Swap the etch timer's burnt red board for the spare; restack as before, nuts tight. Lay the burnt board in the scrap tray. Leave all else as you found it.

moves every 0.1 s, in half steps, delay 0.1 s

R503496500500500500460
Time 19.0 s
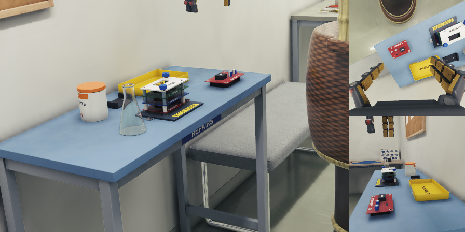C519 R522572716500600500419500442132e583438659

R497500494500510500460
R489504486500526500460
R476510473500546500500
R465516464500566500500
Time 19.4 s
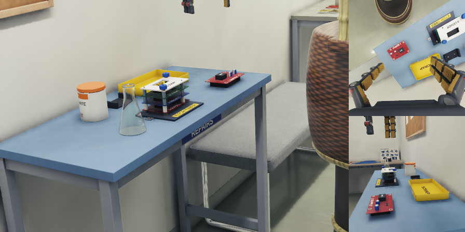C519 R519573713500600500409500458131e581439658

R458520457501578501500
R454522455501584501460
R456520454500586503460
R456520454499586501460
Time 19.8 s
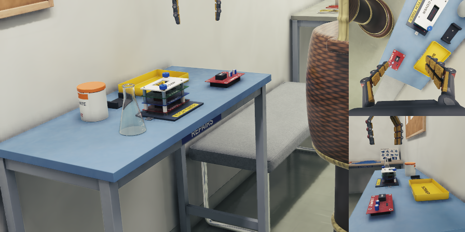C519 R510578705501600501401500511106e576441656

R456522454499586501460
R453522454501586501460
R454522453501588501460
R456520454500588503465
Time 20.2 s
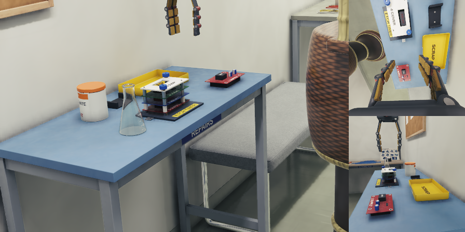C519 R498584694501600501433500574064e567446653

R456520454500586503500
R456522454499586501500
R462518461499582501500
R475514474500576500500
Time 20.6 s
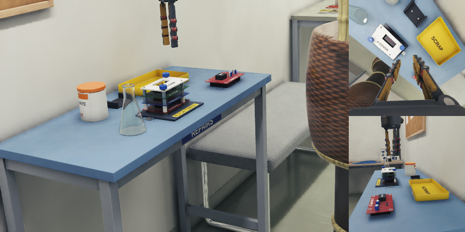C519 R489589685501600500483500599039e561449651

R483516480501554501500
R486524483500524503500
R490530487499506501500
R496534493
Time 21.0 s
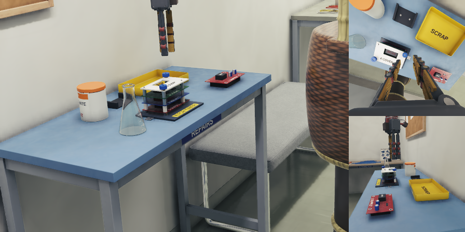C519 R485594681500600500515500599039e556452650

R499526496
R501510499
hold
R504494499501500501500
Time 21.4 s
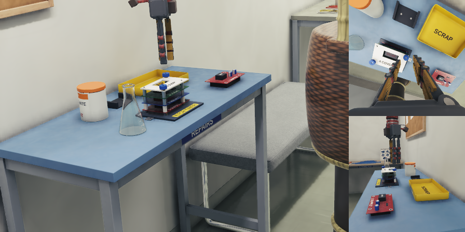C519 R484599680501600500515500599039e553456650

hold
hold
hold
hold
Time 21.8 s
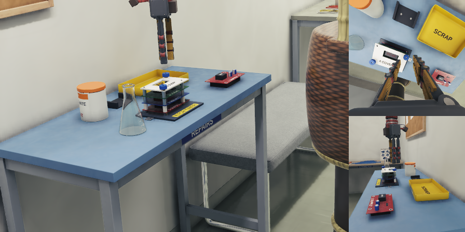C519 R484599680500600500515500599039e553456650

hold
R506492500
hold
hold
hold
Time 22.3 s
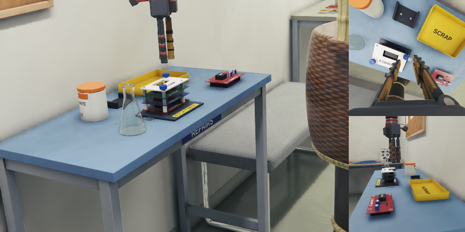C519 R484598680500600500515500599039e554455650

hold
R503510497
R501524496
R501532496
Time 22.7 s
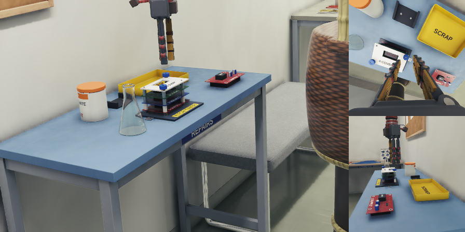C519 R484601680500600500515500599039e553457650

R503530497
R504528499
R504524499
R504512499
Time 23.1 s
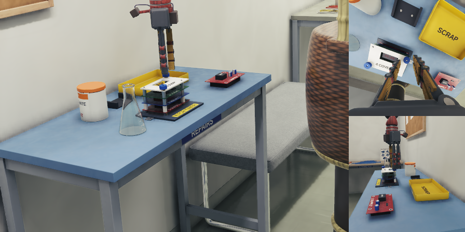C519 R484607680501600500515500599039e550460651

hold
hold
R503496500501500501471
hold
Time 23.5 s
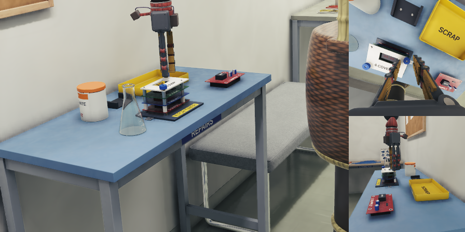C519 R484608679500600500515500599039e550461651

hold
hold
hold
hold
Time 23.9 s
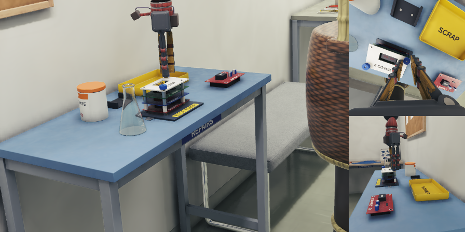C519 R484609679500600501515499599020e550461651

hold
hold
hold
hold
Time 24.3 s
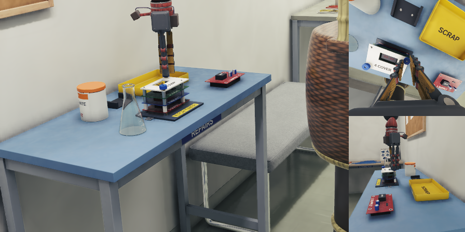C519 R484609679500600501515499599019e550461651

hold
hold
R503494500500454500500
R503494500500408500500
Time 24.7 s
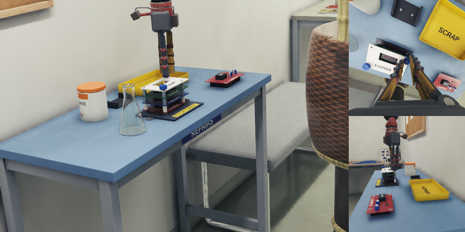C519 R484609679500600501502499600019e550461651

R503494500499390499500
R503494500499388499500
R504494499499388499500
R504494499499388499500
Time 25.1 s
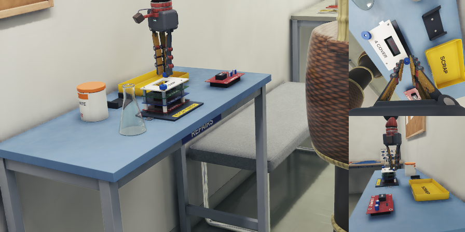C519 R484609680499600501428499570019e550461651

R506494497500388497500
R506494497500388497500
R507494496500388497500
R507494496500388497500
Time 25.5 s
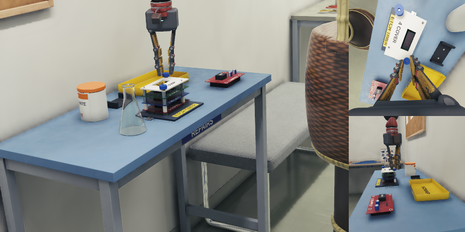C519 R483608680498600501400498493019e550461651

R509494497500390497500
R509494497501390496500
R510494496501388496500
R511494497501388496500
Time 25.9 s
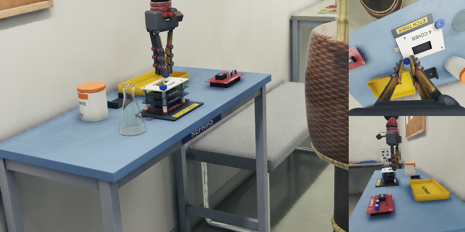C519 R483608680498600500437499422019e550461652

R511494497501388496500
R510494499503388497500
R511494500503388497500
R511494500503388497500
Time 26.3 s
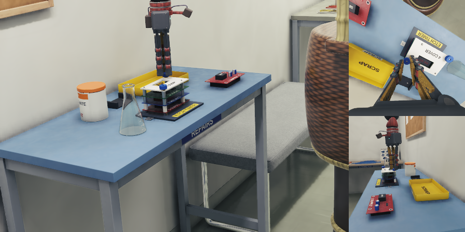C519 R483608679499600499515499401019e550461652

R511494500504388499500
R510494502504388499500
R511494503504388499500
R510494504503388500500
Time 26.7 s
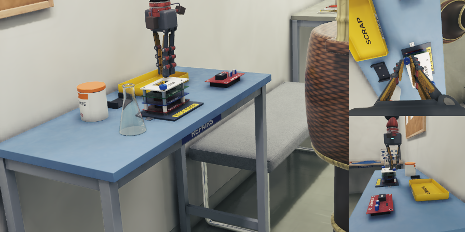C519 R483608679499600499584500445019e550461652

R510494504503390500500
R507494504503390500500
R507494504503388500500
R507494504503388500500
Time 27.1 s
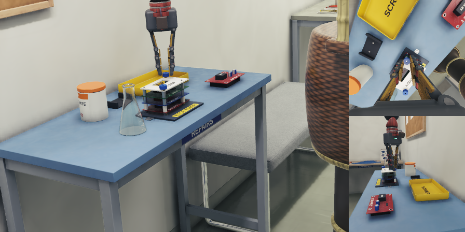C519 R484608679500600499597500524019e550461652

R504494504503388500500
R504494504503396500500
R504494504501436501500
R503494503501476501500
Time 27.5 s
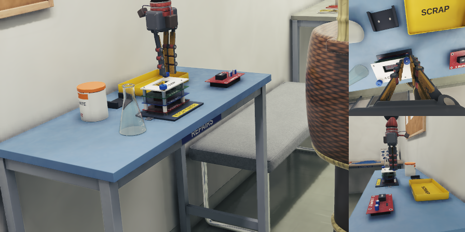C519 R484608679500600500559500581019e550461652

hold
hold
R503496500500500500500
hold
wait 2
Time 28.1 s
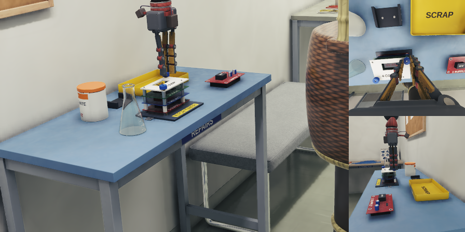C519 R484608679500600500557500582019e550461651

R503496500500500500500
hold
hold
hold
R503496500500500500512
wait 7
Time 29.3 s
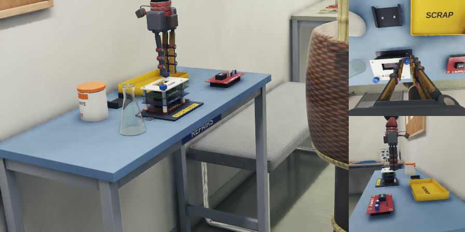C519 R484608679500600500557500582028e550461651

hold
R501496499501526501500
R503494500501564501500
R504494501500588500500
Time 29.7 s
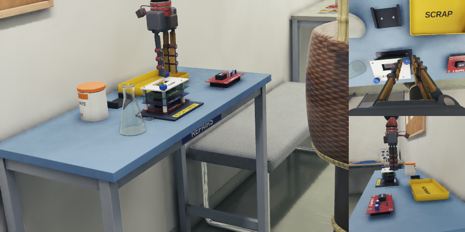C519 R484608679500600500568500574031e550461651

R504496501500598500500
R503498500500602500500
R501496499500604500500
R501496499501604501500
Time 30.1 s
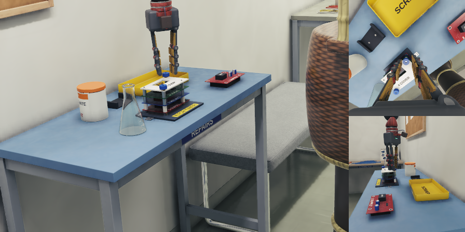C519 R484608679500600500600500510031e550461651

R503496500501604501500
R504496499500606500500
R503496500500606500500
R503498500500604500500
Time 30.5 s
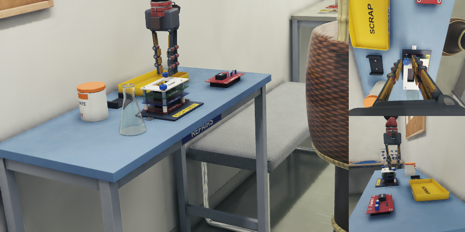C519 R484608679500600500577500436031e550461651

R503498500500604500500
R503496500500604500500
R501496499500604500500
R503496497501606501500
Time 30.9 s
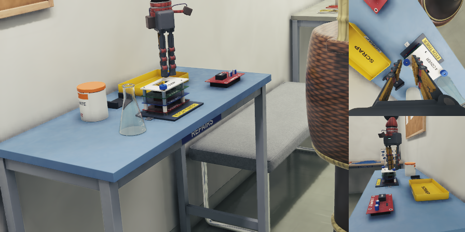C519 R484608679500600500511500401031e550461651

R504498499501606501500
R503496500500604500500
R503496500500604500500
R503496500500604500500
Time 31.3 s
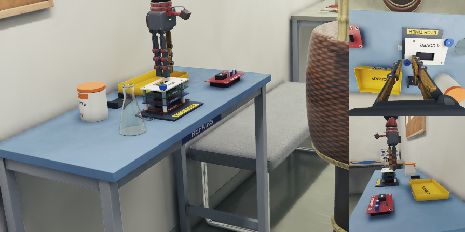C519 R484608679500600500437500422031e550461651

R503498500501604501500
R503498500501606501500
R504496499501606501500
R504496499500604500500
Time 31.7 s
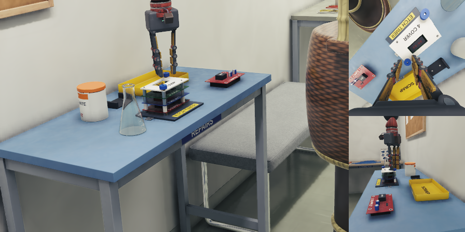C519 R484609679500600501401500489031e550461651

R503496497499604501500
R501498499501604501500
R503496500501604501500
R503496500500604500500
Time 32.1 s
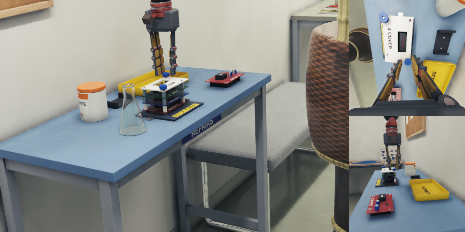C519 R484609679500600501416500554031e550461651

R503496500500606500500
R503498500501606501500
R501498499501604501500
R503496497501588501500
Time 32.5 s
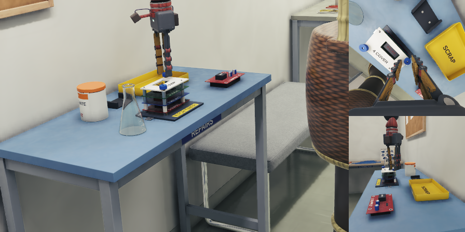C519 R484609679500600501488499599031e550462651

R503496500500548500500
R503496500500514500500
hold
R503496500500500500484
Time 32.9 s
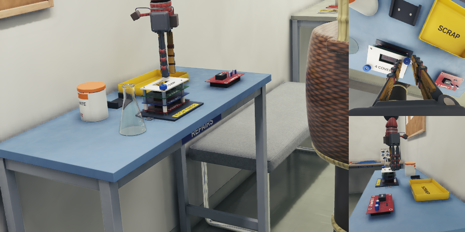C519 R484609679500600501520499598031e550462651

hold
hold
hold
hold
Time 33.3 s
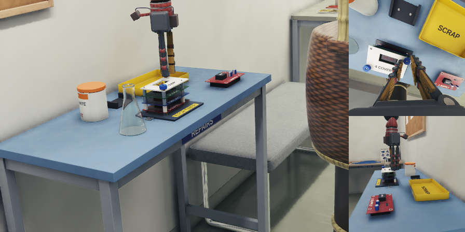C519 R484609679501600500520499598021e550462651

hold
hold
R501496499501500501494
R501496499501482501500
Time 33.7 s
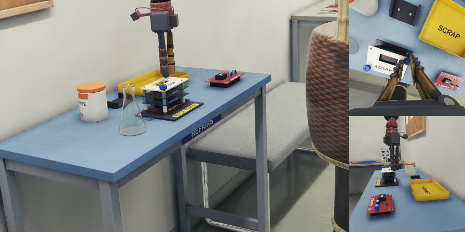C519 R484609679501600501520499598020e550462651

R503496500500440500500
R503496500500404500500
R503496497500390500500
R503496497500388500500
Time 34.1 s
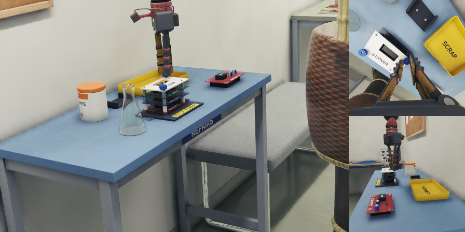C519 R484609680500600501460499592020e550462651

R504496496499388499500
R504496496499388499500
R506496494499388499500
R506496494499388499500
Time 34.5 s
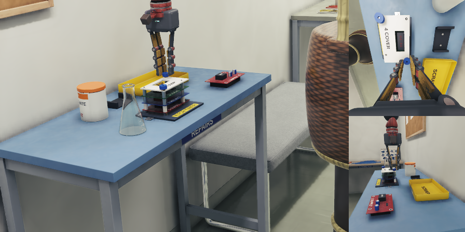C519 R484609680500600501405499532020e550461651

R507496493499388499500
R507496493497388497500
R510496493497388497500
R510496493497388497500
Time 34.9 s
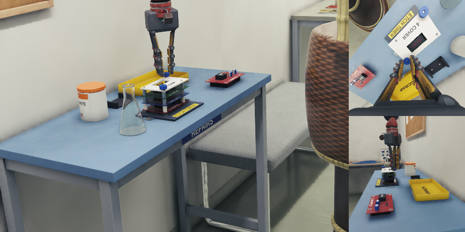C519 R483609680499600501412499452020e550461651

R510496493499388496500
R511496495499388496500
R511496495499388496500
R513496496501388496500
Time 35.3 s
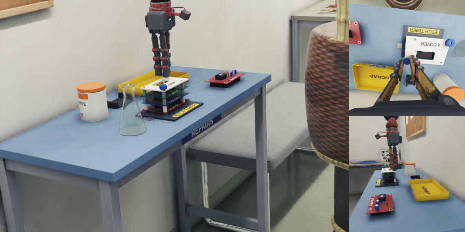C519 R483609680498600500477500403020e550461651

R513496496501388496500
R511496497501388496500
R513496499501388496500
R513496499501388496500
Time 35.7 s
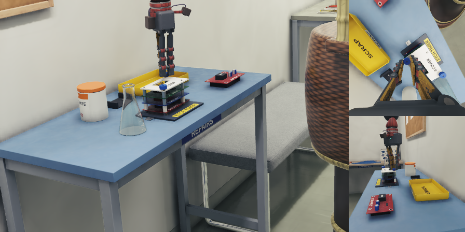C519 R483609679498600500548501412020e550461651

R511496500501388496500
R510494502503388497500
R510494502501388499500
R508494503501388499500
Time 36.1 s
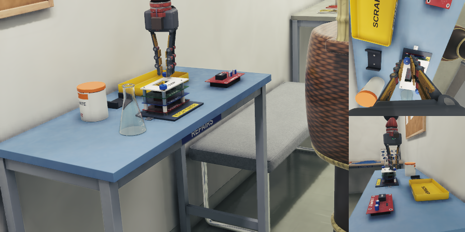C519 R483609679499600500599501487020e550461651

R508494503501388499500
R507494502501388499500
R506494503501388499500
R506494503501406499500
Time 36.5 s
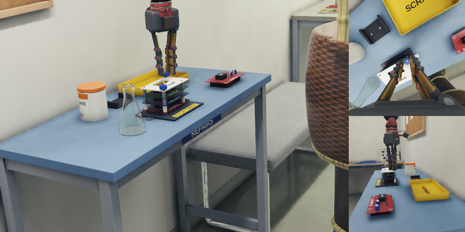C519 R484609679499600499576501565020e550461651

R504494501501448499500
hold
hold
R504494501503502500510
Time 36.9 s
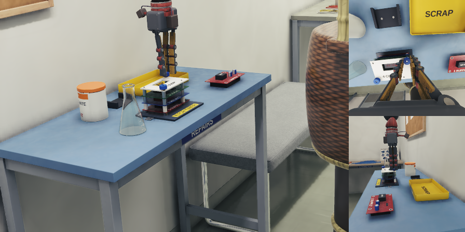C519 R484609679500600499559501581020e550461652

hold
hold
R503494500501500499500
hold
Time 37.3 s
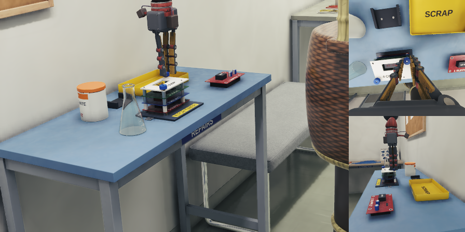C519 R484608679499600500559501580023e550461651

R503496500
R503498500501504499500
R501498499501538499500
R501496499501582501500
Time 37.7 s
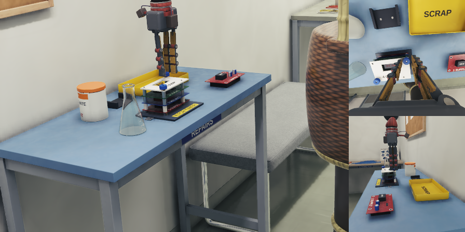C519 R484608679500600500568499573030e550462651

R503496500501606501500
R504496501500612500500
R503496500500612500500
R501496499501612501500
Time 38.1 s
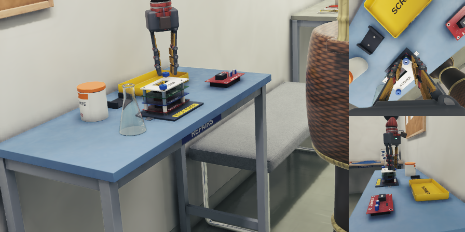C519 R484608679500600500600500501030e550462651

R501496499501612501500
R504496499500612500500
R503496500500612500500
R503496500501612501500
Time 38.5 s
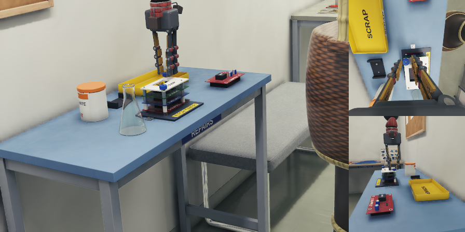C519 R484608679500600500568500427030e550461651

R503496500501612501500
R503496500500612500500
R503496500500612500500
R503496500501612501500
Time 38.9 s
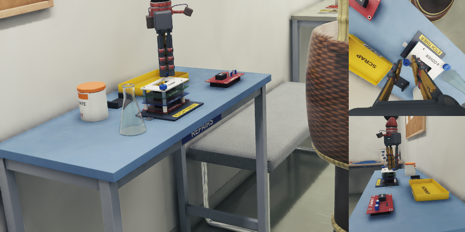C519 R484608679500600500491500400030e550462651

R503496500501612501500
R504496499500612500500
R503496500500612500500
R501496499501612501500
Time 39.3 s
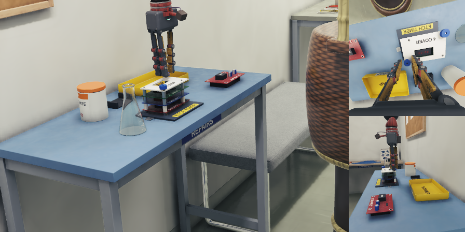C519 R484608679501600501420501440030e550462651

R501496499501612501500
R504496499501612501500
R503496500500612503500
R503498500500612503500
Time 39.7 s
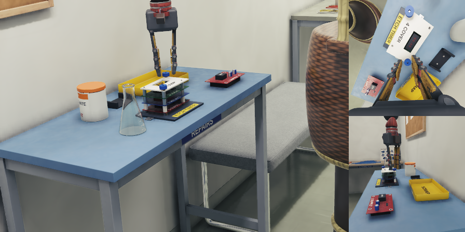C519 R484608679500600501402500519030e550461651

R503496500500612500500
R503496500500612500500
R501496499501612501500
R504496499501612501500
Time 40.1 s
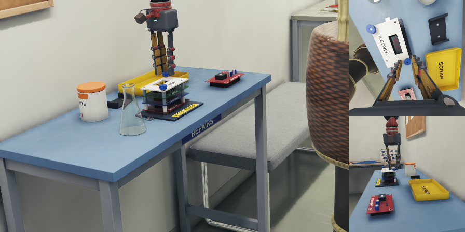C519 R484608679500600501448499585030e550462651

R504496499500612500500
R503496500500608500500
R500496500501574501500
R501496499501530501500
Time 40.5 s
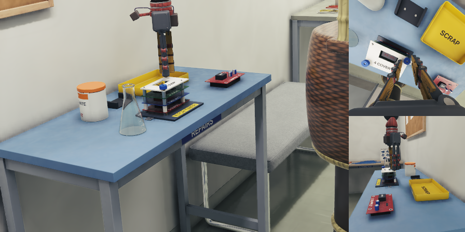C519 R484608679500600501518499598030e550462651

hold
R504496499500500500485
hold
hold
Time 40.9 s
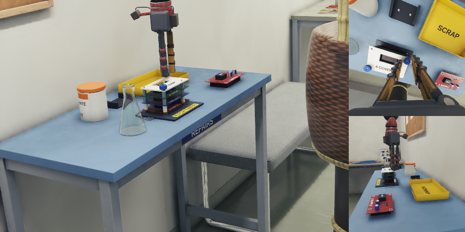C519 R484608679500600501520499598030e550462651

hold
hold
hold
hold
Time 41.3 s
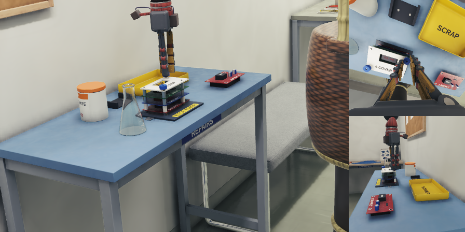C519 R484608679500600501520499598020e550462651

hold
R501496499500496500494
R501496499500462500500
R501496499499418501500
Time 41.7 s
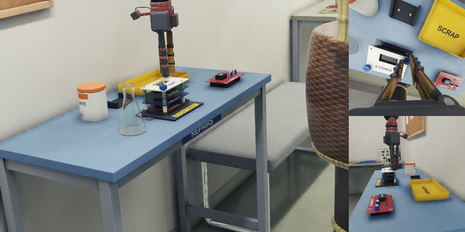C519 R484608679500600501509499600019e550462651

R503496497497394500500
R503496497499388499500
R503496497499386499500
R504496496499386499500
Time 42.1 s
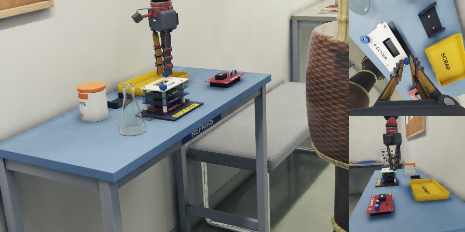C519 R484608680500600501435499576019e550461651

R504496496499388499500
R506496494497388497500
R506496494497386497500
R507496493499386496500
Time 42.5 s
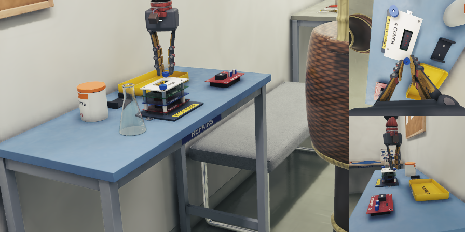C519 R484608680499600501400499503019e551461651

R507496493499386496500
R509496494499386496500
R509496494499386496500
R511496495499388496500
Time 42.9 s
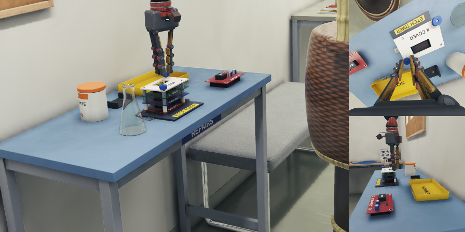C519 R483608680498600501431499428019e551461651

R511496495500388497500
R510496496501386496500
R511496497501386496500
R511496497501386496500
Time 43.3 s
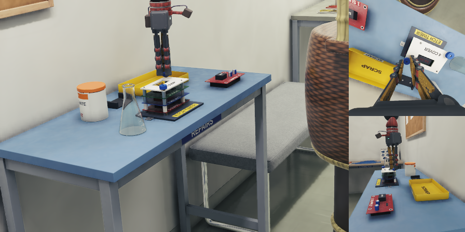C519 R483608680499600500497500400019e551461651

R511496497500388497500
R511496500500388497500
R511496500503386497500
R510496502501386499500
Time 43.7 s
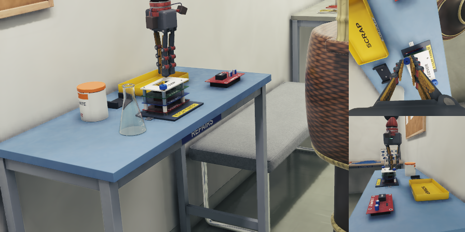C519 R483608679499600500579501438019e551461651

R510494502500386497500
R508494503500386497500
R507492502501388499500
R507490502501388499500
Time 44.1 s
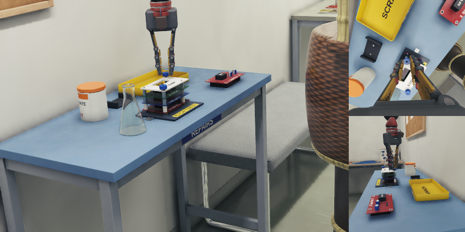C519 R484608679499600500599501516019e551461651

R506490503501386499500
R504488501501390499500
R504488501501424499500
R503488500503468500500
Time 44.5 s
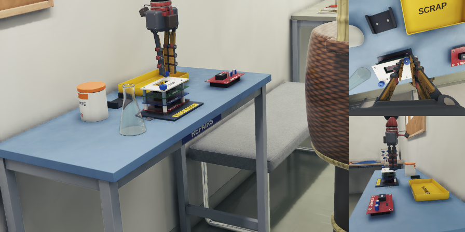C519 R484608679500600499563501578019e551461651

hold
hold
R504496499500500500500
hold
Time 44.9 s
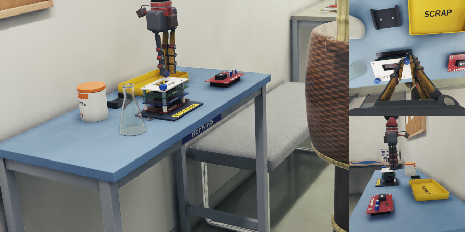C519 R484608679500600500560501580019e551461651

hold
hold
R503496500
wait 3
R501496499500500500511
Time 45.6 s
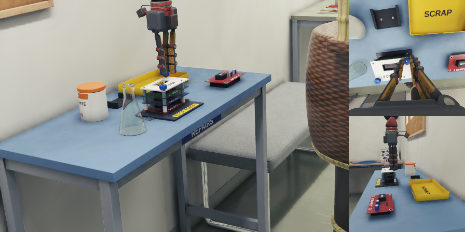C519 R484608679500600500560500580019e550461651

hold
hold
hold
hold
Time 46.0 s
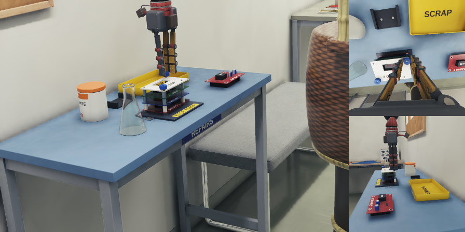C519 R484608679500600500560500580031e550461651

hold
R504496501500504500500
R504494501503538500500
R503490500503576500500
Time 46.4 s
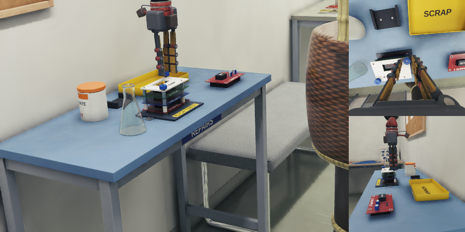C519 R484608679500600500569500572030e550461651

R501490499500600500500
R503494500500608500500
R503496500501610501500
R503498500501612501500
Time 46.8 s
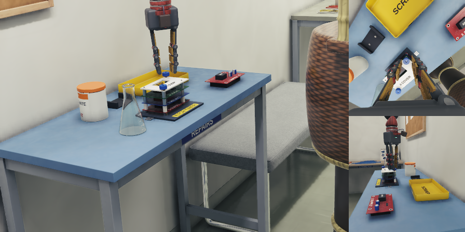C519 R484607679500600501600500503030e551461651

R503496500500612500500
R503496500500612500500
R501496499501610501500
R503498497501610501500
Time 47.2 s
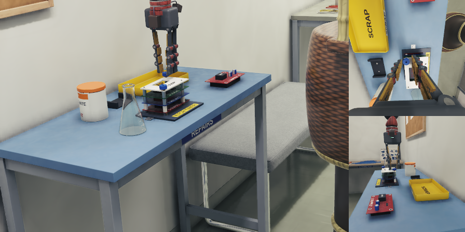C519 R484607679500600500577500436030e550461651

R504498499500612500500
R503496500500612500500
R501496501501612501500
R503496500501612501500
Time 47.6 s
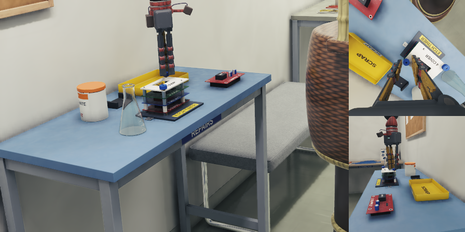C519 R484607679500600501494501400030e550461651

R504498499500612500500
R503498500500610500500
R503498500501610501500
R503496500501612501500
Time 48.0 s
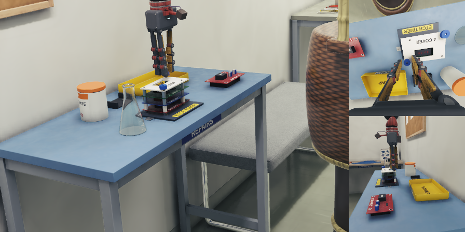C519 R484608679500600501422501437030e550461651

R504496499500612503500
R503496500500612503500
R504498499500612500500
R501496499500612500500
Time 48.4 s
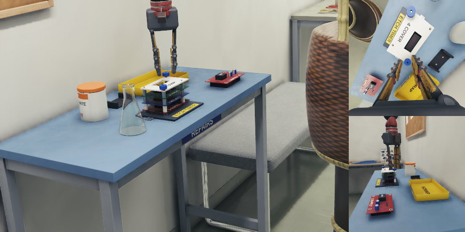C519 R484608679500600501400500505030e551461651

R501498499500610500500
R503496500501610501500
R504498499501612501500
R504496499501612501500
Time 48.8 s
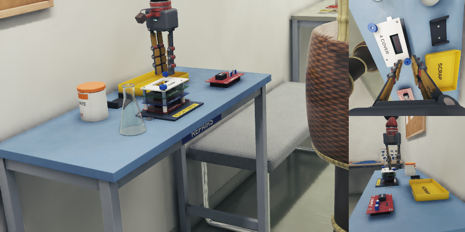C519 R484608679500600501445499583030e550461651

R503498500500612500500
R501496499500610500500
R501496499501578501500
R503496500501534501500
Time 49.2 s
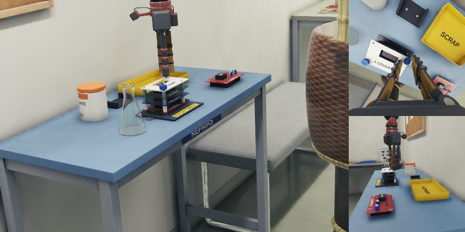C519 R484608679500600500511500599030e550462651

hold
R503496500500500500484
hold
hold
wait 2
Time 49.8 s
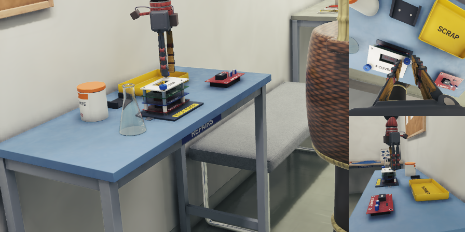C519 R484608679500600501519499598029e550462651

hold
hold
hold
hold
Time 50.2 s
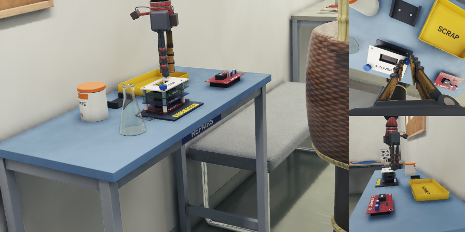C519 R484608679500600501518499598020e550462651

hold
R503496500500498500500
R503496500500466500500
R503496500500422500500
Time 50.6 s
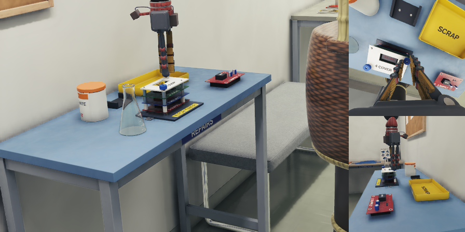C519 R484608679500600501509499600019e550462651

R504496499500396500500
R503496497499390499500
R503496497499388499500
R503496497499388499500
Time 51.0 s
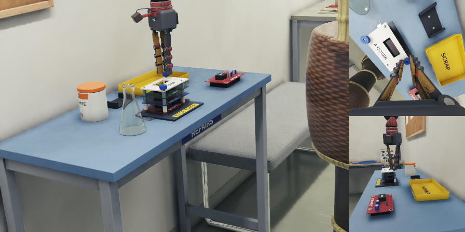C519 R484608680500600501435499576019e550461651

R504496496499388499500
R504496496499388499500
R504496496497388497500
R506496494497388497500
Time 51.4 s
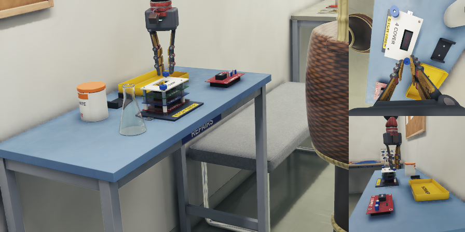C519 R484608680499600501400499503019e551461651

R506496494497388497500
R507496496499388496500
R509496494499388496500
R509496494500388497500
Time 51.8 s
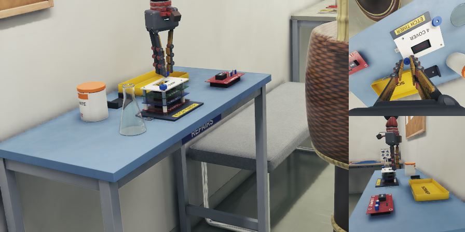C519 R483608680499600501431500428019e551461651

R509496494500388497500
R510496496499388496500
R510496496501388496500
R509496497501388496500
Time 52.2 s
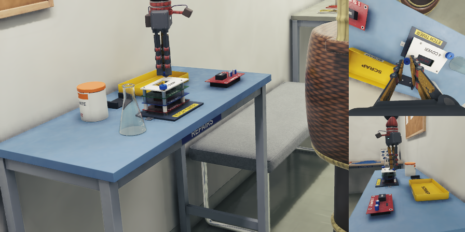C519 R483608680499600500507501400019e551461651

R510496499500388497500
R510496499500388497500
R510496499500388497500
R508496500500388497500
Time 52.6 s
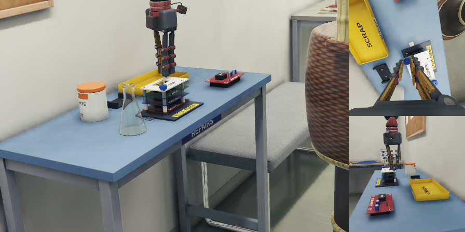C519 R483608679499600500579501439019e551461651

R508494500500388497500
R508494500501388499500
R507492502501388499500
R507490502501388499500
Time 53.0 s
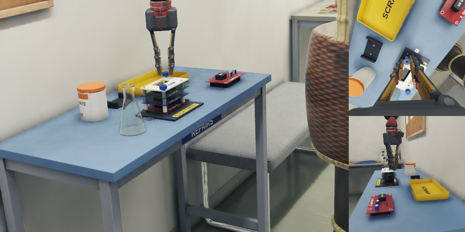C519 R483608679499600500598501517019e551461651

R506490500501388499500
R504488501501390499500
R504488501501422499500
R504488501501466499500
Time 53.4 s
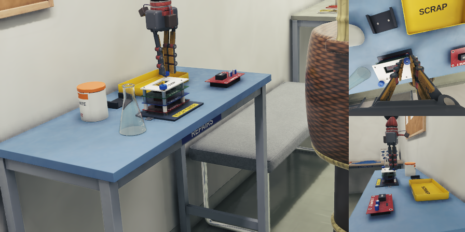C519 R484608679500600500561501579019e551461651

hold
hold
R503496500500500500500
hold
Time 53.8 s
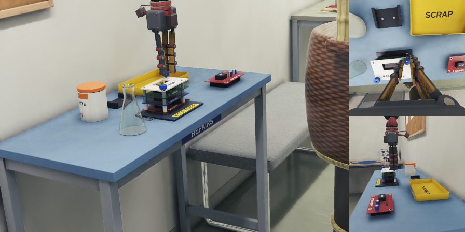C519 R484608679500600499558501582019e551461651

hold
hold
hold
R504496499500500500511
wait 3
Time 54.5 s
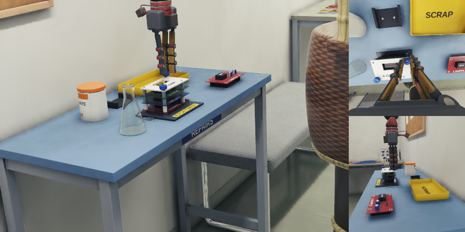C519 R484608679500600499558501582019e551461651

hold
hold
R500494500503522500500
R501492501503558500500
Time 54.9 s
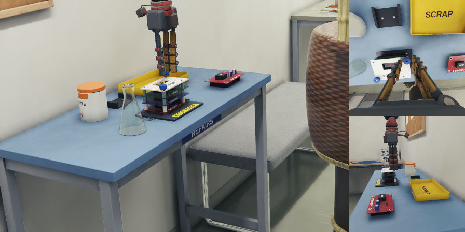C519 R484608679500600500559500581030e550461651

R503490500500584500500
R503492500500598500500
R501494501501602501500
R503496500501604501500
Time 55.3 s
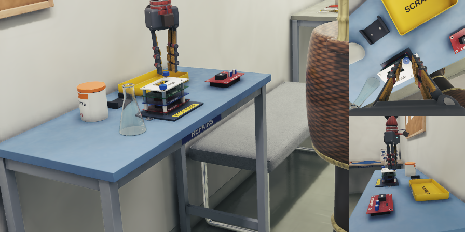C519 R484607679500600500596500530030e551461651

R504498499500604500500
R501498499500604500500
R501496499500606500500
R503496500501606501500
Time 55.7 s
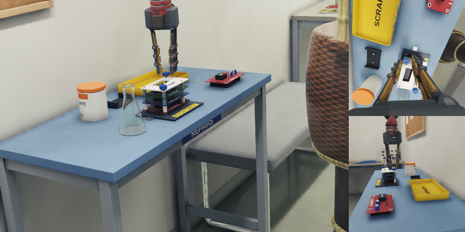C519 R484607679500600500589500454030e551461651

R503496500501604501500
R503498500500604500500
R503498500500604500500
R503498500500604500500
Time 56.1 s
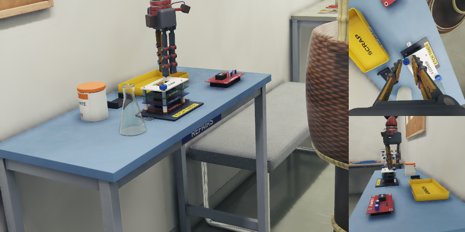C519 R484607679500600500531500405030e551461651

R504496499501604501500
R504496499501606501500
R503496500500606500500
R503496500500604500500
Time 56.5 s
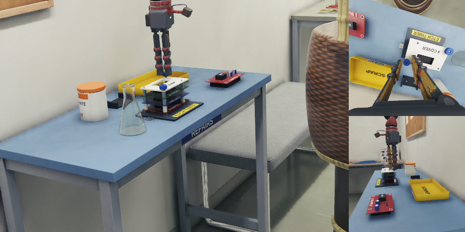C519 R484607679500600501454501411030e551461651

R503498500501604501500
R501498499501604501500
R501496499499604501500
R503496500499604501500
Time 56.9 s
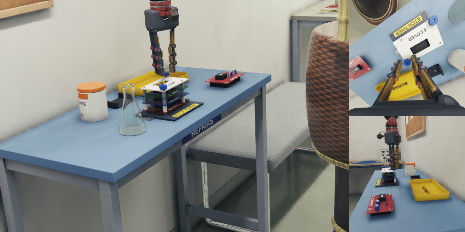C519 R484608679500600501405500468030e551461651

R503498500501604501500
R504498499501604501500
R504496499500606500500
R503496500500606500500
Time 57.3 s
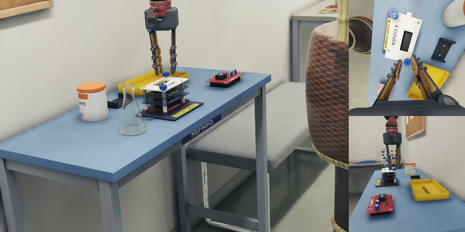C519 R484608679500600501410500544030e551461651

R501498499501604501500
R501498499501604501500
R503496500500604500500
R503496500500604500500
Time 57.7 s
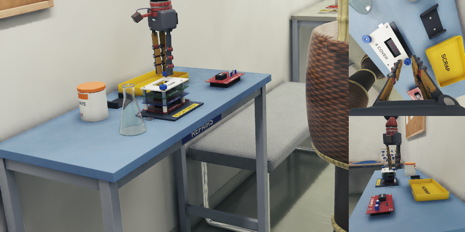C519 R484608679500600501468499595030e550462651

R503498500501592501500
R503496500501554501500
R504496499
hold
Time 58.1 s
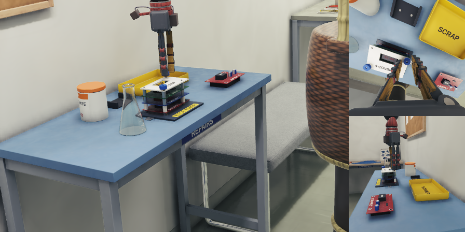C519 R484608679500600501520499598030e551462651

R501496499500498500484
hold
R503496500
hold
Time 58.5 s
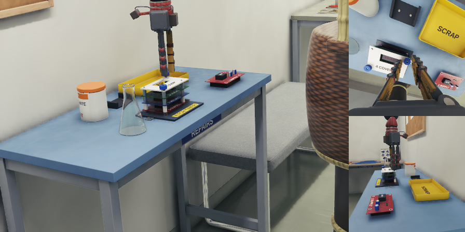C519 R484608679500600501519499598030e550462651

hold
hold
hold
hold
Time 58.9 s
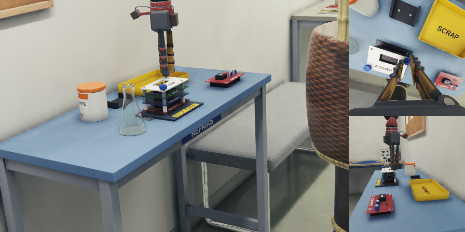C519 R484608679500600501519499598020e551462651

hold
hold
R501496499500486500500
R503496497500446500500
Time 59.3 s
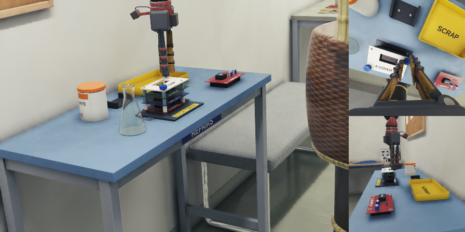C519 R484608679500600501518499598020e550462651

R503496497500408500500
R503496497499390499500
R503496497499386499500
R503496497499386499500
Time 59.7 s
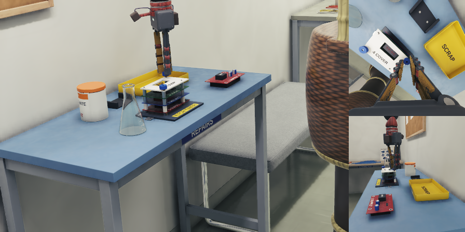C519 R484608680500600501454499589020e551461651

R504496496499386499500
R504496496499386499500
R504496496497386497500
R506496494497388497500
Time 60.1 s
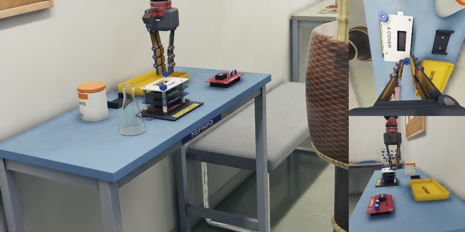C519 R484608680499600502406499535020e551461651

R506496494497388497500
R507496496499386496500
R507496496500386497500
R507496496500386497500
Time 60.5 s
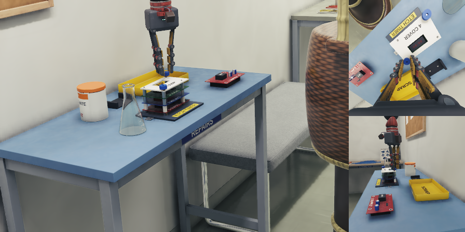C519 R483608680499600501416499445020e551461651

R507496496500386497500
R509496497500388497500
R509496497501388496500
R509496497501386496500
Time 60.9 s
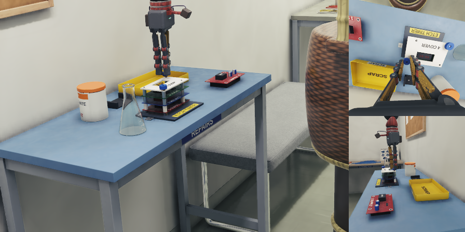C519 R483608680498600500484500401020e551461651

R509496497501386496500
R510496499501386499500
R508496500501386499500
R508496500501388499500
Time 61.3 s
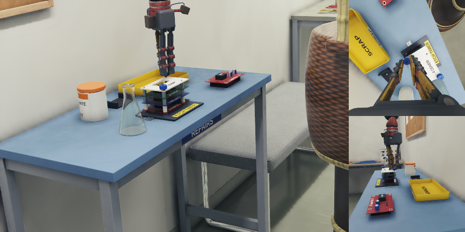C519 R483608679499600500563501422020e551461651

R507494502501388499500
R507494502501386499500
R507492502501386499500
R504490501501386499500
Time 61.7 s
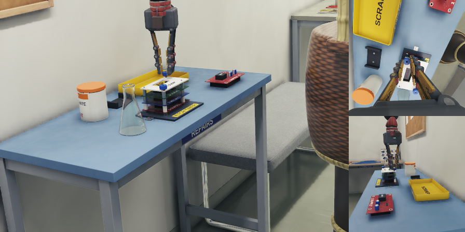C519 R483608679499600500600501494020e551461651

R504490501501386499500
R504488501501388499500
R503488500501402499500
R503488500501442499500
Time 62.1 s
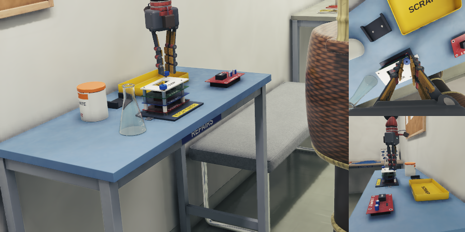C519 R484607679500600500572500569020e551461651

R503494500500480500500
hold
hold
R503474500
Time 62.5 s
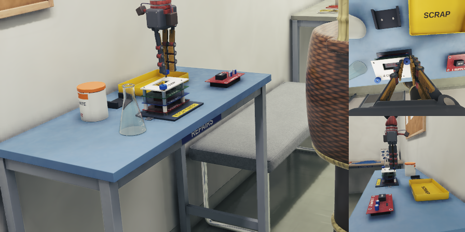C519 R484607679500600501560500580020e551461651

R504454501500502500500
R507452507500510500500
R510472513500524500500
R510488519500550500500
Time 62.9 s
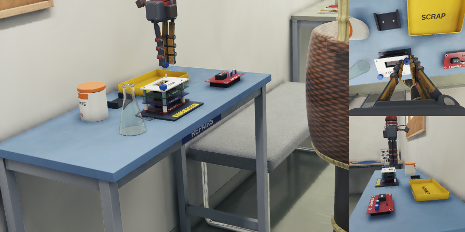C519 R484600680500600501562500578020e554457650

R511500523500574500500
R515510527500586500500
R518516533500590500500
R519520534500592500500
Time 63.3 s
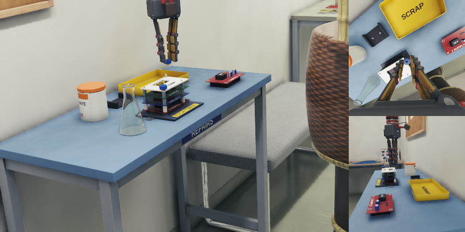C519 R487601686500600500595500532020e555458654

R518524536503592500500
R518526533503592500500
R516526531501592501500
R516528531501592501500
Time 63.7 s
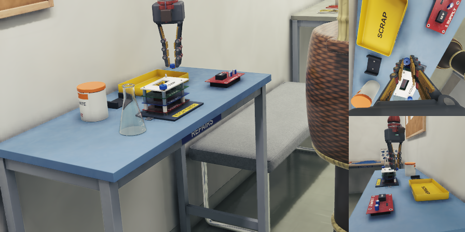C519 R490606693500600500596500472020e554461658

R518532533501592501500
R516534534501592501500
R516532531500592500500
R515530524500590500500
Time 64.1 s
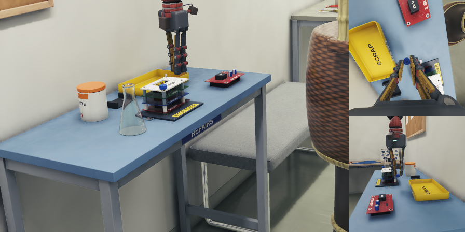C519 R493615701500600500549500413020e553467664

R511528520501584501500
R510540516501554501500
R510552513500522500500
R508546509
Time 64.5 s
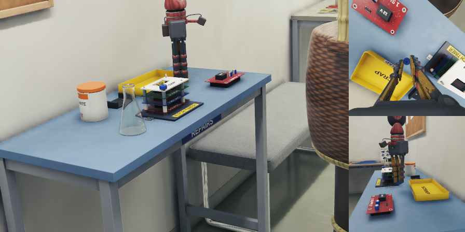C519 R495623705500600500502500400020e550474669

R504526504
R503508500
hold
hold
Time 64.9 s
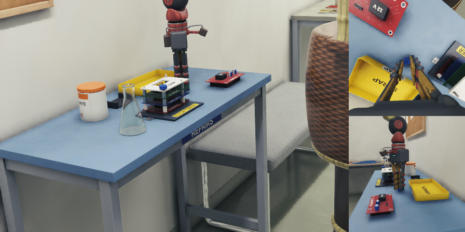C519 R495629706500600500501500400020e549477670

hold
hold
R503500500
R503500500
R503502500
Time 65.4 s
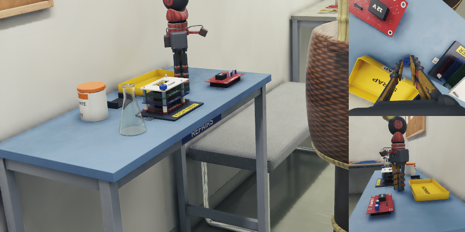C519 R495629706500600500501500400020e549477670

R503496500
hold
hold
hold
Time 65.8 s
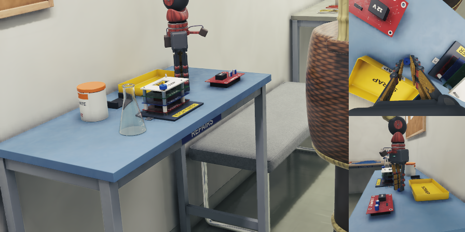C519 R495629706500600500501500400020e549477670

hold
hold
R501496499500500500514
hold
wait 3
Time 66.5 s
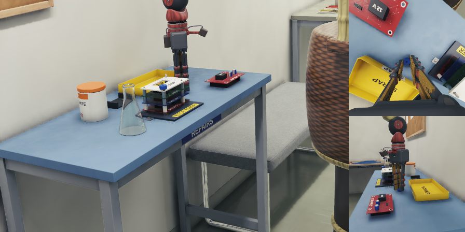C519 R495629706500600500501500400027e549477670

hold
hold
hold
R503474500
R503450497501502501500
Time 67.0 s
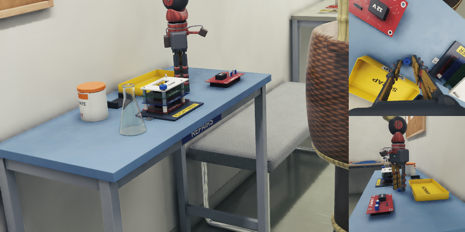C519 R495629706501600500501500400034e550476670

R500434489501510501500
R498436477500524500505
R494438465500552500500
R490442452500578500500
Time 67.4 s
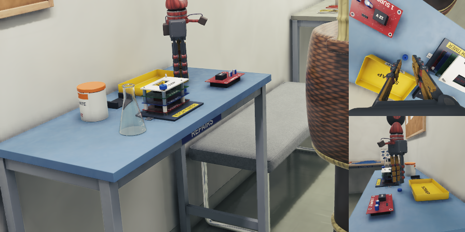C519 R495616703500600501488501401034e554466664

R490444443500590500500
R491448445500590500500
R492456449499576499500
R492466455499562499500
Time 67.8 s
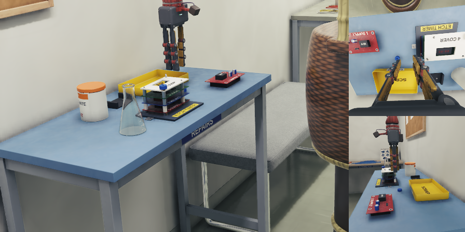C519 R492605691500600501431501428039e556458656

R492478455499560501500
R492486452499566501500
R491488448500578500500
R490488443500588500500
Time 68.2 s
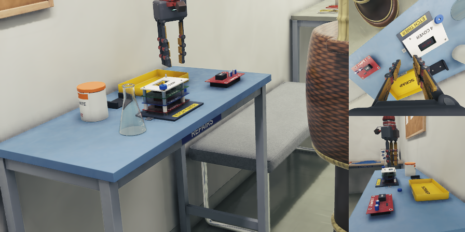C519 R490601681500600501405500468039e556456650

R491488439500592500500
R491488439500592500500
R488486439500592503500
R487486438500594503500
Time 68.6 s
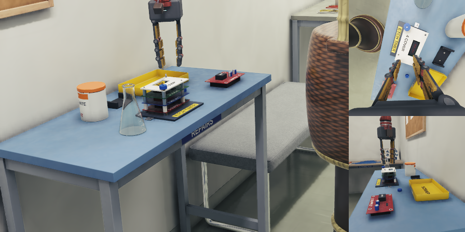C519 R487600668501600501406500535039e555454643

R488486436500594500500
R490488438500594500500
R490490443499592501500
R492494449499586501500
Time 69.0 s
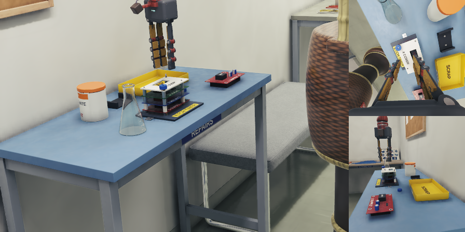C519 R484597654501600501451499587039e555452636

R495502460500566500500
R496512470500542500500
R497526483499520501500
R500532492
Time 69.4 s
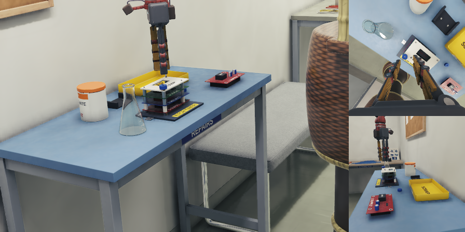C519 R482600646501600500491500600039e552454633

R503520497
R501502499501500501500
hold
hold
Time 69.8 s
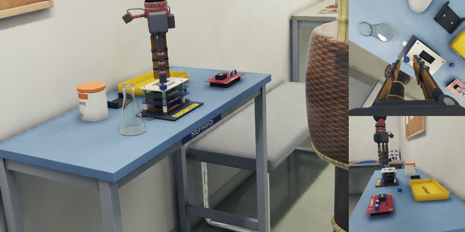C519 R482604646501600501493499600039e551456633

hold
hold
R504508499
R503520497
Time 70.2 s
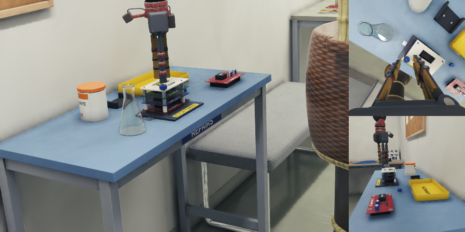C519 R482604646500600501492499600039e551456633

R503524497
R501520499499500501500
R504510499
hold
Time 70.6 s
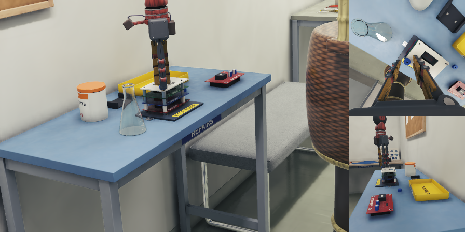C519 R482609645500600500492500600039e549459633

hold
R503496500500500500471
hold
hold
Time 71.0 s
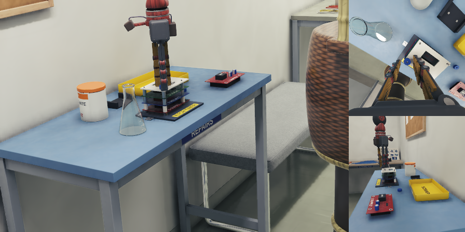C519 R482609645500600500492500600039e549459633

hold
hold
hold
hold
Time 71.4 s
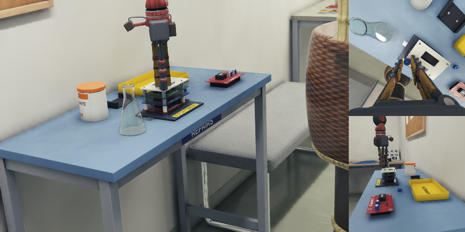C519 R482609646500600500492500600020e549459633

hold
hold
hold
hold
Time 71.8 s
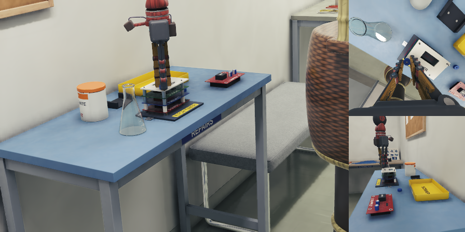C519 R482609646500600500493500600019e549459633

hold
hold
hold
R501496499500454500500
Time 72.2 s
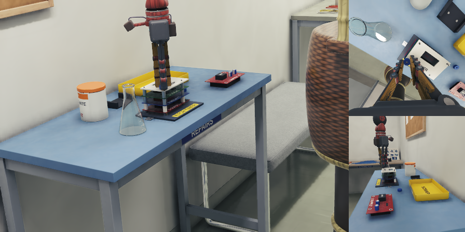C519 R482609646500600500493500600019e549459633

R501496499500408500500
R503496497500390500500
R503496497500388500500
R503496497500386500500
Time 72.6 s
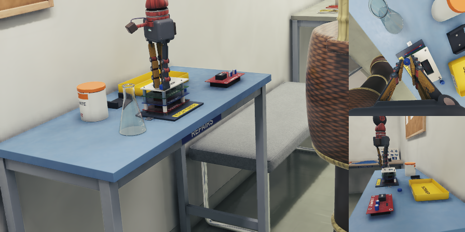C519 R482609646500600500435500576019e549459633

R503496497500386500500
R503496497500386500500
R504496496499388499500
R504496496499388499500
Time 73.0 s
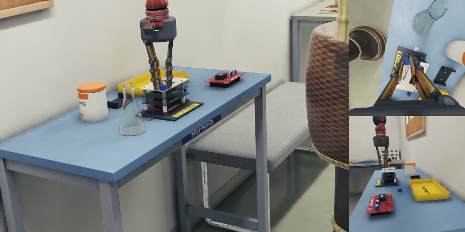C519 R482609646500600501401500513019e549459633

R506496497499386499500
R506496497499386499500
R506496497499388499500
R506496497500388497500
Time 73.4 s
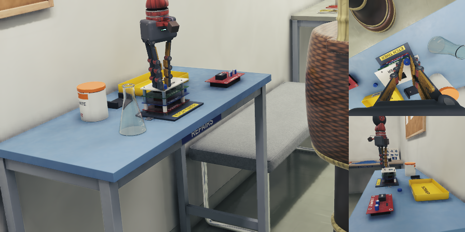C519 R482609646499600501430500428019e549459633

R506494497500388497500
R507494499500386497500
R507494499500386497500
R507494499500388497500
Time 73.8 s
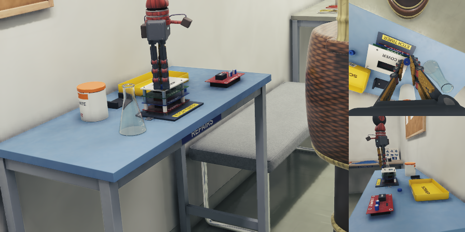C519 R481609646499600500506500400019e549459633

R507494499500388497500
R507494499500388497500
R506494500501386499500
R506494500501386499500
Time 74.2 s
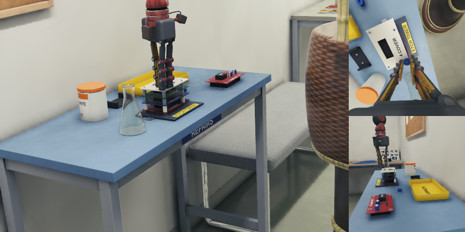C519 R482609645499600500577501437019e549459634

R506494500501388499500
R506494500501388499500
R506494500501386499500
R504494501501386499500
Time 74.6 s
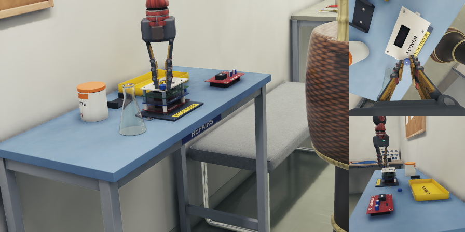C519 R482609645499600499599501514019e549459634

R504494501501388499500
R504494501503388500500
R503494500503394500500
R503494500503434500500
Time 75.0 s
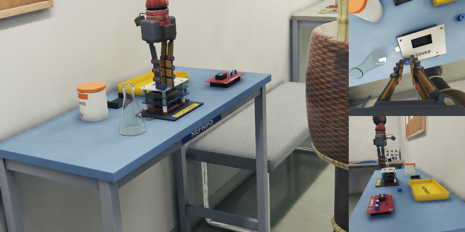C519 R482609645500600499556501583019e549459634

R503494500503476500500
hold
hold
hold
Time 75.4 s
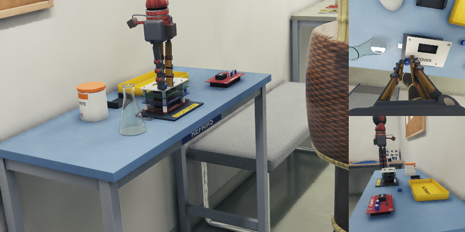C519 R482609645500600500539500592019e549459634

hold
hold
R501492499
hold
hold
R501492499503500500511
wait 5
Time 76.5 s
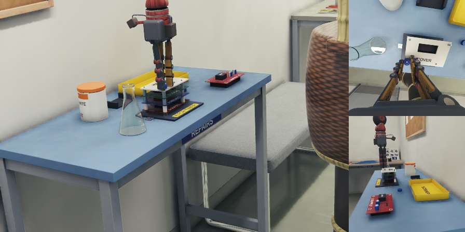C519 R482609645500600500539500592025e549459633

R506498500500500500500
R504498501
R503498500500524500500
R503496500500568500500
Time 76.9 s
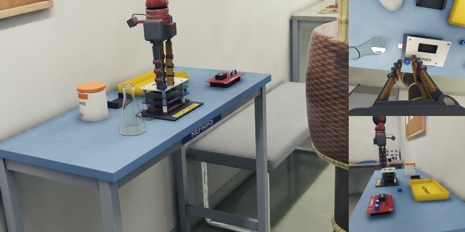C519 R482609645500600500539500592030e549459633

R503496500500600500500
R503496500501612501500
R503496500501612501500
R503496500500612500500
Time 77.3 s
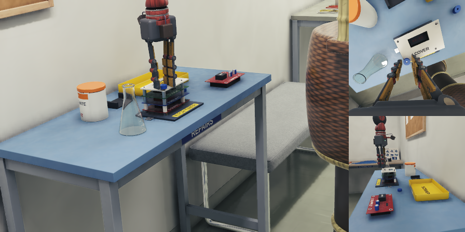C519 R482609645500600500591500541030e549459633

R503496500500612500500
R501498499501612501500
R503496497501612501500
R503496500500612500500
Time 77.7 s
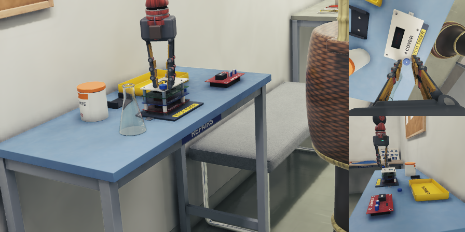C519 R482609645500600501592500460030e549459633

R503496500500612500500
R503496500500612500500
R503496500501612501500
R503496500501612501500
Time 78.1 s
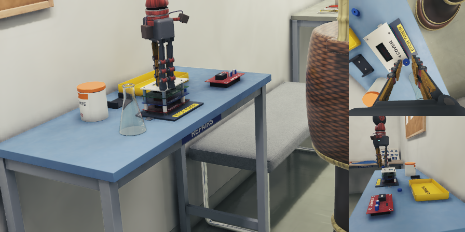C519 R482609645500600500541500409030e549459633

R504496499500612500500
R503496500500612500500
R501496501500612500500
R503496500501612501500
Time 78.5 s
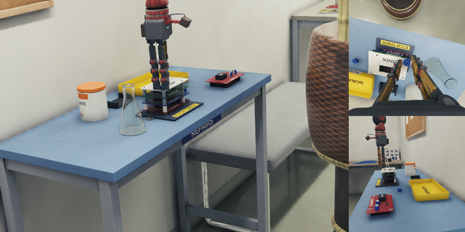C519 R482609645500600501451501413030e549459633

R503496500501612501500
R504496499500612500500
R501496499500612500500
R501496499501612501500
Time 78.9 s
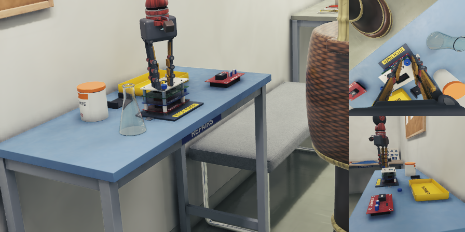C519 R482609645500600500405501468030e549459633

R503498500501612501500
R504496499501612501500
R504496499501612501500
R503496500501612501500
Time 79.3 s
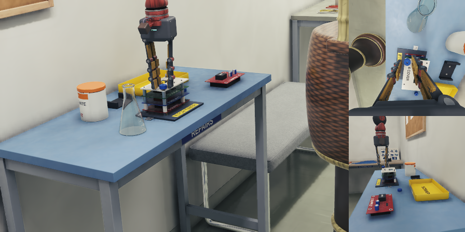C519 R482609645500600501418500558030e549459633

R503496500499612501500
R501496499499612501500
R503496500501586501500
R503496500501542501500
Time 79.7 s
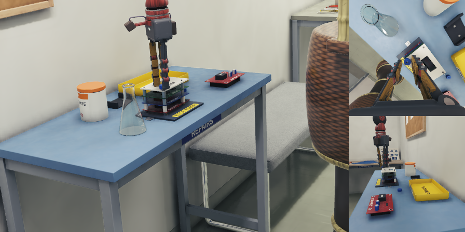C519 R482609645500600500486500599030e549459633

R501496499500512500500
hold
R503496500500498500484
hold
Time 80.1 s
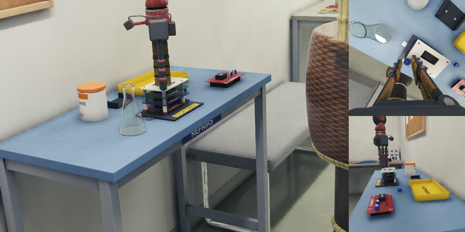C519 R482609645500600500497500600030e549459633

hold
hold
hold
hold
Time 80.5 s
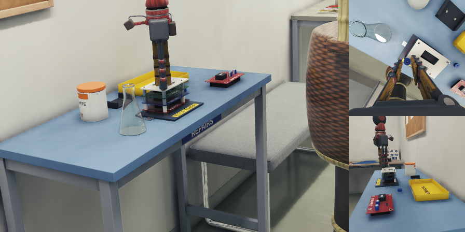C519 R482609645500600500496500600025e549459633

hold
hold
hold
hold
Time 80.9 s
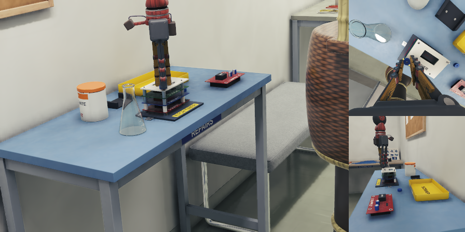C519 R482609646500600500496500600019e549459633

R501496499500476500500
R501496499500432500500
R503496497500400500500
R503496497500388500500
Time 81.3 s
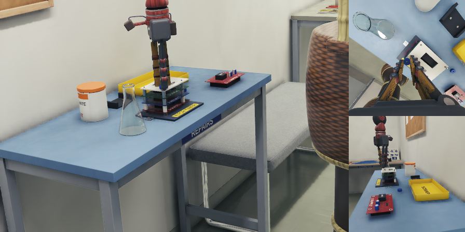C519 R482609646500600500465500594019e549459633

R503496497500386500500
R503496497499386499500
R503496497499386499500
R503496497499386499500
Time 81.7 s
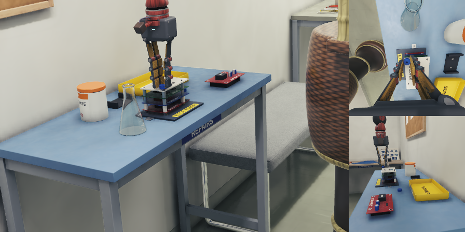C519 R482609646500600501407500537019e549459633

R504496496499388499500
R504496496499388499500
R506496497499386499500
R506496497499386499500
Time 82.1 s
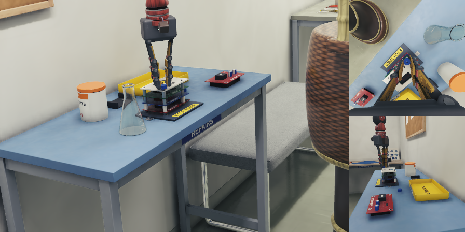C519 R482609646499600501406500466019e549459633

R506496497500386497500
R506496497500388497500
R506496497500388497500
R506496497500386497500
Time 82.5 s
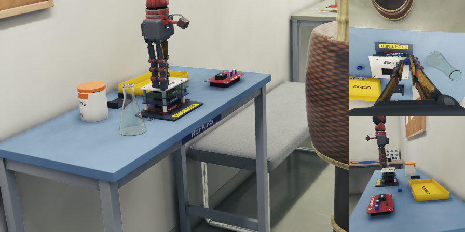C519 R482609646499600500472500404019e549458633

R507496499500386497500
R507496499500386497500
R507496499501388499500
R507496499501388499500
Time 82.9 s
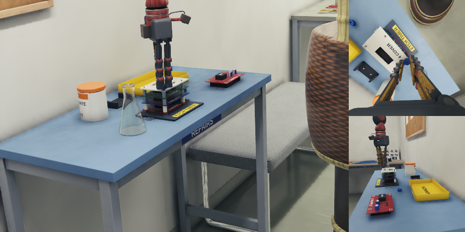C519 R482609646499600500553501415019e549458633

R506496500501386499500
R506496500501386499500
R506496500501388499500
R506494500501388499500
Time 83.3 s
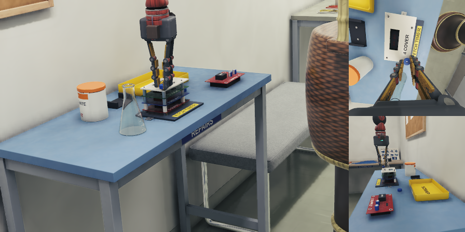C519 R482609645499600500598501482019e549458633

R506494500501386499500
R503494500501386499500
R503494500501386499500
R503494500501388499500
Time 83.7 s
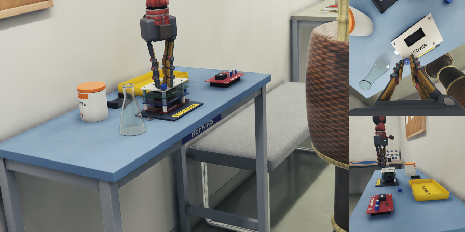C519 R482609645499600500579500561019e549458633

R503494500501414499500
R503494500501458499500
R503494500501488499500
hold
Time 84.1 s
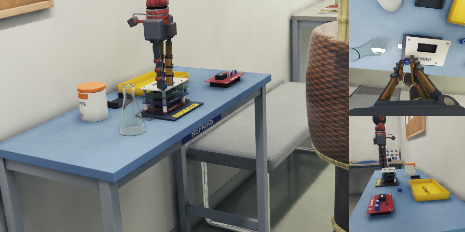C519 R482609645500600500540500592019e549458633

hold
R501494499500500500511
hold
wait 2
R503496500
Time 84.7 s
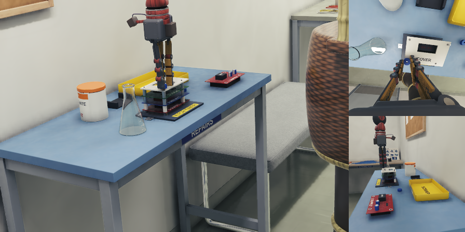C519 R482608645500600500540500592024e549458633

hold
R503498500500526500500
R504496499500570500500
R504496499500600500500
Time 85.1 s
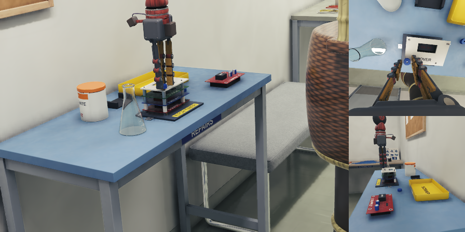C519 R482608645500600500546500589030e549459633

R503496500500610500500
R503498500501612501500
R503498500503612500500
R504496499500612500500
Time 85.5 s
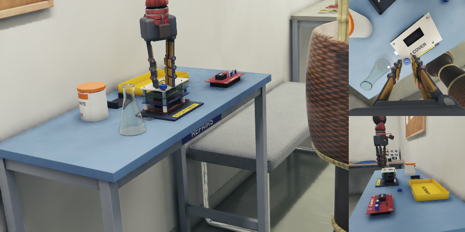C519 R482609645500600500598500520030e549459633

R501494499500612500500
R503496500500612500500
R503496500501612501500
R503498500501612501500
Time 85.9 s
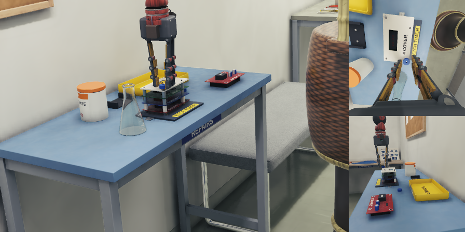C519 R482608645500600500581500441030e549458633

R503496500500610500500
R503496500500610500500
R503496500500612500500
R503496500500612500500
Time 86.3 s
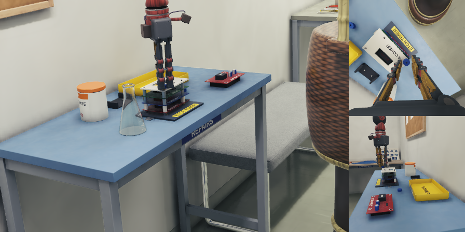C519 R482608645500600500511500401030e549459633

R503496500501612501500
R501496499501612501500
R503496497500612500500
R503496500500612500500
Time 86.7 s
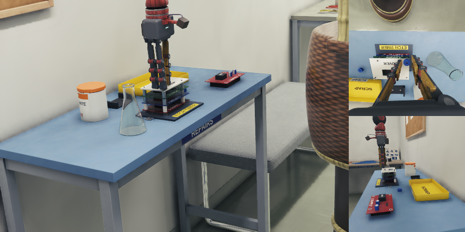C519 R482608645500600501434500425030e549459633

R503496500501612501500
R503496500501612501500
R503496500500612500500
R503496500500612500500
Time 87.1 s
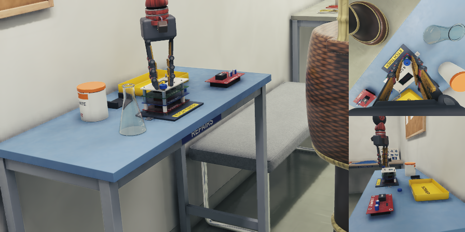C519 R482608645500600501400500499030e549459633

R503496500501612501500
R504496499501610501500
R504496499501610501500
R501496499501612501500
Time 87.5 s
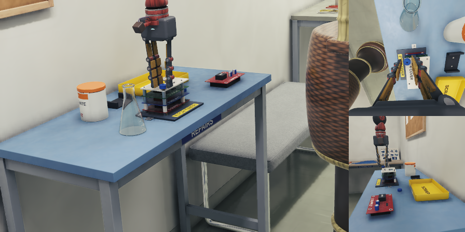C519 R482608645500600500432500573030e549459633

R501496499501612501500
R503498500499588501500
R503496500499542501500
R503496500500510500500
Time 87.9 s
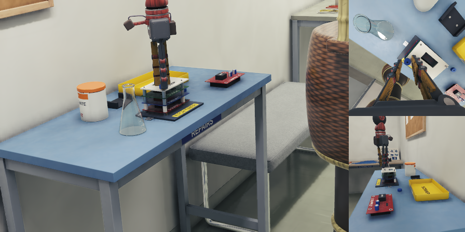C519 R482609645500600500495500600030e549459633

hold
R501496499500500500484
hold
R503496500
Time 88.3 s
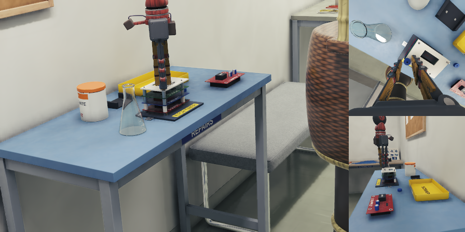C519 R482608645500600500496500600030e549459633

hold
hold
hold
hold
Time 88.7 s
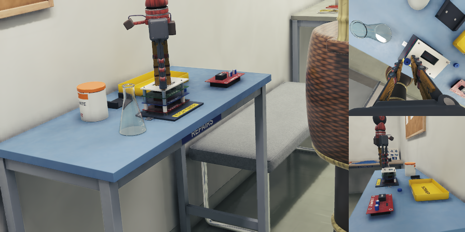C519 R482608645500600500496500600020e549459633

hold
hold
hold
R504496499500474500500
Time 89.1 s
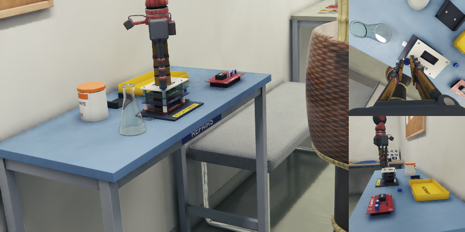C519 R482608645500600500496500600019e549459633

R504496499500430500500
R504496499500400500500
R504496499500390500500
R504496499500388500500
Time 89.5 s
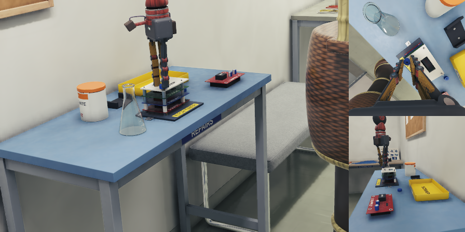C519 R482608646500600500446500584019e549459633

R504496499500386500500
R504496499499386499500
R504496499499388499500
R504496499499388499500
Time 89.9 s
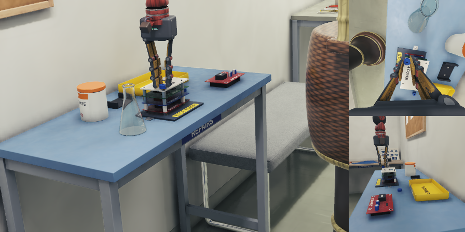C519 R482608646500600501401500516019e549458633

R504496499499386499500
R504496499499386499500
R504496499499388499500
R504496499500388497500
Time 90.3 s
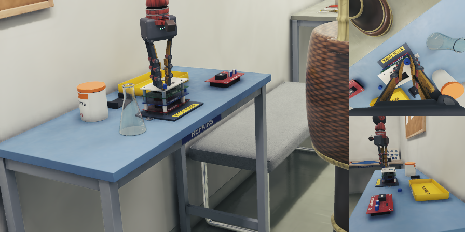C519 R482608646499600500422500437019e550458633

R506496497500388497500
R506496497500388497500
R506496497500386497500
R506496497499386499500
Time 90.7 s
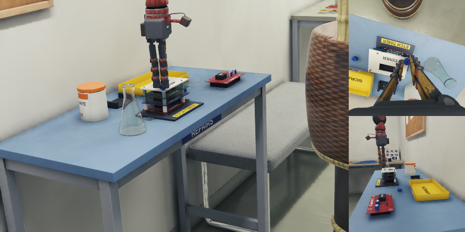C519 R482608646499600500483500401019e549458633

R506496497500388500500
R506496497500388500500
R504496499500386497500
R504496499500386497500
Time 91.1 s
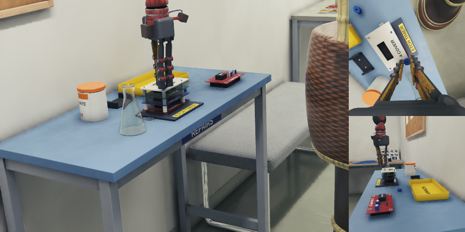C519 R482608646499600500570501428019e549458633

R504496499499388499500
R506496500499388499500
R504496499499388499500
R504496499501388499500
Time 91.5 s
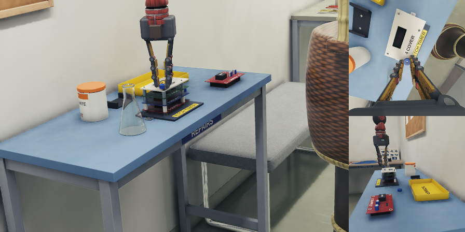C519 R482608645499600500600501494019e549458633

R504496499501388499500
R504494499500388497500
R504494499500388497500
R504494499500414500500
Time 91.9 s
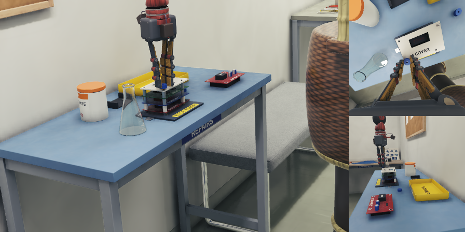C519 R482608645500600500564500577019e549458633

R504496499500458500500
hold
hold
R504496499500500500511
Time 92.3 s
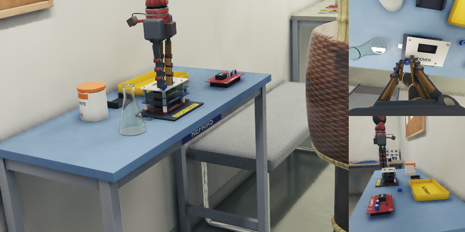C519 R482608645500600500539500592019e549458633

hold
hold
hold
hold
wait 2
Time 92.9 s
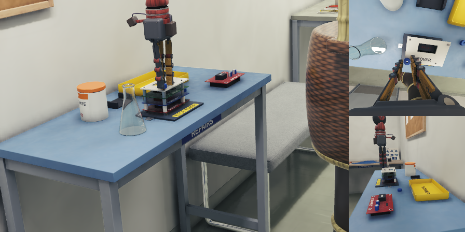C519 R482608645500600500539500592030e549458633

R501496501
R501496501500508500500
R503496500500546500500
R501496499500588500500
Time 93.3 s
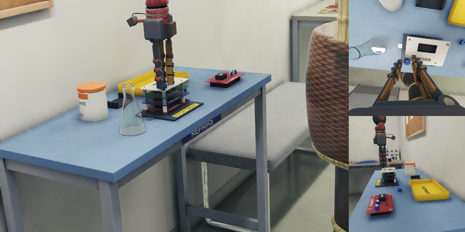C519 R482608645500600500545500589030e549458633

R501496499501608501500
R503496500501612501500
R504496499500612500500
R503496500500612500500
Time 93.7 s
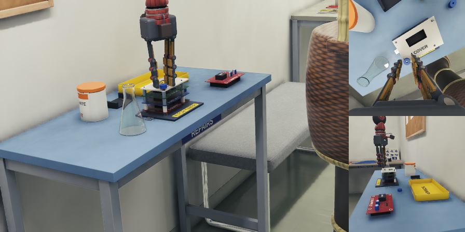C519 R482608645500600500591500541030e549458633

R503496500500612500500
R503496500500612500500
R503496500500612500500
R503496500501612501500
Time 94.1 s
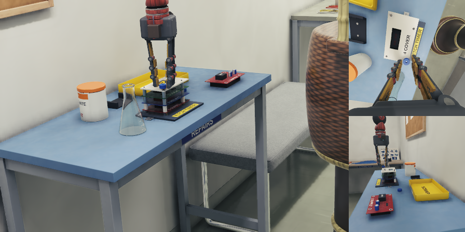C519 R482608645500600500587500450030e549458633

R503496500501612501500
R501496499500612500500
R501496499500612500500
R503496500500612500500
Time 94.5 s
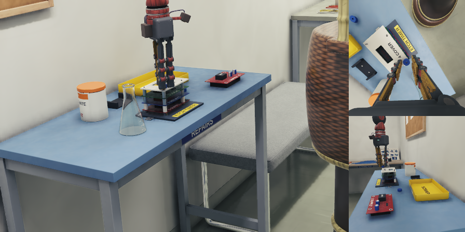C519 R482608645500600500521500402030e549458633

R503496500500612500500
R503496500500612500500
R503496500501612501500
R503496500501610501500
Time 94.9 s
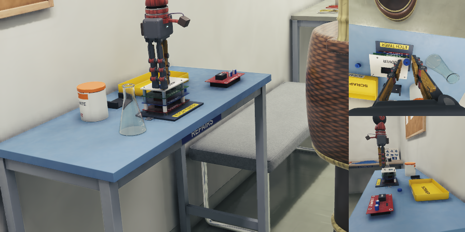C519 R482608645500600500442500419030e549458633

R504496499500610500500
R503496500500612500500
R503498500500612500500
R501498499501612501500
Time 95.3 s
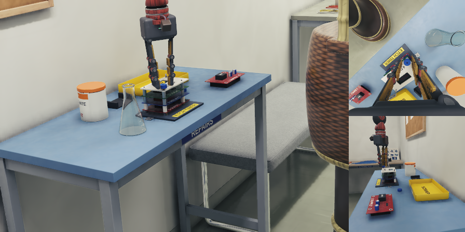C519 R482608645500600500401500488030e549458633

R503496500501612501500
R504494499501612501500
R504496499500612500500
R501496499500612500500
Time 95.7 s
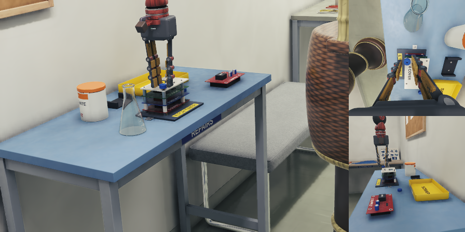C519 R482608645500600501425500566030e549458633

R500496500501612501500
R503496500501604501500
R504498499500564500500
R503496500500524500500
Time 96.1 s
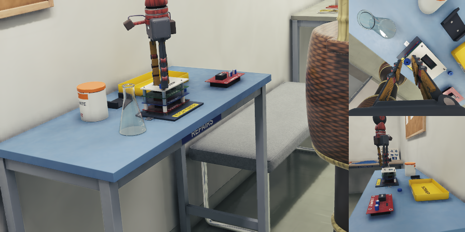C519 R482608645500600500485500599030e549458633

hold
R503496500501500501484
hold
hold
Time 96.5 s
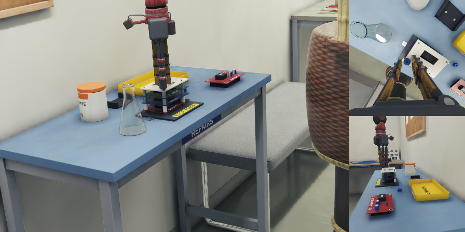C519 R482608645500600501496499600030e549458633

hold
hold
hold
hold
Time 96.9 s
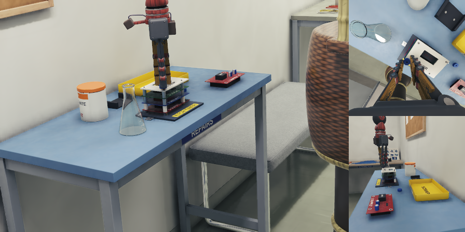C519 R482608646500600501496499600020e549458633

hold
R503496497499492501500
R503496497499454501500
R503496497499412499500
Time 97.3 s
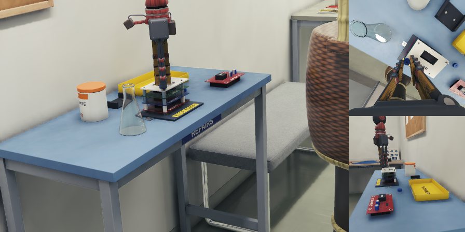C519 R482608646500600501490499599019e549458633

R503496497499390499500
R503496497499386499500
R503496497499386499500
R504496499499388499500
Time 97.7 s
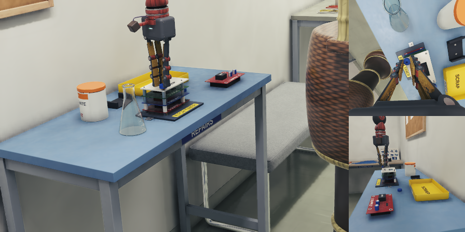C519 R482608646500600501422499563019e549458633

R504496499499388499500
R504496499499386499500
R506496497499386499500
R506496497499386499500
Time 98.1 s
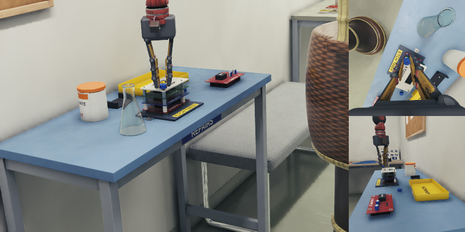C519 R482608646499600501401499485019e550458633

R506496497500386497500
R506496497500388497500
R506496497500388497500
R506496497500386497500
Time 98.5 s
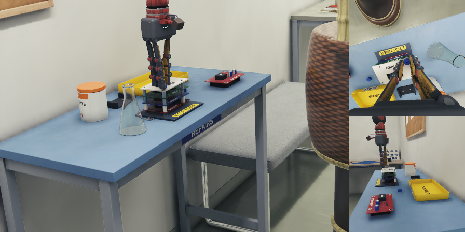C519 R482608646499600500445499417019e550458633

R506496497500386497500
R504496499501386496500
R506496500501386499500
R506496500501388499500
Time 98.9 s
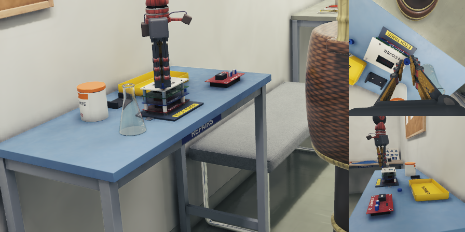C519 R482608646500600500525500403019e549458633

R506496500501388499500
R506494500501386499500
R504494499500386500500
R504494499500388500500
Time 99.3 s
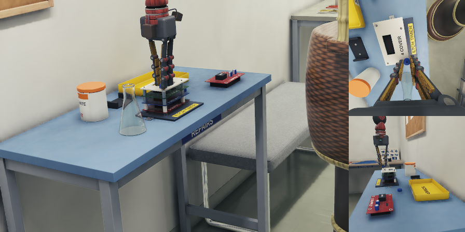C519 R482608645500600500589500454019e549458633

R504494499501388499500
R504494499500388500500
R504494499500388500500
R504494499500388500500
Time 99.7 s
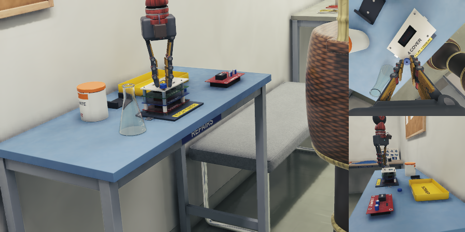C519 R482608645499600500594500535019e550458633

R504494499500388500500
R504494499500396500500
R503494500500434500500
hold
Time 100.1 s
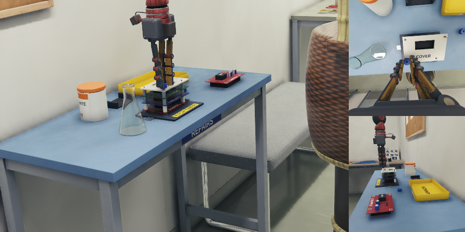C519 R482608646499600500543500590019e550458633

hold
R503494497501500499500
hold
hold
R503494497500500500511
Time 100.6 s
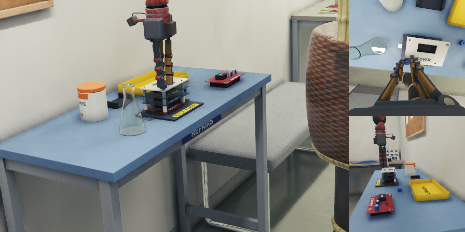C519 R482608646500600500539500592019e549458633

hold
hold
hold
R503496500
hold
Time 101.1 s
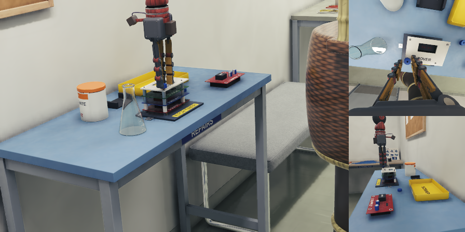C519 R482608645500600500539500592030e549458633

R501498501500508500500
R503496500500546500500
R504496499500588500500
R503496500500608500500
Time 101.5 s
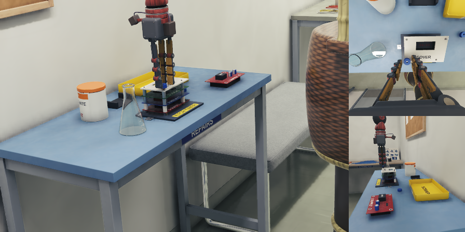C519 R482608645500600500567500574030e549458633

R503496500501612501500
R503496500501612501500
R503496500500612500500
R503496500500612500500
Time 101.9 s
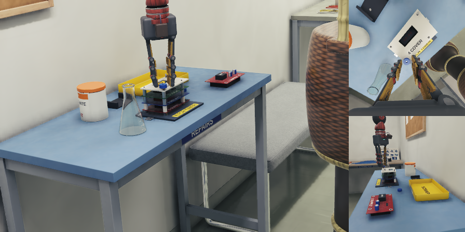C519 R482608645500600500600500500030e549458633

R501496499500612500500
R501496499500612500500
R503496500500612500500
R503498500501612501500
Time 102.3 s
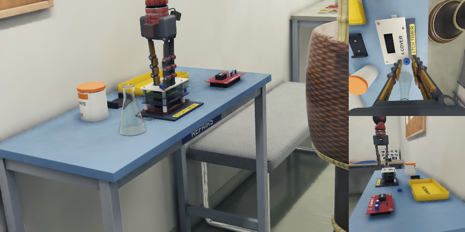C519 R482608645500600500567500426030e549458633

R503496500501612501500
R504496499500610500500
R503496500500610500500
R503496500500612500500
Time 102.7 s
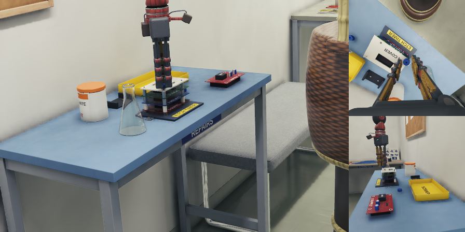C519 R482608645500600500501500400030e550458633

R503496500500612500500
R503496500500612500500
R503496500501612501500
R501496499501612501500
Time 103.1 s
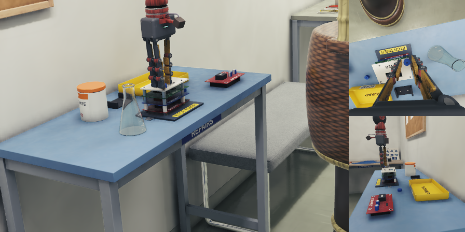C519 R482608646500600500420500440030e549458633

R503496497500612500500
R503496500500612500500
R503496500501612501500
R503496500501612501500
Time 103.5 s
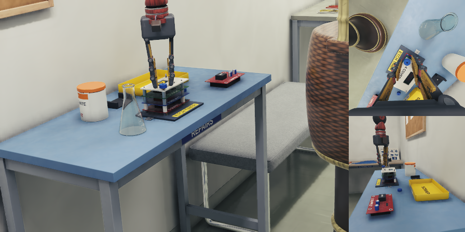C519 R482608645500600500400500509030e549458633

R504496499500612500500
R503496500500612500500
R503498500501612501500
R501498499501612501500
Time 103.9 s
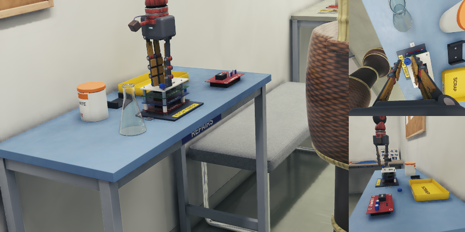C519 R482608645500600500448500586030e549458633

R503496497501604501500
R503494500500564500500
R503496500500524500500
hold
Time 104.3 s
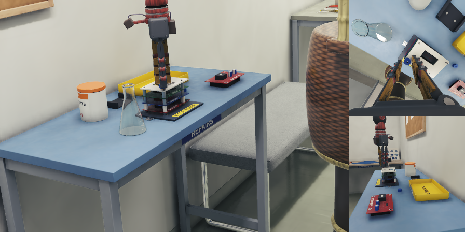C519 R482608645501600500496500600030e549458633

R503498500500498500484
R503496500
hold
hold
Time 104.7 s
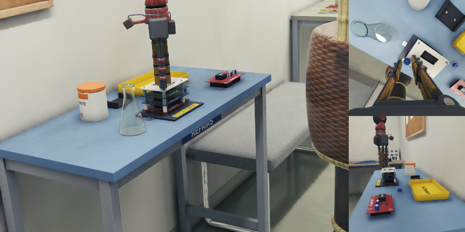C519 R482608645501600500495500600030e549458633

hold
hold
hold
hold
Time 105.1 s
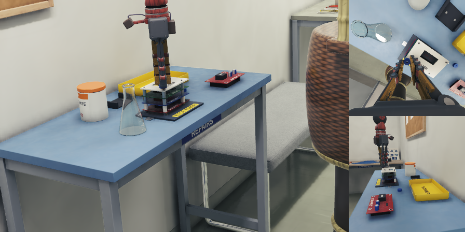C519 R482608645501600500495500600020e549458633

hold
hold
R503496500501494501500
R504496499499454501500
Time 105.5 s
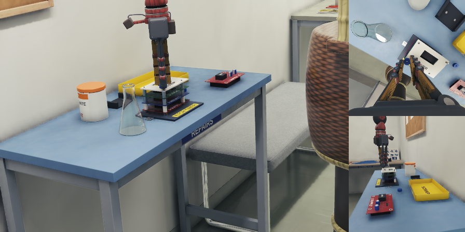C519 R482608645501600500493500600019e549458633

R504496499499412501500
R504496499500392500500
R503496497500388500500
R503496497500388500500
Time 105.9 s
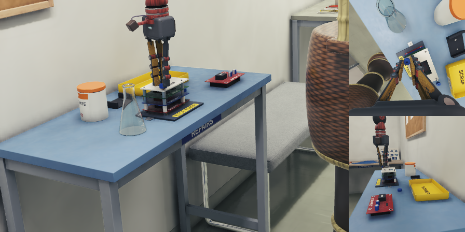C519 R482608646500600501429500570019e550458633

R503496497499388499500
R504496499499388499500
R504496499499388499500
R504496499499388499500
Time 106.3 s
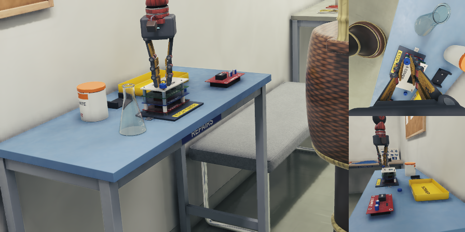C519 R482608646500600501400500494019e550458633

R504496499499388499500
R504496499499388499500
R506496497499388499500
R506496497500388497500
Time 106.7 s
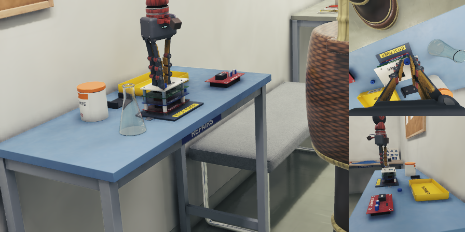C519 R482608646499600501437500422019e550458633

R506496497500388497500
R506496497500388497500
R506496497500388497500
R506496497500388497500
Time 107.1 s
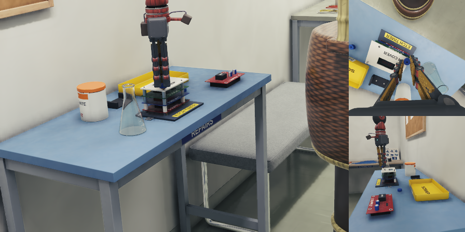C519 R482608646499600500505500400019e550458633

R506496497499388499500
R506496497499388499500
R507496499501388499500
R506496500501388499500
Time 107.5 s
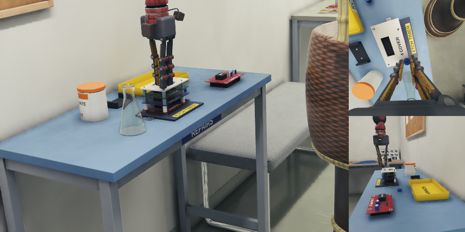C519 R482608646499600500584501445019e550458633

R506494500500388497500
R506494500499388499500
R506492500499388499500
R504492499500390497500
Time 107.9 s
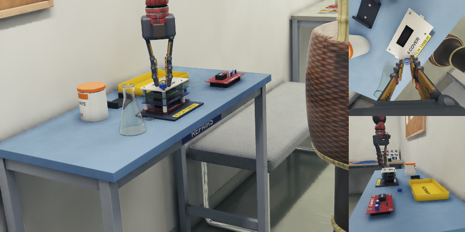C519 R482608645499600500597501525019e550458633

R504490499501390499500
R504488499501388499500
R504488499501394499500
R504488499501434499500
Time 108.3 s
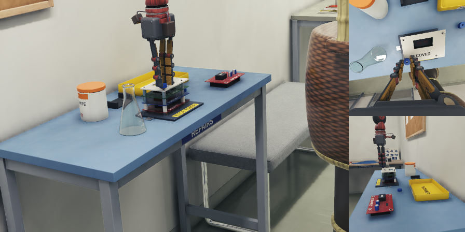C519 R482607645500600500556500583019e550458633

R504492499500476500500
R503498500
hold
hold
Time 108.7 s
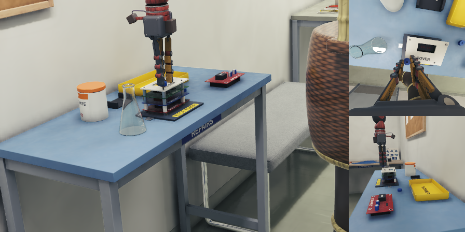C519 R482606645500600500538500592019e550457633

hold
hold
R503498500
hold
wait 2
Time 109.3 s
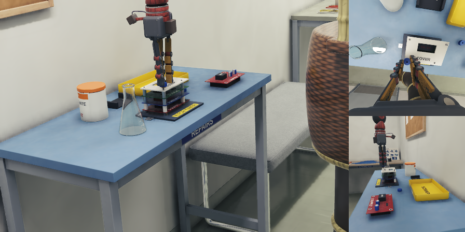C519 R482607645500600500539500592019e550457633

R503474500
R506454506500502500500
R512452519500514500500
R522466537500528500500
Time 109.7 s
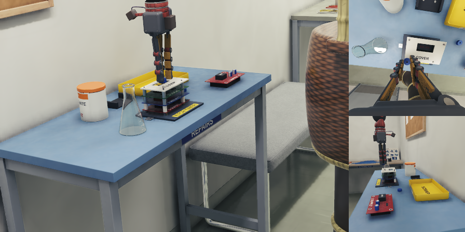C519 R482602646500600500539500592019e552455633

R533488568500552500500
R545504598500574500500
R553512610500584500500
R552512608501582499500
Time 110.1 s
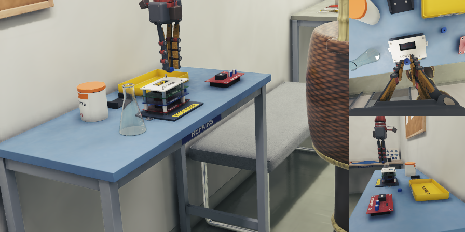C519 R490600663500600499575501566019e558452643

R548514596503572500500
R541520583503560500500
R540536578503558500500
R540556581501562499500
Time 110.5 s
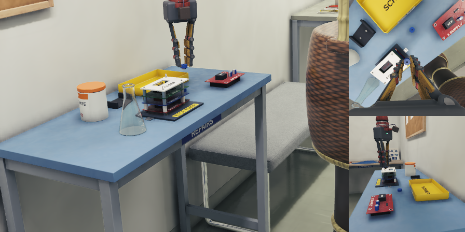C519 R499604683499600499598501520019e560455654

R540568581501566499500
R537572576503564500500
R529570553503542500500
R519564529503516500500
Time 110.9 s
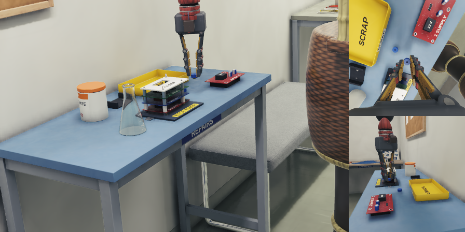C519 R507620700500600499596500474019e557466667

R507546510
R501528501501500501500
R501510499
hold
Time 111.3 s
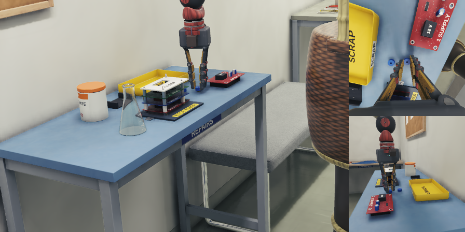C519 R508629703500600500596500470019e555471669

hold
hold
hold
R501498499
R501502499
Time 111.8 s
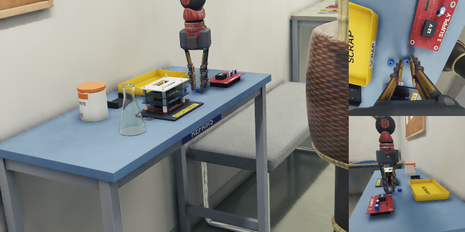C519 R508629703500600500596500471019e555472669

R503496500
hold
hold
hold
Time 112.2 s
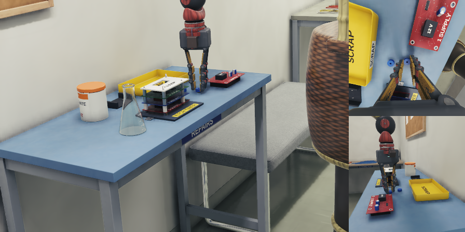C519 R508629703500600500596500471019e555472669

hold
hold
R501496499500500500514
hold
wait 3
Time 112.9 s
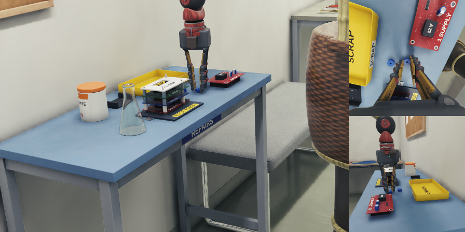C519 R508629703500600500596500471022e555472669

hold
hold
hold
R504476499
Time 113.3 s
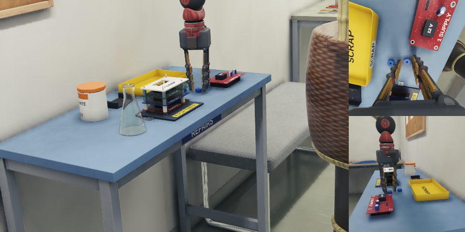C519 R508629703500600500596500471033e555472669

R503454497
R495436489501502501500
R486432474500504500540
R474432456500508500540
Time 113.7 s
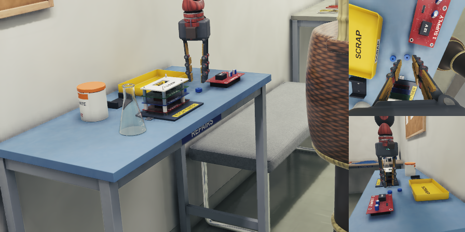C519 R507618700500600500595501469033e559463665

R464438440500512500540
R459444431500514500540
R456448429499514499540
R453456426499514499540
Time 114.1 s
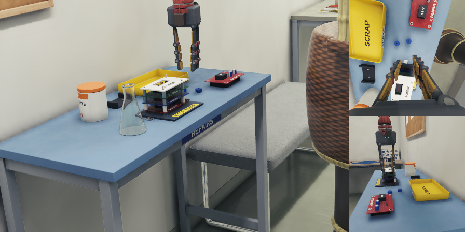C519 R498606686500600501592500460042e558456654

R453466423499514501540
R453476420499516501540
R453482423499516501540
R461498437500512500533
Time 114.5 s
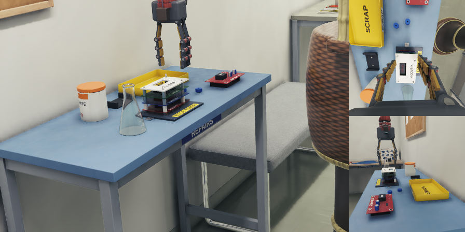C519 R487601669500600501586500450077e555454644

R474512456499508501500
R488526476
R499530490499502501500
R503520497
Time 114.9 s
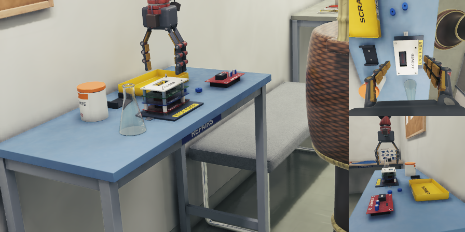C519 R483605662500600501584500446101e552457642

R501504499
hold
hold
hold
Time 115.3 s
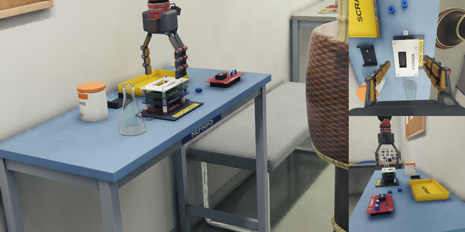C519 R483607662500600501584500446101e550459642

R503514500
R501532499
R501548499
R500550500
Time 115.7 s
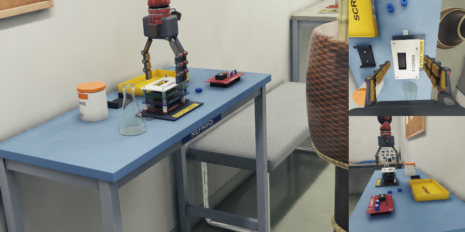C519 R482613662500600500584500446101e547463643

R503550500
R501542499
R501530499
R503520500
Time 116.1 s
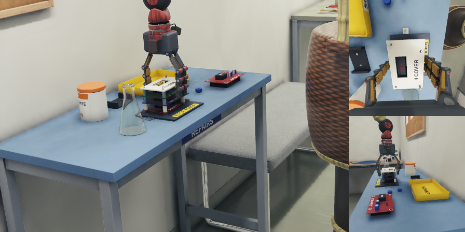C519 R482623662500600500584500446101e543470644

R503508500
hold
hold
R503496500500500500477
hold
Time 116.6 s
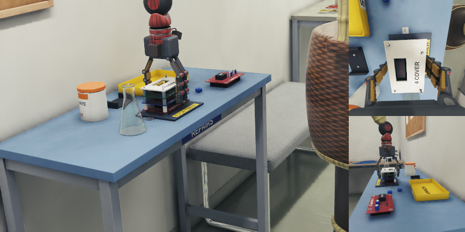C519 R482625662500600500584500446101e542471644

hold
hold
hold
hold
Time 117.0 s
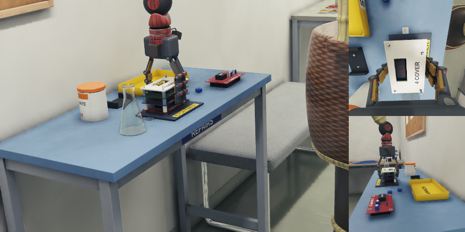C519 R482625662500600500584500446083e542471644

hold
hold
hold
hold
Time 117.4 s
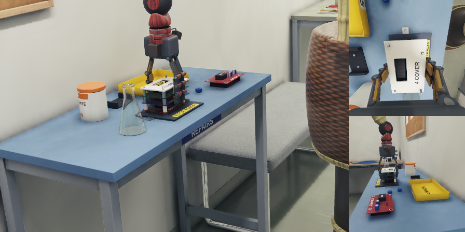C519 R482625662500600500584500446083e542471644

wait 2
R501478499
R501458499
R500442500
R503438500
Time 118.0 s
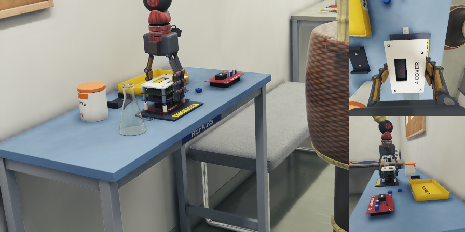C519 R482620662500600501584500446082e545466643

R503438500
R503440500
R497446503
R491452506
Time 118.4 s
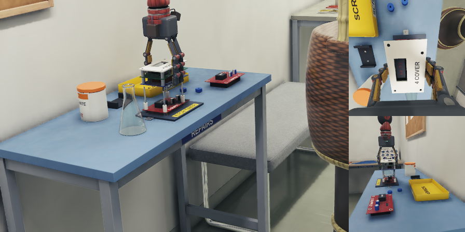C519 R482608662500600500584500446082e550459642

R480466514
R468482522
R450498534
R433506546
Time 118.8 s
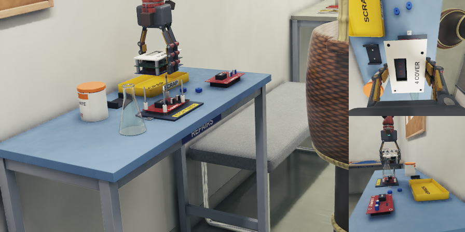C519 R478603665500600500584500446082e549459643

R427514548
R427518548500498503500
R431526547
R437538544
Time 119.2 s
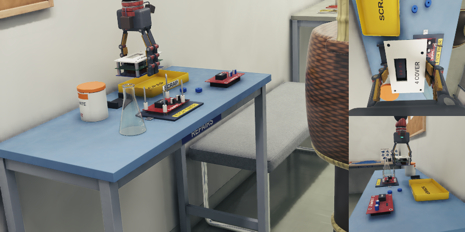C519 R460607677501600499585499447082e537474650

R441546540
R447548534
R460548525
R474546517
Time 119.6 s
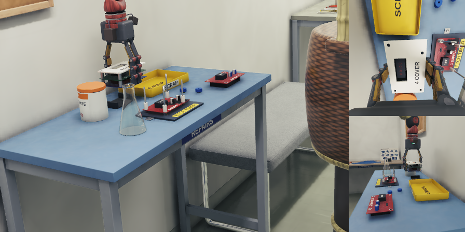C519 R447618685501600499585499447082e529491655

R489540508
R499532501
R504522499
R504514499
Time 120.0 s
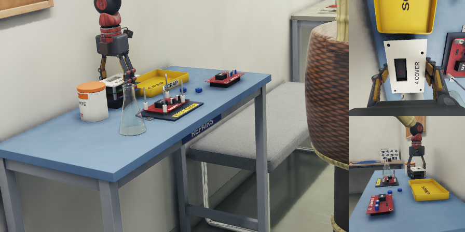C519 R445627687500600500585500447082e527498656

R503504500
R503498500
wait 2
R504498499500500500518
hold
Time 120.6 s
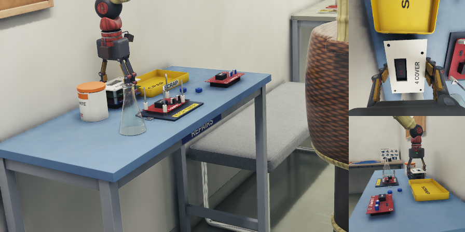C519 R445629687500600500585500447083e527499656

hold
hold
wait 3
R501496499
hold
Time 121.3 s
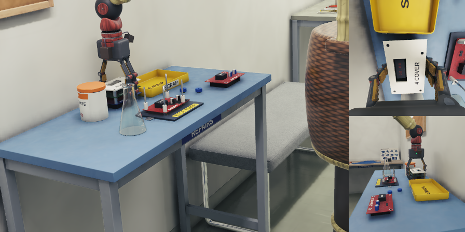C519 R445629687500600500585500447098e527499656

hold
hold
hold
R503472500
R503448500
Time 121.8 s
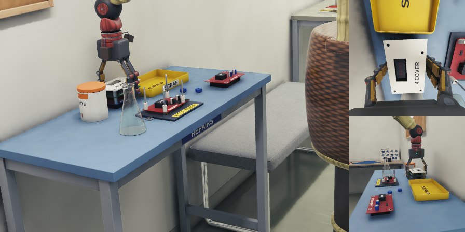C519 R445629687500600500585500447101e527498656

R503426500
R506422497
R507422493
R512430483500500500460
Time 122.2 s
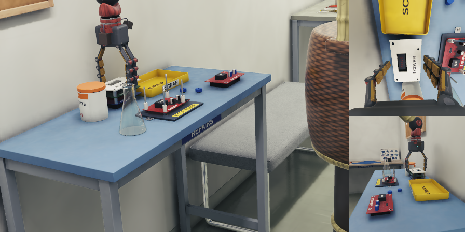C519 R445614686499600500585501447101e530487655

R520450472500502500460
R526468464499502499460
R529482458499502499500
R529486458500502500460
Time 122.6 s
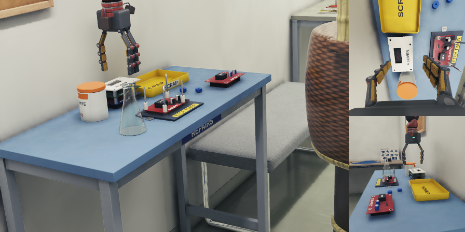C519 R449605680499600500584501446091e534478650

R532486458500504500460
R530484457500504500460
R532484455499502499460
R530486457499502499460
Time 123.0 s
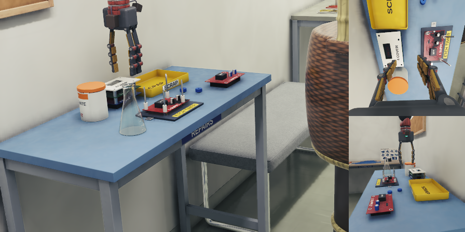C519 R455603671499600501583501444056e538470645

R529486458499502499467
R532486458500502500500
R530484460500504500500
R530488457
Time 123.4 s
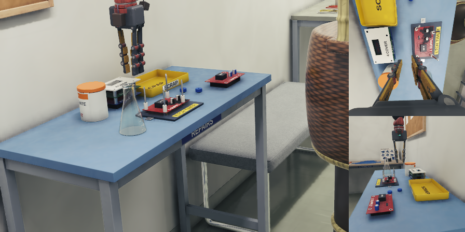C519 R461601662499600501582501442020e542464640

R529500461499502499500
R523512466500502500500
R516528479
R509536492
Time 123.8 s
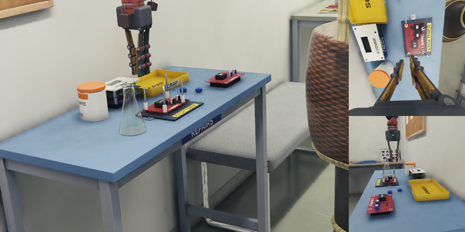C519 R466602655500600501581501441019e544463637

R506542497
R503540500
R504540499
R503540500
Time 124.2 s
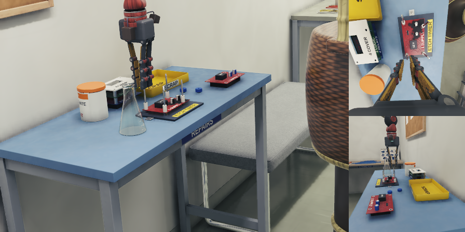C519 R467611653500600500581500441019e540468637

R504540499
R503538500
R503534500
R503528500
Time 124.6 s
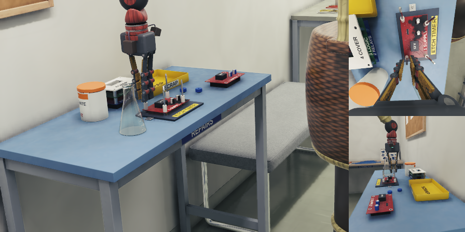C519 R467622653500600500581500441019e536475638

R503514500
hold
hold
R503496500500500500490
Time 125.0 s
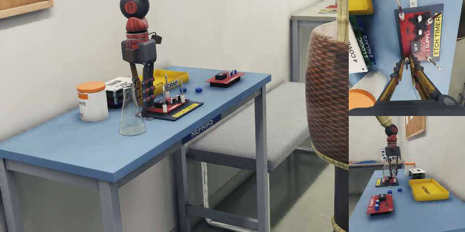C519 R467625653500600500581500441019e536476639

hold
R501496499
hold
hold
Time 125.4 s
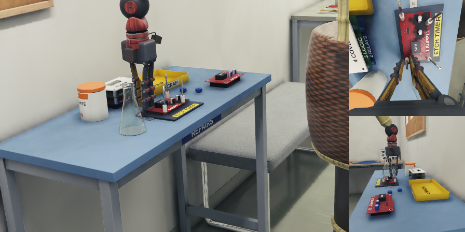C519 R467625653500600500581500441017e535477638

hold
hold
hold
R503496500500500500497
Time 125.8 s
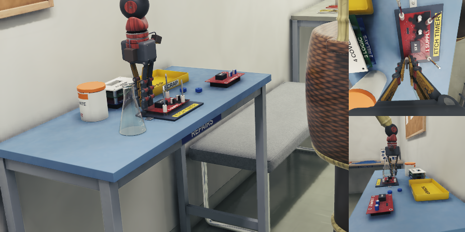C519 R467625653500600500581500441011e535477638

hold
hold
hold
hold
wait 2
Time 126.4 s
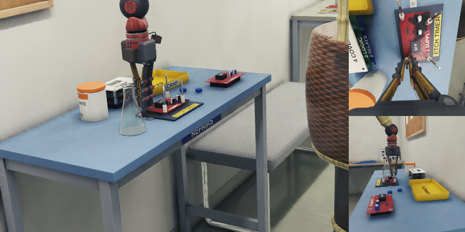C519 R467625653500600500581500441011e535477639

R503474500
R503450500
R501430499
R503426500
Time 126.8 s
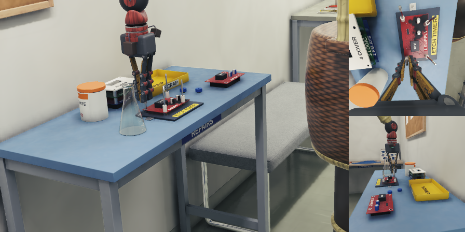C519 R467617653500600501581501441011e539471638

R503426500
R504428501
R514436512
R528448526
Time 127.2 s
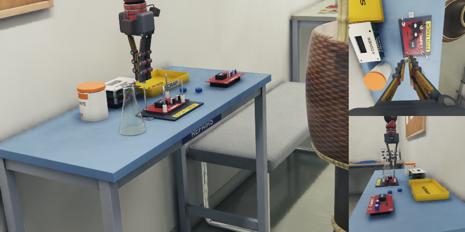C519 R468602654500600501581501441011e545462637

R553472549
R575494569
R588508582
R589512584
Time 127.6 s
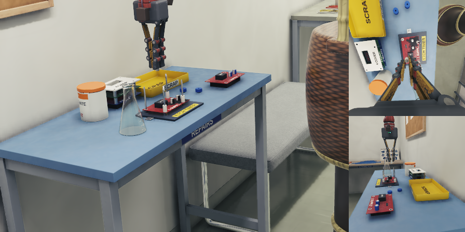C519 R482600668500600500581500441011e553456644

R582512576500500500500
R571514565
R553524546
R538540530
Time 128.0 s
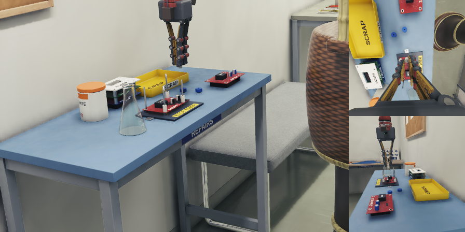C519 R496604682499600500581500441011e559455652

R532566527
R533584532
R529586525
R518574513
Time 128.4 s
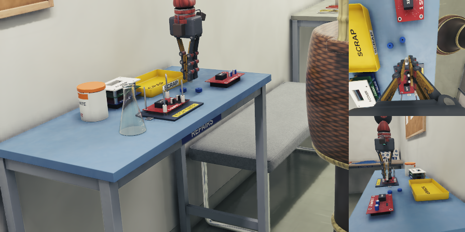C519 R502619688500600500581500441011e556462658

R507550504
R504528499
R504510499
R503500500
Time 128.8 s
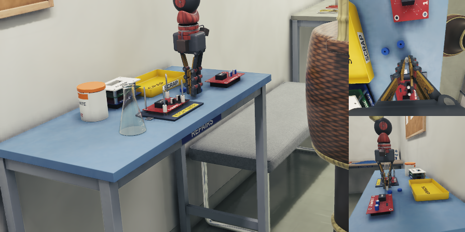C519 R503629689500600500581500441011e552470661

hold
hold
R501498499500500500511
hold
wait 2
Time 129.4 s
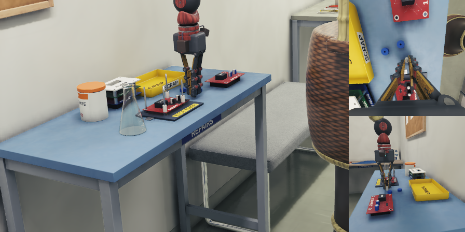C519 R503629689500600500581500441011e552470661

hold
hold
hold
hold
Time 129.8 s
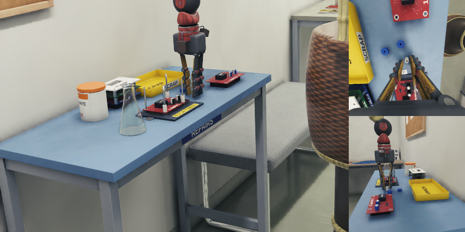C519 R503629689500600500581500441022e552471661

R503472500
R500446500
R494426497
R486420488500500500497
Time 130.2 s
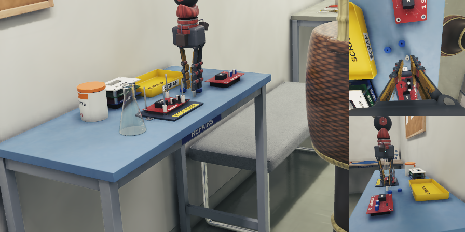C519 R503620689500600500581500441022e555464659

R462412478500496500500
R440410466500494500500
R426428461499492499500
R426456461499492499500
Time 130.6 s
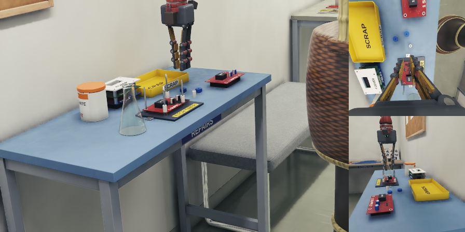C519 R491603682499600501583501444019e556456652

R445500469
R469534482499498501500
R490558493
R501568499
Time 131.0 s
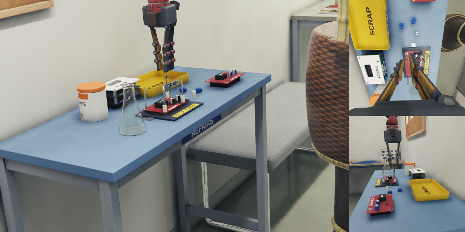C519 R482609678500600500584500446019e549462651

R504568499
R503562500
R501548499
R503532500501500501490
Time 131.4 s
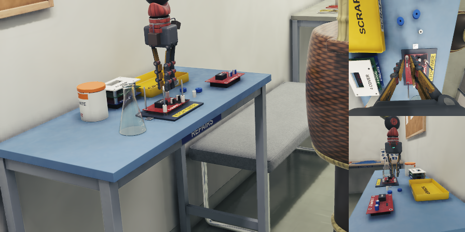C519 R482623678500600500584500446019e544471653

R503514500
hold
R504496499
hold
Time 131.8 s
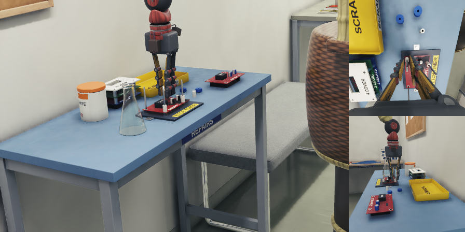C519 R482625678500600500584501446014e543473653

hold
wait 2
R503496500500500500497
hold
hold
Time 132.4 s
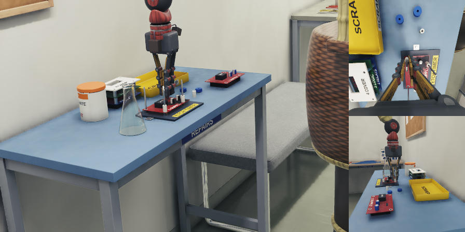C519 R482625678500600500584500446011e543473653

hold
hold
hold
R501474499
R501450499
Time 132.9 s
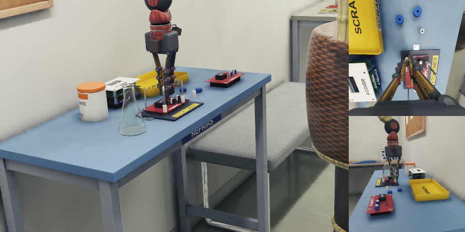C519 R483625678500600500584500446011e544472653

R501430499
R503426500
R503424500
R503428503
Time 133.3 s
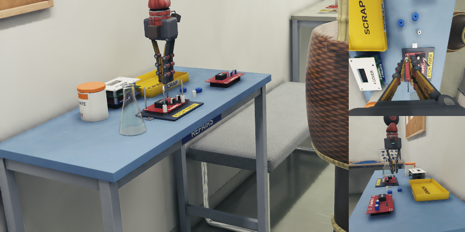C519 R483611678499600500584501446011e550462650

R507438513
R517458526
R529502544
R536544557
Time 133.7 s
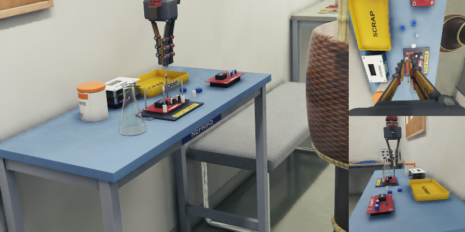C519 R484600682499600500584501446011e554458652

R533582551
R521598536
R514594517
R508576506
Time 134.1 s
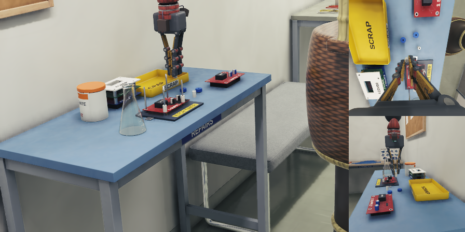C519 R490618692500600499584500446011e549470660

R506552500
R504530499
R501510499
hold
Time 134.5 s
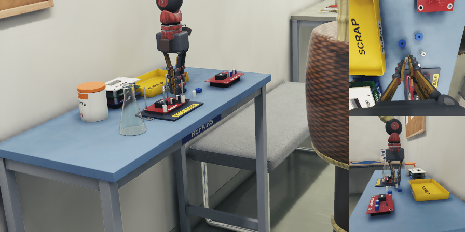C519 R490629692500600500584500446011e546475662

hold
R503498500
hold
hold
R503498500500500500511
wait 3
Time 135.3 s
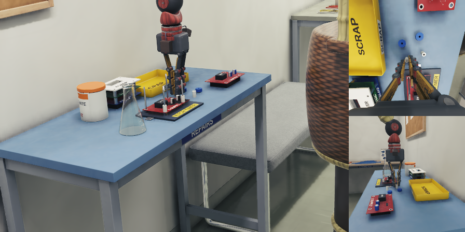C519 R490629692500600500584500446011e546475662

hold
hold
hold
hold
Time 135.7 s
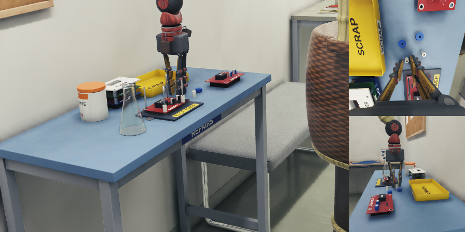C519 R490629692500600500584500446022e546475662

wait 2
R503474500
R501450499500498500500
R501428496500496500500
R506420489500490500496
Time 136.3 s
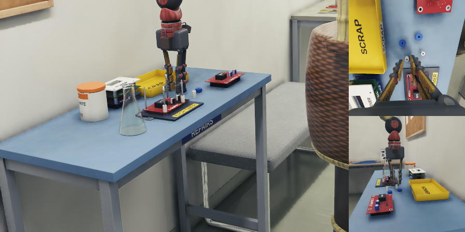C519 R490623692500600500585500447022e549469660

R508410473500474500500
R511410456500458500500
R512430446499436499500
R512458444499418499500
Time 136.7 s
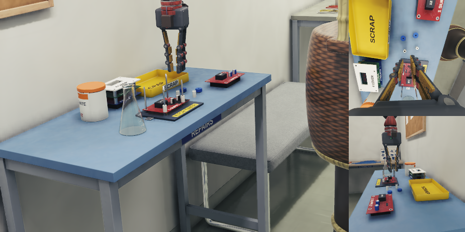C519 R492605685499600501595501468022e557456652

R514478439499410499500
R515486435499410499500
R514490439499416499500
R514498451497426500500
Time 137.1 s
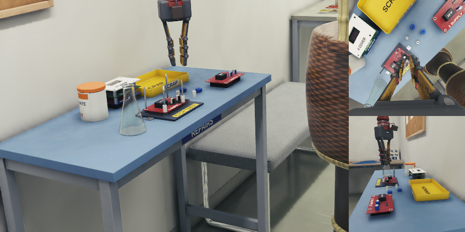C519 R494601672500600501594500533018e559452645

R511522465499452501500
R507546479500478500500
R504562490
R503568497
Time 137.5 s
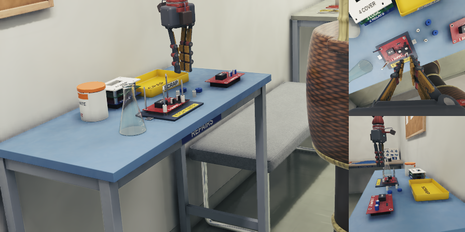C519 R496607665500600501580500560018e555456644

R503566500
R503556500
R504544499
R504530499499500501491
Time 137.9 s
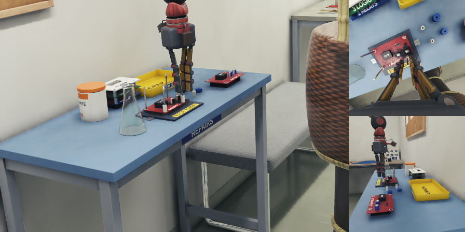C519 R496622665501600500580499560018e549465646

R503512500
R503502500
R501498499501500501500
R501496499
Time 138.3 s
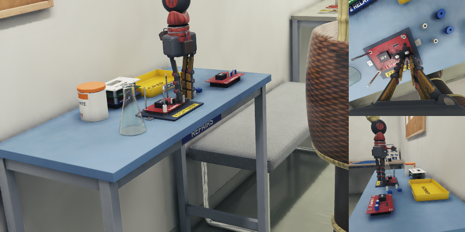C519 R496625665500600500580500560015e548466647

hold
hold
hold
R501476499500500500497
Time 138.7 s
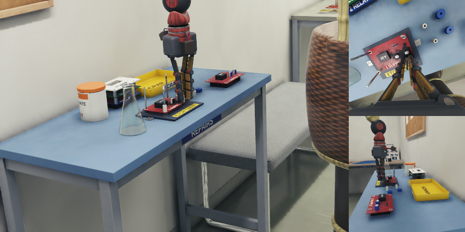C519 R496625665500600500580500560010e548466647

R501454499
R501436499
R501430499
R501428499
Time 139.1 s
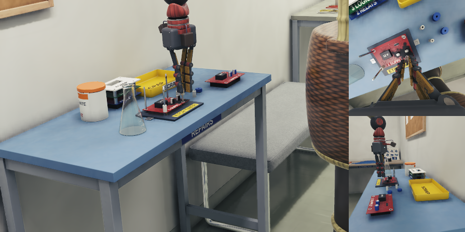C519 R496616665500600500580500560010e553459645

R503430500
R507434504
R515444510
R535474525
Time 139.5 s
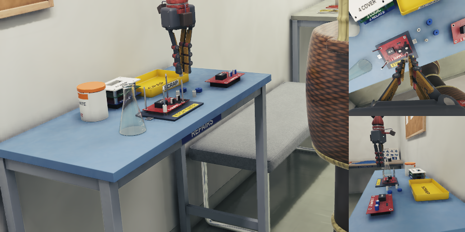C519 R496603665500600500580500560010e559452643

R553506541
R561540546
R559566543
R548582532500500500500
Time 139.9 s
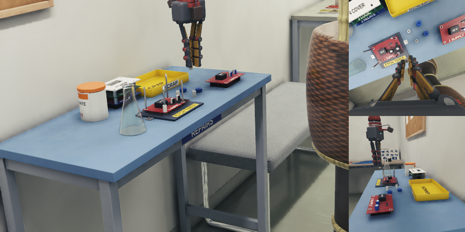C519 R507606674500600500580500560010e563453650

R532584522
R518576510
R510566502
R503544500
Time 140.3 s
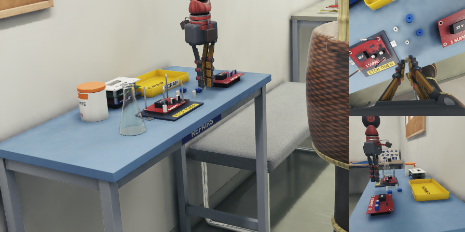C519 R513622678500600499580500560010e558461655

R503524500
R503508500
hold
hold
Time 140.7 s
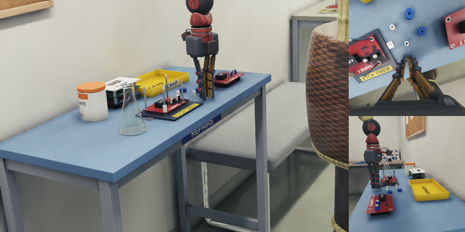C519 R513629679500600500580500560010e555466657

R503498500500500500511
hold
hold
hold
hold
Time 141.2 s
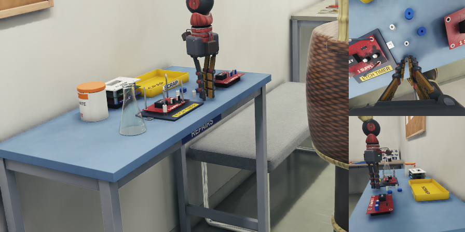C519 R513629679500600500580500560015e555466657

hold
hold
hold
R501472499
R501446499
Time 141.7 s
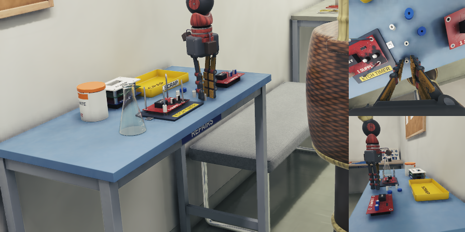C519 R513629679500600500580500560021e555465656

R499422496501504501500
R496414490500508500497
R479410476500520500500
R461418460499536499500
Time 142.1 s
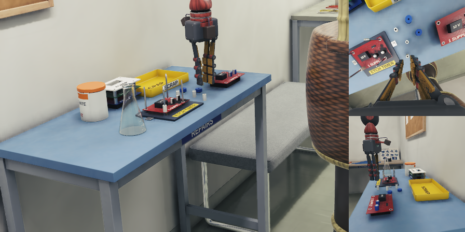C519 R512613677499600500583500556021e563453650

R447440443499556499500
R436464431500572500500
R426478418500584500500
R418482412499590501500
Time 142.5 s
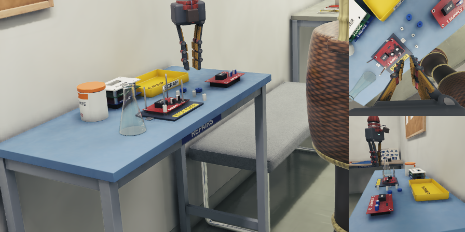C519 R499602664500600501599500514018e560451641

R422486414499590501500
R432494424499582501500
R454516447499554501500
R476542470499526501500
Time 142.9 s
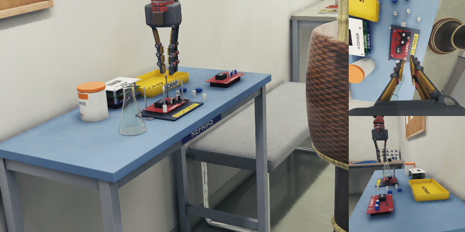C519 R483601647500600501589500454018e552455633

R492562489499510501500
R500570497
R503570500
R503562500
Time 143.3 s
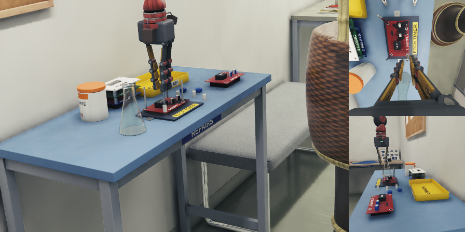C519 R481613644500600500585500448018e546462633

R503548500
R504534499500500503490
R504516499
hold
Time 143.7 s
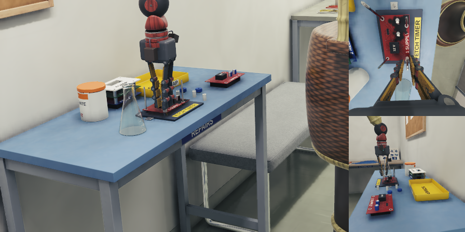C519 R481625644500600500585500448018e541470634

R503494500500500500500
hold
hold
hold
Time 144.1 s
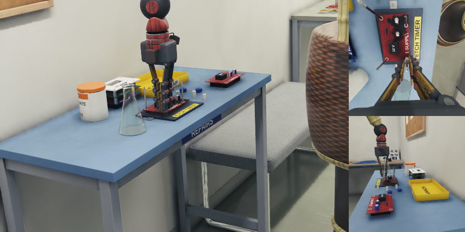C519 R481625644500600500585500448011e541470634

hold
hold
hold
R503476500
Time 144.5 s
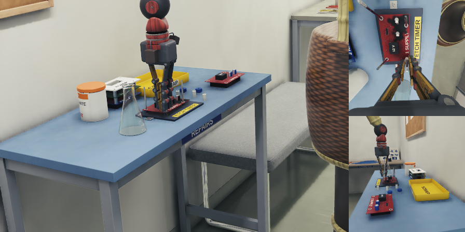C519 R481625644500600500585500448011e541470634

R503454500
R500436500
R503430500
R503428500
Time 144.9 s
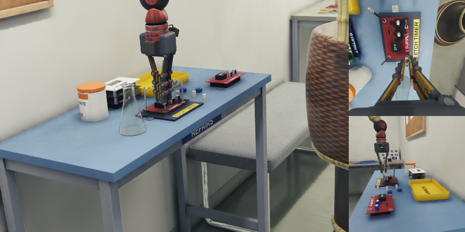C519 R481615644499600500585501448011e546462633

R503430500
R507434507
R517442517
R535466542
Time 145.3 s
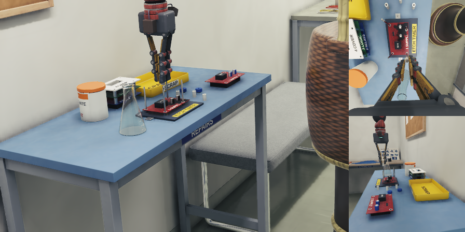C519 R482601645499600500585501448011e553453633

R554490565
R568504582
R575510589
R576514590
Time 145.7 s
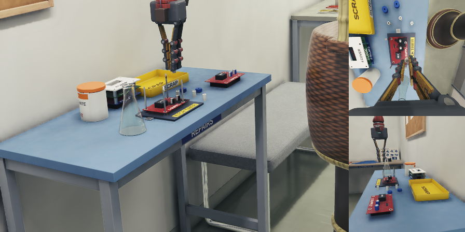C519 R493600660499600500585500448011e560450641

R576522588
R571542582
R564562575
R557574567
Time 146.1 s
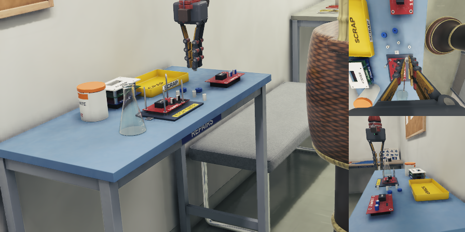C519 R508607679499600499585500448011e563454653

R550576557
R535572539
R519564520
R508546506
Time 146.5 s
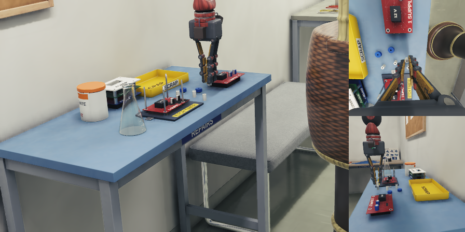C519 R517622689500600499585500448011e561461661

R504526501
R503510500
hold
hold
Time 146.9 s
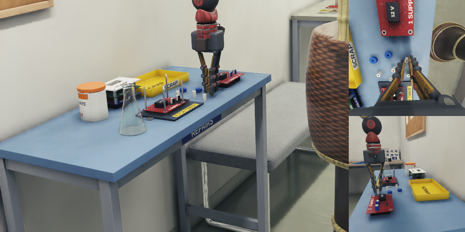C519 R517629690500600500585500448011e558467663

R501498499500500500511
hold
hold
hold
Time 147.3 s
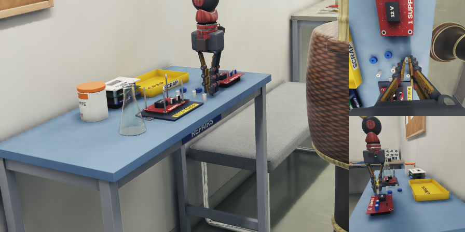C519 R517629690500600500585500448013e558467663

R503498500
hold
hold
hold
R501474499
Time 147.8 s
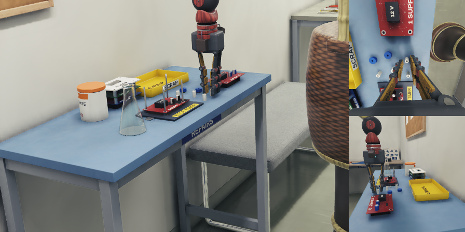C519 R517629690500600500585500448022e558467663

R501450499
R494432494
R485428484500500500519
R460426467
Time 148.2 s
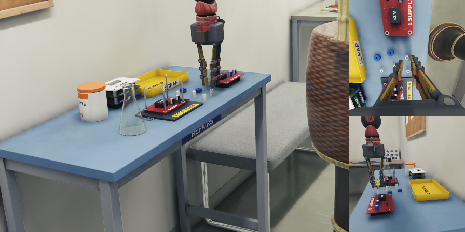C519 R516619689499600500585501448022e563458659

R439428451
R428436439
R419446434500502500500
R415460429
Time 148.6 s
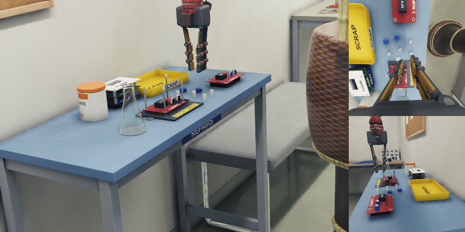C519 R503605678500600501585501448028e561453648

R414474428
R419484434497502500500
R430494439
R453518460
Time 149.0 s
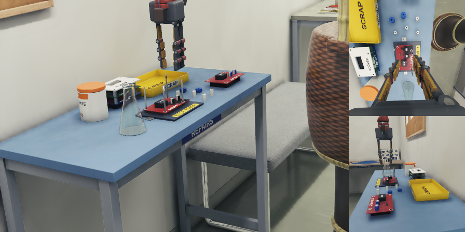C519 R484600663501600501584500446041e553455641

R475546477
R493570493
R501578499
R504574499500500503500
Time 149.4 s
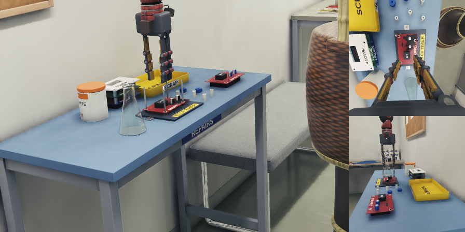C519 R479612659501600500584499446041e545465641

R504562499
R504546499
R503530500500500503480
R503514500
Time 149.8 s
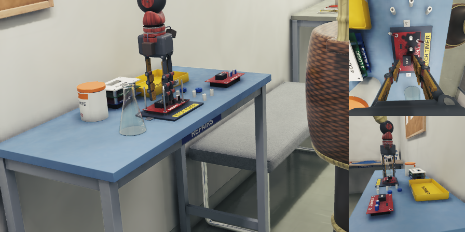C519 R479625658500600500584500446041e541472642

R503502500500500500500
hold
hold
hold
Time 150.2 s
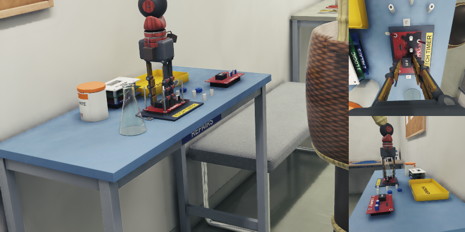C519 R479626658500600500584500446030e540473642

hold
hold
R503496500500500500494
hold
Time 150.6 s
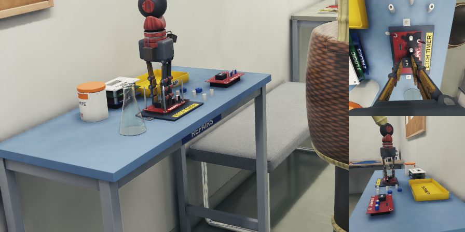C519 R479626658500600500584500446026e540473642

hold
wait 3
R503474500
R503452500
R501434499
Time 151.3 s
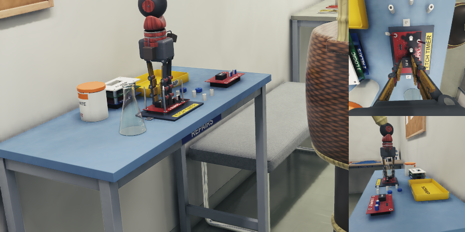C519 R479623659500600500584500446026e542469642

R504432499
R501428499
R501430501
R500434508
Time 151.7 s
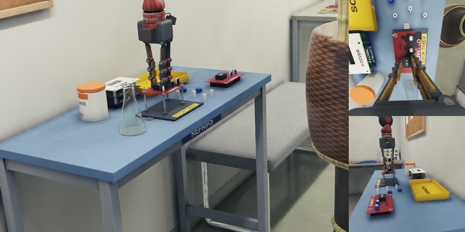C519 R479609658500600500584500446026e548460640

R498442521
R495466552500502500500
R487490585
R484506607500504500500
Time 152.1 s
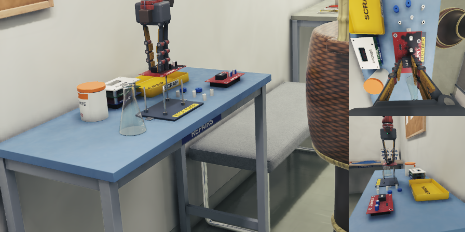C519 R478600664500600500584500446026e551457642

R482510617
R484514619501504501500
R482516617
R482520617501504501500
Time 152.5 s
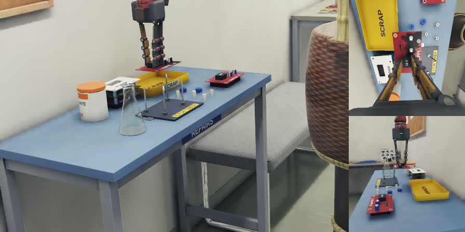C519 R474603689500600499583499444026e547465655

R482522617
R485522606504504501500
R487522587
R493522556
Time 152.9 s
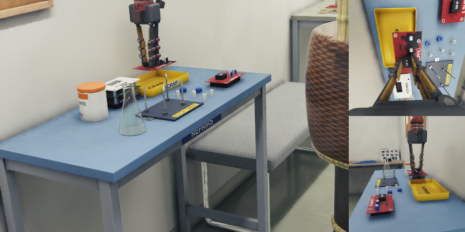C519 R469609716500600499581499441026e543480671

R498526530
R498532510501500501500
R501534501
R503522500
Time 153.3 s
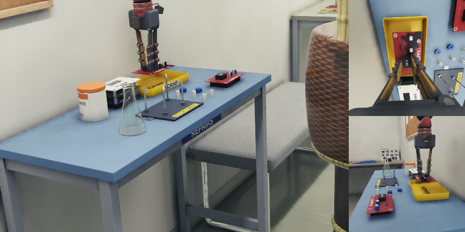C519 R468615722500600500581500441026e542486674

hold
hold
hold
hold
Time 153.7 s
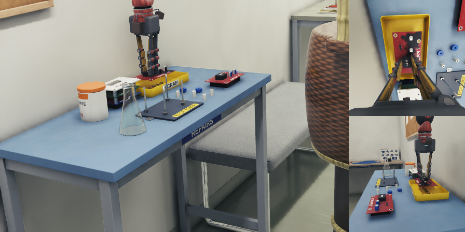C519 R468618722500600500581500441026e541487674

hold
R500512506
R498528510
R501538507
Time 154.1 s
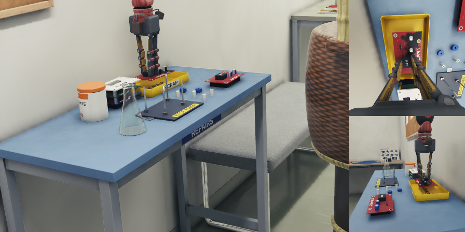C519 R468620723500600500581500441026e540491676

R500536503
R504526499
R504514499
R503502500
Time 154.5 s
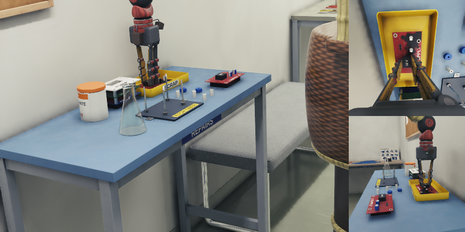C519 R468628724500600500581500441026e539495676

hold
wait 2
R503498497
R503500497
R503502500
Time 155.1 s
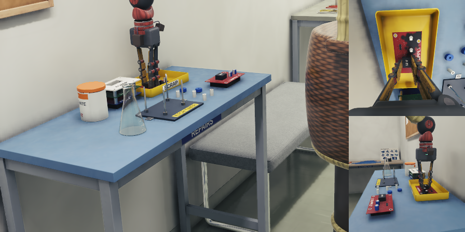C519 R468629724500600500581500441026e539496676

R503496500
hold
hold
hold
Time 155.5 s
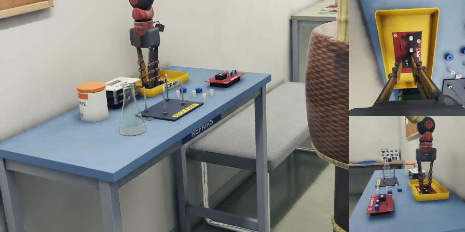C519 R468629724500600500581500441026e539496677

hold
hold
R503496500500500500515
hold
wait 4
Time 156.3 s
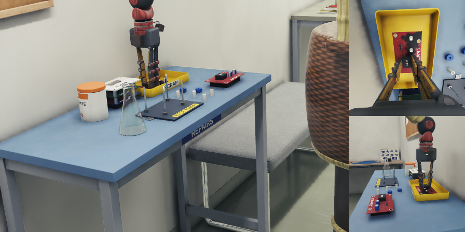C519 R468629724500600500581500441034e539496677

hold
hold
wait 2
R504474499
R504452499
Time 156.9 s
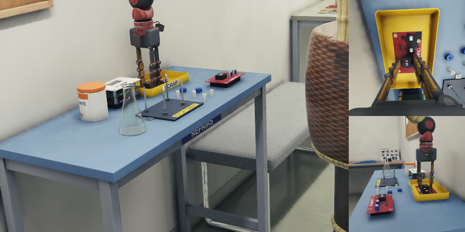C519 R468629724500600500581500441041e538496677

R507432499
R518432499500500500540
R544446499500500500540
R574470498500498500540
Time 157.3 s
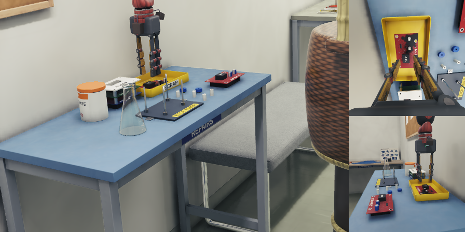C519 R469617724499600501581501441041e542487675

R599486499500498500540
R613492499499498499540
R622494499499496499540
R622496499499496499540
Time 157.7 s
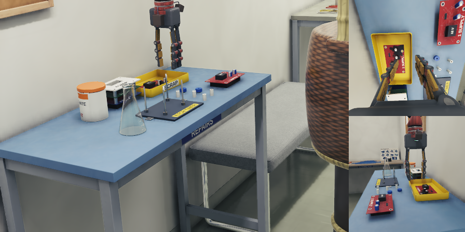C519 R491614724499600501582501443061e555471675

R620496498499496499535
R619496496
R612496498500498500500
R602498499501496499500
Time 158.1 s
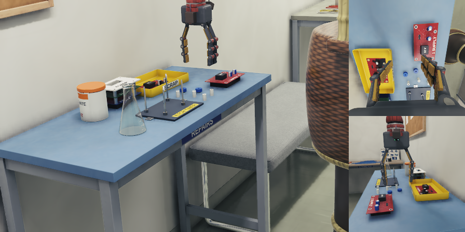C519 R517613723499600500583501445097e568462676

R576508499
R550520499
R527532499
R513534502499500499500
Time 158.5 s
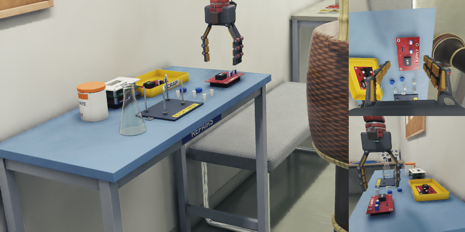C519 R531617723499600501584501446101e572462678

R506520500
R504504499
hold
hold
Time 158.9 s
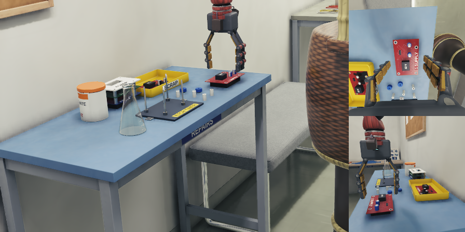C519 R532621723500600500584500446101e572464679

hold
hold
hold
R501512501
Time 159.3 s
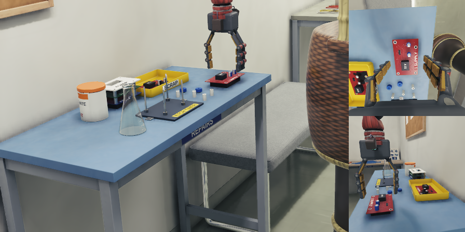C519 R532621723500600500584500446101e572464679

R501526504
R503534503
R501528501
R501516499
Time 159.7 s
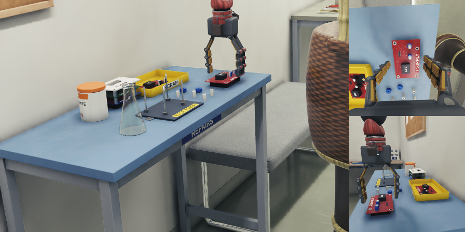C519 R532627724500600500584500446101e569469682

hold
hold
R503496500500500500476
hold
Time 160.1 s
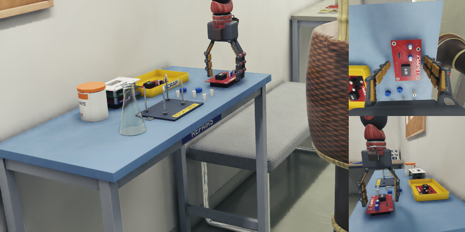C519 R532628724500600500584500446101e569470682

hold
hold
hold
hold
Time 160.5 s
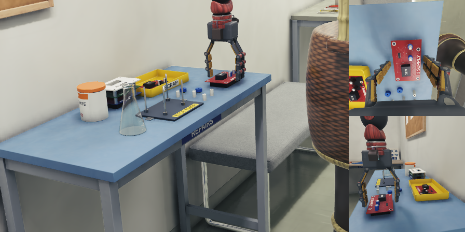C519 R532628724500600500584500446093e569470682

hold
hold
hold
hold
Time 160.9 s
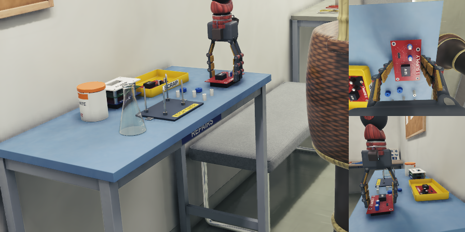C519 R532628724500600500584500446083e569470682

hold
hold
R503474497
R501450496
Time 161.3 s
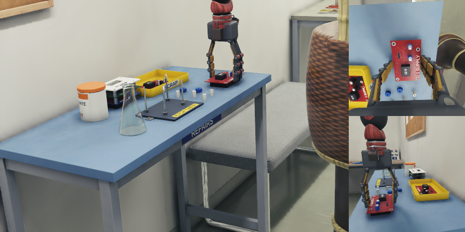C519 R532628724500600500584500446083e570469682

R493436490
R485440476
R464452451
R443466427
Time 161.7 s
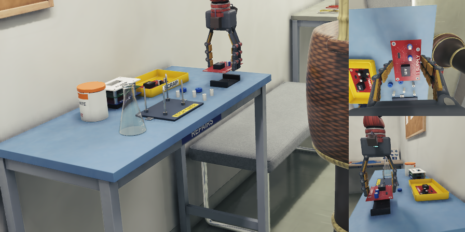C519 R529616720500600500584500446083e571460674

R429470412
R427470407
R427470404
R427470404
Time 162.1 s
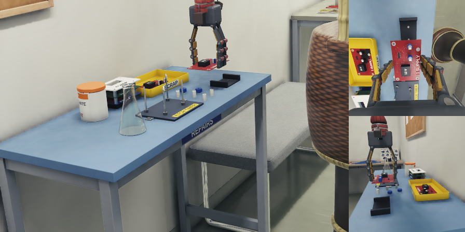C519 R514610701501600501584500446083e564457662

R425474405
R425478405499500501500
R425484405
R427484407
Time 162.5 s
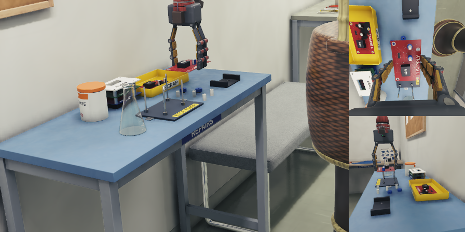C519 R497606681500600501584500446083e557456650

R435488415
R447494431
R470510457499500501500
R486522480
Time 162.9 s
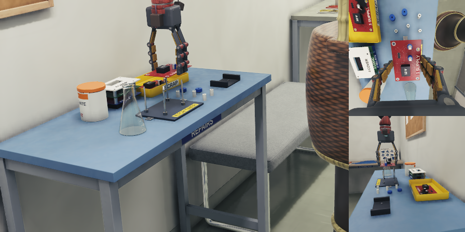C519 R484605664501600501584500446083e551458642

R496518496
R500504500
hold
hold
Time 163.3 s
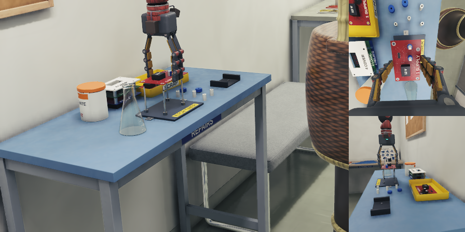C519 R482608663500600500584500446083e550460642

hold
hold
R503498500
R503500500
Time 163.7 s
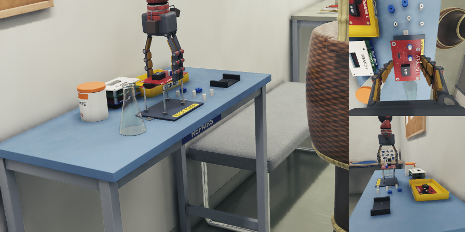C519 R482608662500600500584500446083e550460642

R503504500
R503506500
R504508499
R504506499
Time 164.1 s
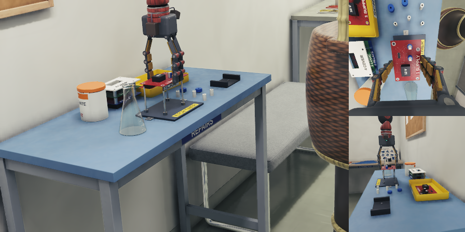C519 R482610662500600500584500446083e549461642

R501506499
R501506499
R504506499
R503502500
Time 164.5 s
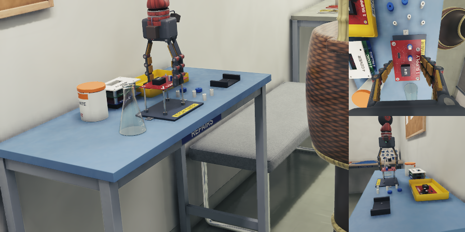C519 R482613662500600500584500446083e548463643

hold
hold
hold
R504512499
R504530499
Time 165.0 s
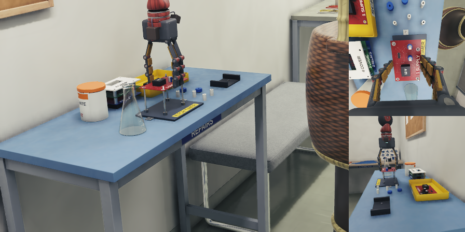C519 R482613662500600500584500446083e547463643

R501544499
R500546500
R503542500
R504536499
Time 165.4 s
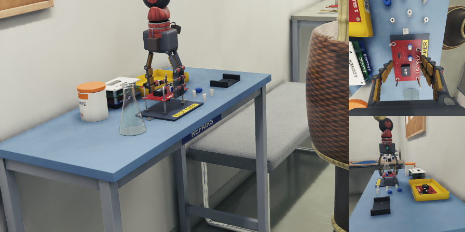C519 R482623662501600500584499446083e543470644

R503526500
R504516499
R503506500
hold
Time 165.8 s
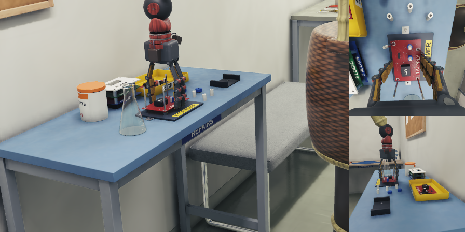C519 R482629662500600500584500446083e541474645

hold
hold
R501496499500500500518
hold
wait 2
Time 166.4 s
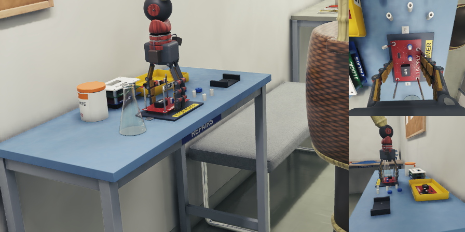C519 R482629662500600500584500446084e541474645

hold
hold
hold
hold
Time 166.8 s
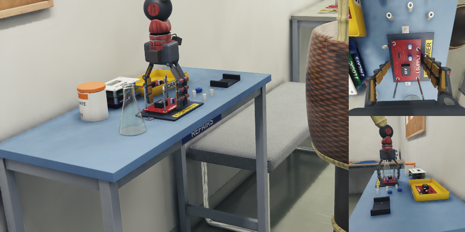C519 R482629662500600500584500446101e541474645

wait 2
R503474500
R503450500
R503428500
R504422499
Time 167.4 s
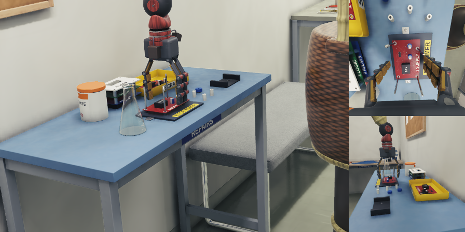C519 R482623662500600500584500446101e544468644

R501418499
R501420501
R514430512
R529448522500500500460
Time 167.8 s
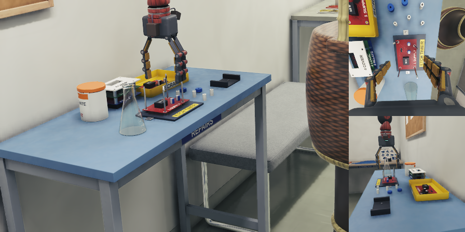C519 R483606663500600500584500446101e552457642

R546472533500498500460
R556492541500498500460
R560504545
R559506546501500499460
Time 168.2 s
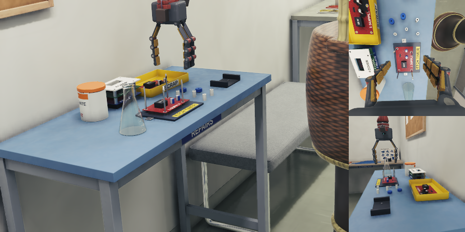C519 R493602670499600500585501447093e559453646

R559510543501500499460
R557516542500498500460
R556524541500498500460
R552530539500500500461
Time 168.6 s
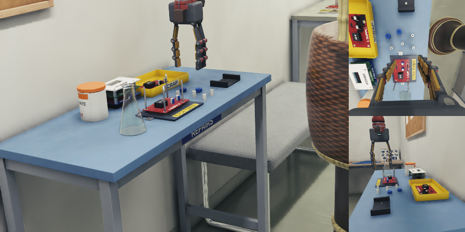C519 R505605680499600500585501448058e563453652

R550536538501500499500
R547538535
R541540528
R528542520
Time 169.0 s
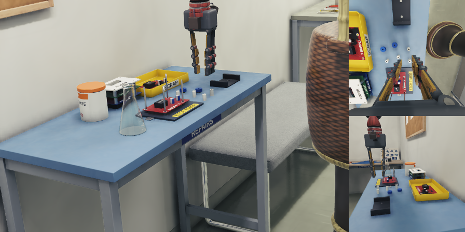C519 R515614688500600500585500448023e563457658

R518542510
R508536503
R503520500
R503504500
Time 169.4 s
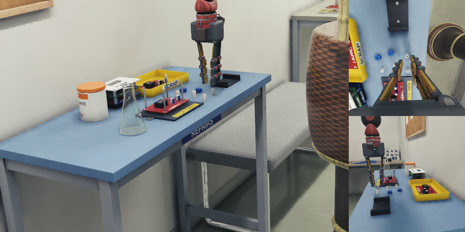C519 R517623690500600500585500448024e561462662

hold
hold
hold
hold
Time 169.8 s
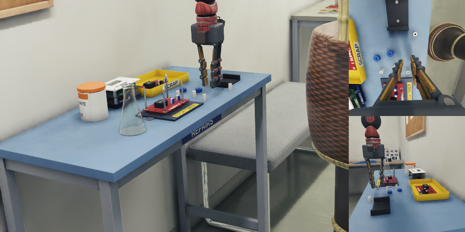C519 R518623690500600501585500448024e561462662

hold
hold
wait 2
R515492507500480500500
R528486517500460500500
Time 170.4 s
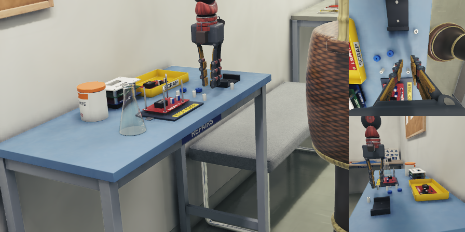C519 R518623690500600501586500449024e561462662

R545480529499438501500
R556476538499418501500
R560476542500410500500
R556478538500410500500
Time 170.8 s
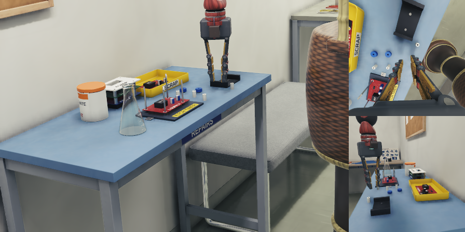C519 R528619697499600500600501497024e569458666

R545490529501428499500
R531504520501450499500
R518522510501474499500
R510532504
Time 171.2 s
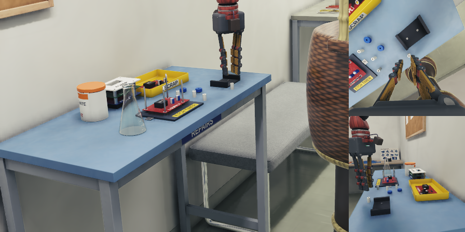C519 R536619703499600500590500543024e572458669

R506522500500500500500
R503506500
hold
hold
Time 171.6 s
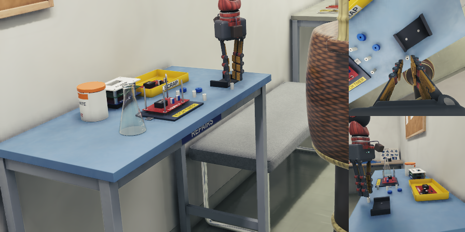C519 R536624704500600500590500544024e571461671

R504508501
R504520504
R503524503
R501520501
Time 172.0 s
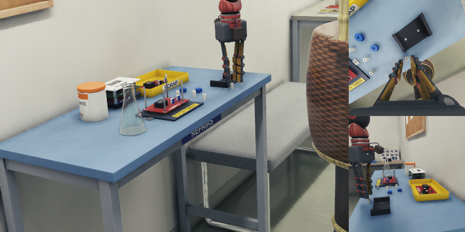C519 R537627704500600500590500544024e570464673

R504512499
hold
hold
R501496499500500500485
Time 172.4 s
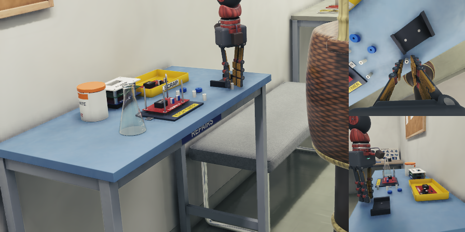C519 R537629704500600500590500544024e569465673

hold
hold
hold
hold
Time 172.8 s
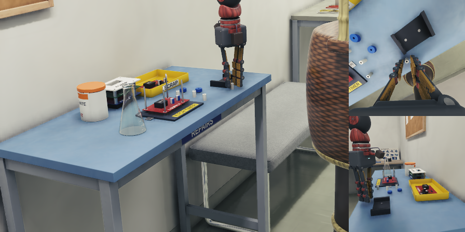C519 R536629704500600500590500544016e569465673

hold
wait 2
R503498500500500500497
hold
hold
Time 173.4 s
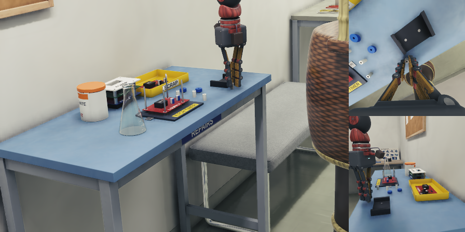C519 R537629704500600500590500544010e569465673

hold
hold
hold
R501474499
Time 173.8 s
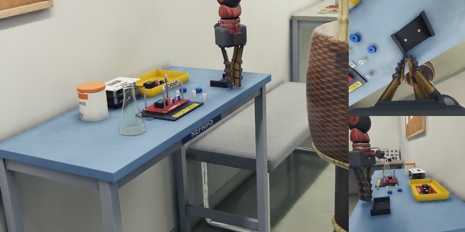C519 R537629704500600500590500544010e569465673

R499452496500502500500
R485440481501508501500
R470446463500518500500
R446450441500528500500
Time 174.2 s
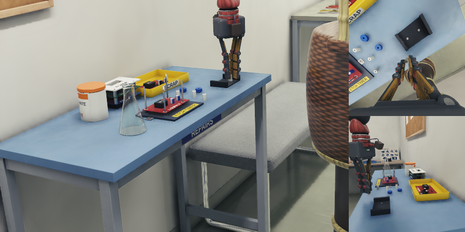C519 R533619700500600501593500538010e571457667

R429454424500536500500
R424456415500540500500
R422456414499542501500
R422456414499542501500
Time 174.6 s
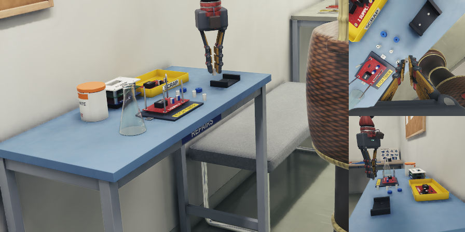C519 R517610683500600501600500510010e566452653

R421458412499544501500
R418466412499544501500
R418476409496542501500
R418482409496542501500
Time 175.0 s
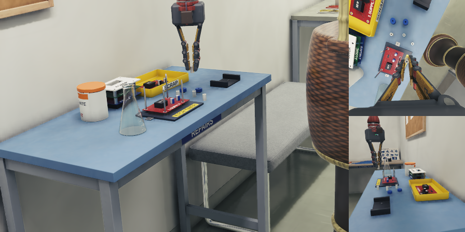C519 R499603664500600501598500478010e560451642

R418482412499544501500
R431488422499540501500
R445494437499534501500
R467510460499520501500
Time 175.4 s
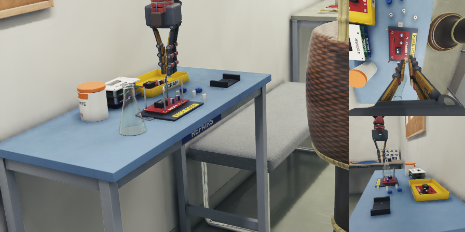C519 R483601647501600501587500451010e553454633

R483522483
R496518496
R501504499
hold
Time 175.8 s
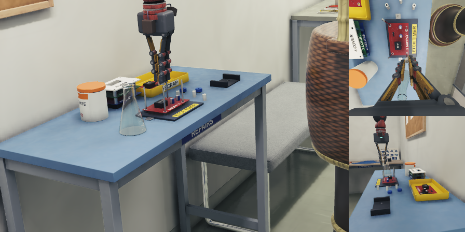C519 R481604644500600500586500448010e550457632

hold
hold
hold
R501498501
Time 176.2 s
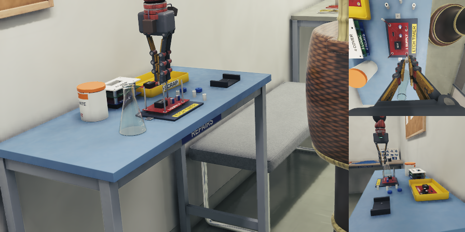C519 R481604644500600500586500448010e550457632

R501502501
R503506500
R504506499
R501506499
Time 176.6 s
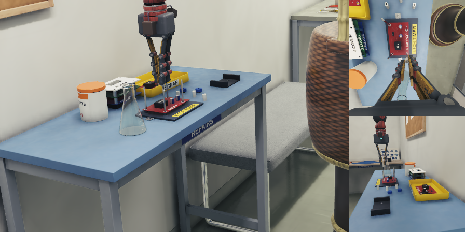C519 R481606644500600500586500448010e550457633

R501508499
R503506500
R503502500
hold
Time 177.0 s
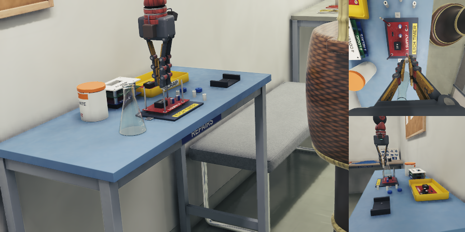C519 R481608645500600500586500448010e549459633

hold
hold
R501520499
R501544499
R501562499
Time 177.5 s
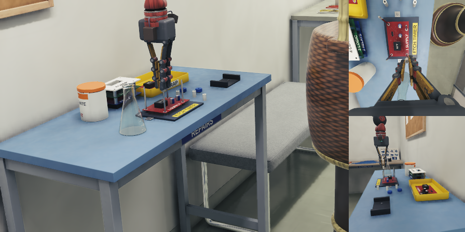C519 R481611644500600500586500448010e548460633

R500564500
R503550500
R503532500
R503512500
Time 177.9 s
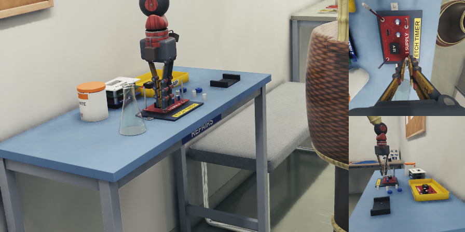C519 R481625645500600500586500448010e541469634

hold
hold
R501498499500500500508
hold
hold
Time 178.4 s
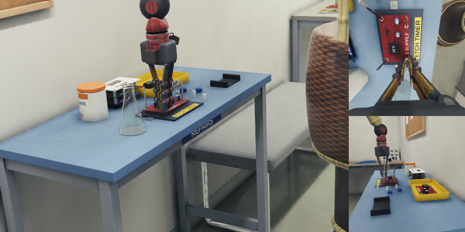C519 R481625645500600500586500448010e541470634

hold
hold
hold
hold
hold
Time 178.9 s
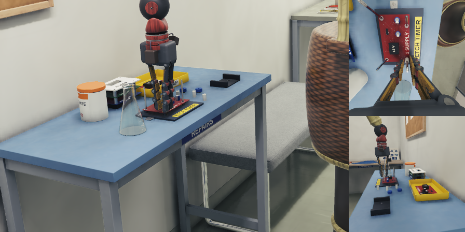C519 R481625644500600500586500448018e541470634

R503474500
R503450500
R503430500
R506424500
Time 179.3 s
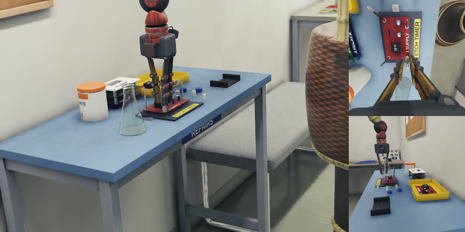C519 R481617644500600500586500448018e545464633

R503420500
R504422504500498500505
R515440516500486500500
R531462532500468500500
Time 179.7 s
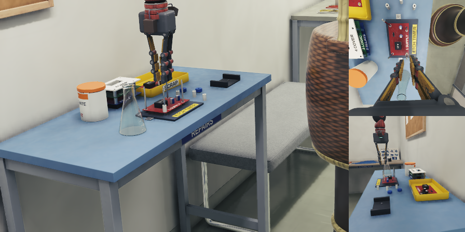C519 R481603645499600500587501450018e551456633

R556486555499444499500
R574502576499424499500
R585510588500414500500
R583510586501412499500
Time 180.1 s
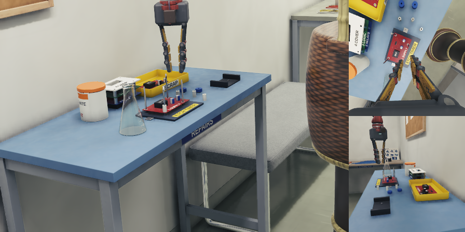C519 R496601661499600499600501501023e560451641

R575514575501420499500
R564522563501430499500
R549540548503446500500
R536558535503464500500
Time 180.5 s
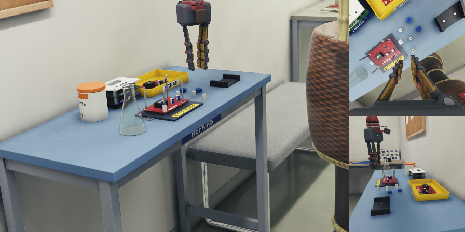C519 R509607675499600500586501551023e564452649

R524564522501480499500
R513558513500490500500
R507548504
R506538500501498501500
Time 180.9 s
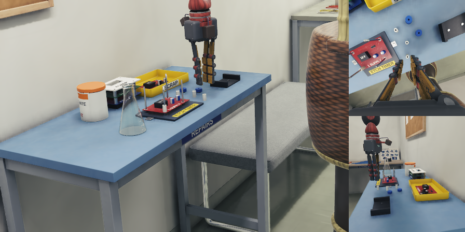C519 R513621679500600499581500559023e559460655

R503518500
hold
hold
R501508501
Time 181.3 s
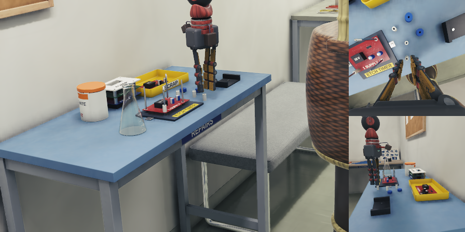C519 R513623679499600500580500559023e558462655

R499522504
R500526503
R503522500
R504510499
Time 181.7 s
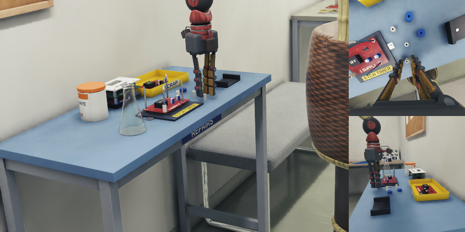C519 R512629679500600500580500559023e555466657

R503500500
hold
R503496500500500500485
hold
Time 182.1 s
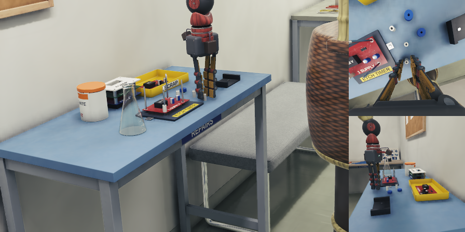C519 R513629679500600500580500559023e555466657

hold
hold
hold
hold
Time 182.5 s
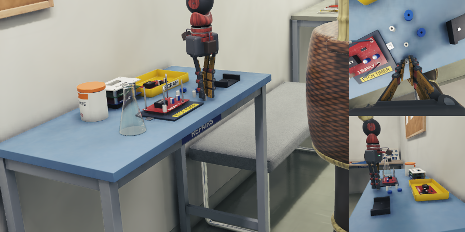C519 R513629679500600500580500559011e555466657

hold
hold
hold
hold
R501474499
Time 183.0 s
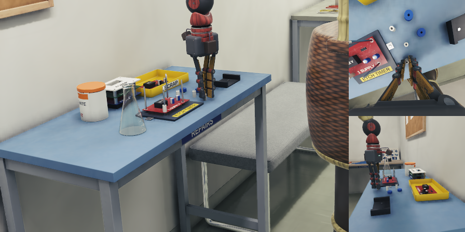C519 R513629679500600500580500559010e555466657

R499448499
R489420491
R481408480
R464406468
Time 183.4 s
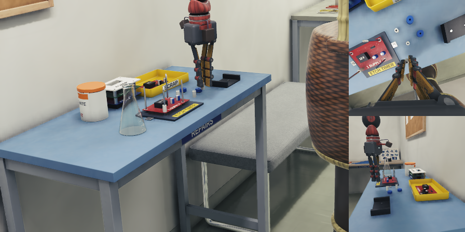C519 R510615677499600500580501559010e561456652

R451420458
R443446452
R443474452
R460504467
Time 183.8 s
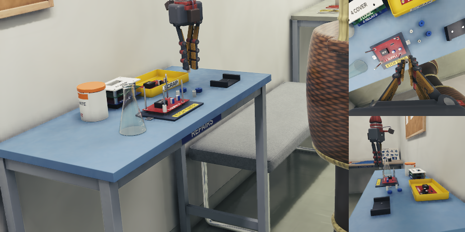C519 R498603668500600500580500559010e560452644

R482522484
R497518494
hold
hold
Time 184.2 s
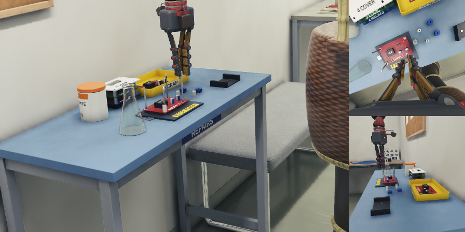C519 R495607666500600500580500559010e557454644

hold
hold
hold
hold
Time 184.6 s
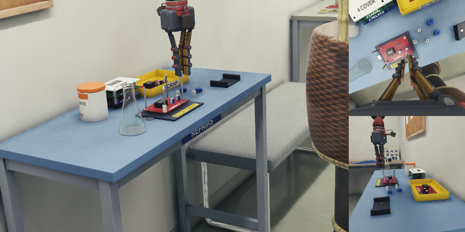C519 R495607666500600500580500559010e557454644

R503498500
R503500500
R503504500
R501506501
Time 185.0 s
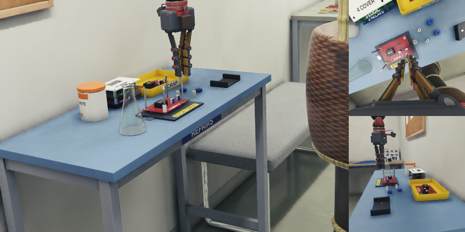C519 R495607666500600500580500559010e557455644

R501508501
R503506500
R501506499
R501502499
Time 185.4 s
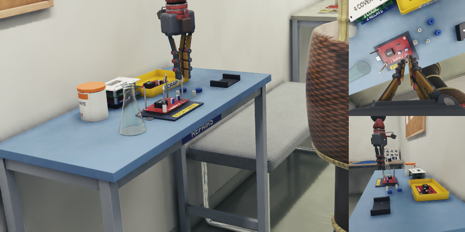C519 R495610666500600500580500559010e555456644

hold
hold
R501518499
R501540499
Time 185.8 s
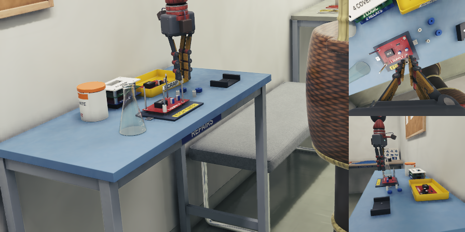C519 R495610666500600500580500559010e555457645

R501556499
R503556500
R503544500
R504528499
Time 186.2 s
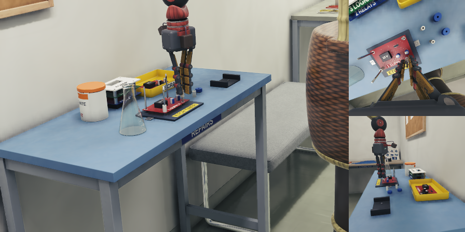C519 R495623666500600500580500559010e549466647

R503510497
hold
hold
R503496500
hold
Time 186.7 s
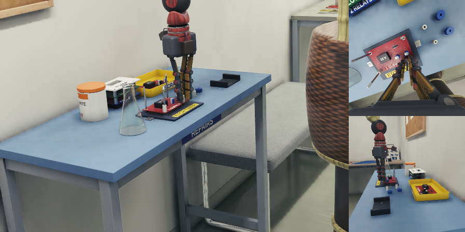C519 R495625666500600500580500559010e548467647

hold
hold
R503496500500500500508
hold
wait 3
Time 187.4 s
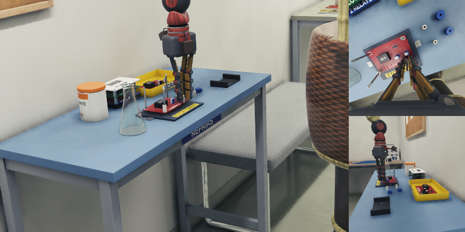C519 R495625666500600500580500559012e548467647

hold
hold
hold
R501474499
R501450499
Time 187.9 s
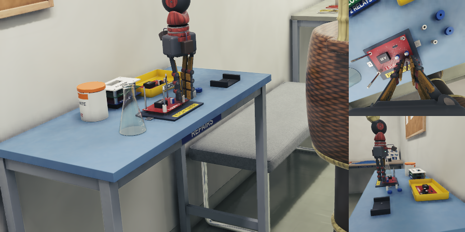C519 R496625666500600500580500559018e549465647

R501428499
R504420499
R503418503
R500424508500504500505
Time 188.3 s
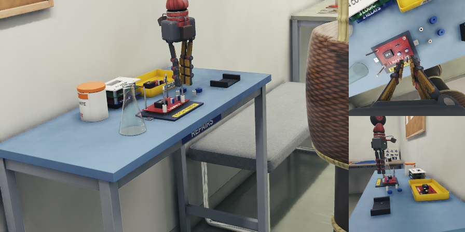C519 R496610666499600500580500559018e557455644

R498444518500522500500
R497470531500544497500
R492492549499568499500
R489506563500584500500
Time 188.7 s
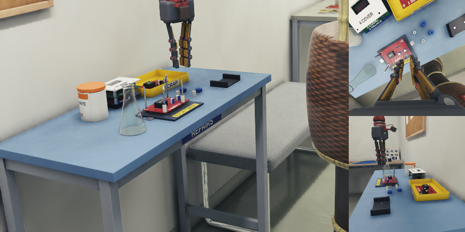C519 R494600671500600500592500540019e559453646

R490514565500592500500
R493520559503592500500
R493542556503582500500
R492562555501566501500
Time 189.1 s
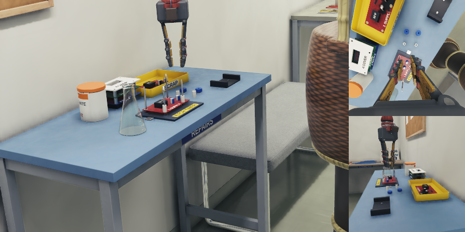C519 R492605685500600500597500474023e555459654

R495566541501546501500
R498558521501526501500
R501548507501510501500
R504538501
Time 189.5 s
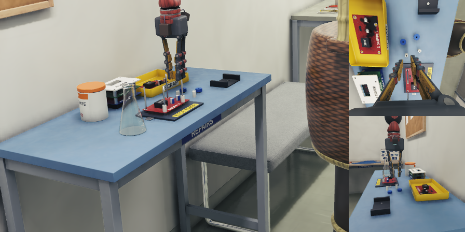C519 R490619692500600500584500447023e549469660

R504520499501500501500
R503504500
hold
hold
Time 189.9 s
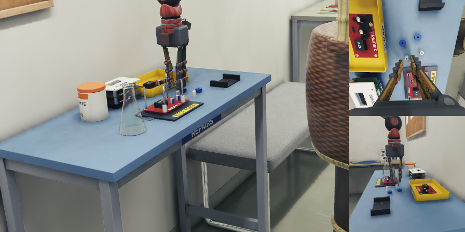C519 R491623692500600500584500446023e548471661

hold
R501508499
R501520499
R503526500
R503522500
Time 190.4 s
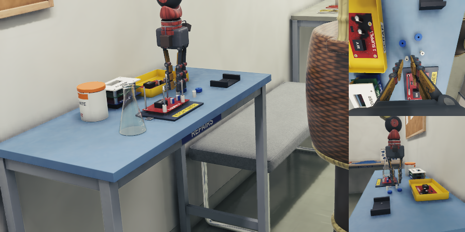C519 R491627692500600500584500446023e547474662

R503510500
hold
hold
R503496500500500500485
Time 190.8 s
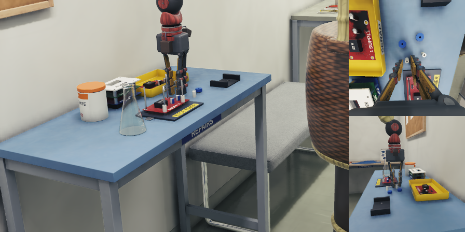C519 R491629692500600500584500446023e546475662

hold
hold
hold
hold
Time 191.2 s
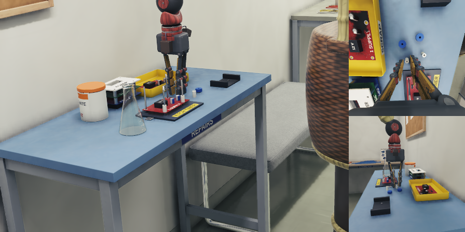C519 R490629693500600500584500446014e546476662

hold
hold
hold
hold
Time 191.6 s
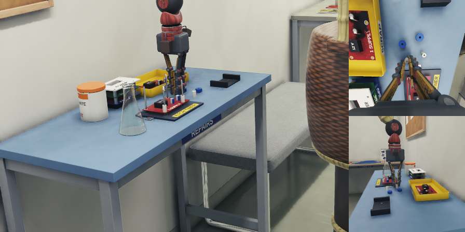C519 R491629693500600500584500446011e546476662

hold
R501476499
R501452496
R496424490
R495412483
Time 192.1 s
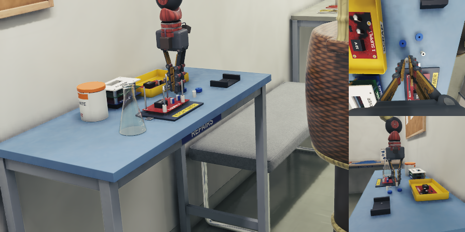C519 R490625692500600500584500446011e548472661

R492412480
R492426480
R486446477
R485464470
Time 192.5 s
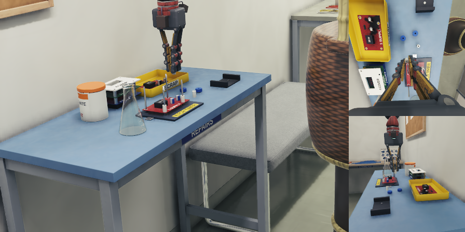C519 R488606688500600501584501446011e554460654

R481474460
R477480453
R484498466
R493516481
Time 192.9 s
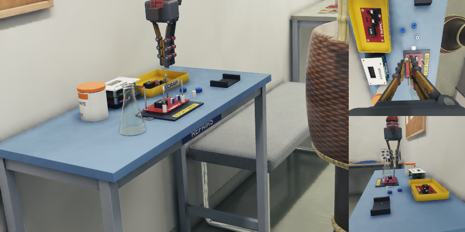C519 R483602679500600501584500446011e552459650

R500516494
hold
hold
hold
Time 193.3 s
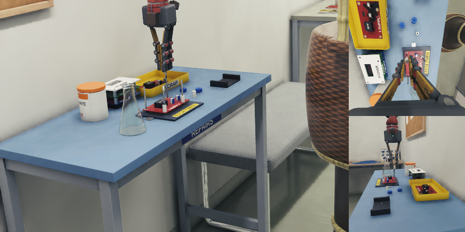C519 R482605678500600500584500446011e551460650

hold
hold
R503498500
R503502500
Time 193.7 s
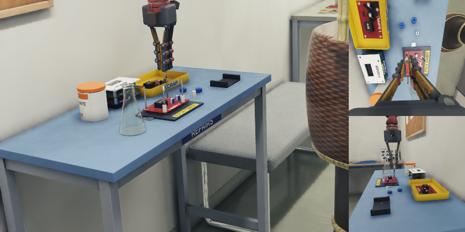C519 R482605678500600500584500446011e551460650

R503504500
R503506500
R503506500
R503496500
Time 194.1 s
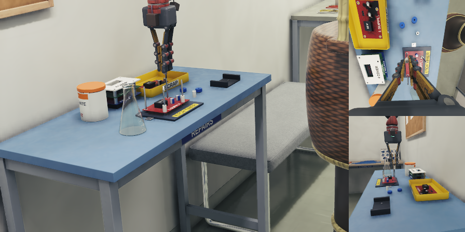C519 R482606678500600500584500446011e550461650

hold
hold
hold
R504496499
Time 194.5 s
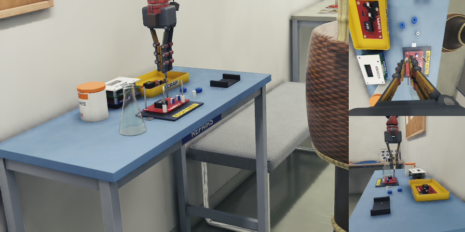C519 R482606678500600500584500446011e551461650

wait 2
R504498499
hold
R506498500
hold
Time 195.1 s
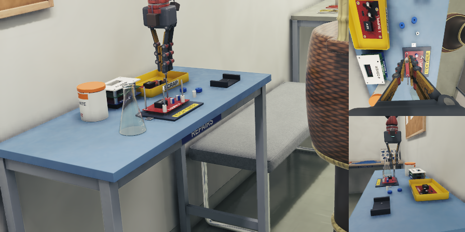C519 R483606678500600500584500446011e551461650

R503498500
R500498500
hold
R500496497
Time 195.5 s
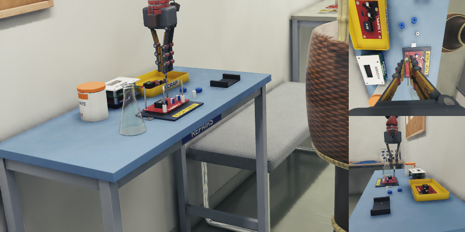C519 R483606678500600500584500446011e551461650

hold
R503496497
R503498497
R503502497
R503506497
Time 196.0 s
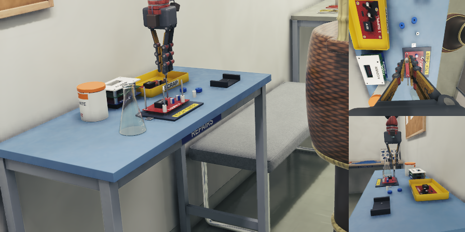C519 R483607678500600501584500446011e550461650

R503506497
hold
hold
R503502497
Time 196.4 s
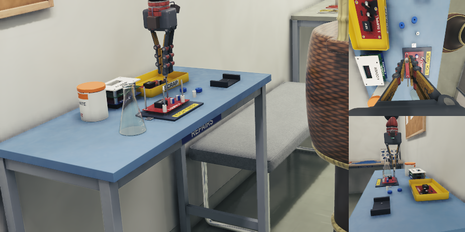C519 R483608678500600501584500446011e550462650

R503522497
R503546500
R501564499
R503568500
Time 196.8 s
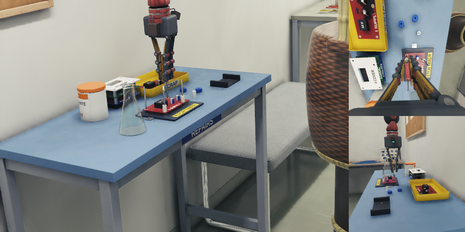C519 R483617678500600500584500446011e546468652

R503554500
R504532499
R504512499
hold
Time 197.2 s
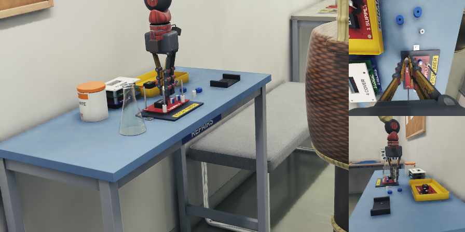C519 R483625678500600500584500446011e543473653

hold
R503500500500500500507
hold
hold
hold
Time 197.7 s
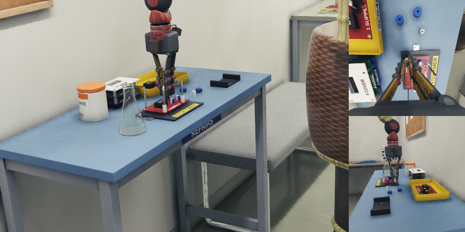C519 R483625678500600500584500446011e543473653

hold
R501494499
hold
hold
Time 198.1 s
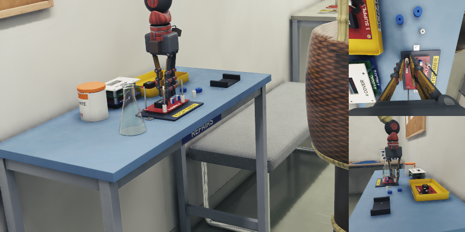C519 R483626678500600500584500446018e543473653

hold
hold
R503476500
R503452500
R503432500
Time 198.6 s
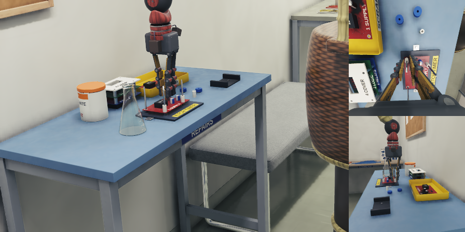C519 R482623678500600500584500446018e545470652

R504426499
R503422500
R504426501500500500506
R517440509500502500500
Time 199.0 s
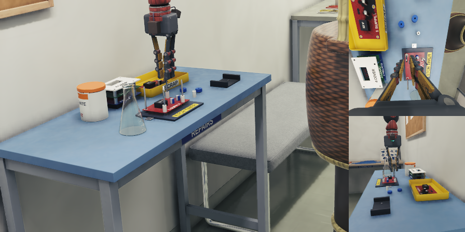C519 R483607678499600501584501446018e551460650

R534464518499504499500
R559500529499506499500
R573530538500506500500
R574554537500506500500
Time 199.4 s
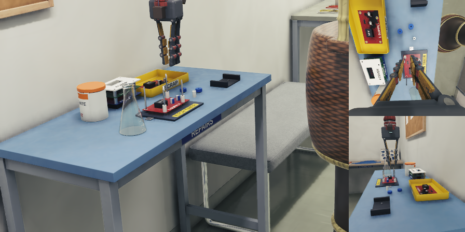C519 R492603683500600500583500444024e557457653

R563564531500506500500
R544562519
R524550510
R511540503
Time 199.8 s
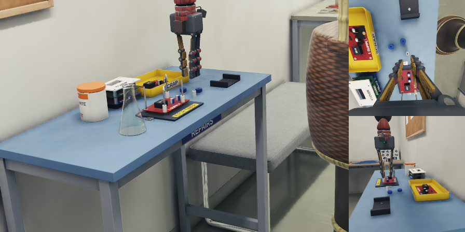C519 R503617689500600500581500441024e556463659

R507534502
R504518501
R503504500500502500500
hold
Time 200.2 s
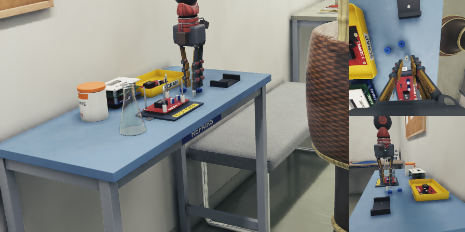C519 R504623689500600500581500441024e554466660

hold
hold
R503508500
R501520499
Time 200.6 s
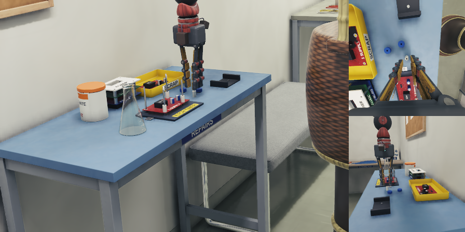C519 R503624689500600500580500440024e554467660

R501526499
R501522499
R504512499
R503500500
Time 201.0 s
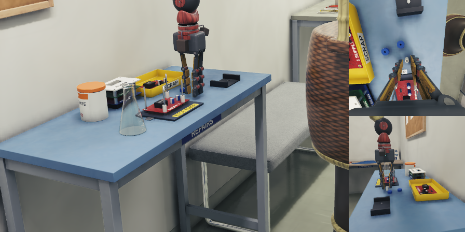C519 R503629689500600500580500440024e552471662

hold
R503496500501500501485
hold
hold
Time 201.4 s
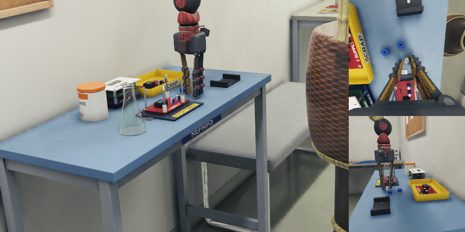C519 R504629689500600500580500440024e552470662

hold
hold
hold
hold
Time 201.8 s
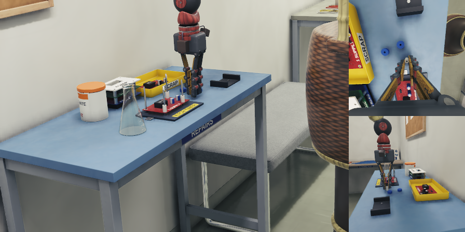C519 R504629689500600500580501440011e552470661

hold
R501496499500500500497
hold
hold
R503496500
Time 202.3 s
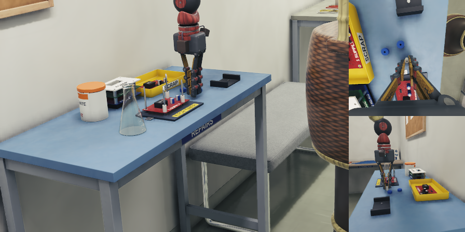C519 R503629689500600500580500440011e552470661

hold
hold
hold
R501474499
R499448496
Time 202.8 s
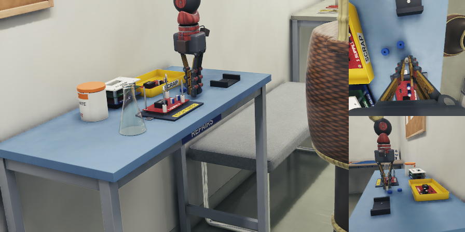C519 R504629689500600500580500440010e552470661

R486424486
R475414471
R457410455
R442418442
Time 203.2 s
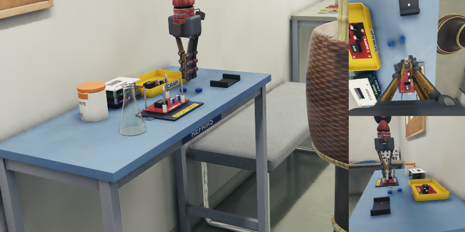C519 R498611684499600501580501440010e557459654

R428446428
R419472419
R415488415
R415490418
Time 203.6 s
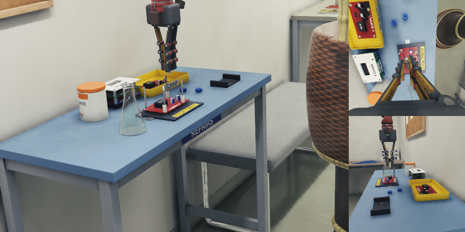C519 R480603667500600501580500440010e551458644

R429494427
R443498441
R467512463
R485526481
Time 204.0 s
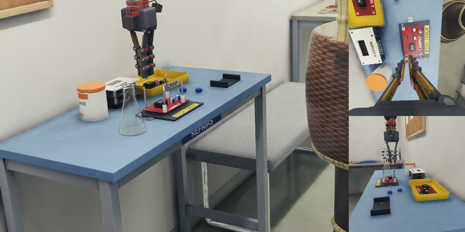C519 R467604654500600501580500440010e544463637

R497520494
hold
hold
hold
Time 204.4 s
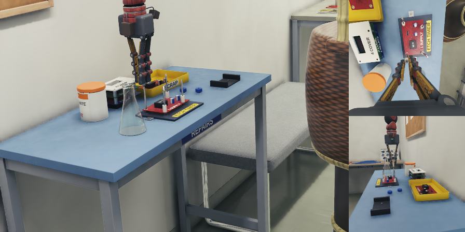C519 R467607653500600500580500440010e542465637

hold
hold
R501500501
R503502500
R503506500
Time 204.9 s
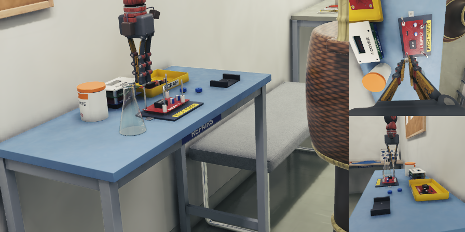C519 R467607653500600500580500440010e542465637

R503506500
R503506500
R501506499
R501504499
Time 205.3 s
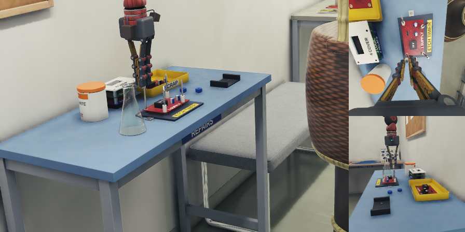C519 R467609653500600500580500440010e541466637

R503500500
hold
hold
R503516500
R503538500
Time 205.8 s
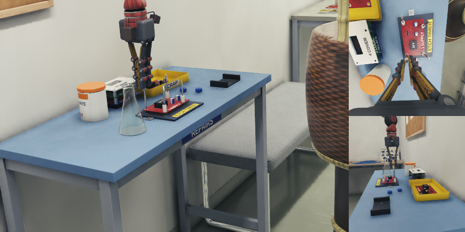C519 R467610653500600500580500440010e540468638

R501556499
R501558499
R503544500
R503526500
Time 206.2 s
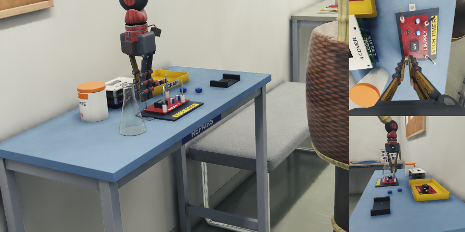C519 R467623653500600500580500440010e536476639

R503508500
hold
hold
R501498499500500500507
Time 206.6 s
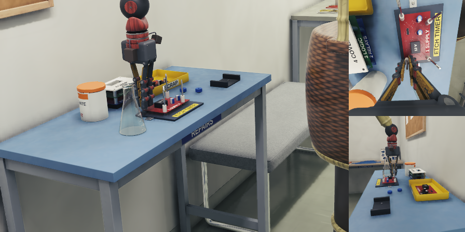C519 R467625653500600500580500440010e535477639

hold
hold
hold
hold
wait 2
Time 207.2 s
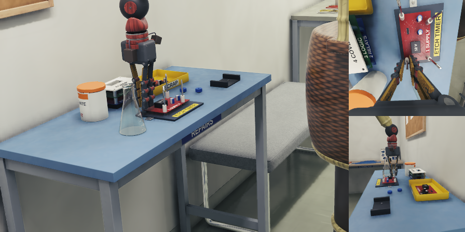C519 R466625653500600500580500440018e535477639

R506494500
hold
hold
hold
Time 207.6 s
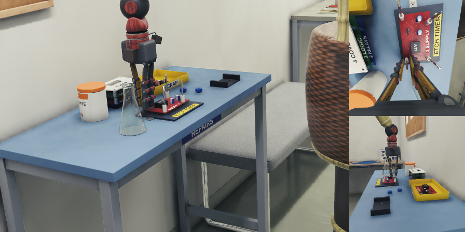C519 R467625653500600500580500440018e535477639

R501472499
R501446499
R500424500
R504420501
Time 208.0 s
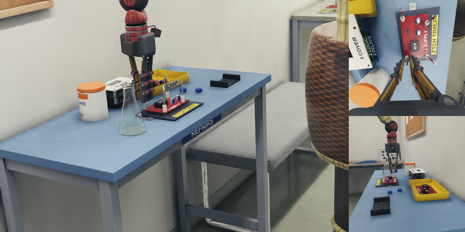C519 R467616653500600500580501440018e539471638

R501416504
R497424508500500500540
R487448521500498500540
R480474534499496499540
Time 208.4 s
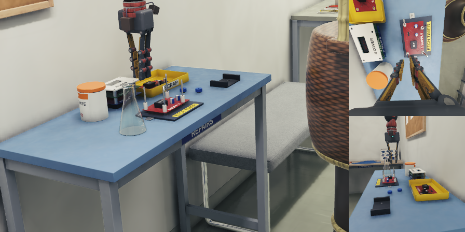C519 R465601656499600501581501441018e544463638

R474494542499496499540
R474502545500498500540
R475506543501498501540
R477506542501496501540
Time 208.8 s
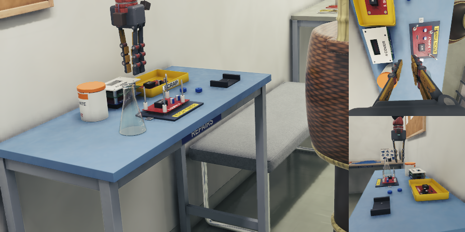C519 R459602665500600500582500443036e540468643

R475504543501496501540
R474504545500498500540
R475506543500498500540
R475508543501498501538
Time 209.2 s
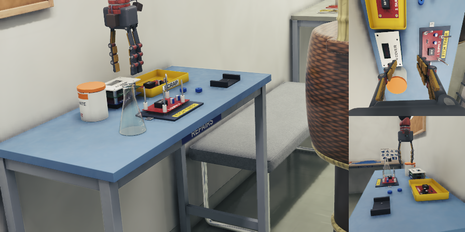C519 R453604675501600500583499445072e536474648

R474506545501498501500
R474508542501496501500
R477514539
R482526534501498501500
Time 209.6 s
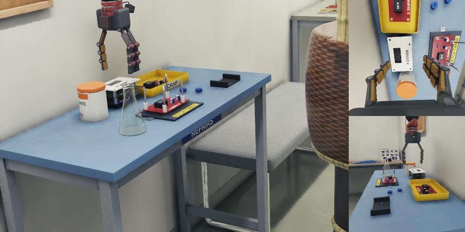C519 R447607684500600500584500446101e532482653

R490534521
R497536508
R501520501
hold
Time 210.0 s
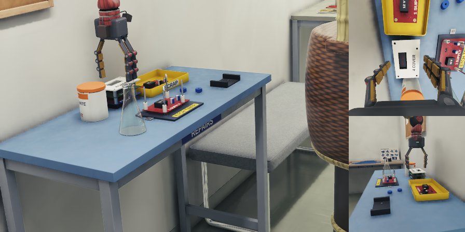C519 R445614687500600500585500447101e530489655

R501494499
hold
hold
R503496500
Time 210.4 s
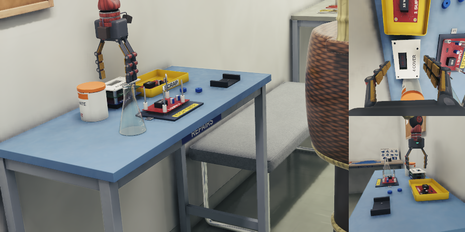C519 R445614687500600501585501447101e530489655

R504498499
R504516499
R504538499
R503554500
R501556499
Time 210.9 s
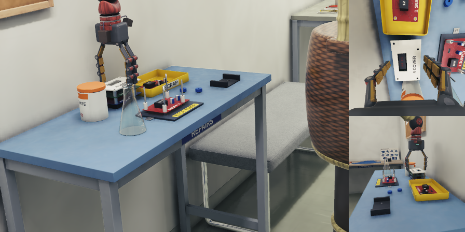C519 R445620687500600501585500447101e528494656

R501544499499500501500
R504528499
R504510499
R504500499
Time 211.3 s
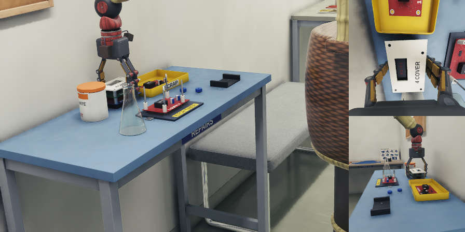C519 R445630687500600500585500447101e527499656

hold
R503496500500500500476
hold
hold
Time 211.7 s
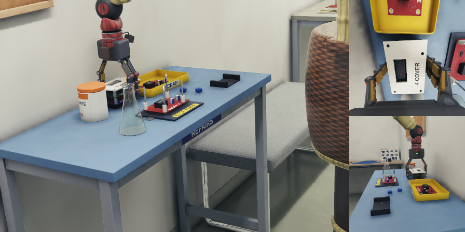C519 R445630687500600500585500447101e527499656

hold
hold
hold
hold
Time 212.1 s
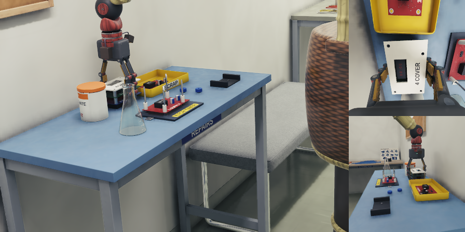C519 R445630687500600500585500447083e527499656

hold
hold
hold
hold
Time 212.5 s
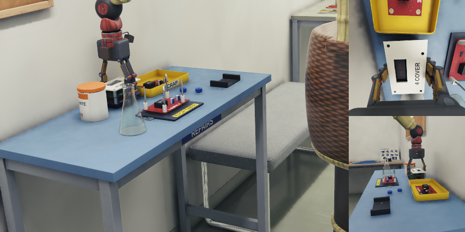C519 R445630687500600500585500447082e527499656

hold
R504476499
R507456496
R516440490
R530440482
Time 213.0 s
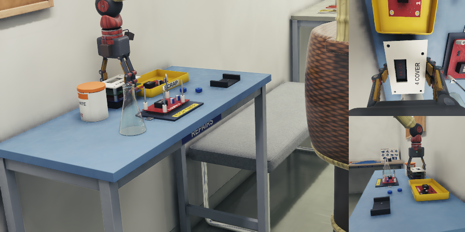C519 R446625687499600500585500447082e529493655

R544438471
R556438463
R564442457
R570448455
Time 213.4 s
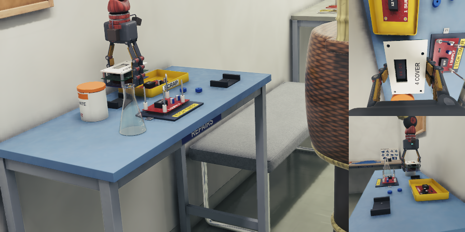C519 R455612680499600500585501447082e537476651

R574460453
R579472452
R579482452
R572486453
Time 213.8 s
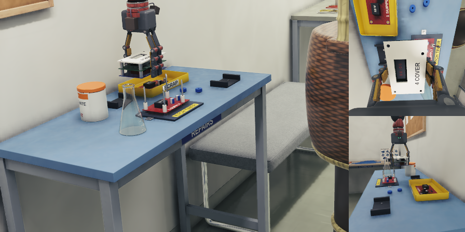C519 R471606670499600500585501447082e547463645

R556492463
R540502475
R523516486
R513522493
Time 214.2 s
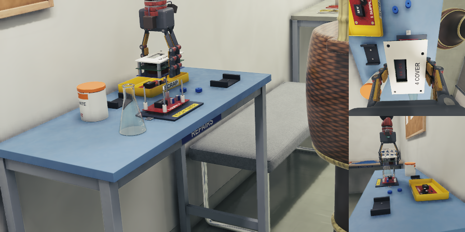C519 R482606663499600500585501447082e550459642

R507514496
R504502499
hold
hold
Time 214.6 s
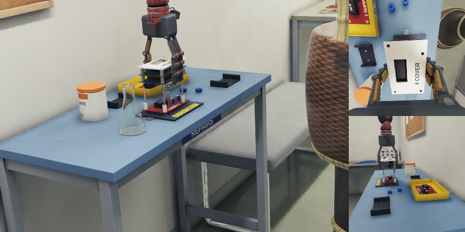C519 R482610662500600500585500447082e549461642

R503496500500502500500
R501500499
R501504499
R503506500
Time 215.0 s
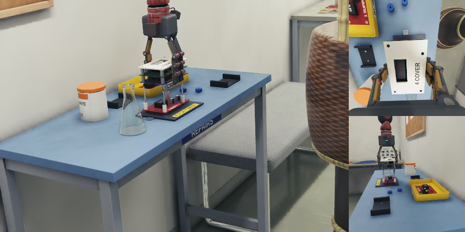C519 R482610662500600500584500446082e549461642

R503506500
R503504500
R504504499
R503504500
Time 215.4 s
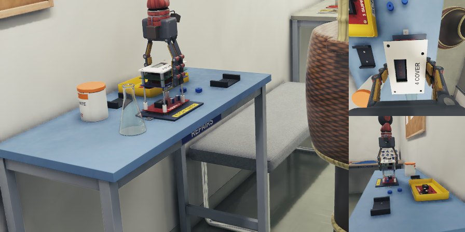C519 R482612662500600500584500446082e548462643

R503502500
hold
hold
hold
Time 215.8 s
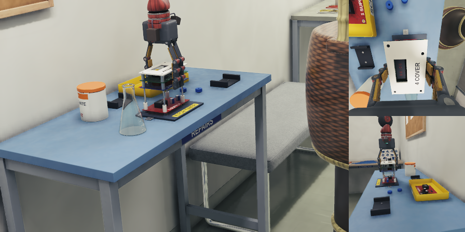C519 R482614662500600500584500446082e547463643

R501508499
R501520499
R503528500
R503526500
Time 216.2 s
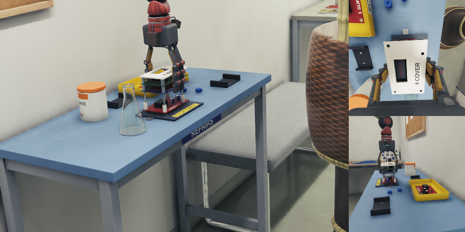C519 R482618662500600500584500446082e545466644

R504524499
R504520499
R503516500
R501512499
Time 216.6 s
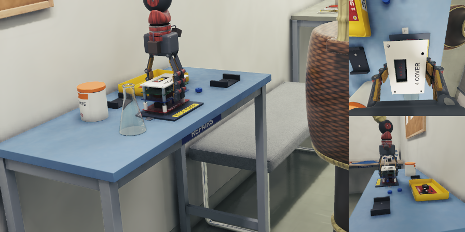C519 R482624662500600500584500446082e543470644

hold
hold
R503494500
hold
R503496500501500501518
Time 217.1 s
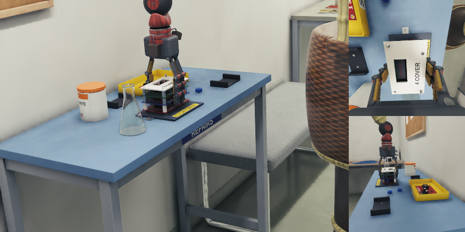C519 R482625662500600500584500446082e543471644

hold
R501496499500500500500
hold
hold
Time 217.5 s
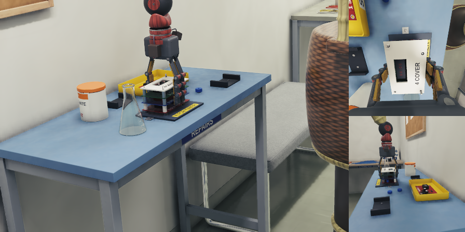C519 R482625662500600500584500446083e543471644

hold
hold
hold
hold
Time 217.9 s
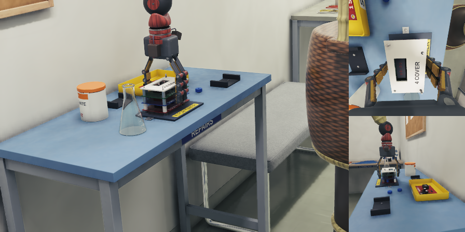C519 R482625662500600500584500446100e543471644

hold
R503474500
R503450500
R503428500
R506422500
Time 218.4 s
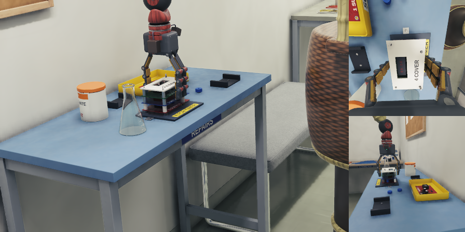C519 R482619662500600500584501446100e546465643

R504418504
R508426511500500500460
R523452533500494500460
R539478557499488499460
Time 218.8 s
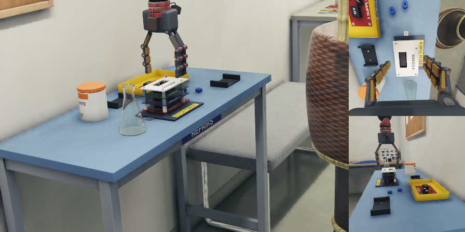C519 R484603664499600500585501447100e554456643

R555498580499484499500
R562510596500482500460
R566526597501482499460
R565542593501482499460
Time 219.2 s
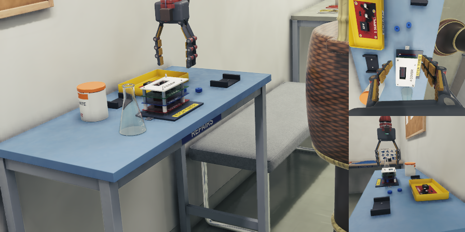C519 R493603680499600499590500456086e558455651

R559552584503482500460
R551552573503484500467
R537548553503490500500
R525546532503494500500
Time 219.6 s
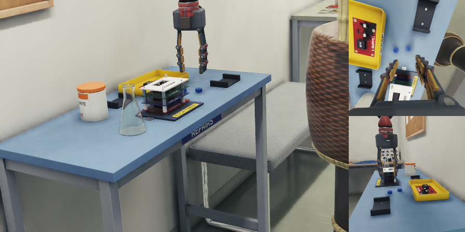C519 R506615700500600499595500469045e559463665

R513542513
R507538504
R501520501
hold
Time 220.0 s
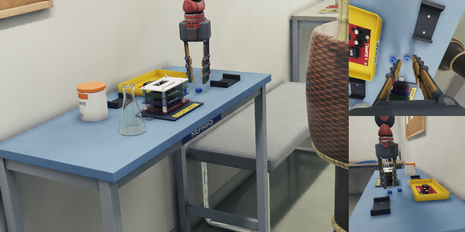C519 R509624703500600500596500471035e557468668

hold
R504496499
hold
hold
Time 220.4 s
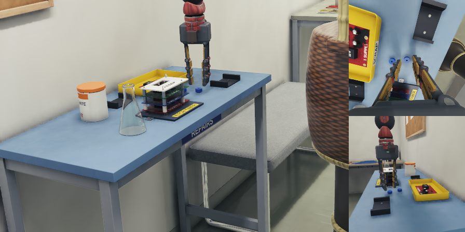C519 R509625703500600501596500470035e557468668

R503508500
R503518500
R503522497
R503518497
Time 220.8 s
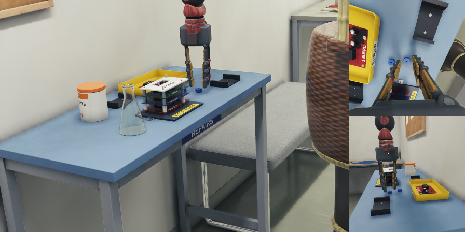C519 R509628703500600501596500470035e556471669

R504510499
R503500500
hold
R501496499499500501479
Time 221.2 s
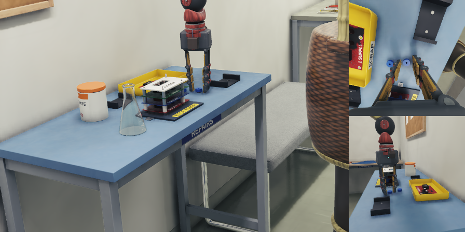C519 R509630703500600501596500470035e555472669

hold
R503496500500500500500
R503496500
hold
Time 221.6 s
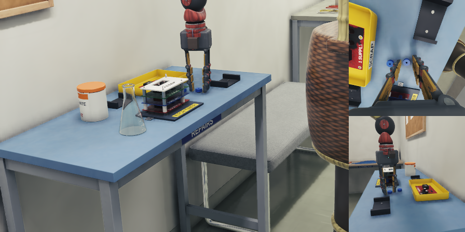C519 R509630703500600500596500471030e555472669

hold
hold
hold
hold
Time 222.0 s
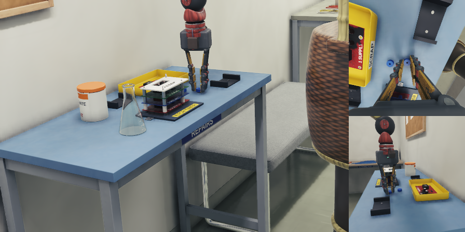C519 R509630703500600500596500471019e555472669

hold
hold
hold
R500472497
R499448490500496500500
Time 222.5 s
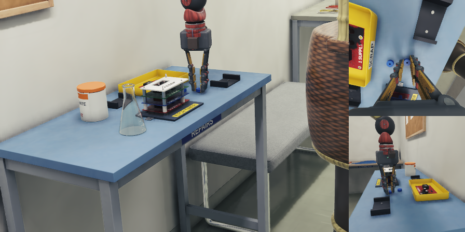C519 R509628702500600500596500470019e556471669

R488430467500478500500
R477428442500456500500
R465424423500438500500
R463426416499432499500
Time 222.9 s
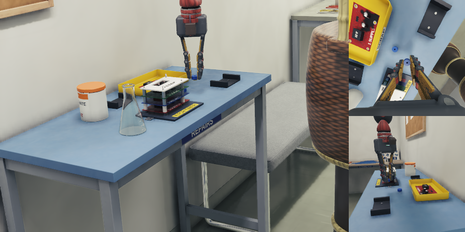C519 R504613692499600501600501499019e559460659

R463442419499444499500
R465462423497456500500
R463478416497444500500
R458482405497426500500
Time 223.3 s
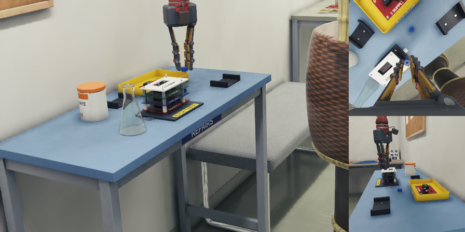C519 R495605674500600501592500539019e558455647

R452482393500416500500
R452482390499416501500
R459486406497426500500
R469492430497442500500
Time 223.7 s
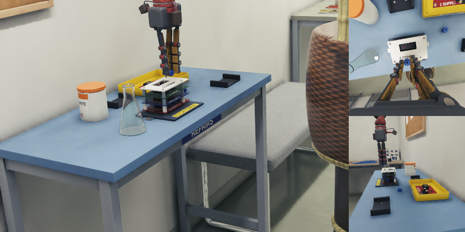C519 R485602651500600501554499584019e554454636

R482510459497468500500
R493524479499488501500
R499520493
hold
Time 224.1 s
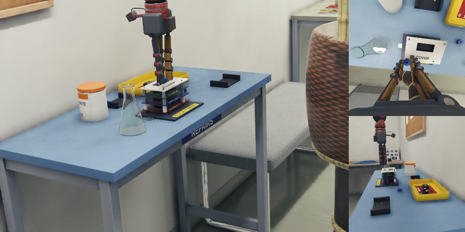C519 R482606645500600500540500592019e550457633

hold
hold
hold
hold
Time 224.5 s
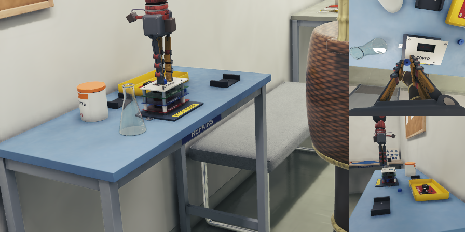C519 R482606645500600500540500592019e550457633

R503498500
R503502500
R503504500
R501506499
R501504499
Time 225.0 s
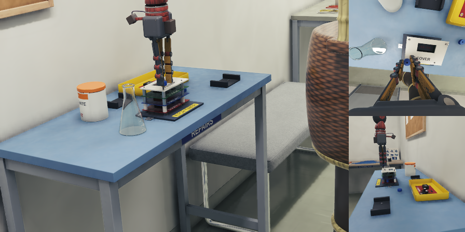C519 R482607645500600500540500592019e550458633

R504504499
R504504499
R504506499
R503496500
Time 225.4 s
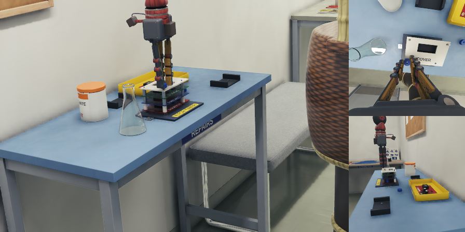C519 R482608645500600500540500591019e549459633

hold
hold
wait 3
R504496499499546501500
R501496499499592501500
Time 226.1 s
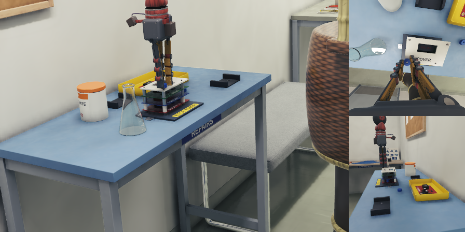C519 R482608645500600500544500590019e549459633

R501496499499610501500
R501496499499612501500
R501496499500612500500
R501496499500612500500
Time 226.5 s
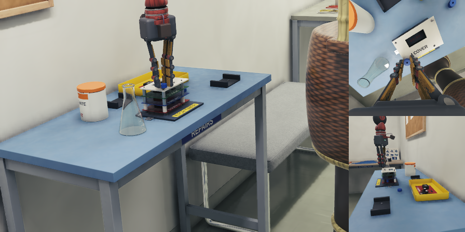C519 R482608646500600500595500530019e549459633

R501496499500612503500
R501496499501612501500
R501496499500612500500
R503496500501612501500
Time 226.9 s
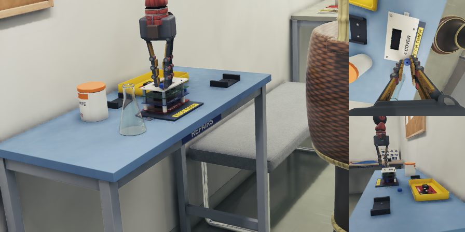C519 R482608646500600500591500459019e549459633

R503496500501612501500
R503496500501610501500
R503496500501610501500
R503496500501612501500
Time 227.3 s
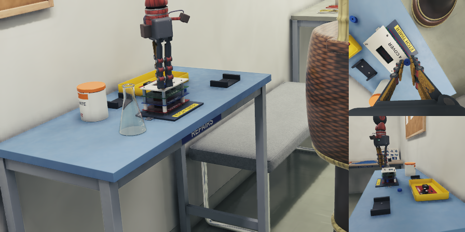C519 R482608646500600500521500402019e549459634

R503496500501612501500
R503496500501612501500
R503496500503612500500
R503496500503612500500
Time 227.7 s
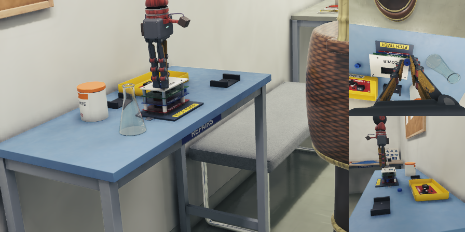C519 R482608646500600500442500419019e549459634

R503496500501610499500
R503496500501610499500
R503498500501612499500
R503498500501612499500
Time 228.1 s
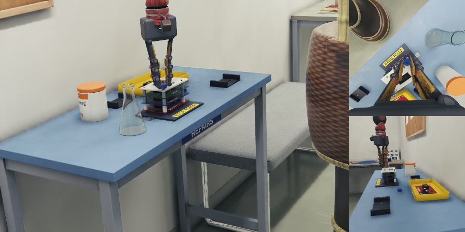C519 R482608646500600500403500478019e549459634

R503498500501612499500
R503498500501612499500
R503498500501612499500
R504498499501610499500
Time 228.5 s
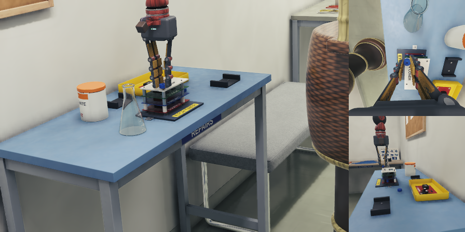C519 R482608646500600500424500566019e549459634

R504498499500610500500
R504498499500604500500
R504498499501566499500
R504498499500524500500
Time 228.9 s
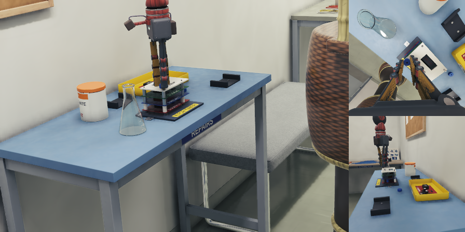C519 R482608645499600500485500599019e549459633

hold
hold
R504498499501500499511
hold
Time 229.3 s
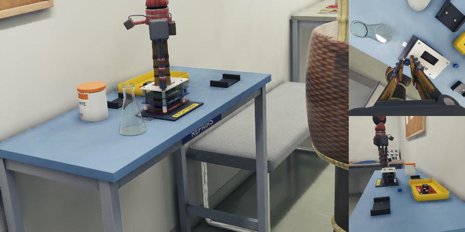C519 R482608645499600500495500600019e549459633

hold
hold
hold
hold
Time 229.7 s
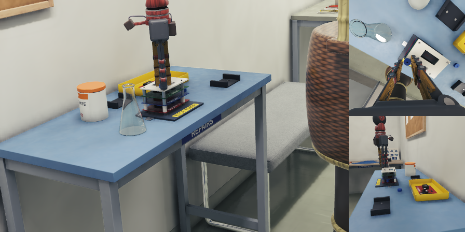C519 R482609645500600500496500600030e549459633

R501496501500492500500
R501496501499454501500
R503496500499412501500
R504496499500392500500
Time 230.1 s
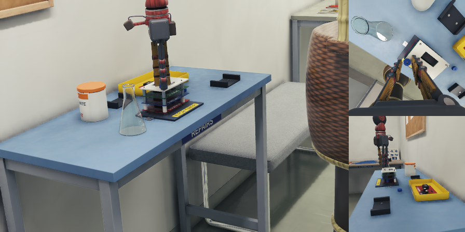C519 R482609646500600500473500596030e549459633

R501494499500388500500
R501496499500388500500
R503496500500388500500
R503496500500388500500
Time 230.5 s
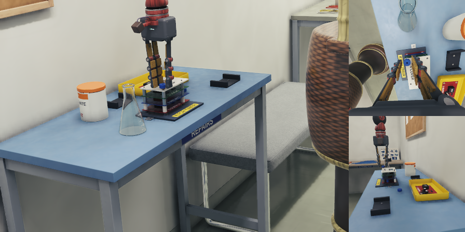C519 R482609645500600500410500545030e549459633

R501496501500390500500
R503496500500390500500
R503496500500388500500
R503496500500388500500
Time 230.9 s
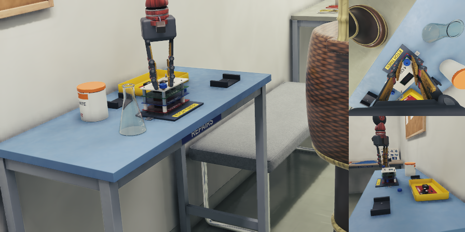C519 R482609645500600500407500464030e549459633

R503496500500388500500
R503496500500388500500
R503496500500388500500
R503496500500388500500
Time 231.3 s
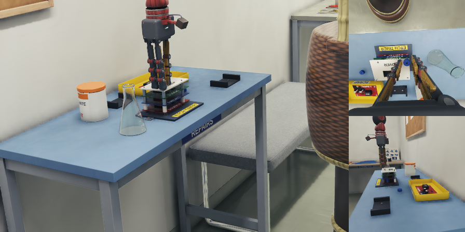C519 R482609646500600500464500407030e549459633

R501496499500388500500
R501496499500388500500
R503498500500390500500
R503498500500390500500
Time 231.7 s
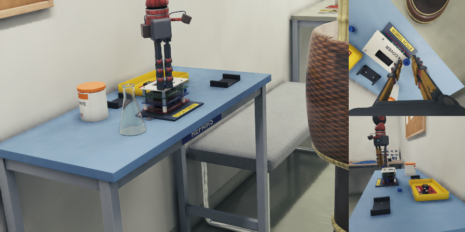C519 R482609645500600500545500411030e549459633

R503496500500388500500
R503496500500388500500
R503496500500388500500
R503496500500388500500
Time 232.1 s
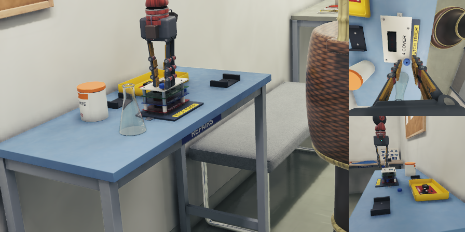C519 R482609646500600500596500473030e549459633

R501496499500388500500
R501496499500388500500
R503496500500388500500
R503496500500390500500
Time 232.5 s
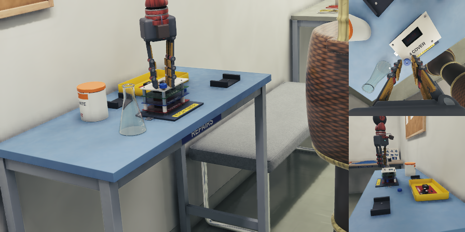C519 R482609646500600500585500553030e549459633

R503496500500396500500
R503496500500434500500
R503498500500476500500
hold
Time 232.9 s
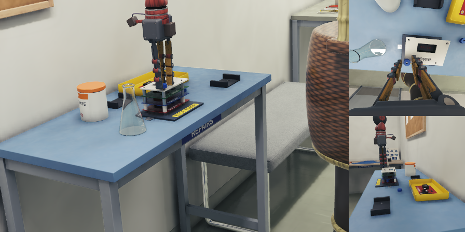C519 R482608646500600500541500591030e549459633

R503496500499500501484
hold
R504496499
hold
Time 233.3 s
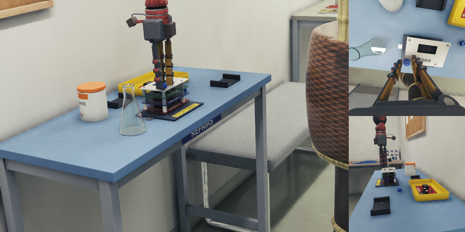C519 R482609646500600500539500592029e549459634

hold
hold
hold
hold
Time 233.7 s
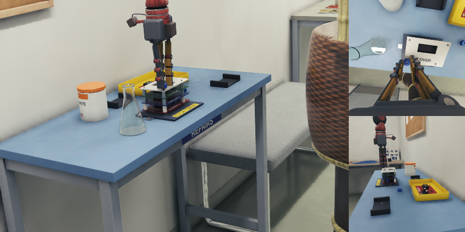C519 R482609646500600500539500592019e549459634

R503496500500508500500
R503496500500548500500
R503496500501588499500
R500496500501608499500
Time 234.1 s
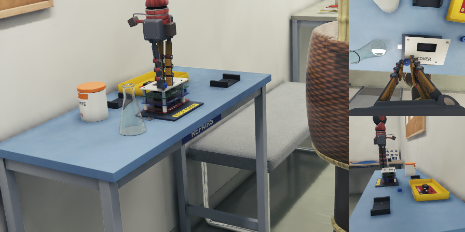C519 R482609646500600499552501585019e549459634

R501496501501612499500
R501496501501612499500
R501496501501610499500
R501496501501610499500
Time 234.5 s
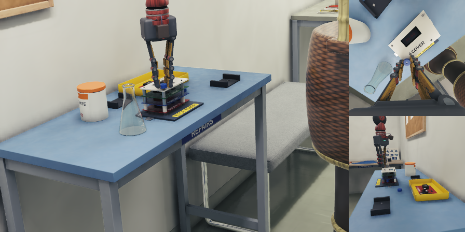C519 R482609646499600500600501510019e549459634

R501496501501612499500
R501496501501612499500
R501496501501612499500
R501496501500612500500
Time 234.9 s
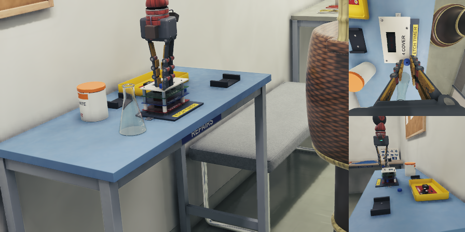C519 R482609646499600500581501441019e549459634

R501496501500612500500
R501496501500612500500
R504496501500612500500
R504496501500612500500
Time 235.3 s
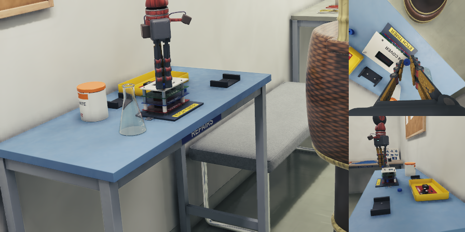C519 R482609646500600500500500400019e549459634

R504496501500612500500
R503496500500612500500
R503496500500612500500
R503496500501612499500
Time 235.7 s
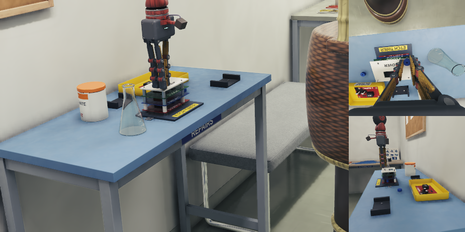C519 R482609646500600500426500432019e549459634

R503496500501612499500
R503496500500612500500
R503498500500612500500
R503498500501612499500
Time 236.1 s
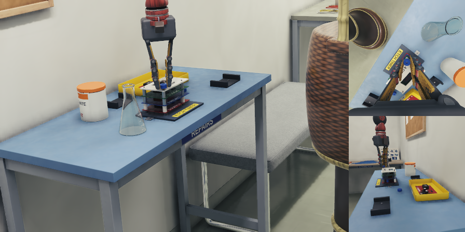C519 R482609646500600500400500499019e549459634

R503498500501612499500
R503498500500612500500
R503498500500612500500
R501498499501612499500
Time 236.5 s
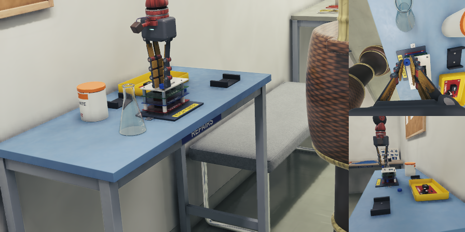C519 R482609646500600500432500573019e549459634

R501498499501604499500
R501498499500566500500
hold
hold
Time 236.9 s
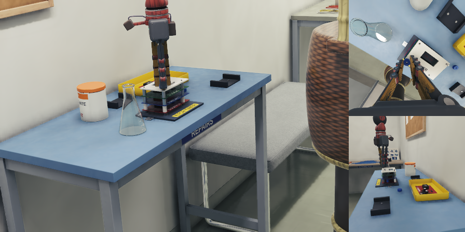C519 R482609646500600500496500600019e549459634

hold
R503498500500500500511
hold
hold
hold
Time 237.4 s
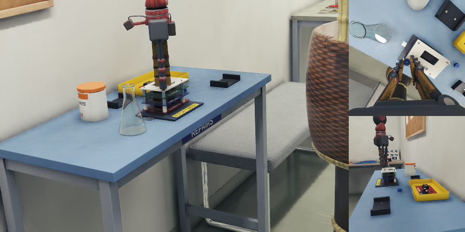C519 R482609646500600500497500600023e549459634

hold
hold
R503494500500474500500
R501496499500430500500
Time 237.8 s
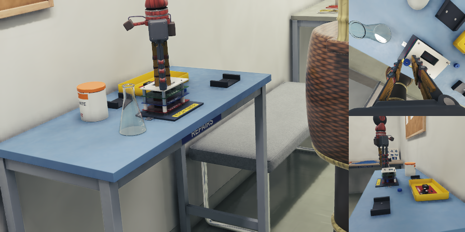C519 R482609646500600500489500599030e549459634

R501496499500400500500
R504496499500390500500
R503496500500388500500
R503496500500388500500
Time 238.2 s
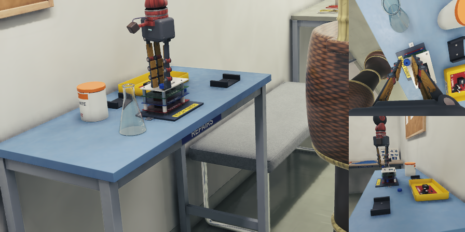C519 R482609646500600500422500563030e549459633

R503496500499388501500
R503496500499388501500
R503496500500388500500
R503496500500388500500
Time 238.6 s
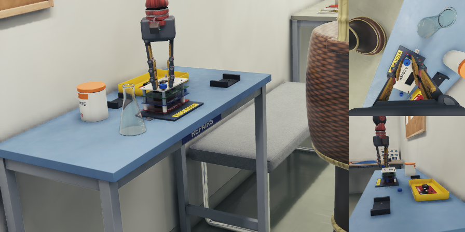C519 R482609646500600500401500485030e549459633

R501496499500388500500
R503496500500388500500
R503496500500388500500
R503496500500388500500
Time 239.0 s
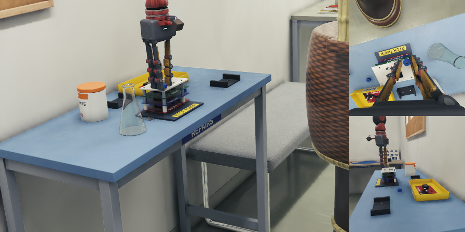C519 R482609646500600500445500416030e549459633

R503496500500388500500
R503496500500388500500
R501496499500388500500
R501496499500388500500
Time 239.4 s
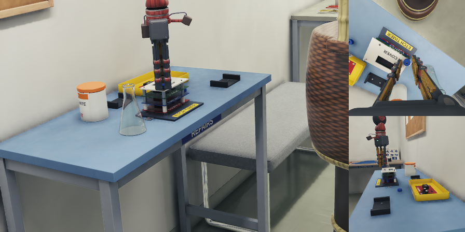C519 R482609646500600500525500403030e549459633

R503498500500388500500
R503498500500390500500
R503496500500390500500
R503496500500388500500
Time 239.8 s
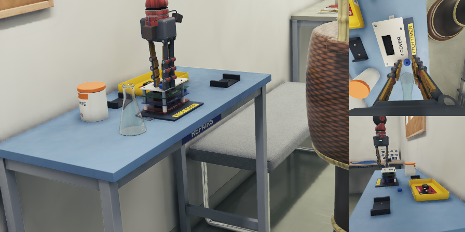C519 R482609646500600500588500453030e549459634

R504496499500388500500
R504496499500388500500
R501496499500388500500
R501496499500388500500
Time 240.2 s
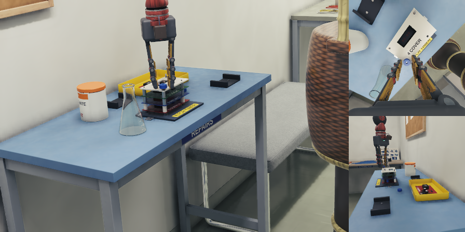C519 R482609646500600500594500534030e549459633

R503496500500388500500
R503496500500388500500
R503496500499412501500
R503498500499458501500
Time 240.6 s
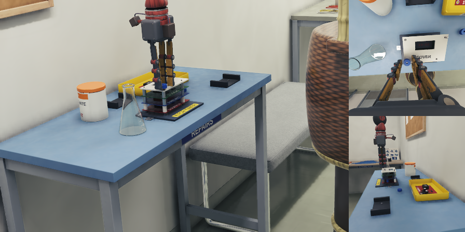C519 R482609646500600500549500587030e549459633

R503498500500490500500
R503496500
R503496500500500500484
R504496499
hold
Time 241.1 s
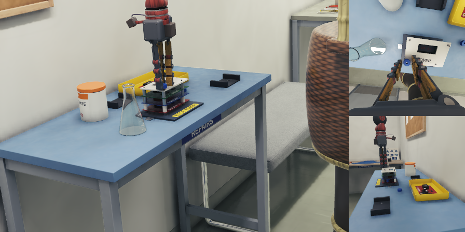C519 R482609646500600500539500592030e549459634

hold
hold
hold
hold
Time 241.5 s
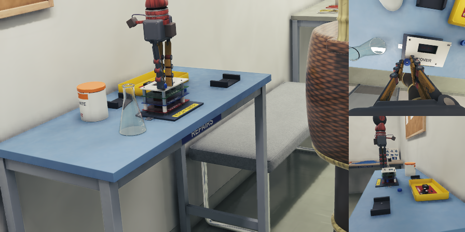C519 R482609645500600500539500592020e549459633

hold
hold
hold
R501496501500526500500
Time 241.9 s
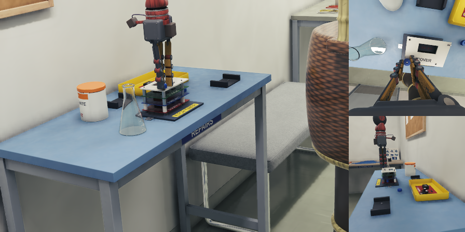C519 R482609645500600500539500592019e549459634

R501496501500570500500
R501496501501600501500
R501496501501610501500
R501496501500612500500
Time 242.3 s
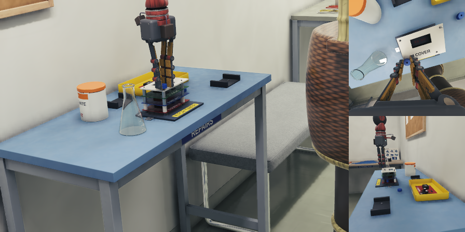C519 R482609645500600500586500550019e549459634

R501496501500612500500
R501496501501612499500
R504496501501614499500
R504496501503612500500
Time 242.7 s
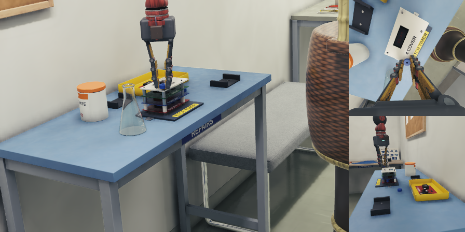C519 R482609646499600500595500469019e549459634

R504496501501612499500
R504496501500612500500
R504496501500612500500
R504496501500612500500
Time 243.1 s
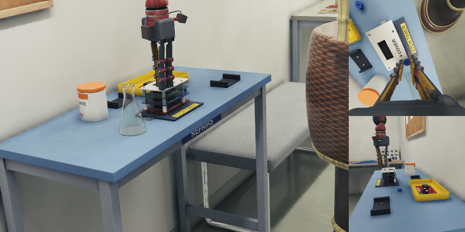C519 R482609646500600500541500409019e549459634

R503496500500612500500
R503496500500612500500
R503496500500612500500
R503496500500612500500
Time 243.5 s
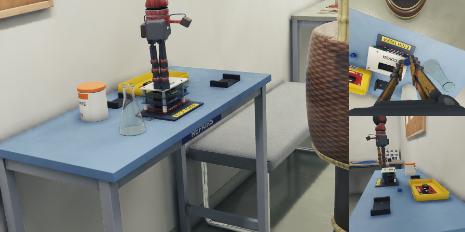C519 R482609646500600500460500408019e549459634

R503496500500612500500
R503496500501612499500
R503496500501612499500
R503498500500612500500
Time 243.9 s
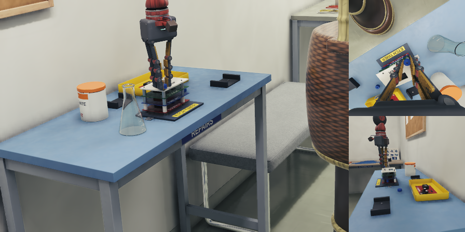C519 R482609646500600500405500468019e549459634

R501498499501612499500
R501498499501612499500
R501498499500612500500
R501498499500612500500
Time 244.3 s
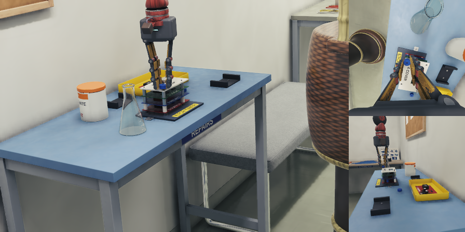C519 R482609646500600500413500549019e549459634

R501498499501612499500
R501498499501612499500
R500498500500612500500
R500498500501586501500
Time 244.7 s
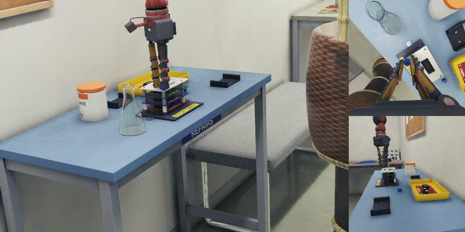C519 R482609646500600500478500597019e549459634

R501498501501542501500
hold
hold
R503496500500500500500
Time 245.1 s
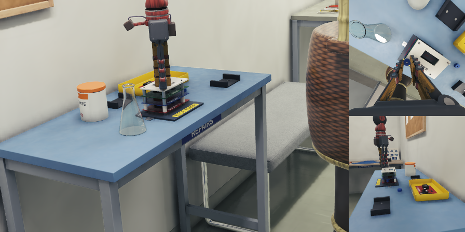C519 R482609645500600500496500600019e549459634

hold
hold
hold
R503496500500500500500
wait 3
R503496500500500500511
hold
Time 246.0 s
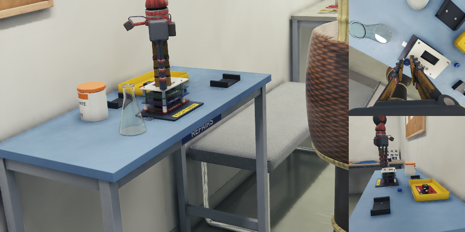C519 R482609645500600500497500600019e549459634

hold
hold
hold
hold
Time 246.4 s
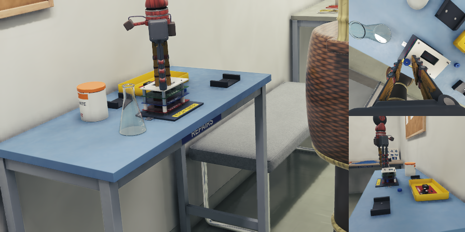C519 R482609646500600500497500600030e549459634

hold
R503496500500468500500
R503498500500424500500
R501498499500396500500
R501498499500390500500
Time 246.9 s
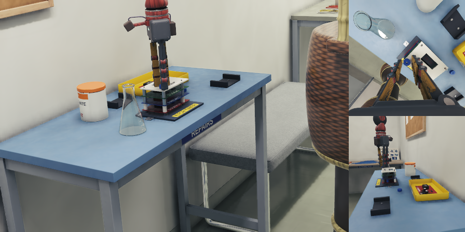C519 R482609646500600500462500592030e548459633

R503496500500388500500
R504496501499388501500
R503496500499388501500
R503496500500388500500
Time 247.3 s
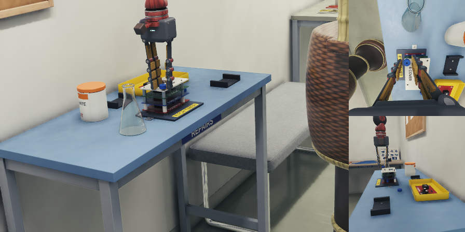C519 R482609646500600500406500534030e549459634

R501496499500388500500
R501496499500388500500
R503496500500388500500
R503496500500388500500
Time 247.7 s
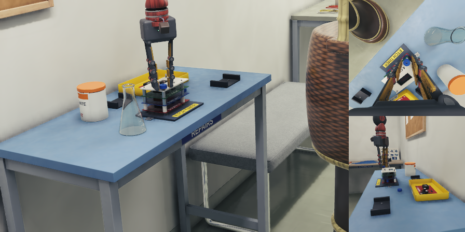C519 R482609646500600500412500453030e549459633

R503496500500388500500
R503496500500388500500
R503496500500388500500
R503496500500390500500
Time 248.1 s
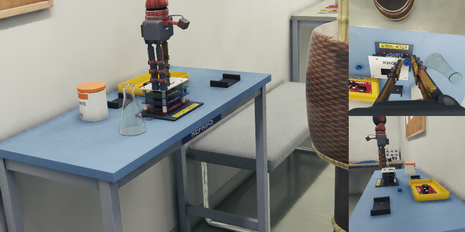C519 R482609646500600500476500403030e549459633

R503496500500390500500
R503496500500388500500
R503496500500388500500
R501496499500388500500
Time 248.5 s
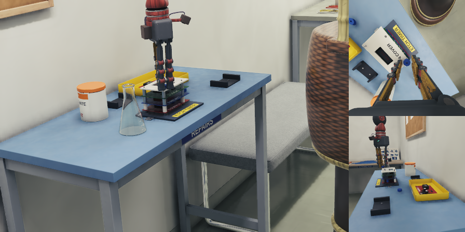C519 R482609646500600500555500417030e549459633

R501498499500388500500
R503498500500388500500
R503496500500388500500
R503496500500388500500
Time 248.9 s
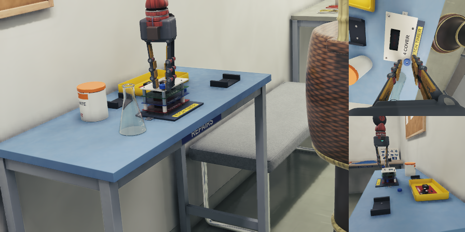C519 R482609646500600500599500485030e549459634

R503496500500388500500
R504496499500388500500
R501496499500388500500
R501496499500390500500
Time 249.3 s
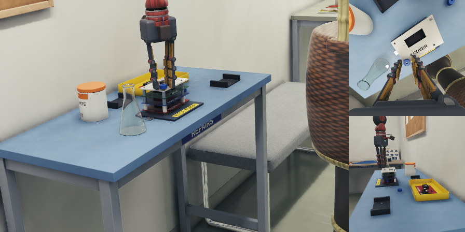C519 R482609646500600500577500563030e549459633

R503496500500418500500
R504496499500462500500
hold
R503496500500500500480
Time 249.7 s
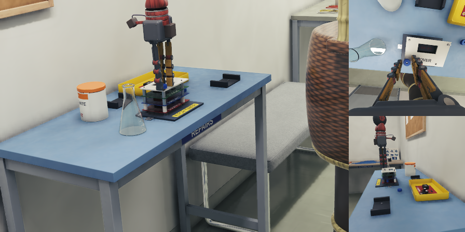C519 R482609646500600500539500592030e549459633

hold
hold
hold
hold
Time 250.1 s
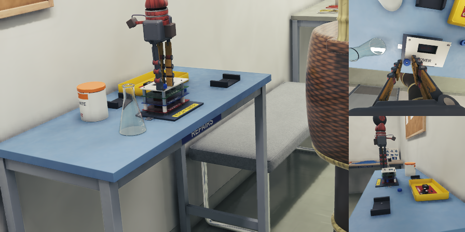C519 R482609646500600500540500592028e548459633

hold
hold
hold
hold
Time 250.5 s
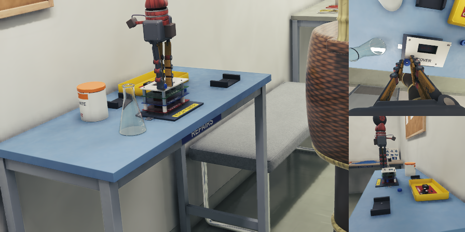C519 R482609646500600500540500592019e548459633

hold
hold
hold
hold
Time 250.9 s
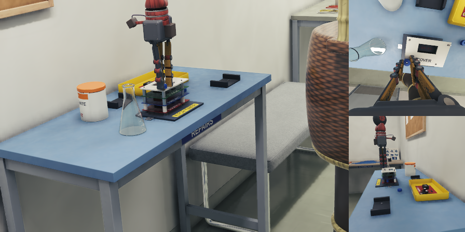C519 R482609646500600500540500592019e548459633

R503496500500528500500
R503496500500574500500
R503496500500602500500
R503496500500610500500
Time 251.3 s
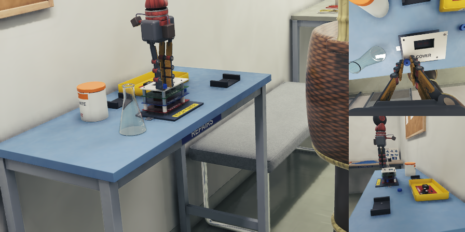C519 R482609646500600500569500572019e548459634

R503496500501612501500
R503496500501612501500
R503496500501612501500
R503498500501612501500
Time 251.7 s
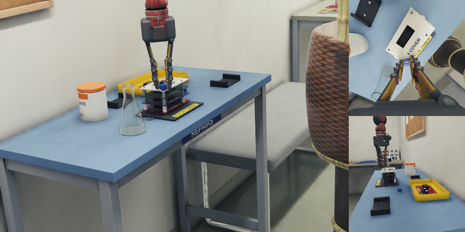C519 R482609646500600500599500487019e549459634

R503498500501612501500
R503498500501612501500
R503498500501612501500
R503498500503612500500
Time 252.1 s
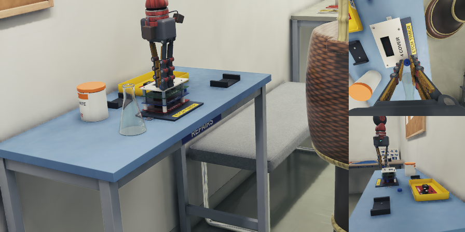C519 R482609646500600499557500418019e549459634

R503498500503612500500
R503498500503612500500
R503498500503612500500
R503498500503612500500
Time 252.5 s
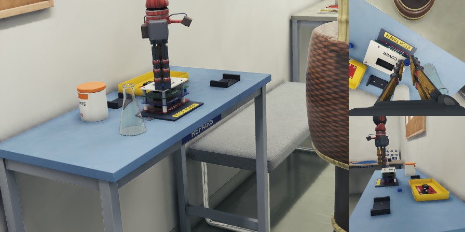C519 R482609646500600499478499403019e549459634

R503498500503612500500
R503498500501612499500
R503498500501612499500
R503498500501612499500
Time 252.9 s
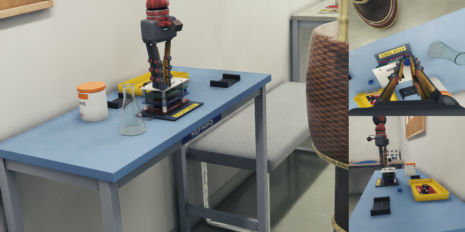C519 R482609646499600500413499451019e549459634

R503498500501612499500
R503498500501610499500
R503498500501610499500
R503498500501612499500
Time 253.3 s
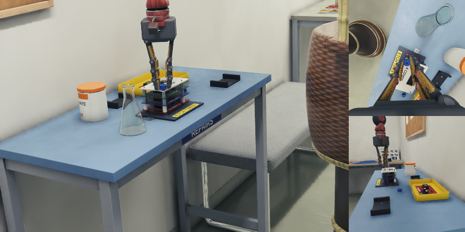C519 R482609646499600500405499531019e549459634

R503498500500612497500
R503498500500612497500
R503498500499612499500
R503498500499612499500
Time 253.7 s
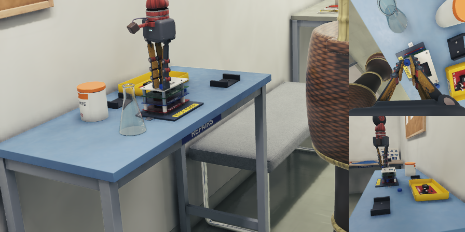C519 R482609646499600500460500592019e549459633

R503498500499584499500
R503498500499538499500
hold
hold
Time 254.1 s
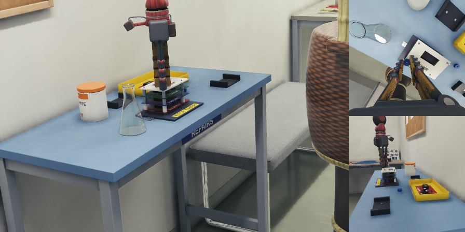C519 R482609646500600500496500600019e549459633

R503498500500500500512
hold
hold
hold
hold
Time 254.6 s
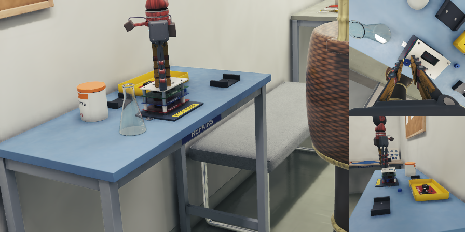C519 R482610646500600500497500600028e549459634

hold
R503496500500488500500
R503496500500448500500
R503496500500410500500
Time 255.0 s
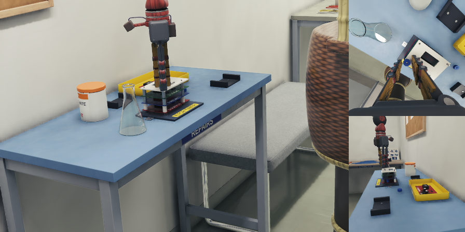C519 R482610646500600500480500598031e548459634

R503496500500392500500
R501496499500388500500
R501496499500388500500
R503496500499388499500
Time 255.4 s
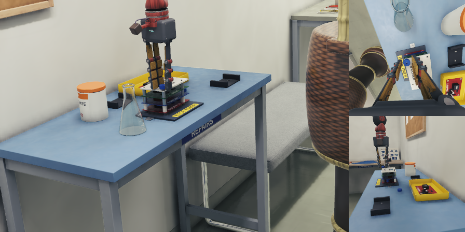C519 R482610646500600500415500553031e548459633

R504496499499388499500
R503496500500388500500
R503496500500388500500
R503496500500388500500
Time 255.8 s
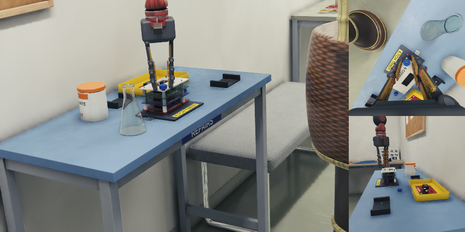C519 R482610646500600500404500472031e548459633

R503496500500388500500
R504498499500388500500
R503498500500388500500
R503496500500388500500
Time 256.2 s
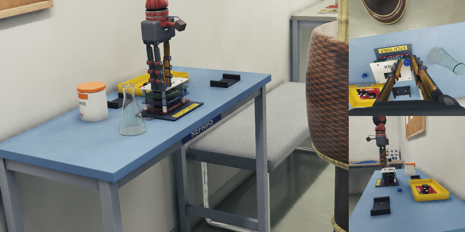C519 R482610646500600501456500410031e548459633

R503496500500388500500
R503496500500388500500
R503496500500388500500
R501496499500388500500
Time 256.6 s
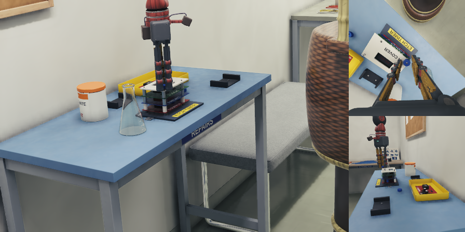C519 R482610646500600500537501407031e549459633

R501496499500388500500
R503496500500388500500
R503496500500388500500
R503496500500388500500
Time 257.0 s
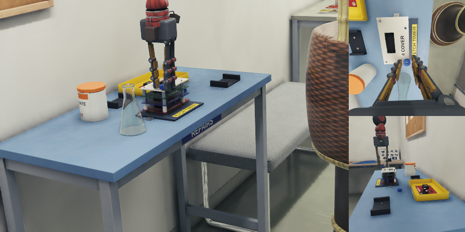C519 R482610646500600500594501466031e549459633

R501496499500388500500
R501496499500388500500
R503496500500388500500
R503496500500388500500
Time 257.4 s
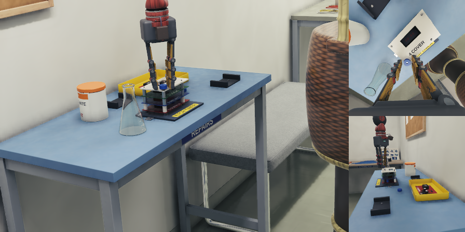C519 R482610646500600500588500547031e548459634

R503496500500388500500
R504498499500400500500
R504498499500440500500
R503496500500478500500
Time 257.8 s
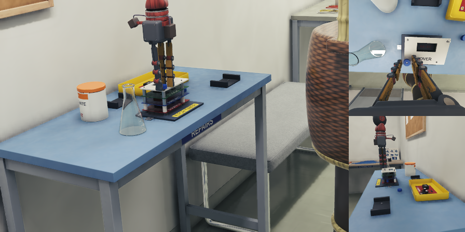C519 R482610646500600500540500592031e548459633

hold
R503496500500502500480
hold
hold
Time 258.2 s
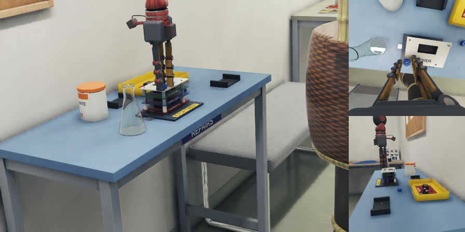C519 R482610646500600500539500592031e548459634

hold
hold
hold
hold
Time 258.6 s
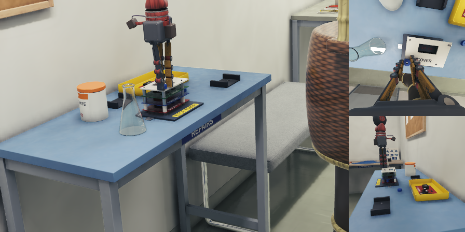C519 R482610646500600500539500592020e548459633

hold
hold
hold
R503496500500510500500
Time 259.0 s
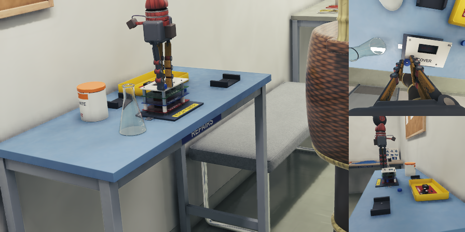C519 R482610646500600500539500592019e548459634

R503496500500550500500
R503496500500590500500
R503496500500608500500
R503496500501612501500
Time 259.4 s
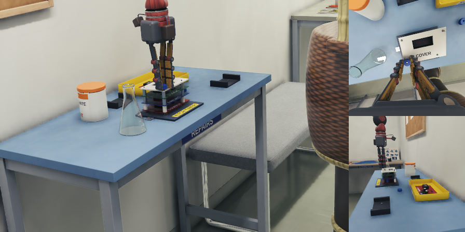C519 R482610646500600500582500558019e548459634

R503496500501612501500
R503496500501612501500
R503496500501612501500
R503496500501612501500
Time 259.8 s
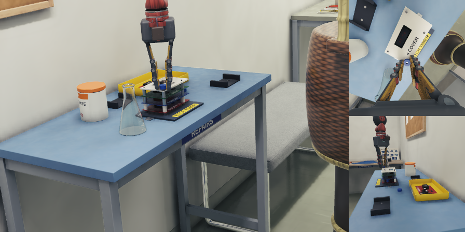C519 R482610646500600500597500478019e548459634

R503496500501612501500
R503496500501612501500
R503496500501612501500
R503496500503612500500
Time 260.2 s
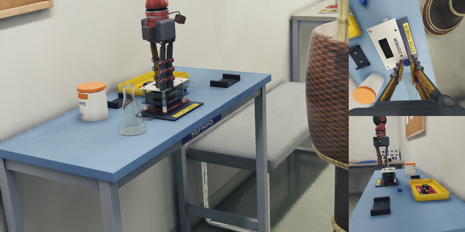C519 R482610646500600500549500413019e548459634

R503496500503612500500
R503496500503612500500
R503496500503612500500
R503496500503612500500
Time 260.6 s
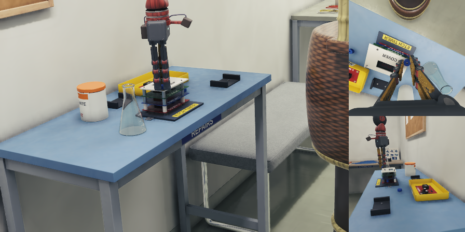C519 R482610646500600500468500405019e548459634

R503494500503612500500
R503494500501612499500
R503494500501612499500
R503494500501612499500
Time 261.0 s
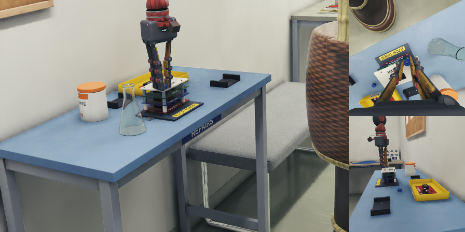C519 R482610646499600500408499460019e549459634

R503494500501612499500
R503494500501612499500
R501494499501612499500
R501494499500612497500
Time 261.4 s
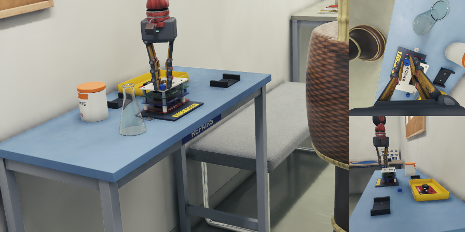C519 R482610646499600500409499541019e549459634

R503494500500612497500
R503494500500612500500
R503494500500612500500
R503494500499602499500
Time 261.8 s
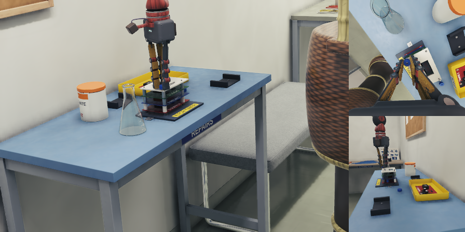C519 R482610645499600500469500595019e549459633

R503494500499562499500
hold
hold
R503494500500502500512
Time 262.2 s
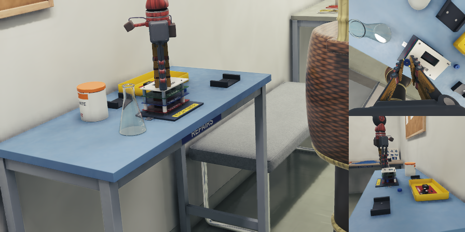C519 R482610645500600500495500600019e549459633

hold
hold
hold
hold
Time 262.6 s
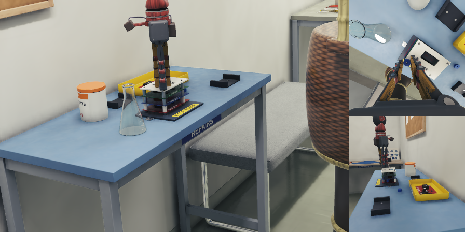C519 R482609646500600500496500600030e549459633

hold
hold
R503498500500474500500
R503496500500432500500
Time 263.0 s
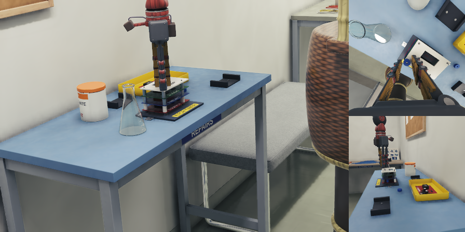C519 R482610646500600500494500600031e549459633

R503496500499408499500
R503496500499400499500
R503498500500400500500
R504496499500400500500
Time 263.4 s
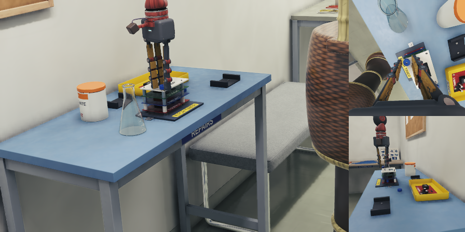C519 R482610646500600500426500568031e548460634

R504496499500400500500
R503496500500400500500
R503496500500400500500
R503496500500400500500
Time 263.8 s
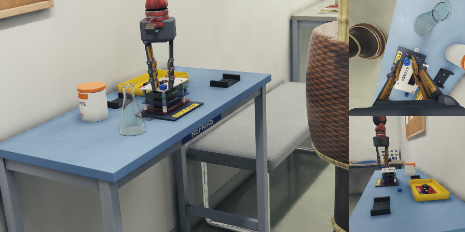C519 R482610646500600501400500499031e548459633

R503496500500400500500
R503496500500400500500
R503496500499400499500
R501496501499400499500
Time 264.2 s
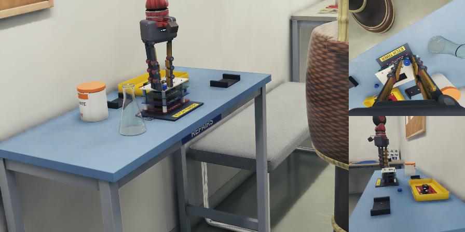C519 R482610646500600501427500432031e548459633

R501498501500400500500
R503498500500400500500
R504496499500424500500
R503496500500466500500
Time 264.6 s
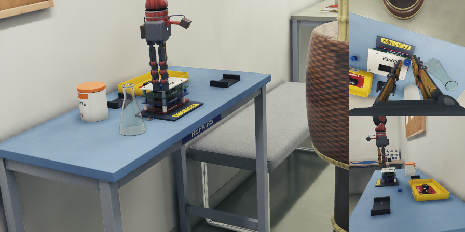C519 R482610646500600501486501401031e548459633

R503496500500492500500
R503496500500500500480
hold
hold
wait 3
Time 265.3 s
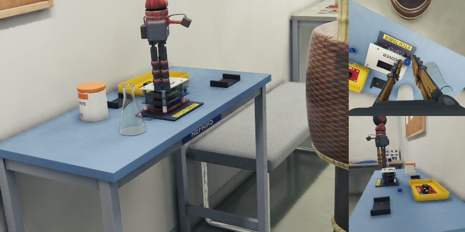C519 R482610646500600501490501401031e548459634

hold
hold
hold
hold
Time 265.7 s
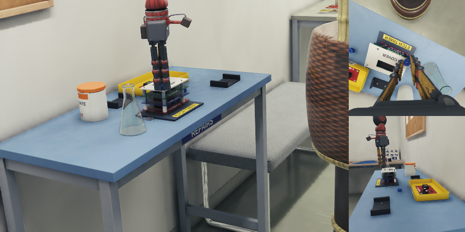C519 R482610646500600500490500401020e548459633

hold
hold
hold
hold
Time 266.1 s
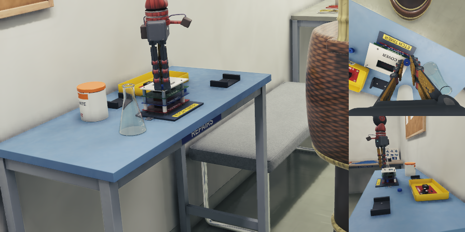C519 R482610646500600500490500401019e548459633

hold
R503496500500526500500
R504496501500566503500
R504496501501594501500
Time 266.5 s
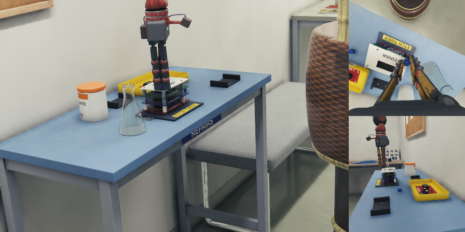C519 R482610646500600500477500403019e548459634

R504496501500602500500
R504496501500604500500
R503496500500604500500
R503496500501586501500
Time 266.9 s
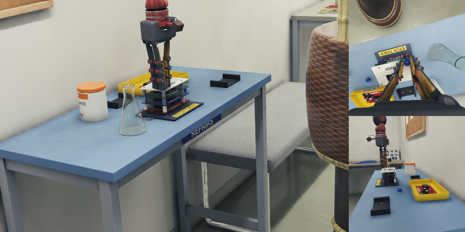C519 R482610646500600500418500443019e548459634

R503496500500474500500
hold
hold
hold
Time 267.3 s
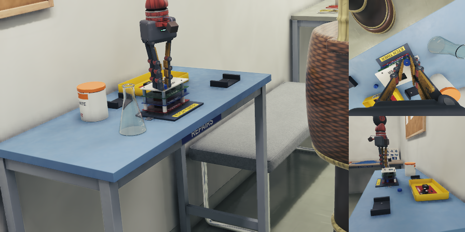C519 R482610646500600500418500443019e548459634

hold
R503496500500496500516
hold
hold
hold
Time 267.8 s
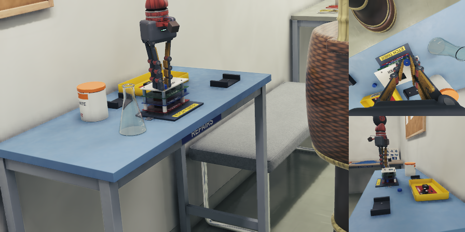C519 R482610646500600500418500442020e548459634

hold
hold
hold
hold
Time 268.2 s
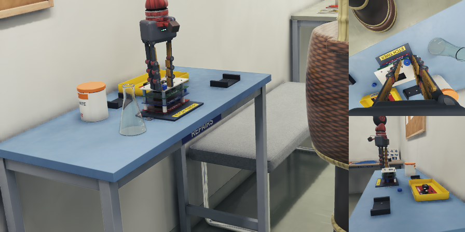C519 R482610646500600500419500442035e548459634

R503472500
R504450501
R505442514500494500500
R509454530500482500500
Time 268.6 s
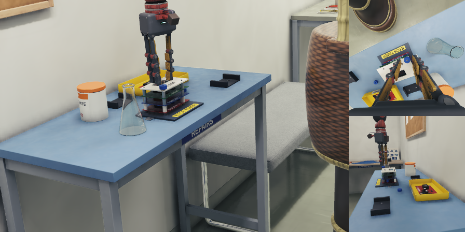C519 R482603646500600500419500441035e551456633

R515476558500454500500
R521494582500426500500
R527506599500412500500
R526508608500408500500
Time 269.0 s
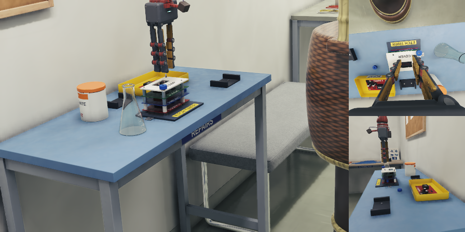C519 R486600663500600500456500410035e555454642

R528510609500406500500
R528510609501406501500
R528522604501410501500
R528538598503416500500
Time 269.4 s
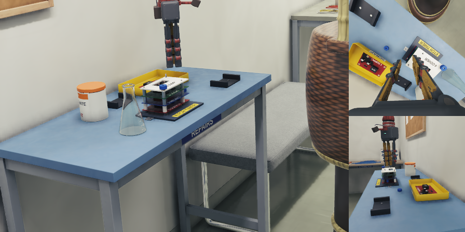C519 R491604687500600499523499403035e556458655

R524554591503420500500
R520562581503428500500
R516558557501448501500
R511548531501472501500
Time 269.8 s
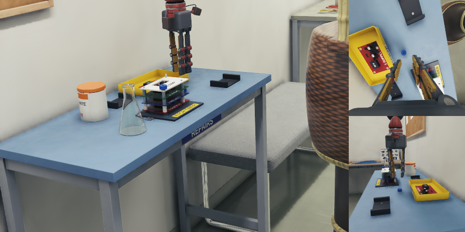C519 R495617704500600499567499426035e554468666

R507540513503488500500
R504536504
R503522500
hold
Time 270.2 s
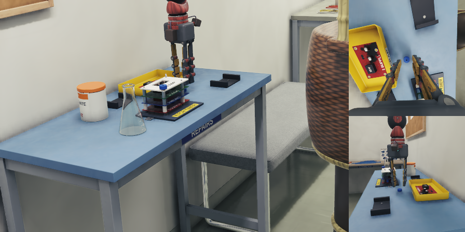C519 R496625706501600500571499430035e551474669

hold
hold
hold
hold
R503508500
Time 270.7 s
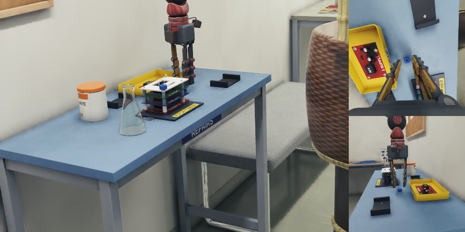C519 R496625706500600500571500430035e551473669

R503518500
R503522500
R501518499
R503508497
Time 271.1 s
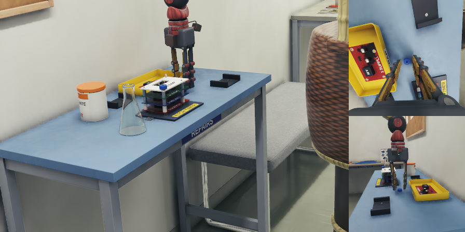C519 R496629706500600500571500430035e550477670

R504500499
hold
R503496500500500500479
hold
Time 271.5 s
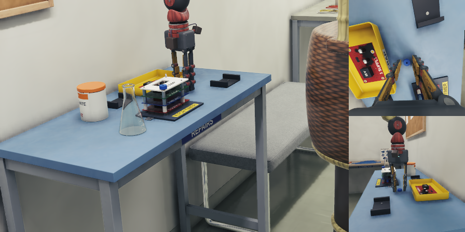C519 R496630706500600500571500430035e550477670

hold
hold
hold
hold
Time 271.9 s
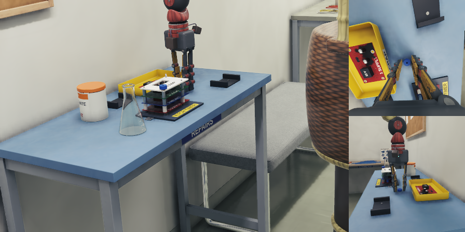C519 R496630706500600500571500430022e550477670

hold
hold
hold
hold
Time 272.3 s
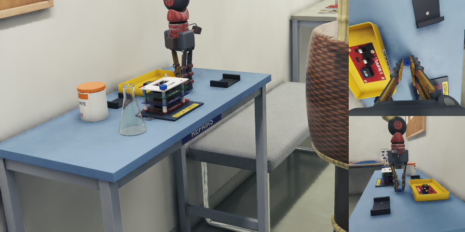C519 R496630706500600500571500430019e550477670

hold
hold
R503476497
R500456494499496501500
R495446486499476501500
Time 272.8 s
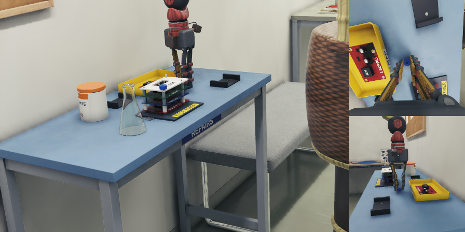C519 R496626706500600500572500431019e551474669

R492450474500454500500
R485448464500432500500
R481446457500418500500
R480444456500414500500
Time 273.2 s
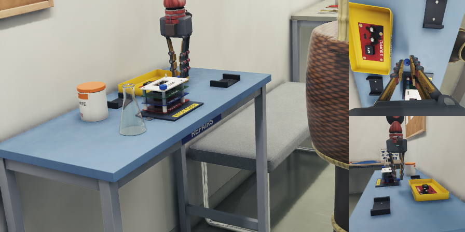C519 R493615699500600500596500471019e553466663

R481448454500412500500
R482454453499412499500
R480458453499412499500
R480466453497412500500
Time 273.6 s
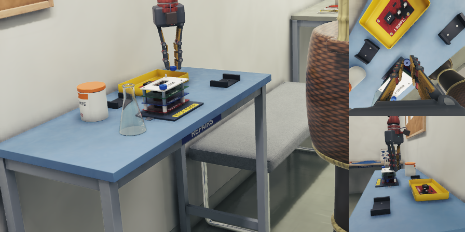C519 R488605689500600501594499535019e553460655

R481472454499416501500
R486482466499428501500
R492492477500446500500
R496510484500470500500
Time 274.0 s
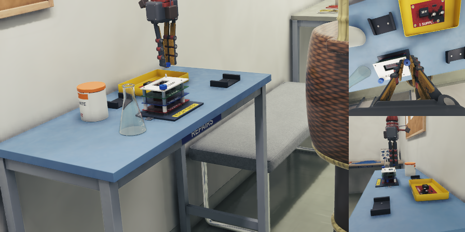C519 R484602681500600500563500578019e553458651

R497520489
R500516494
R501502499499500501500
hold
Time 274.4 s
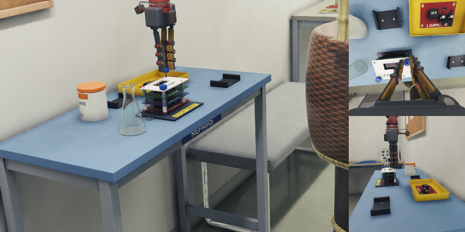C519 R483606679500600500559500581019e551460651

hold
hold
hold
R503498500
R503500500
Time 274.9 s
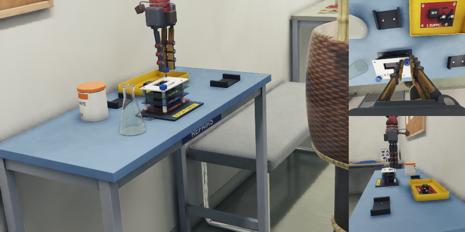C519 R483605679500600500559500581019e551460651

R503502500
R503504500
R501506499
R503506500
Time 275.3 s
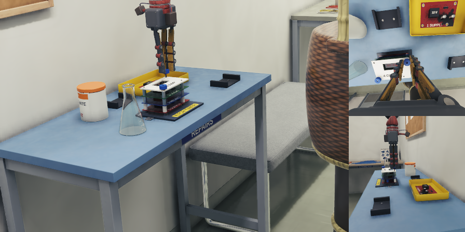C519 R483607680500600500559500581019e551461651

R503504500
R503504500
R503504497
hold
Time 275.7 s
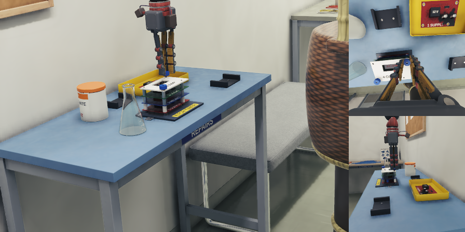C519 R483608680500600500559500581019e550462651

R503496500
hold
hold
hold
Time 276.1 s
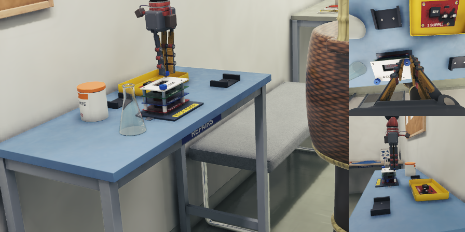C519 R483608680500600500559500581019e550462651

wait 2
R504496499500546500500
R504496499500592500500
R503498500500610500500
R503498500500612500500
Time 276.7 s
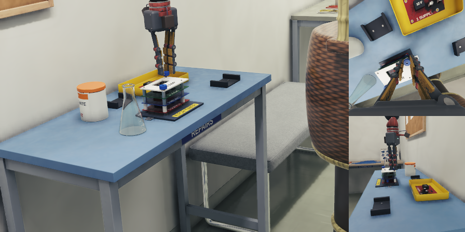C519 R483608680500600500592500539019e550462651

R503498500501612501500
R503498500501612501500
R503498500500612500500
R503498500500612500500
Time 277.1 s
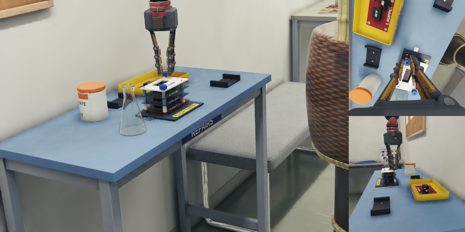C519 R483608680500600500591500458019e550462652

R503498500501612501500
R501498499501612501500
R501498499500610500500
R501498499500610500500
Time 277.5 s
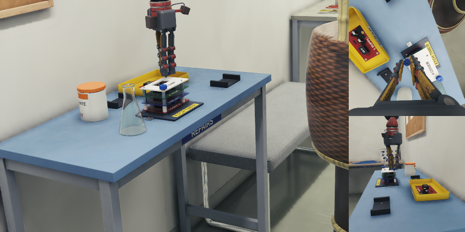C519 R484608680500600500540500408019e550462652

R503498500500612500500
R503498500500612500500
R503498500500612500500
R501498499501612499500
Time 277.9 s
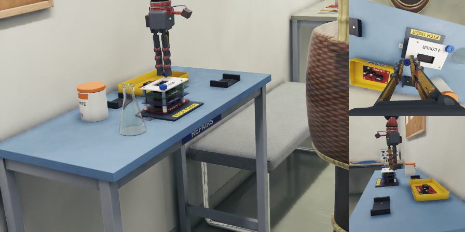C519 R484608680500600500459499409019e550462652

R503498500500612500500
R503498500500612500500
R503498500501612499500
R503498500503610500500
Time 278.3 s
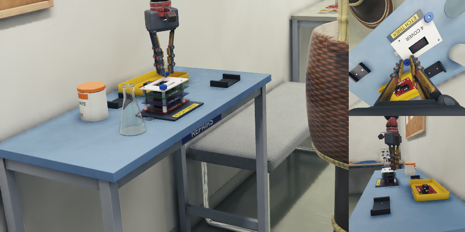C519 R484608679500600500402500479019e550462651

R503498500501610499500
R503498500500612500500
R503498500500612500500
R503498500501612499500
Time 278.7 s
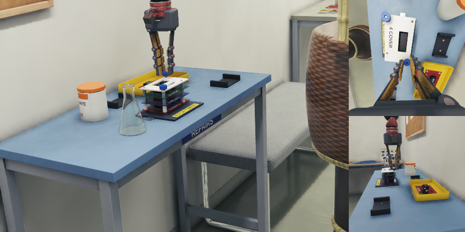C519 R483608679500600500419500558019e550462651

R503498500501612499500
R503498500500612500500
R503498500500612500500
R503498500500604500500
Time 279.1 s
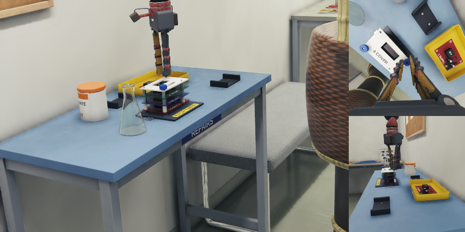C519 R483608679500600500478500598019e550462651

R504498499500566500500
R504498499500524500500
hold
hold
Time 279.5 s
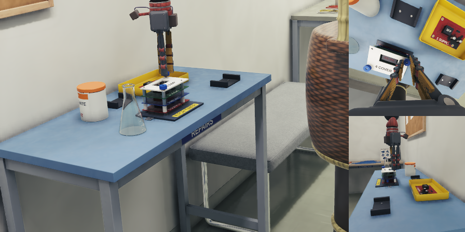C519 R483608679500600500518500598019e550462651

R504498499500500500511
hold
hold
hold
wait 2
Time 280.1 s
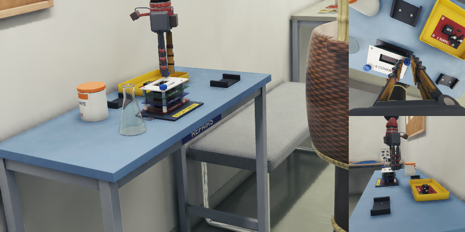C519 R484609679500600500518500598030e550462651

R500496500500474500500
R501496501500430500500
R503496500500400500500
R503496500500390500500
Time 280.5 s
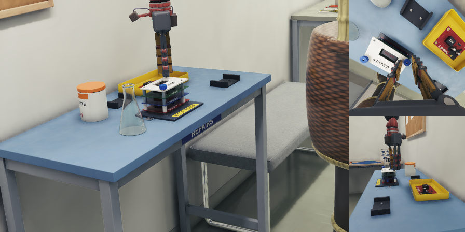C519 R483609679500600500474500597030e550462651

R501496499500388500500
R503496500500388500500
R503496500500388500500
R503496500500388500500
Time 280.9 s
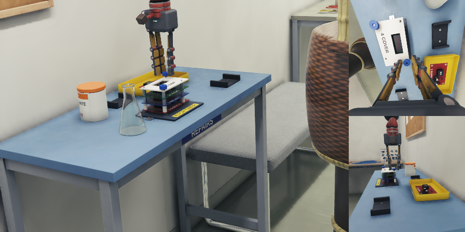C519 R483609679500600501411500546030e550462651

R503496500499388501500
R504496499500388500500
R504496499500390500500
R501496499499390499500
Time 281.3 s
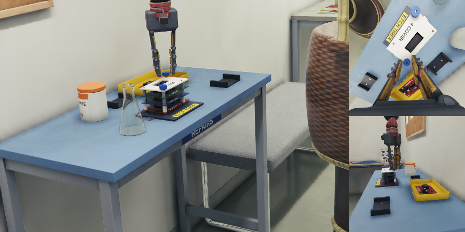C519 R483609679499600501406500465030e550462651

R503496500499388499500
R503496500500388500500
R503496500500388500500
R503496500500388500500
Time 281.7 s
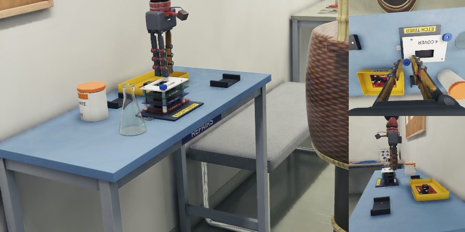C519 R483608679500600500463500407030e550462651

R501496499500388500500
R501496499499388501500
R503496500499388501500
R503496500500388500500
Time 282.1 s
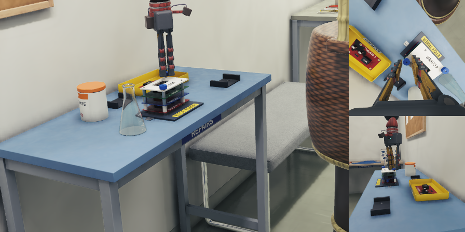C519 R483608679500600500544500410030e550462651

R503496500500388500500
R501498499500388500500
R503498500500390500500
R504496499500390500500
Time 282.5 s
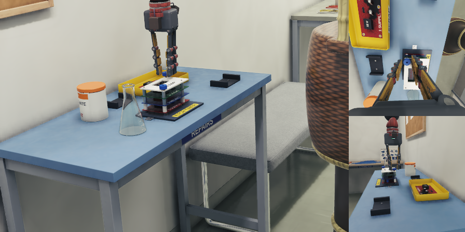C519 R483609679500600500596500472030e550462651

R503494500500388500500
R503496500500388500500
R503496500499388501500
R503496500499388501500
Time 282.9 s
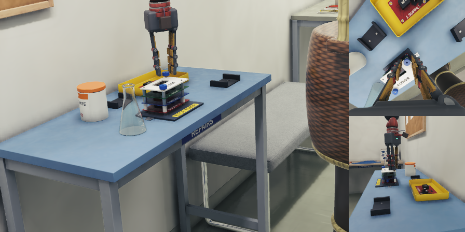C519 R483609679500600500585500552030e550462651

R503496500500414500500
R503496497500458500500
R503496497500488500500
R503496500
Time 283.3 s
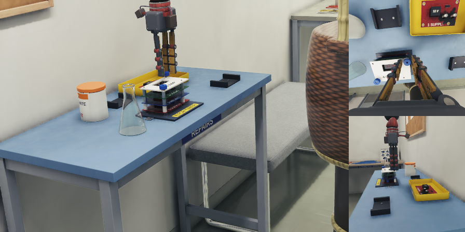C519 R483608679500600500558500581030e550462651

R503498500500500500484
hold
R503496500
hold
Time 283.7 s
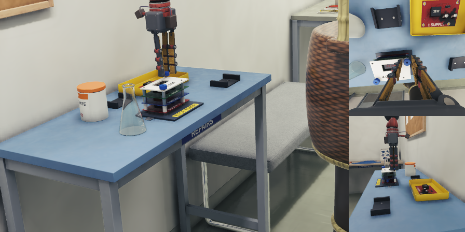C519 R483609679500600500558500581024e550462651

hold
hold
hold
hold
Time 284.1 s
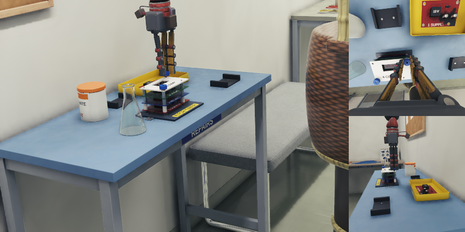C519 R483609679500600500558500581019e550462651

R503496500501526501500
R503496500501570501500
R503496500500600500500
R503496500500610500500
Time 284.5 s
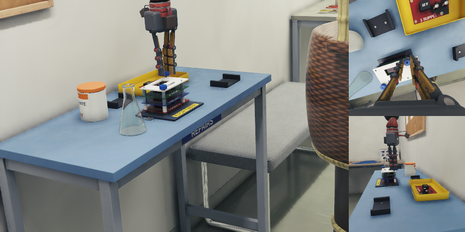C519 R483609679500600500582500557019e550462651

R503496500500612500500
R503496500500612500500
R503496500501612501500
R503496500501612501500
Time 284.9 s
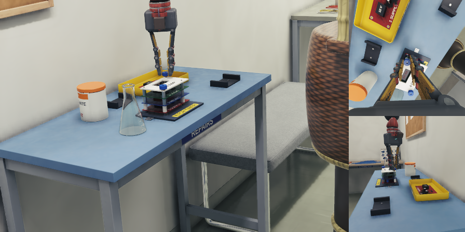C519 R483609680500600500595500468019e550462651

R503496500500612500500
R504496499500612500500
R504496499500612500500
R504496499500612500500
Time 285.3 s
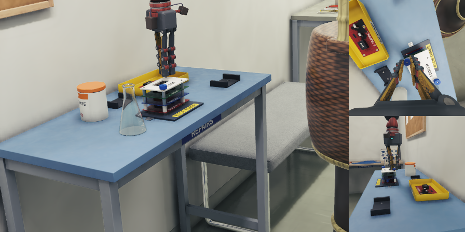C519 R483609680500600500540500408019e550462652

R504496499501612499500
R504496499501612499500
R504496499500612500500
R504496499500612500500
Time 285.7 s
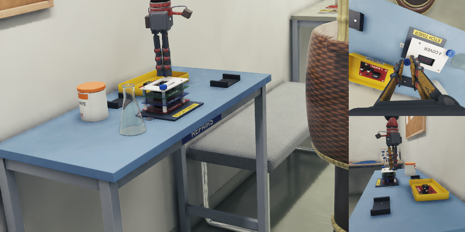C519 R484609680500600500459500409019e550462652

R504496499501612499500
R503496497500612500500
R503496497500612500500
R503496497501612499500
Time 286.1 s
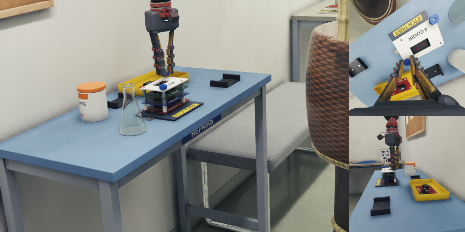C519 R484609680499600500405499469019e550462651

R503496497501612499500
R501496499500612500500
R501496499500612500500
R501496499500612500500
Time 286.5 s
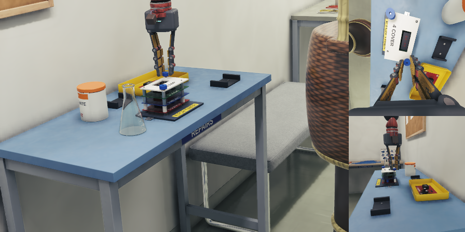C519 R484609679500600500413500550019e550462651

R501496499500612500500
R501496499500612500500
R501496499500612500500
R501496499500612500500
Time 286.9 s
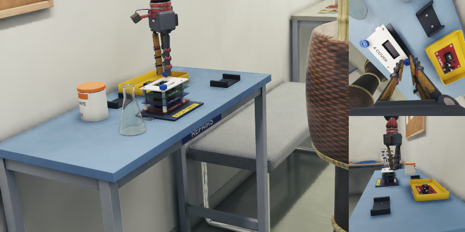C519 R484609679500600500479500598019e550462651

R503496500500588500500
R503496500500542500500
hold
R503496500500502500500
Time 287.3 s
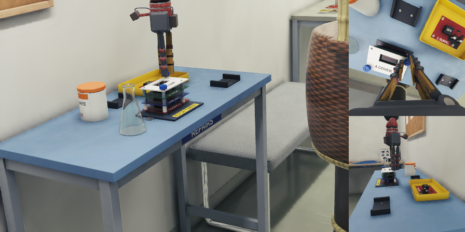C519 R483609679500600500518500598019e550462651

hold
hold
R503496500500498500511
hold
hold
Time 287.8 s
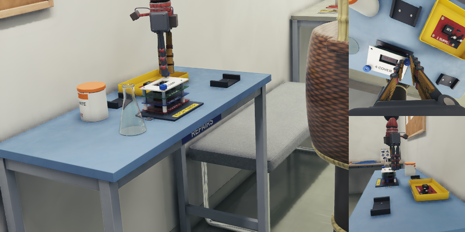C519 R483609679500600500518500598019e550462651

hold
hold
hold
hold
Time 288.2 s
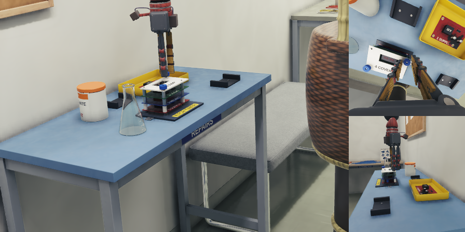C519 R484609679500600500518500598030e550462651

hold
R501496499500476500500
R503496500500432500500
R503496500500400500500
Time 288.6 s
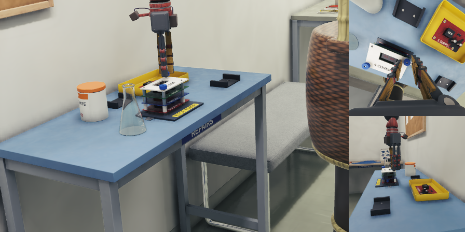C519 R483609679500600500495500600030e550462651

R504498499500390500500
R504496499500388500500
R503496500500388500500
R503496500500388500500
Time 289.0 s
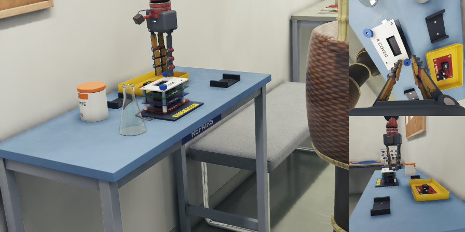C519 R484609679500600501423500564030e550462651

R503498500500388500500
R503496500500388500500
R503496500499388499500
R503496500499388499500
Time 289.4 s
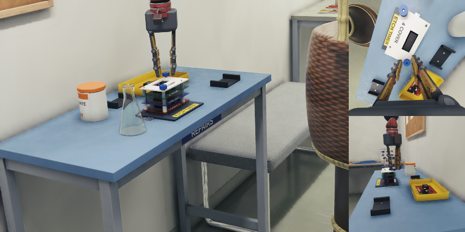C519 R484609679500600501400500496030e550462651

R501496499499388501500
R501496499499388501500
R504496499500388500500
R503496500500388500500
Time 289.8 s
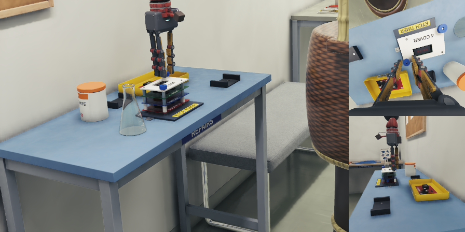C519 R484609679500600500444500417030e550462651

R503496500500388500500
R503496500500388500500
R503496500500388500500
R501496499500388500500
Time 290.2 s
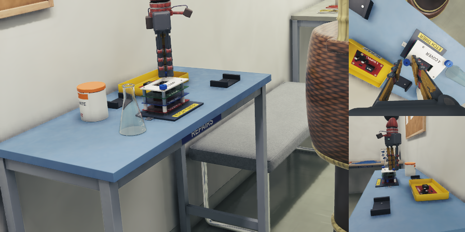C519 R484609679500600500524500403030e550462651

R501496499500388500500
R503496500500388500500
R503496500500388500500
R503496500499388501500
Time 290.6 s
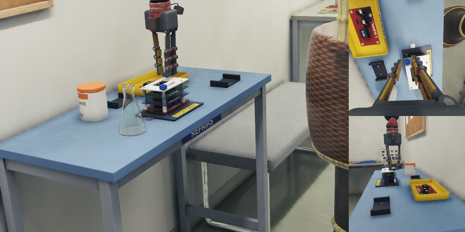C519 R483609679500600500588500453030e550462651

R503496500499388501500
R503496500500388500500
R503498497500388500500
R503498497500388500500
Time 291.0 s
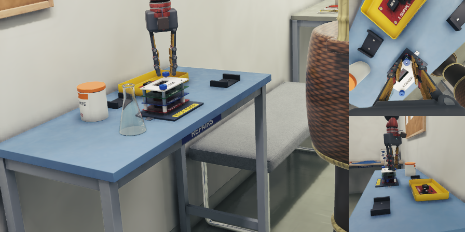C519 R483609679500600500594500534030e550462651

R503496500500388500500
R503494500500414500500
R503496500500458500500
hold
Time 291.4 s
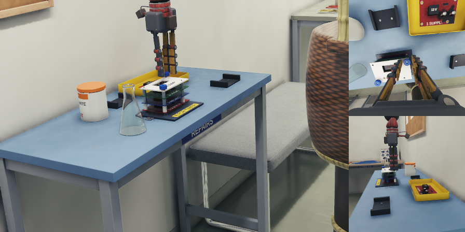C519 R484609679500600500558499581030e550462651

hold
R503496500499500501484
hold
hold
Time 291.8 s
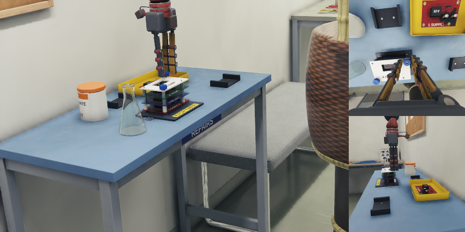C519 R484609679500600500558500582029e550462651

hold
hold
hold
hold
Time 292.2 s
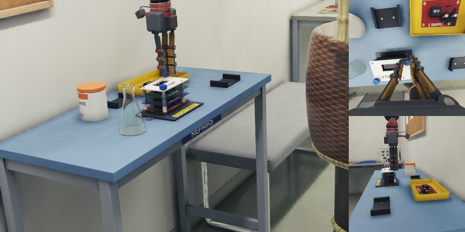C519 R484609679500600500558500581020e550462651

hold
R501496499500526500500
R501496499500570500500
R501496499500600500500
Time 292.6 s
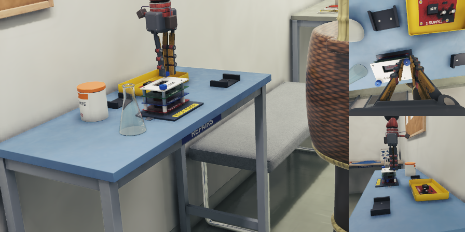C519 R484609679500600500576500566019e550462651

R503496500500610500500
R503496500501612499500
R503496500501612499500
R503496500501612499500
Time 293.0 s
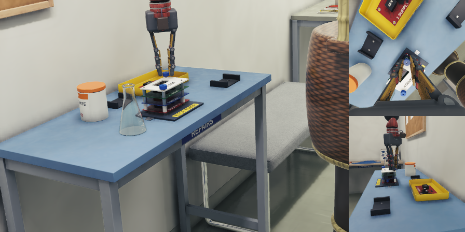C519 R483609679500600499599500489019e550462652

R503496500501612499500
R503496500501612499500
R503496500501612499500
R504496501500612500500
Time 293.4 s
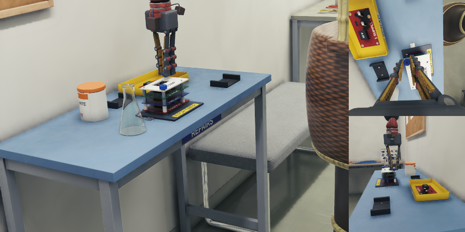C519 R483609679500600500558500419019e550462651

R504496501500612500500
R506496500500612500500
R506496500500612500500
R506496500500612500500
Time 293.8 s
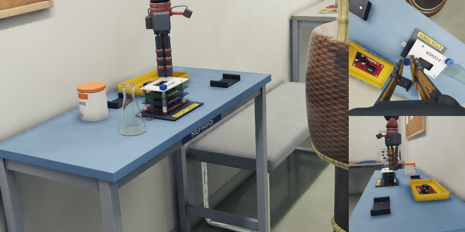C519 R483609680499600500479500402019e550462651

R506496500500612500500
R506496500500612500500
R504496499500612500500
R506496497500612500500
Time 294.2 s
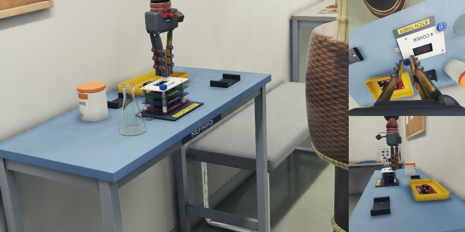C519 R483609680499600500419499441019e550462651

R506496497500612500500
R506496497500612500500
R506496497500612500500
R504496499500612500500
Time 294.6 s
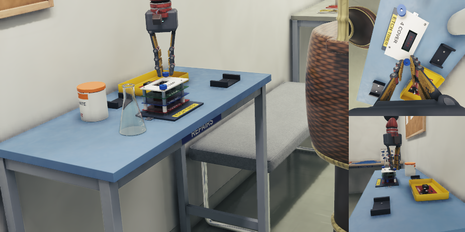C519 R484609680499600500402499520019e550462651

R504496499500612500500
R503496497500612500500
R503498497500612500500
R503498497500612500500
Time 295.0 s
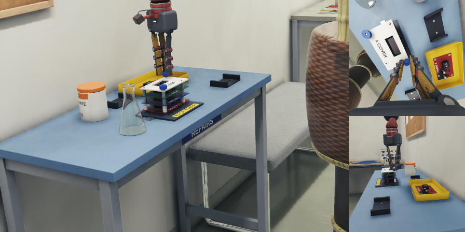C519 R484609680500600501459499591019e550462651

R503498497500612500500
R503498497500586500500
R503498497500542500500
hold
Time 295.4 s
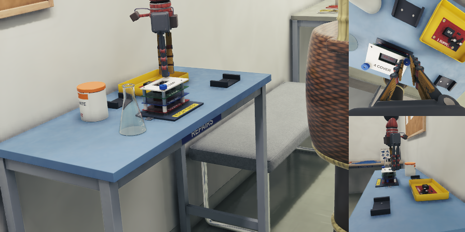C519 R484609679500600501517499599019e550462651

hold
R501496499500500500511
hold
hold
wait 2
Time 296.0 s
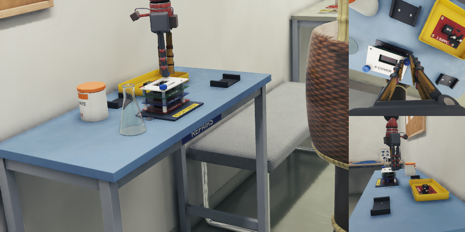C519 R484609679500600501518499598022e550462651

R503498500
R504498501499492501500
R503496500499452501500
R503494500500412500500
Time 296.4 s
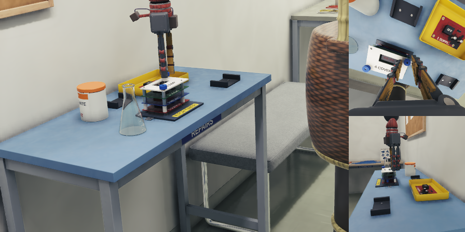C519 R484609679500600500516500599030e550463651

R503496497500392500500
R504496499500388500500
R503496500500388500500
R503496500500388500500
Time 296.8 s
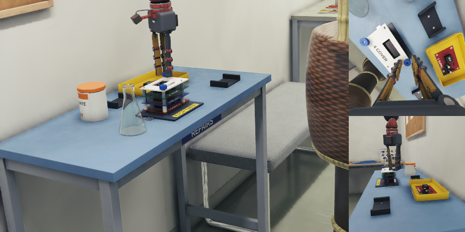C519 R484609679500600501437499578030e550462651

R503498500500388500500
R503496500500388500500
R503496500499388499500
R503496500499388499500
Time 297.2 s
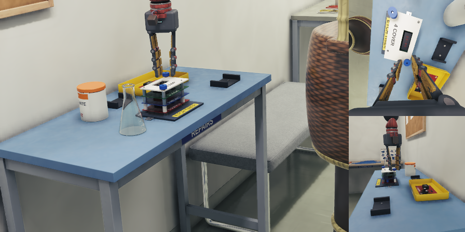C519 R484609679500600500400500506030e550462651

R503498500500388500500
R501496499500388500500
R503496497500388500500
R503496500499388501500
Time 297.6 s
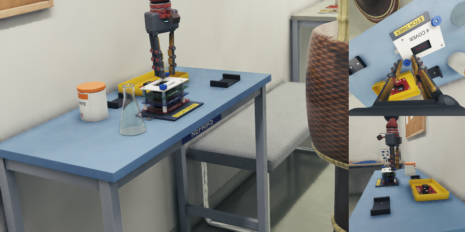C519 R484609679500600500429500430030e550462651

R503496500499388501500
R503496500500388500500
R503496500500388500500
R503496500500388500500
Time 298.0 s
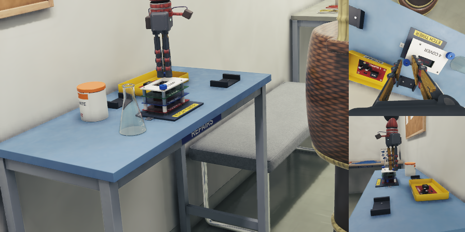C519 R484609679500600500504500400030e550462651

R503496500500388500500
R501496499500388500500
R501496499500388500500
R503496500500388500500
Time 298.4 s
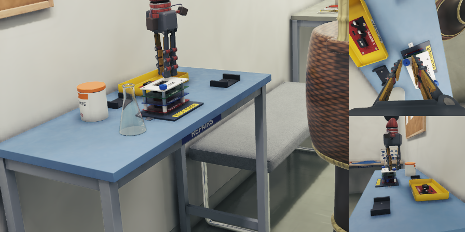C519 R484609679500600500570500429030e550463651

R503496500499388501500
R503496500499388501500
R503496500500388500500
R503496500500388500500
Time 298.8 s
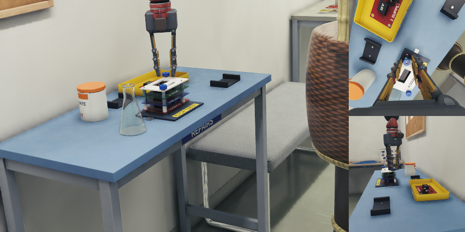C519 R484609679500600500599500514030e550463651

R501496499500388500500
R501496499500396500500
R504496499500434500500
hold
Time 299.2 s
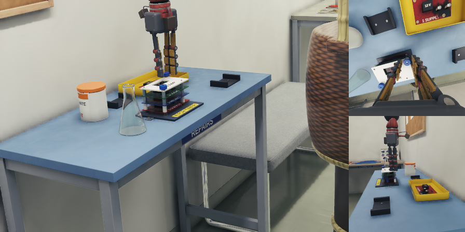C519 R483609679501600500561499579030e550463651

R503496500
R503496500499500501484
hold
hold
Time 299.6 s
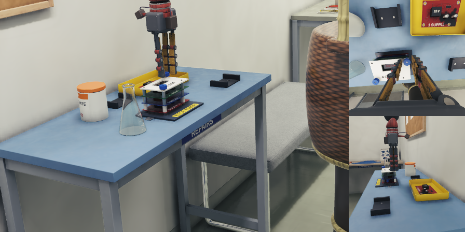C519 R484609679500600500557500582030e550463651

hold
hold
hold
hold
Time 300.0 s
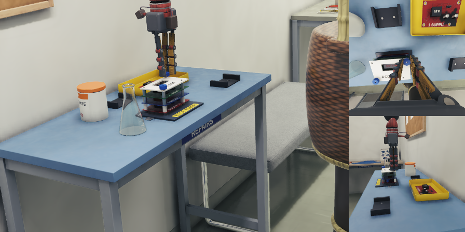C519 R484609679500600500557500582020e550462651

hold
hold
hold
R503496500501508499500
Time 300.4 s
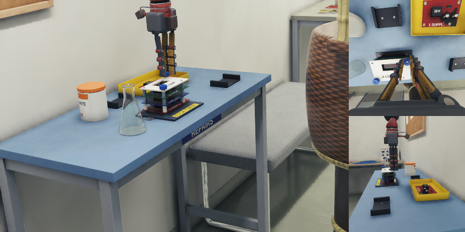C519 R484609679500600500557500582019e550462651

R503496500501546499500
R503496500501588501500
R503496500503608500500
R503498500501612499500
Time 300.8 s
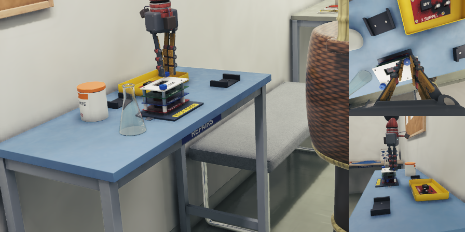C519 R484609679500600500587500550019e550462651

R504498501500612500500
R504498501501612499500
R504498501501612499500
R504498501500612500500
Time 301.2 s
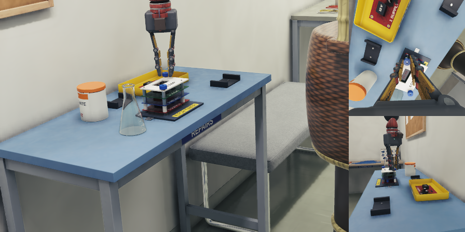C519 R483609679500600500595500469019e550462651

R506498500500612500500
R507498502500612500500
R506498500500612500500
R507498499500612500500
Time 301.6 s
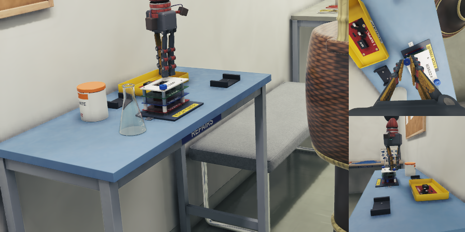C519 R483609680499600500541500409019e550462651

R507498499500610500500
R507498499500610500500
R507498499499612499500
R507498499499612499500
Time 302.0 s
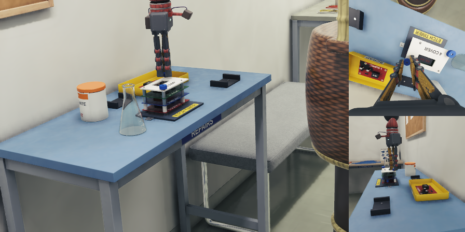C519 R483609680499600500460500408019e550462652

R506498497500612500500
R506498497500612500500
R506498497500612500500
R506498497500612500500
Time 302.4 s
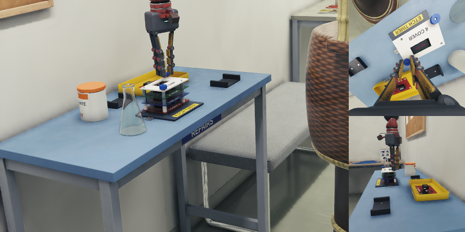C519 R484609680499600500409500458019e550462651

R504498496500612500500
R504498496500612500500
R504498496500612500500
R503498497500612500500
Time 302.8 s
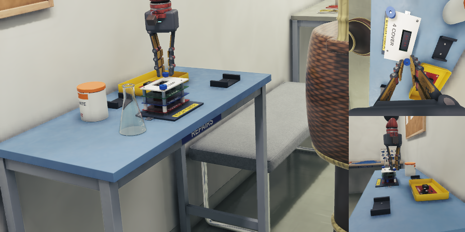C519 R484609680500600501413500549019e550462651

R503498497500612500500
R503498497500612500500
R503498497500612500500
R501498499501604501500
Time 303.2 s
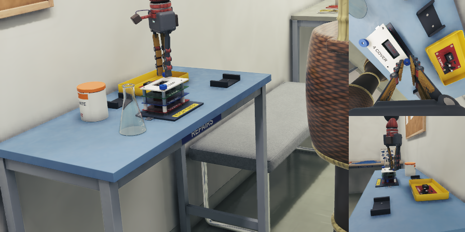C519 R484609679500600500478500597019e550463651

R501498499501564501500
R501498499501524501500
hold
hold
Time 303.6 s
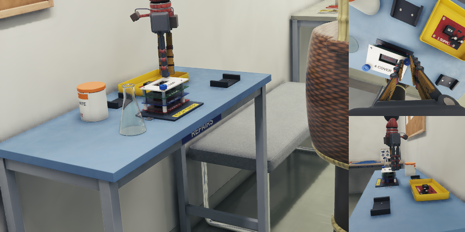C519 R484609679500600500517500598019e550463651

R503498500500498500511
hold
hold
hold
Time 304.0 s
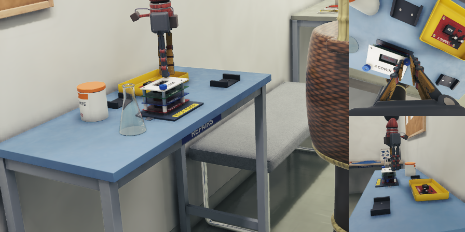C519 R484609679500600500517500599019e550463652

hold
R501494499501500501500
R501494499501492501500
R503496500500454500500
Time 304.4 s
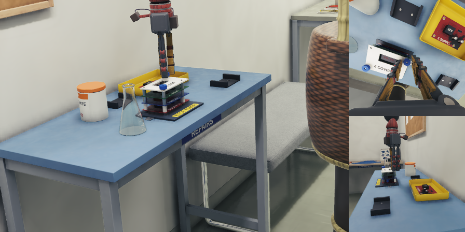C519 R484610679500600500516500599030e550463651

R503498500500412500500
R503498500500392500500
R504496499500388500500
R504494499500388500500
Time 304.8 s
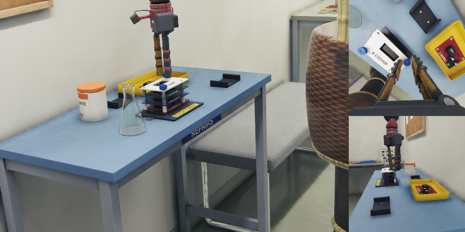C519 R484610679500600500454500589030e550463651

R503496500500390500500
R503496500500390500500
R503496500500388500500
R503496500500388500500
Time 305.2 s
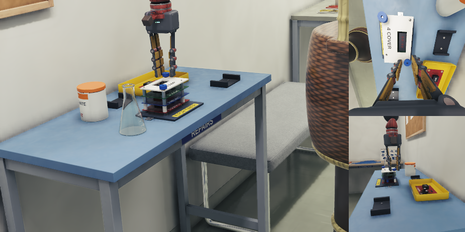C519 R484610679500600501407500536030e550463651

R503498500499388499500
R503496500499388499500
R501496499500388500500
R501496499499388501500
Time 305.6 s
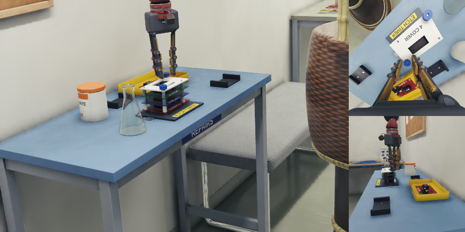C519 R484610679500600500416500446030e550463651

R504496499500388500500
R503496500500390500500
R503496500500390500500
R503496500500388500500
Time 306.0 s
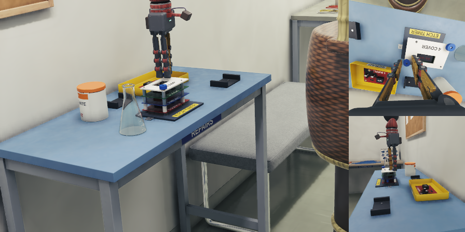C519 R484610679500600500483500401030e550463651

R503496500500388500500
R501496499500388500500
R501498499500388500500
R503496500500388500500
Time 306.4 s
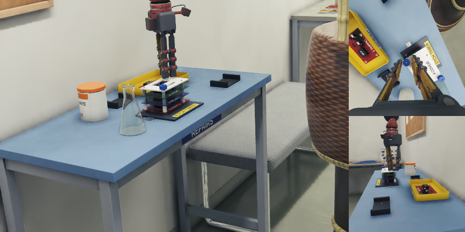C519 R484610679500600500562500421030e550463651

R503496500500388500500
R503496500499388501500
R504496499500388500500
R503496500500390500500
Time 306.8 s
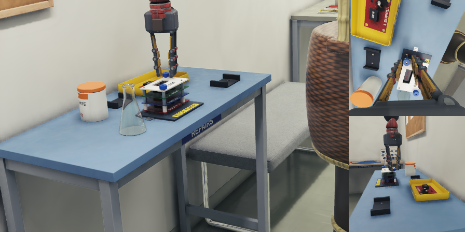C519 R484610679500600500600500493030e550463651

R501496499500390500500
R503498500500388500500
R503496500500396500500
R504496499500434500500
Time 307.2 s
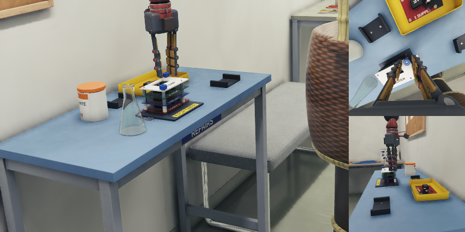C519 R484610679500600500573500569030e550463651

hold
R503496500500496500500
R503496500500500500480
hold
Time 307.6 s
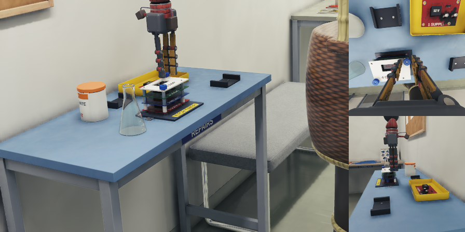C519 R484610679500600501558499581030e550463651

hold
hold
hold
hold
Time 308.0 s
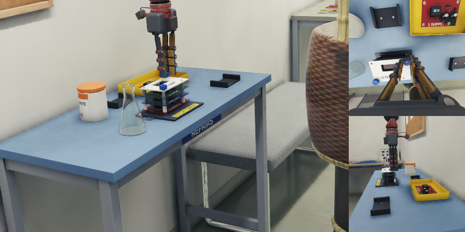C519 R484610679500600501558499581020e550463651

hold
hold
hold
hold
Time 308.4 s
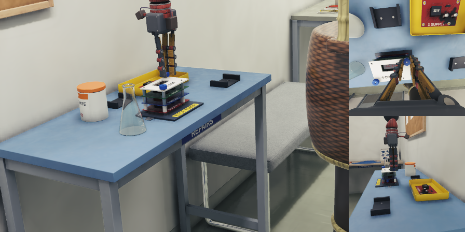C519 R484610679500600501558499581019e550463651

R503496500499508501500
R503496500499546501500
R503496500499588501500
R503496500499608501500
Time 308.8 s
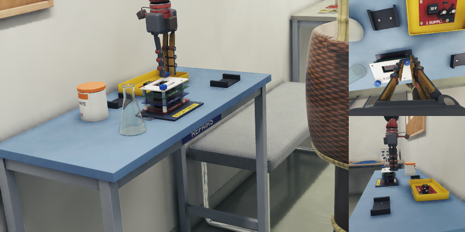C519 R484610679500600500575499566019e550463651

R503496500501612501500
R504496501501612501500
R504496501501612501500
R504496501501612501500
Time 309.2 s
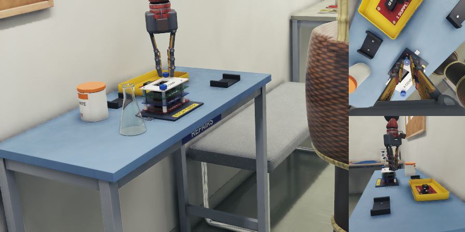C519 R483610679500600500599500489019e550463651

R506496503501614501500
R507496502501614501500
R507496502501612501500
R507496502503612500500
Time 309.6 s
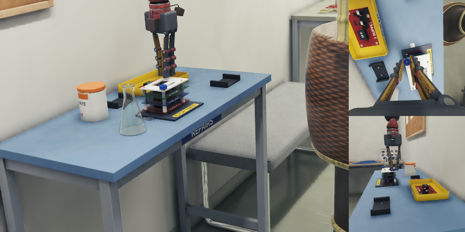C519 R483610679500600499558499419019e550463652

R508496500503612500500
R508496500503612500500
R510496499501612499500
R510496499501612499500
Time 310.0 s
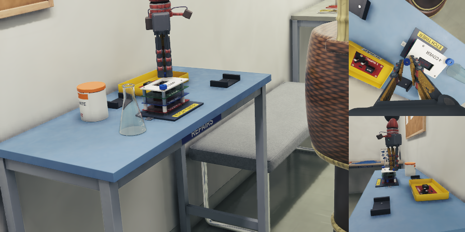C519 R483610680499600499479499402019e550463652

R509496497503612497500
R509496497503612497500
R509496497500612497500
R507496496500612497500
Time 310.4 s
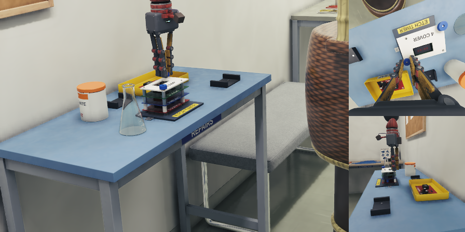C519 R483610680498600500414498450019e550462652

R507496496500612497500
R507498496500612497500
R506498494500612497500
R504498496499612499500
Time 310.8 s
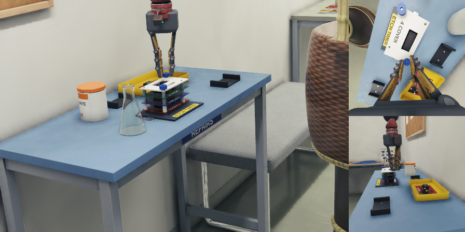C519 R484610680499600501402498520019e550462651

R504498496499612499500
R504498496499612499500
R503498497497612500500
R503498497497612500500
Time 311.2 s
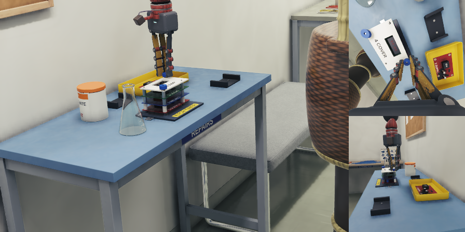C519 R484610680499600501458499591019e550463651

R503498497497606500500
R503498497497568500500
hold
hold
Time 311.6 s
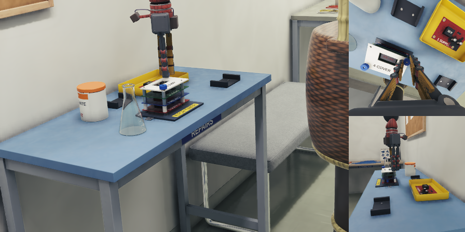C519 R484610679500600501517499599019e550463651

hold
R501498499497502500512
hold
hold
hold
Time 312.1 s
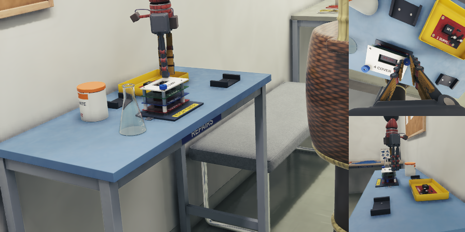C519 R484610679501600501518499598020e549463651

R503496500499500501500
hold
R503494500499476501500
R504496499500436500500
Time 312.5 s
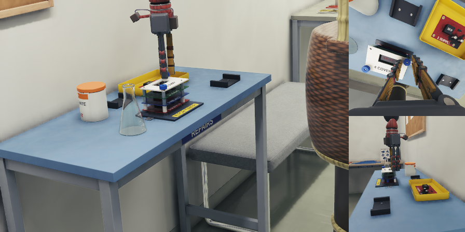C519 R484610679500600501518499598031e550463651

R503498500500410500500
R503496500500400500500
R503496500500398500500
R503496500500400500500
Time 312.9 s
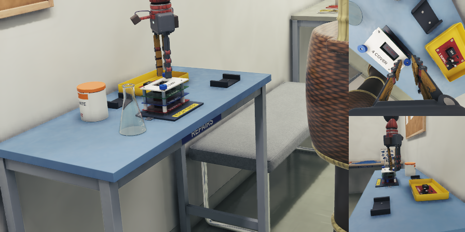C519 R484610679500600501452499588031e550463651

R503496500499400499500
R503496500499398499500
R503496500499398501500
R503496500499400501500
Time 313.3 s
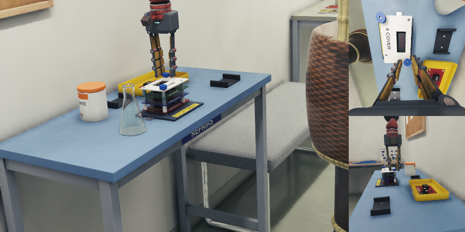C519 R484610679500600500405500531031e550463651

R503496500500400500500
R503496500500400500500
R501498499500398500500
R503496500500398500500
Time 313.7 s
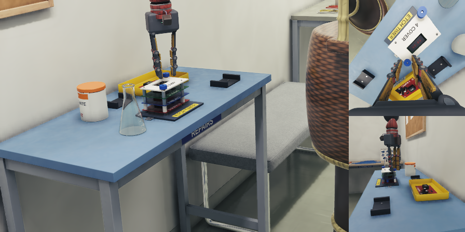C519 R484610679500600500406500467031e550463651

R503496500500400500500
R503496500500400500500
R503496500500422500500
R503496500500462500500
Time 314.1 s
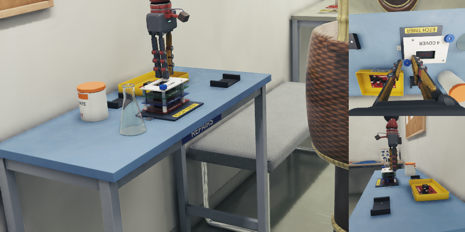C519 R484610680500600500454500411031e550463651

R503496500500490500500
hold
R501496499500500500480
hold
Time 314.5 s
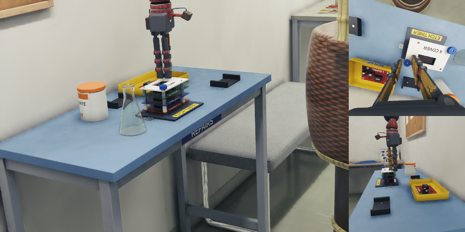C519 R484610680500600500470500404031e550463651

hold
hold
hold
hold
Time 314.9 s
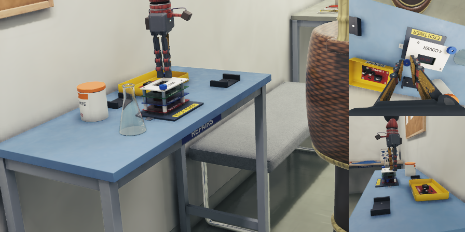C519 R484610680500600500470500404020e550463651

R504496499
hold
hold
hold
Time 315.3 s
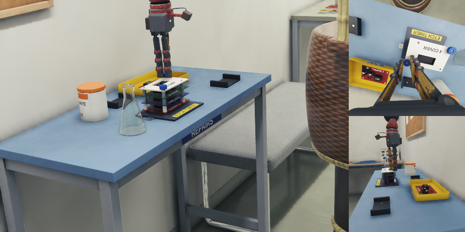C519 R484610680500600500471500404019e550463651

R504496499499524501500
R504496499499564501500
R504496499500592500500
R504496499500602500500
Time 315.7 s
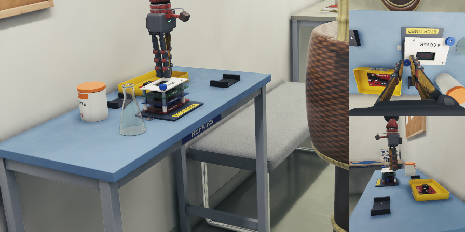C519 R484610679500600500437500423019e550463651

R504496499501588501500
R506496500501562501500
R506496500500544500500
R503496500500492500500
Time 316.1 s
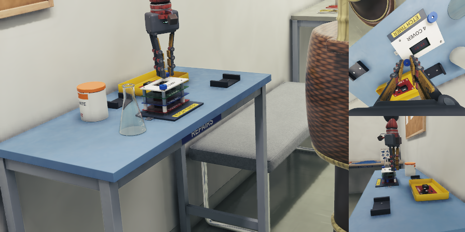C519 R484610679500600500408500461019e550463651

hold
hold
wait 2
R503496500500496500516
hold
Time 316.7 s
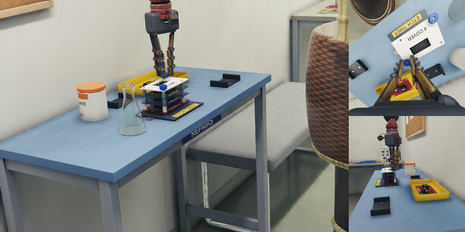C519 R484610679500600500412500453019e550463651

R503496500500498500500
hold
hold
hold
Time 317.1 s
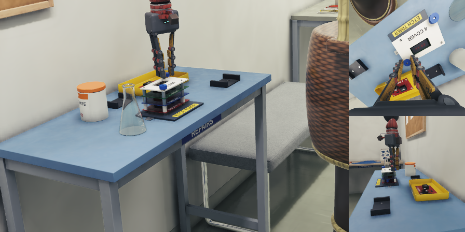C519 R484610680500600500412500452029e550463651

hold
hold
hold
hold
R504476499500500500525
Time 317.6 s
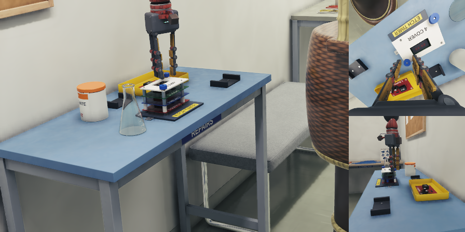C519 R484610679500600500412500452035e550463651

R504454499
R501432499
R501424499
R500424500
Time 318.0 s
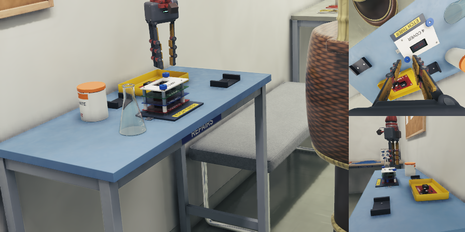C519 R484598679499600501412500452037e555456649

R503434500
R503454500
R501472501
R503486500
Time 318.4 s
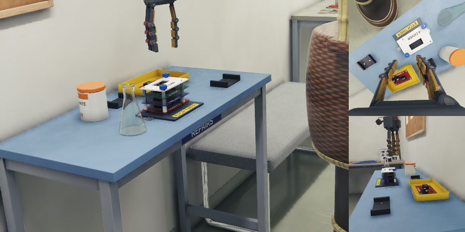C519 R484588679500600500412500452060e559451648

hold
hold
hold
hold
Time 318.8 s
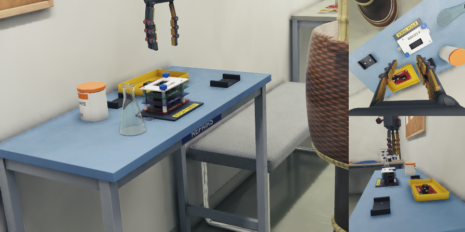C519 R484587679500600500412500452060e559451647

hold
hold
hold
hold
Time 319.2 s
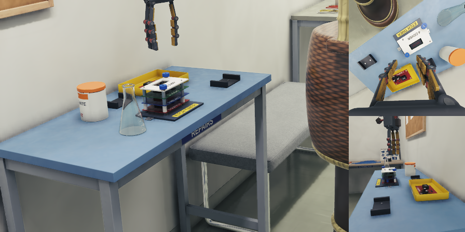C519 R484587679500600500412500452060e559451647

done
